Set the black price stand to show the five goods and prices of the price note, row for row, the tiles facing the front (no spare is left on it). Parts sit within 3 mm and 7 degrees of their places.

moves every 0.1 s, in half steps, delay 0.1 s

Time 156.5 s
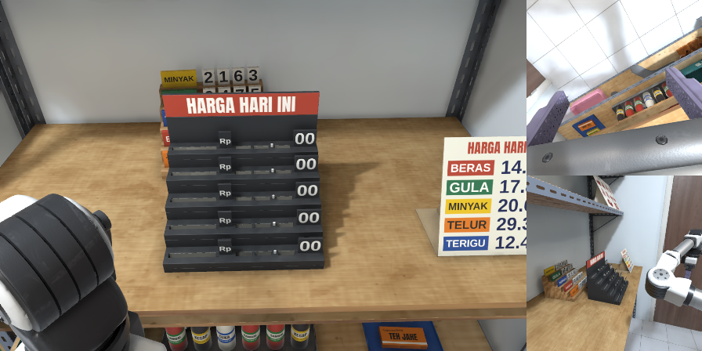C537 R466607293500600500405500531110e393585332

hold
R500496500
R500484500e500484500
R500466500e500466500
R500452500e500452500
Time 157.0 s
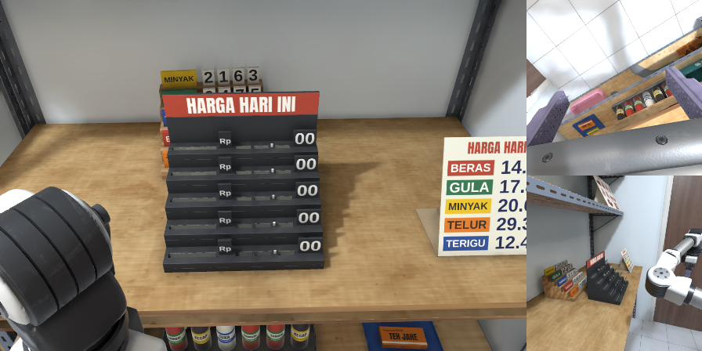C537 R466604293500600500405500531110e393581332

R500444500e502448499
R500446500e502450499
R500450500e500452500
R500454500e500452500
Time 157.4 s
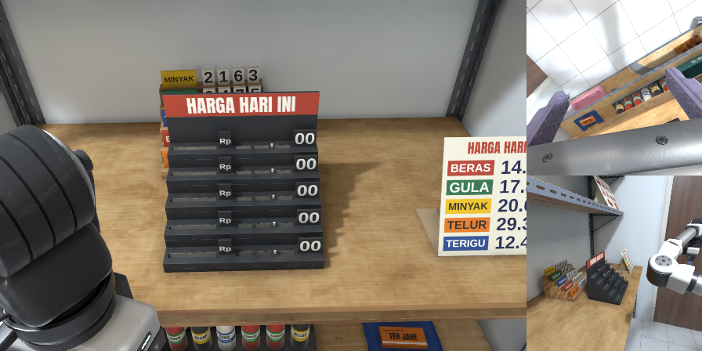C537 R466592293500600500405500531110e393571332

R500454500e500452500
R500460500e498456501
R500470500e498464501
R500486500e500480500
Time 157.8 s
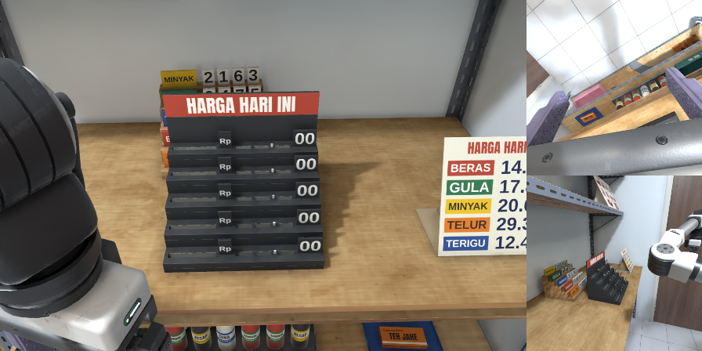C537 R466584293500600500405500531110e393561332

hold
hold
hold
hold
hold
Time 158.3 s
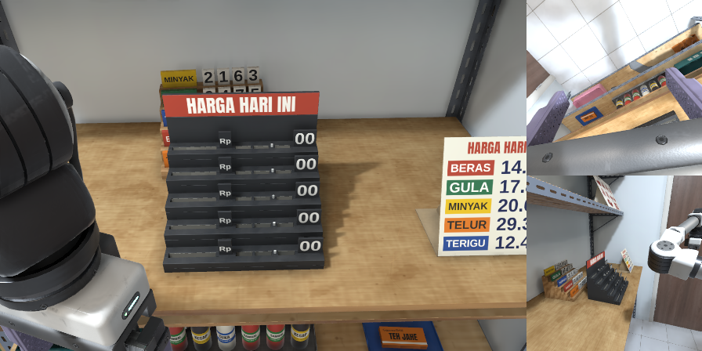C537 R466584293500600500405500531110e393561332

B504499500
B511497500
B521494500
B530492500
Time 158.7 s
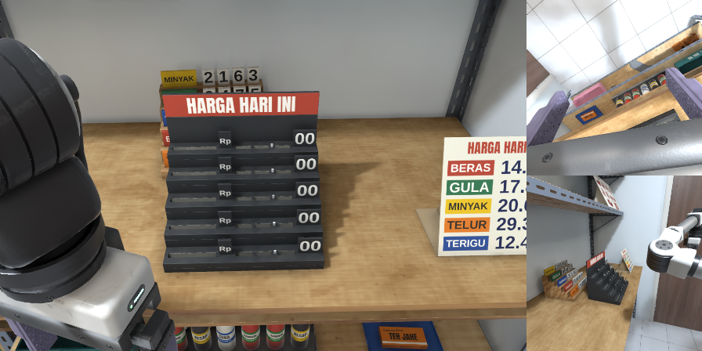C537 R468583296500600501405500531110e395561336

B539490500
B546488500
B552486500
B558485500
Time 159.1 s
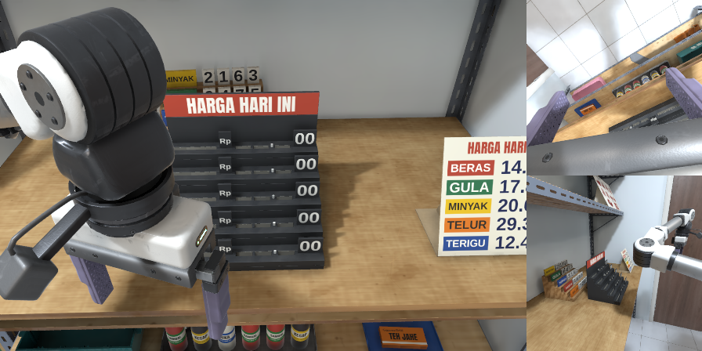C537 R478583312500600500405500531110e406561352

B563483500
B567482500
B569482500
B570482500
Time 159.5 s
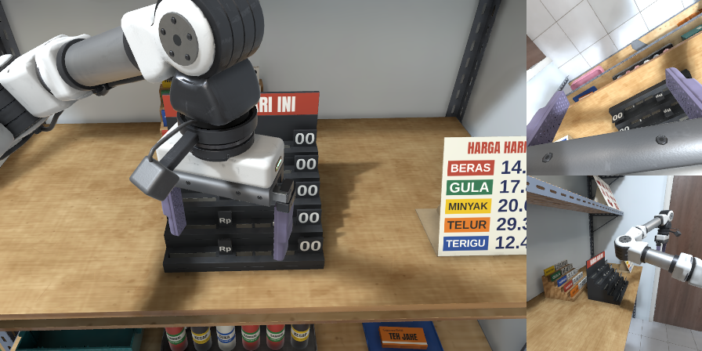C537 R494584336500600500405500531110e421561376

B569482500
B568482500
B566482499
B562483500
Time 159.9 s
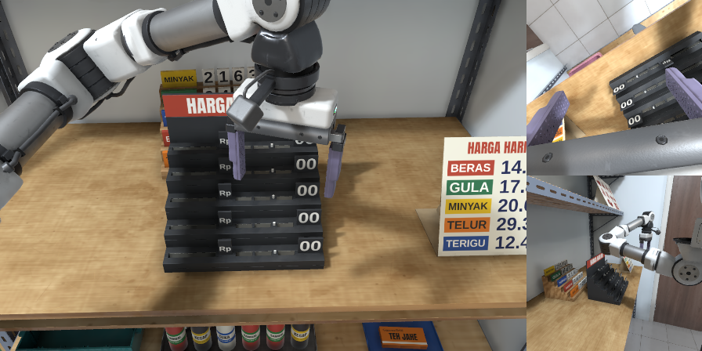C537 R510584361500600500405500531110e437561401

B557485500
B551487500
B544488500
B537490500
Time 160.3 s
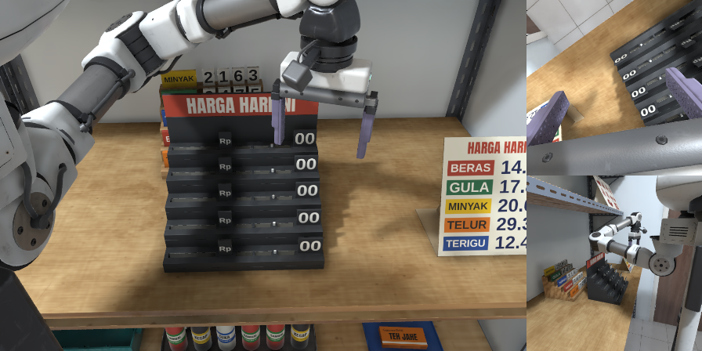C537 R522584380500600500405500531110e449561420

B529492500
B520495500
B510497500
hold
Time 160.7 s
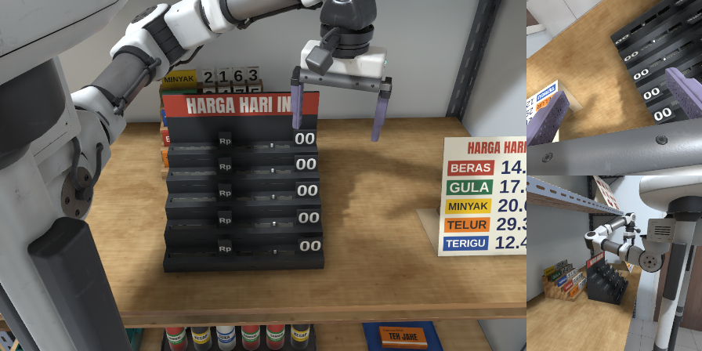C537 R527584388500600500405500531110e454561428

hold
hold
hold
hold
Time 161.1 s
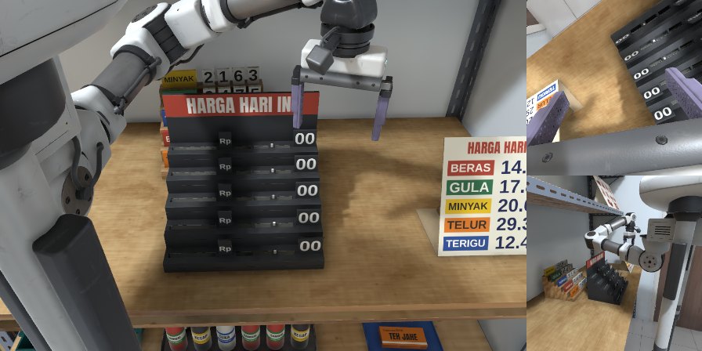C537 R527584388500600500405500531110e454561427

hold
hold
R506506511500496500460e491484499
R512512523500490500460e480468498
R525522544499482498460e471448495
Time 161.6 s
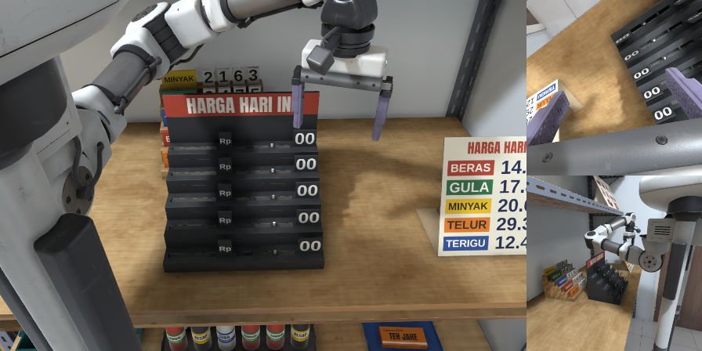C537 R528584389500600501404500529110e453558427

R537530566499474498500e472444492
R546538588499468496460e486472496
R554542598498464494460e501506502
R558544605499460492460
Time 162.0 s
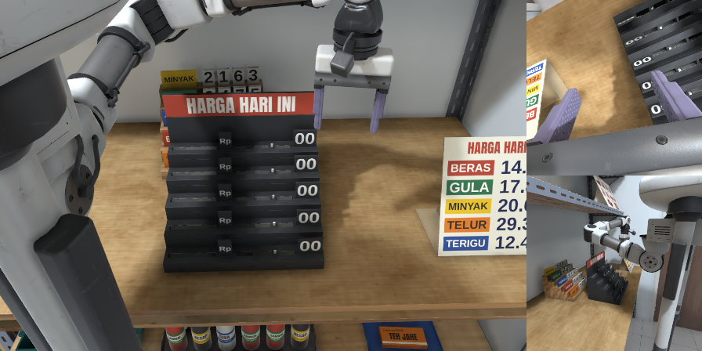C537 R536591404501600500401501510066e450552427

R557540608501458489460
R554534611502458487474
R549528615504458486500
R538520620506458485500
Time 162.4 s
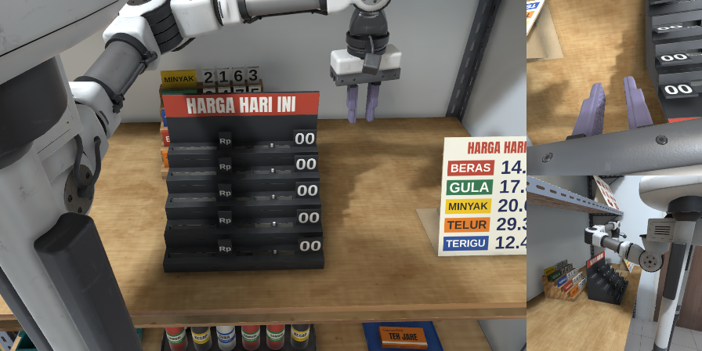C537 R547598427509600501402509481018e453556427

R522514623506458485500
R497508623508456485500
R469504618508452485500
R437500601510452484500
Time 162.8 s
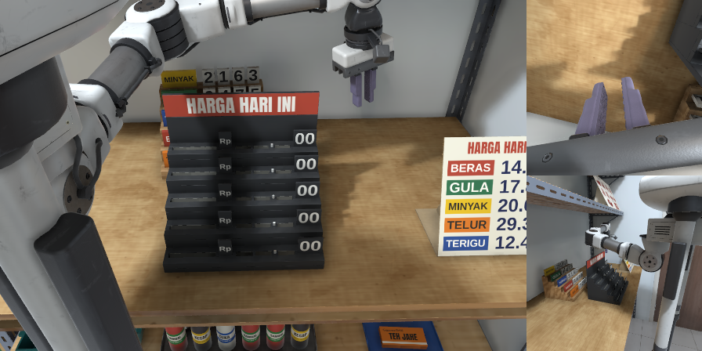C537 R549601452517598510414520453018e451558428

R410500578510454486500
R392500555510456491500
R382498537508456493500
R380498521506460494500
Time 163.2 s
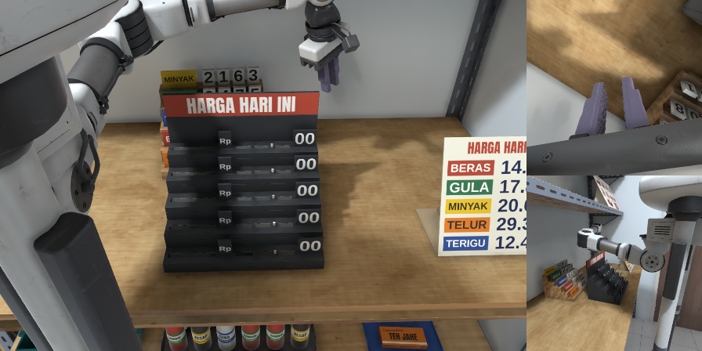C537 R529601467520595522436530429018e429557429

R382500512505462496500e396498486
R399500506504468499500
R420500506500476500500
R444500504500484500500
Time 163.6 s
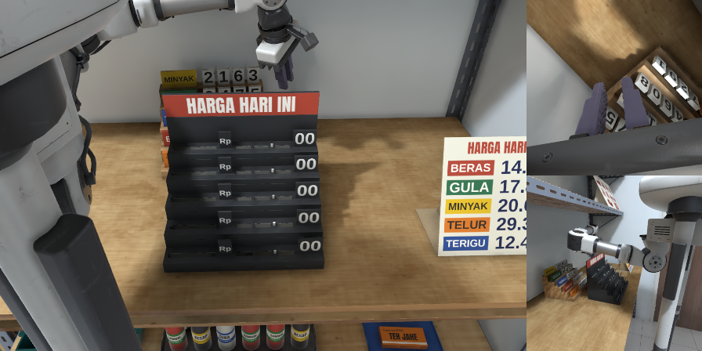C537 R506601470516594531457535417018e410556426

R465500501500490500500
R485500501500494500500
hold
hold
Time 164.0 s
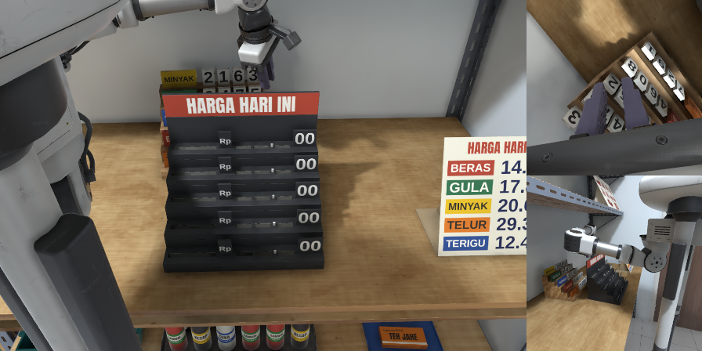C537 R500601470514594532463535414018e406556425

hold
R488504502501498502500
R473510502499494503500
R447520507494488502500
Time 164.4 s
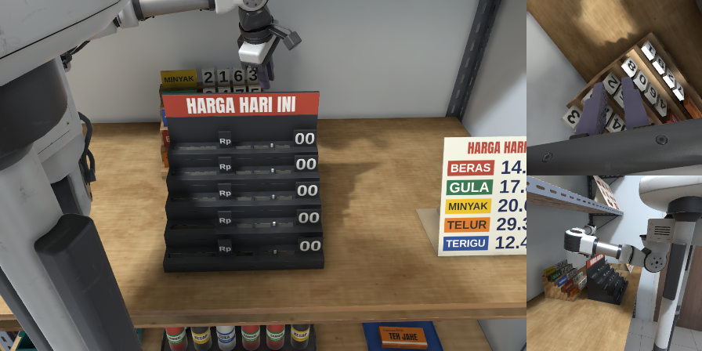C537 R498601470513594532464534413018e405556424

R427530509491480503500
R405540513485474505500
R392546512479472507500
R386546512475470506500
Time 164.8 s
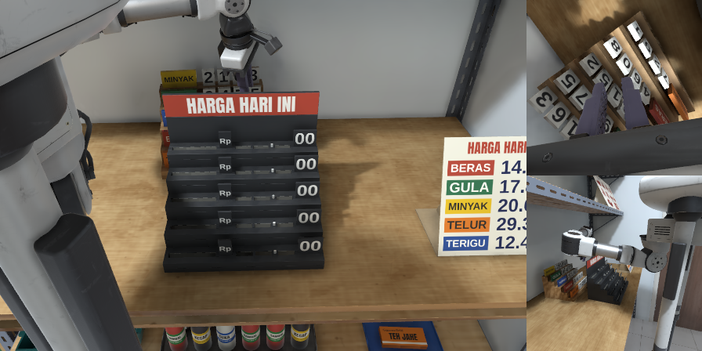C537 R482608472506597525477526406018e395559421

R386546511472470505500
R389544509474472504500
R396542511478474503500
R413536510484476501500
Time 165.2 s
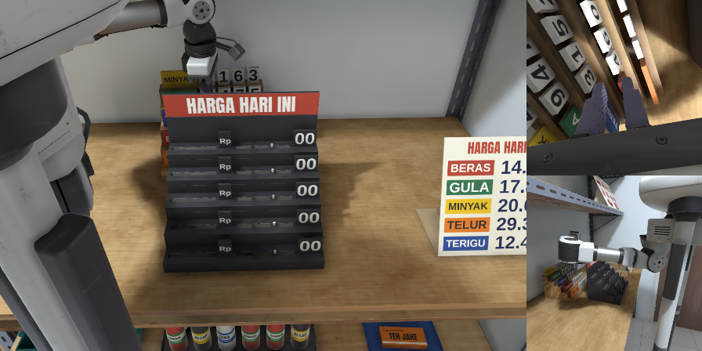C537 R458618474500600507497507400018e385563416

R431528508489480499500
R454518507496488501500
R472512505500492500500
R486506503
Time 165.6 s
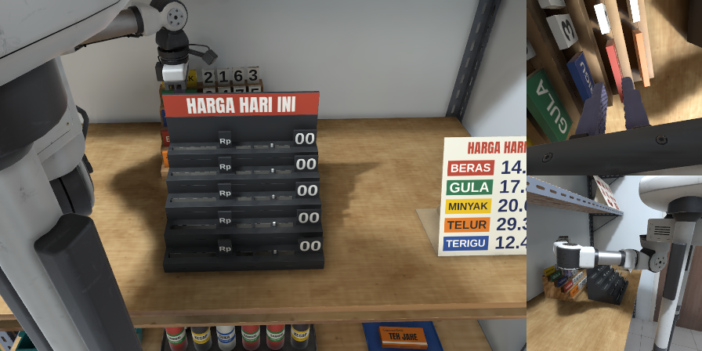C537 R445623476499600501509501400018e380566413

hold
hold
hold
R501518497
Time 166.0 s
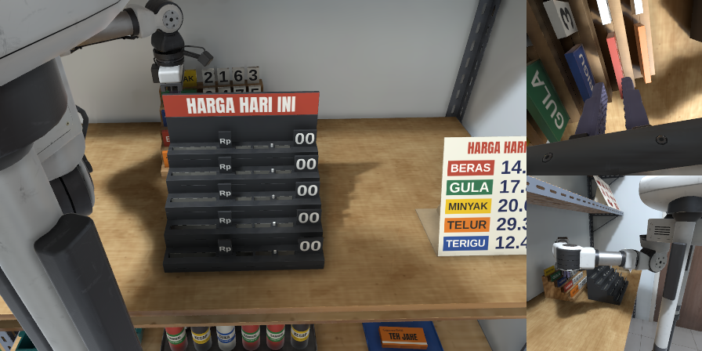C537 R444623476500600501510501401018e380566413

R498538494
R498554494e496532499
R498556494e496534499
R499548496
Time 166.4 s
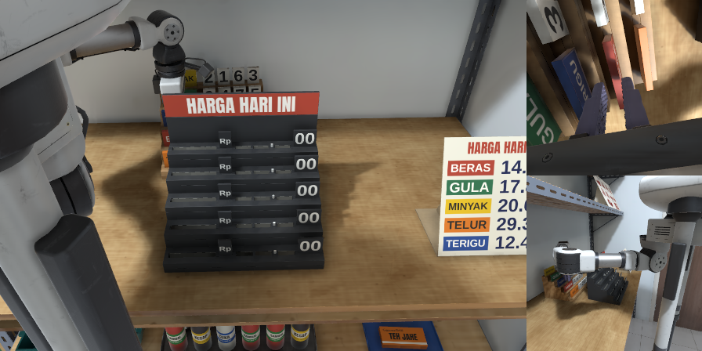C537 R444633475500600501510501401018e379572413

R500536500
R500522500
R500508500
hold
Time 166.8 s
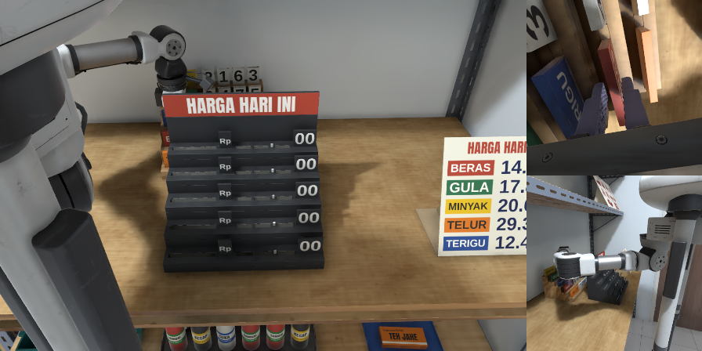C537 R444638475499600501510501401018e379574413

hold
R500500500500500500482
hold
hold
hold
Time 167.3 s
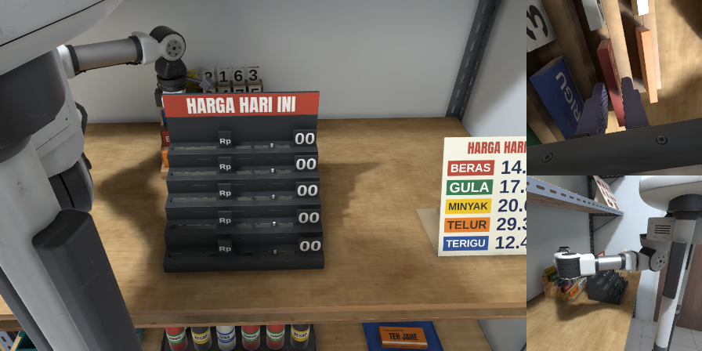C537 R444638475499600501510501401010e379574413

hold
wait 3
R500490500
R500478500
R500460500
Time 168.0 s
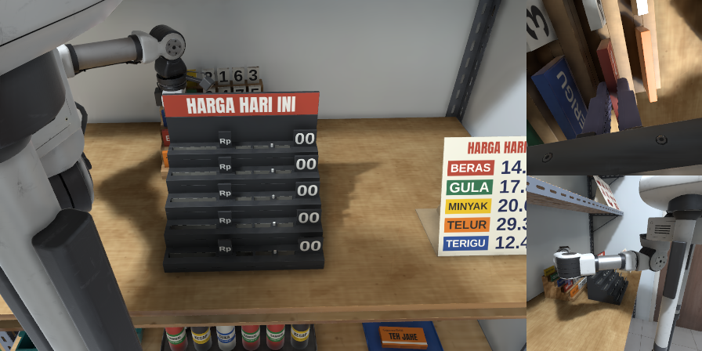C537 R444636475500600501510501401009e379573412

R500444500
R499426498
R495416491
R483420468500502500500
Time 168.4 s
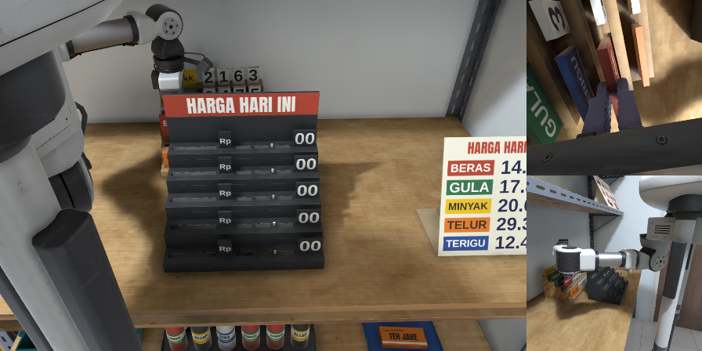C537 R444622474500600501510501401009e378566412

R470430442
R460438418500504500500
R456444405500504500500
R457448396500504500500
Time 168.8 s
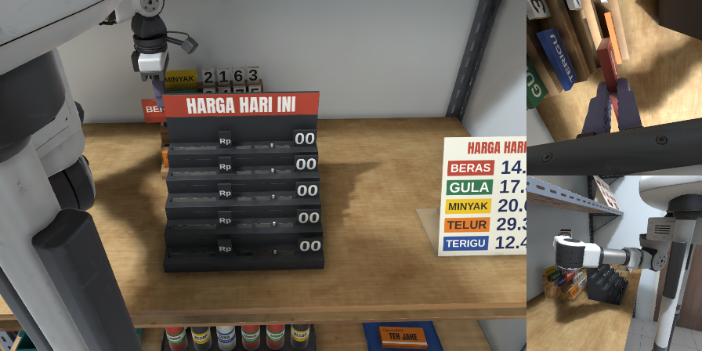C537 R436609459500600502508502400009e367558400

R463448394500504500500e445484423
R475450392500504500500
R491454391500504500500
R520462401500504500500
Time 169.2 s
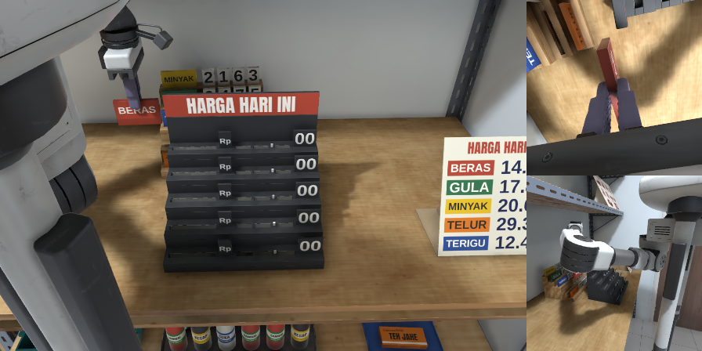C537 R431598437500600503505503400009e358555385

R549474418500504500500
R577486447500504500500
R592492474
R589496496
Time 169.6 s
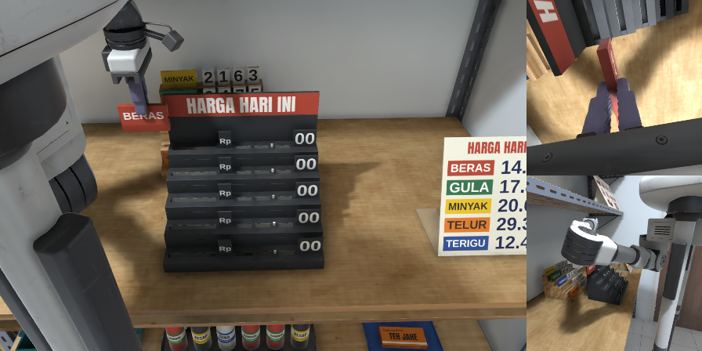C537 R445595424499600504502504400009e362548390

R577496508
R564496515
R553496514502502499500
R537498511
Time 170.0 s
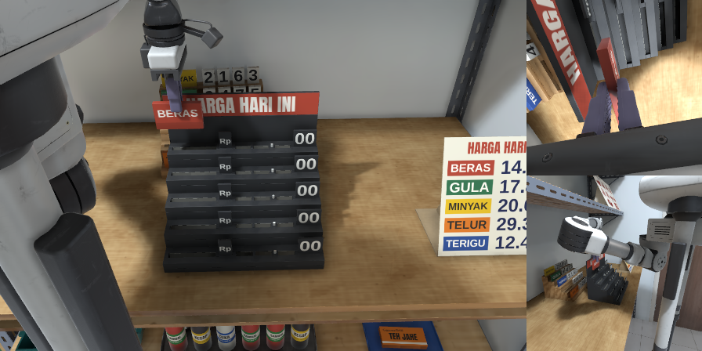C537 R460594427499600504502504400009e373544401

R523498507
R512498504
hold
hold
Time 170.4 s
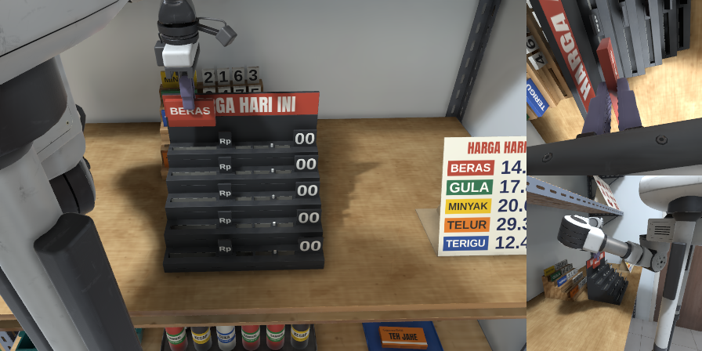C537 R463594428500600505502505400009e376544403

hold
R496508506
R492518513
R491534518
R493544517
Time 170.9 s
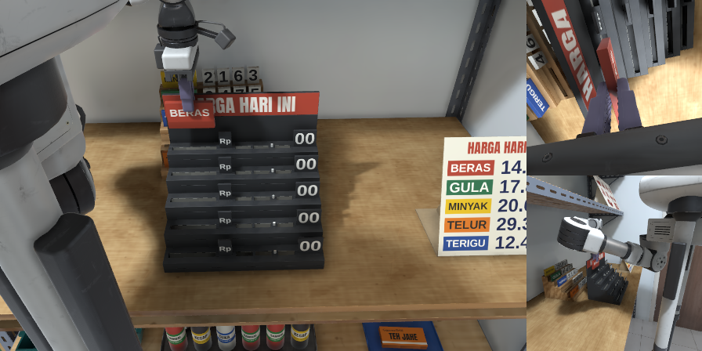C537 R462597430500600505502505400009e375546403

R495550510
R499548504
R501536502
R501522502
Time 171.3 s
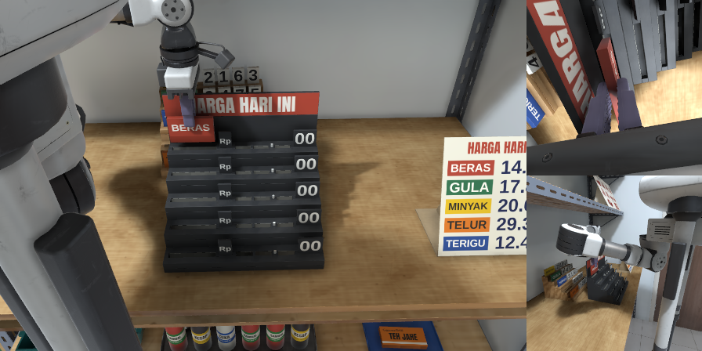C537 R461607432500600505502505400009e374550404

R500510500
hold
R500500500
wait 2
R500502500
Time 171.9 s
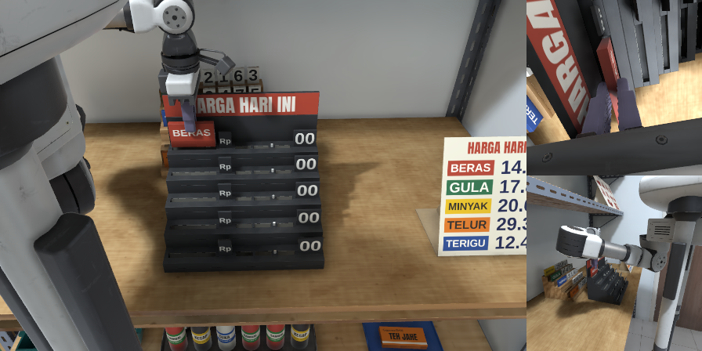C537 R461608432500600505502505400009e374551405

R500506500
R500510500
R501510502
R501510502
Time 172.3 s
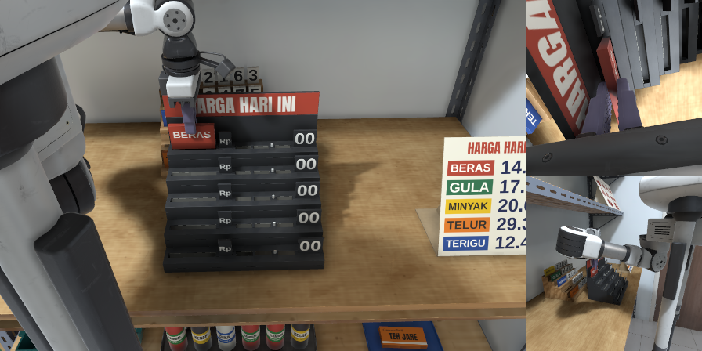C537 R461610432500600505502505400009e374551405

R500512500
R500512500
R500510500
R500510500
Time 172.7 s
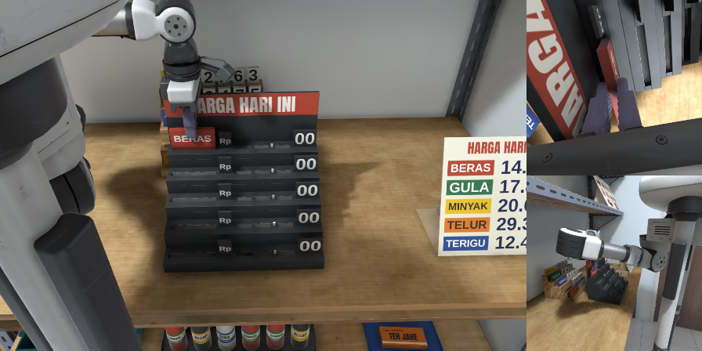C537 R461612432500600504502505400009e374552405

R500510500
hold
R500500500
hold
hold
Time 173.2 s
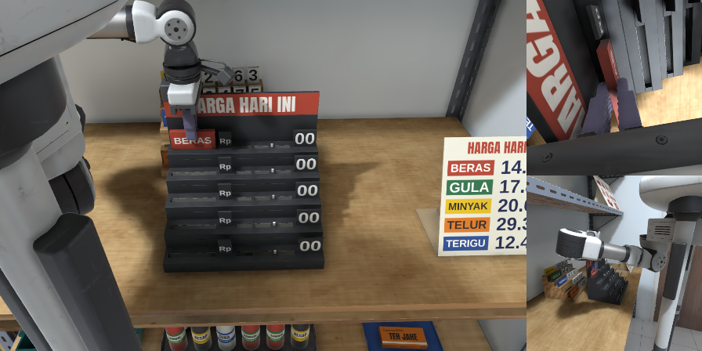C537 R461613432500600505502505400009e374553405

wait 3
R500500500500500500510
R500500500500500500506
hold
hold
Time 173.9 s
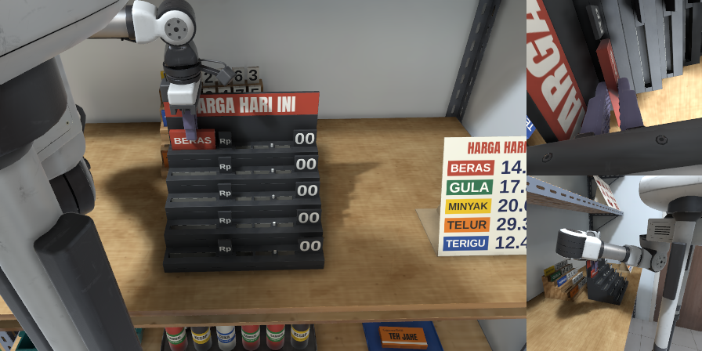C537 R461613432500600505502505400019e374553405

R500496500
R500484500
R495470497
R484460490
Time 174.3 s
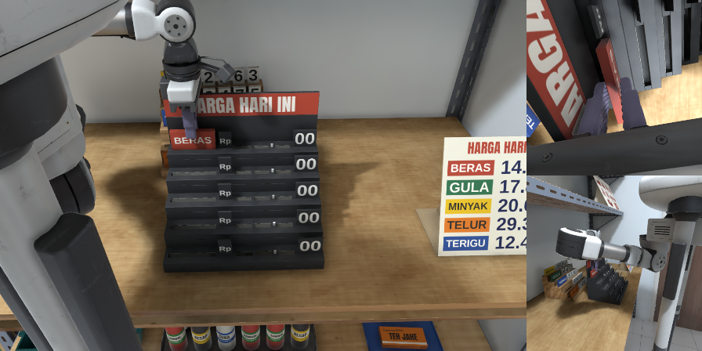C537 R461610432500600505502505400015e374551405

R464462480
R434474471498498501500
R413488480498496501503
R411498504
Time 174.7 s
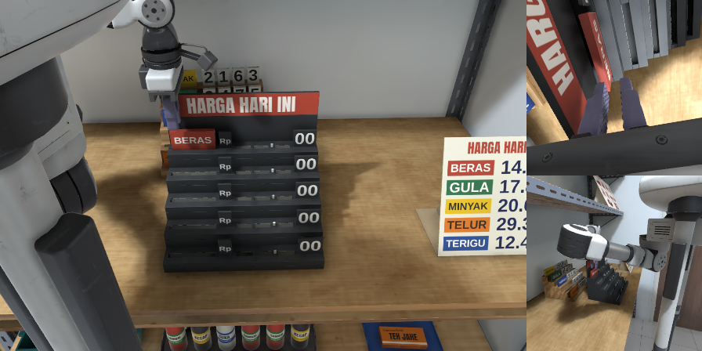C537 R449604427499600504503504400015e364550393

R425504540
R448508578498498501500
R478510604
R514514613498498501500
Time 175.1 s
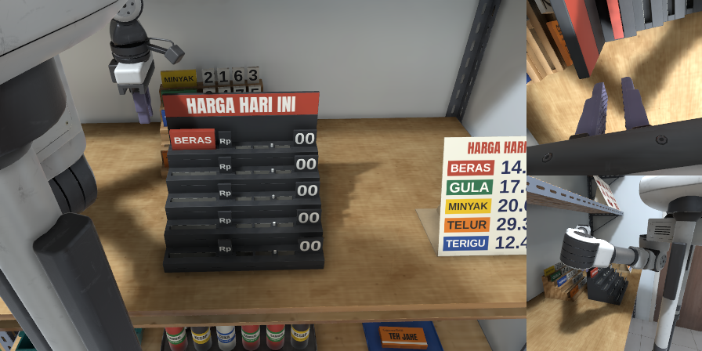C537 R437605441500600503504503400018e361554391

R550520606498496501500
R578528588
R597538569500498500500
R607546549500498500500
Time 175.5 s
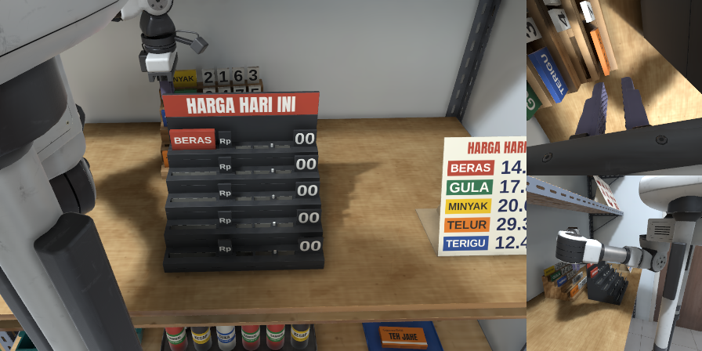C537 R450611460500600501506501400018e376556408

R613550534500496500500
R615554523500496500500
R613556517
R611558516500498500500
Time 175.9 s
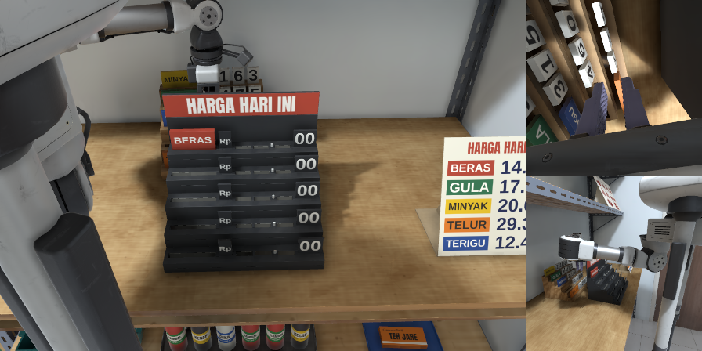C537 R473622466499600500508500400018e395561421

R601554513
R587546509502498499500
R568534507502498499500
R544522504
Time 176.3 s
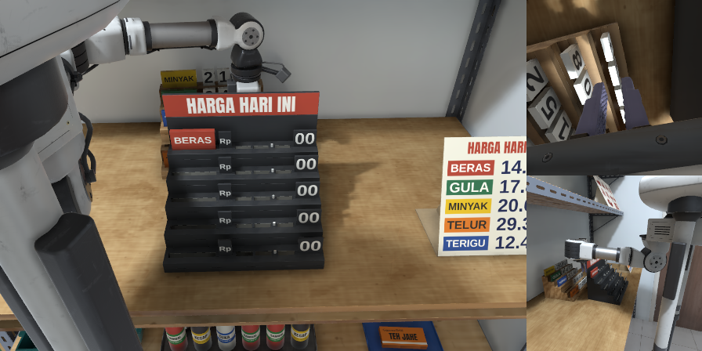C537 R491631469499600500510501400018e411566428

R524514503
R511506501
hold
hold
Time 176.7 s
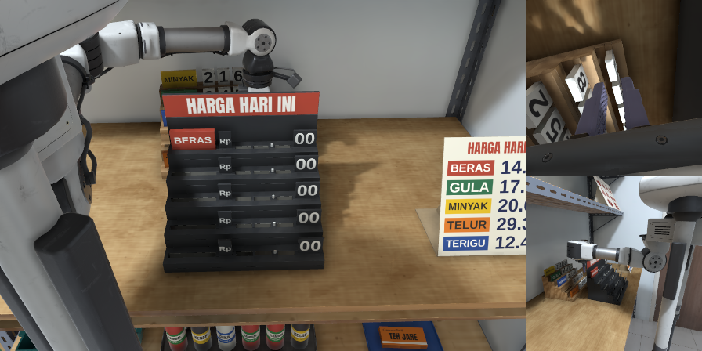C537 R494633469499600501510501400018e414568429

hold
R501518504
R502536506
R503552503
R503552503
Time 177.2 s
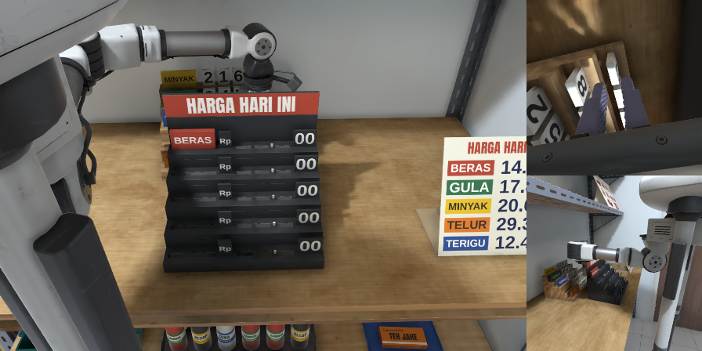C537 R494638470499600501510501400018e415571429

R503544501
R500532500
R500520500
hold
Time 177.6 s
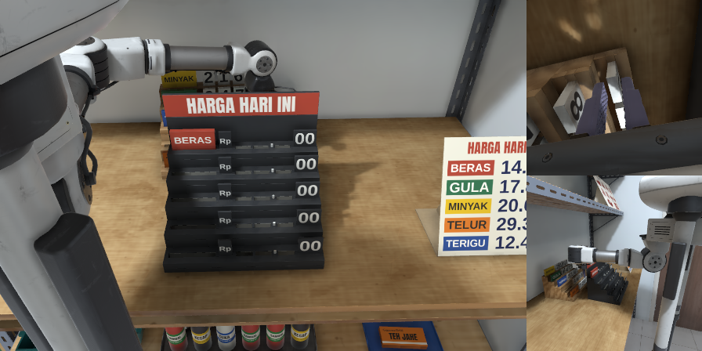C537 R495646470499600501510501400018e416574429

R500502500
R500500500500500500482
hold
hold
hold
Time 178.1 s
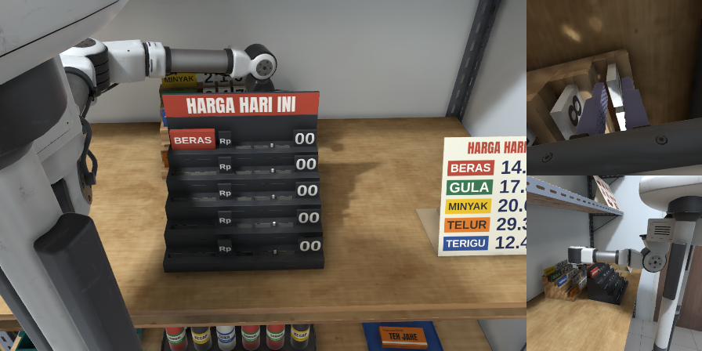C537 R495647470499600501510501400018e416575429

hold
hold
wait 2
R500490500
R500478500e496498499
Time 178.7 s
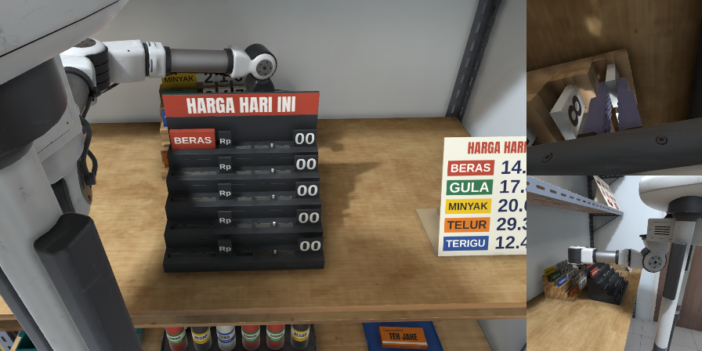C537 R495646470499600501510501400009e416574429

R500460500
R500446500
R502428499
R509416497
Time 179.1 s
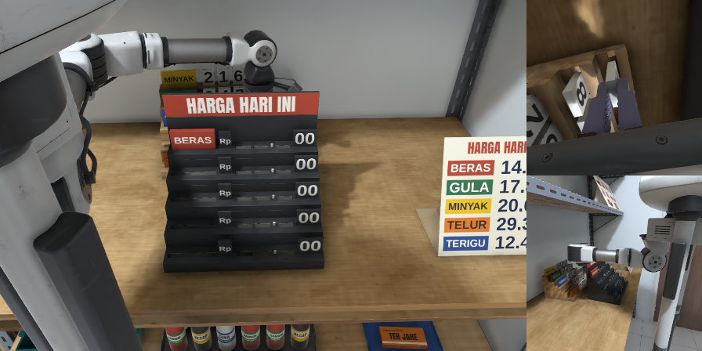C537 R495635470499600501510501400009e415570429

R533414491
R560420484
R584428474
R595436469500502500500
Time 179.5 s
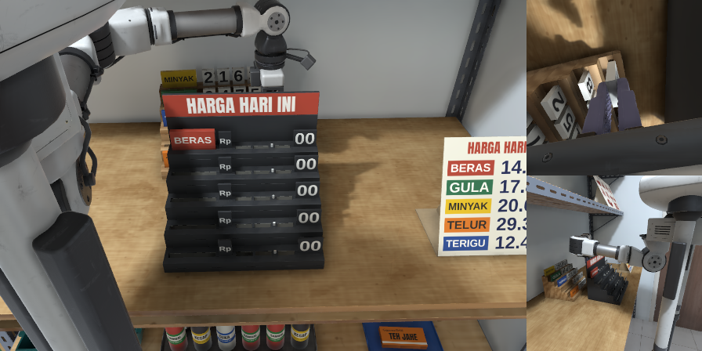C537 R506618467499600501510501400009e424561430

R599440461
R597446455503502501500
R591448444
R583450432502502499500
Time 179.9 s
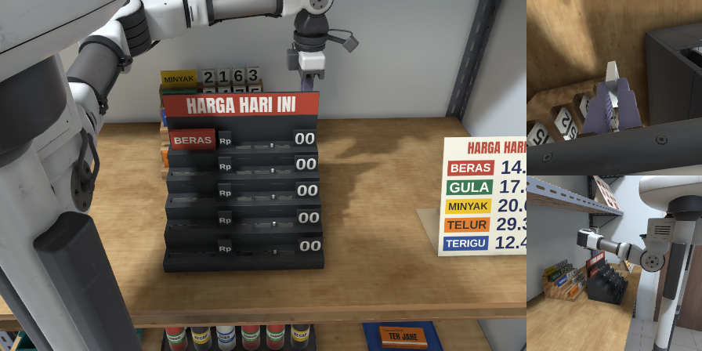C537 R526607457499600502508502400009e442555429

R563450416502502499500
R540452405
R503460402502502499500
R469470407500504500500
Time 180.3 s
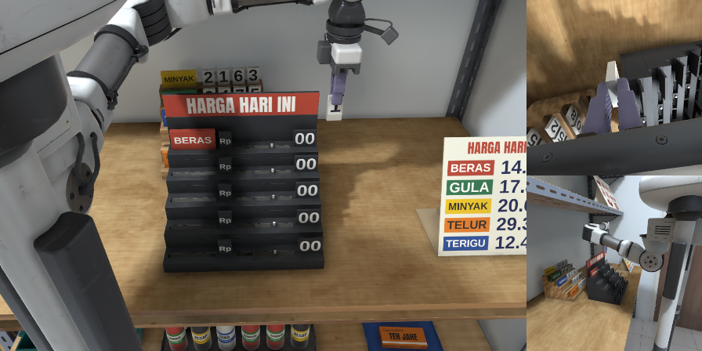C537 R535597438499600503507503400009e447549426

R432484423
R406494445500502500500
R387502470500502500500
R380504489
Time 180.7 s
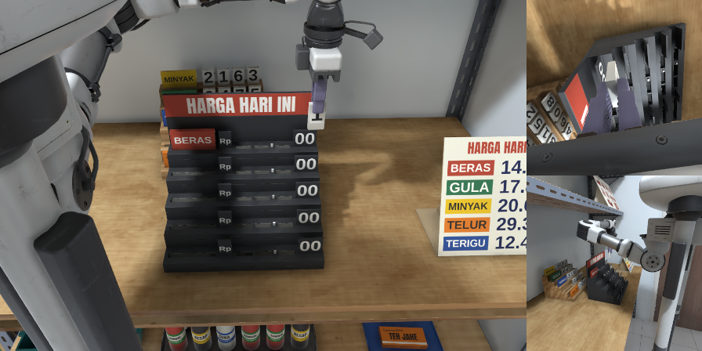C537 R518595426500600504505504400009e429546426

R380500508498502501500
R385496521501504502500
R398500530e402518478
R417508530
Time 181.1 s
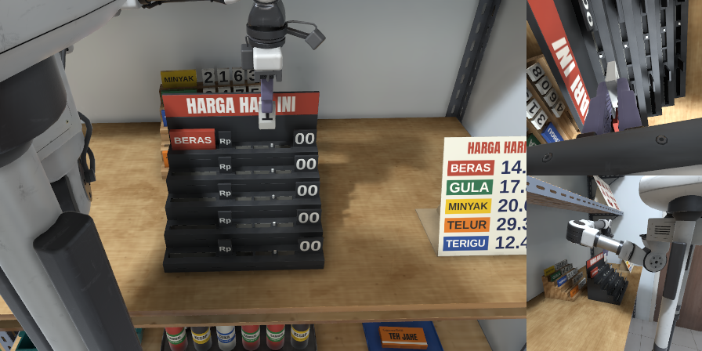C537 R495595429499600505503505400009e406547422

R446524522
R471540514
R489552506500502500500
R497552503
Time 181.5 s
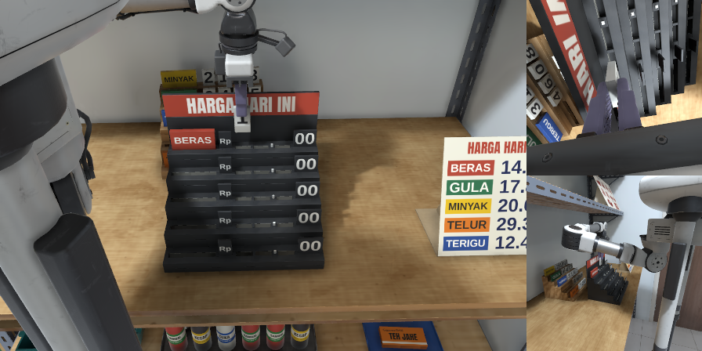C537 R487602432499600504502504400009e398552421

R501540502
R501524502
R500510500
hold
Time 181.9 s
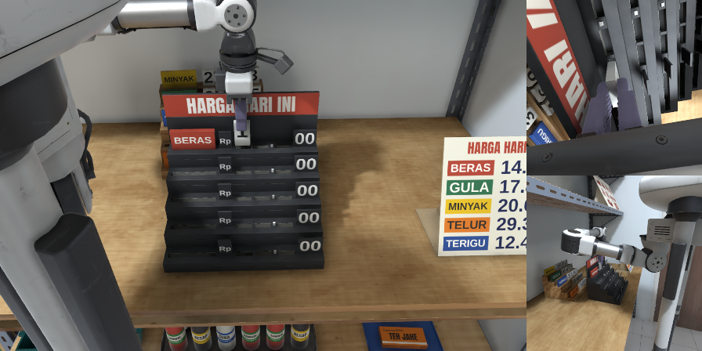C537 R487608432499600504502504400009e398555421

R500500500
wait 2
R501504502
R501506502
R501508502
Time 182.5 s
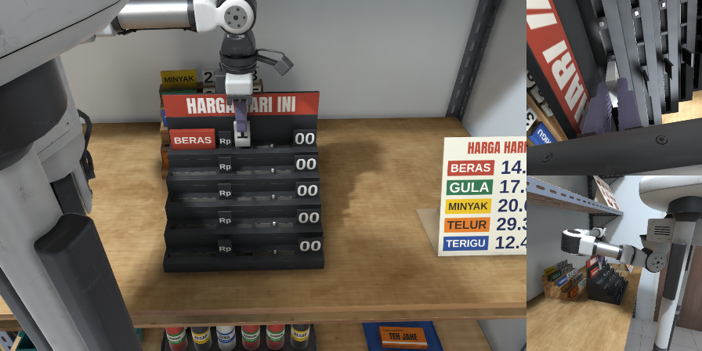C537 R487609433499600504502504400009e398556421

R500510500
R500512500
R500512500
R500510500
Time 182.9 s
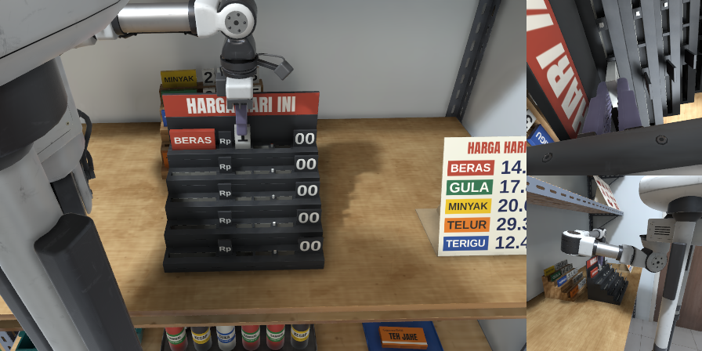C537 R487611433499600504502504400009e398557422

R500510500
R500510500
R500510500
R500506500
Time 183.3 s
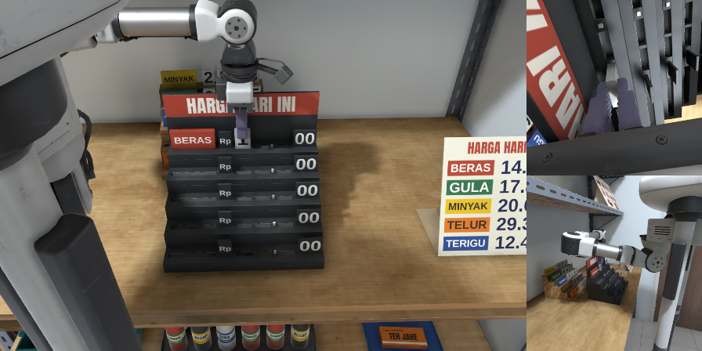C537 R487613433499600504502504400009e398557422

R500504500
hold
hold
R500500500
hold
hold
hold
R500500500500500500510
R500500500500500500506
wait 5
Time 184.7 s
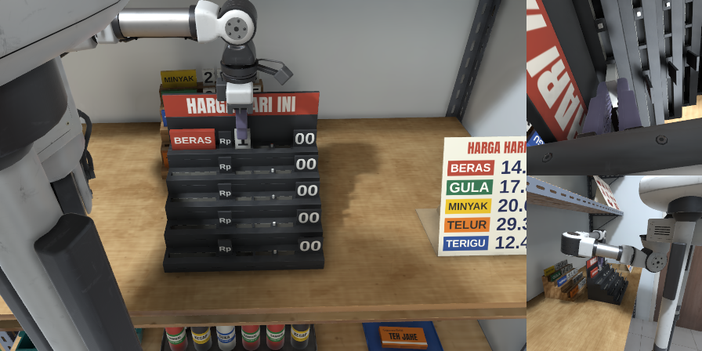C537 R487613433499600504502504400015e398557422

hold
R500496500
R500486500
R495472497
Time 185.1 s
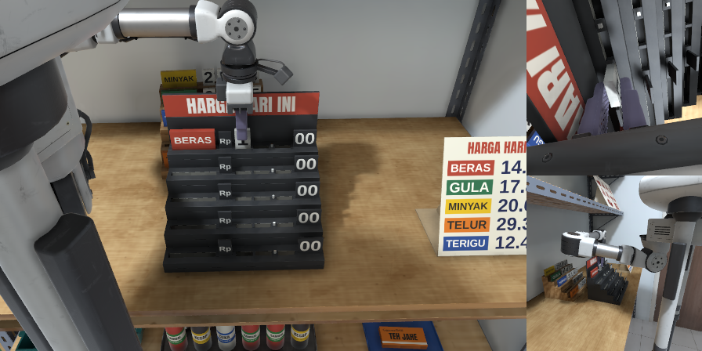C537 R487613433499600504502504400015e398557422

R484460490
R461456479500498500500
R430462468
R401470463500498500503
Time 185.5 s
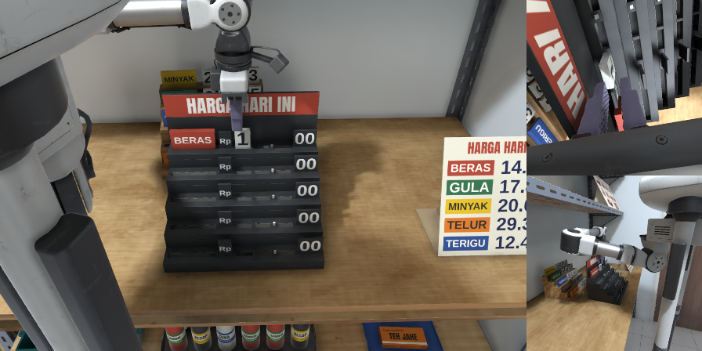C537 R482605430499600504503504400015e390553417

R384478467498498501500
R377482480498496501500
R377484497
R383484522498498501500e417500408
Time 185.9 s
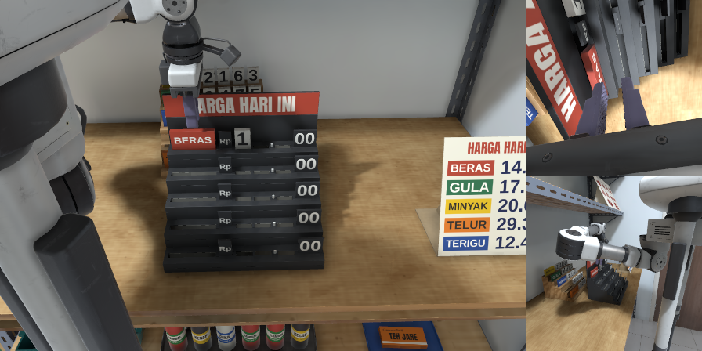C537 R458600424499600504505504400018e368555400

R399488550498498501500e444490426
R425494580498496501500e476494466
R461502604e509506516
R495508618498498501500
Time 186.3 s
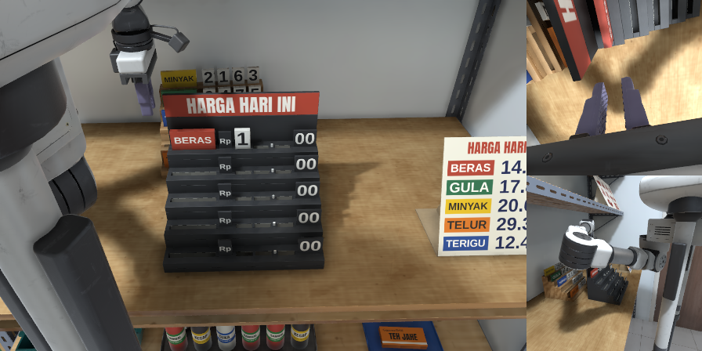C537 R439598436500600503507503400018e362555392

R526512622498498501500
R546516620498498501500
R561518615
R570518610500498500500
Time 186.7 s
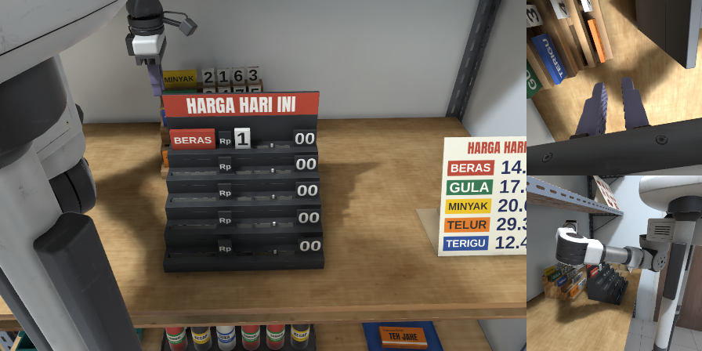C537 R444600460500600501508501400018e376556408

R576520608
R577520605
R576522603502498499500
R571520594
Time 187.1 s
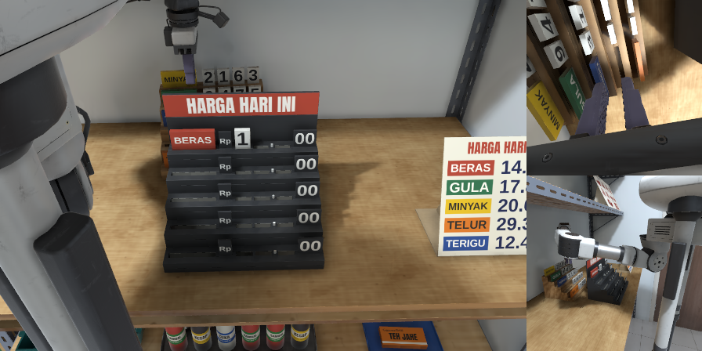C537 R458603483500600500509500400018e397558422

R562518580501498502500
R550512561
R535508541
R520506523
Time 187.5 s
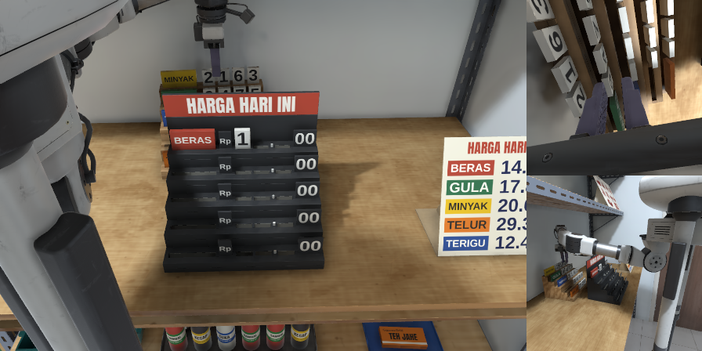C537 R469606498499600500510500401018e416560428

R509504510
R505502503
hold
hold
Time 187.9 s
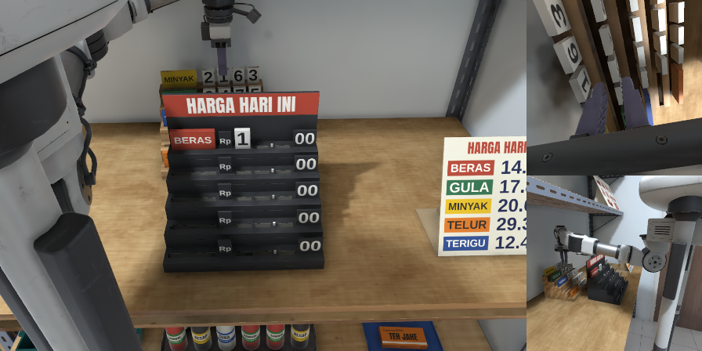C537 R471607500499600500510500401018e417560428

R501518502
R501536502
R500552500
R500552500
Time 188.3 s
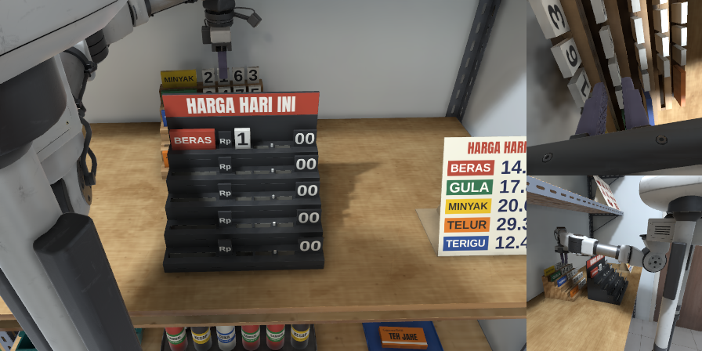C537 R471612500499600501510501401018e417563429

R500546500
R500534500
R500518500
R502508499
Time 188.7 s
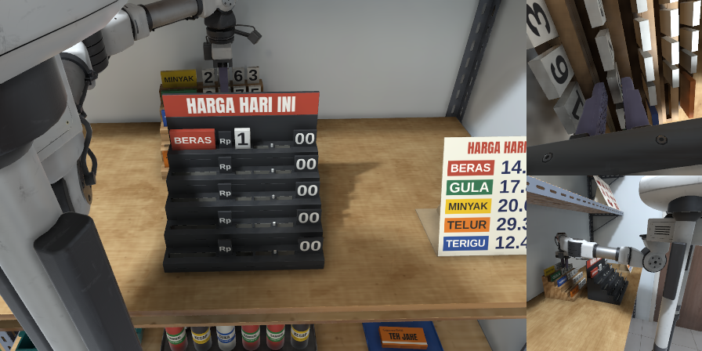C537 R471620500499600500510501401018e416567429

hold
R500502500500500500482
R500500500
hold
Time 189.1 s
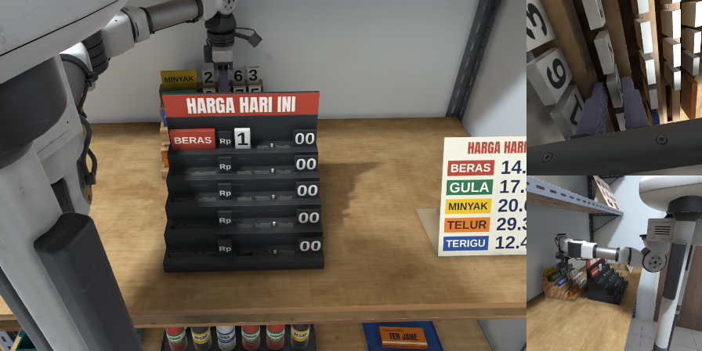C537 R471621500499600501510501401018e416567429

hold
hold
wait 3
R500488500
R500476500
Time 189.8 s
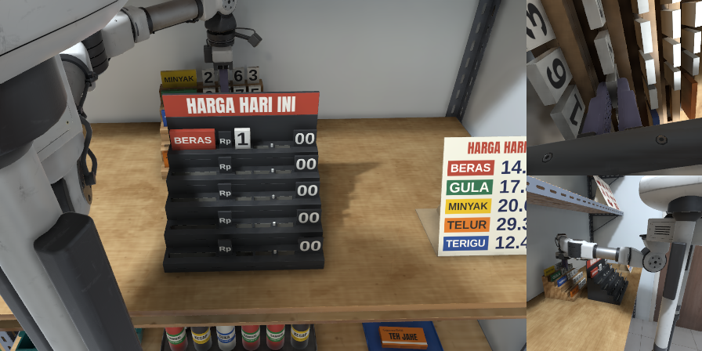C537 R471620500499600501510501401009e416566429

R500456500
R500442500
R497428499
R492426490
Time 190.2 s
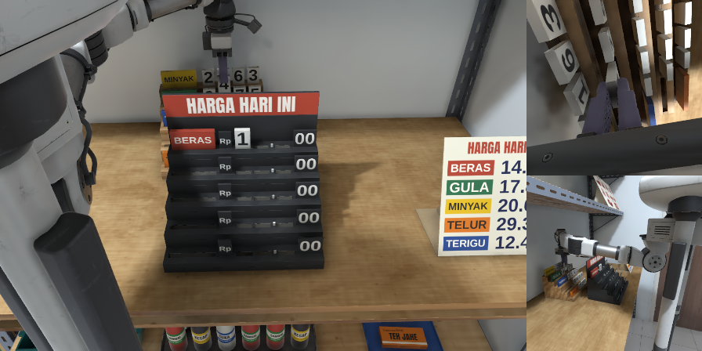C537 R471609500499600501510501401009e417561428

R474440466
R456460439
R438476415500502500500
R429484401
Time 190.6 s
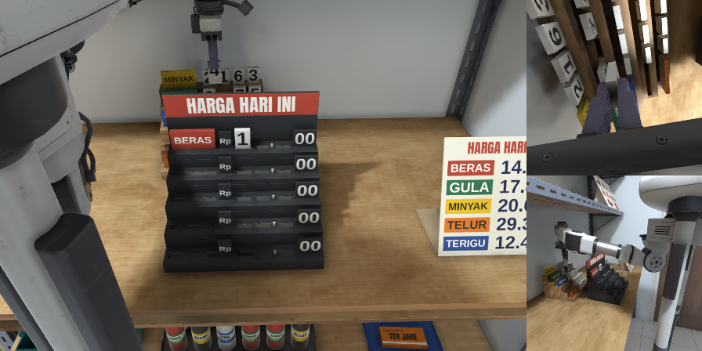C537 R463600489499600501510502400009e403555423

R425490394499502498500e379502441
R425494394499502498500
R427496394
R430494390500502500500
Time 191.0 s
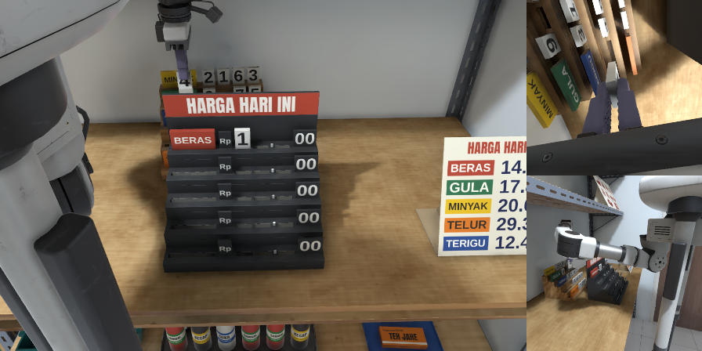C537 R448598467500600502508502400009e379555410

R439492385
R450490382500502500500
R473490380500502500500
R496490381500502500500
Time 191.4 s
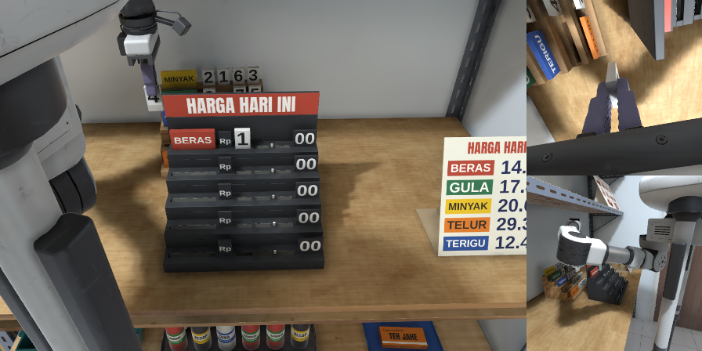C537 R438597446500600503507503400009e366554397

R531492395500504500500
R564496413
R596502439498502501500
R616504462500502500500
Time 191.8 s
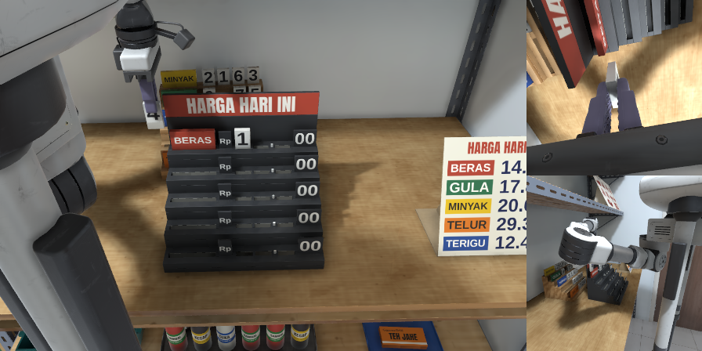C537 R450595425499600504505504400009e366550395

R626504486500502500500
R627500502
R626496517500502500500
R621494529
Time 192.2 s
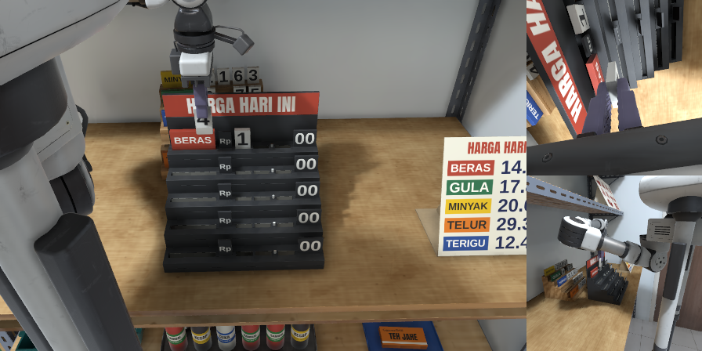C537 R476595425498600504504504400009e388543411

R607496536
R588504536501502497500
R560520529
R536538520
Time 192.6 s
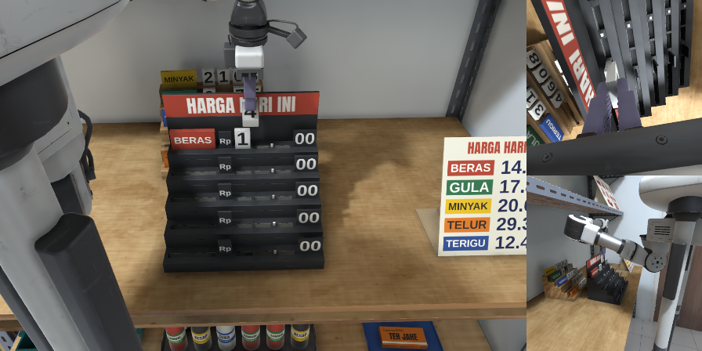C537 R495596431499600504503504400009e406542420

R516550511
R504552505
R501542502
R500528500
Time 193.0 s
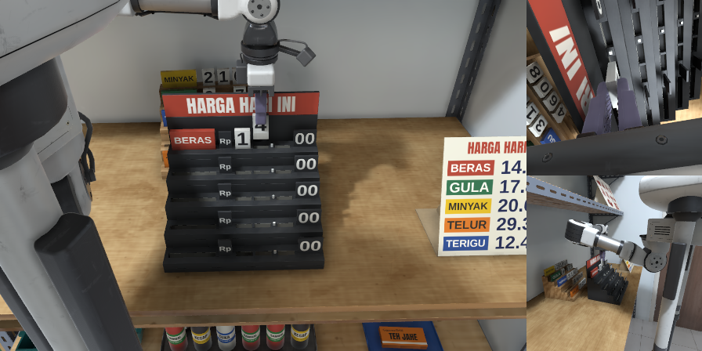C537 R497606433499600505503505400009e407546422

R500514500
hold
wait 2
R501502502
R499506503
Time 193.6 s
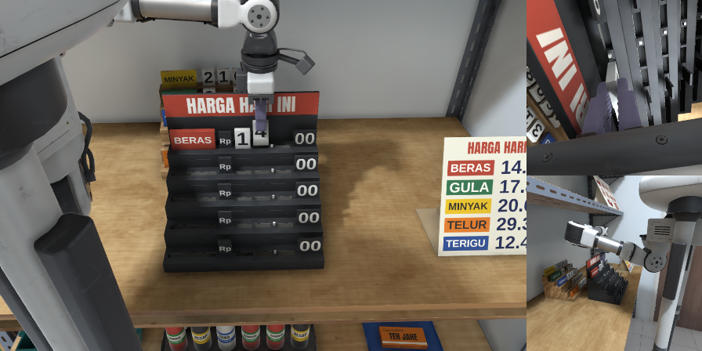C537 R497608433499600505503505400009e407547423

R499510503
R498510501
R500510500
R500510500
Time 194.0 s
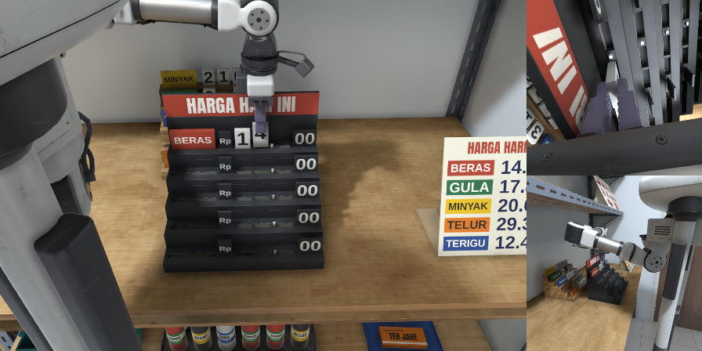C537 R496610433499600505503505400009e407548423

R500512500
R500512500
R500512500
R500510500
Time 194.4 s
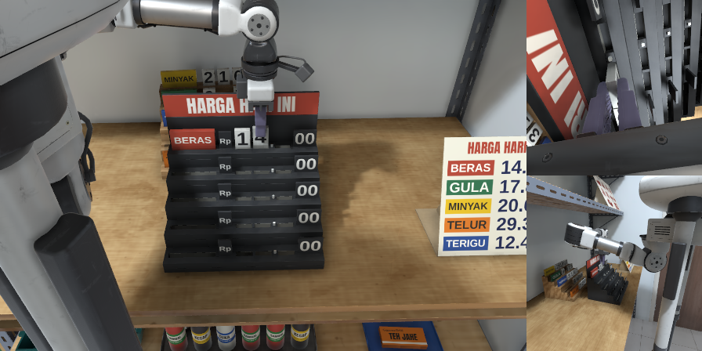C537 R497612433499600505503505400009e407549423

R500508500
hold
hold
R500500500
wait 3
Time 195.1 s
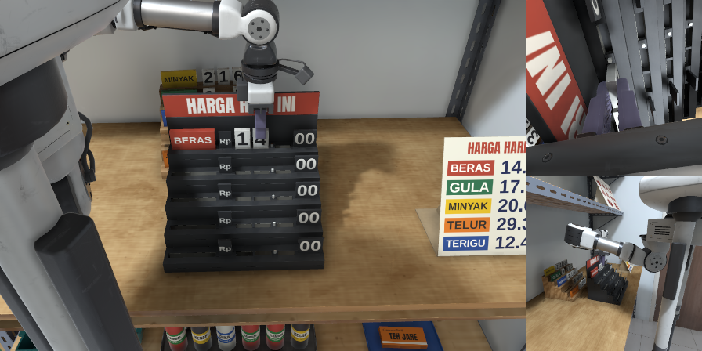C537 R497613433499600505503505400009e407549423

R500500500500500500510
R500500500500500500506
hold
hold
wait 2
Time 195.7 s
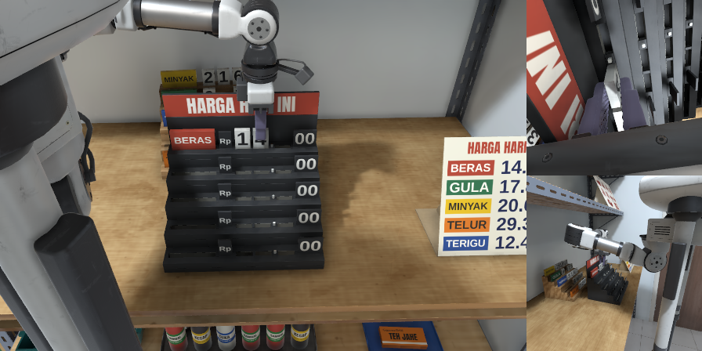C537 R497613433499600505503505400015e407549423

R500496500
R500486500
R504474499
R514462491
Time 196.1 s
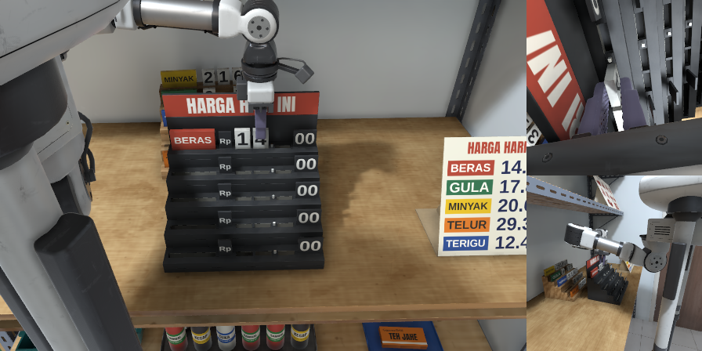C537 R497611433499600505503505400015e407548423

R533460485
R565468474
R593482469498498501503
R612494476
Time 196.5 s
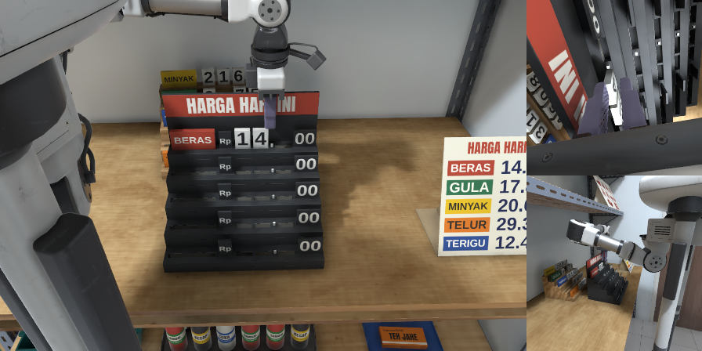C537 R506604429499600505503505400015e420544425

R616502493
R612506520500498500500
R595508551
R565512582499496498500
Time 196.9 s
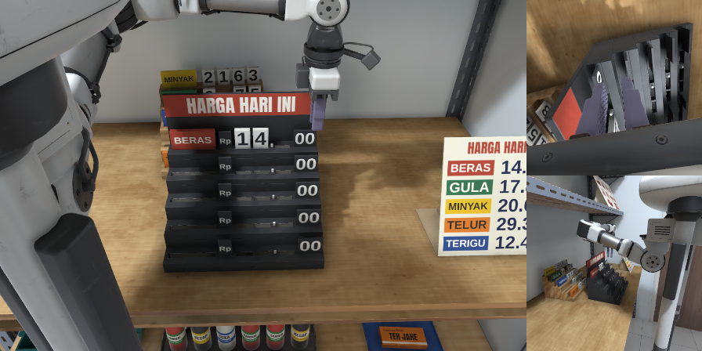C537 R530604430499600504505504400018e443546426

R528514603499496498500
R490516615499496498500
R458516615
R432516605497498499500
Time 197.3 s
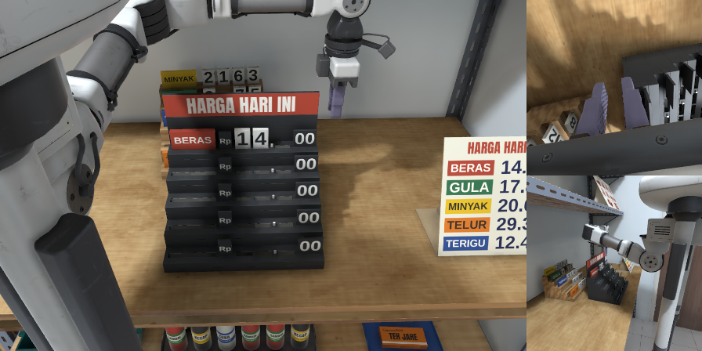C537 R533607451499600502507502400018e446552427

R417514593
R407516581500498500500
R400518573
R396516568500498500500
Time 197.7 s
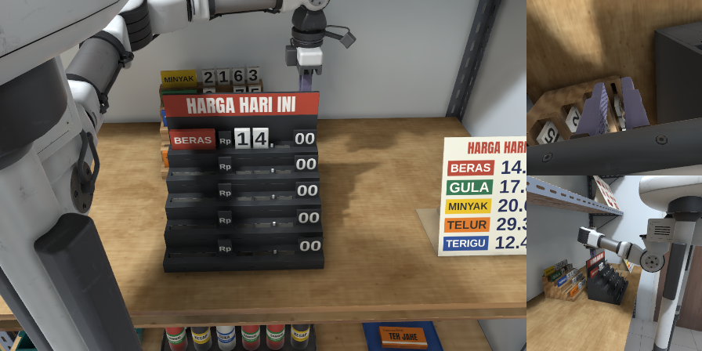C537 R516610469500600501508501400018e433554429

R397516566
R401516564500498500500
R408516558500498500500
R422512549
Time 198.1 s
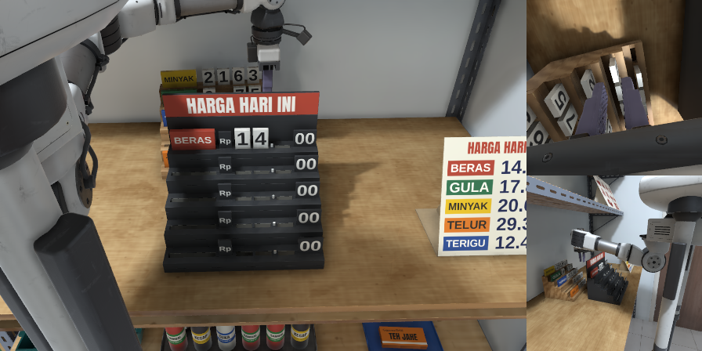C537 R494613483500600501509501400018e421557428

R439510539500498500500
R460506526
R477504514
hold
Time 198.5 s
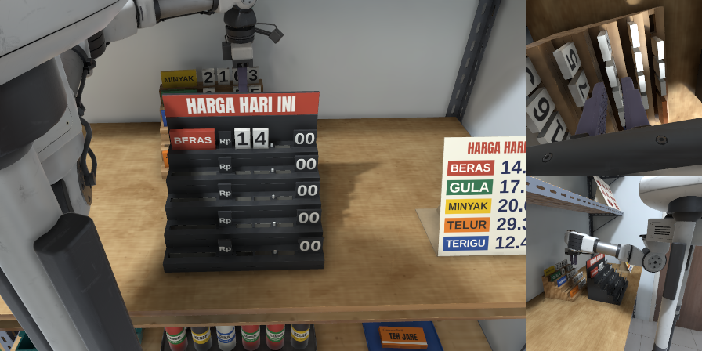C537 R483615490500600501510501401018e417558428

R498500501
hold
hold
R502518499
R503536501
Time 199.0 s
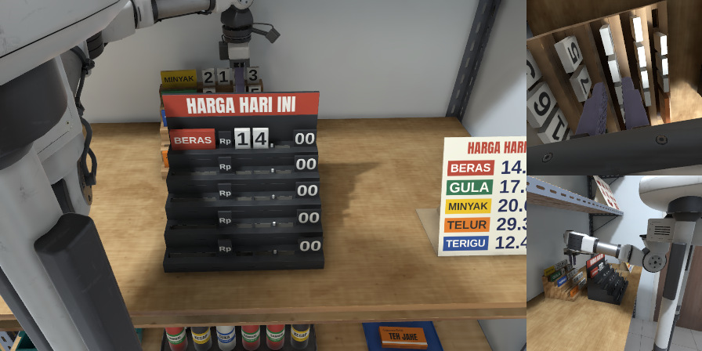C537 R482615490500600501510501401018e417559428

R501552502
R500554500
R499548498
R500534500
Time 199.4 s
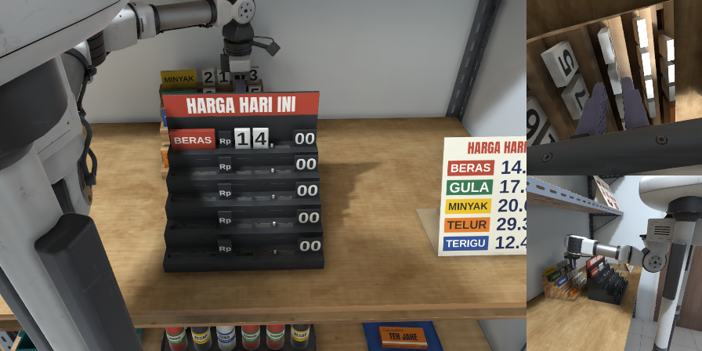C537 R482626490500600501510501401018e417564429

R500518500
R500508500
hold
hold
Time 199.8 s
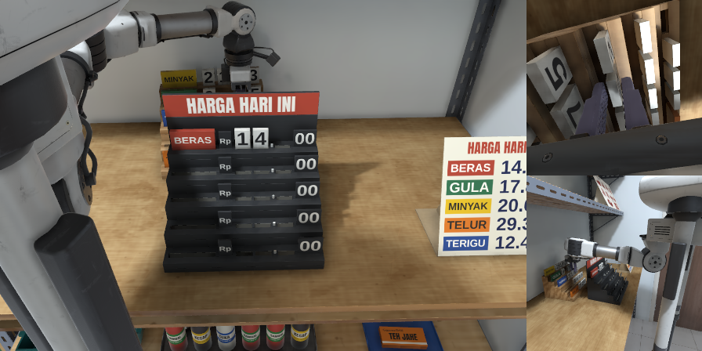C537 R482629490500600501510501401018e417565429

R500500500500500500482
hold
hold
hold
hold
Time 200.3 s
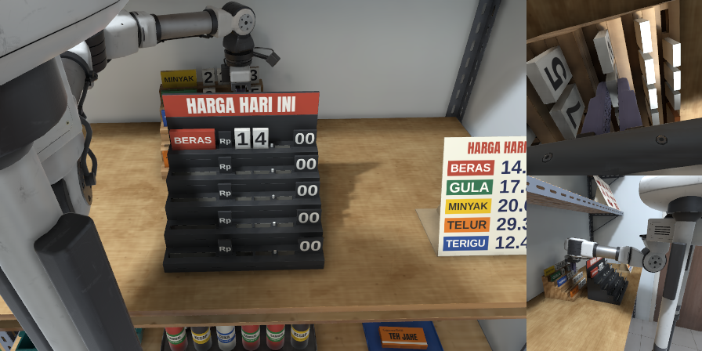C537 R482629490500600501510501401009e417565429

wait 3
R500490500
R500478500
R500460500
R500448500
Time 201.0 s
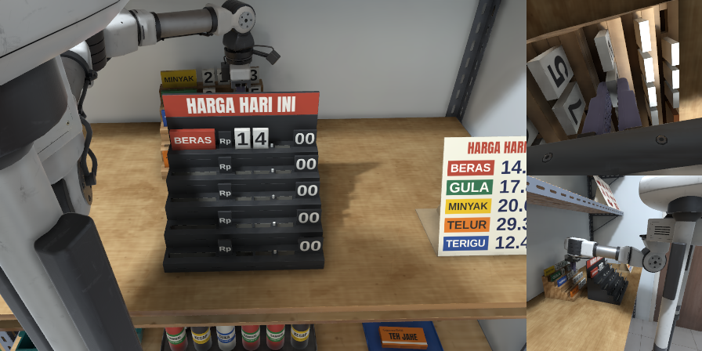C537 R482626490500600501510501401009e417563429

R500432500
R505424496
R526432483
R552448466
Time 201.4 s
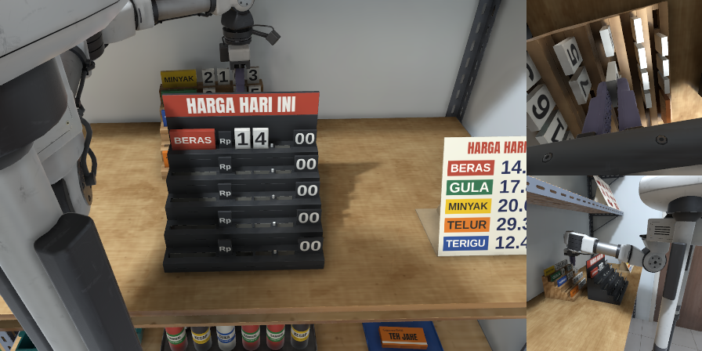C537 R483612490500600501510501401009e418556428

R576464450500502500500
R591472438
R598478434500502500500
R600480433501502502500
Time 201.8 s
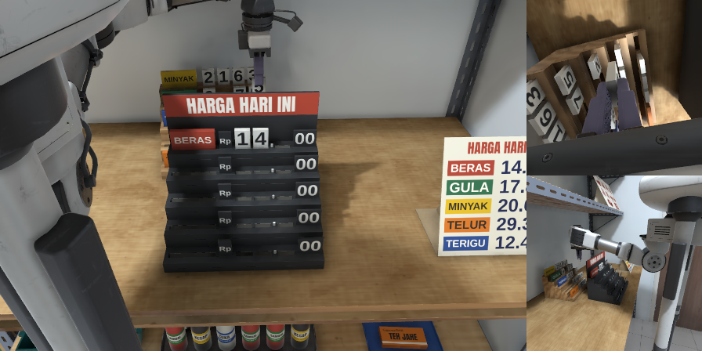C537 R500605479500600501509501400009e427552428

R599480431
R596480428502502499500
R591480426
R586478421502504499500
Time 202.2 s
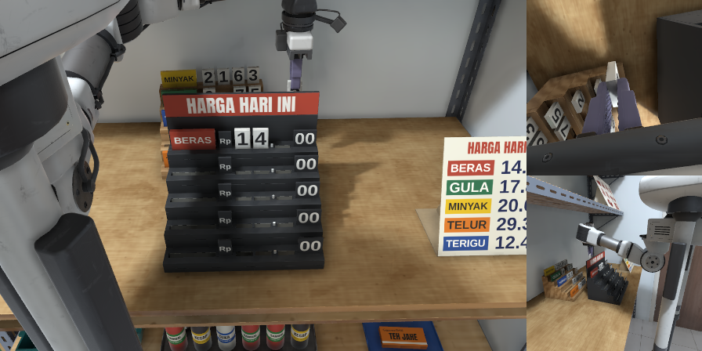C537 R520601464500600502508502400009e440549427

R576476412
R565478403
R537484397500502500500
R507488394502504499500
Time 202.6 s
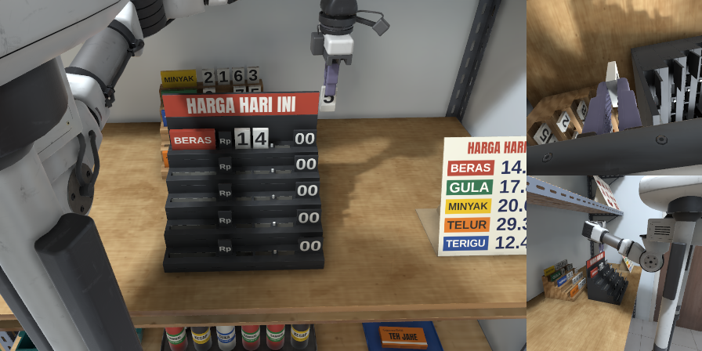C537 R535596445500600503506503400009e448545425

R468494410
R439496430500502500500e435500507
R413494466498502501500e416520513
R403492499498502501500e406518508
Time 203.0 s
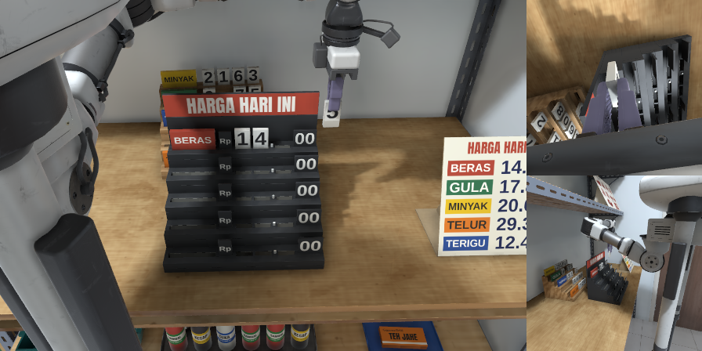C537 R528595428500600505504505400009e436544426

R406496523500502500500
R422506530
R447524526
R472542518
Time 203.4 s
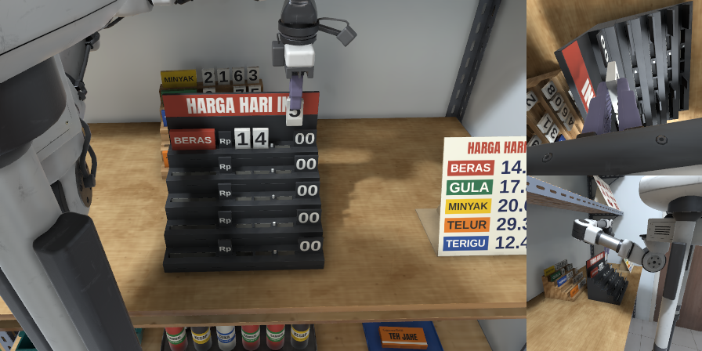C537 R510595432500600505503505400009e420546425

R490552509
R497550505500502500500
R500538500
R500524500
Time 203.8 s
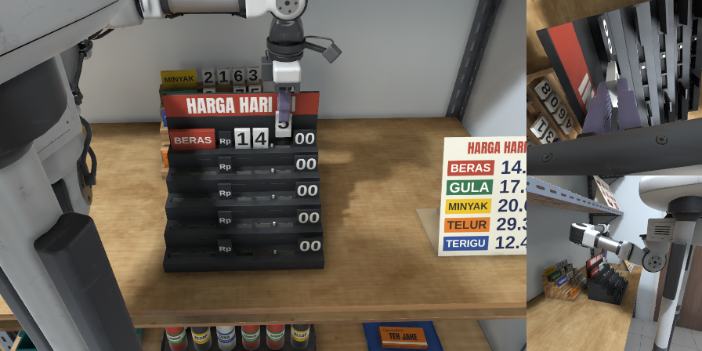C537 R508605434499600504502504400009e418551426

R500512500
hold
hold
hold
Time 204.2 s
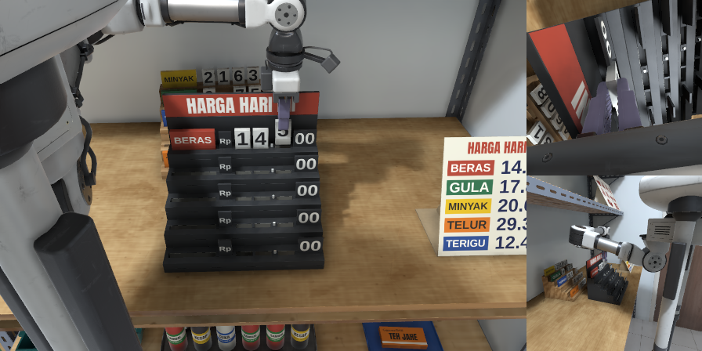C537 R508608434500600505502505400009e418551427

R500502500
R500506500
R500508500
R500510500
R500510500
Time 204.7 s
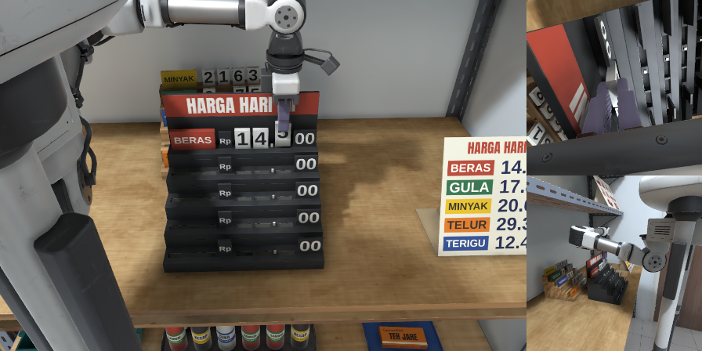C537 R508609434500600504502504400009e418552427

R500512500
R500512500
R500510500
R500510500
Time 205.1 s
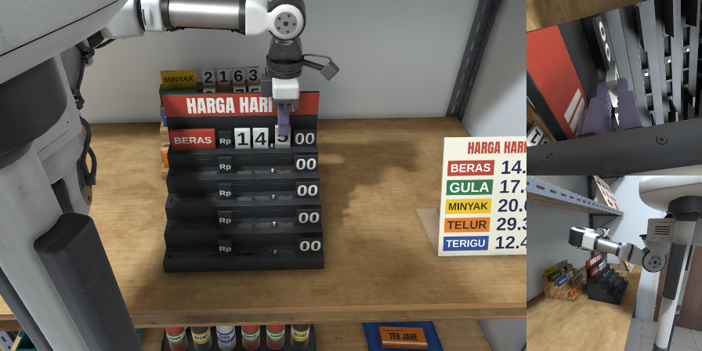C537 R508612434500600505502505400009e418553427

R500510500
R500508500
hold
hold
R501504502500500500510
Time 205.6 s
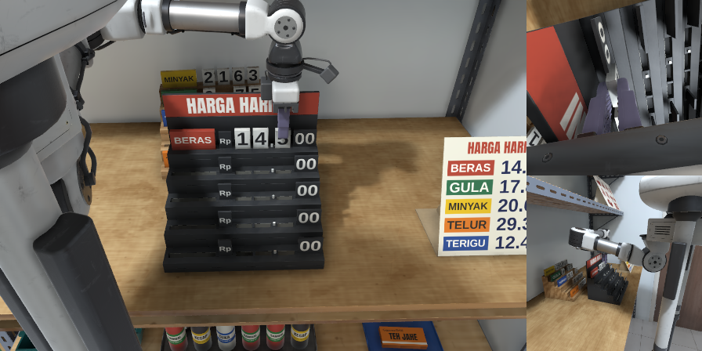C537 R508613434500600505502505400009e418554427

R501504502500500500506
hold
hold
hold
hold
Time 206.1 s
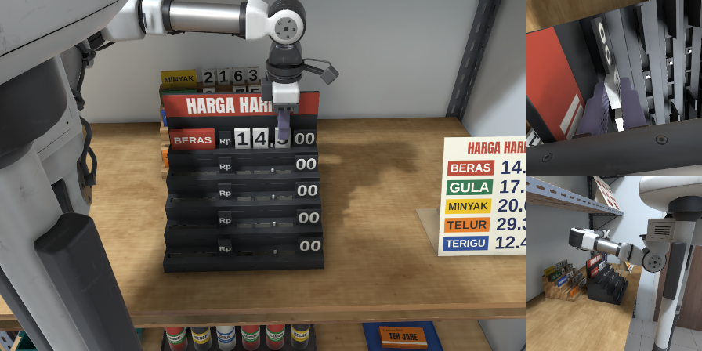C537 R508613434500600505502505400015e418554427

R499492498
R499480498
R494468496
R482458489
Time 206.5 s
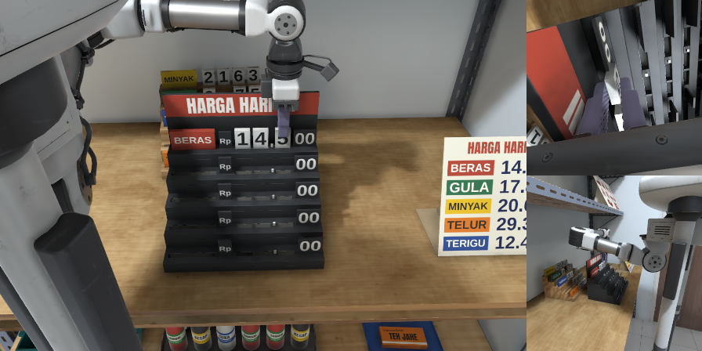C537 R508610433500600505502505400015e418552427

R459458478500498500500
R427466465
R403476461500498500503
R389482463498498501500
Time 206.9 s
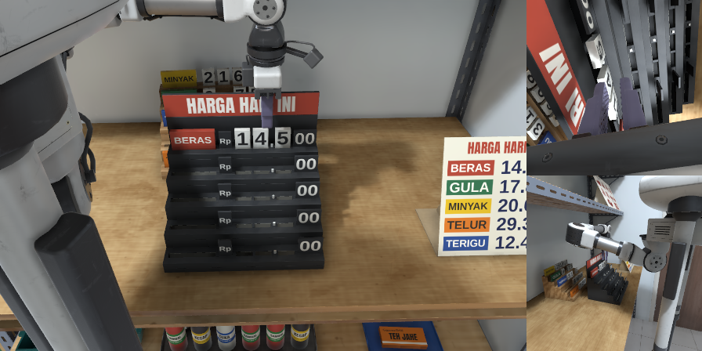C537 R494603427500600505503505400015e404548422

R383484471498496501500
R378486481e383516440
R376488495498498501500
R377488505498498501500
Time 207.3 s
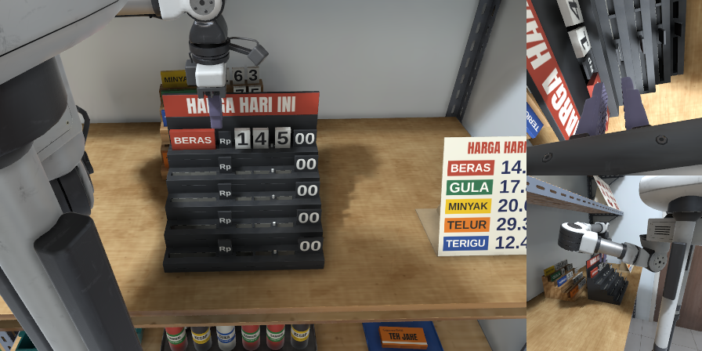C537 R469600423500600504505504400018e380550410

R379490515498496501500
R380492527498496501500
R393496546
R415502568498498501500e465494451
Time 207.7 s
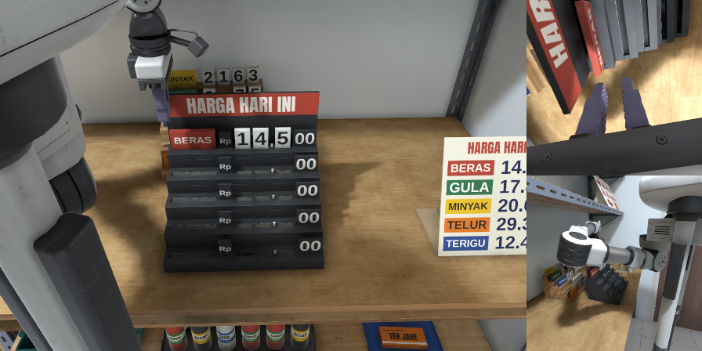C537 R445598428500600503507503400018e363556393

R444508590496498501500e496482487
R471512609498498501500e518492522
R493516618
R506520625500498500500
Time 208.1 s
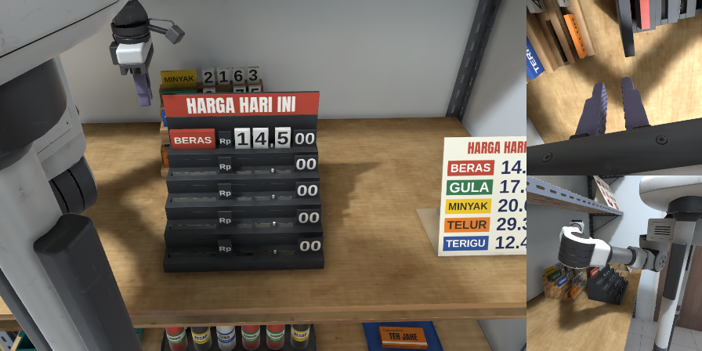C537 R437600449500600501509501400018e365555396

R512520625
R516520625
R518520623501500502500
R517520621
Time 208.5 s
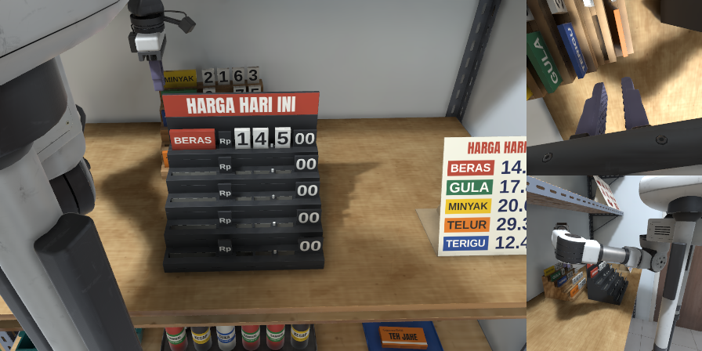C537 R439603474500600500509500400018e377557409

R517518608
R515514590502498499500
R511510566
R509508546
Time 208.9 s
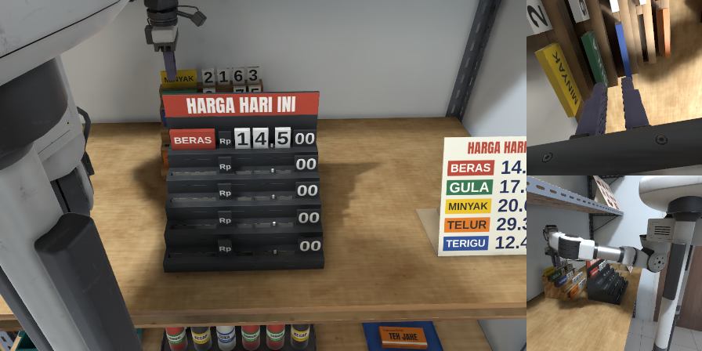C537 R441606493500600500510500401018e391559419

R508506525
R506502511
hold
hold
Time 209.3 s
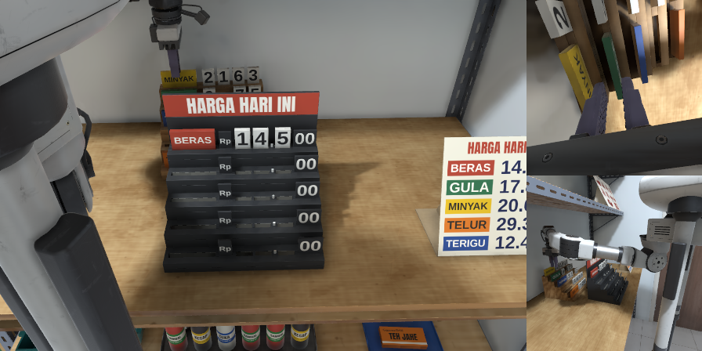C537 R441607497500600501510501401018e394560420

hold
R500520500
R500542500
R500560500
R500560500
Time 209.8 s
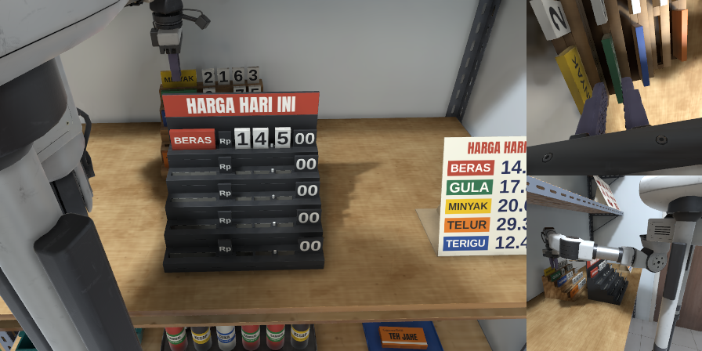C537 R441612497500600501510501401018e393563421

R502552499
R502538499
R500522500
R500510500
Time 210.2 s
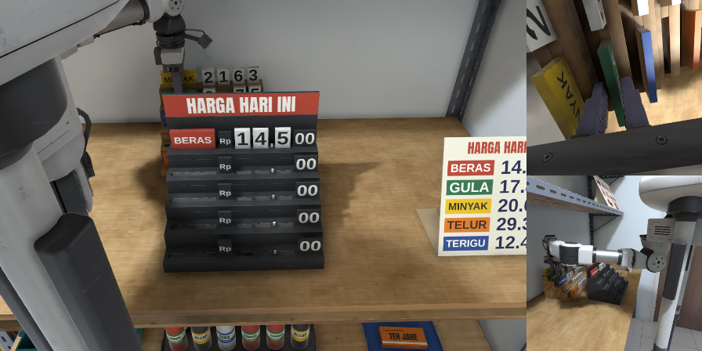C537 R442622497500600501510501401018e392567421

R500502500
hold
R500500500500500500482
hold
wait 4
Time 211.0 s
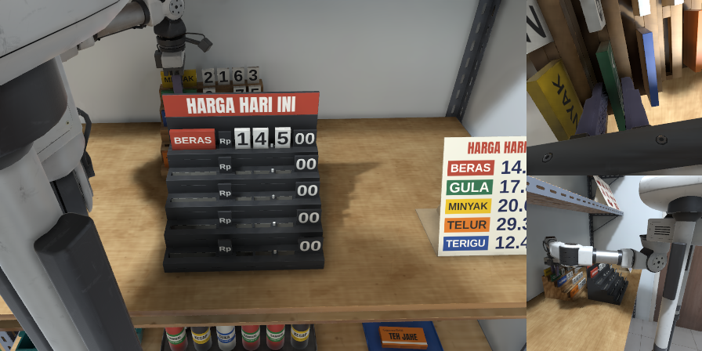C537 R441623497500600501510501401018e392567421

hold
hold
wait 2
R500488500
R500476500
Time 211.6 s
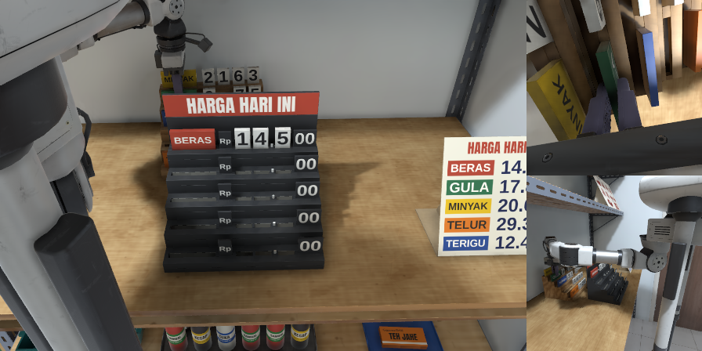C537 R441622497500600501510501401009e392567421

R500458500
R500444500
R499428498
R497424491
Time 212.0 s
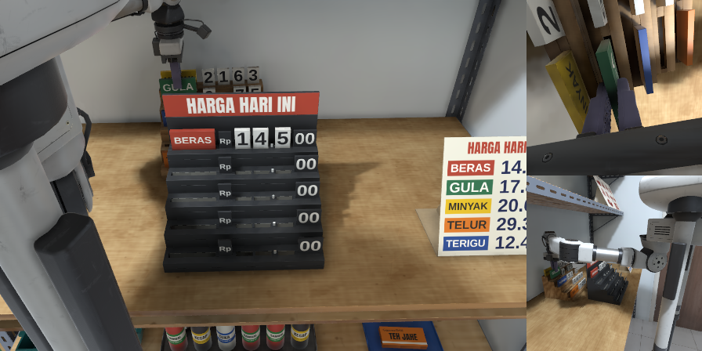C537 R442611496500600501510501401009e393562420

R488434464
R480452435500502500500
R471468406500504500500
R467478389
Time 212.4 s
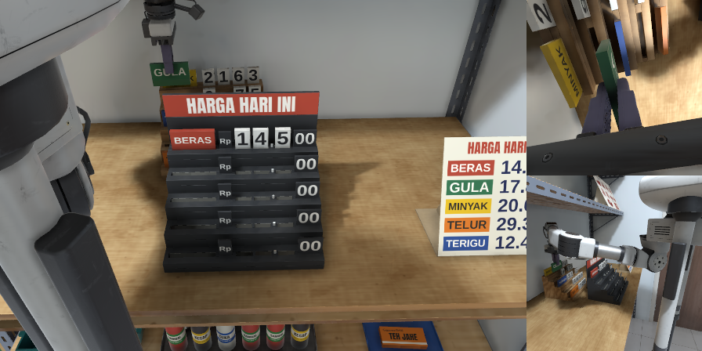C537 R438600484500600502509502400009e383555413

R466484379500504500500e416496431
R467486376
R470488377498504501500
R474488376498504501500
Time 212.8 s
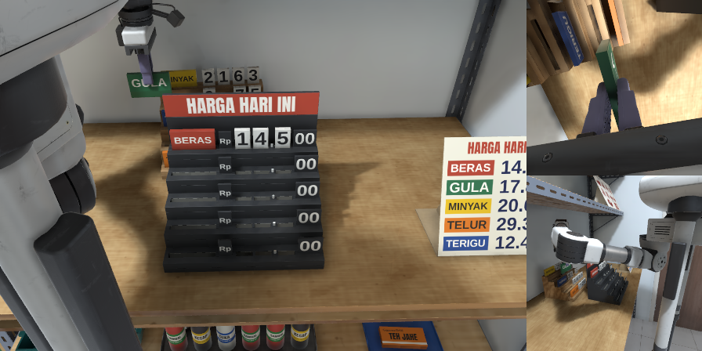C537 R432597459499600502506502400009e367554398

R484488375499504498500
R499488376499504498500
R531494389
R561500404498502501500
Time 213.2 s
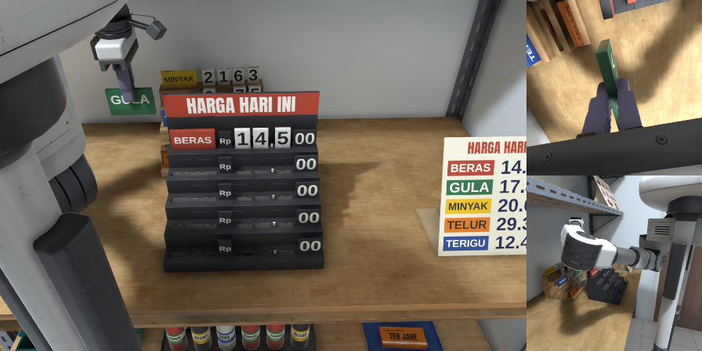C537 R432595434500600503504503400009e358553385

R589512426
R604524446500502500500
R606536465
R596546477
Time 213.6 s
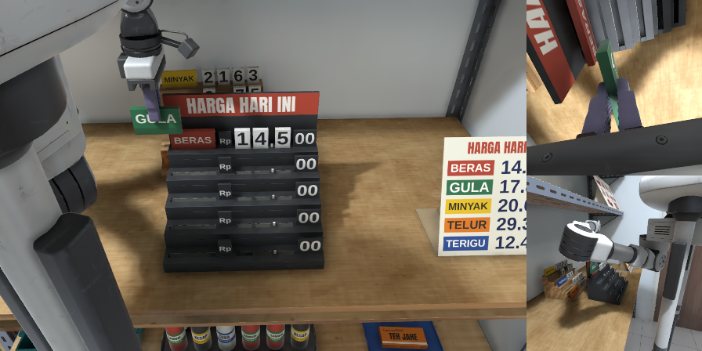C537 R452600422499600503503503400009e366548395

R566556489
R536562494
R515560499
R504554501499500498500
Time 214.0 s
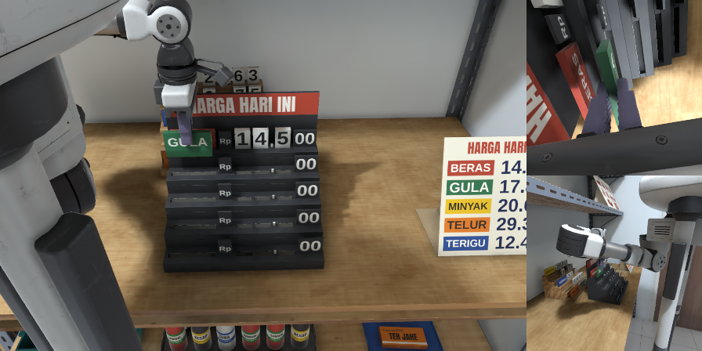C537 R461612421499600503503503400009e373551403

R502540499
R500526500
R500512500
hold
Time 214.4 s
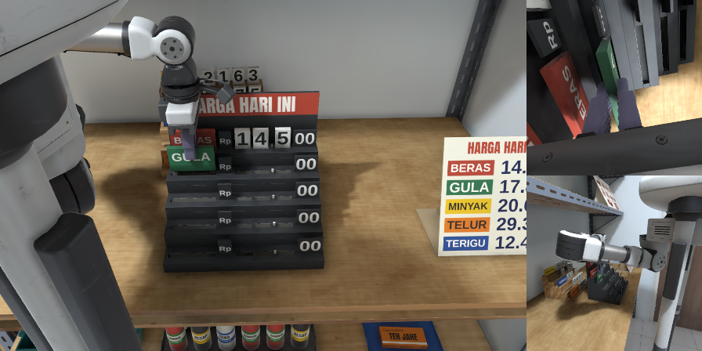C537 R461619421500600502503502400009e373554404

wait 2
R500502500
R500504500
R500508500
R500508500
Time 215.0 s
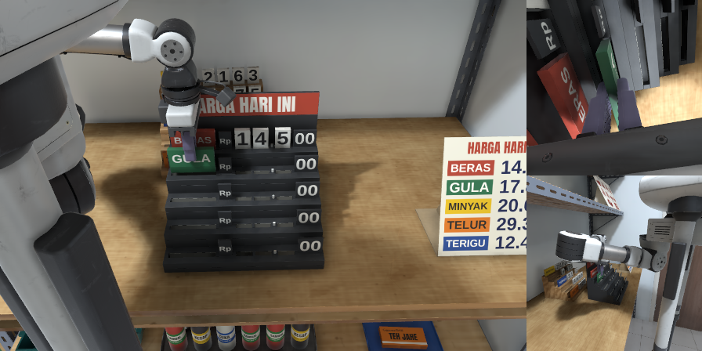C537 R461619421500600502503502400009e373554405

R500510500
R500512500
R500512500
R500510500
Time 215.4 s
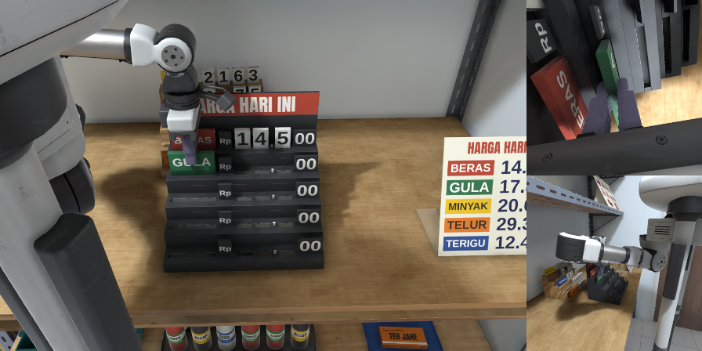C537 R461622421500600502503502400009e373556405

R500510500
R500510500
R500508500
hold
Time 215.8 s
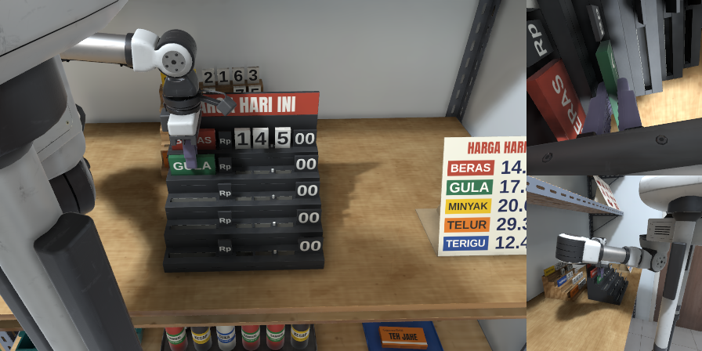C537 R461624421500600502503502400009e373556405

hold
hold
hold
R500502500500500500510
R500502500500500500509
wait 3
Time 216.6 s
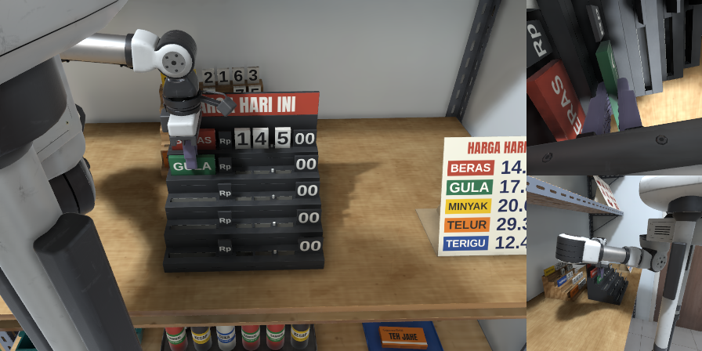C537 R461624421500600503503503400019e373556405

hold
R500492500
R500480500
R496462499
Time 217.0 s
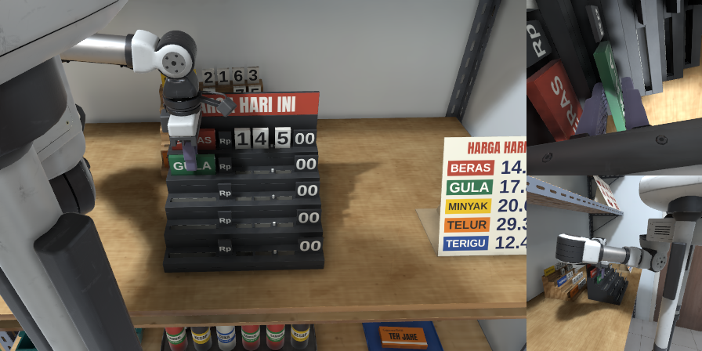C537 R461623421500600502503502400018e373556405

R489446497
R467438496499500498500
R434440499501498496500
R413450516500496494500
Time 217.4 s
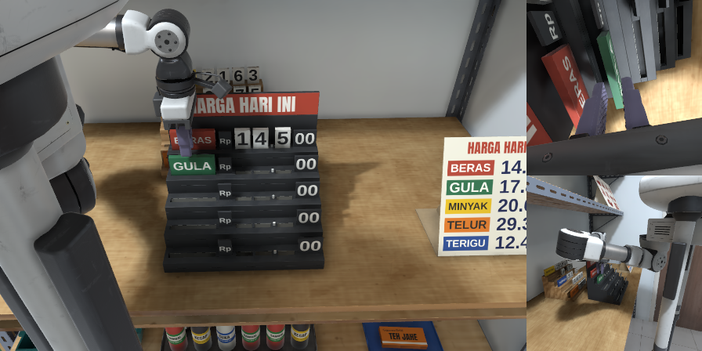C537 R457612421501600502503502400018e366552396

R410460547499496492500
R428472581499498490500
R453482606499498490500
R480488618501498489500
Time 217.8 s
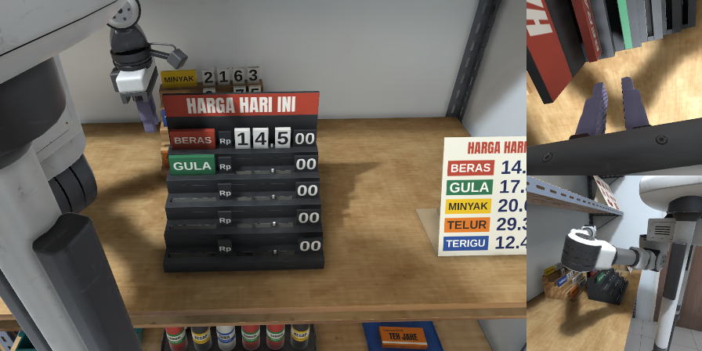C537 R440604432508600502505502400018e358556387

R509490623501498489500
R533492624501498489500
R549494623501498489500
R557494620501498489500
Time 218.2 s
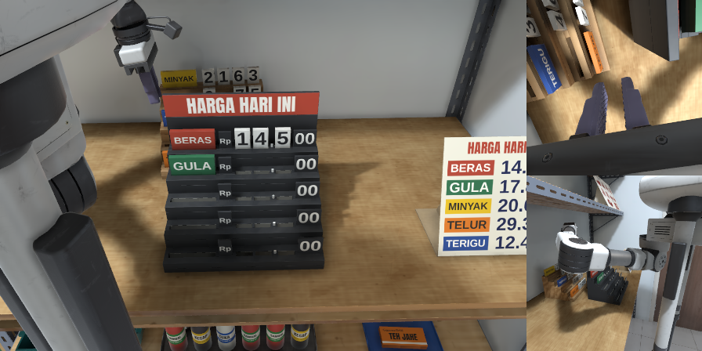C537 R442601457516599502507501400018e367559400

R562494616501498489500
R566494615501498491500
R567496615502498493500
R567496613502498493500
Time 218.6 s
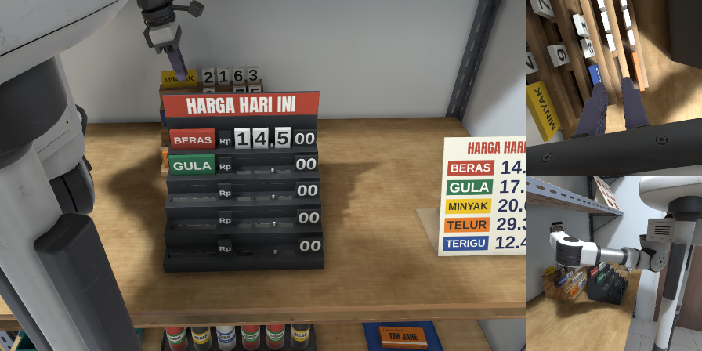C537 R454600481523597502508500400018e385560415

R566496611503498495500
R561496600503498497500
R554496585502498499500
R540498565502498499500
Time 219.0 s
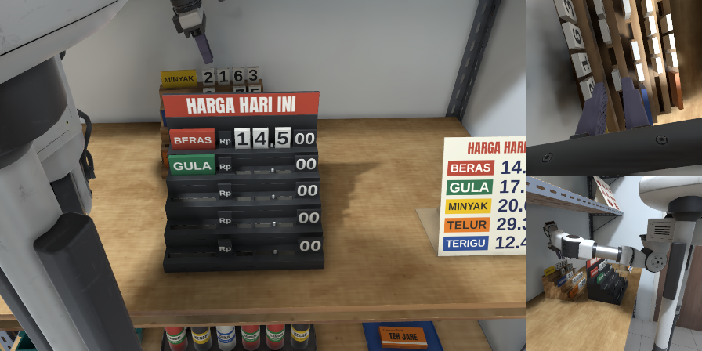C537 R465598503527596502509500400018e408560426

R529498543
R518498522
R509498510
hold
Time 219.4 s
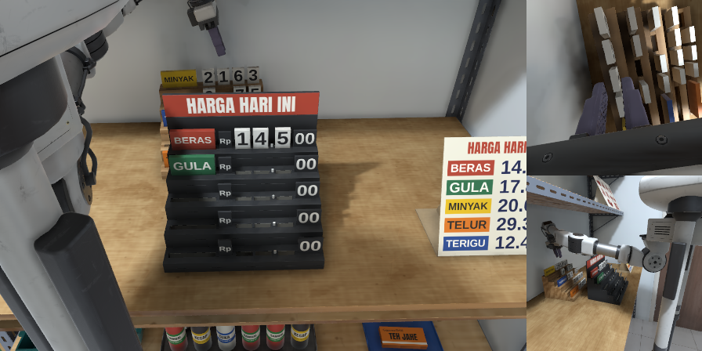C537 R470598511527596503509500400018e418560428

hold
hold
R500522500
R500542500
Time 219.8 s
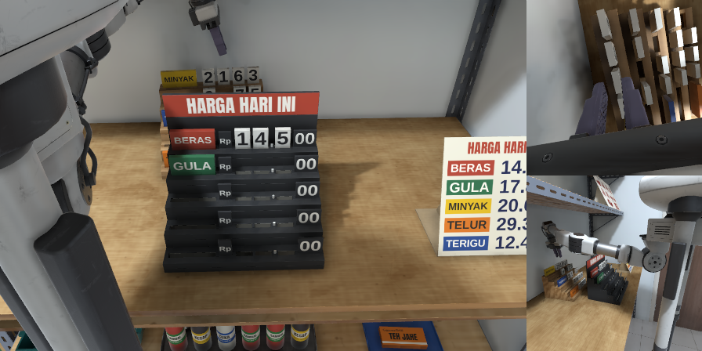C537 R471599511527596504510501400018e418561429

R500558500
R500560500
R499552498
R500538500
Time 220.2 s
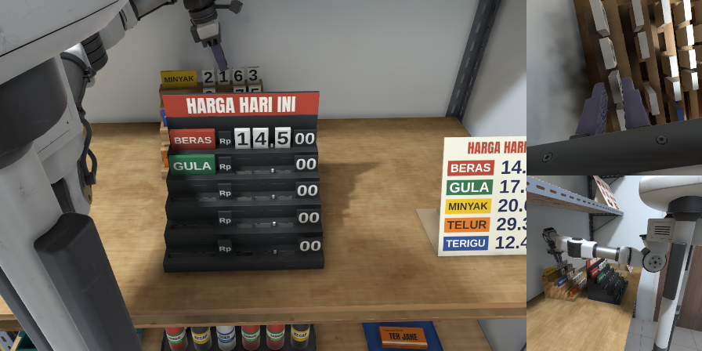C537 R470611511527596503510501400018e415567429

R500522500
R500510500
hold
hold
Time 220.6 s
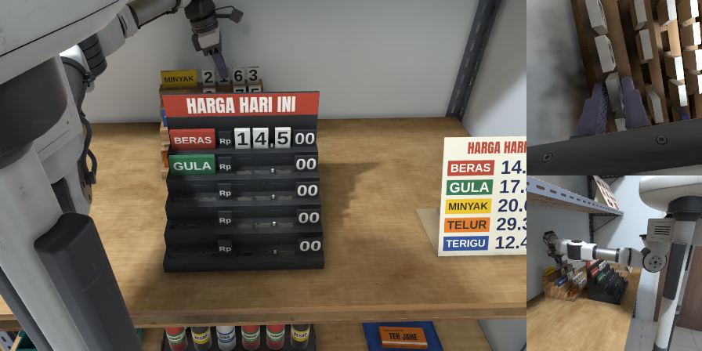C537 R470614511527596504510501400018e415568429

R500500500500500500482
hold
hold
hold
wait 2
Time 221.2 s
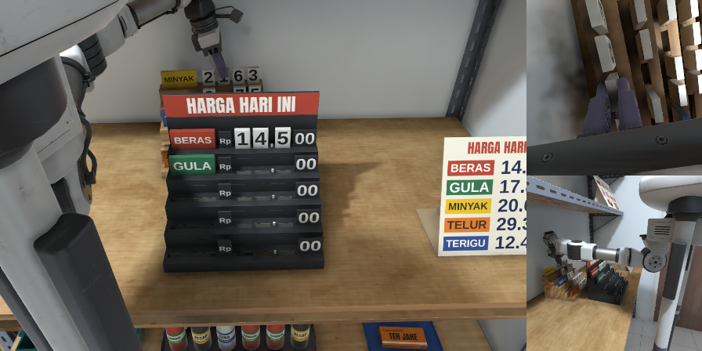C537 R470614511527596504510501400009e415568429

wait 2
R500490500
R500476500
R500458500
R500444500
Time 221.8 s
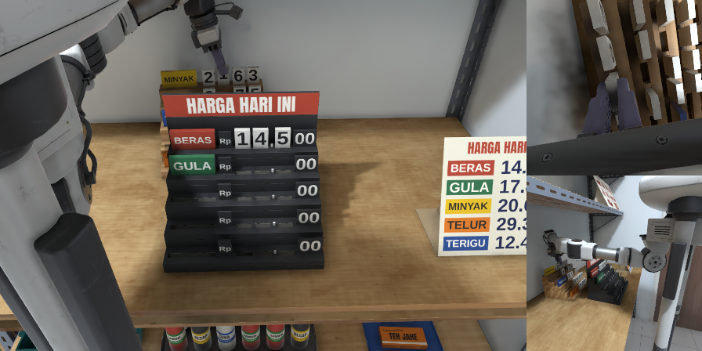C537 R470609511527596504510501400009e415566429

R497432499
R494428494
R480442471
R462462443
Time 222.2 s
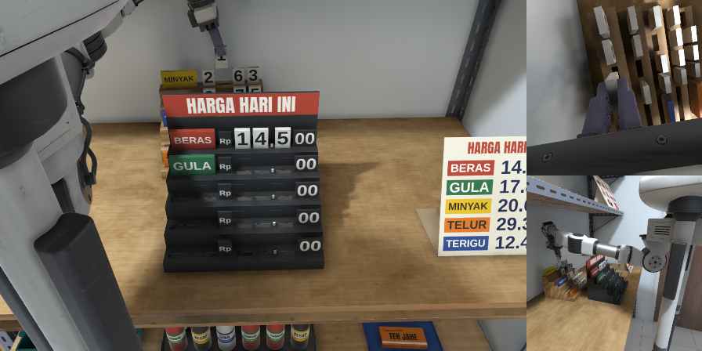C537 R469596509527596504510501400009e414559427

R446480415
R441488397499502498500
R438496390
R439498387
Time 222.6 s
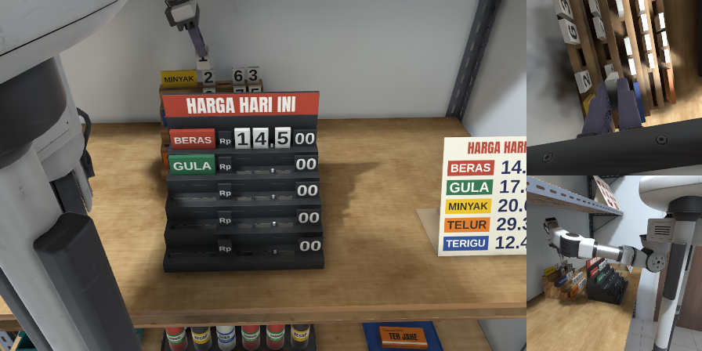C537 R457593489527596505509502400009e388558417

R439500385498502501500
R441500385498504501500
R445500385
R449500384499502498500e422518418
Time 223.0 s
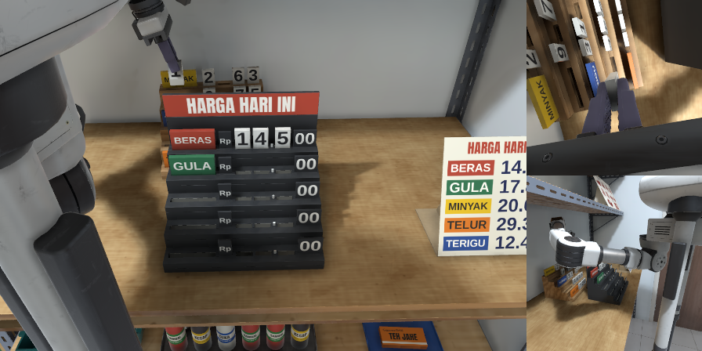C537 R445593465527596504508502400009e368559401

R456500380500502500500
R466500379
R486502380498504501500
R508506390
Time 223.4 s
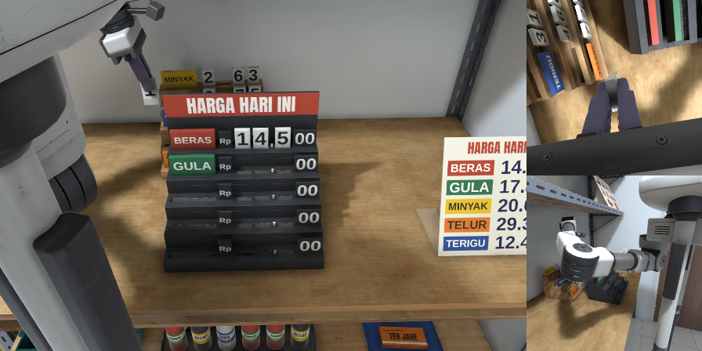C537 R439593441527596504506502400009e355562384

R543510408
R575514427499502498500
R601518448499504498500
R615520466
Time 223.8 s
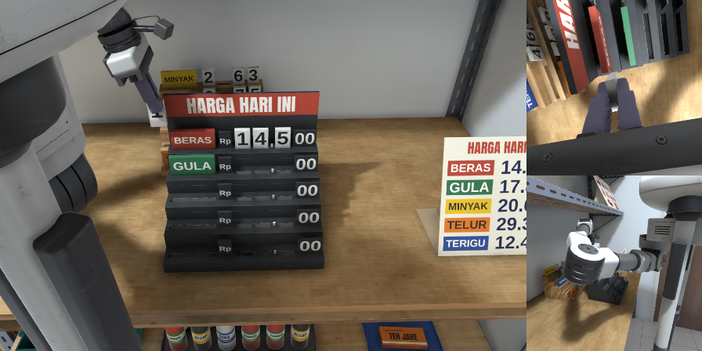C537 R452596425527596503504502400009e357560386

R621522479500502500500
R621524485
R615528491499502498500
R602534496
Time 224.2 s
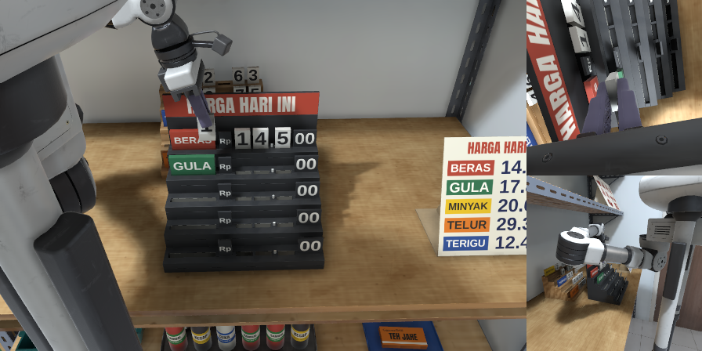C537 R477601422526596503503502400009e373554405

R573544499
R544552500
R520554502
R507552502
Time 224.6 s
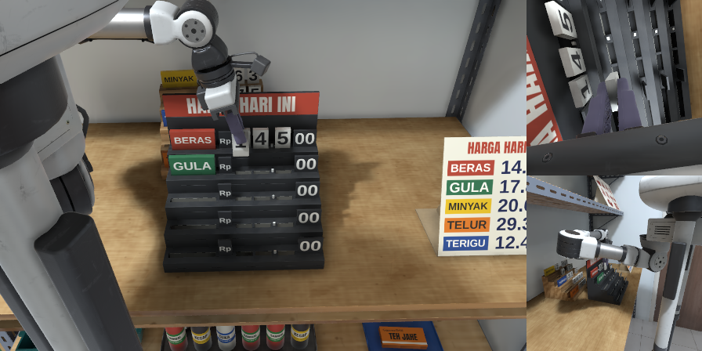C537 R488612422527596503503502400009e382556413

R501540502
R498526501
R498512501
R500504500
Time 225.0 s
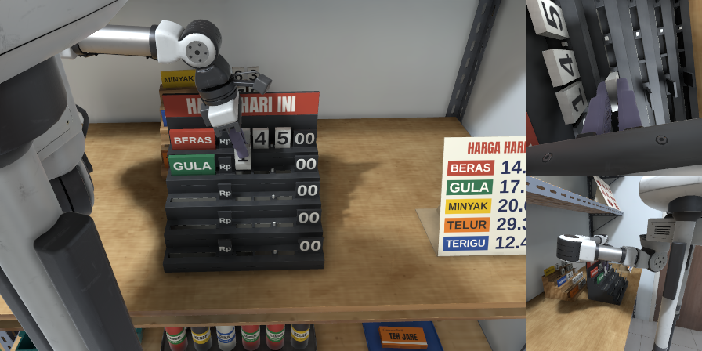C537 R488618422527596503503502400009e382559413

hold
R500500500
hold
R498504501
R499508503
R501510502
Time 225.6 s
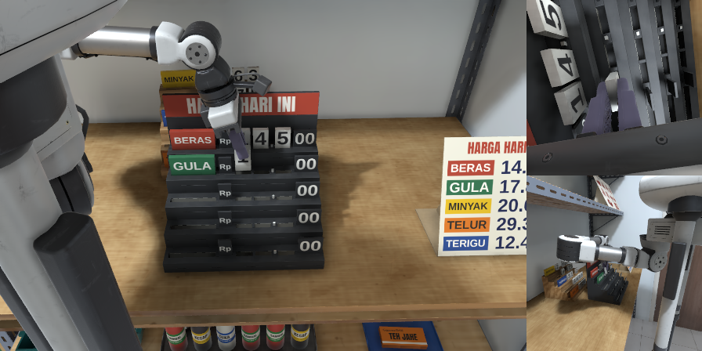C537 R488619422527596503503502400009e382559413

R500510500
R500512500
R500512500
R500512500
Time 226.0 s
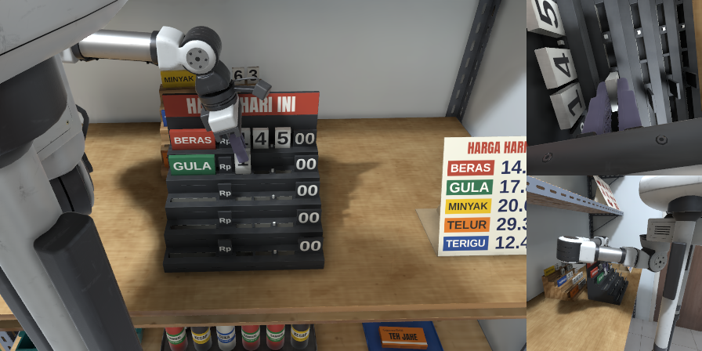C537 R488621422527596503503502400009e382560414

R500510500
R500510500
R500508500
R500506500
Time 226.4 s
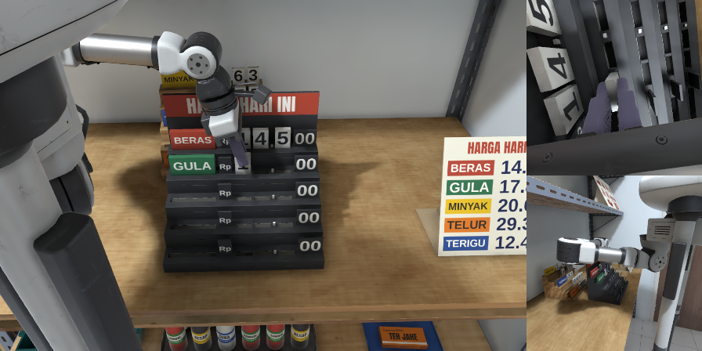C537 R488623422527596503503502400009e382561414

hold
hold
R500502500500500500510
R500502500500500500509
hold
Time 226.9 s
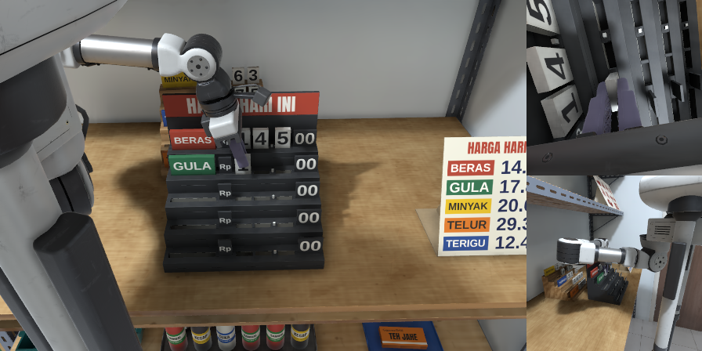C537 R488624422527596503503502400009e382561414

hold
hold
hold
R498492501
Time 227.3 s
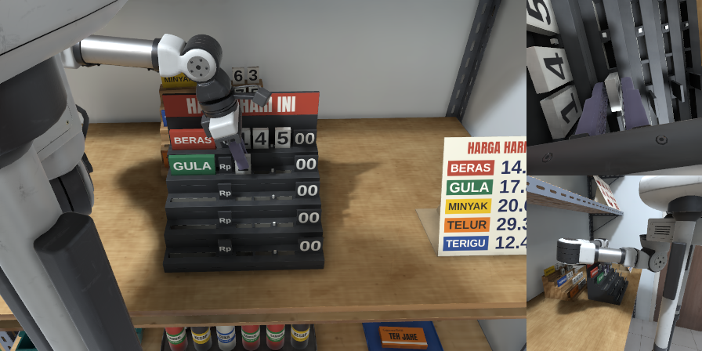C537 R488624422527596503503502400018e382561414

R496482499
R489466499
R480450498
R460444494501500502500
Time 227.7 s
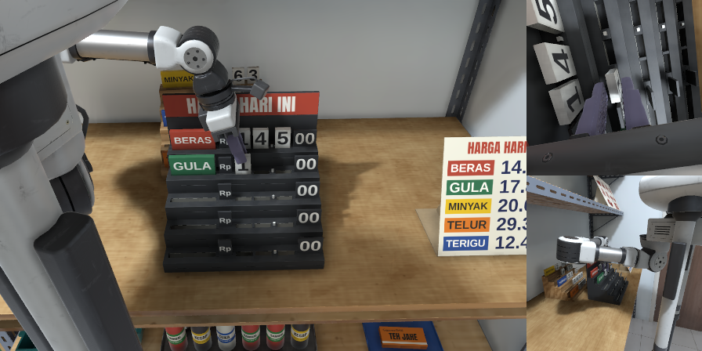C537 R486617422527596503503502400018e380558412

R433450489501500504500
R405460487499498504500
R388468493500496506500
R380476506498496507500
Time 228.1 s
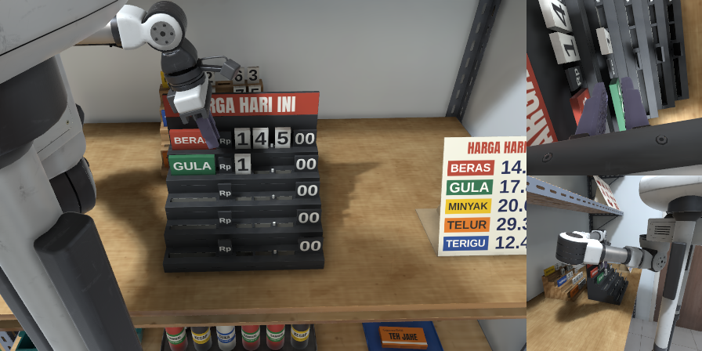C537 R468608420524597504504503400018e366555397

R379482521499498509500
R386486544499498511500
R398490568498498513500
R425498590497498516500
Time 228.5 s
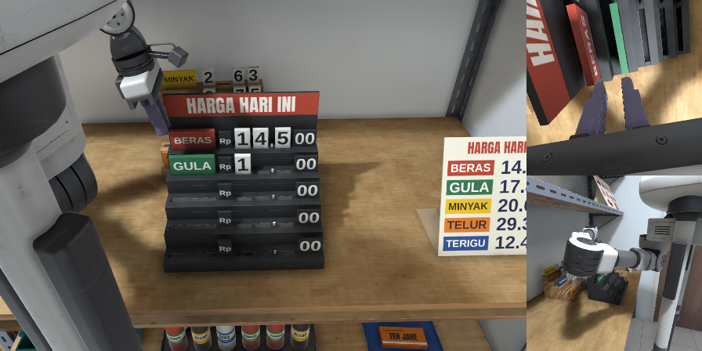C537 R444604428518598503506502400018e356557383

R454504610499496515500
R491512619499496515500
R523524619499498515500
R550538606500498513500
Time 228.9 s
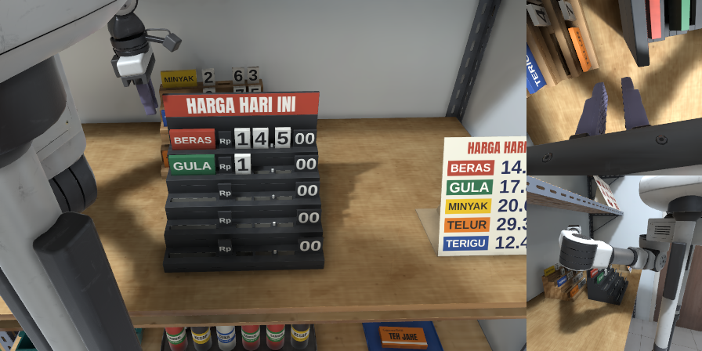C537 R440606451508600501508501400018e364555395

R567556587500498513500
R575572561501498510500
R578584539501498508500
R573582522
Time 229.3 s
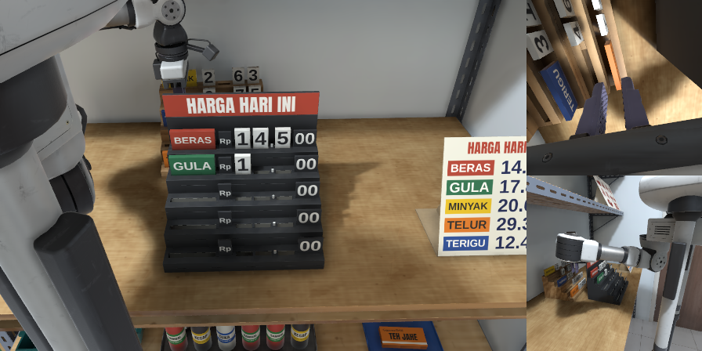C537 R454620464501600501509501400018e380558412

R561572511501498502500
R544554506
R528536503
R515520501
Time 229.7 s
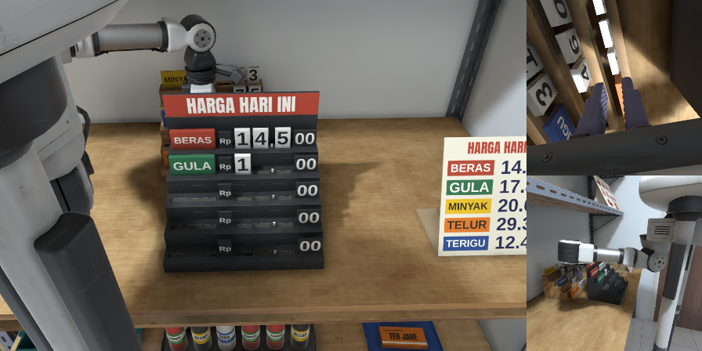C537 R464632466500600501510501401018e388564418

R506508500
hold
hold
R500520500
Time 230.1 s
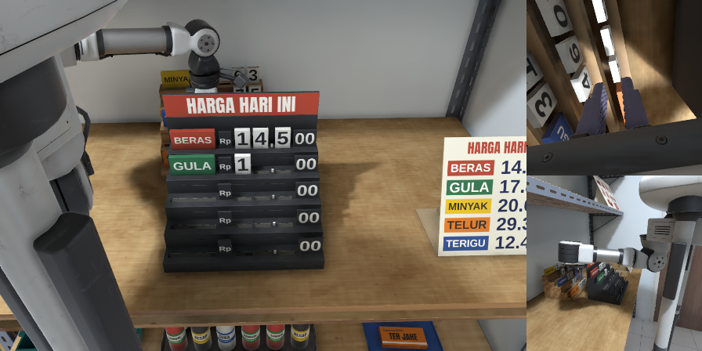C537 R465633466500600501510501401018e389564419

R500542500
R500558500
R500560500
R500552500
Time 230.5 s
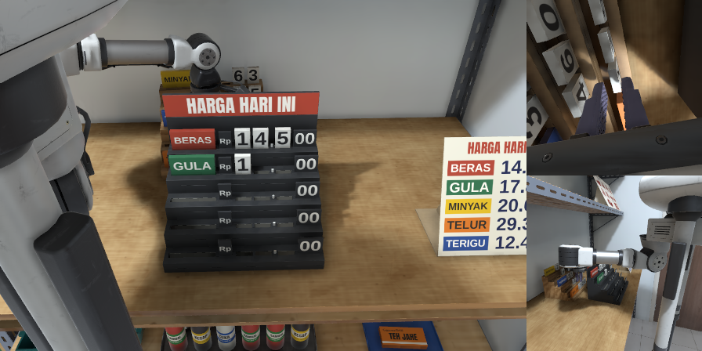C537 R464643466500600501510501401018e389570419

R500538500
R500522500
Re497512499
R500502500
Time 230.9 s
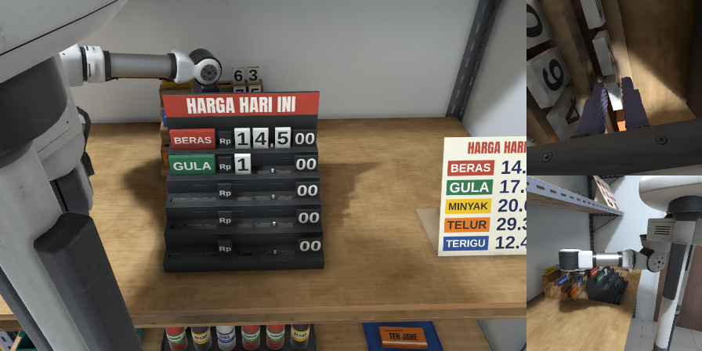C537 R464648467500600501510501401018e390573420

R500500500
hold
R500500500500500500482
R500500500
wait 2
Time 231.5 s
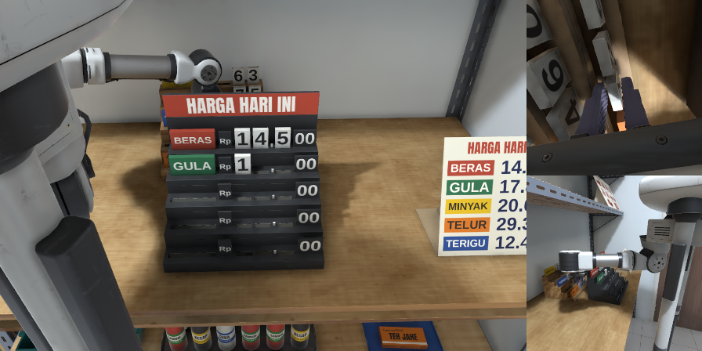C537 R465649467500600501510501401018e390573420

hold
hold
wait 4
R500490500
R500476500
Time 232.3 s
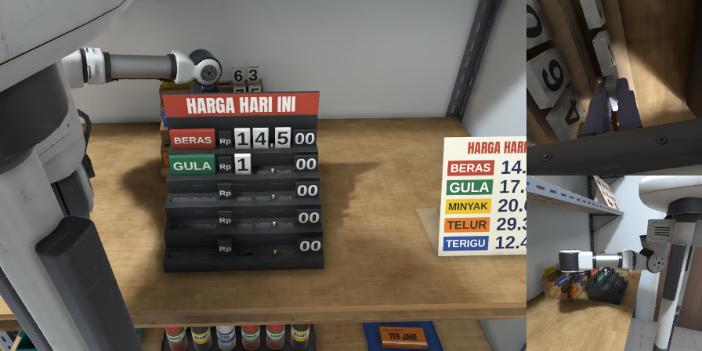C537 R465648467500600501510501401009e390573419

R500456500
R498438501
R494418500
R484402497
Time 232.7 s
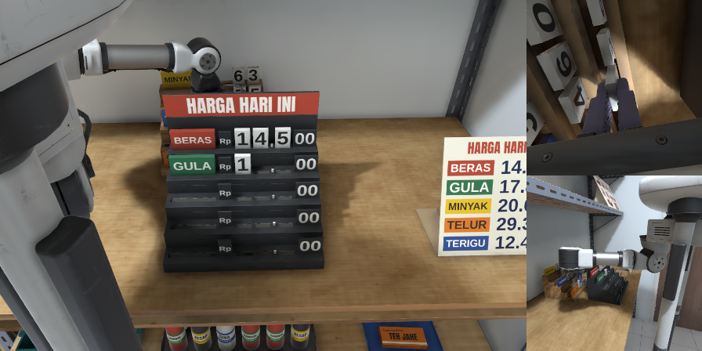C537 R464638467500600501510501401009e388566418

R460396492500502500500
R436400485
R420408470500502500500
R417418452
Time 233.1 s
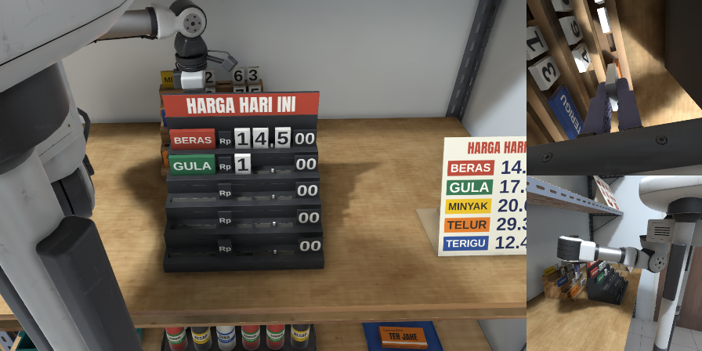C537 R455617464500600502509502400009e379556410

R421430433500502500500
R430440416498504501500
R452448400
R477452392501502502500
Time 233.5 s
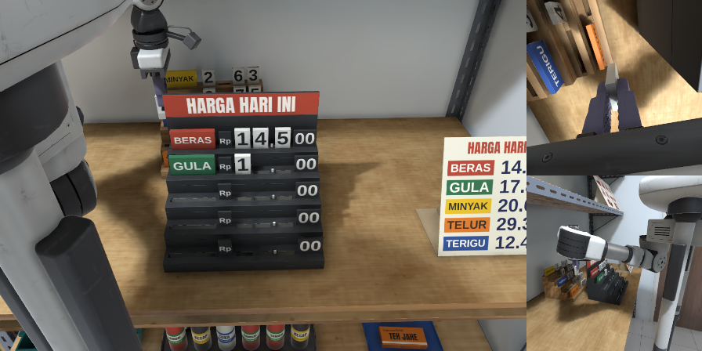C537 R439603449500600502507502400009e365549393

R518462395500502500500
R553474405500502500500
R588490429498504501500
R612502450e562496580
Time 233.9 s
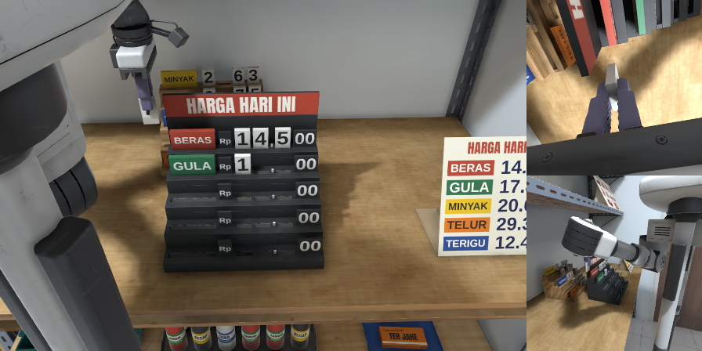C537 R445596428500600503505503400009e365542390

R625512471e581514604
R628518485499502498500e598506598
R627522494e607490582
R625522496e612508579
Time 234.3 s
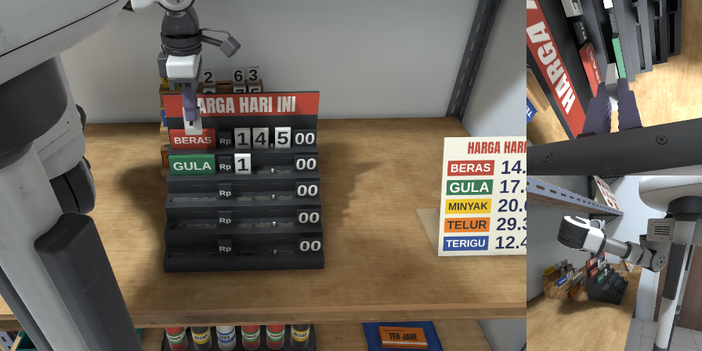C537 R471598423499600502503502400009e385543410

R617524497502502499500e607530574
R602530496e597532558
R571542498
R542552499
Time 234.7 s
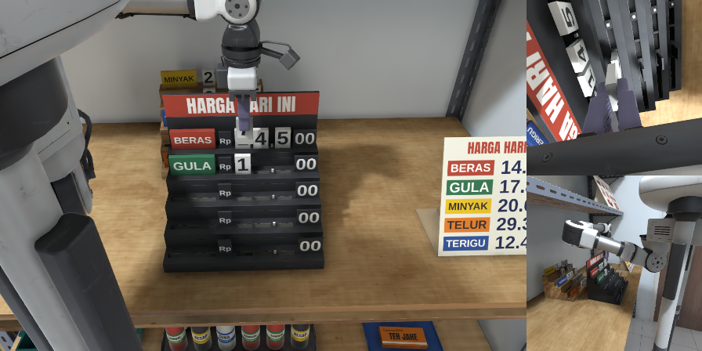C537 R494604422499600502502502400009e405548422

R517556501
R504556501
R500542500
R500528500
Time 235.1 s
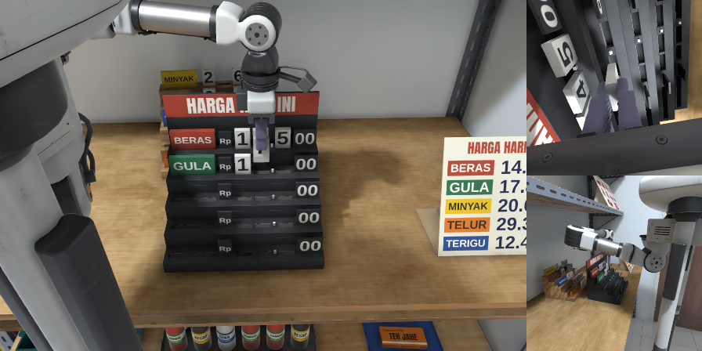C537 R497616422499600503503503400009e407553424

hold
R500504500
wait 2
R500502500
R500504500
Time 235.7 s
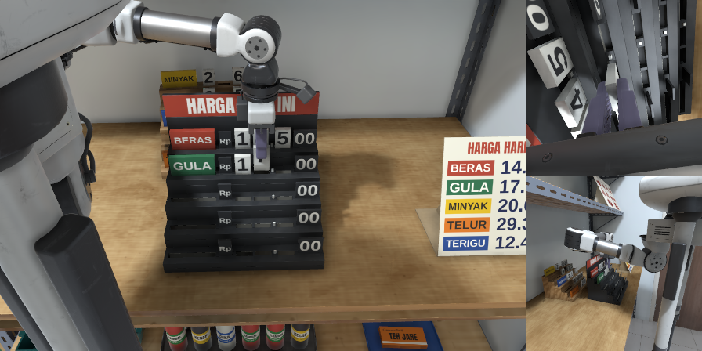C537 R497618422500600503502503400009e408553424

R500508500
R501510502
R500510500
R500510500
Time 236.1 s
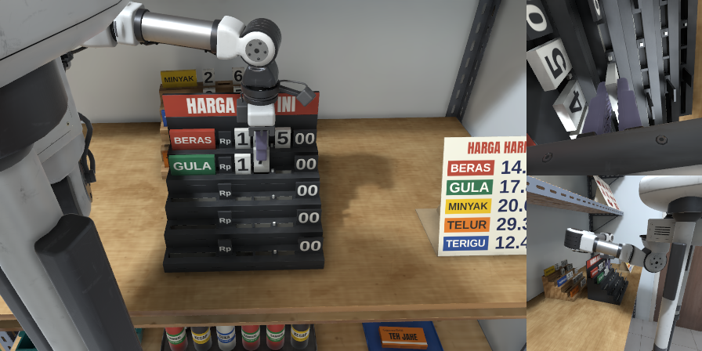C537 R497620423500600503502503400009e408554425

R500512500
R500512500
R500510500
R500510500
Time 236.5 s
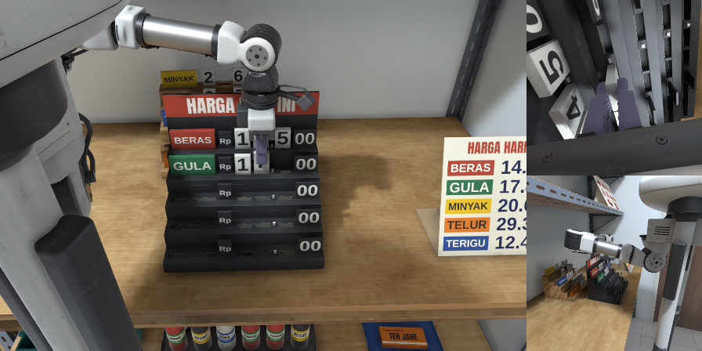C537 R497622423500600503503503400009e408555425

R500508500
hold
hold
R500500500499500498510
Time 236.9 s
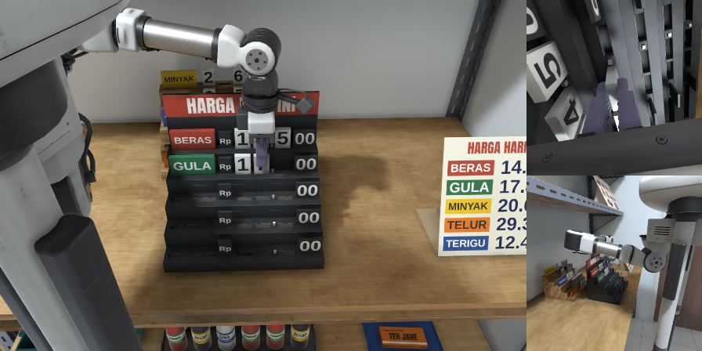C537 R497623423500600503503503400009e408556425

R500500500499500498509
hold
hold
hold
hold
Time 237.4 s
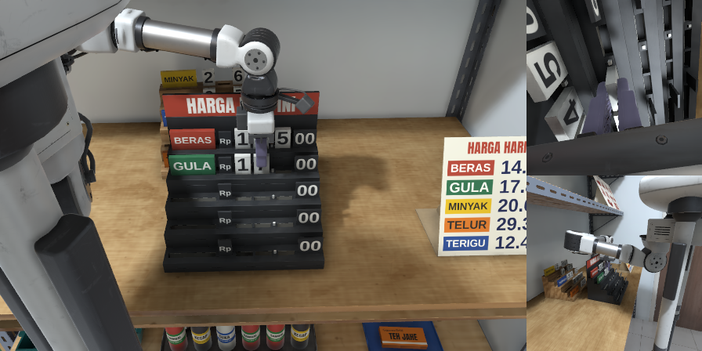C537 R497623423500600502502502400009e407556425

hold
hold
R500498500
R500488500
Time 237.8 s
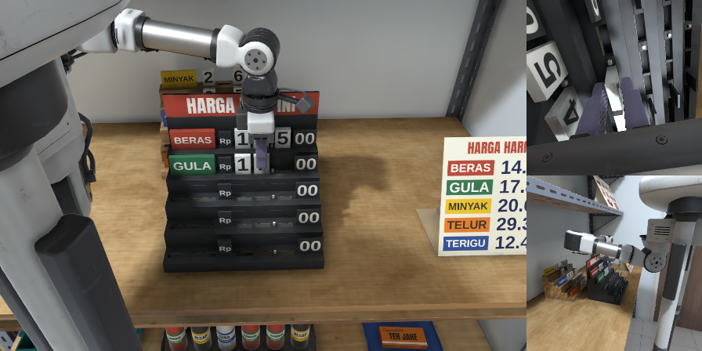C537 R497623423500600502503502400018e407556425

R500474500
R506456498
R520444496
R551444494
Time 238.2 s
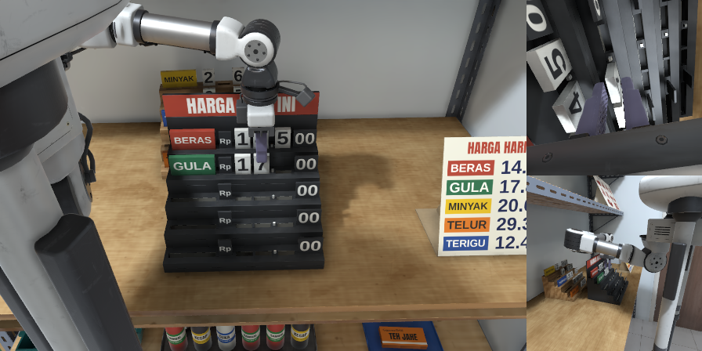C537 R498617422501600502503502400018e409552424

R584452493
R608462502501498502500
R616472514
R614480538498498501500
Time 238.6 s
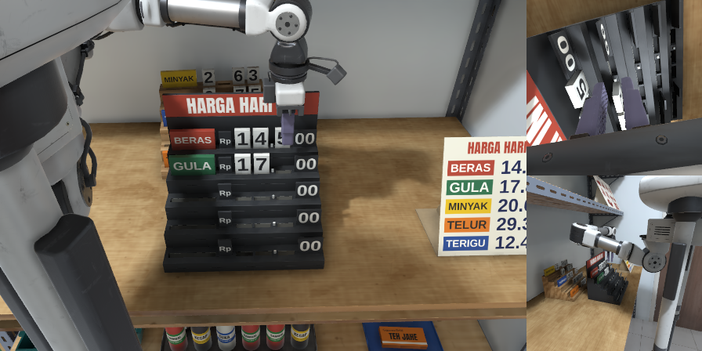C537 R516607422500600502503502400018e429548427

R603486563500498500500
R576496589500496500500
R547502609500496500500
R506512620
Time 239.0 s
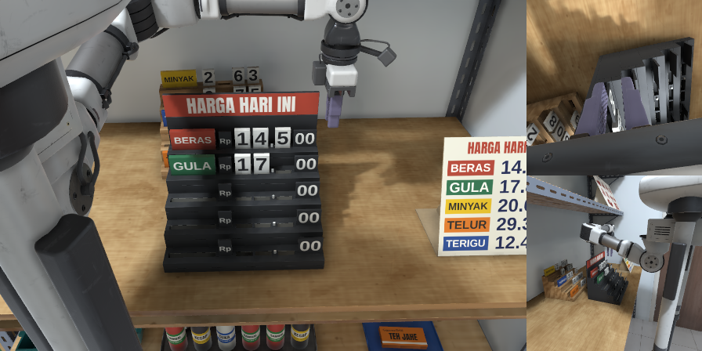C537 R535604436499600501505501400018e447550427

R472520619502496499500
R437528607
R419534592499498498500
R406538580499498498500
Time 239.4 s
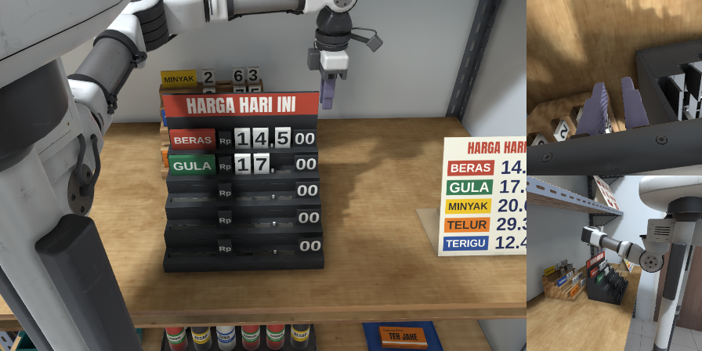C537 R527608459500600501507501400018e441555429

R401542571
R401544562500498500500
R404544555500498500500
R418540546
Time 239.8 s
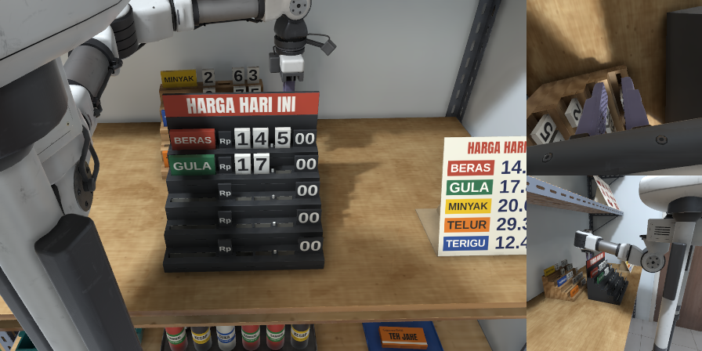C537 R507617473500600501509501400018e426560429

R434534537501498502500
R456522525
R473514515
R487506506
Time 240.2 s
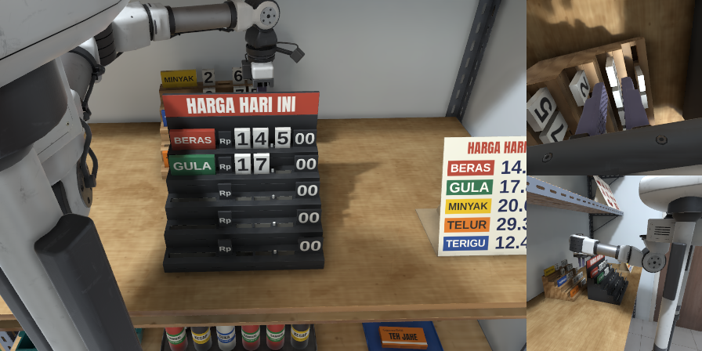C537 R494623480499600501510501400018e420562429

hold
hold
hold
R502520499
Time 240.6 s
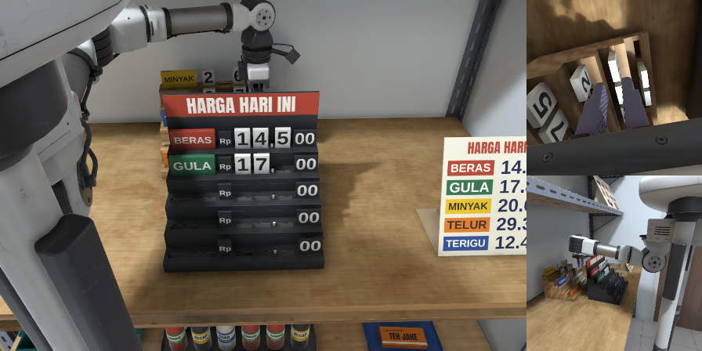C537 R493624481499600501510501401018e420562429

R502542499
R500558500
R500560500
R500552500
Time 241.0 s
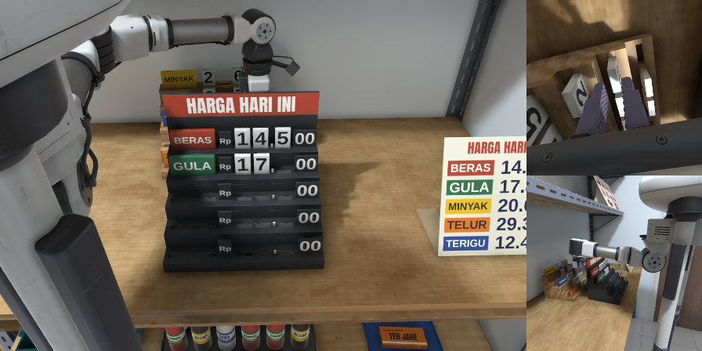C537 R493634481499600501510501401018e420567430

R500538500
R500522500
R500510500
hold
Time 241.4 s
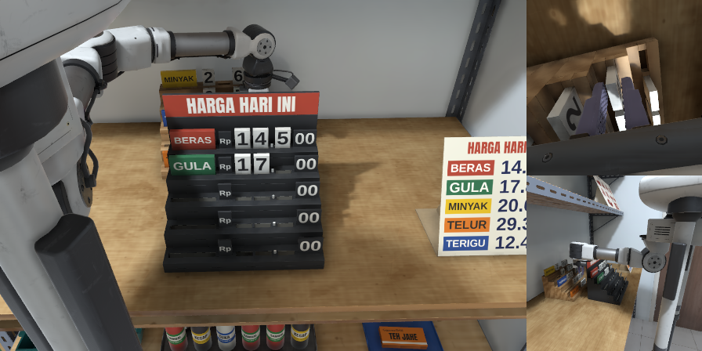C537 R493640481499600501510501401018e420570430

hold
R500500500499500498482
hold
hold
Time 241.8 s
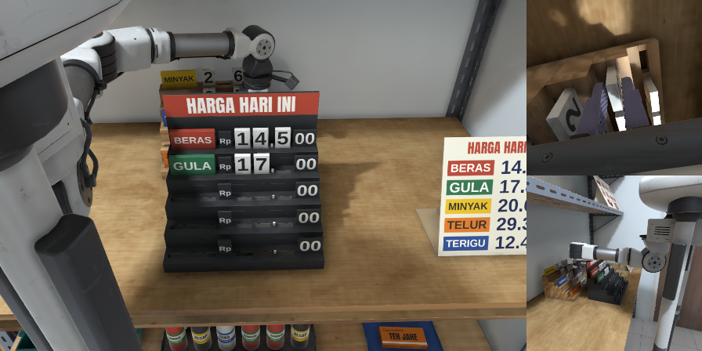C537 R493640481500600501510501401017e420570430

hold
hold
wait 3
R500488500
R500474500
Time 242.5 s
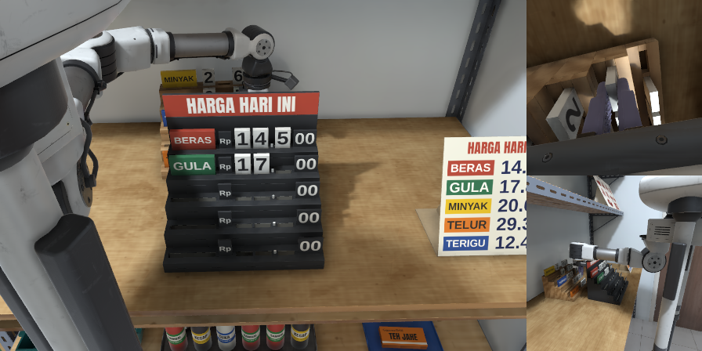C537 R493639481500600501510501400009e420570430

R500456500
R500440500
R504426499
R512420492
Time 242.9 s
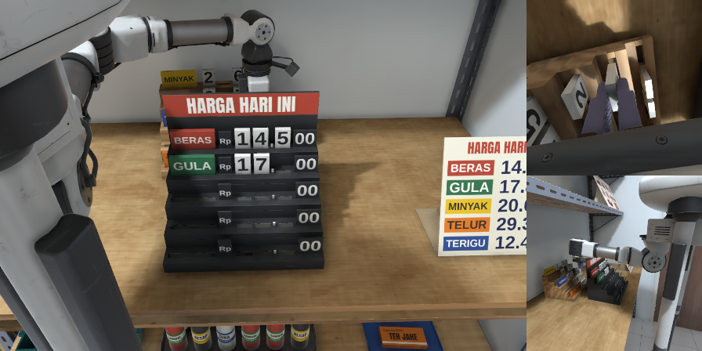C537 R494627481500600501510501401009e420564429

R539428477
R566442459501502502500
R592456446
R602464439
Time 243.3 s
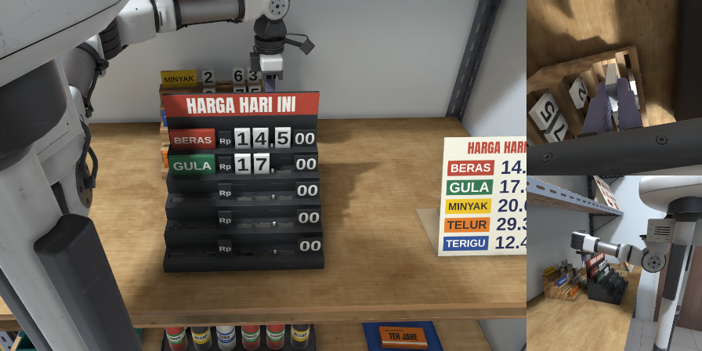C537 R506614473499600501509501400009e428557429

R604466434500502500500
R601468431
R594472420502502499500
R584474409
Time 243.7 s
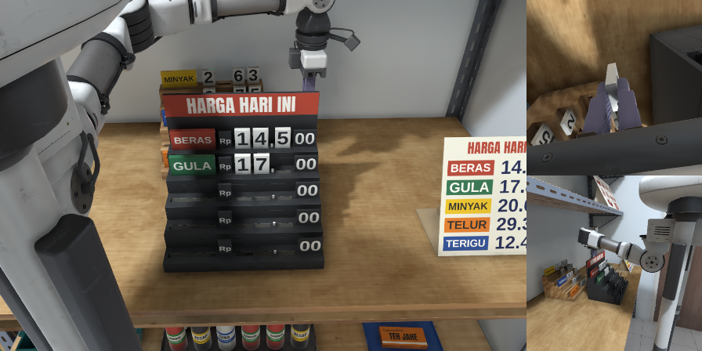C537 R527608458499600502508502400009e443554428

R565476396499502498500
R543480387499504498500
R507484388
R470486396500504500500
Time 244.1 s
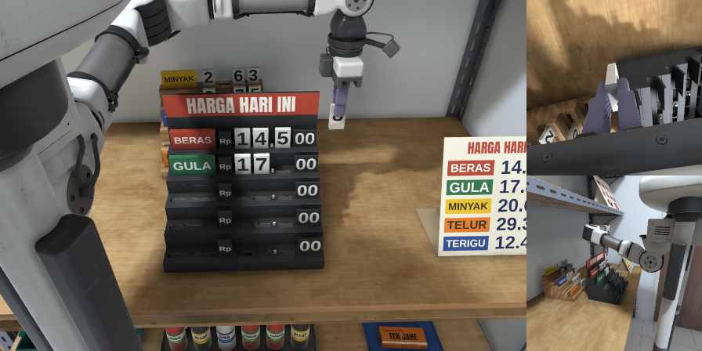C537 R537604436500600503506503400009e447549426

R427488419e427484503
R397492444500504500500e402490503
R389502471
R399514489498504501500
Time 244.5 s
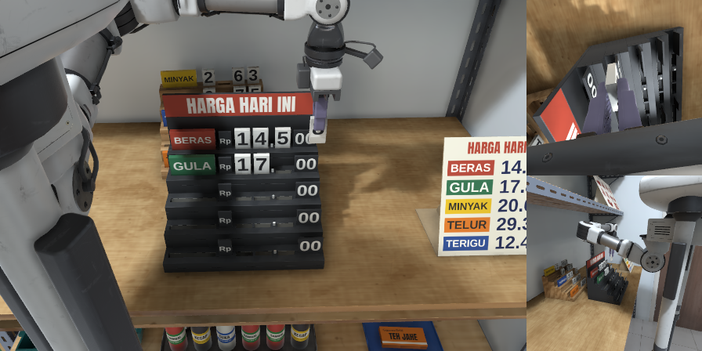C537 R519602423501600503503503400009e429546426

R428532499
R457548504
R480556504
R492556503
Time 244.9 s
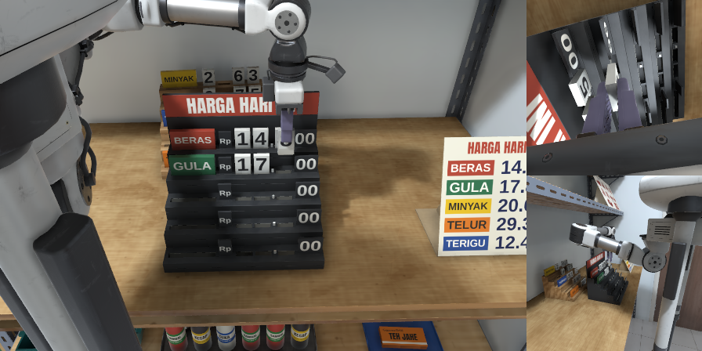C537 R509611423500600502502502400009e419550426

R500542500
R500528500
hold
R500504500
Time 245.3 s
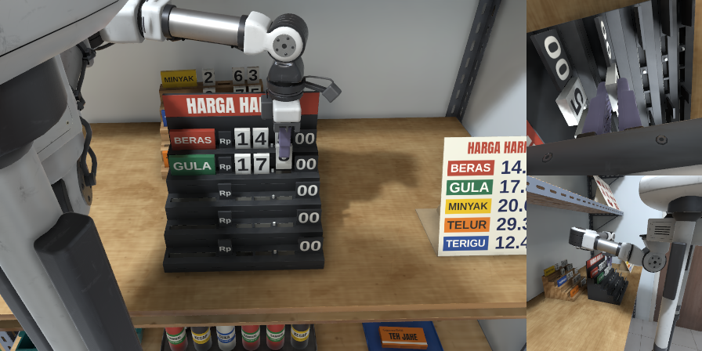C537 R508618423500600502502502400009e419553427

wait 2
R500502500
R500506500
R500508500
R501510502
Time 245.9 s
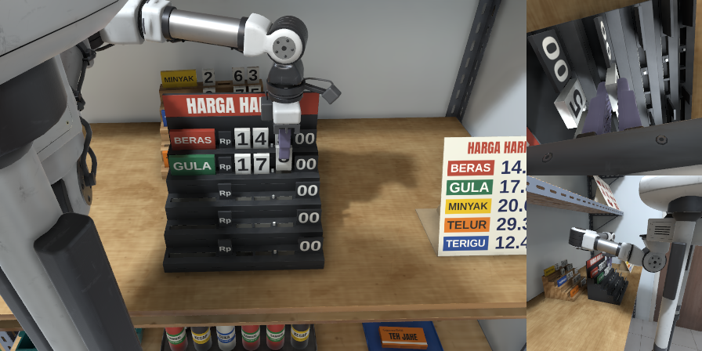C537 R509619423500600502502502400009e419554427

R501510502
R500512500
R500512500
R500512500
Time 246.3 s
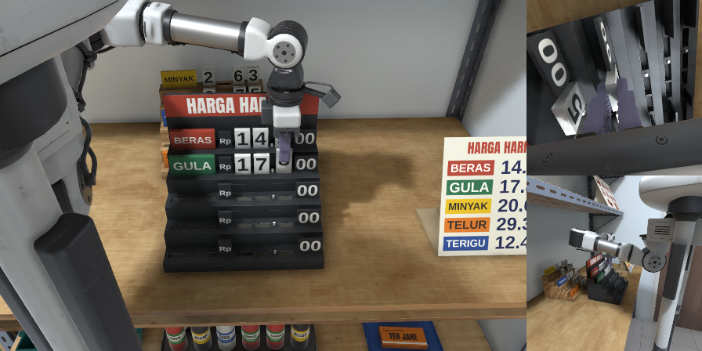C537 R509621423500600502502502400009e419555428

R502510499
R502510499
R500508500
hold
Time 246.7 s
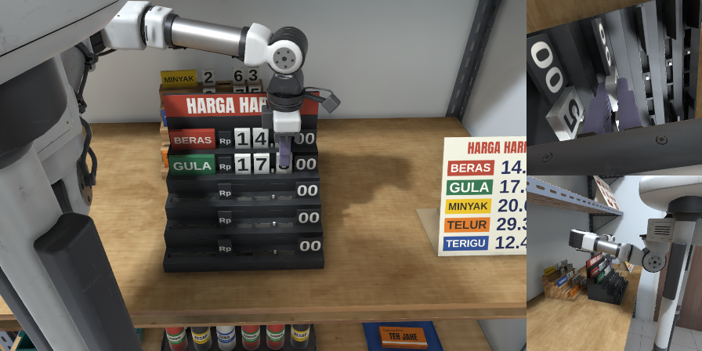C537 R509623423500600502502502400009e419556428

hold
R500502500500500500510
R500502500500500500509
hold
hold
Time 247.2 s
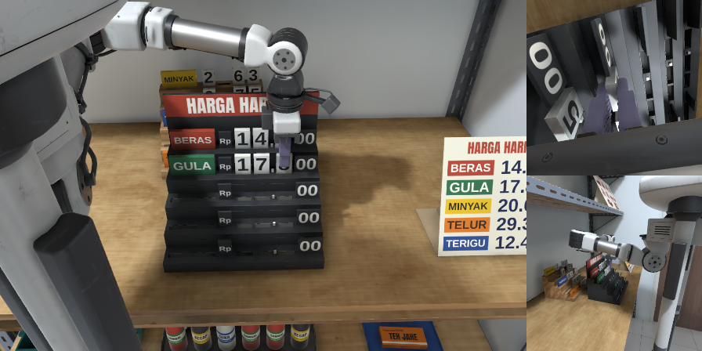C537 R509623423500600502502502400019e419556428

R500492500
R500480500
R496466499
R491452497
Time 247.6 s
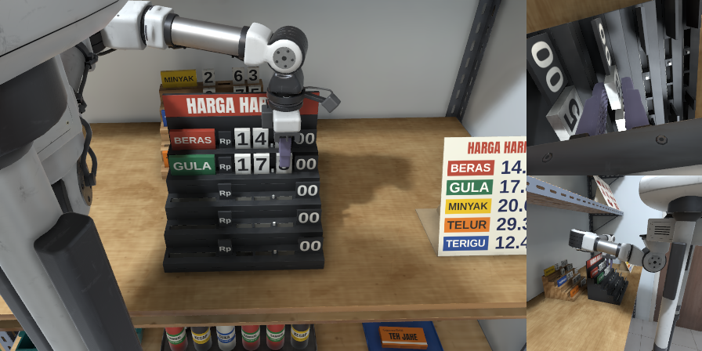C537 R509621423500600502502502400018e419554427

R470446493
R439448487500498500500
R410454482
R391460483500498500500
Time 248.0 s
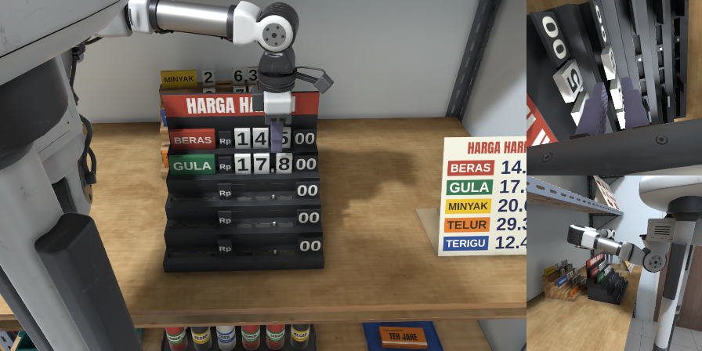C537 R500610421500600503503503400018e407549423

R382466488500498500500
R379472496500496500500
R379474504e384514431
R380476512499498503500e394522428
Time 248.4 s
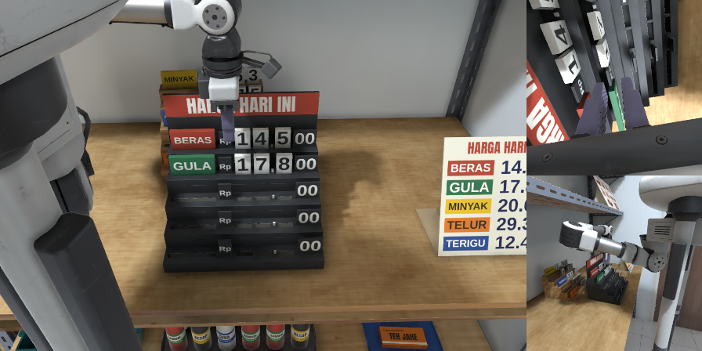C537 R476603419501600503505503400018e382548410

R380478525499498503500
R384480537498496501500
R391482553
R403486570
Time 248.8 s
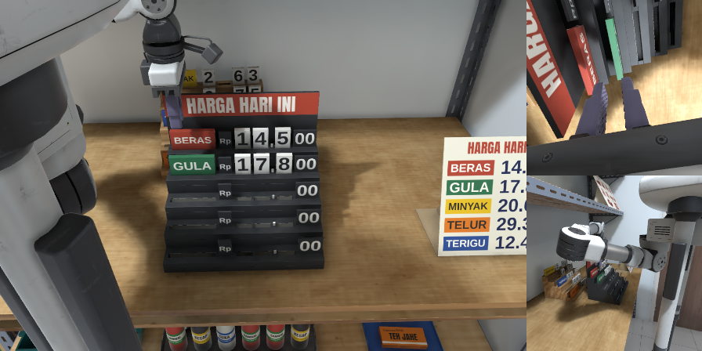C537 R451599424501600502507502400018e364554394

R423490591499498503500
R447494608
R474498618501498502500
R492502623501498502500
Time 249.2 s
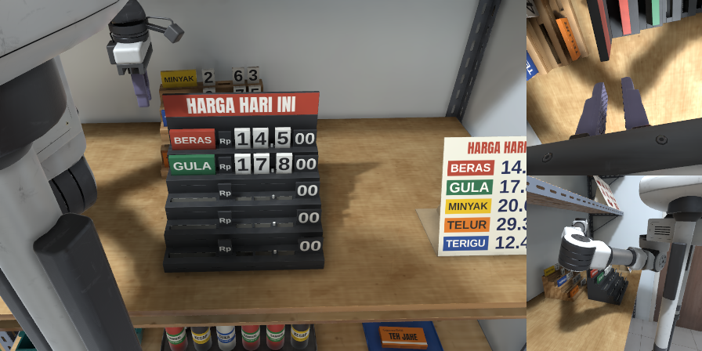C537 R437596440500600501508501400018e362556393

R506504625
R512506627
R515506628
R515506628502498499500
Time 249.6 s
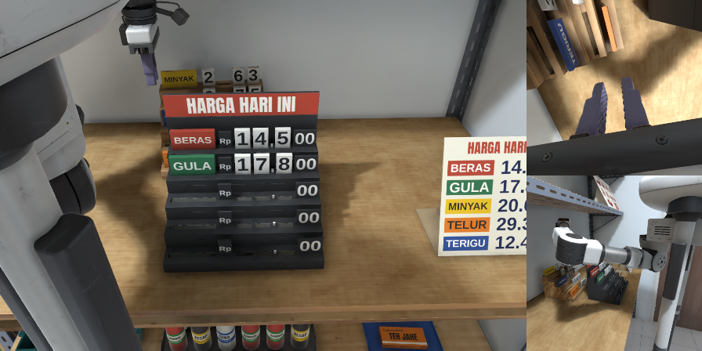C537 R437597469500600501509501400018e376556408

R514506626
R515506621
R516506611501500502500
R514506592
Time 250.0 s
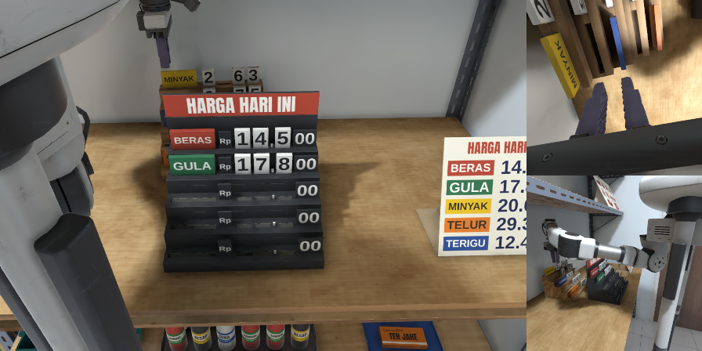C537 R439597494501600501510500400018e394557420

R511504570
R507502546
R504502526
R504502511
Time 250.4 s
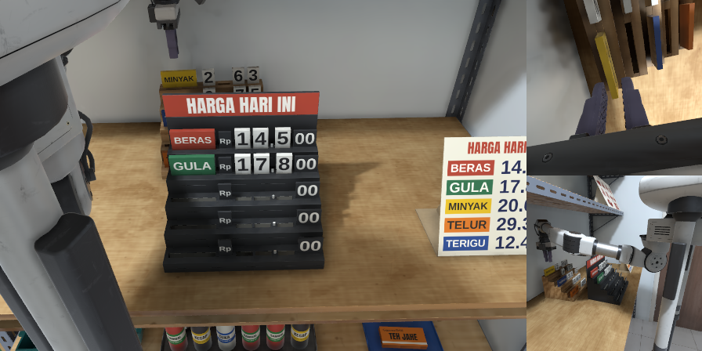C537 R440598507500600500510500400018e406557425

hold
hold
hold
R500520500
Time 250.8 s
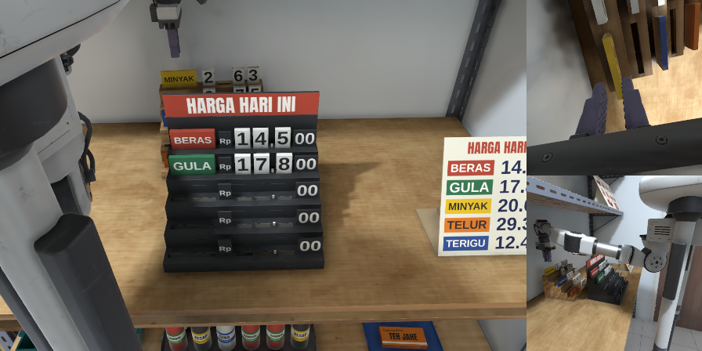C537 R440598507500600501510501400018e407557425

R500542500
R500558500
R500560500
R500552500
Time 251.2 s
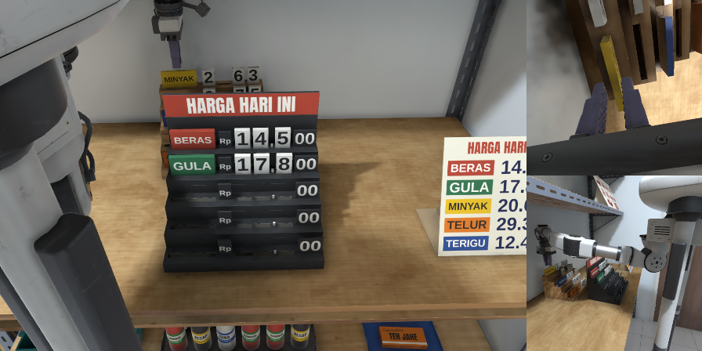C537 R440607507500600501510501400018e405561425

R500538500
R500522500
R500510500
hold
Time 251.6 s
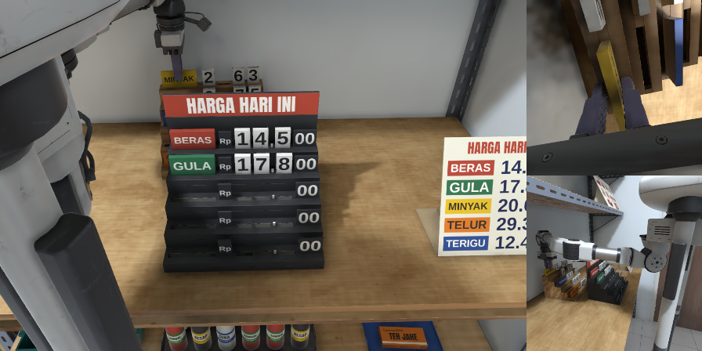C537 R440614508500600501510501400018e403565425

R500500500500498500482
hold
R500500500500500500500
hold
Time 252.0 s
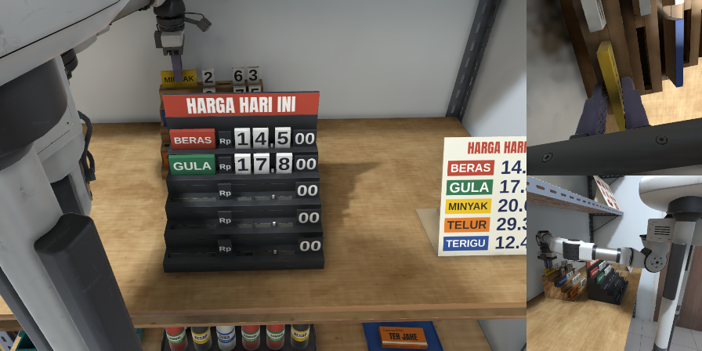C537 R440614507500600501510501401010e403565425

hold
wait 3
R500488500
R500474500
R500456500
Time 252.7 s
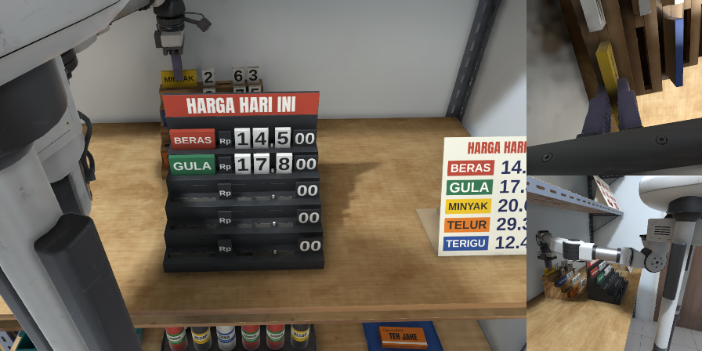C537 R440613508500600501510501401009e404564425

R500442500
R499430498
R499428490
R492450465
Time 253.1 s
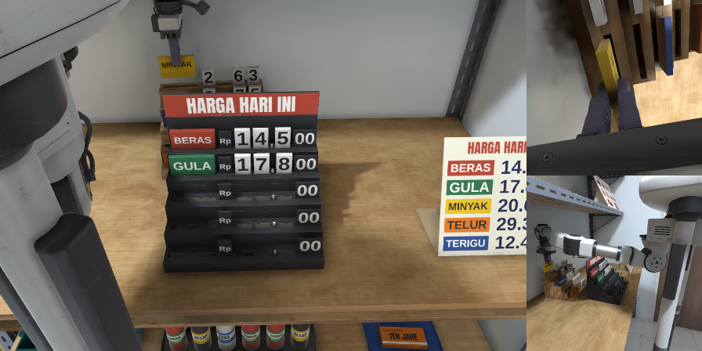C537 R440600507500600501510501401009e405557425

R485476435500502500500
R477496406
R474504384499502498500
R473506374499504498500e391512433
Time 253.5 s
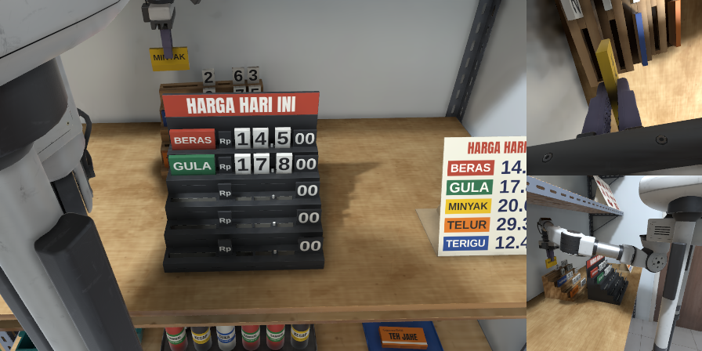C537 R437596492499600502509502400009e386555415

R474502372
R476496371498504501500e419490426
R477494368e427462415
R480494370497502499500e433468413
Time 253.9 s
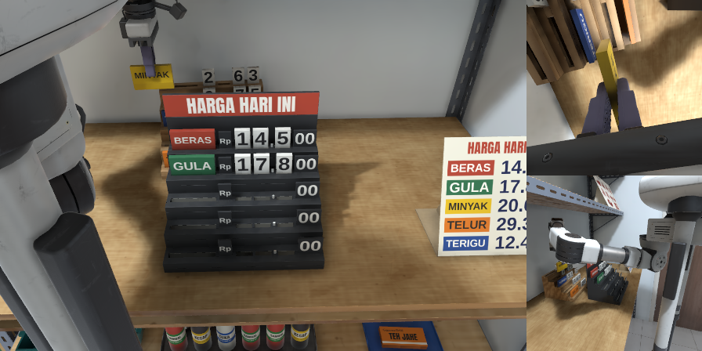C537 R432596466499600502506502400009e368553399

R486496370497502499500
R499502370497504499500
R517508372
R541516381498502501500
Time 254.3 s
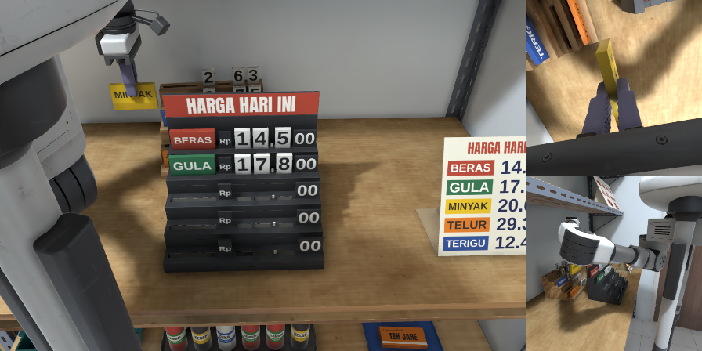C537 R431596439500600502504502400009e358551384

R564524394498502501500
R584536411
R596546428499502498500e540508565
R597554443e552514580
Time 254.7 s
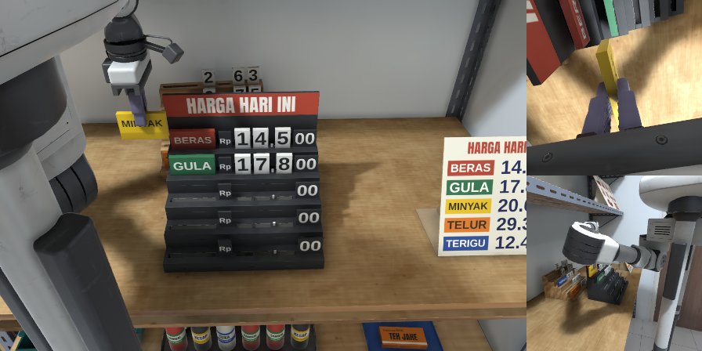C537 R445602419499600501503501400009e362550390

R591562455
R566566470
R539566483
R516562492
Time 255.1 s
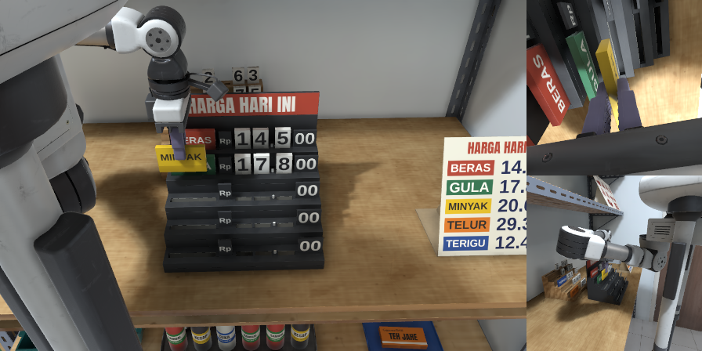C537 R461615411499600501503501400009e372552403

R506556498499500498500
R500542500
R500528500
hold
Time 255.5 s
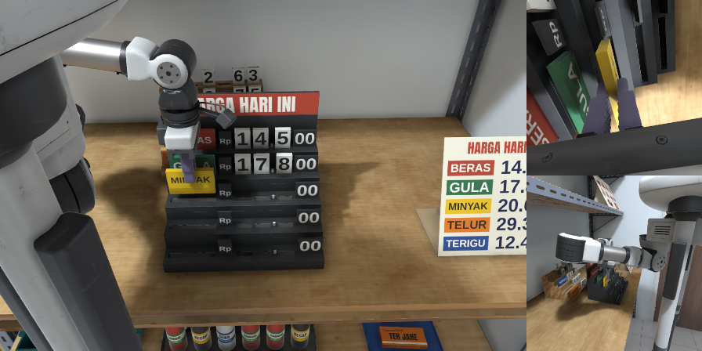C537 R462626411500600501503501400009e373557405

hold
hold
R499502498
R497508499
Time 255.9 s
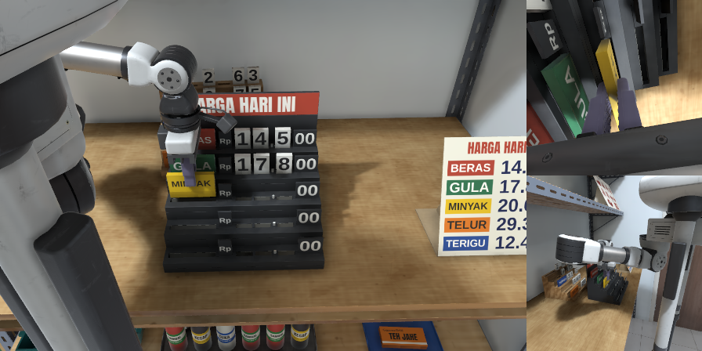C537 R462627410500600501503501400009e373557405

R498510501
R500510500
R500510500
R500512500
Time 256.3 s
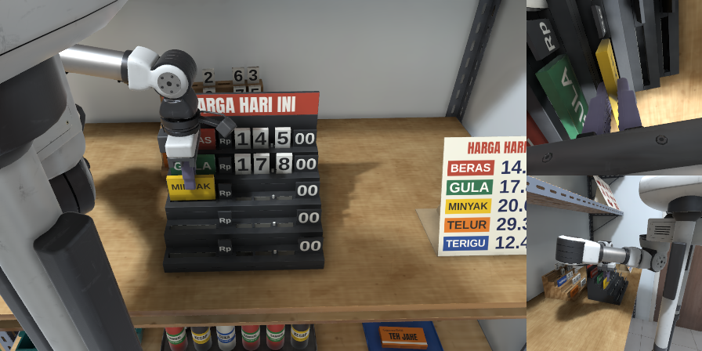C537 R462629410500600501503501400009e373558405

R500512500
R500510500
R500508500
R500510500
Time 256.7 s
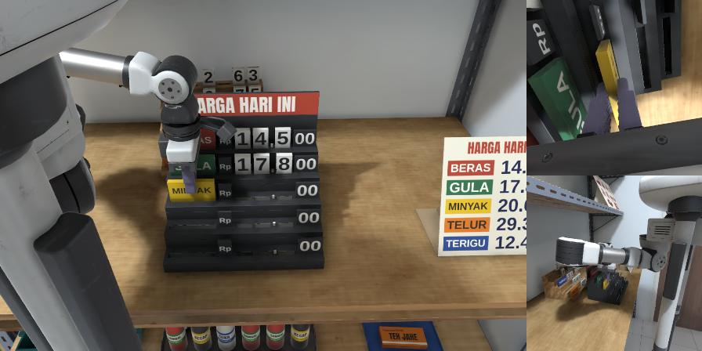C537 R462631410500600501503501400009e373559406

R500508500
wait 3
R500500500500500500510
R500500500500500500509
hold
hold
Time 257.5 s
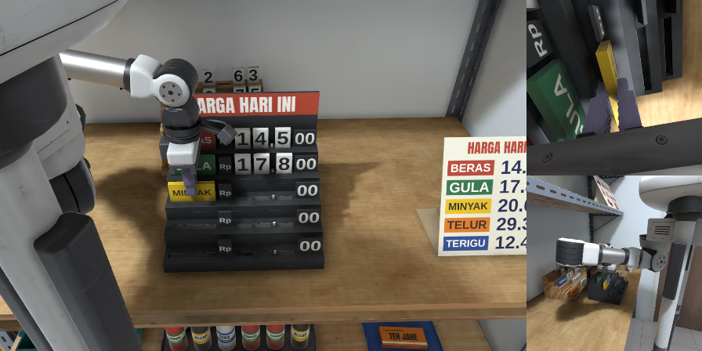C537 R462632410500600501503501400009e373559406

hold
hold
R500494500
R500484500
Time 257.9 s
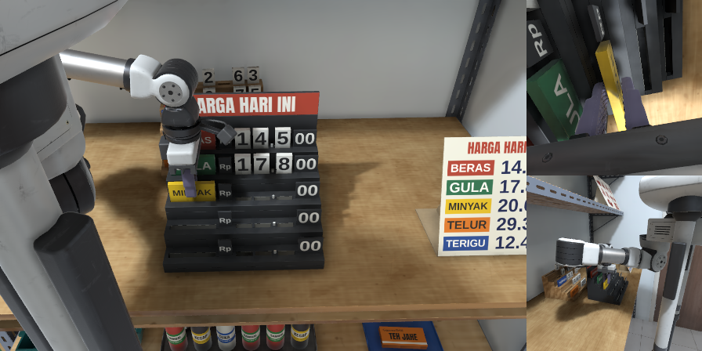C537 R462632410500600501503501400018e373559406

R498466501
R494446500
R478430503
R454422507500498500500
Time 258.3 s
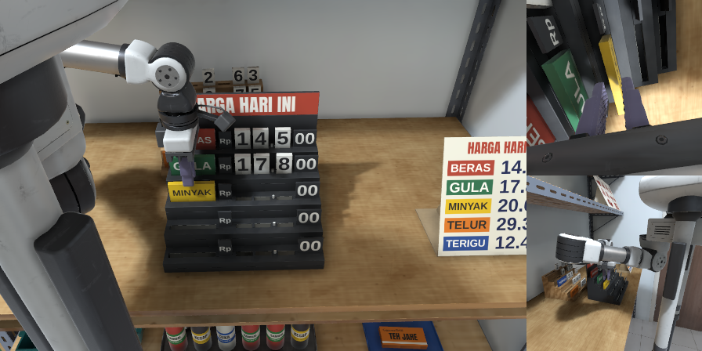C537 R460622411500600501503501400018e371554402

R433428526
R422442551500498500500
R427460577500496500500
R437472595
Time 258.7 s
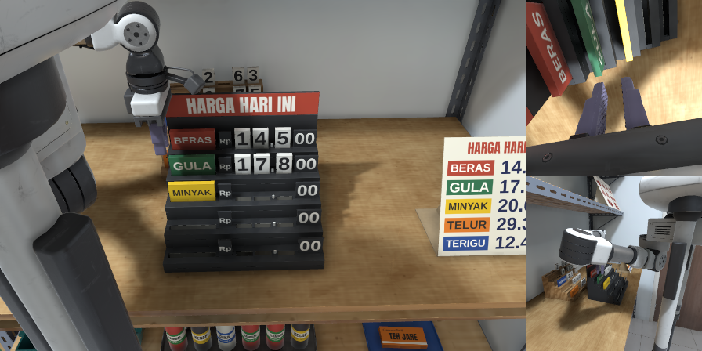C537 R445609420500600501505501400018e360552389

R453480606
R470484613501498502500
R488488618
R506488620501498502500
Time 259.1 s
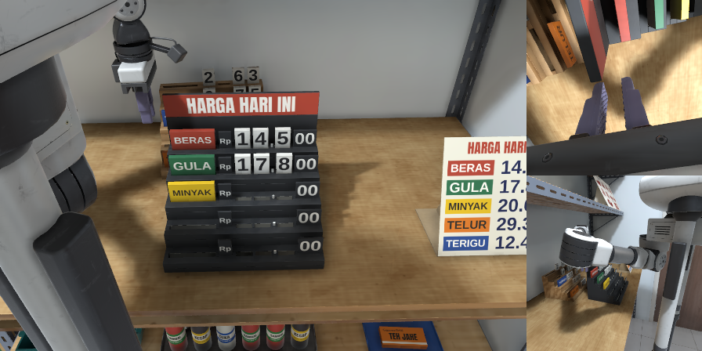C537 R438605443500600501506501400018e363553393

R521490620500498500500
R531490618
R538492616501498502500
R544490614
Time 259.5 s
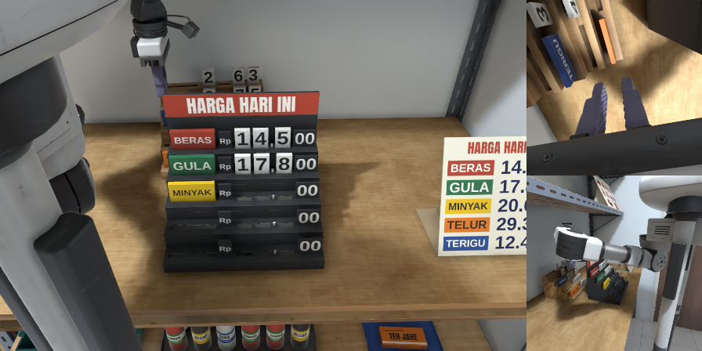C537 R443602467500600500507500400018e376553407

R546492613503498501500
R548492613
R547492611502498499500
R547492609503498501500
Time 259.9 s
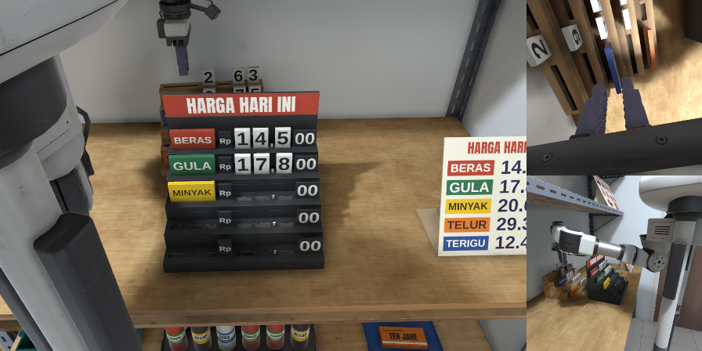C537 R452600490500600500509500400018e396554420

R542494596503498501500
R537494578
R528496560503498501500
R520498540
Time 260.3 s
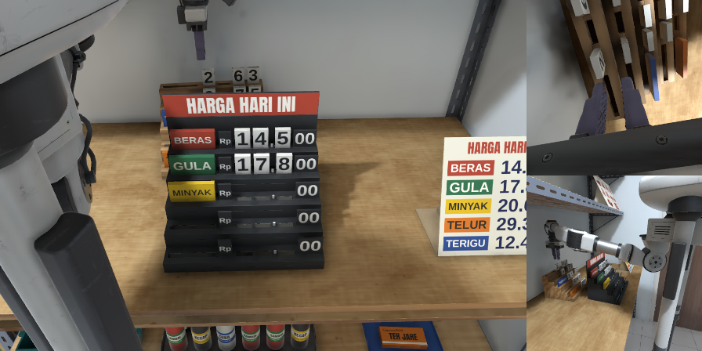C537 R458598507500600500510500400018e418555427

R511500522
R505500509
hold
hold
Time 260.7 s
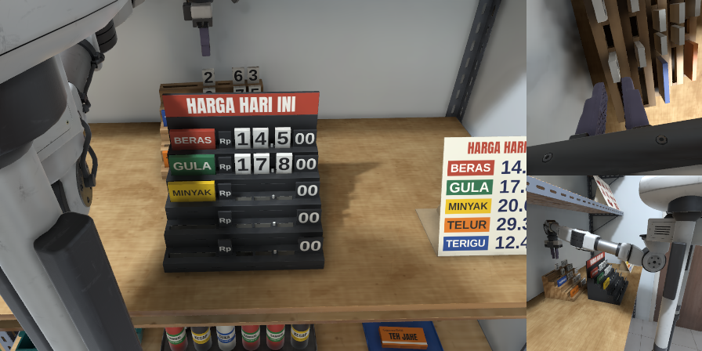C537 R460598510500600501510501401018e423555428

R500500500500500500500
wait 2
R500520500
R500542500
R500558500
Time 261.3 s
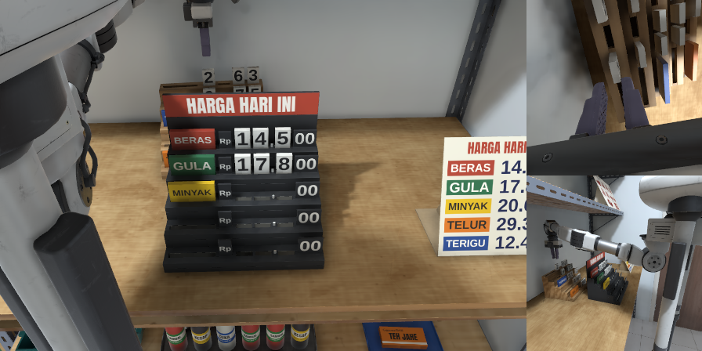C537 R460600510500600501510501401018e422557429

R500560500
R500552500
R500538500
R500520500
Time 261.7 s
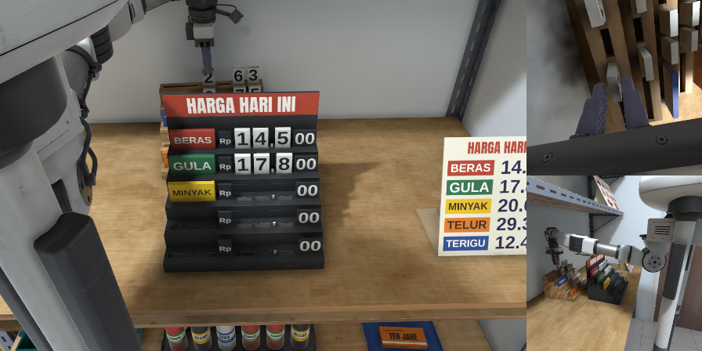C537 R460612510500600501510501401018e419562429

R500508500
R500502500
R500502500500500500482
R500500500
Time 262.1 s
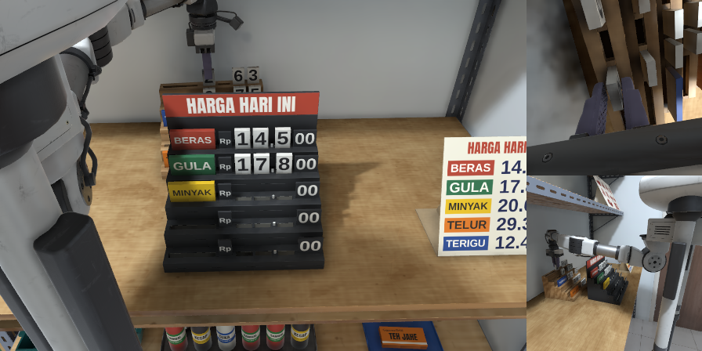C537 R460614510500600501510501401018e419563429

hold
hold
hold
hold
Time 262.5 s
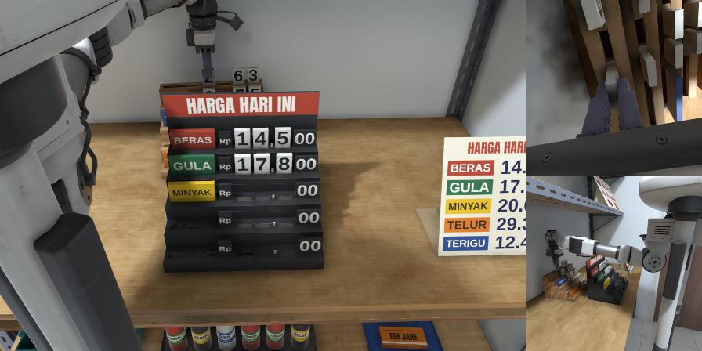C537 R460614510500600501510501401009e419563429

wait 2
R500490500
R500476500
R500458500
R500444500
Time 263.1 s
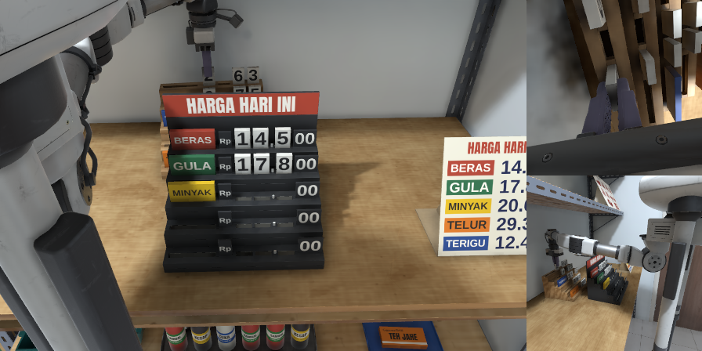C537 R460610510500600501510501401009e420560429

R499432498
R497430492
R488448470
R475472445500502500500
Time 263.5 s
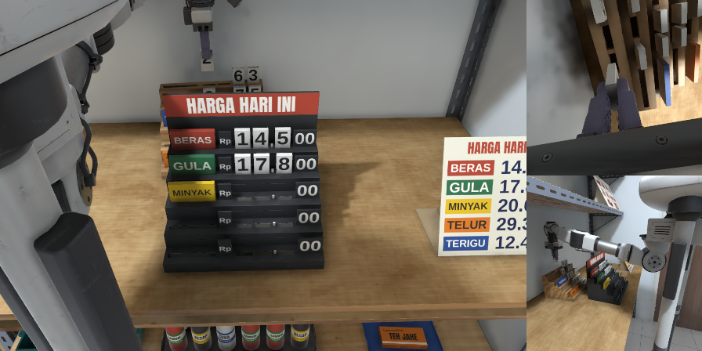C537 R460597508500600501510501401009e419554427

R460494416
R453506396
R451510384497502499500
R450506382e384502437
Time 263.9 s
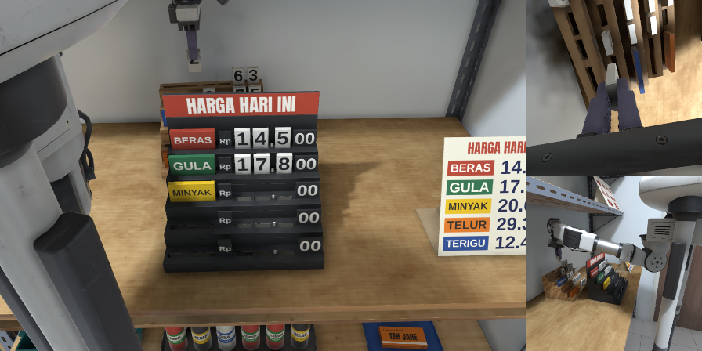C537 R452596490500600502509502400009e393551418

R452502381497502499500
R454498380
R458494379498502501500
R464492377
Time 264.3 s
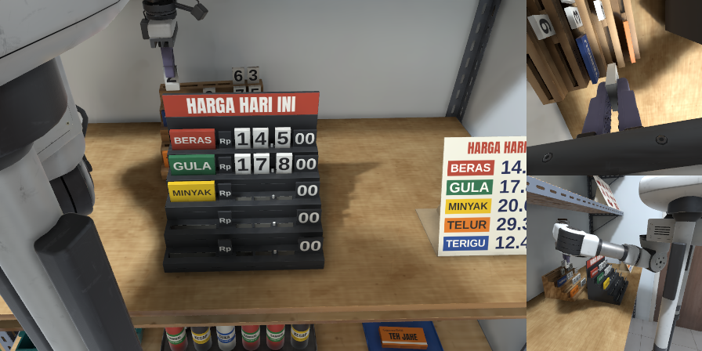C537 R442597466500600502508502400009e374550404

R474494376500502500500
R486496374499502498500
R508500379497502499500
R532506386
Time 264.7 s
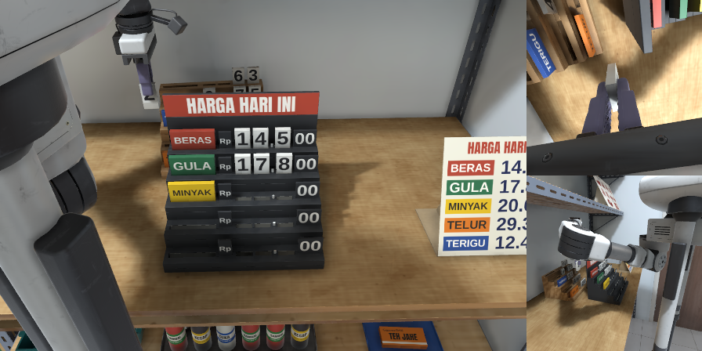C537 R438596440500600502506502400009e362549390

R563514403498504501500
R587522420
R606528438
R613532452497502499500
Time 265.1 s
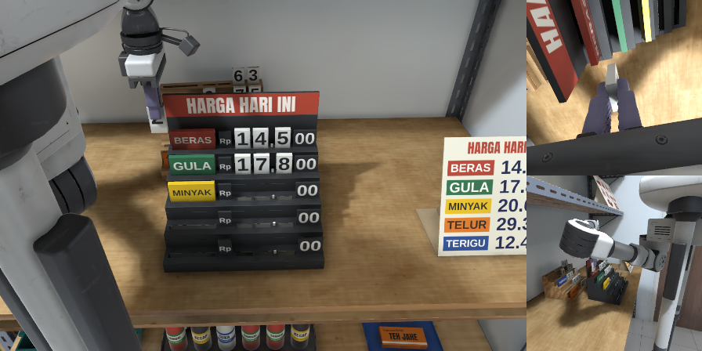C537 R452599422499600501504501400009e369545396

R616536462
R615540466499502498500e599510587
R606544471e598534586
R593550475499502498500e593536570
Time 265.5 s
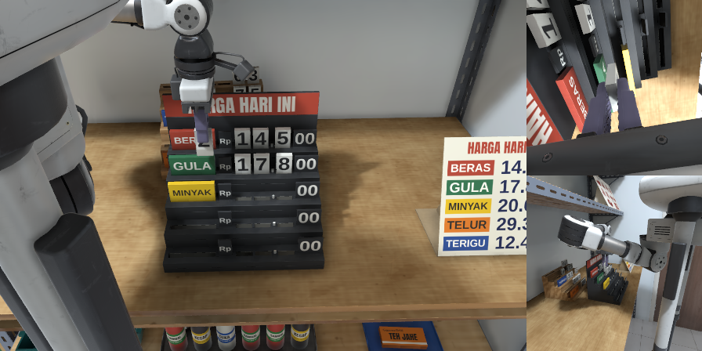C537 R476607414499600501503501400009e389546414

R565556485
R537558492
R513558496
R504554499
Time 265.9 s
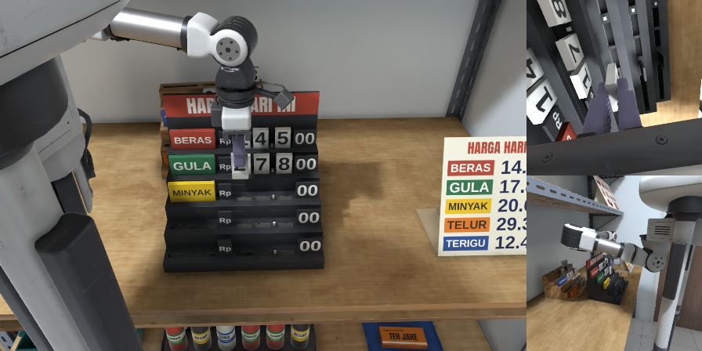C537 R488619411500600500502501400009e399551421

R500542500
R500526500
R500512500
hold
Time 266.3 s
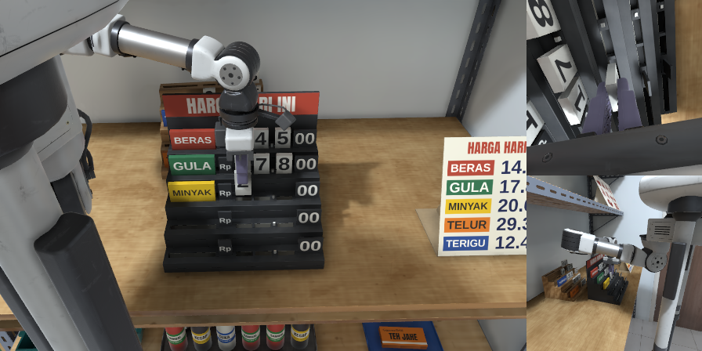C537 R488626411500600501502501400009e400554422

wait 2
R500500500
R500504500
R500508500
R500510500
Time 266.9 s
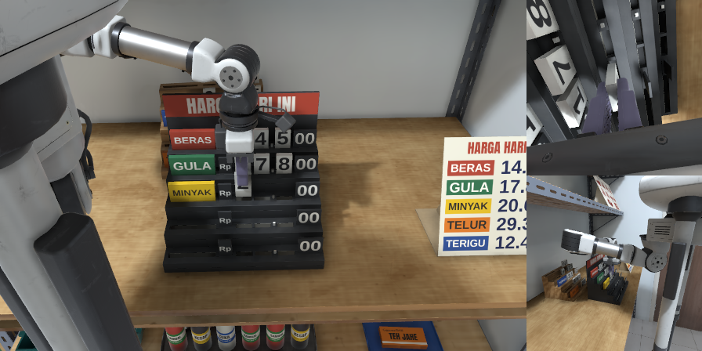C537 R488627411500600501502501400009e400555422

R500512500
R499512498
R499512498
R500510500
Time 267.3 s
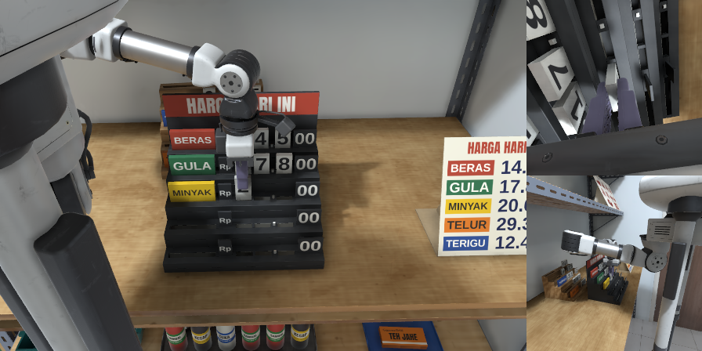C537 R488630411500600501502501400009e400556422

R500510500
R500510500
R500508500
hold
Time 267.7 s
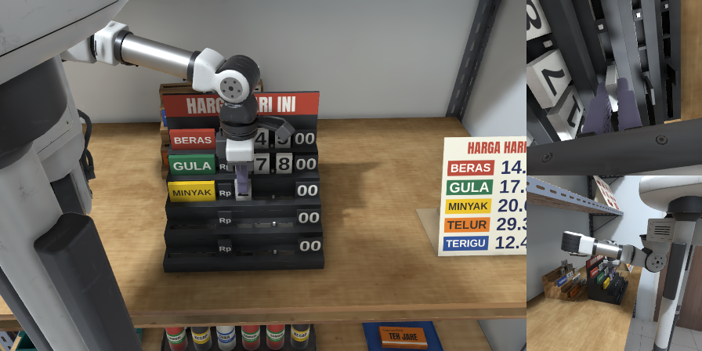C537 R488632411500600501502501400009e400557423

hold
hold
R500500500500500500510
R500500500500500500509
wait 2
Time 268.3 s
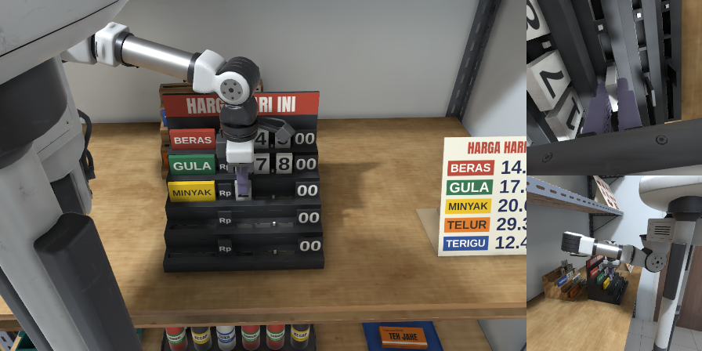C537 R488632411500600501502501400009e400557423

hold
hold
R500494500
R500482500
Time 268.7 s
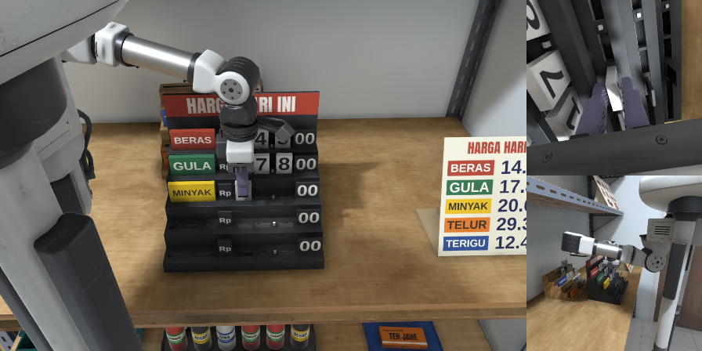C537 R488632411500600501502501400018e400557423

R497466499
R493450498
R472444497
R441446494500498500500
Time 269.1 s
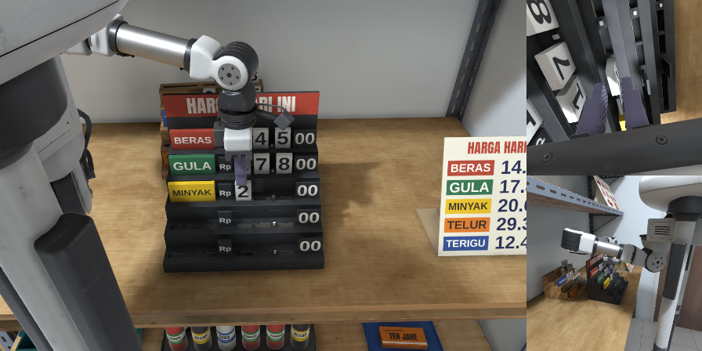C537 R486622411500600501502501400018e397552420

R412452495
R396456503500498500500
R390458518e392506416
R391462534500498500500
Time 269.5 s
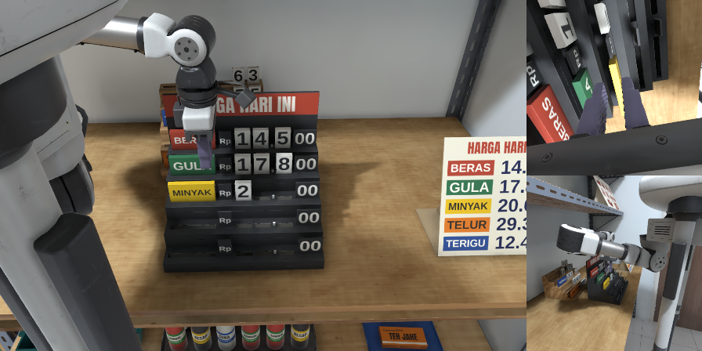C537 R465613411500600501504501400018e375550405

R397468551
R404472566501496502500
R415478581
R430484595
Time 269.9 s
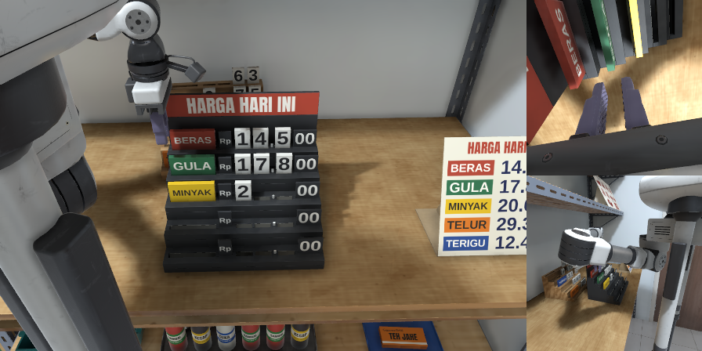C537 R445606424500600501506501400018e361553390

R451494607500498500500
R476502613
R510510613501498502500
R544518608
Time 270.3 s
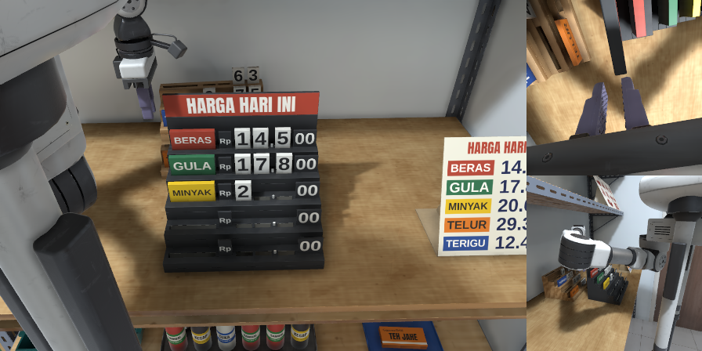C537 R439606446500600500507500400018e364555396

R570526597501498502500
R587532585
R597536571502498499500
R603540563
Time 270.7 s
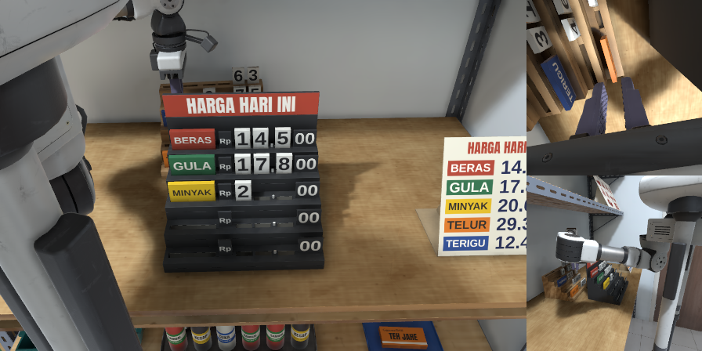C537 R454612464500600500508500400018e381558412

R605542556502498499500
R604544552
R595540544503498501500
R581534534
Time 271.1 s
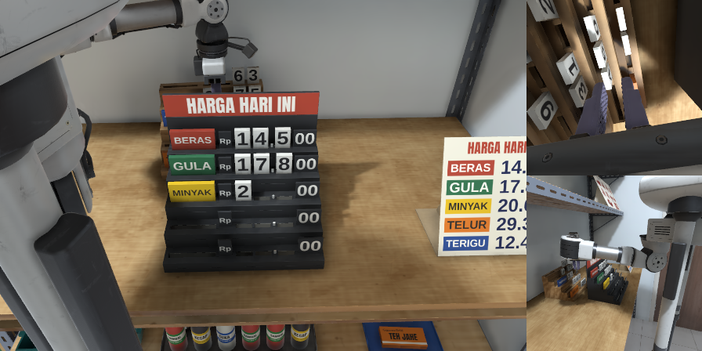C537 R474620476500600500509500400018e400562424

R561526524
R541516516
R522510510
hold
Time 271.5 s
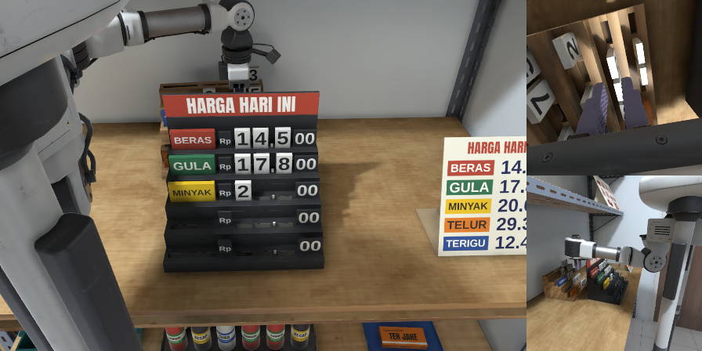C537 R483623479499600501510501400018e409564427

hold
R502500499
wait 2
R500520500
R500542500
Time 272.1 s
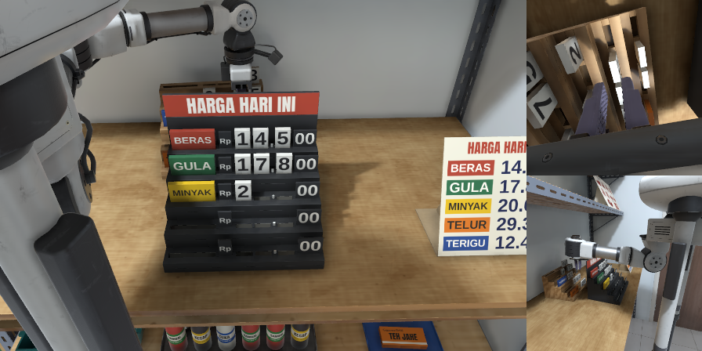C537 R484624480500600502510502400018e410565427

R500558500
R502560499
R501552497
R502538499
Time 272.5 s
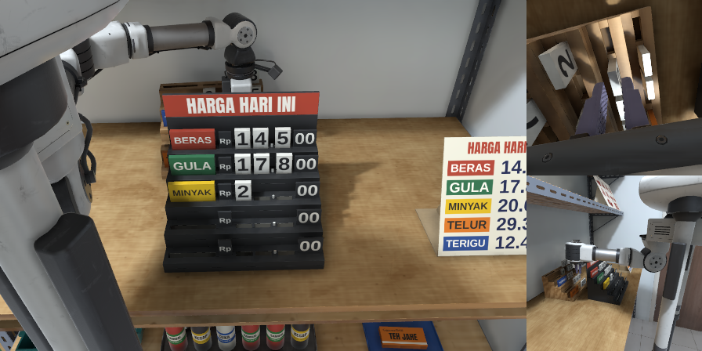C537 R483636480499600501510501400018e410571428

R500522500
hold
R500502500
R500500500499498498482
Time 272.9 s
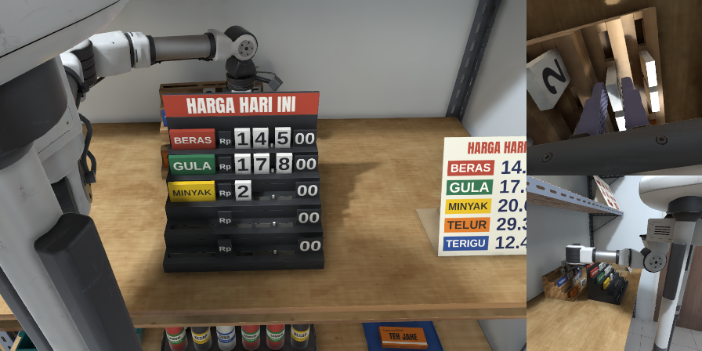C537 R484640480499600501509501400018e410572428

hold
R500500500500500500500
R500500500
hold
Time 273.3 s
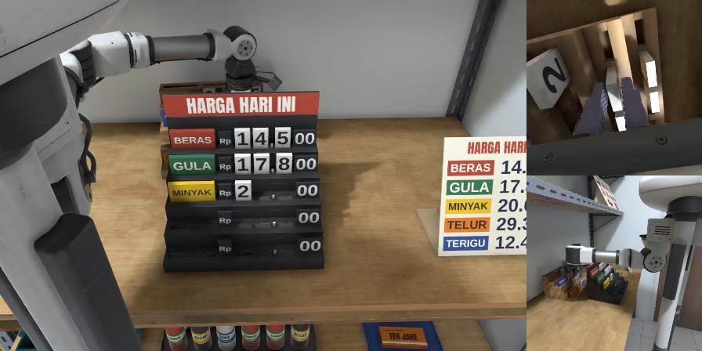C537 R483640480500600501510501401011e410572428

hold
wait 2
R500490500
R500476500
R500458500
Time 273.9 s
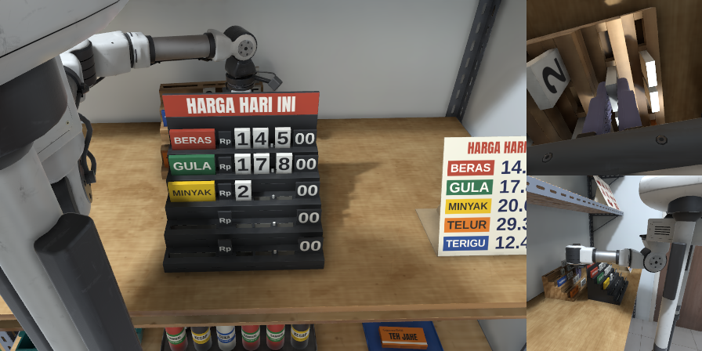C537 R484638480500600501510501400009e410571428

R500442500
R501428497
R511420494
R536428482
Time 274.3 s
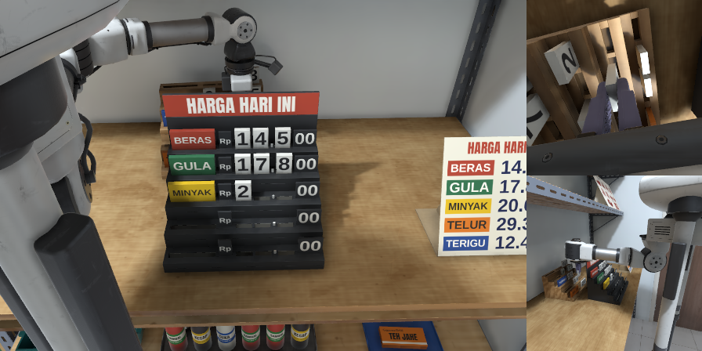C537 R484626479500600501510501401009e410564427

R566438470
R590450460498502501500e564480510
R601456454e573486510
R608460451500502500500
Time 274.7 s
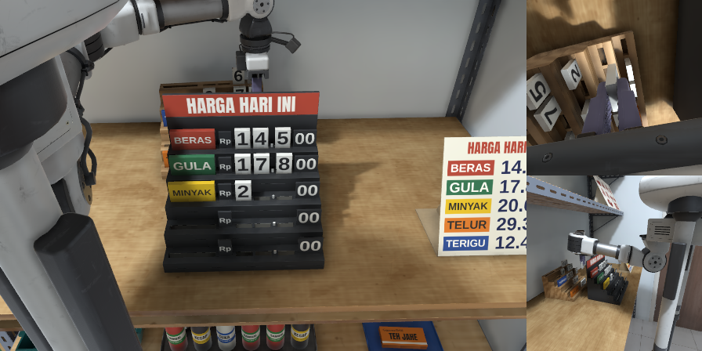C537 R499613473500600501509501400009e422559429

R608460451
R606462446500502500500
R603462441500502500500
R592460429
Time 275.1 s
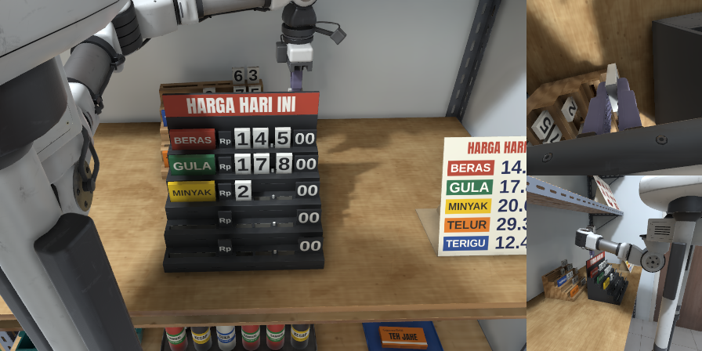C537 R521605462500600501508501400009e440555429

R580460417500502500500
R553464405
R525470397500504500500
R486484399
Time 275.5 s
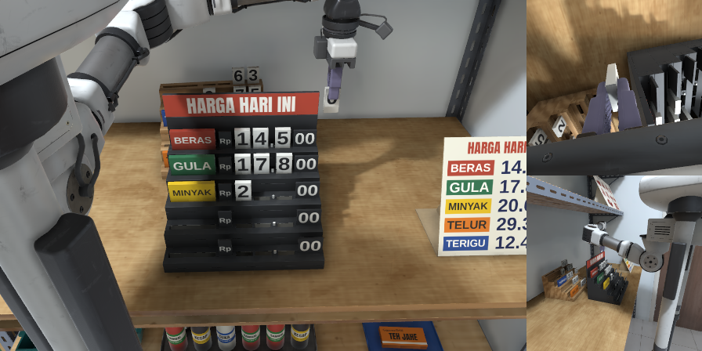C537 R536597444500600501507501400009e448550426

R451498404499502498500
R422514416497502499500
R403526429
R396538440498502501500
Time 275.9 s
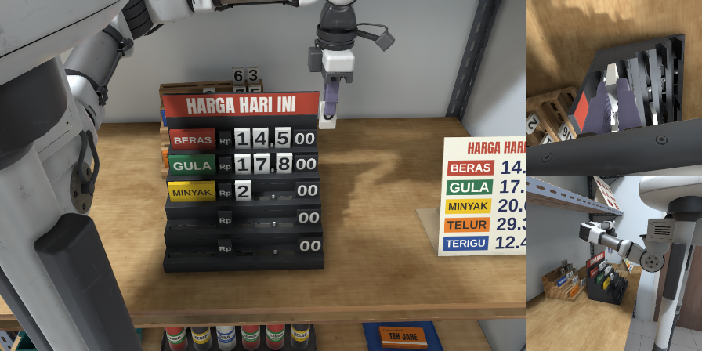C537 R525598425501600501504501400009e433548427

R394546447498502501500
R399554456498502501500
R410560464498502501500
R438564478
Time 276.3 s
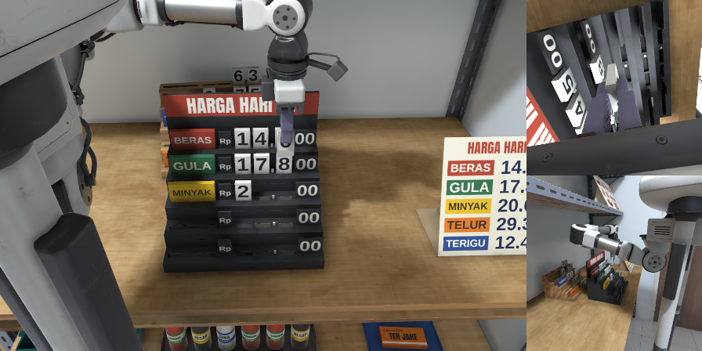C537 R504608414500600501503501400009e413552426

R466566488e466536501
R485562494500502500500e487538504
R495556497
R500540500
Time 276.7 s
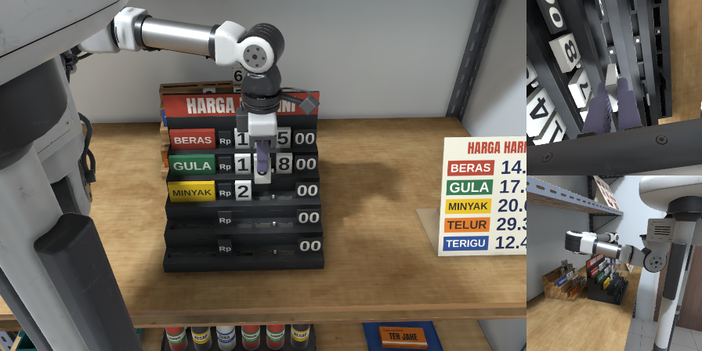C537 R498621412500600501502501400009e409559426

R502526499
R500512500
R500504500
hold
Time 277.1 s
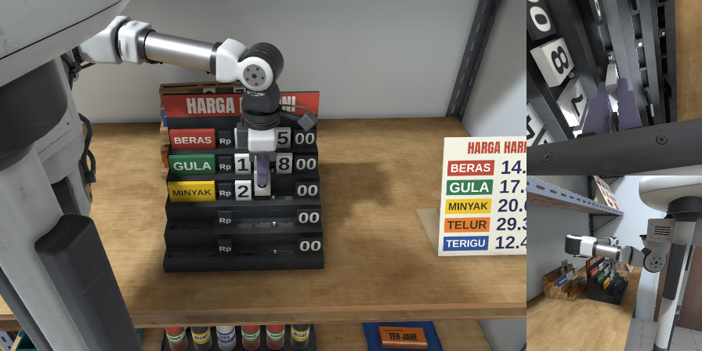C537 R498626412500600501502501400009e409561426

R500500500
hold
R500504500
R500508500
R500512500
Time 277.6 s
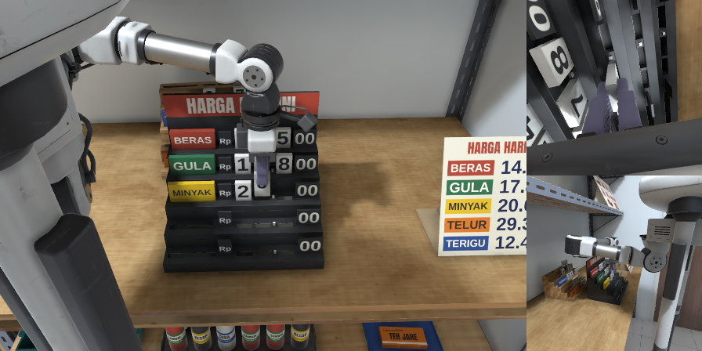C537 R498627412500600501502501400009e409561427

R500512500
R500512500
R500512500
R500510500
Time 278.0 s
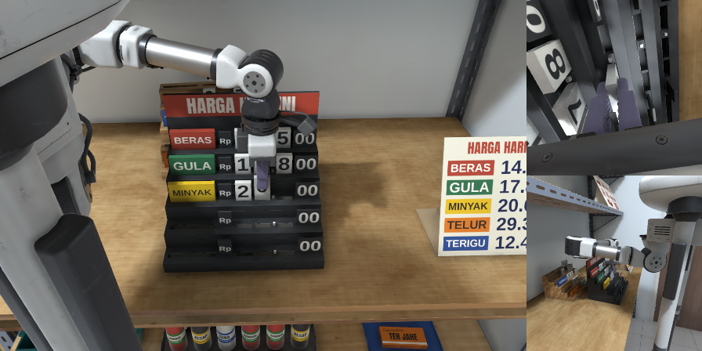C537 R498630412500600501502501400009e409562427

R500510500
R500510500
R500510500
R500508500
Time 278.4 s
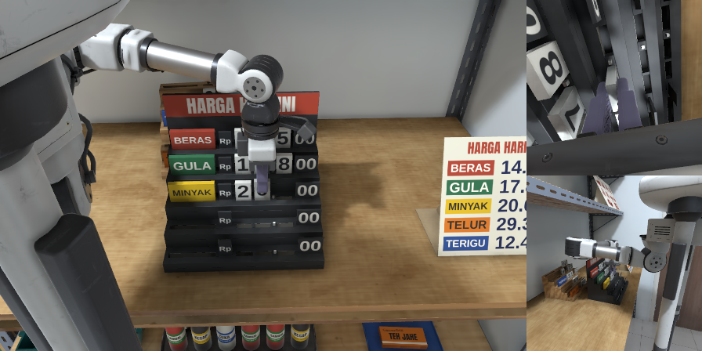C537 R498632412500600501502501400009e409563427

hold
hold
R500502500500500500510
R500502500500500500509
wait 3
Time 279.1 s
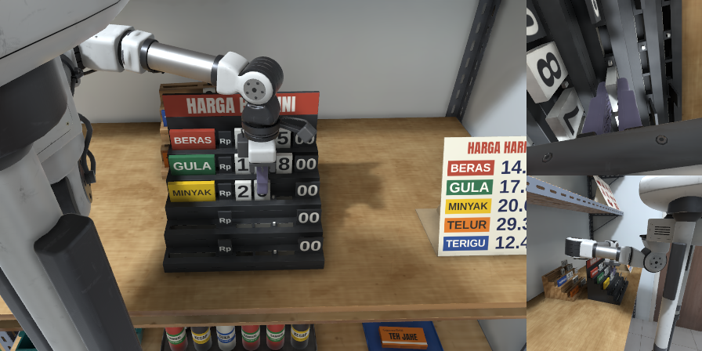C537 R498632412500600501502501400009e410564427

hold
R500496500
R500486500
R498472501
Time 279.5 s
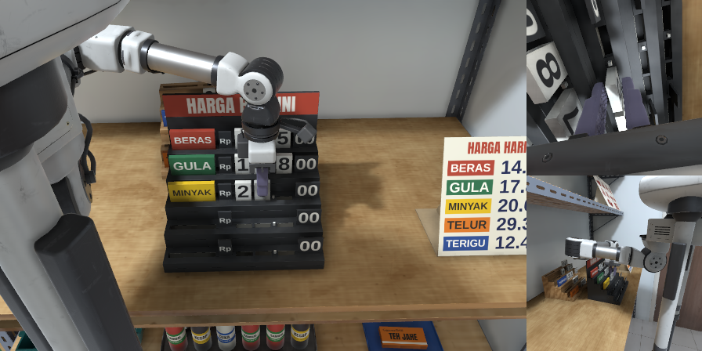C537 R498632412500600501502501400018e409563427

R494456500
R482446497
R453446492500498500500
R423452490
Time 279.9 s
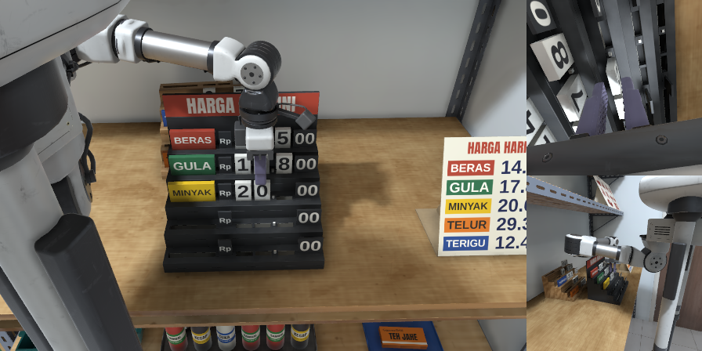C537 R495622411500600501502501400018e404558424

R399458495
R389460503498498501500
R385462517
R387464529501496502500e391510420
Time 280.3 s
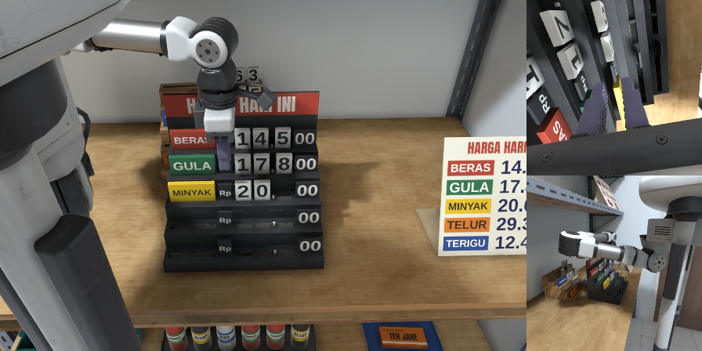C537 R474613411501600501504501400018e380556411

R392468542
R396472555
R401478569500498500500
R410484578
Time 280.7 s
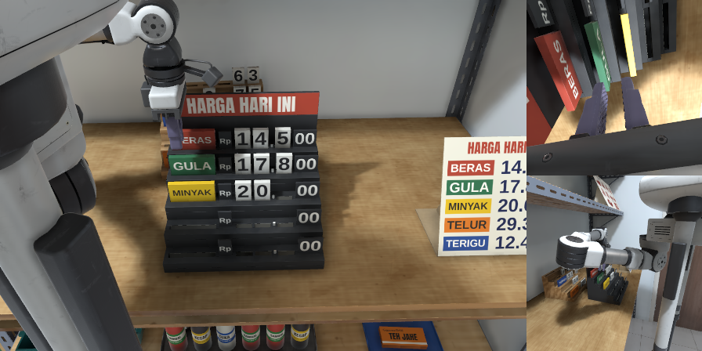C537 R451607420500600501505501400018e363559395

R428492593501498502500
R451500605501498502500
R484508611501498502500
R518516612501498502500
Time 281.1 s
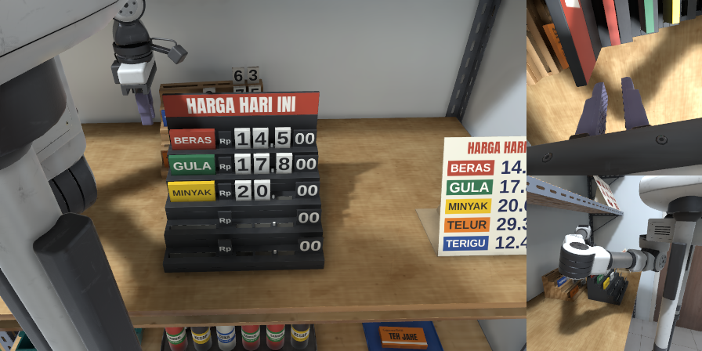C537 R438605439500600501507501400018e362562395

R548524606501498502500
R569532599
R583540586500498500500
R592546575
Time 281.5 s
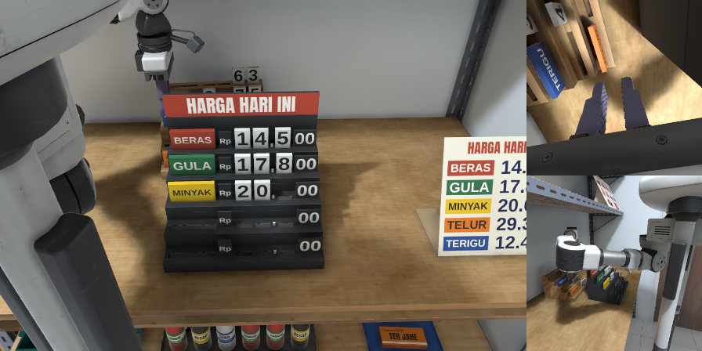C537 R447610461500600500508500400018e377563410

R595548565502498499500
R592548556503498501500
R580542545
R564534536502498499500
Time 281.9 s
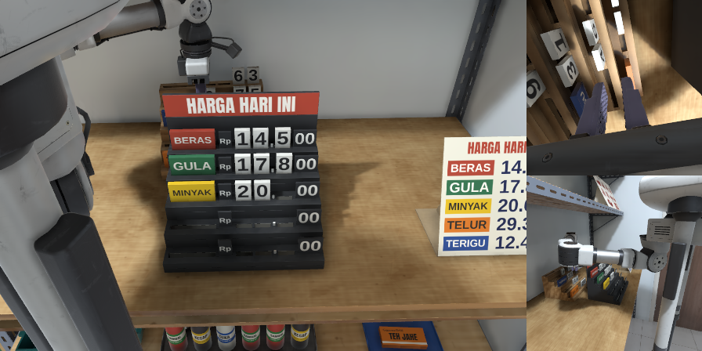C537 R465619474499600500509500400018e395567422

R546524523
R528514514
R513506506
hold
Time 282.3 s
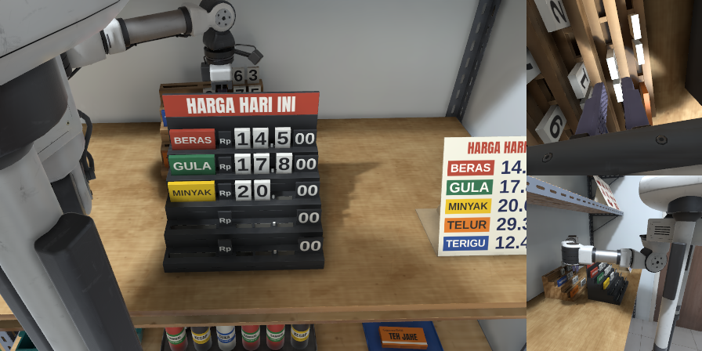C537 R473624478500600500510500401018e401569425

hold
R502504499
R502522499
R500542500
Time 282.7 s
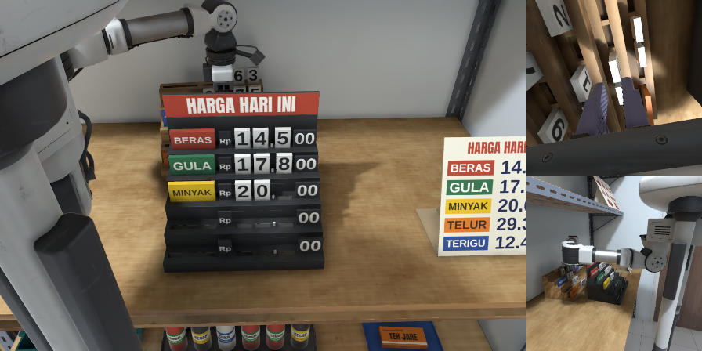C537 R473625478500600501510501401018e401569425

R500556500
R500560500e499536503
R502552499e503532501
R500538500e503524501
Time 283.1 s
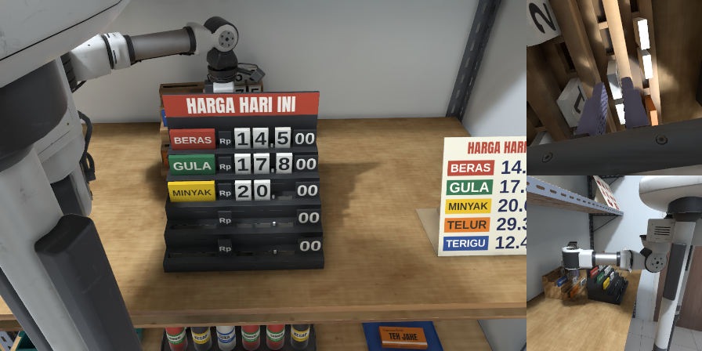C537 R473637478500600501510501401018e401576425

R500520500
R499510498
hold
hold
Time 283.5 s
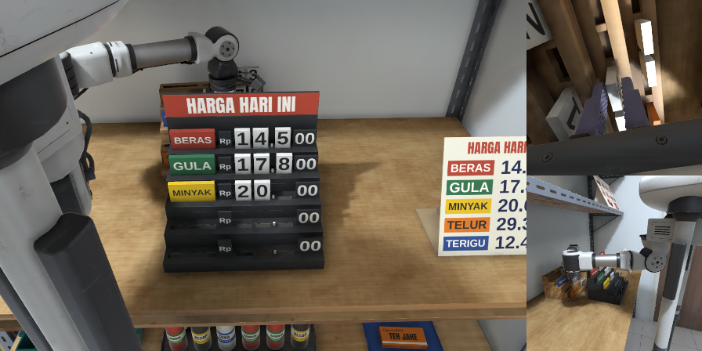C537 R473640478500600501510501401018e401578425

R500500500500500500482
hold
hold
hold
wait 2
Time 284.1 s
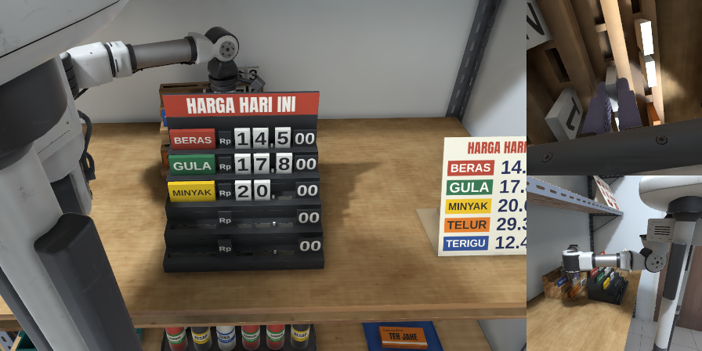C537 R473640478500600501510501401009e401578425

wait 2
R500490500
R500476500
R498458501
R498444501
R502430499
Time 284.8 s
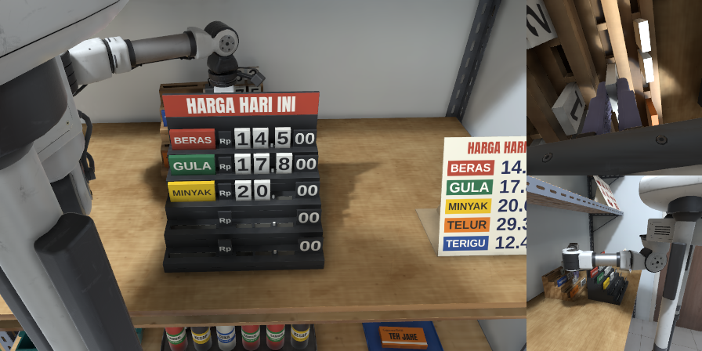C537 R473634478500600501510501401009e401574425

R509424497
R534432489
R565448479
R594462471500502500500
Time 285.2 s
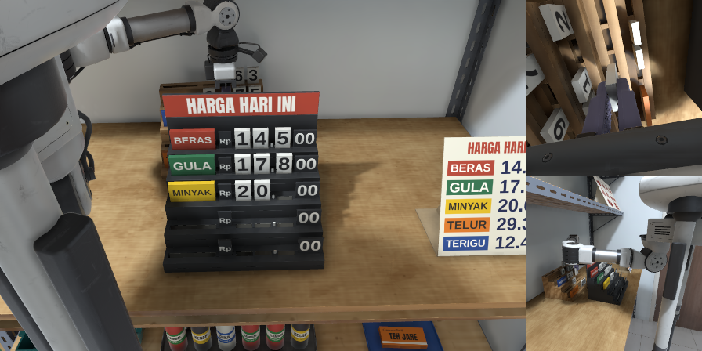C537 R478620477500600501510501401009e405566426

R609470466
R615476464500502500500
R616476462500502500500
R615478460500502500500
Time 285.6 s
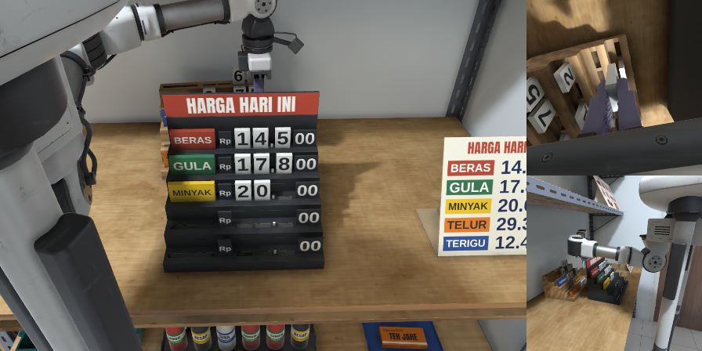C537 R501613470500600501509501400009e423563430

R613478454
R607478448500502500500
R601476437
R588478422500502500500
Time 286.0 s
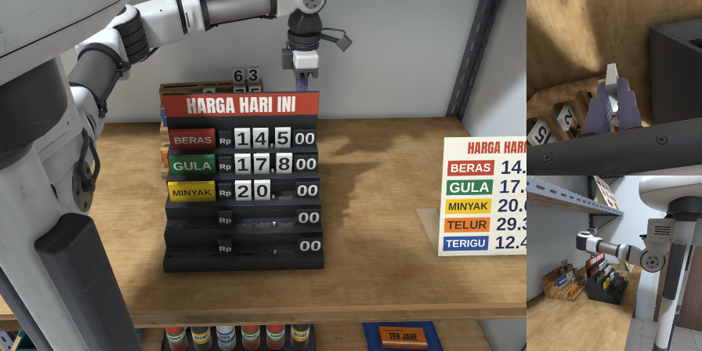C537 R524608460500600501508501400009e442560429

R572478407
R543478395500504500500e523492494
R514478390499504498500
R474486391
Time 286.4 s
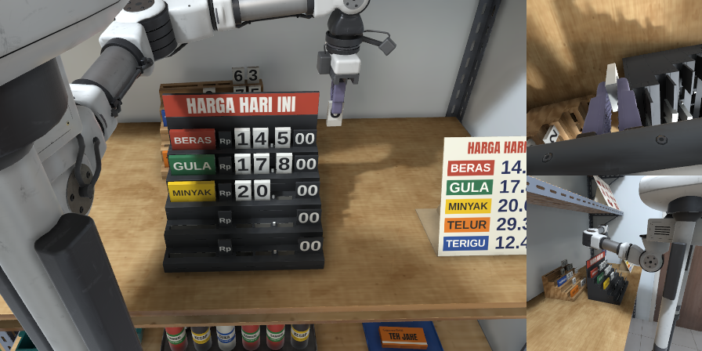C537 R537604440500600501506501400009e448557428

R445494396498502501500
R420510411498504501500
R408522427
R405540447498502501500
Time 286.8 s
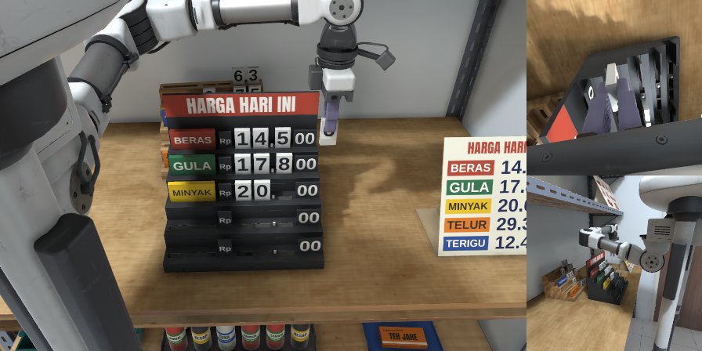C537 R525604419500600501504501400009e434557429

R412552462498502501500
R438560478
R465562489
R486562496e484534503
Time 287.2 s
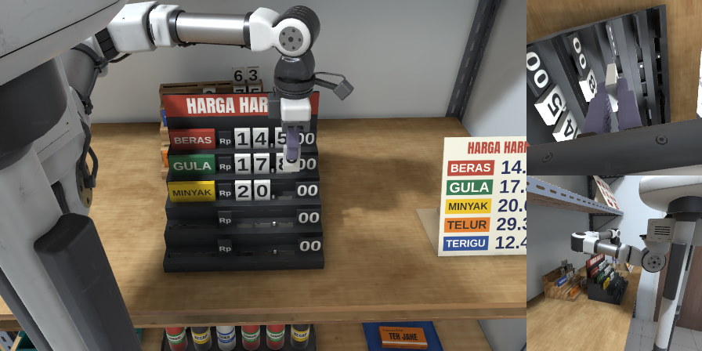C537 R510615412500600500503500400009e421562429

R496556499e495534504
R500540500
R500526500
hold
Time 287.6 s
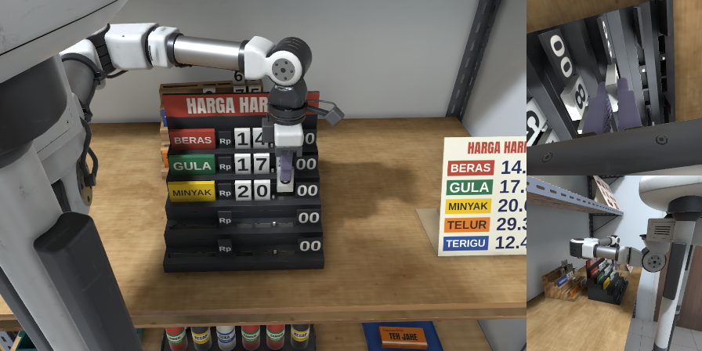C537 R509625412500600500503500400009e421567430

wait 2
R500500500
hold
R500504500
R500508500
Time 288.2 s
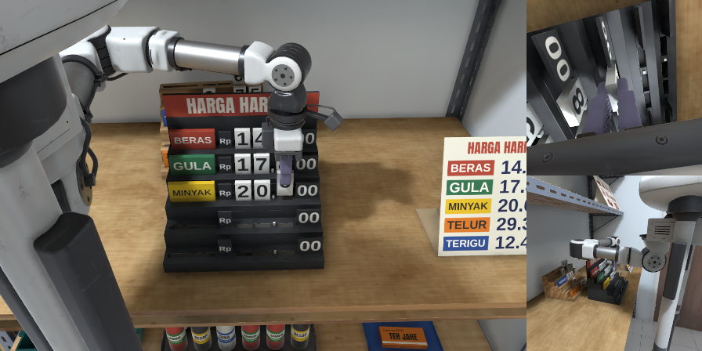C537 R509626412500600500503500400009e421568430

R500512500
R500512500
R500512500
R500512500
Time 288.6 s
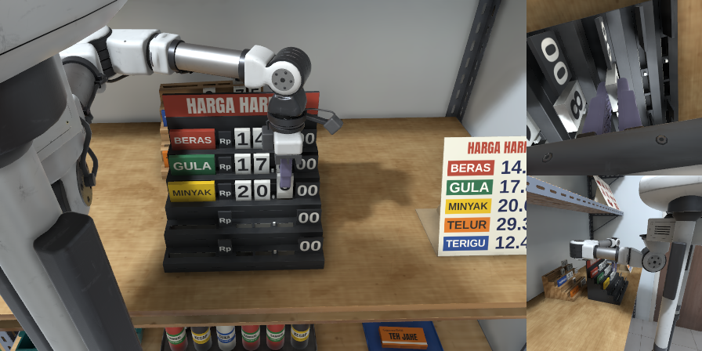C537 R509629412500600500503500400009e421569430

R500512500
R500510500
R500510500
R500510500
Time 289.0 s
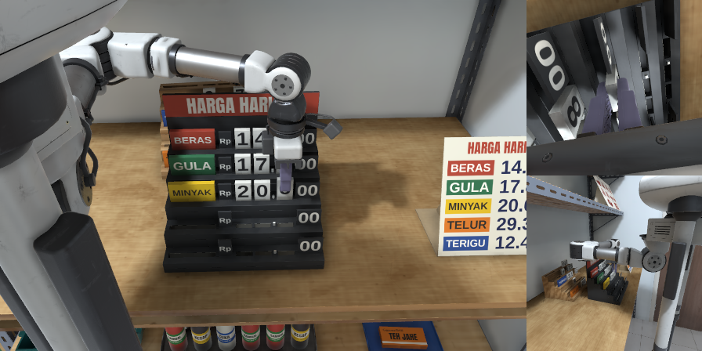C537 R509631412500600500503500400009e421570430

hold
R500502500
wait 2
R500502500500500500510
R500502500500500500509
hold
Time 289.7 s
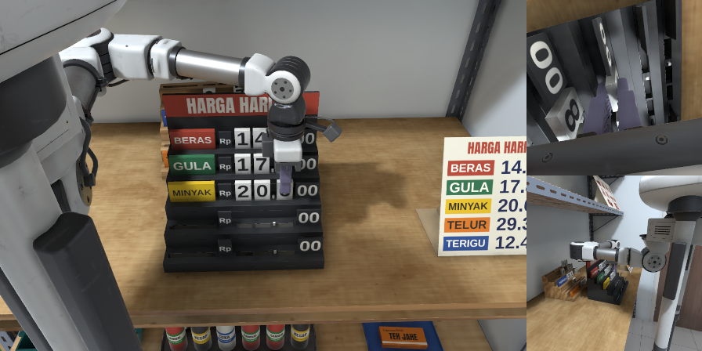C537 R509632412500600500503500400009e421570430

hold
hold
hold
R500498500
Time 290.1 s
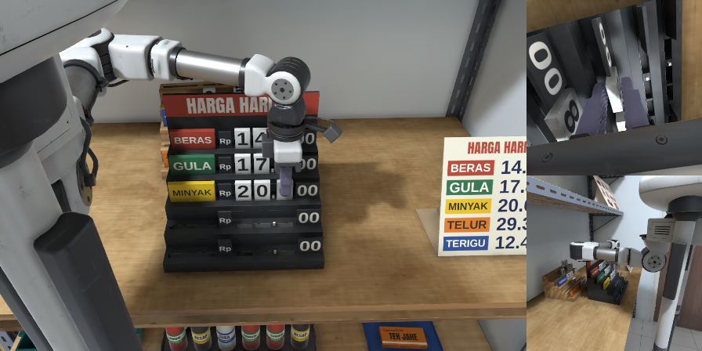C537 R509632412500600500503500400018e421570430

R500490500
R500476500
R500460500
R500448500
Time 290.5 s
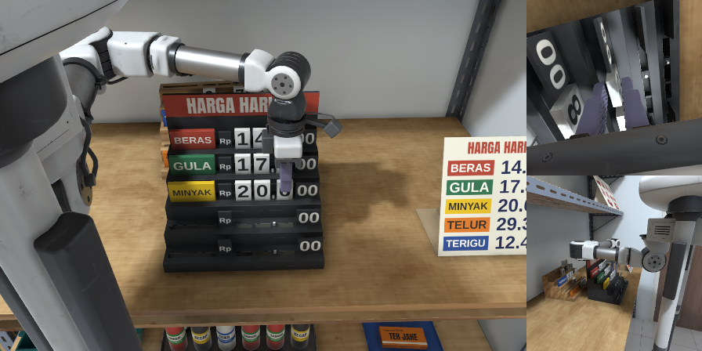C537 R509628412500600500503500400018e421568430

R501442502
R501442502
R498456501
R500474500
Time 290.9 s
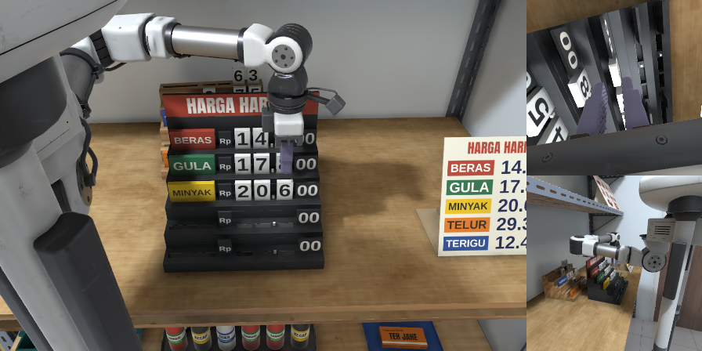C537 R509616412500600500503500400018e421562429

R500490500
hold
hold
B499501500
B497506500
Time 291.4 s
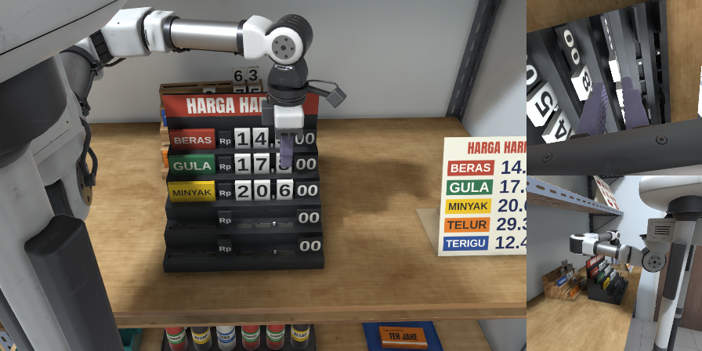C537 R509615412500600500503500400018e421561429

B493515500
B488524500
B484531500
B482536500
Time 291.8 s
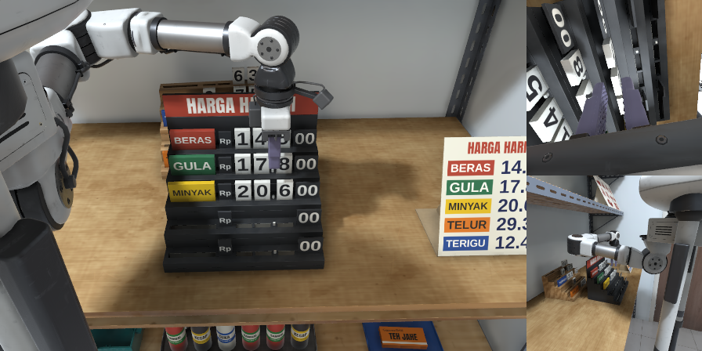C537 R499615411500600500503500400018e411561428

B482537500
B482535500
B484531500
B488524500
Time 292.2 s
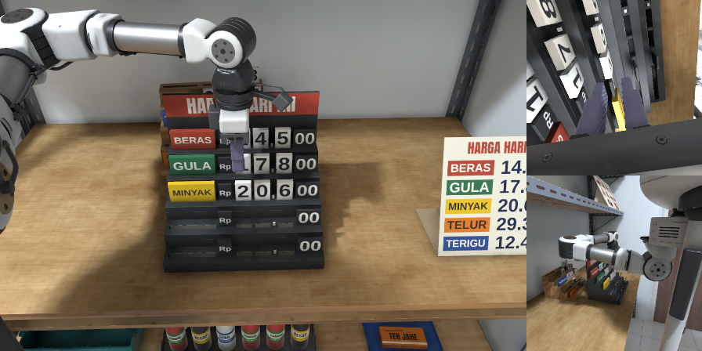C537 R483615408500600500503500400018e395562425

B493515500
hold
hold
hold
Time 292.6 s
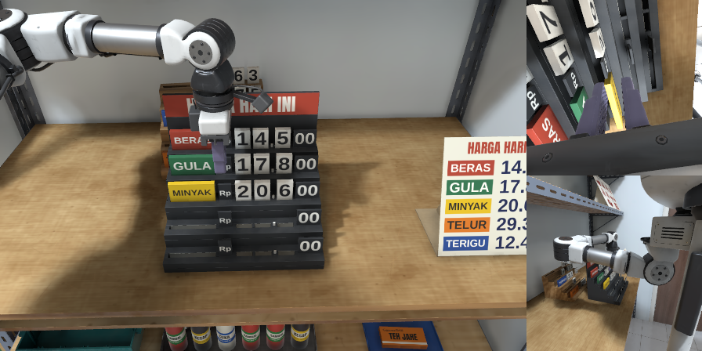C537 R479615407500600500503500400018e390562425

hold
hold
hold
hold
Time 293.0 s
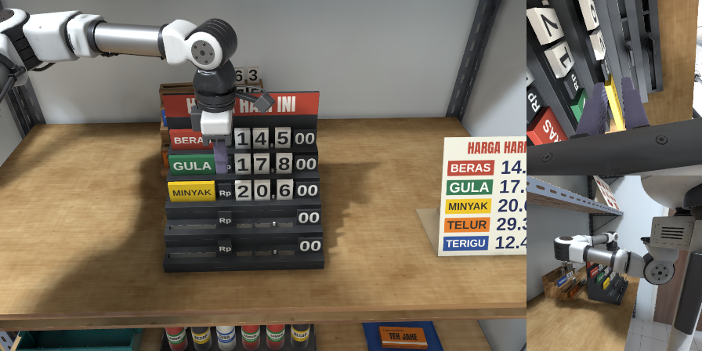C537 R479615407500600500503500400018e391562425

R489496504
R476492510
R452486520500498500500
R432478529
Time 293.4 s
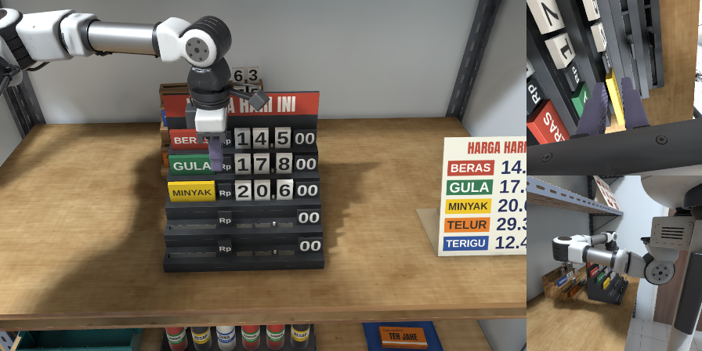C537 R474614409500600500503500400018e385561423

R411472538500498500500
R399470544500498500500
R395474552500496500500
R399480559
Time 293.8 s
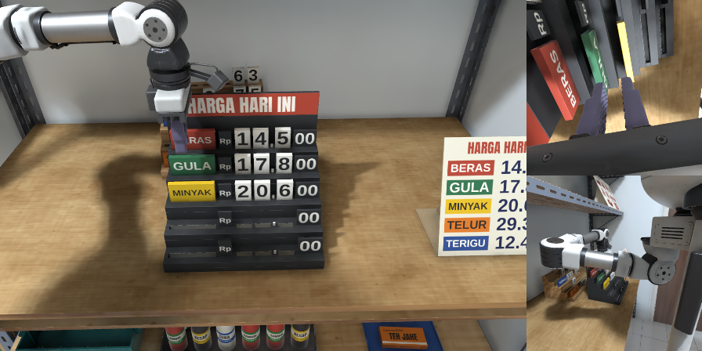C537 R454608418501600500505500400018e364560416

R413494575501498502500
R428506589501496502500e449522473
R447522602
R462534607
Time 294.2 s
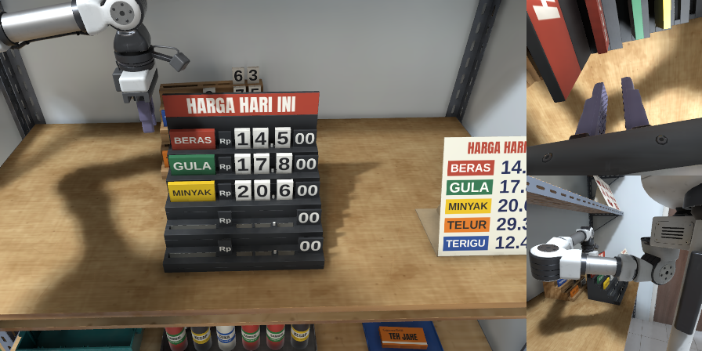C537 R438608436500600500507500400018e353564410

R480546610503498501500
R495556605
R516566592502498499500
R535572573502498499500
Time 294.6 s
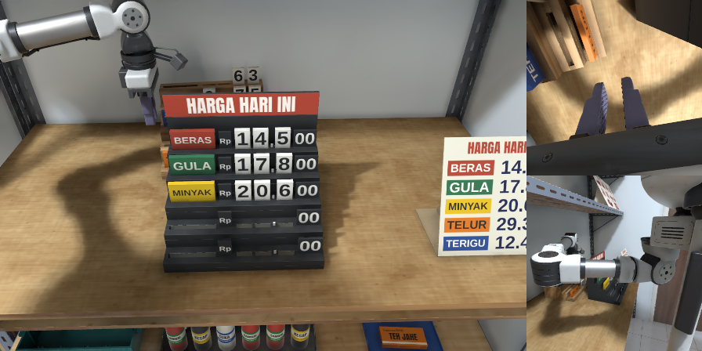C537 R435619457500600500508500400018e357570413

R545568548
R546556525503498501500
R537538511
R525524504500498500500
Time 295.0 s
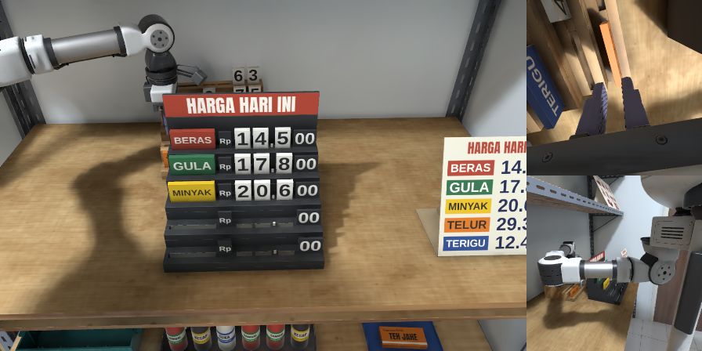C537 R444631464499600501509501400018e366575418

R513512500
R506504498
hold
hold
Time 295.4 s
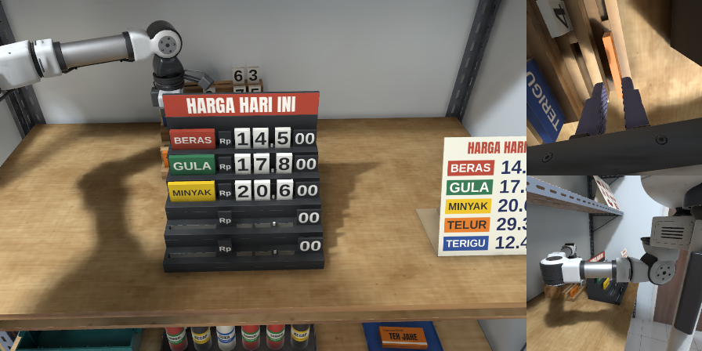C537 R445632464499600501510501401018e368576419

R500520500
R502542499
R502558499
R502562499
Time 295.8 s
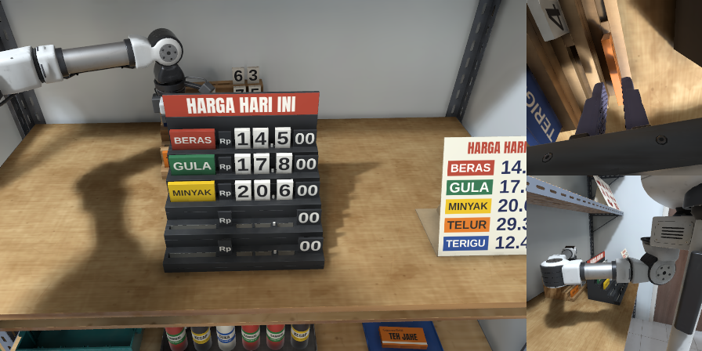C537 R445640464499600501510501401018e368579419

R500552500
R500538500
R500520500
R500510500
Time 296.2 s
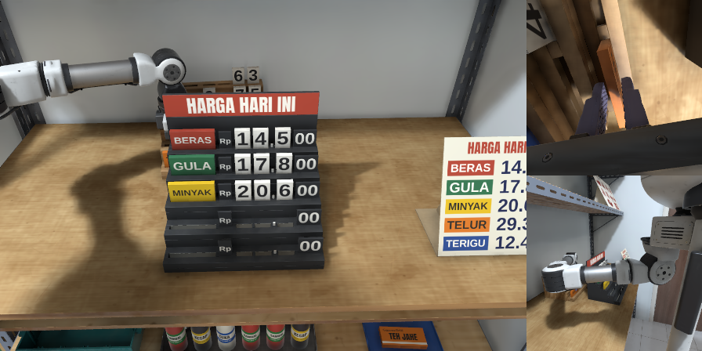C537 R445648464499600501510501401018e368583419

hold
hold
R500500500500500500482
hold
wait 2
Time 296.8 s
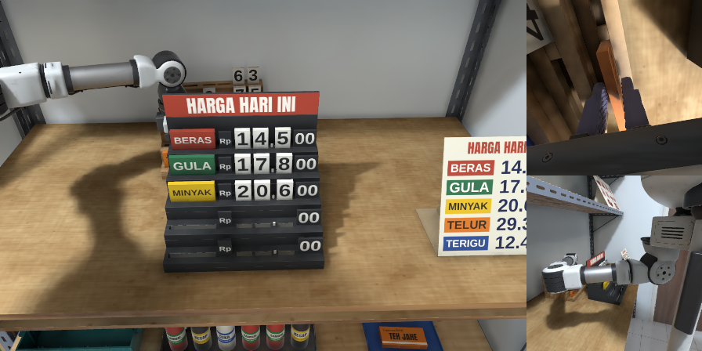C537 R445649464499600501510501401018e368583419

hold
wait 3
R500490500
R500478500e497500499
R500462500e496488499
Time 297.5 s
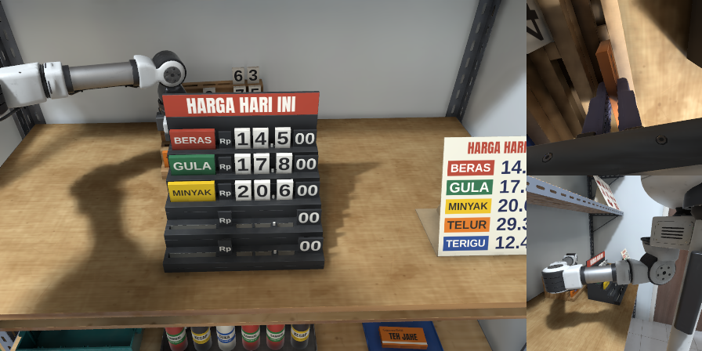C537 R445647464499600501510501401009e368583419

R500448500e496478499
R498426501
R491410499
R469410489500502500500
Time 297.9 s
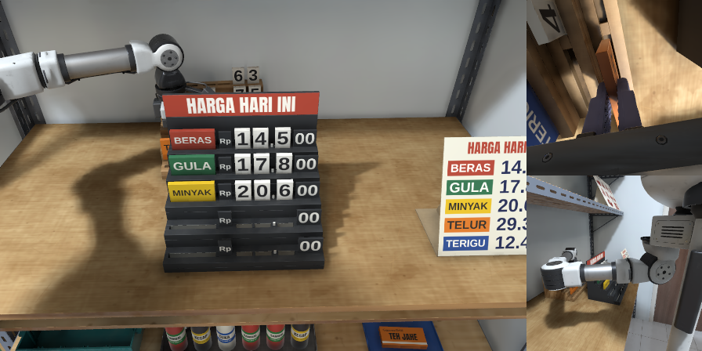C537 R445635464499600501510501401009e367576419

R448412475
R439424451500502500500
R442434427500504500500
R457444407
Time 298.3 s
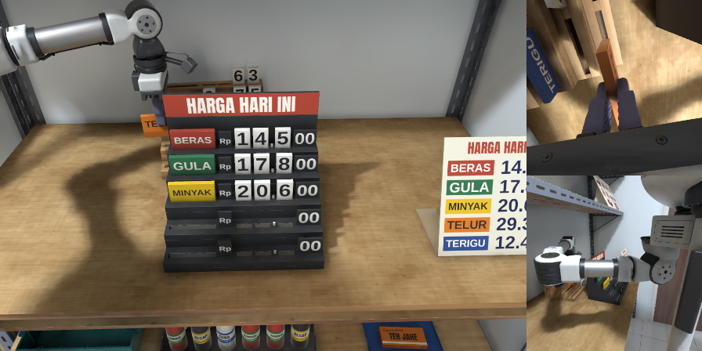C537 R435618457500600501509501400009e355568412

R472448396498504501500
R491454391498504501500
R510458389
R532468393498502501500
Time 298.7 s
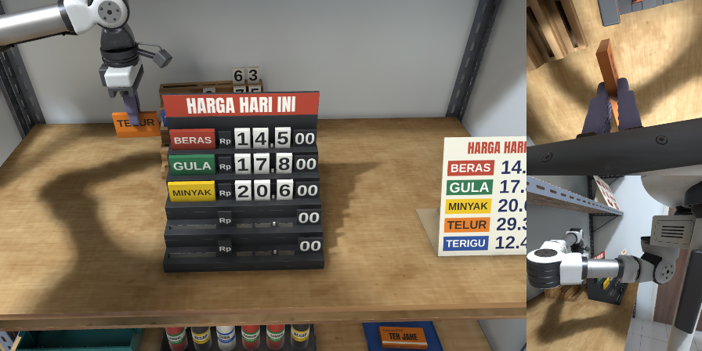C537 R430607435500600502506502400009e346563405

R550480395498504501500
R567504404
R579526415499502498500e563498542
R585544426499502498500e580508549
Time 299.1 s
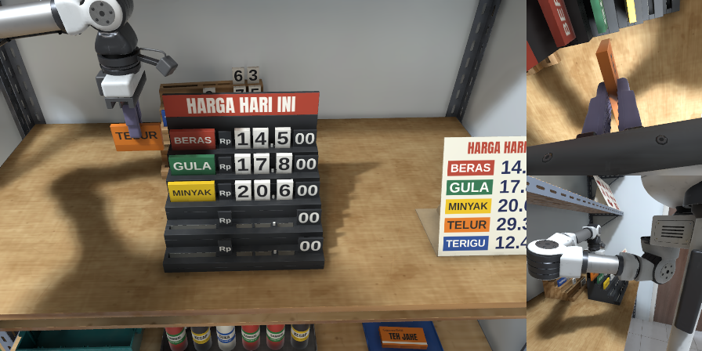C537 R442605415499600501504501400009e355559411

R584556434
R577564445497502499500
R563568456
R542566474
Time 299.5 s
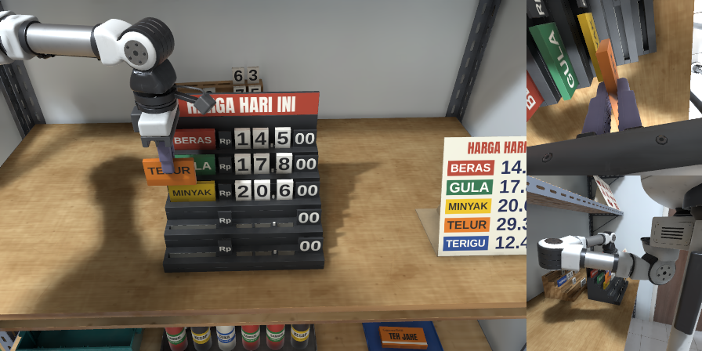C537 R458617402500600501503501400009e372562420

R521564487
R507558496
R502552499
R500538500
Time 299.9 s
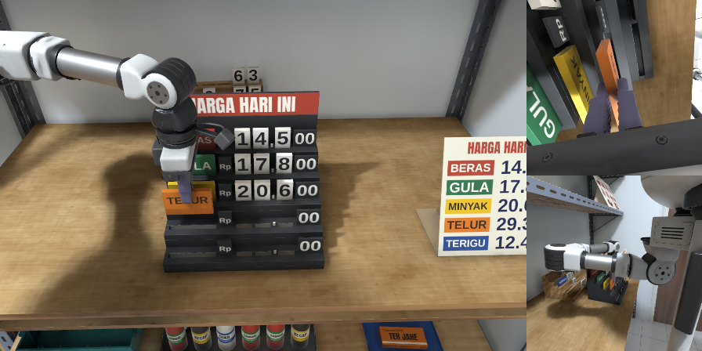C537 R462629400500600501503501400009e375566421

R498524501
R500510500
hold
hold
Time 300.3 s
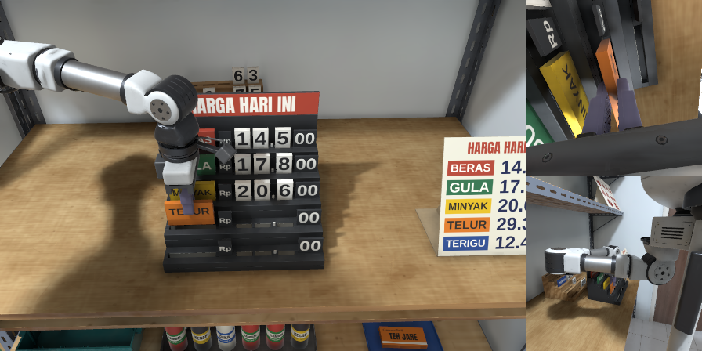C537 R462635400500600501503501400009e376569422

hold
R500500500
R500504500
R500508500
R500510500
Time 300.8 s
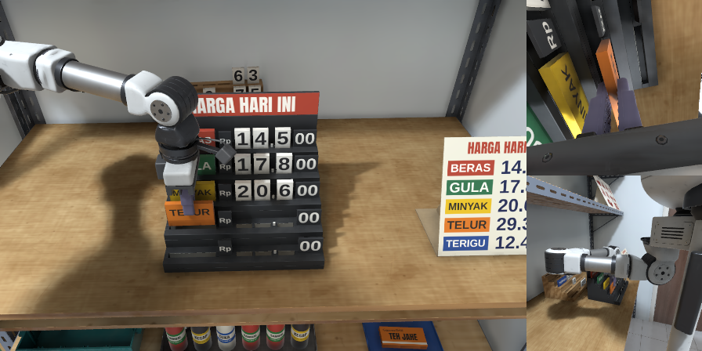C537 R462636400500600501503501400009e376570422

R500510500
R500512500
R500512500
R500510500
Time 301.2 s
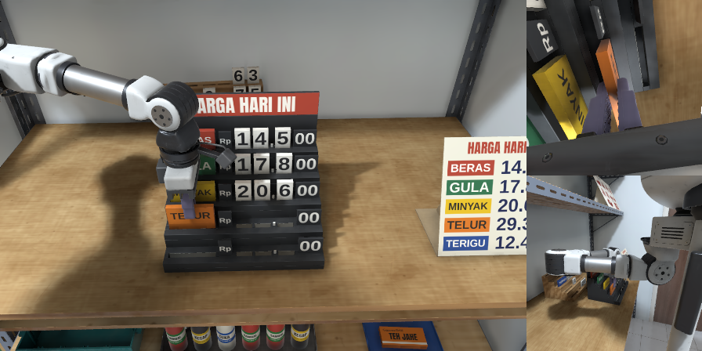C537 R462638400500600501502501400009e376571422

R500510500
R500510500
R500508500
hold
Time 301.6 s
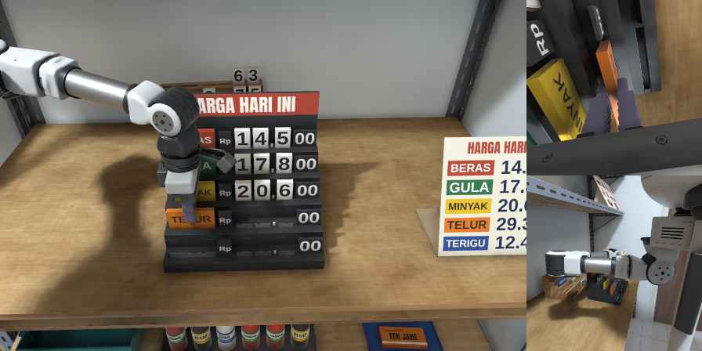C537 R462640400500600501502501400009e376572422

hold
hold
R500500500500500500510
R500500500500500500509
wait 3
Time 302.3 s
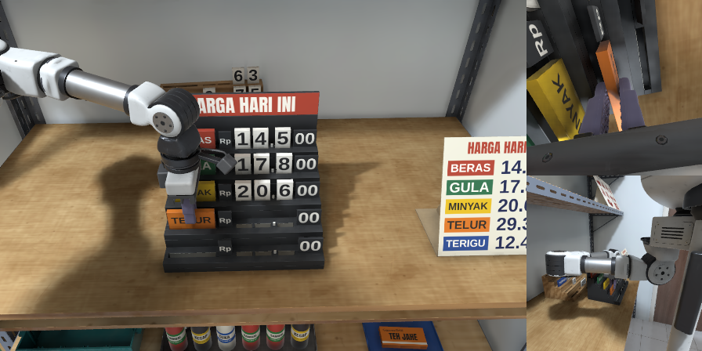C537 R462640400500600501503501400018e376572422

hold
R500494500
R500482500
R497464499
R493446498e488476496
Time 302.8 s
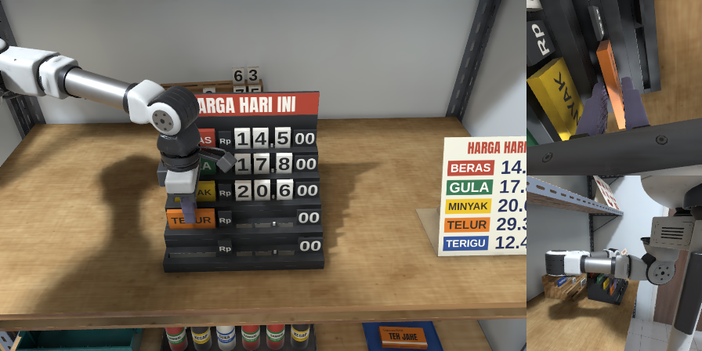C537 R462638400500600501503501400018e376570422

R475432502501500497500e468476485
R450422508501500496500
R434426528501498496500
R430438555500498494500
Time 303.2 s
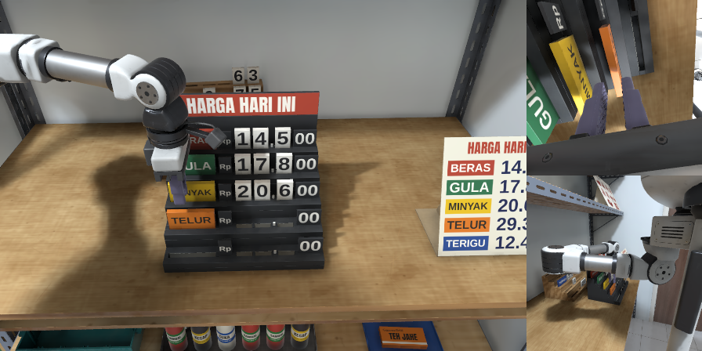C537 R455623401502600501503501400018e363564416

R438452580500498494500
R448462597499498492500
R457472607499498492500
R466478614501498491500
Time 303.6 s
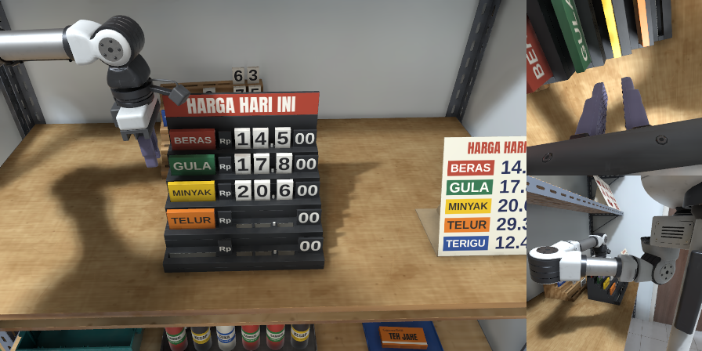C537 R443613418508600501504501400018e348565407

R478482617501498491500
R493486620501500491500e512516511
R514492618501500491500e532514525
R536496615501498491500e551514538
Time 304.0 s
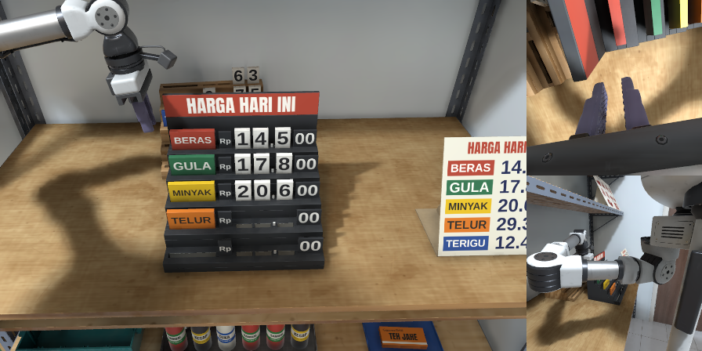C537 R439610442515599501505501400018e350568408

R558500605501498491500
R580506594501498491500
R593510583503498491500
R600512574504496492500
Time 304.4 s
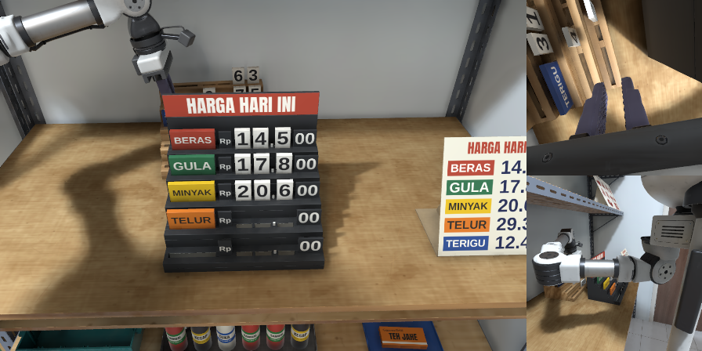C537 R449609461520598501506500400018e361570415

R606514570502496493500
R607514568
R606516564501498496500
R604516560503498495500
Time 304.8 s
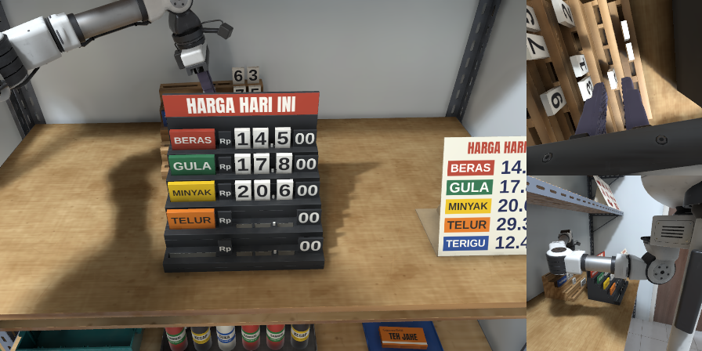C537 R469612477525597502508500400018e382570424

R594516555503498497500
R580512545
R559510533502498499500
R539506521
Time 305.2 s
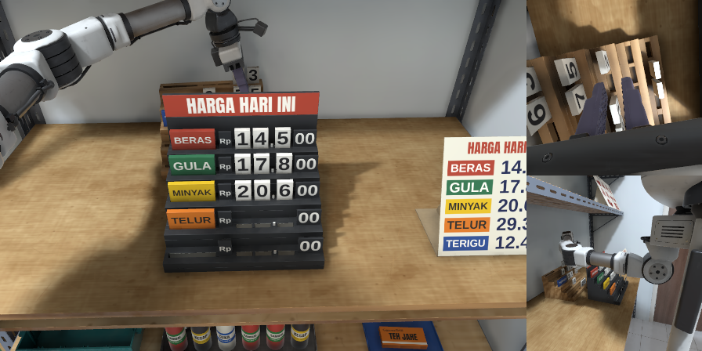C537 R489614489527596503509500400018e409570426

R523504511
hold
hold
hold
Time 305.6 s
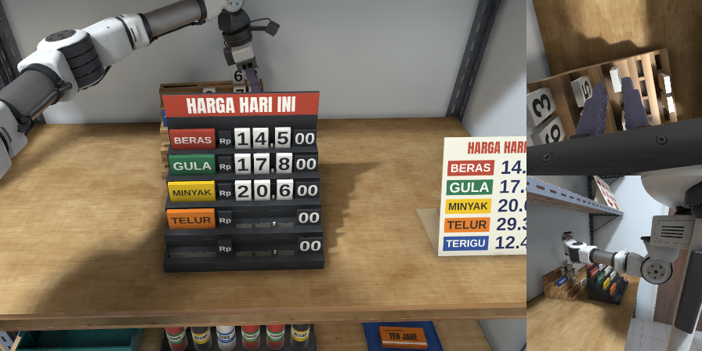C537 R493615491527596504510501400018e413570426

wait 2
R502500499
R503498501
hold
R502500499
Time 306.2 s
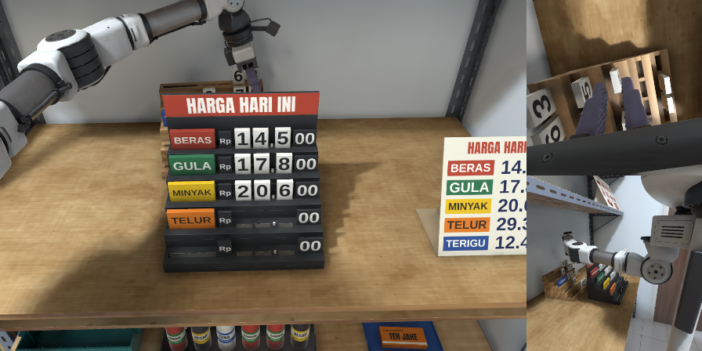C537 R493615492527596504510501400018e414570426

hold
hold
R500520500
R501542502
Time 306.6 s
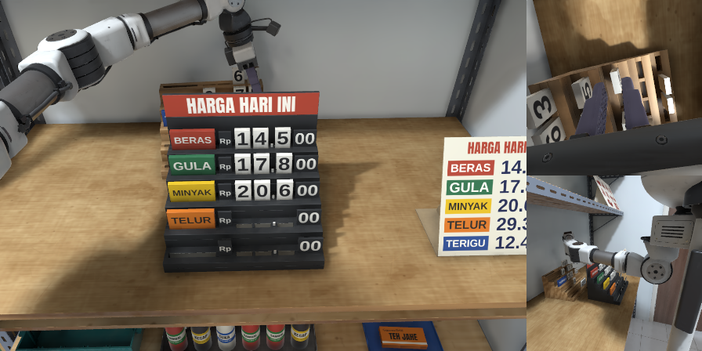C537 R493616491527596504510501400018e414571426

R499558503
R499560503
R498552501
R500538500
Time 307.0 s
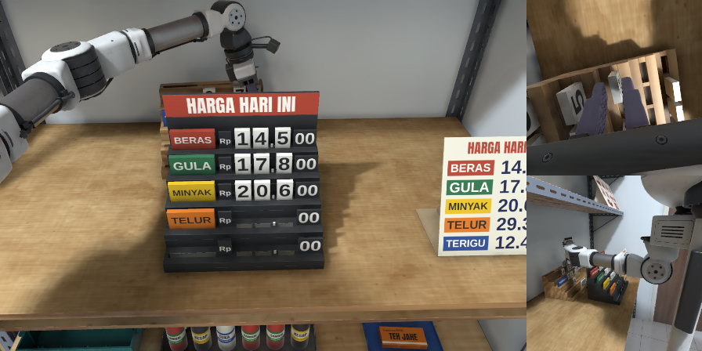C537 R493628492527596504510501400018e413577426

R500522500
hold
R500502500
R500500500500500500482
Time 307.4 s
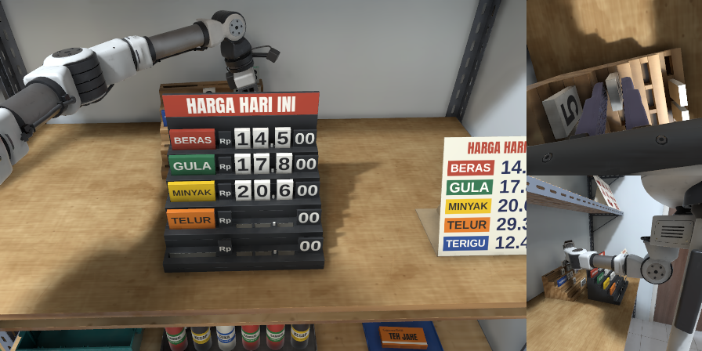C537 R493631492527596504510501400018e413578426

hold
hold
hold
hold
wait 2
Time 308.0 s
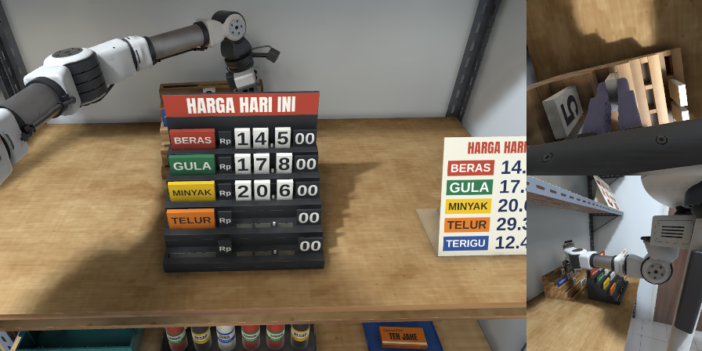C537 R493631492527596504510501400009e413578426

hold
R500490500
R500476500
R500456500
R500440500
R501428497
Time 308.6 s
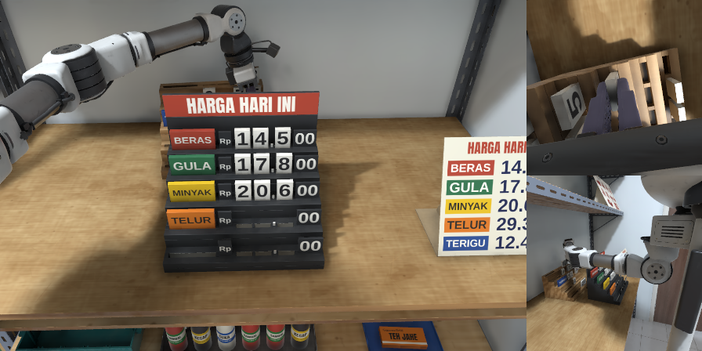C537 R493624492528596504510501400009e413574426

R506426492
R527438474
R552456453
R577472434
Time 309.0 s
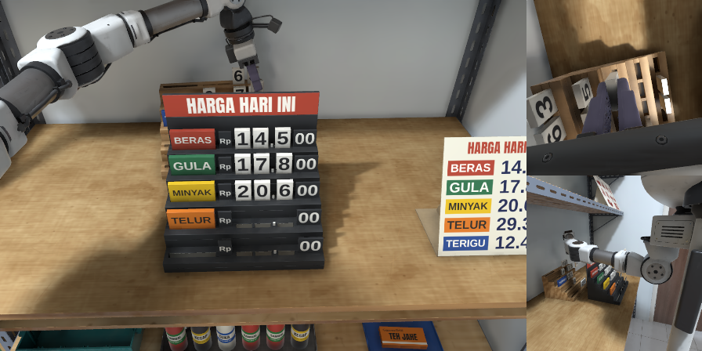C537 R497611488528596504510501400009e416568425

R591480426500502500500
R598484421
R598484421
R597486417500502500500
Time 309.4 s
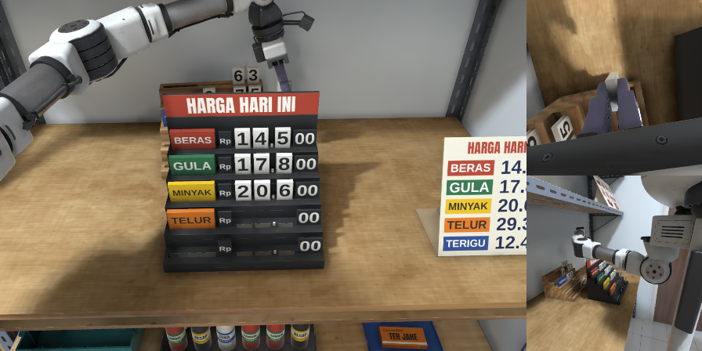C537 R516607473527596504509501400009e426565423

R592486415
R580486406e549498484
R567486396500502500500
R541486383
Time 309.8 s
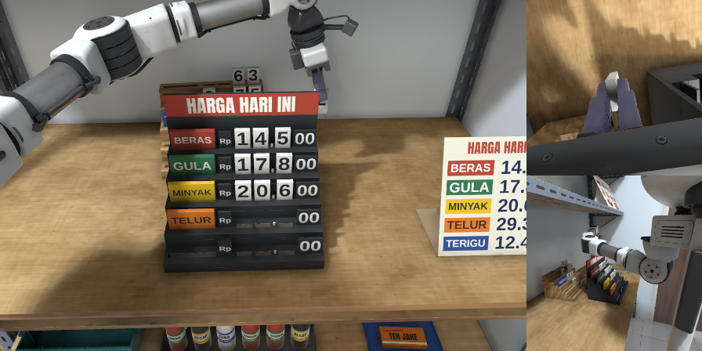C537 R534604454527596503508501400009e436564420

R517486379
R482492382497502499500
R452502387497504499500
R424512403
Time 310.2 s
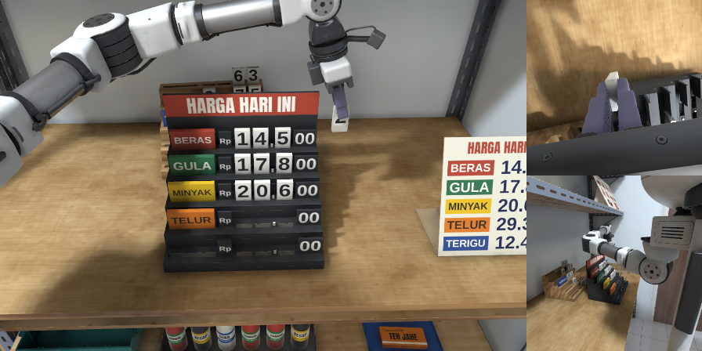C537 R536602429528596503506501400009e429562422

R407518415498504501500
R396526429
R391534439498502501500
R388540449498502501500
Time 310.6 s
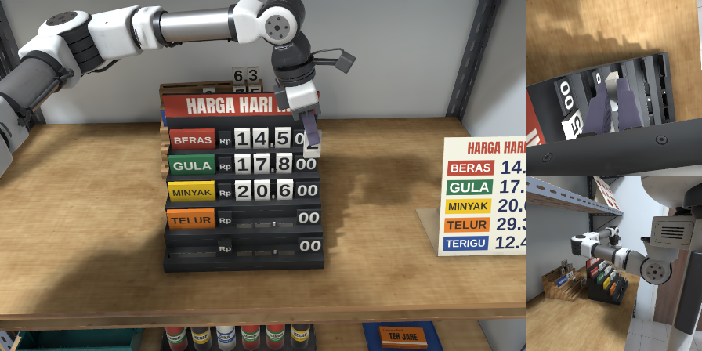C537 R517606412528596502504501400009e410564426

R388546455
R398552460498502501500
R413558468
R440562478498502501500
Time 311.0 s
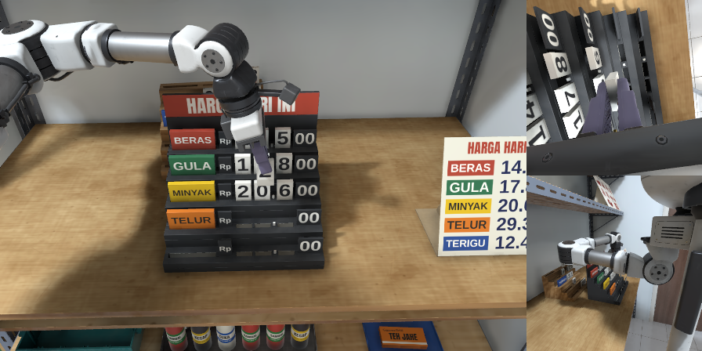C537 R495617403528596502503501400009e390569425

R468564487
R490562495e492536501
R497556499
R500542500
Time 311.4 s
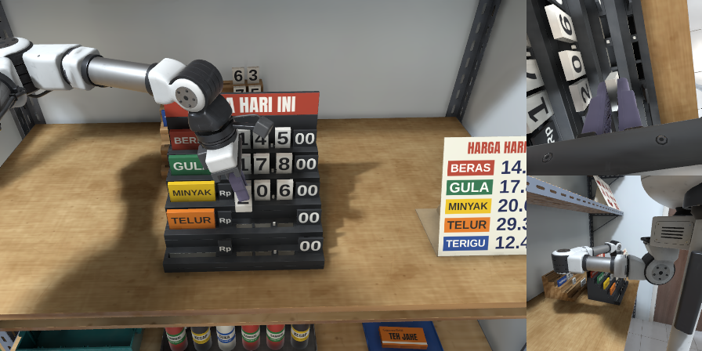C537 R489630400528596501502500400009e387576425

R498526501
R500512500
R500504500
hold
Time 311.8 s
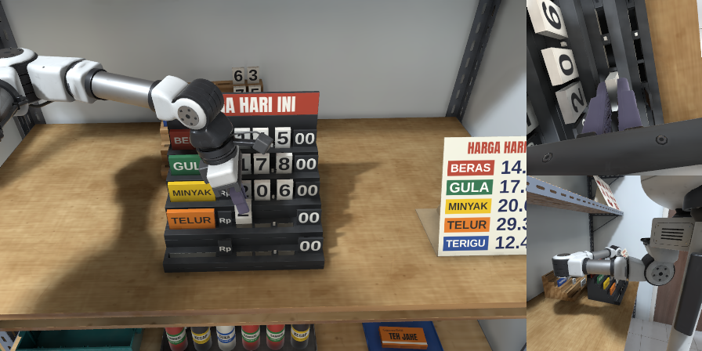C537 R489635400528596501502500400009e386578425

hold
hold
R501504502
R499508504
R499510504
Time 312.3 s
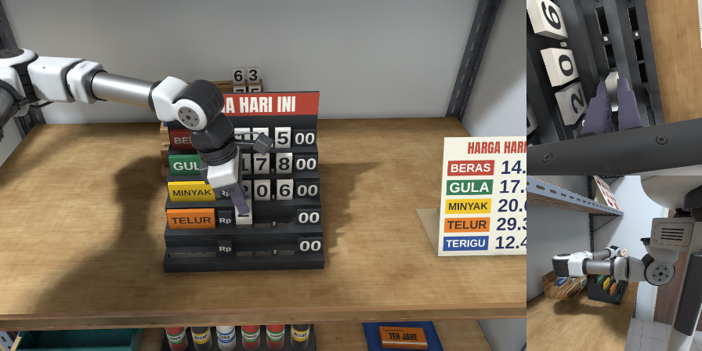C537 R489636401528596501502500400009e386578425

R499512503
R500512500
R499512498
R499510498
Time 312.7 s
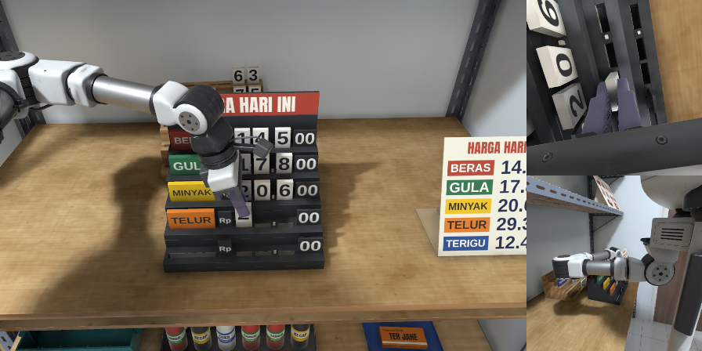C537 R489638401528596501503500400009e386579425

R500512500
R500510500
R500510500
R500508500
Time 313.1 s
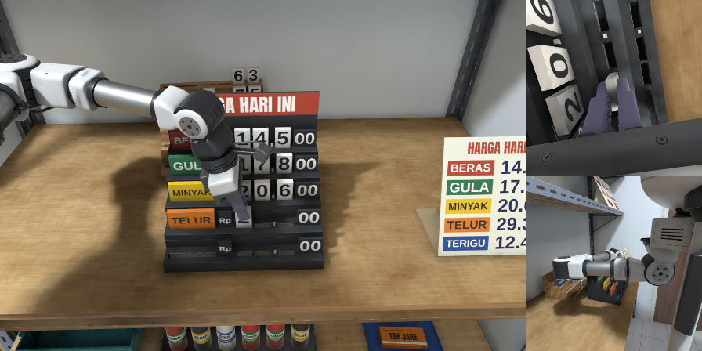C537 R489640401528596501503500400009e386580425

hold
hold
R500502500500500500510
R500502500500500500509
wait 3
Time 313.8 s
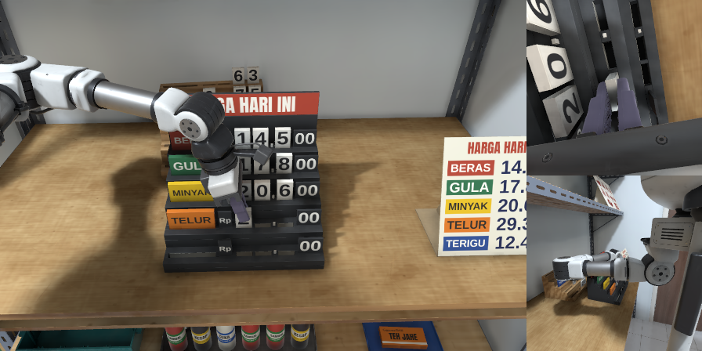C537 R489641401528596501503500400018e386581425

hold
R500496500
R496486499
R492472501
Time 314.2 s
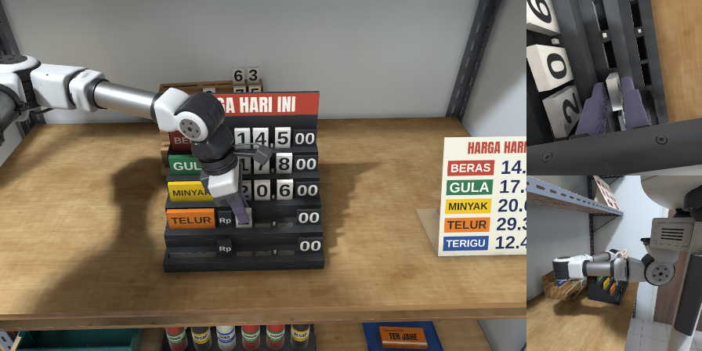C537 R489640401528596501503500400018e386580424

R485456499
R472442499501500502500
R446436497
R420438499501500504500
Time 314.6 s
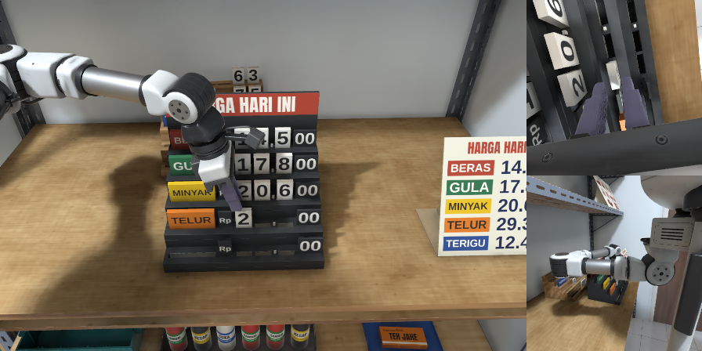C537 R483629400527596501503501400018e380574423

R402444509500498506500e405472466
R394448524501498508500e397478456
R397456547501498508500e399484449
R403462564499498509500e409492448
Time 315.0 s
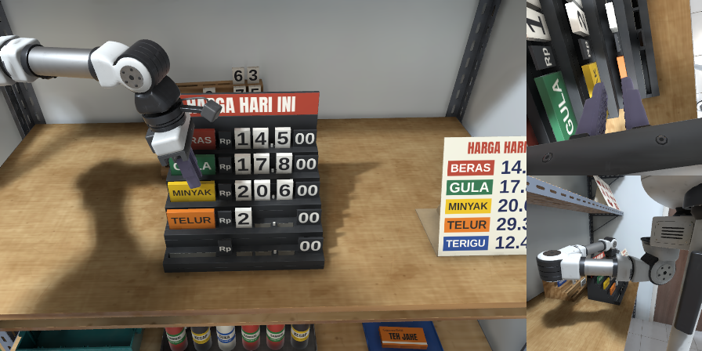C537 R461618405523597502504501400018e359569414

R411466580499496511500
R418470590499498511500
R430476601499498511500
R445482607499498511500
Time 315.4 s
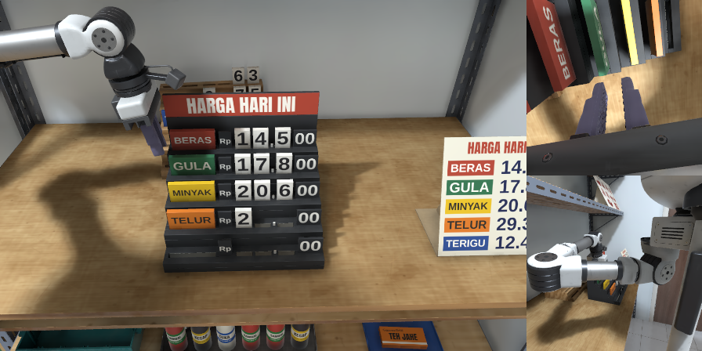C537 R444611423516599501505501400018e347567406

R464486615500498513500
R483490621500498513500
R505494623502498512500
R521496621501498510500
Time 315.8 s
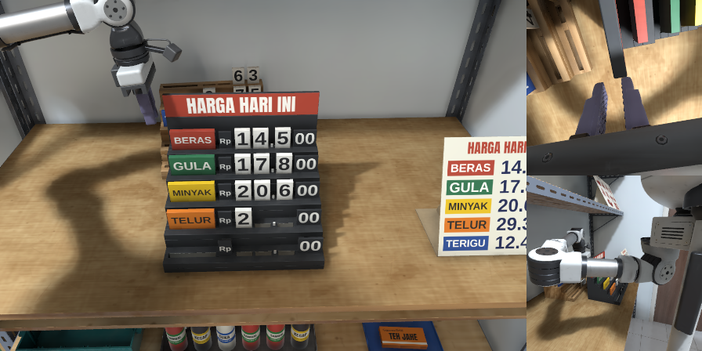C537 R439608447508600501507500400018e353563410

R537496618501498508500
R545498616501498508500
R552500613503498508500
R556500612503498508500
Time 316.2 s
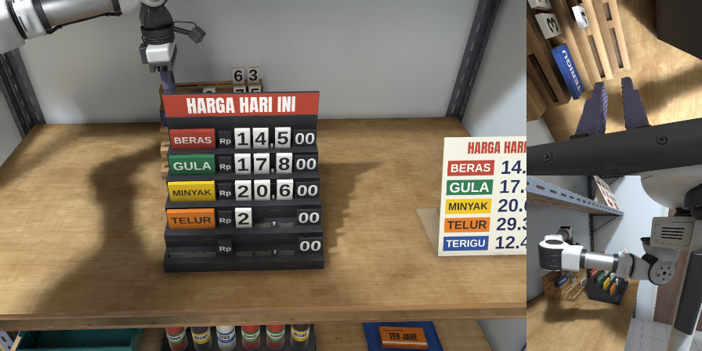C537 R447607471503600500508500400018e372561420

R557500610502498506500
R555500602501498504500
R548500587
R540500569503498501500
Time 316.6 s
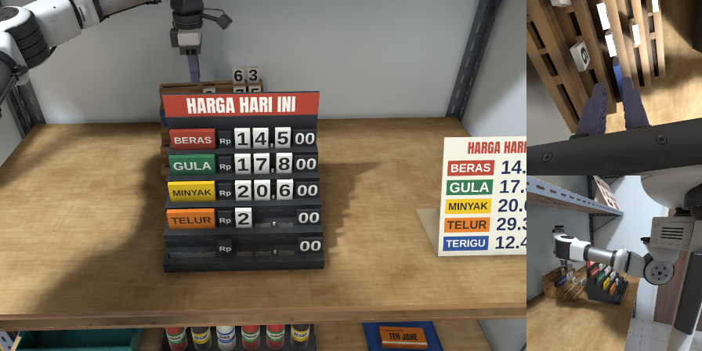C537 R457606492500600500509500400018e398561425

R528500547
R518502528
R509502514
R504502505503500501500
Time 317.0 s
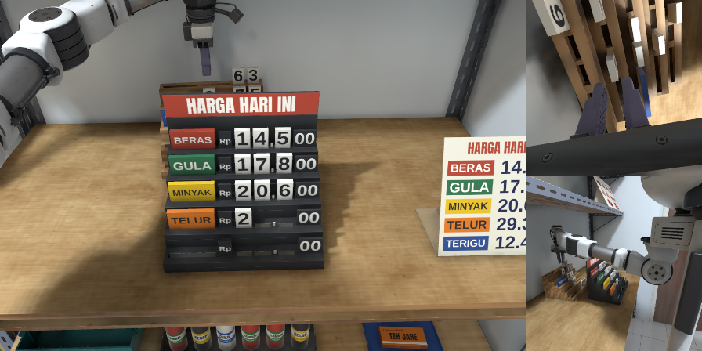C537 R461606499500600501510500400018e410561425

hold
hold
R500520500
R500540500
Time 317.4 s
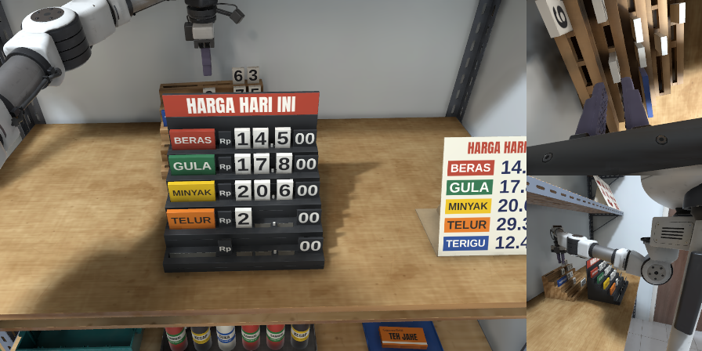C537 R461607499500600501510501400018e410562425

R500558500
R500560500
R500552500
R500538500
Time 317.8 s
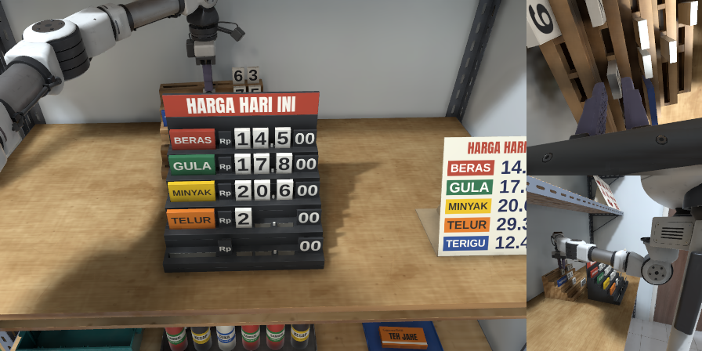C537 R461619499500600501510501401018e408567426

R500522500
R500510500
hold
hold
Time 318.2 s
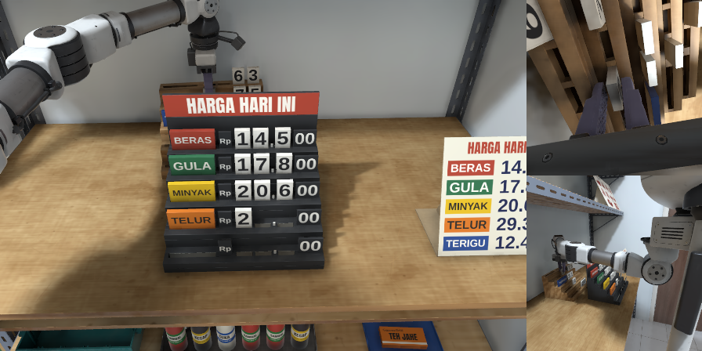C537 R461622499500600501510501401018e408569426

R500500500500500500482
hold
hold
hold
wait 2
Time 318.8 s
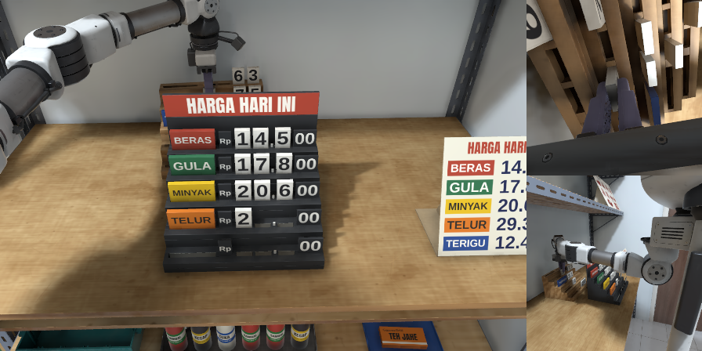C537 R461622499500600501510501401009e408569426

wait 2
R500488500
R500476500
R500456500
R500442500
R499428496
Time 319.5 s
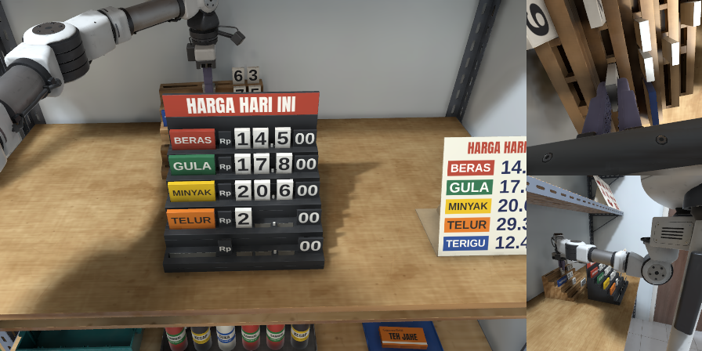C537 R461616499500600501510501401009e409565426

R496424489
R482436464
R465456434
R450472407e372488488
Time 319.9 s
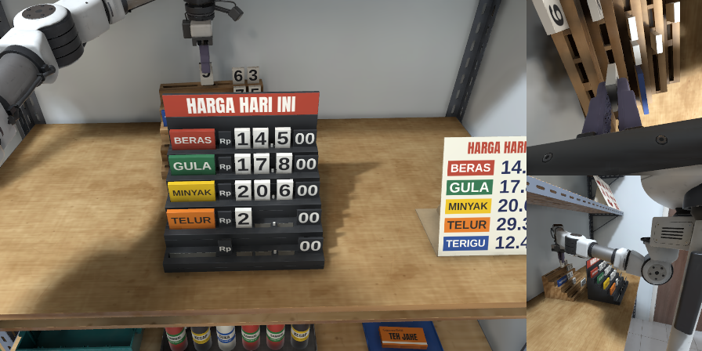C537 R459602494499600502510502401009e399558425

R443478392497502499500
R439484387
R441486385498502501500
R444488382498502501500
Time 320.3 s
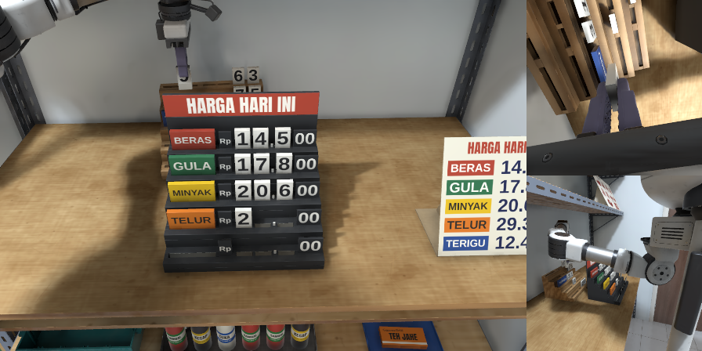C537 R448598472500600502509502400009e373556419

R450490380
R462492378498502501500
R479496374
R507502374498502501500
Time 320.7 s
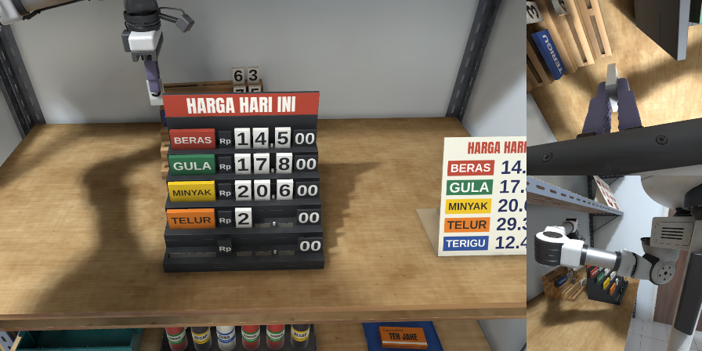C537 R439596447499600502507502400009e357554410

R532508380497502499500
R559518392497504499500
R580526404e558500534
R596534420498502501500
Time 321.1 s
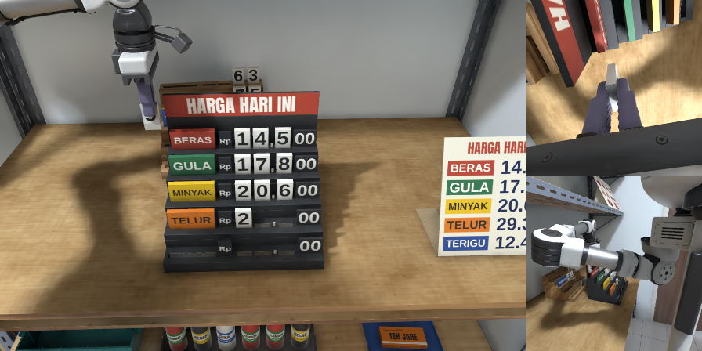C537 R447599424499600502505502400009e361552412

R603536434
R609540447500502500500
R611542453
R612546457499502498500
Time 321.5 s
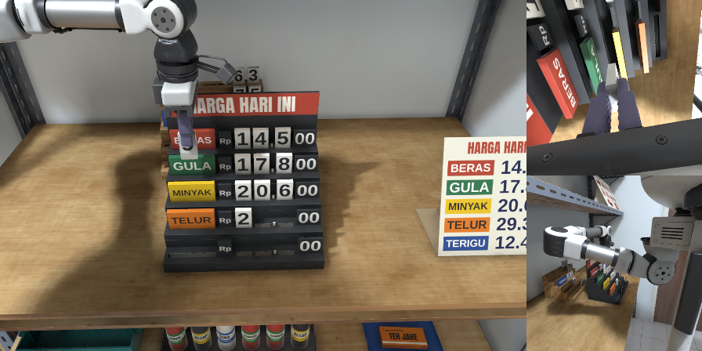C537 R469607411498600501504501400009e384552421

R609550462499502498500
R603554466
R592556472499502498500
R565560481
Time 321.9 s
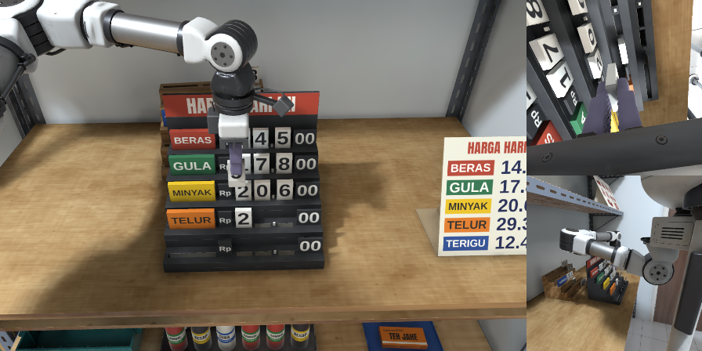C537 R491617403499600501503501400009e407556424

R539564489e544542504
R516562497
R504556499
R498542501
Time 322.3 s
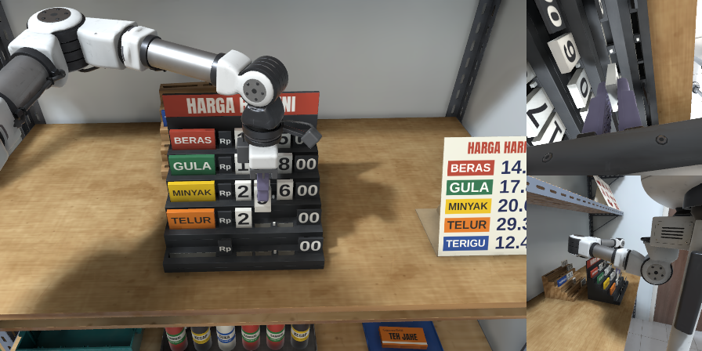C537 R498630401499600501503501400009e413563425

R500528500
R500512500
hold
hold
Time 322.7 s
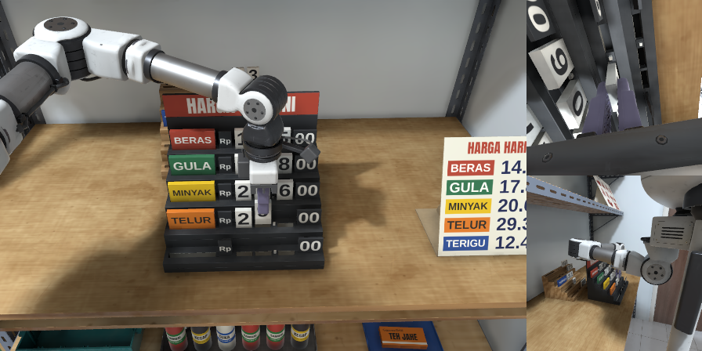C537 R498635401499600501503501400009e413565425

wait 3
R500502500
R500506500
R500510500
R500510500
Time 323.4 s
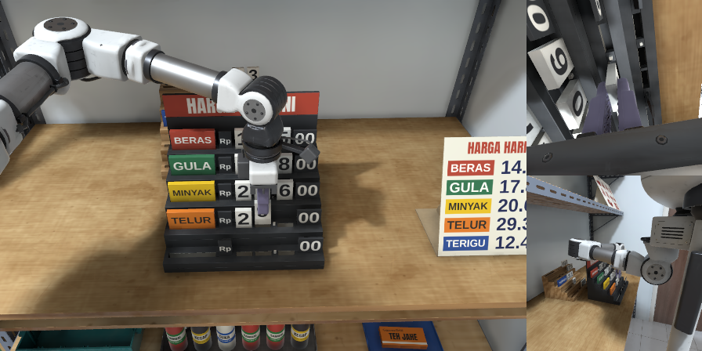C537 R498636401499600501503501400009e413566425

R500510500
R500510500
R500512500
R500512500
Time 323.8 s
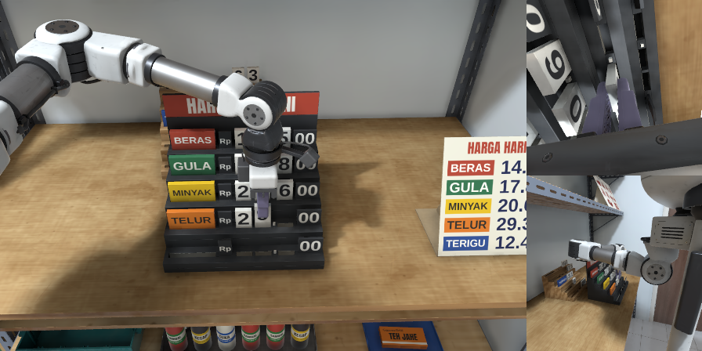C537 R498638401499600501503501400009e413567426

R500512500
R500510500
hold
hold
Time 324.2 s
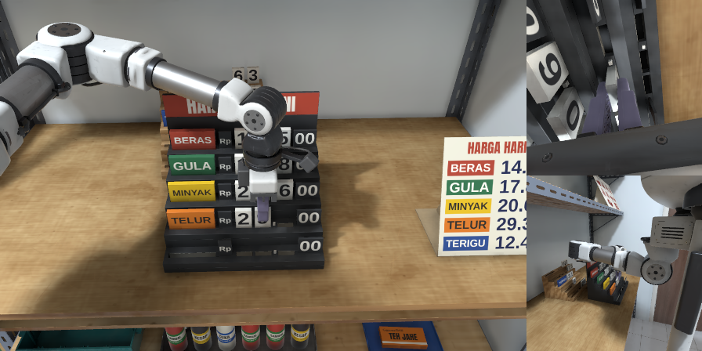C537 R498640401499600501503501400009e413568426

hold
hold
R500502500500500500510
R500502500500500500509
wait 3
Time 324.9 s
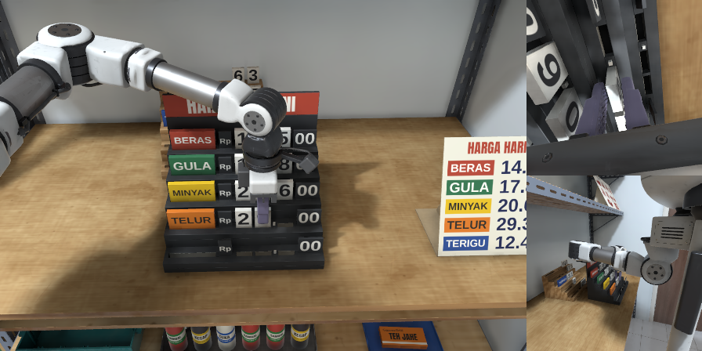C537 R498641401499600501503501400018e413568426

hold
R500492500
R500480500
R498464501
R491450499
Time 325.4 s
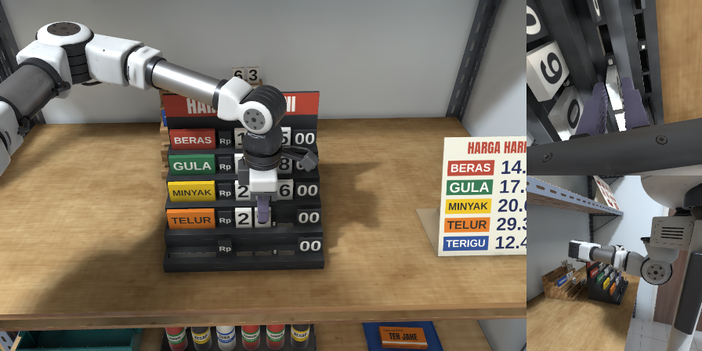C537 R498639401500600501503501400018e413567426

R470440497
R439440495
R413442499500498500500
R398446509
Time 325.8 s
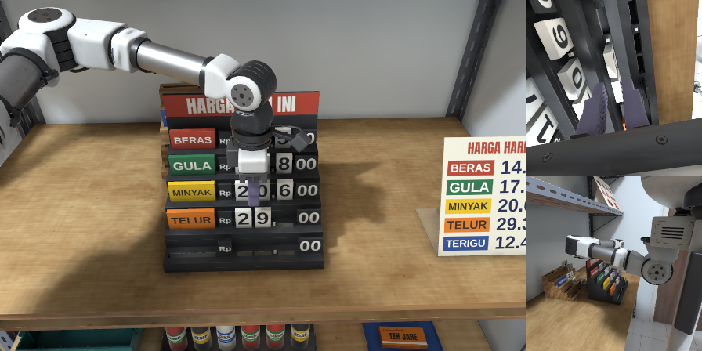C537 R490626400500600501503501400018e401558425

R392448525500498500500
R393452540500498500500
R396456555e381492466
R401460564501498502500e391500462
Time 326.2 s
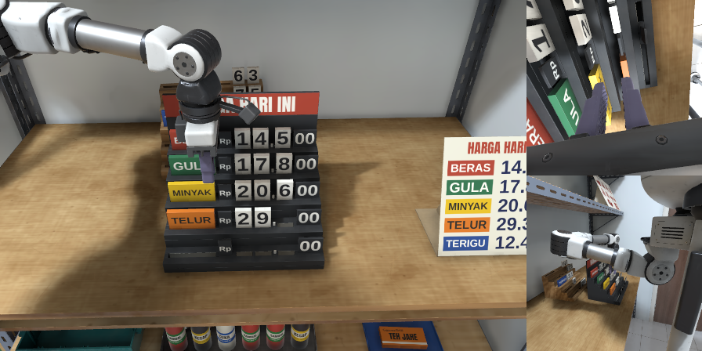C537 R467615406500600501504501400018e375554419

R406466571
R410470578500498500500
R418476588500496500500
R430482599
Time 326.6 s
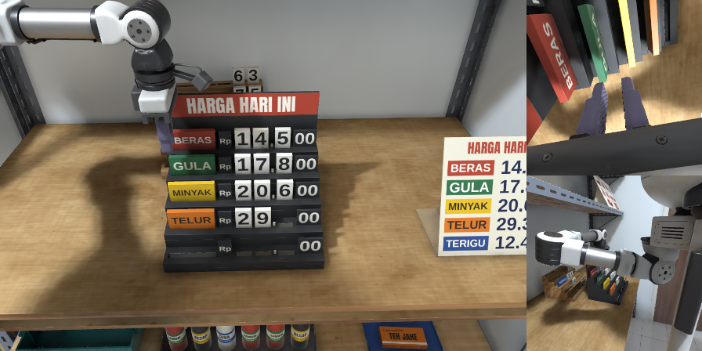C537 R448608421500600501506501400018e356555411

R452490609
R478500617501498502500
R504508621
R525516620
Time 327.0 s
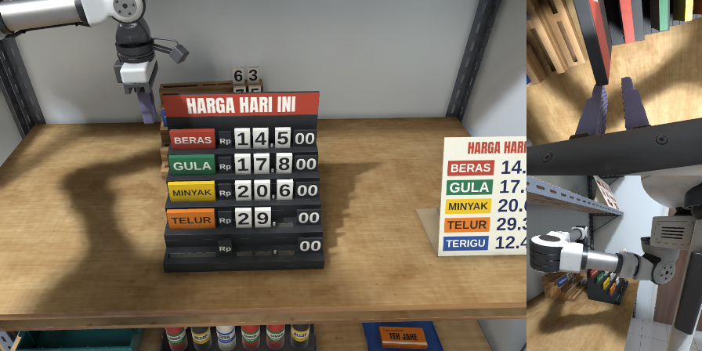C537 R439606444500600501508501400018e357557412

R543520616500498500500
R557522610
R566524604
R573526598503498501500
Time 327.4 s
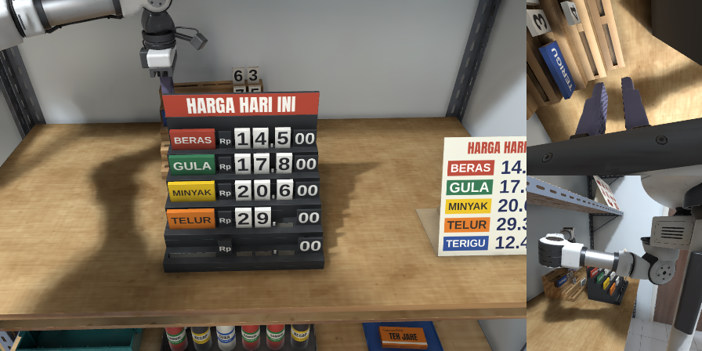C537 R447610468500600500509500400018e375560420

R569524587
R559520571
R544514551
R530508534502498499500
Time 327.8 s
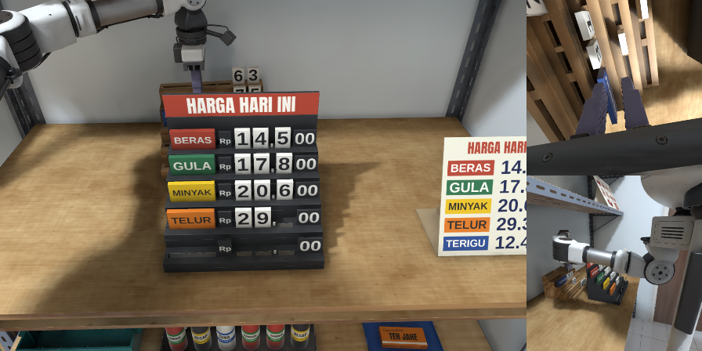C537 R459614485499600500509500400018e394563425

R519506519
hold
hold
hold
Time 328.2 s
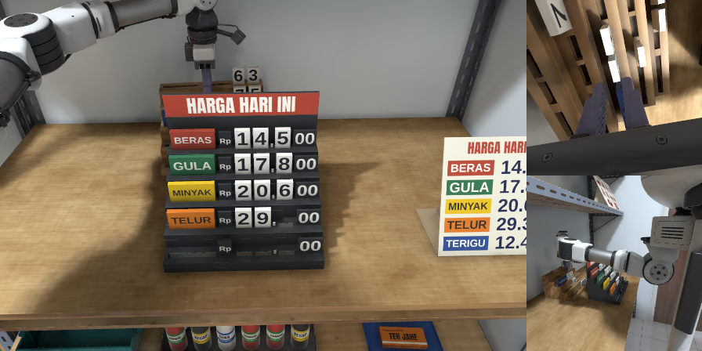C537 R462615488500600501510501401018e398563426

hold
R500520500
R500540500
R500558500
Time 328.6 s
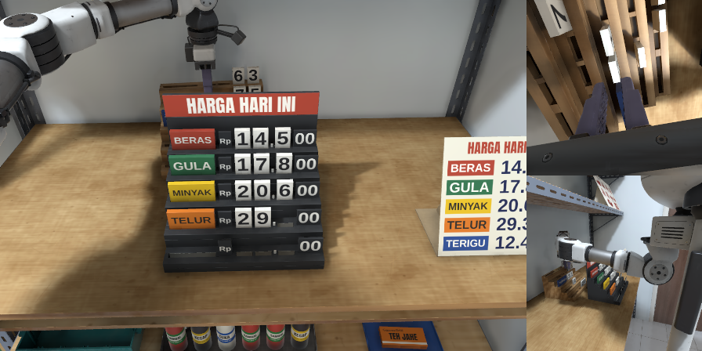C537 R462618488500600501510501401018e397565426

R501560502
R500552500
R502538499
R500522500
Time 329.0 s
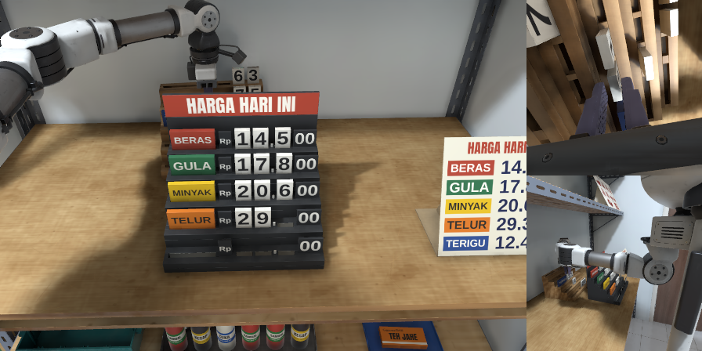C537 R462629488500600501510501401018e397571426

hold
R500502500
R500500500500500500482
hold
hold
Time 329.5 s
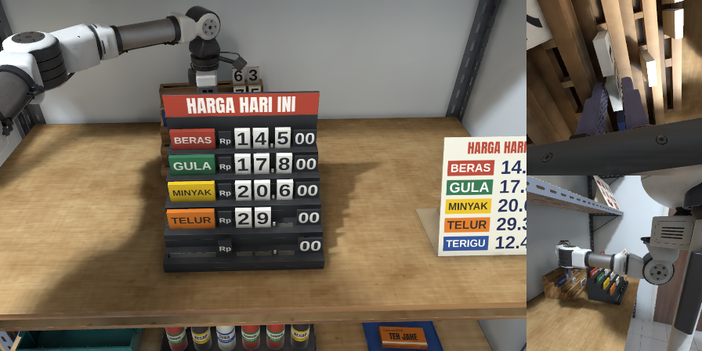C537 R462631489500600501510501401018e397571426

hold
hold
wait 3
R500490500
R500476500
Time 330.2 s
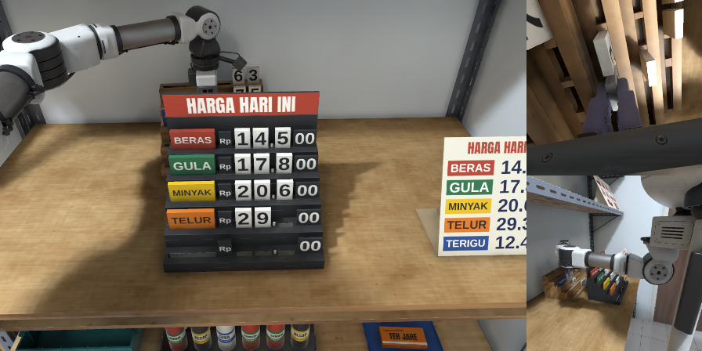C537 R462631488500600501510501401009e397571426

R500456500
R500440500
R499428496
R492424490
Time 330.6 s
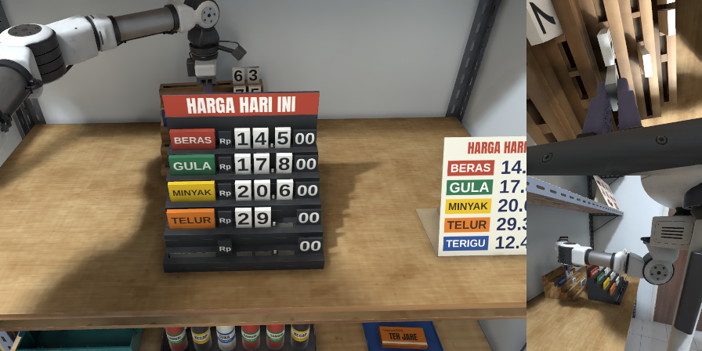C537 R462621488500600501510501401009e397565426

R473438465500502500500
R456454437e417480485
R439468413500502500500
R433476398
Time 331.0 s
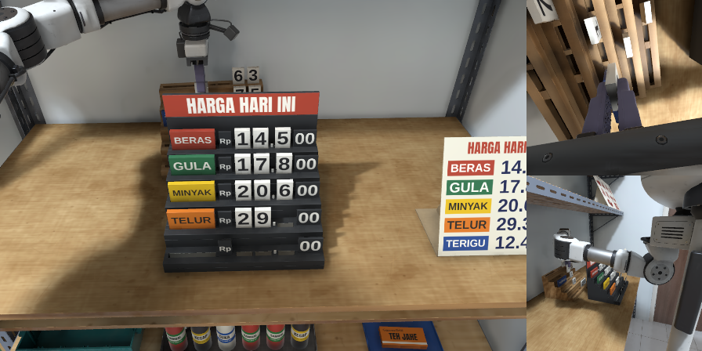C537 R456609479500600502509502400009e382560423

R432480390498502501500
R435482387
R443484384498502501500
R454484380
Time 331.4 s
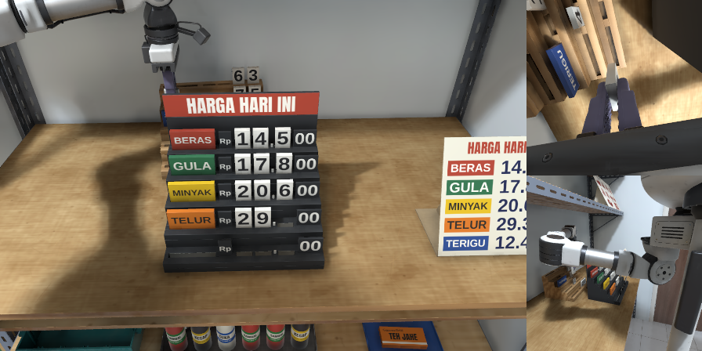C537 R443605456500600502508502400009e361556414

R479486379498504501500
R503490381
R537494389
R565500398497502499500
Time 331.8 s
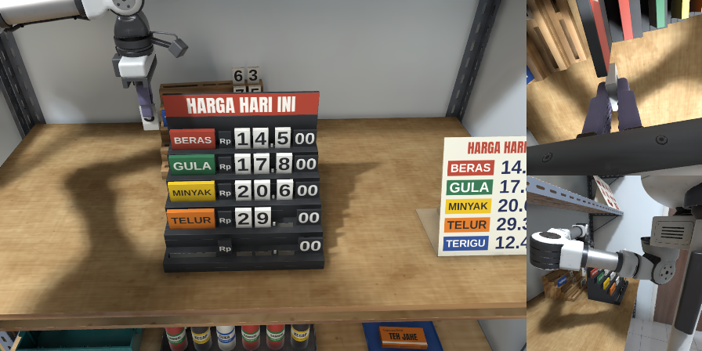C537 R440603432499600502506502400009e355553409

R591508411
R604514426
R613520441500502500500
R615526451500504500500
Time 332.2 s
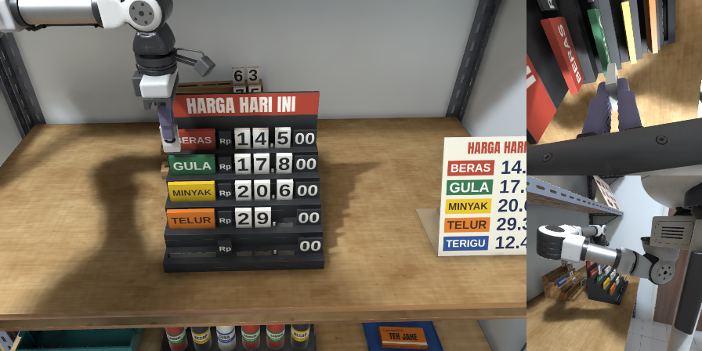C537 R459604415499600501505501400009e373549417

R617532459
R619536465e625516528
R621538470
R618540474499502498500
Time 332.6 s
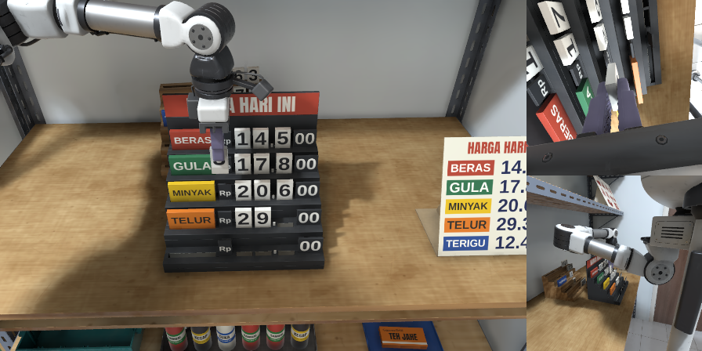C537 R484611407499600501503501400009e400552423

R610544476
R597548481
R570554487
R540560493500502500500
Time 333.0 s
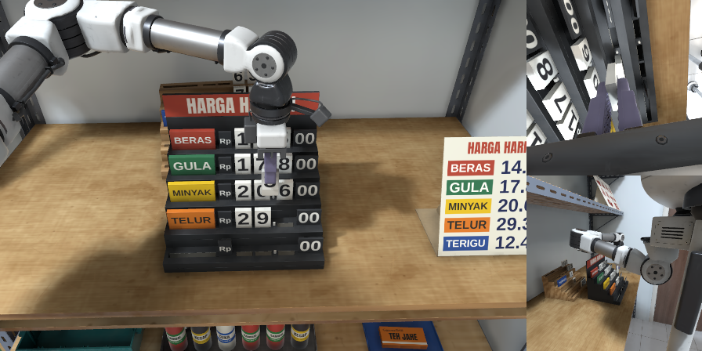C537 R506620402499600501503501400009e421557423

R516562499
R504556501
R500542500
R500528500
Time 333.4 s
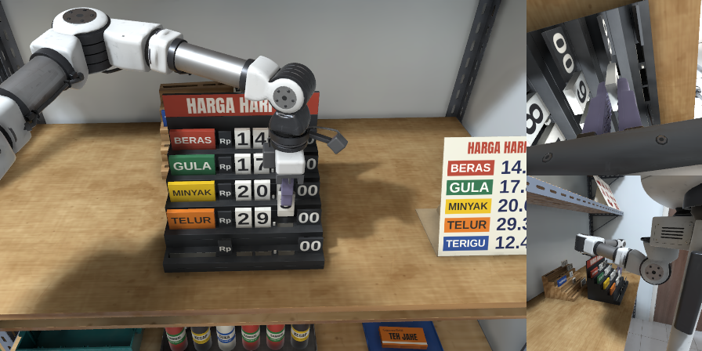C537 R509633402499600501502501400009e424562423

R500512500
hold
hold
hold
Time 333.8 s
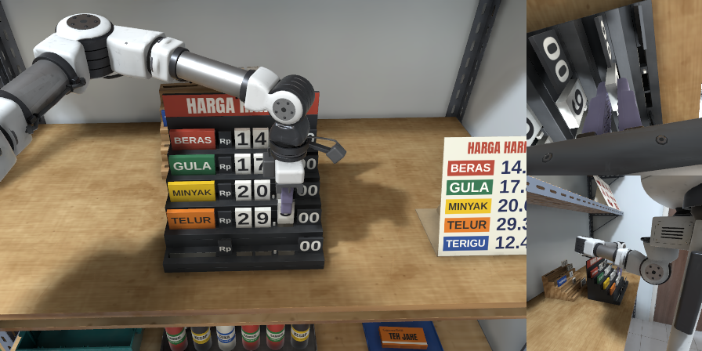C537 R509635402499600501502501400009e424563423

R500500500
hold
R500504500
R502508499
R502510499
R500510500
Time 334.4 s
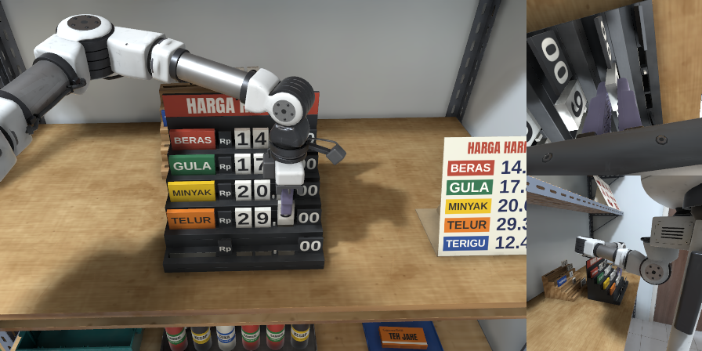C537 R510636401499600501502501400009e424564423

R500510500
R500512500
R500512500
R500510500
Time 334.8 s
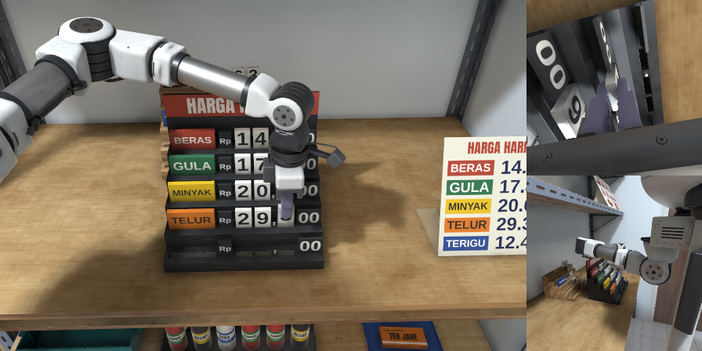C537 R510639402499600501502501400009e424565423

R500510500
R500510500
hold
R500504500
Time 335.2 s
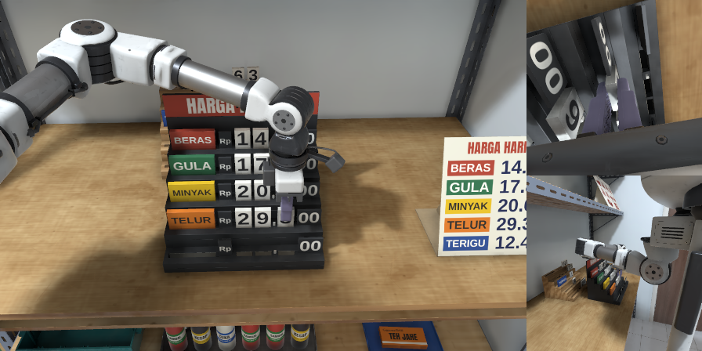C537 R510640402499600501502501400009e424566424

hold
hold
R500500500
hold
hold
hold
R500500500500500500510
R500500500500500500509
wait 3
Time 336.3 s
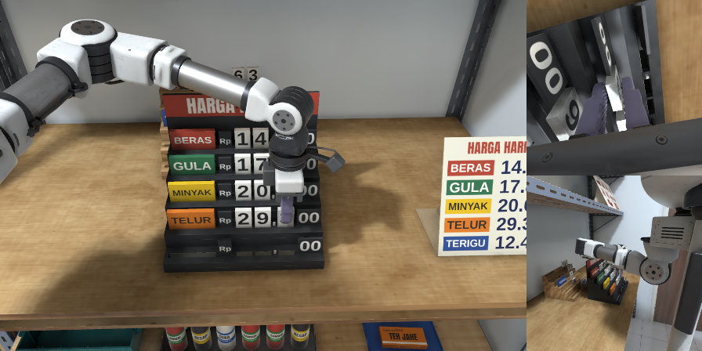C537 R510640402499600501502501400018e424566424

hold
R500496500
R500486500
R498472501
R493454498
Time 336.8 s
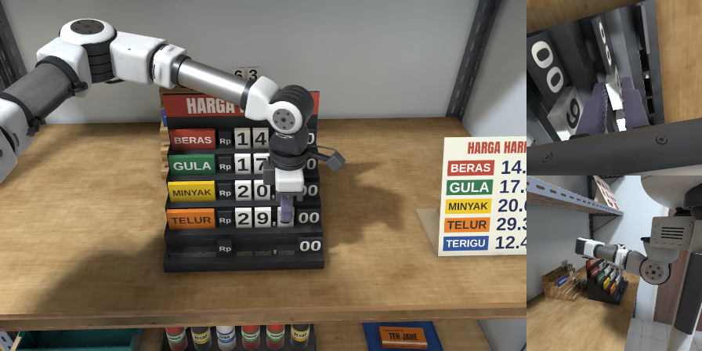C537 R510638402499600501502501400018e424564423

R475442496500498500500
R443442494
R416446494500498500500
R396450505500498500500
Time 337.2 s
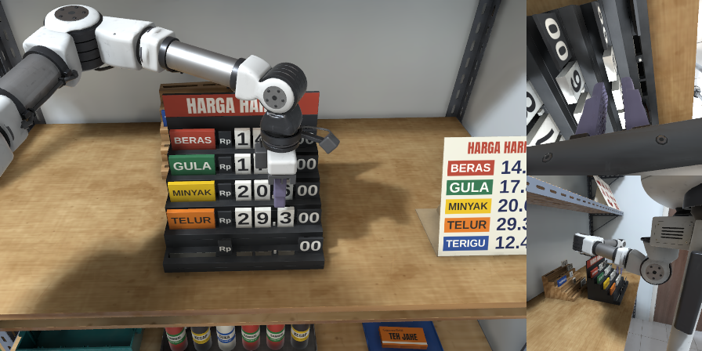C537 R504628401500600501503501400018e418559424

R388454518500498500500
R386458531500496500500
R389460541
R392462549
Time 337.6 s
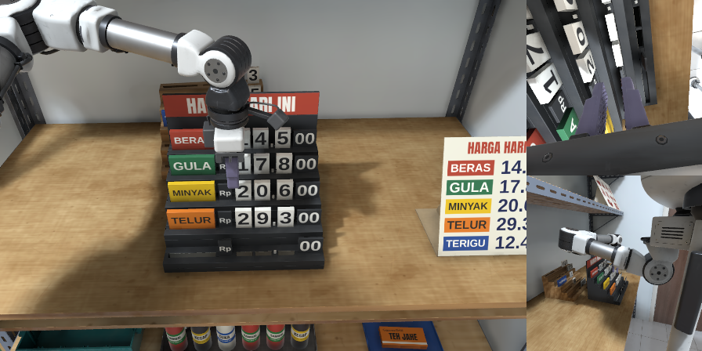C537 R479618404500600502505502400018e388551422

R394464554498498501500
R395466558500496500500e386504460
R397470564
R404476572501498502500
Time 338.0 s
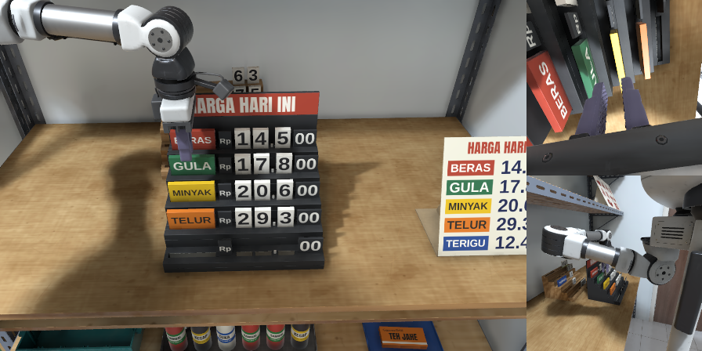C537 R456610416501600501507501400018e363552414

R416482585
R437492601500498500500
R457502613500496500500
R479510621
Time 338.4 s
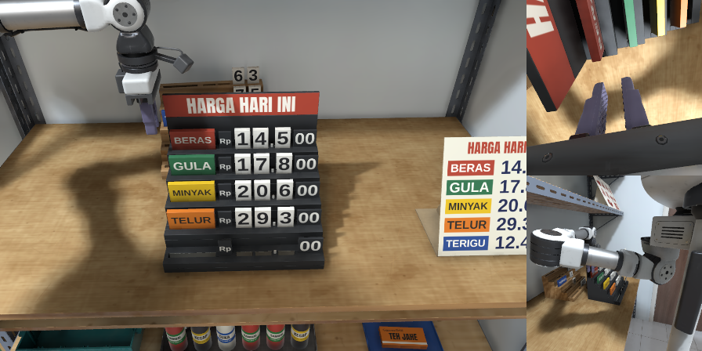C537 R440607434501600501508501400018e354554408

R497516623
R507520624
R513524622
R518524618501498502500
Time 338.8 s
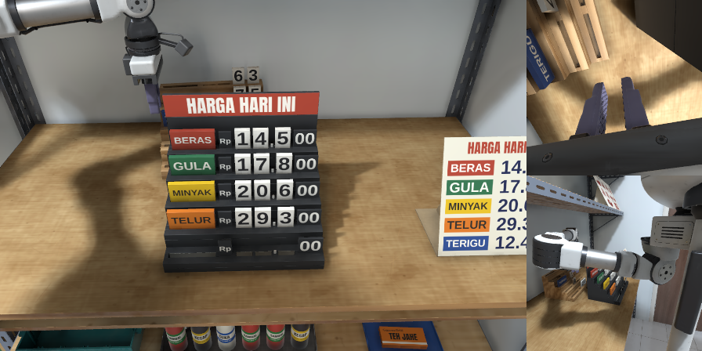C537 R438609457500600501509501400018e359557413

R521524609
R520520592
R518518572
R512512549
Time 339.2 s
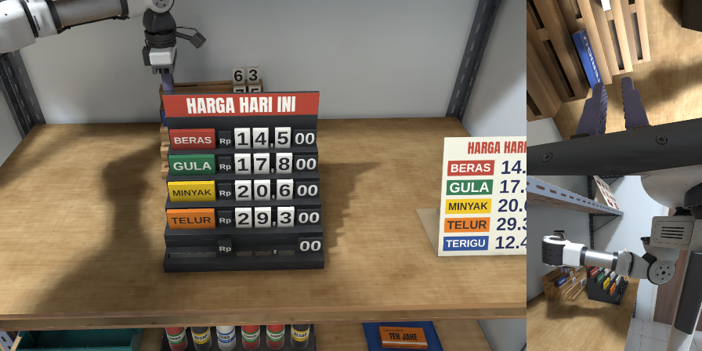C537 R441614481500600500510500400018e376561421

R509506527
R506502511
hold
hold
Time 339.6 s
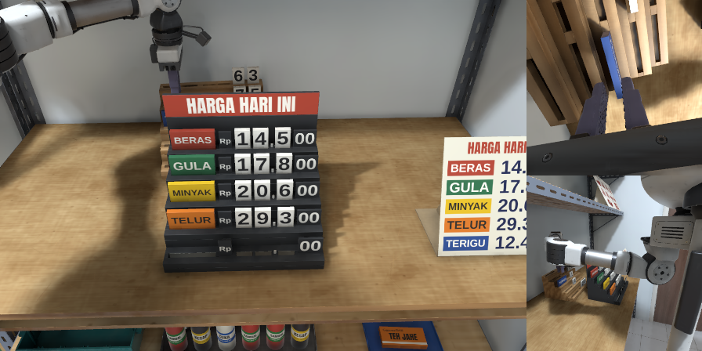C537 R443615486500600501510501400018e379562422

hold
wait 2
R498500501
hold
hold
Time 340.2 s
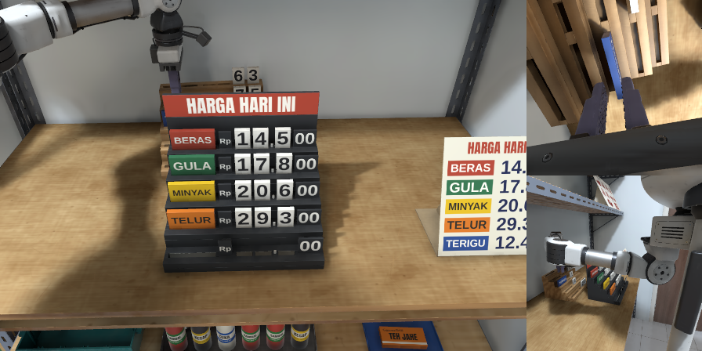C537 R443615486500600501510501400018e379562422

hold
R500520500
R500542500
R500558500
R503560501
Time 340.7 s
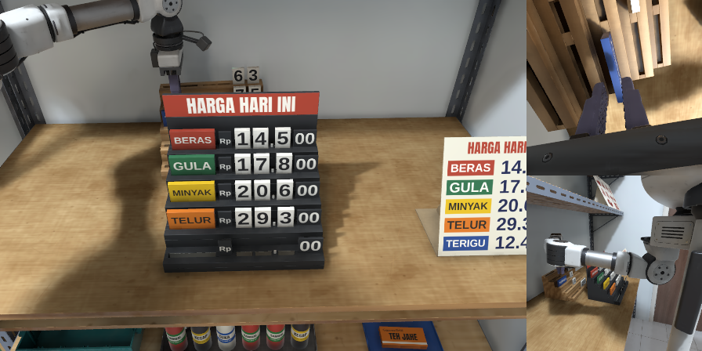C537 R442621486499600501510501400018e379565422

R502552499
R502538499
R500522500
hold
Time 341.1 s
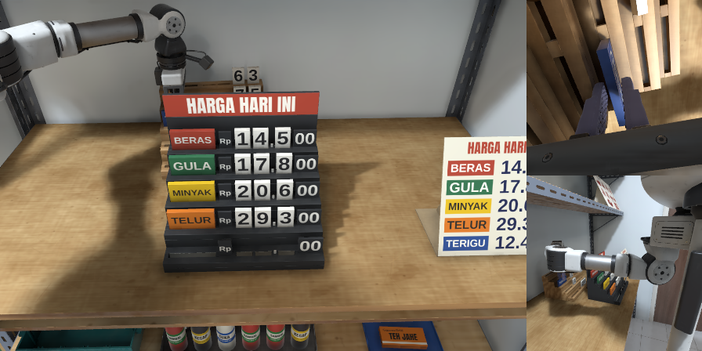C537 R443630486499600501510501400018e379569423

hold
R500500500500500500482
hold
hold
hold
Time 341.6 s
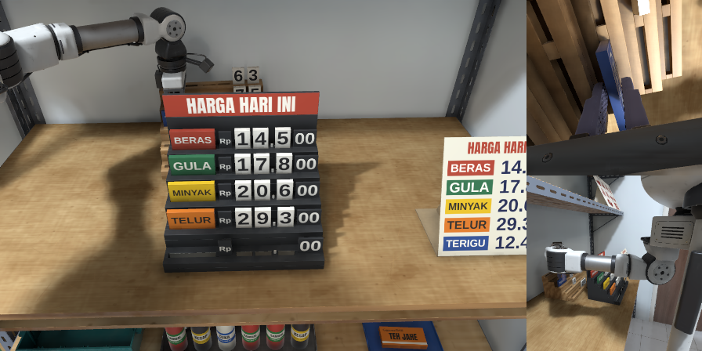C537 R443631486499600501510501400017e379569423

hold
hold
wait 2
R500490500
R500476500
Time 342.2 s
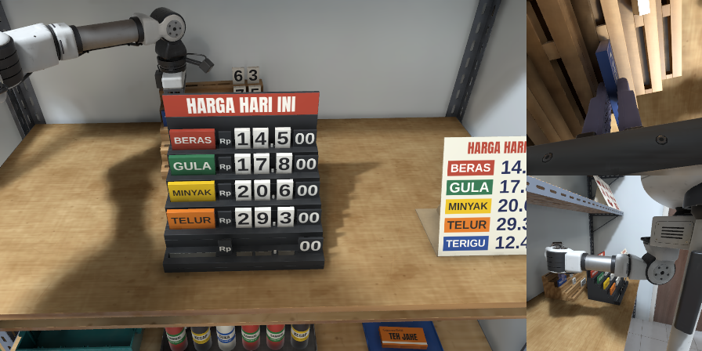C537 R443631486499600501510501400009e379569423

R500456500
R500440500
R497426497
R496424489
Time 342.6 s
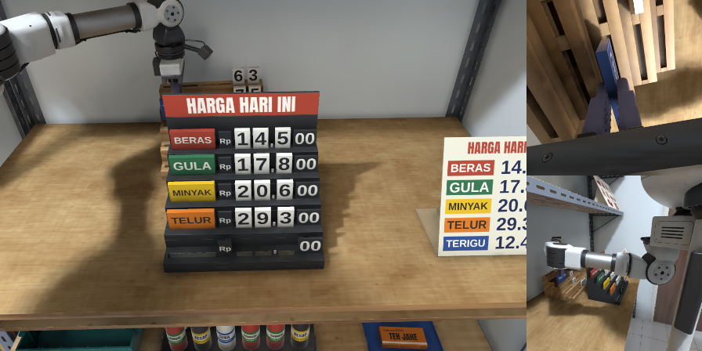C537 R443619486500600501510501400009e379563422

R486438463
R475458430
R465476402500502500500e414490463
R462484386e410492456
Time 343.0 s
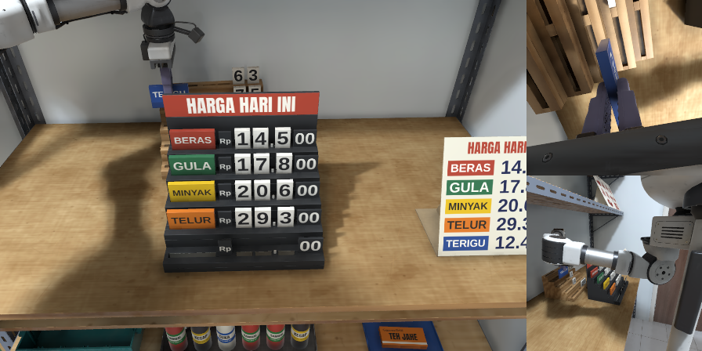C537 R438609473499600502509502400009e367558417

R462490378499504498500
R465492375
R470494373
R481496372498502501500
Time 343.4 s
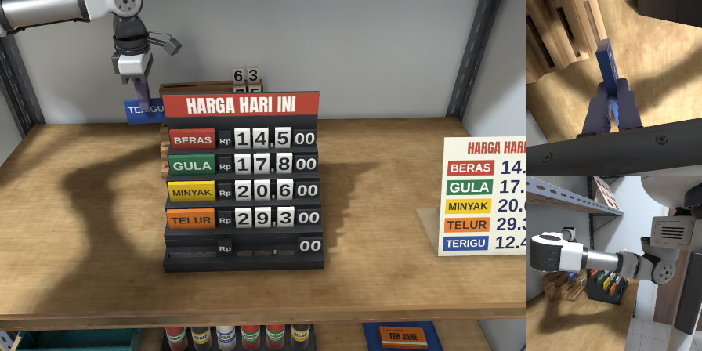C537 R431608447500600502507502400009e350555407

R493498372498504501500
R508502373498504501500
R524508376
R540516379497502499500
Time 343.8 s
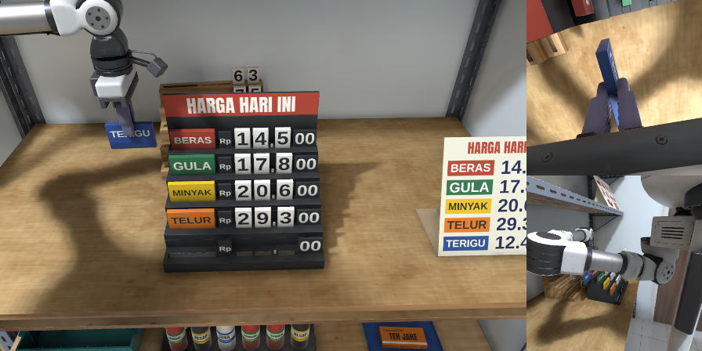C537 R433608421499600502505502400009e345553401

R558526390497504499500
R572536400
R582548412
R586556423
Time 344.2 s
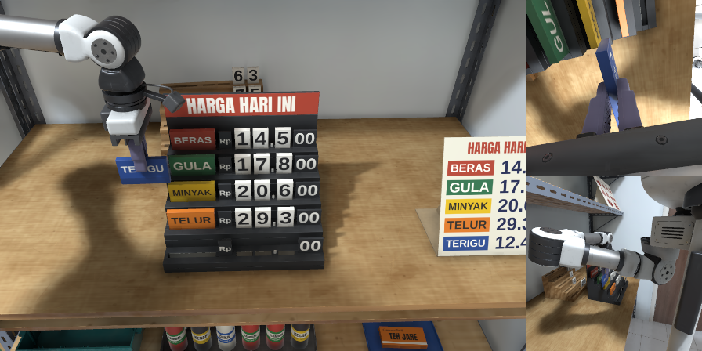C537 R447616400499600502503502400009e358551410

R584564434499502498500
R573570446e606530551
R551572464
R530570482
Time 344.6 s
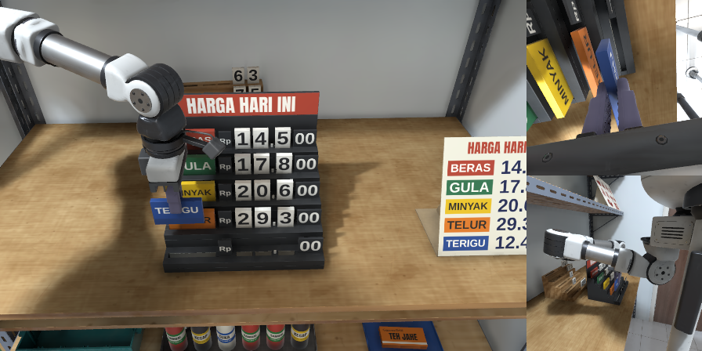C537 R461630390500600502503502400009e379555421

R513564494
R504556499
R502542499
R500526500
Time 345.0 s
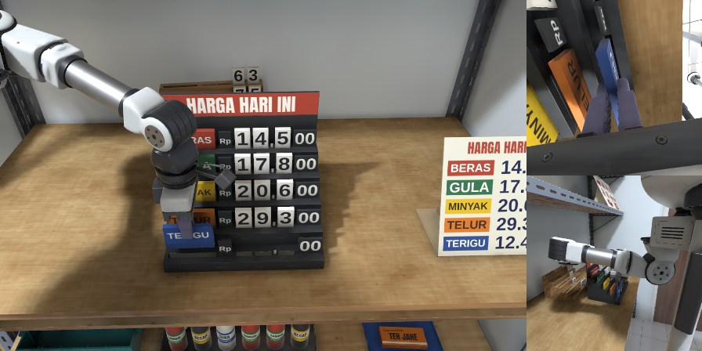C537 R463642389500600502503502400009e383562423

R500512500
hold
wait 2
R500502500
R500504500
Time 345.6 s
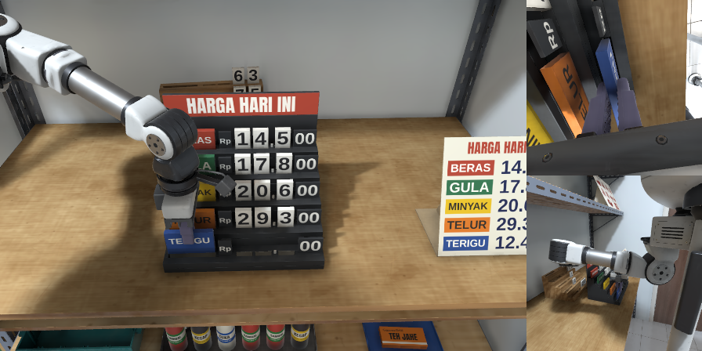C537 R463644389500600502503502400009e383562423

R499508498
R499510498
R500510500
R501510502
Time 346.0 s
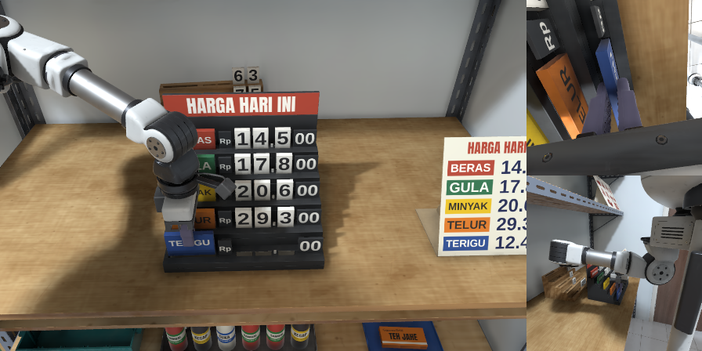C537 R463646389500600502503502400009e384564424

R500512500
R500512500
R500510500
R500508500
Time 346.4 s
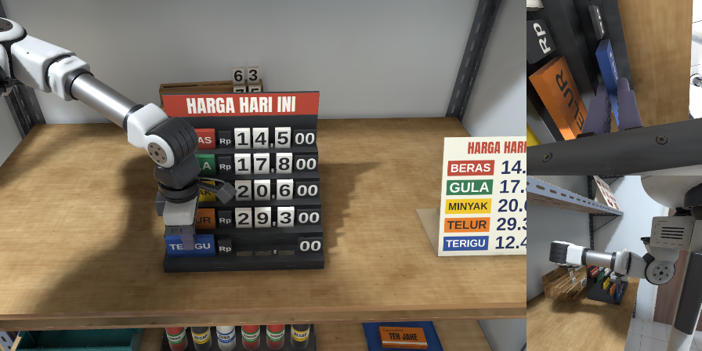C537 R463648389500600502503502400009e384565424

R500508500
hold
hold
hold
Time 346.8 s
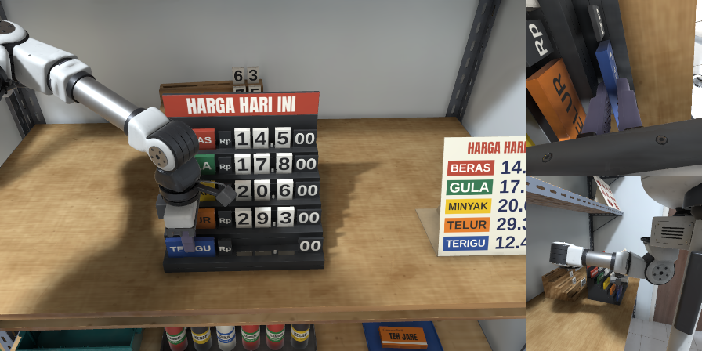C537 R463649389500600502503502400009e384565424

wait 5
R500500500500500500510
R500500500500500500509
hold
hold
R500494500
R500482500
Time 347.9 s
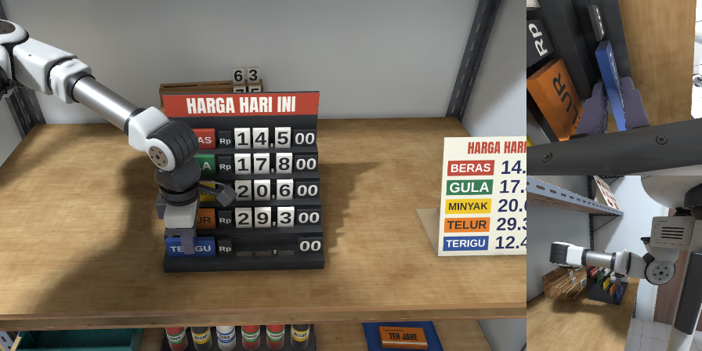C537 R463649389500600502503502400018e384565424

R497464499
R493444498
R483424506
R466408518500498500500
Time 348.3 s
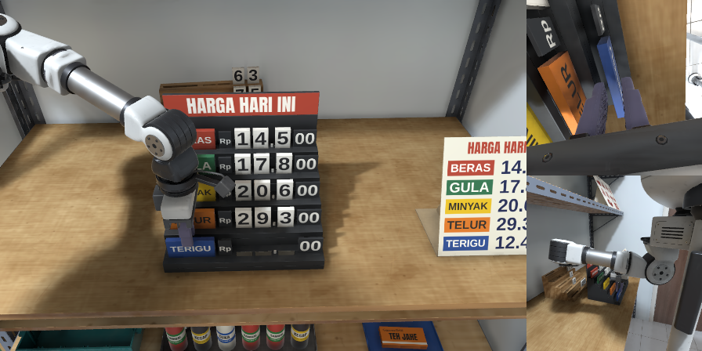C537 R462640389500600502502502400018e380559422

R449404538
R441416564500498500500
R440432587
R445446602499496503500e420498457
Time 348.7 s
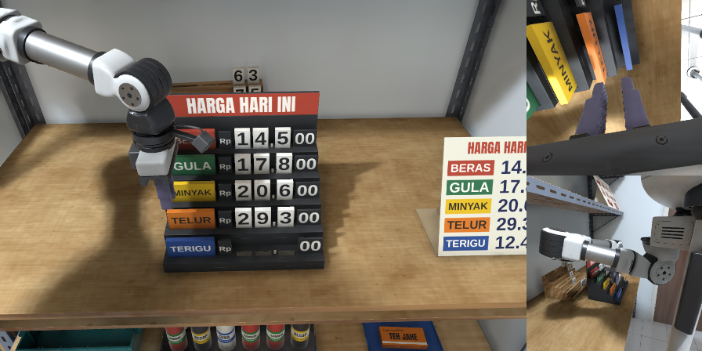C537 R452621398501600502504502400018e361551412

R450456611
R454462614
R459468619500498500500
R471472621
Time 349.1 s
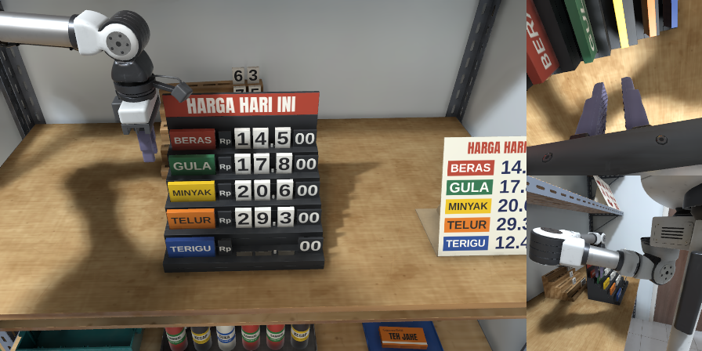C537 R441612421500600501505501400018e352552406

R487480625
R508488626503498501500
R528498623
R549506616501498502500
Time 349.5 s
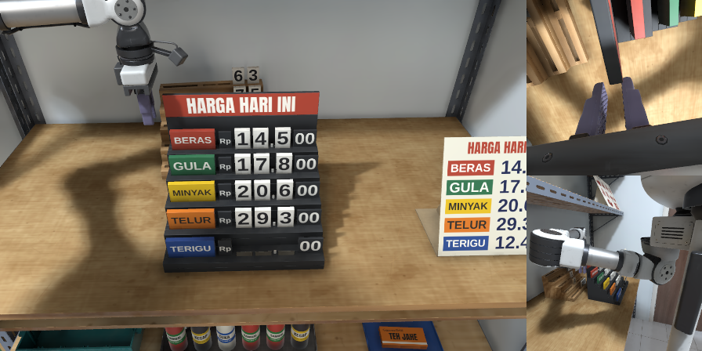C537 R439608447500600501507501400018e359553411

R564512611
R579516604502498499500
R585522598502498499500
R589524591503496501500
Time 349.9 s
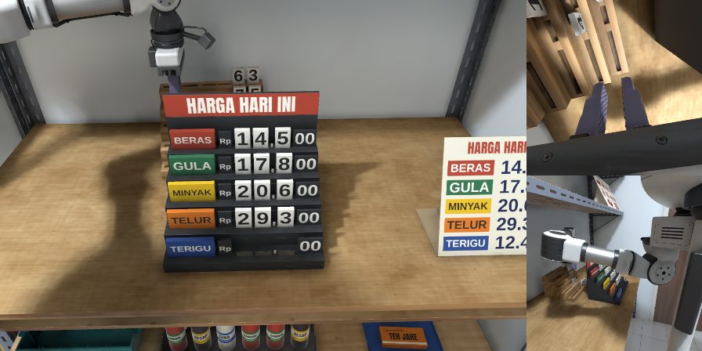C537 R450609467500600500508500400018e374555419

R586524581
R575520568
R560516554
R542512537
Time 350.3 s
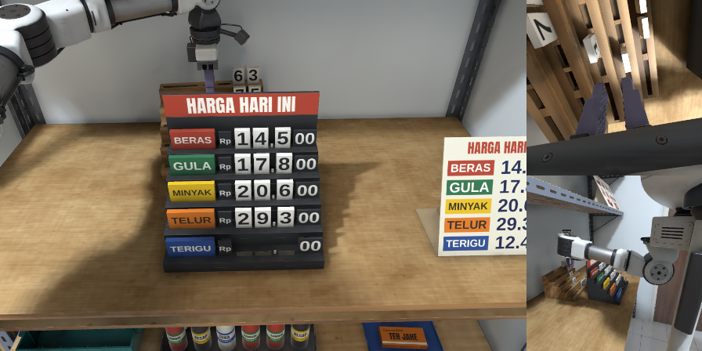C537 R468614485500600500510500400018e403561425

R526508521502498499500
hold
hold
R502500499
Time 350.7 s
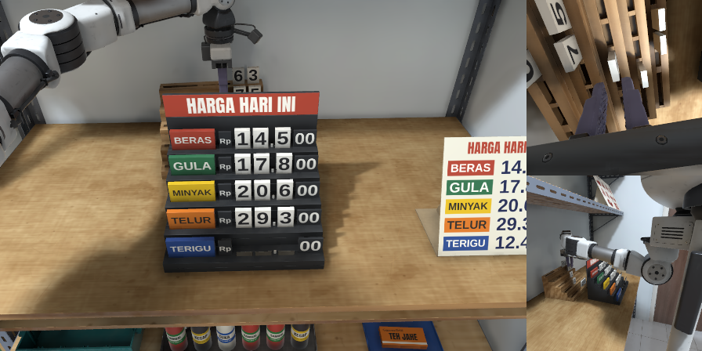C537 R472615489500600501511501401018e408562425

hold
hold
R502520499
R502542499
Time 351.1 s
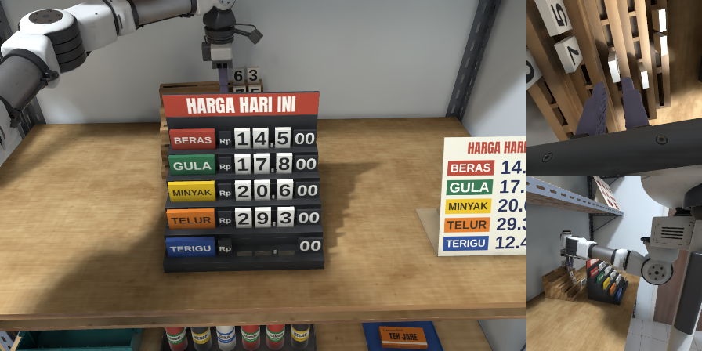C537 R472616489500600501511501401018e408562425

R500558500
R500560500
R500552500
R500538500
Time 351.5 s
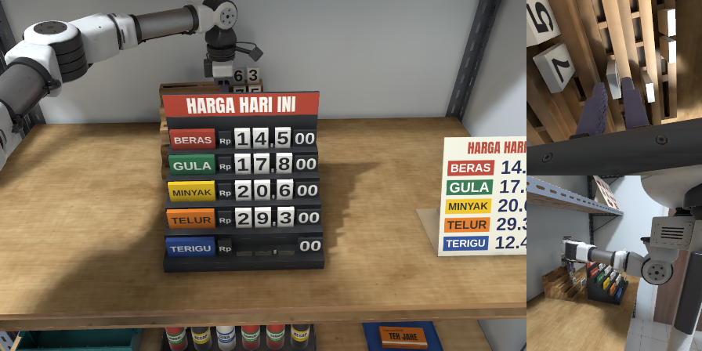C537 R472628489500600501511501401018e408568426

R500522500
hold
hold
R500500500500500500482
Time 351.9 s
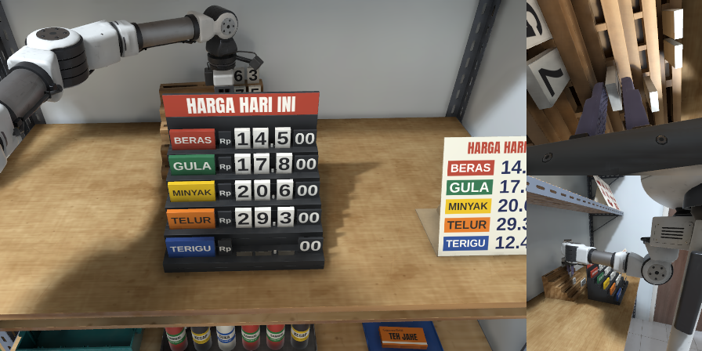C537 R472631489500600501511501401018e408570426

hold
hold
hold
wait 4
R500490500
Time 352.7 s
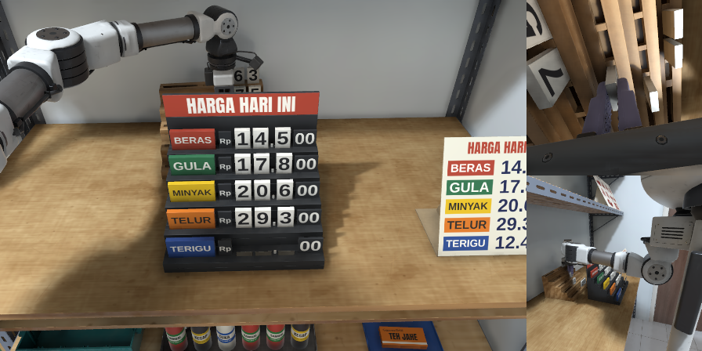C537 R472631489500600501511501401009e408570426

R500476500
R500456500
R500442500
R497428499
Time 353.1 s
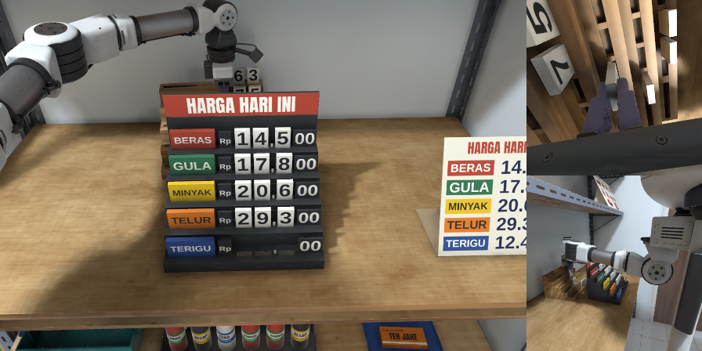C537 R472623489500600501511501401009e408566426

R493424492
R471436470500502500500
R448454446
R427466427
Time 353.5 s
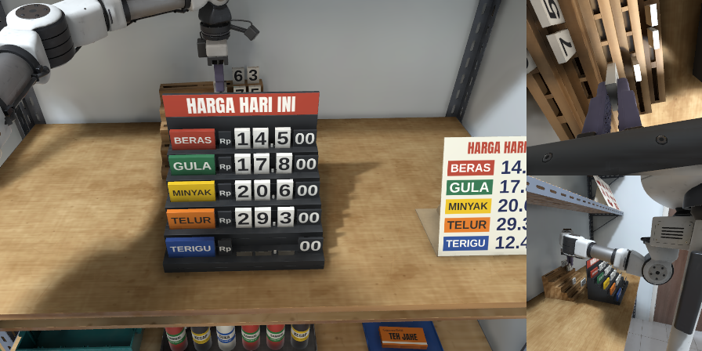C537 R467610483500600502510502400009e398558425

R419474413498502501500
R414480406
R415484404498502501500
R420484400497502499500
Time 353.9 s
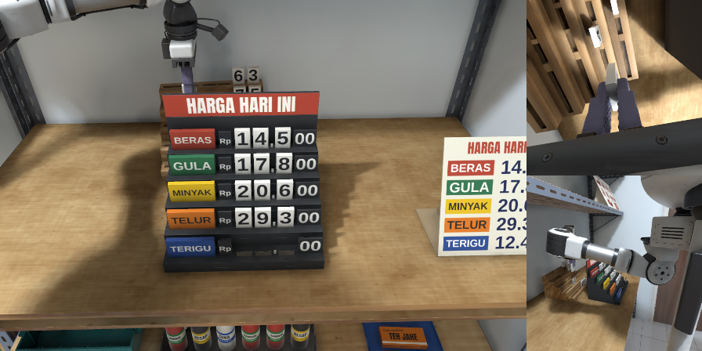C537 R452606467500600502509502400009e379554420

R429486393497504499500e400492451
R445486385
R467488380498502501500
R495492377498502501500
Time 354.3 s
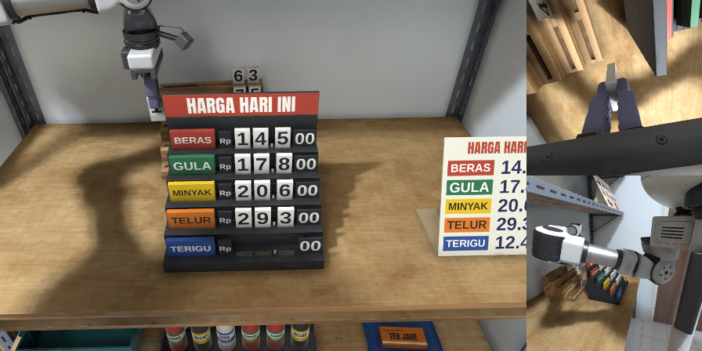C537 R439603442500600502506502400009e355550408

R521498379
R548508383498502501500
R565518392498502501500
R579528402
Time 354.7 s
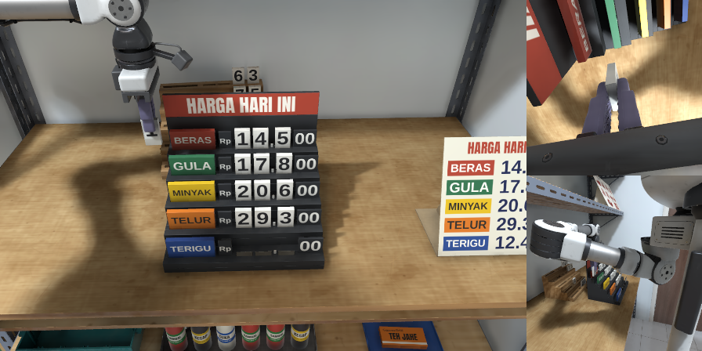C537 R447604418499600501505501400009e358546409

R585536413499502498500
R591544424499504498500
R593550431
R596556439498502501500
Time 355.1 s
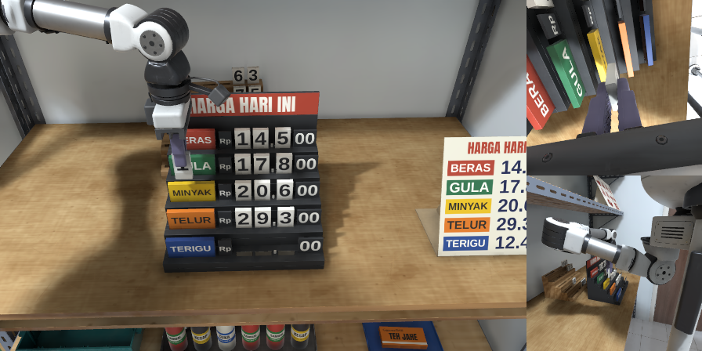C537 R466613402499600501503501400009e378545418

R596560445
R589566451
R579570459499502498500
R556570473
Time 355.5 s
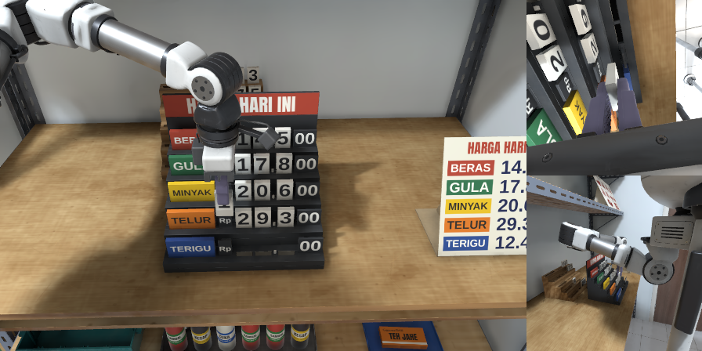C537 R484627391499600501502501400009e403550423

R531568486
R511562494
R503556497
R500542500
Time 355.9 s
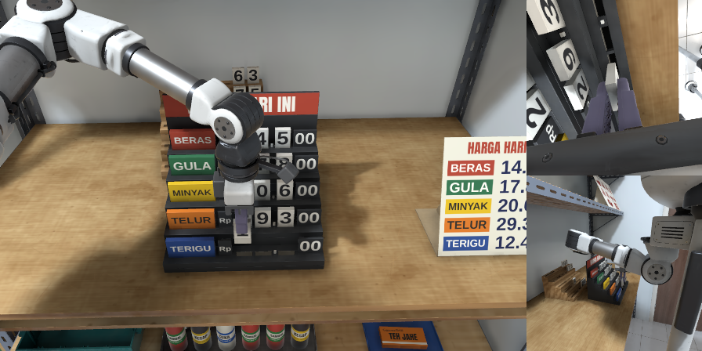C537 R489640390500600501502501400009e410557424

R500528500
R501512502
hold
hold
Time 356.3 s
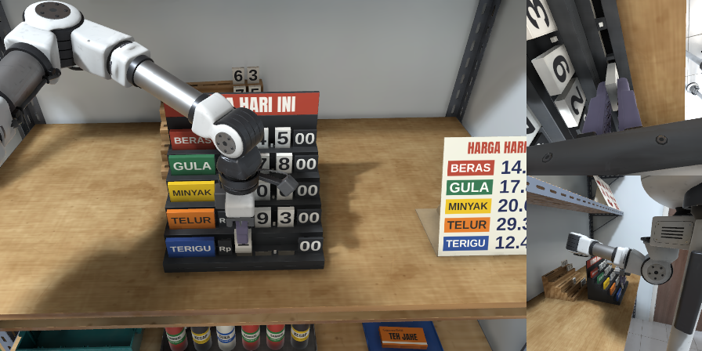C537 R489644390500600501502501400009e411559425

hold
R500500500
R502504499
R502508499
R500510500
R501510502
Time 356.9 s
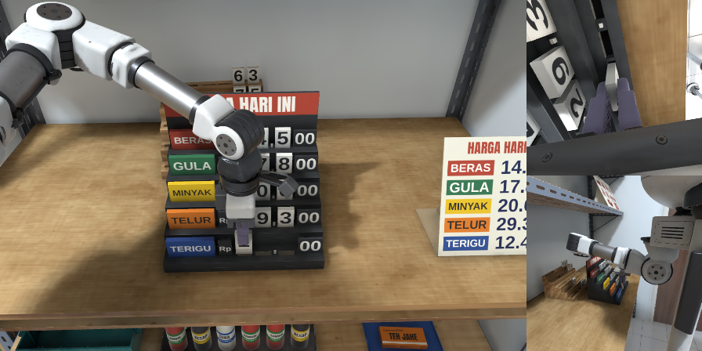C537 R489645390500600501502501400009e411559425

R500512500
R500512500
R500512500
R500510500
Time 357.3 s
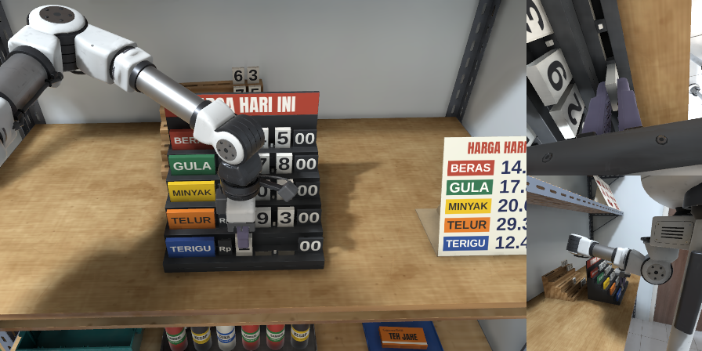C537 R489648390500600501502501400009e412561425

R500510500
R500508500
hold
hold
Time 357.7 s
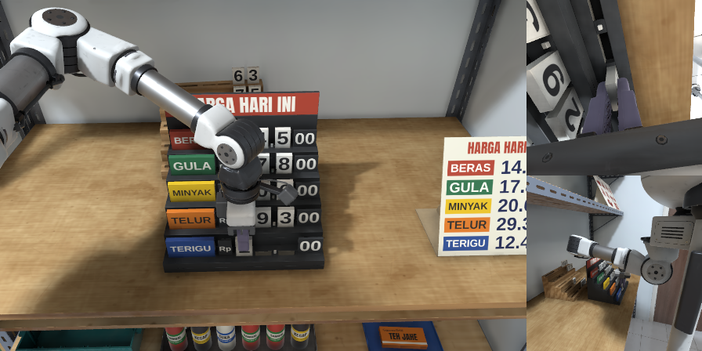C537 R489649390500600501502501400009e412562425

R500500500500500500510
R500500500500500500509
hold
hold
R500494500
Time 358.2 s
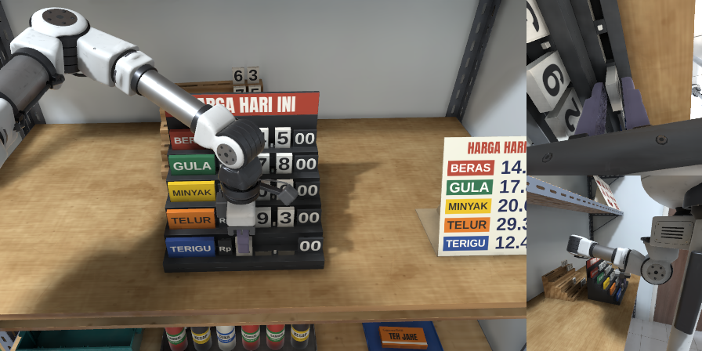C537 R489649390500600501502501400019e412562425

R500480500
R496462499e489484497
R489442499e478474497
R468428500
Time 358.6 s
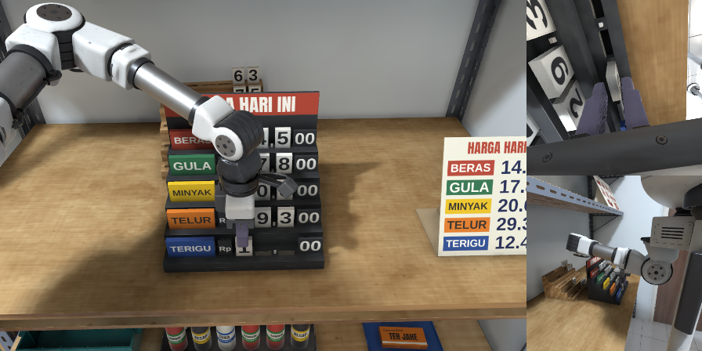C537 R488642390500600501502501400018e409558425

R438422504500498500500
R415424516
R406428533500498500500
R406436552
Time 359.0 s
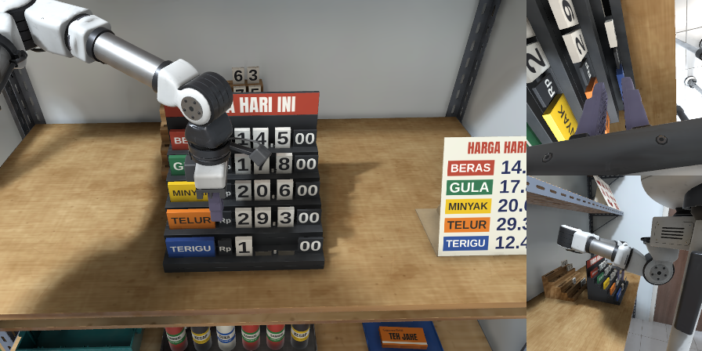C537 R472626393500600501503501400018e389548421

R411442569501498502500
R415450581501498502500
R420454590500498500500
R426460596500498500500
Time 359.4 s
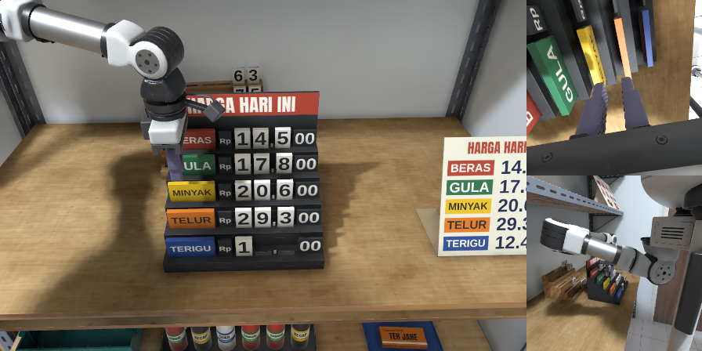C537 R454614408500600501504501400018e365545412

R431464603
R439468609501498502500
R449474614
R468482618500498500500
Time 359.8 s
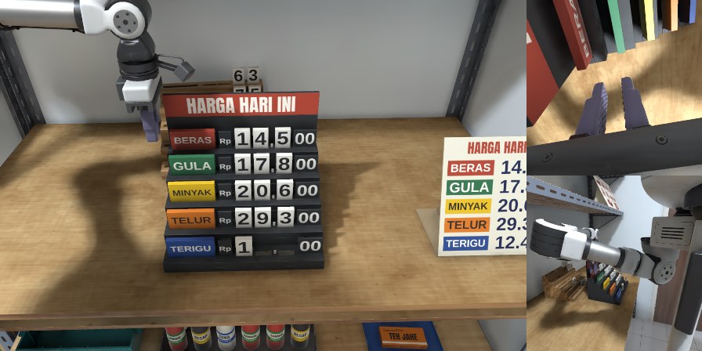C537 R441607430500600501505501400018e354547406

R490494623500498500500
R519508620
R549524610503498501500
R573540592503496501500
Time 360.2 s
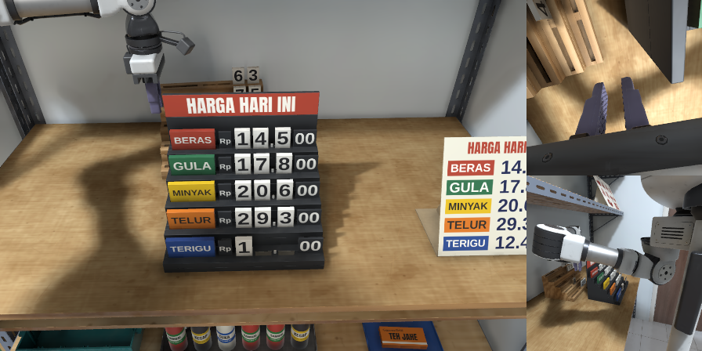C537 R443608455500600500507500400018e363550413

R590558569
R597570546
R599578526502498499500
R593576513502496499500
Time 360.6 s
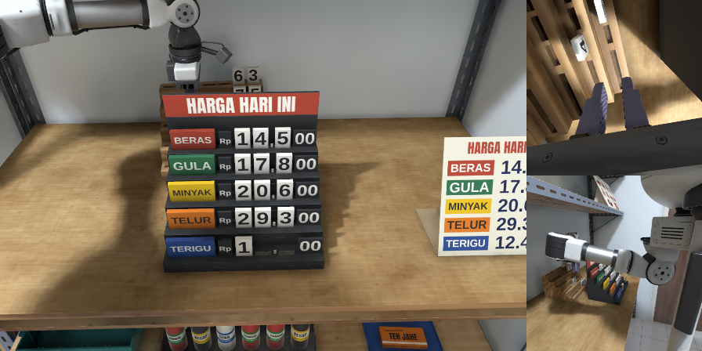C537 R461621466500600501509501400018e382558422

R580566505
R560548503
R539532502
R522518501
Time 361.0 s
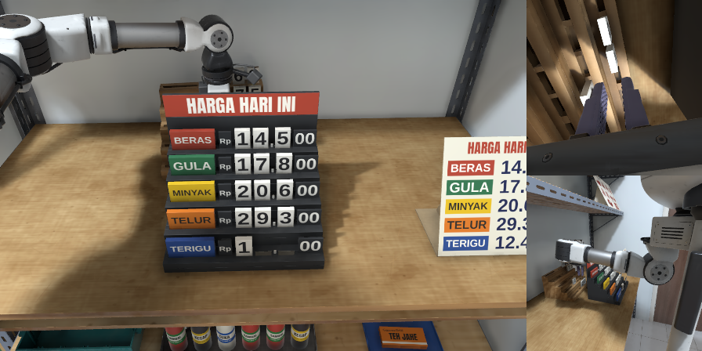C537 R473631468500600501510501400018e394564425

hold
hold
hold
R500520500
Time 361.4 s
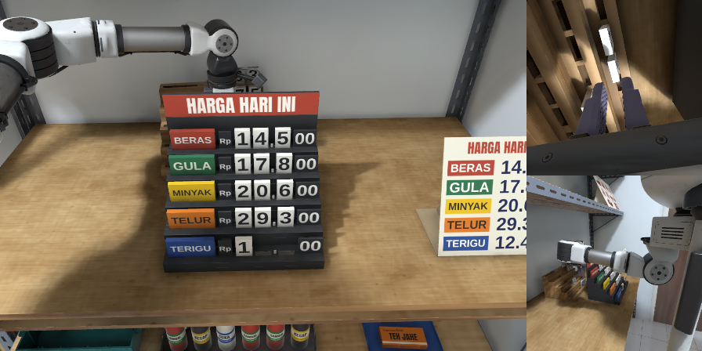C537 R475632468500600501510501400018e395565426

R500542500
R501558502
R501558502
R500552500
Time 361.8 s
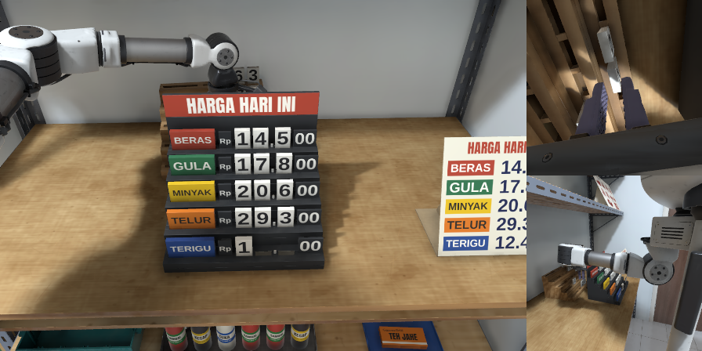C537 R475643468500600501510501400018e396570426

R502538499
R500522500
R500508500
hold
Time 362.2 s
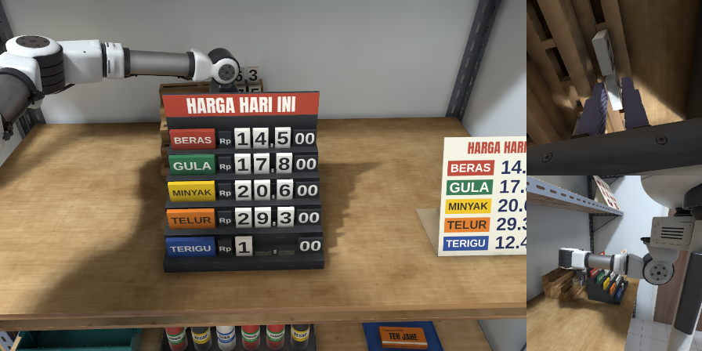C537 R475648468500600501510501401018e396573426

R500500500500500500482
hold
hold
hold
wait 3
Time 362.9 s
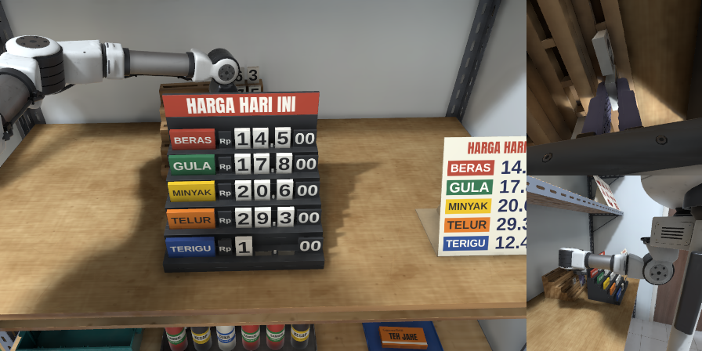C537 R475648468500600501510501400009e396573426

hold
R502490499
R502476499
R500456500
R498440501
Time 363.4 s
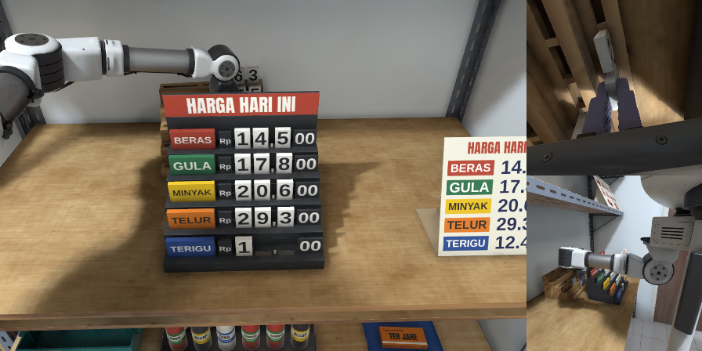C537 R475643468500600501510501400009e396571426

R494424500
R485410499
R458406495e456456489
R431410489498502501500
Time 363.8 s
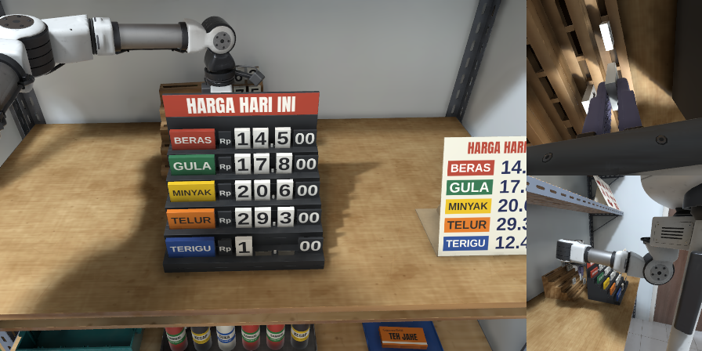C537 R471626467500600502510502400009e391562425

R410418482
R403426469500502500500
R402438452500502500500
R407446436498504501500
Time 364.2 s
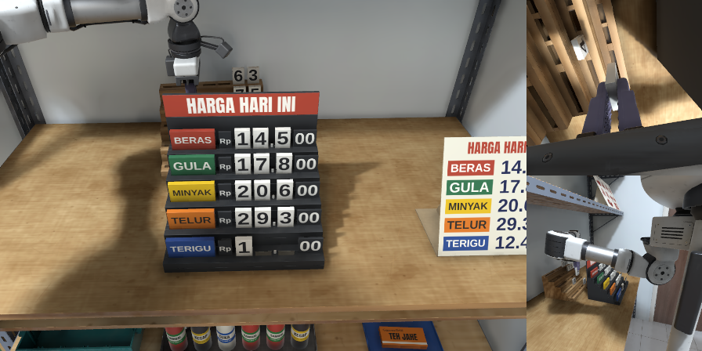C537 R452610461500600502508502400009e372553418

R420456417
R436466403498502501500
R464476392
R496486387498502501500
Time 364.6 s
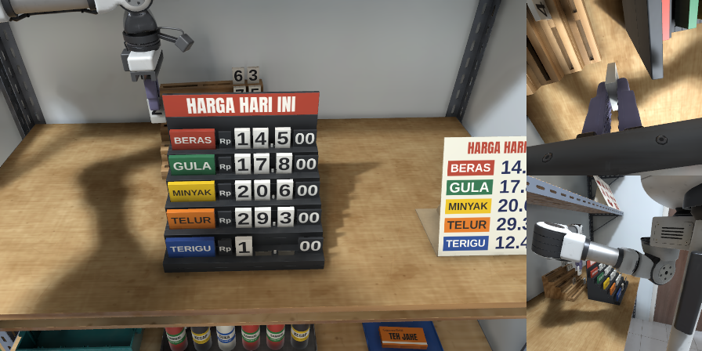C537 R439603441500600502507502400009e355547407

R530496387
R554504389498502501500
R574512398e551500534
R585522407500502500500e573528554
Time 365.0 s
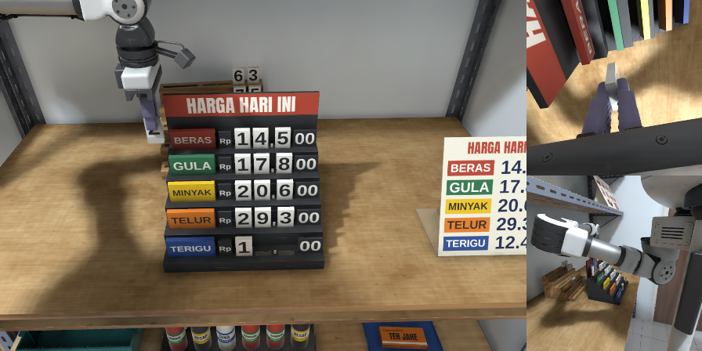C537 R448603419499600501505501400009e359543408

R593532419499502498500
R598540427
R601544435498502501500
R601548441
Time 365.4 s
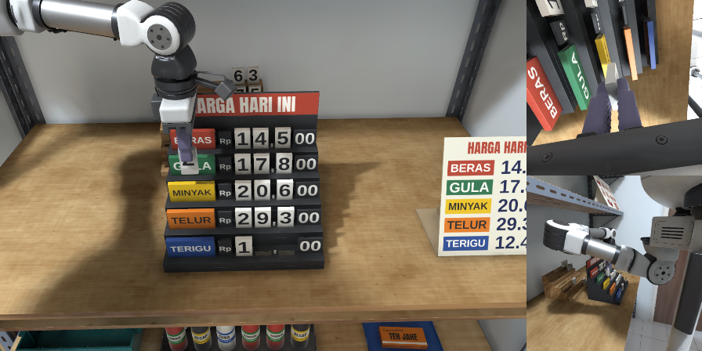C537 R469611403499600501504501400009e381546419

R601554450499502498500
R600558452499502498500
R596562458
R585566463
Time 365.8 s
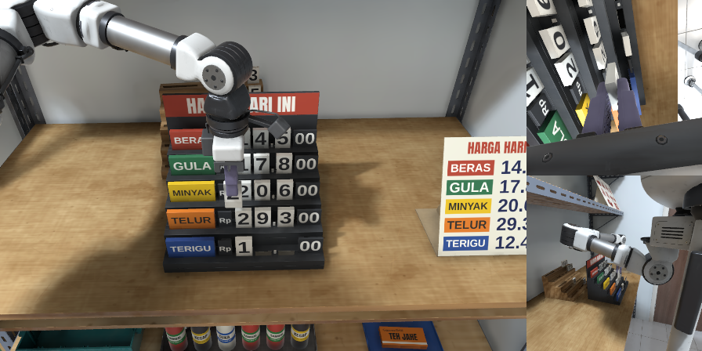C537 R490623393499600501503501400009e406551423

R559568476
R534566487
R513562496
R504556499
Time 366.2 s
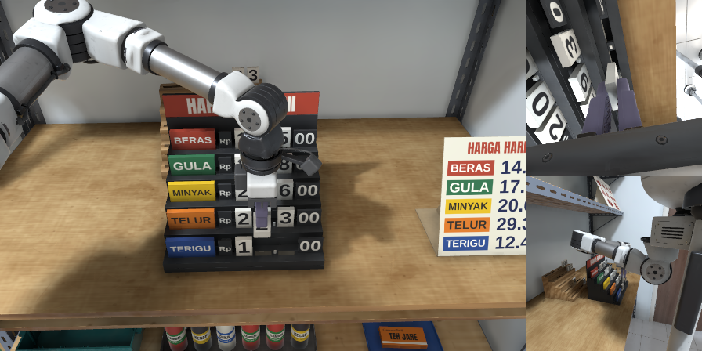C537 R498637390500600501503501400009e418558424

R500542500
R500526500
R500512500
hold
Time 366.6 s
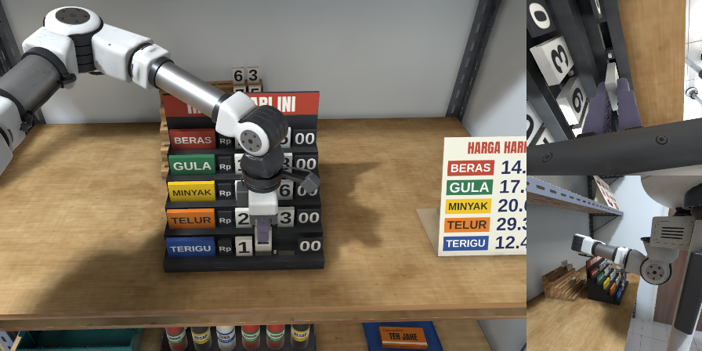C537 R498643390500600501503501400009e419561424

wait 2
R500502500
R500506500
R500508500
R500510500
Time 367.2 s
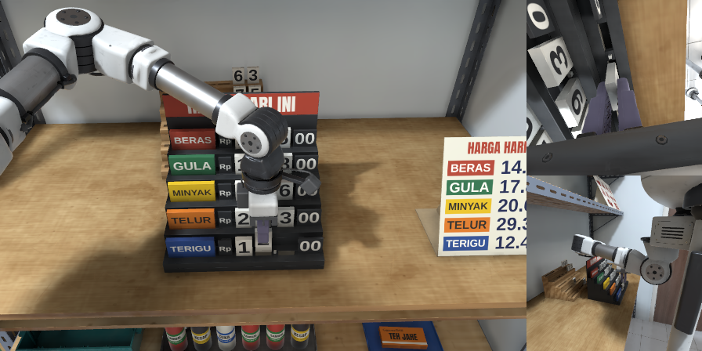C537 R498644390500600501503501400009e419562424

R500512500
R500512500
R500510500
R500510500
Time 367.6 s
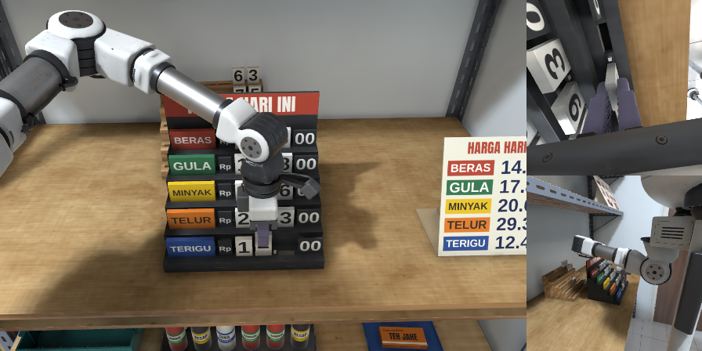C537 R498646390500600501503501400009e420563424

R500510500
R500510500
R500508500
hold
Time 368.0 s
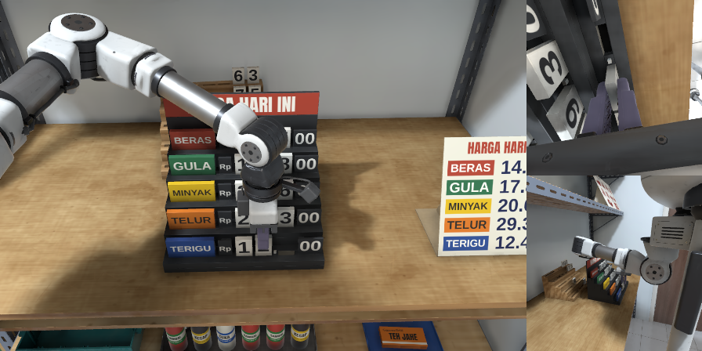C537 R498648390500600501503501400009e420564424

hold
hold
R500500500500502500510
R500500500500502500509
R500500500500500500500
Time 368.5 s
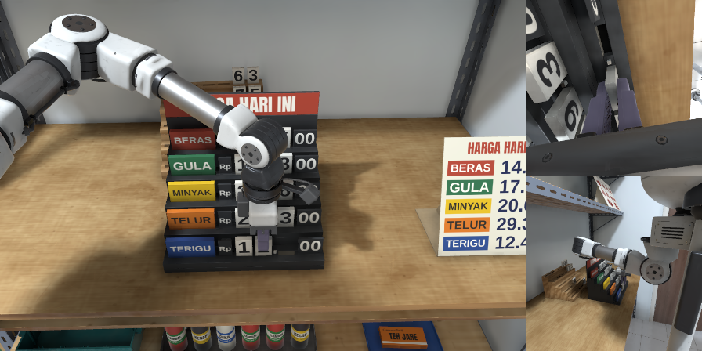C537 R498649390500600501502501400016e420564424

hold
R498494501
R498480501
R496462501
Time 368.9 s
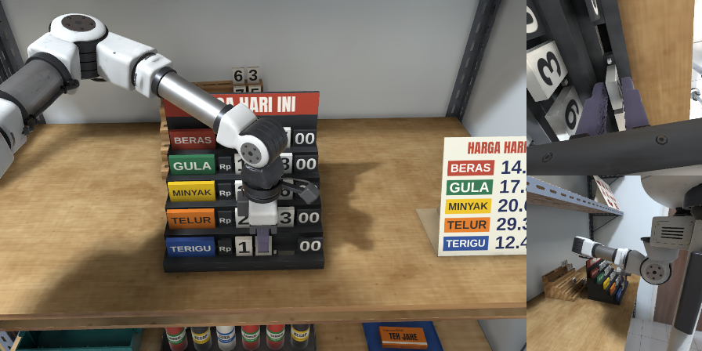C537 R498647390500600501502501400018e419563424

R491446499e483478499
R470436497
R439430499500498500500
R412432508
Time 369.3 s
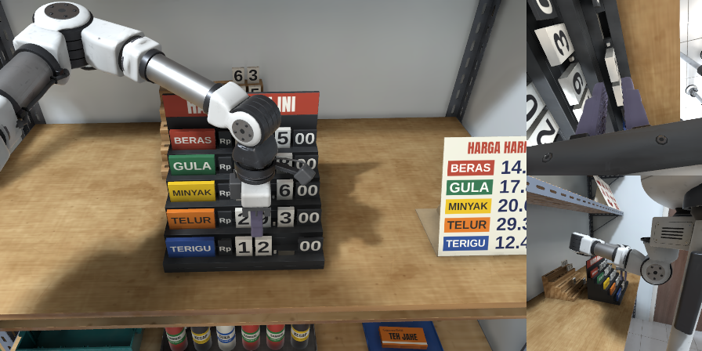C537 R494636390500600501502501400018e415559424

R401436525500498500500
R401442543500498500500
R404446559
R408450571
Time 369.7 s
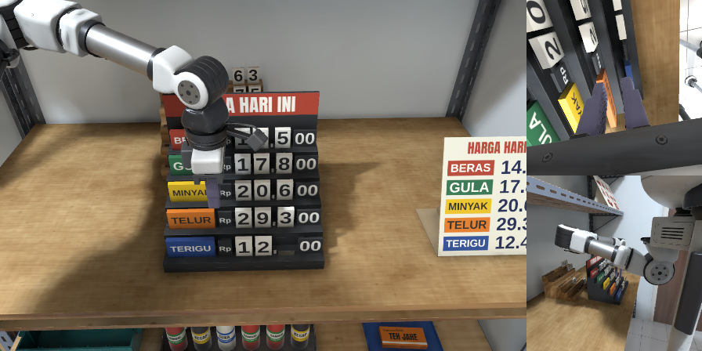C537 R471622397501600501504501400018e385549421

R412454578501498502500
R416458583
R416460585501498502500
R420464590500498500500
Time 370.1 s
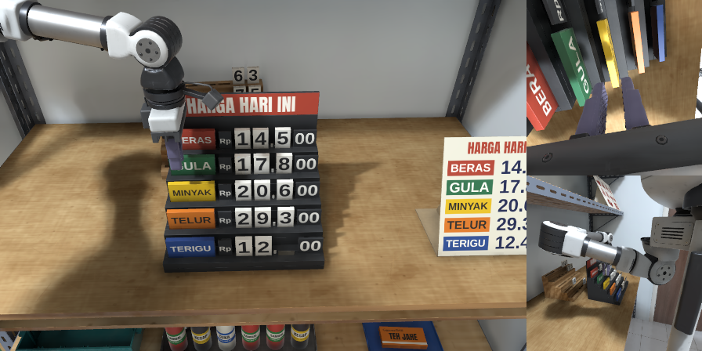C537 R453613414500600501505501400018e363547412

R426466596500498500500
R440474604
R460480614501498502500
R485494621501496502500
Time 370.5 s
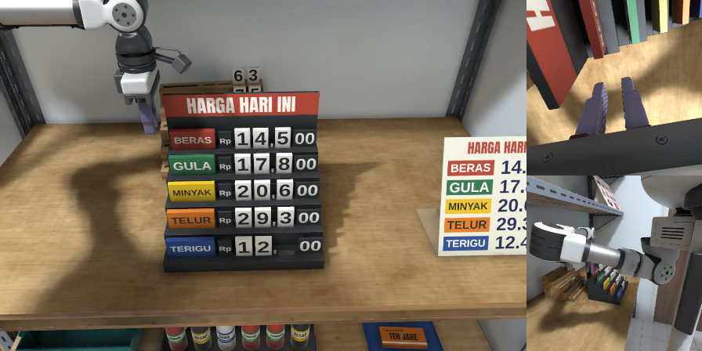C537 R440606435500600501506501400018e354549407

R509506623
R535522617
R554536606500498500500
R571548592
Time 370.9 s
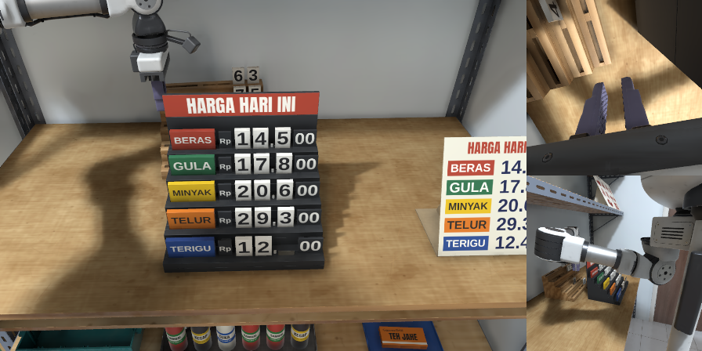C537 R445610460500600500508500400018e366553415

R579556579503498501500
R578556565503498501500
R568550551
R552538536
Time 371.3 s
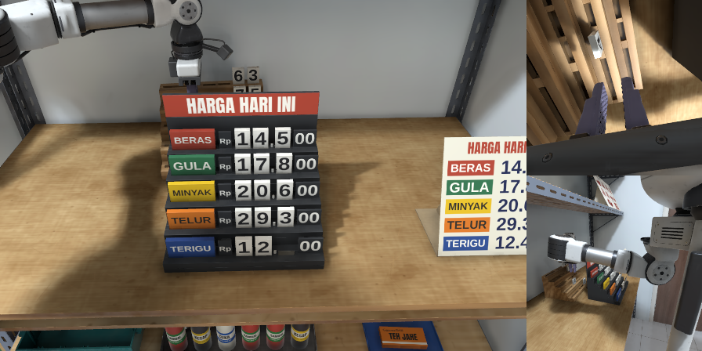C537 R459620474499600500510500400018e385560423

R535526522
R521516512
R510506505502498499500
hold
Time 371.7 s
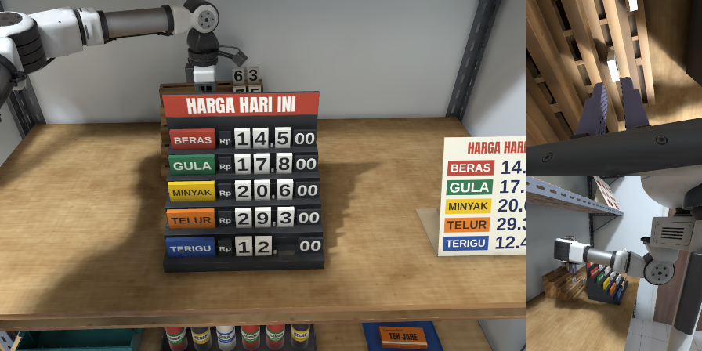C537 R464624477499600500510500400018e391563425

hold
R500500500
R500512500
R500530500
R500550500
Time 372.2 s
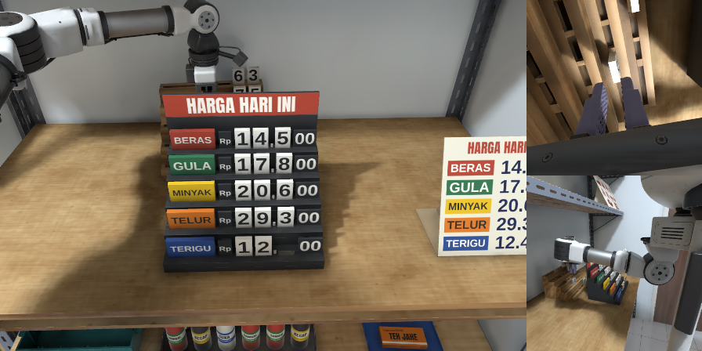C537 R464625477500600501510501401018e391564425

R500560500
R500558500
R500546500
R500530500
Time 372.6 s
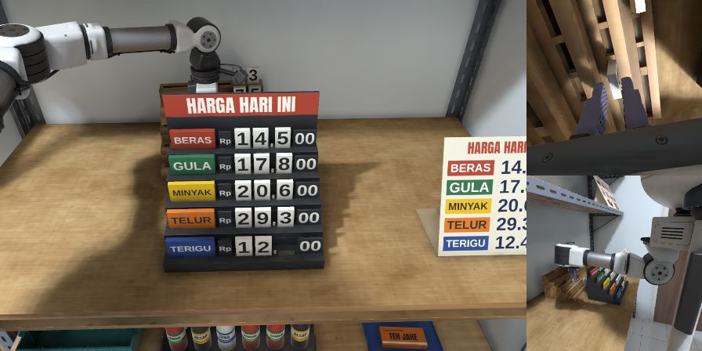C537 R463637478499600501510501401018e391570425

R500514500
hold
hold
R500500500500500500482
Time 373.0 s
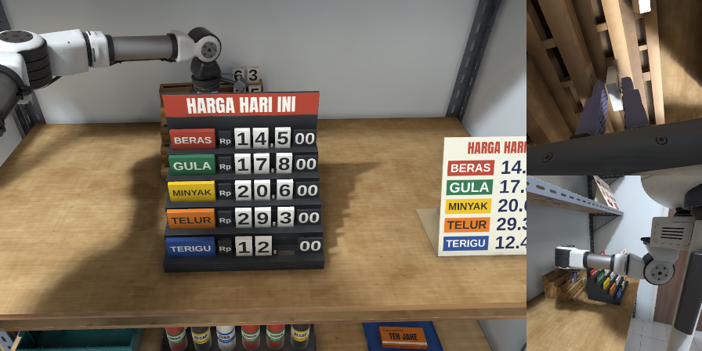C537 R463640478500600501510501401018e391570425

hold
hold
hold
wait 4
R500490500
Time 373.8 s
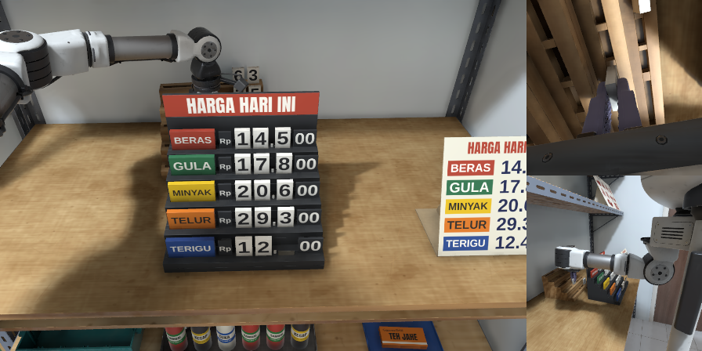C537 R463640478500600501510501401009e391570425

R500476500
R500456500
R499440498
R497424497
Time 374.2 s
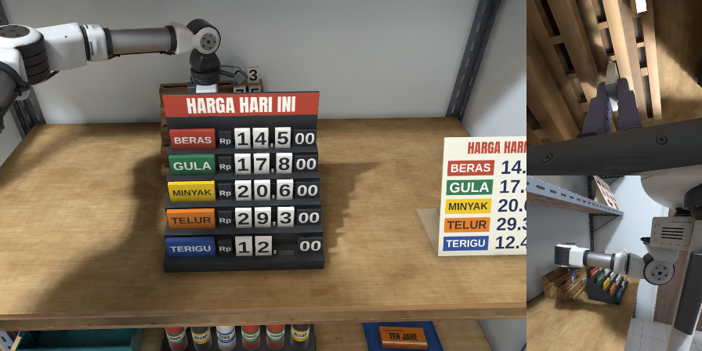C537 R464631478500600501510501401009e390566425

R489418491
R466422473500502500500
R439434451e423466477
R424444430500502500500
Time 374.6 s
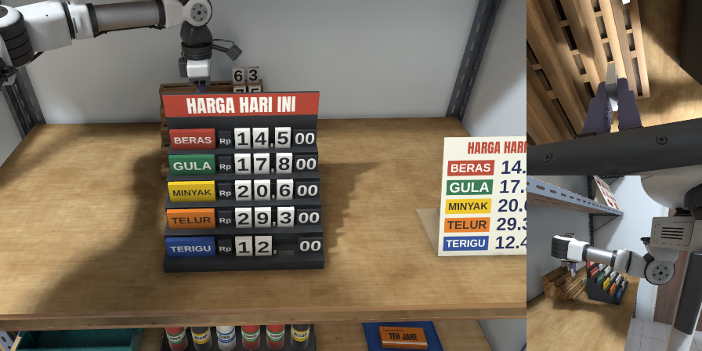C537 R457616472500600502509502400009e382558422

R420450417
R427456406498502501500
R436460397498502501500
R452466387498504501500
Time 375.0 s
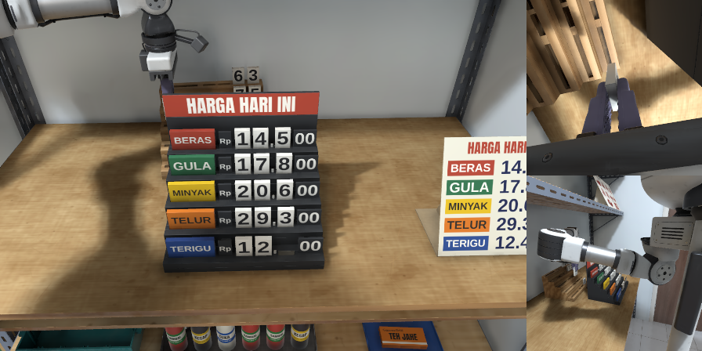C537 R444608456500600502508502400009e366553415

R471472381
R505482382
R534490387498502501500
R563500397
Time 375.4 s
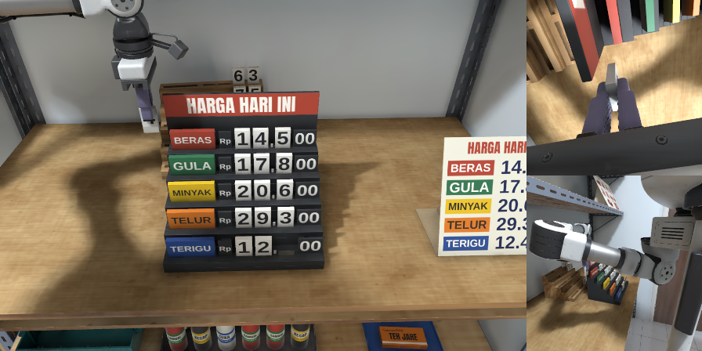C537 R442602429499600502506502400009e355546406

R584508405497504499500
R597518417
R602526426e600514553
R605534436e614538557
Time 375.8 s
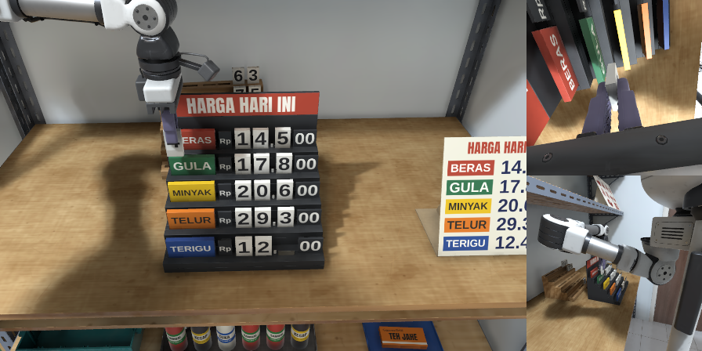C537 R461606411499600501504501400009e371544415

R606540439500502500500e619530547
R608544445e625518532
R608546450499502498500
R607552454499502498500
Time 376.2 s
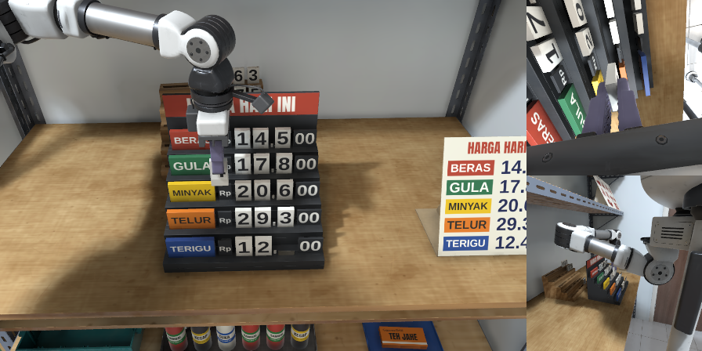C537 R484615400499600501503501400009e397549423

R606556458
R601558462
R590560468500502500500
R565564479
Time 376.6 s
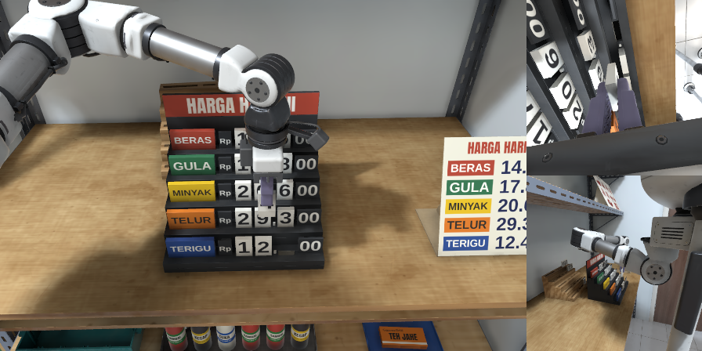C537 R505627392499600501502501400009e422555422

R539566489
R516562497
R504556499
R500542500
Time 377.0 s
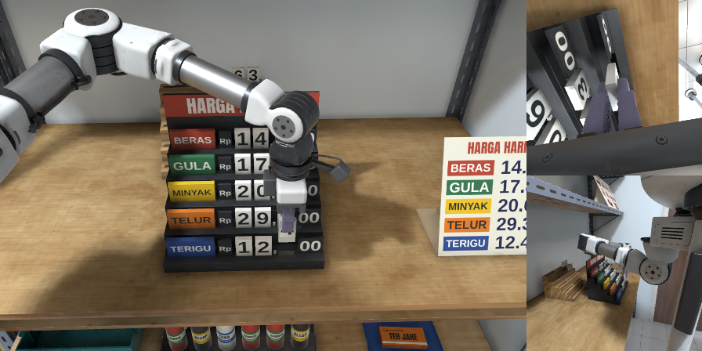C537 R510640390499600501502501400009e429562422

R500526500
R499512503
hold
R500500500
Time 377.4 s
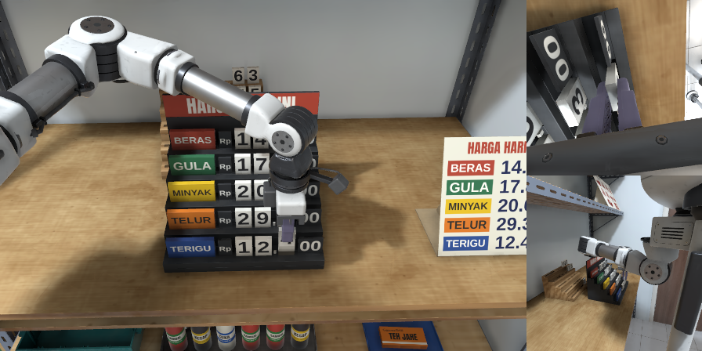C537 R510643391499600501502501400009e429564422

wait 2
R500504500
R502508499
R502510499
R502510499
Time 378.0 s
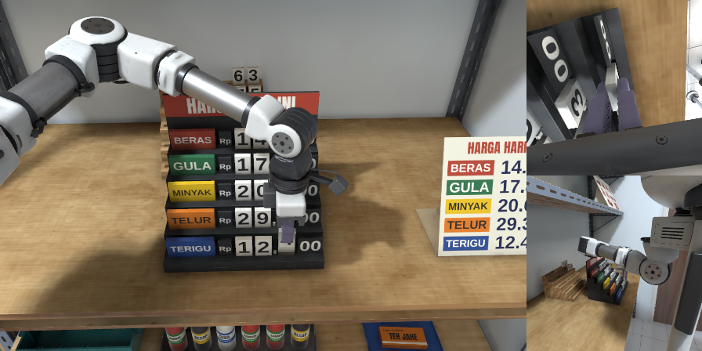C537 R510644390499600501502501400009e429565422

R500512500
R500512500
R500512500
R500510500
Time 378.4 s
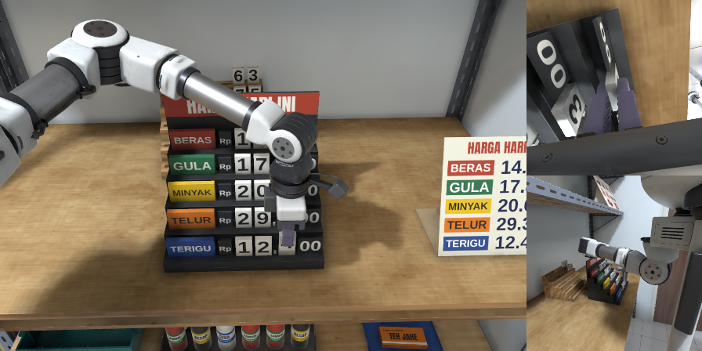C537 R510646391499600501502501400009e430566422

R500510500
R500510500
hold
hold
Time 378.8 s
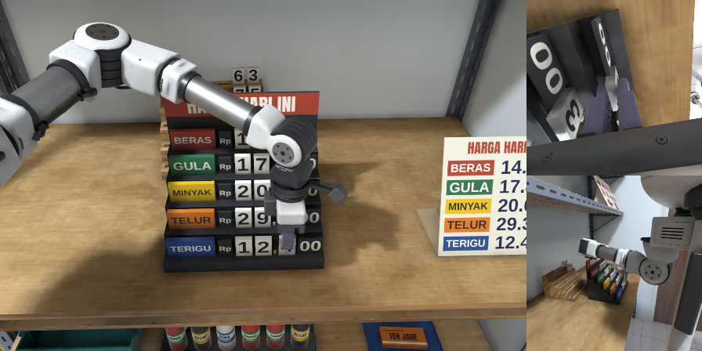C537 R510649390499600501502501400009e430567422

R500502500499500498510
R500502500499500498509
R500502500500500500500
hold
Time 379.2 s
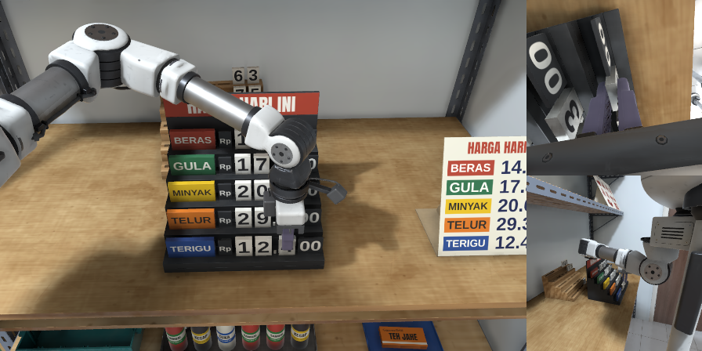C537 R510649391500600501502501400019e430567422

R500498500
R500488500
R500474500
R500456500
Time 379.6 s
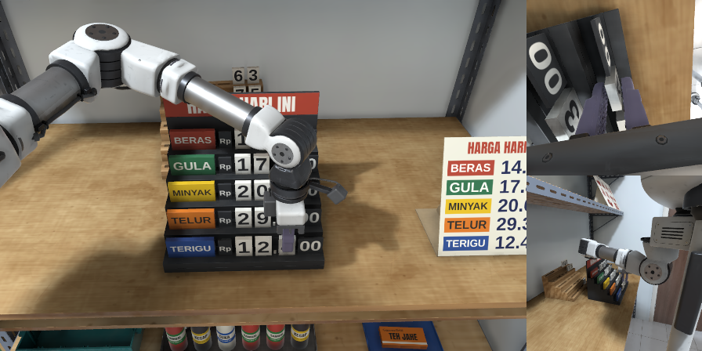C537 R510647390500600501502501400018e429566422

R499440496
R500420481
R499408466500500500521
R501406453
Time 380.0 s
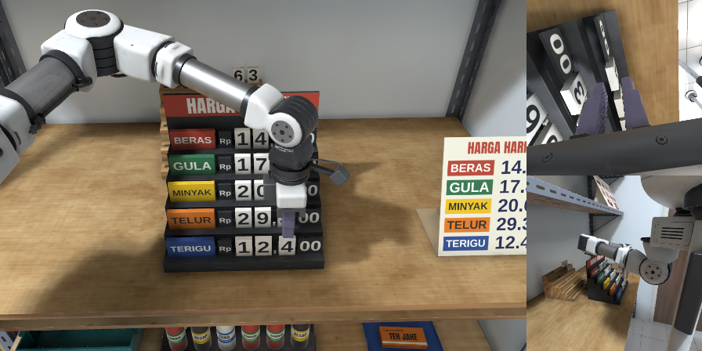C537 R510633388500600501502501400018e429557421

R501410451498500501540
R500424456498500501536
R499440465500500500540
R501460477500500500528
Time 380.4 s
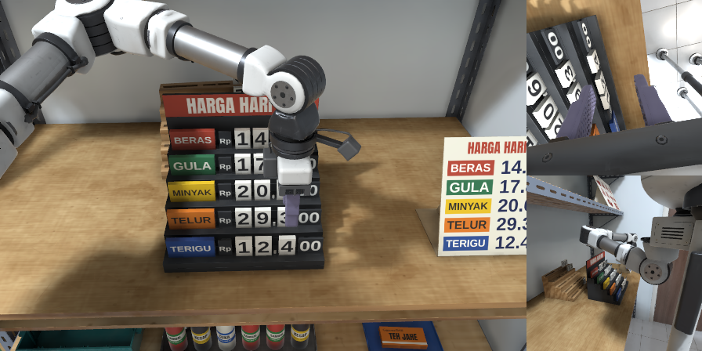C537 R510616378500600500502500400059e430549418

R502476487
R501490496
R499498498
hold
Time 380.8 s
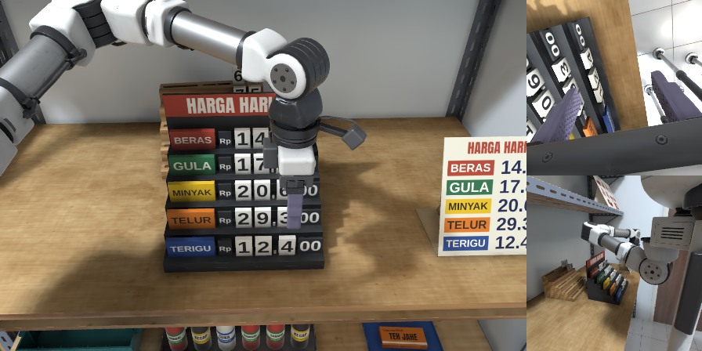C537 R510611376500600500502500400080e431547418

hold
hold
hold
hold
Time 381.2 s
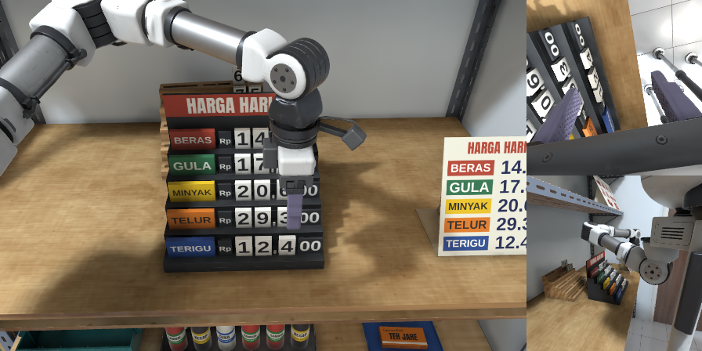C537 R510611375500600500502500400080e431547418

hold
hold
hold
hold
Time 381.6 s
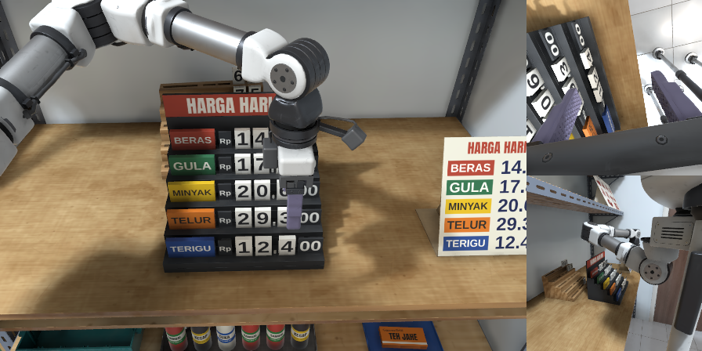C537 R510611375500600500502500400080e431547418

done
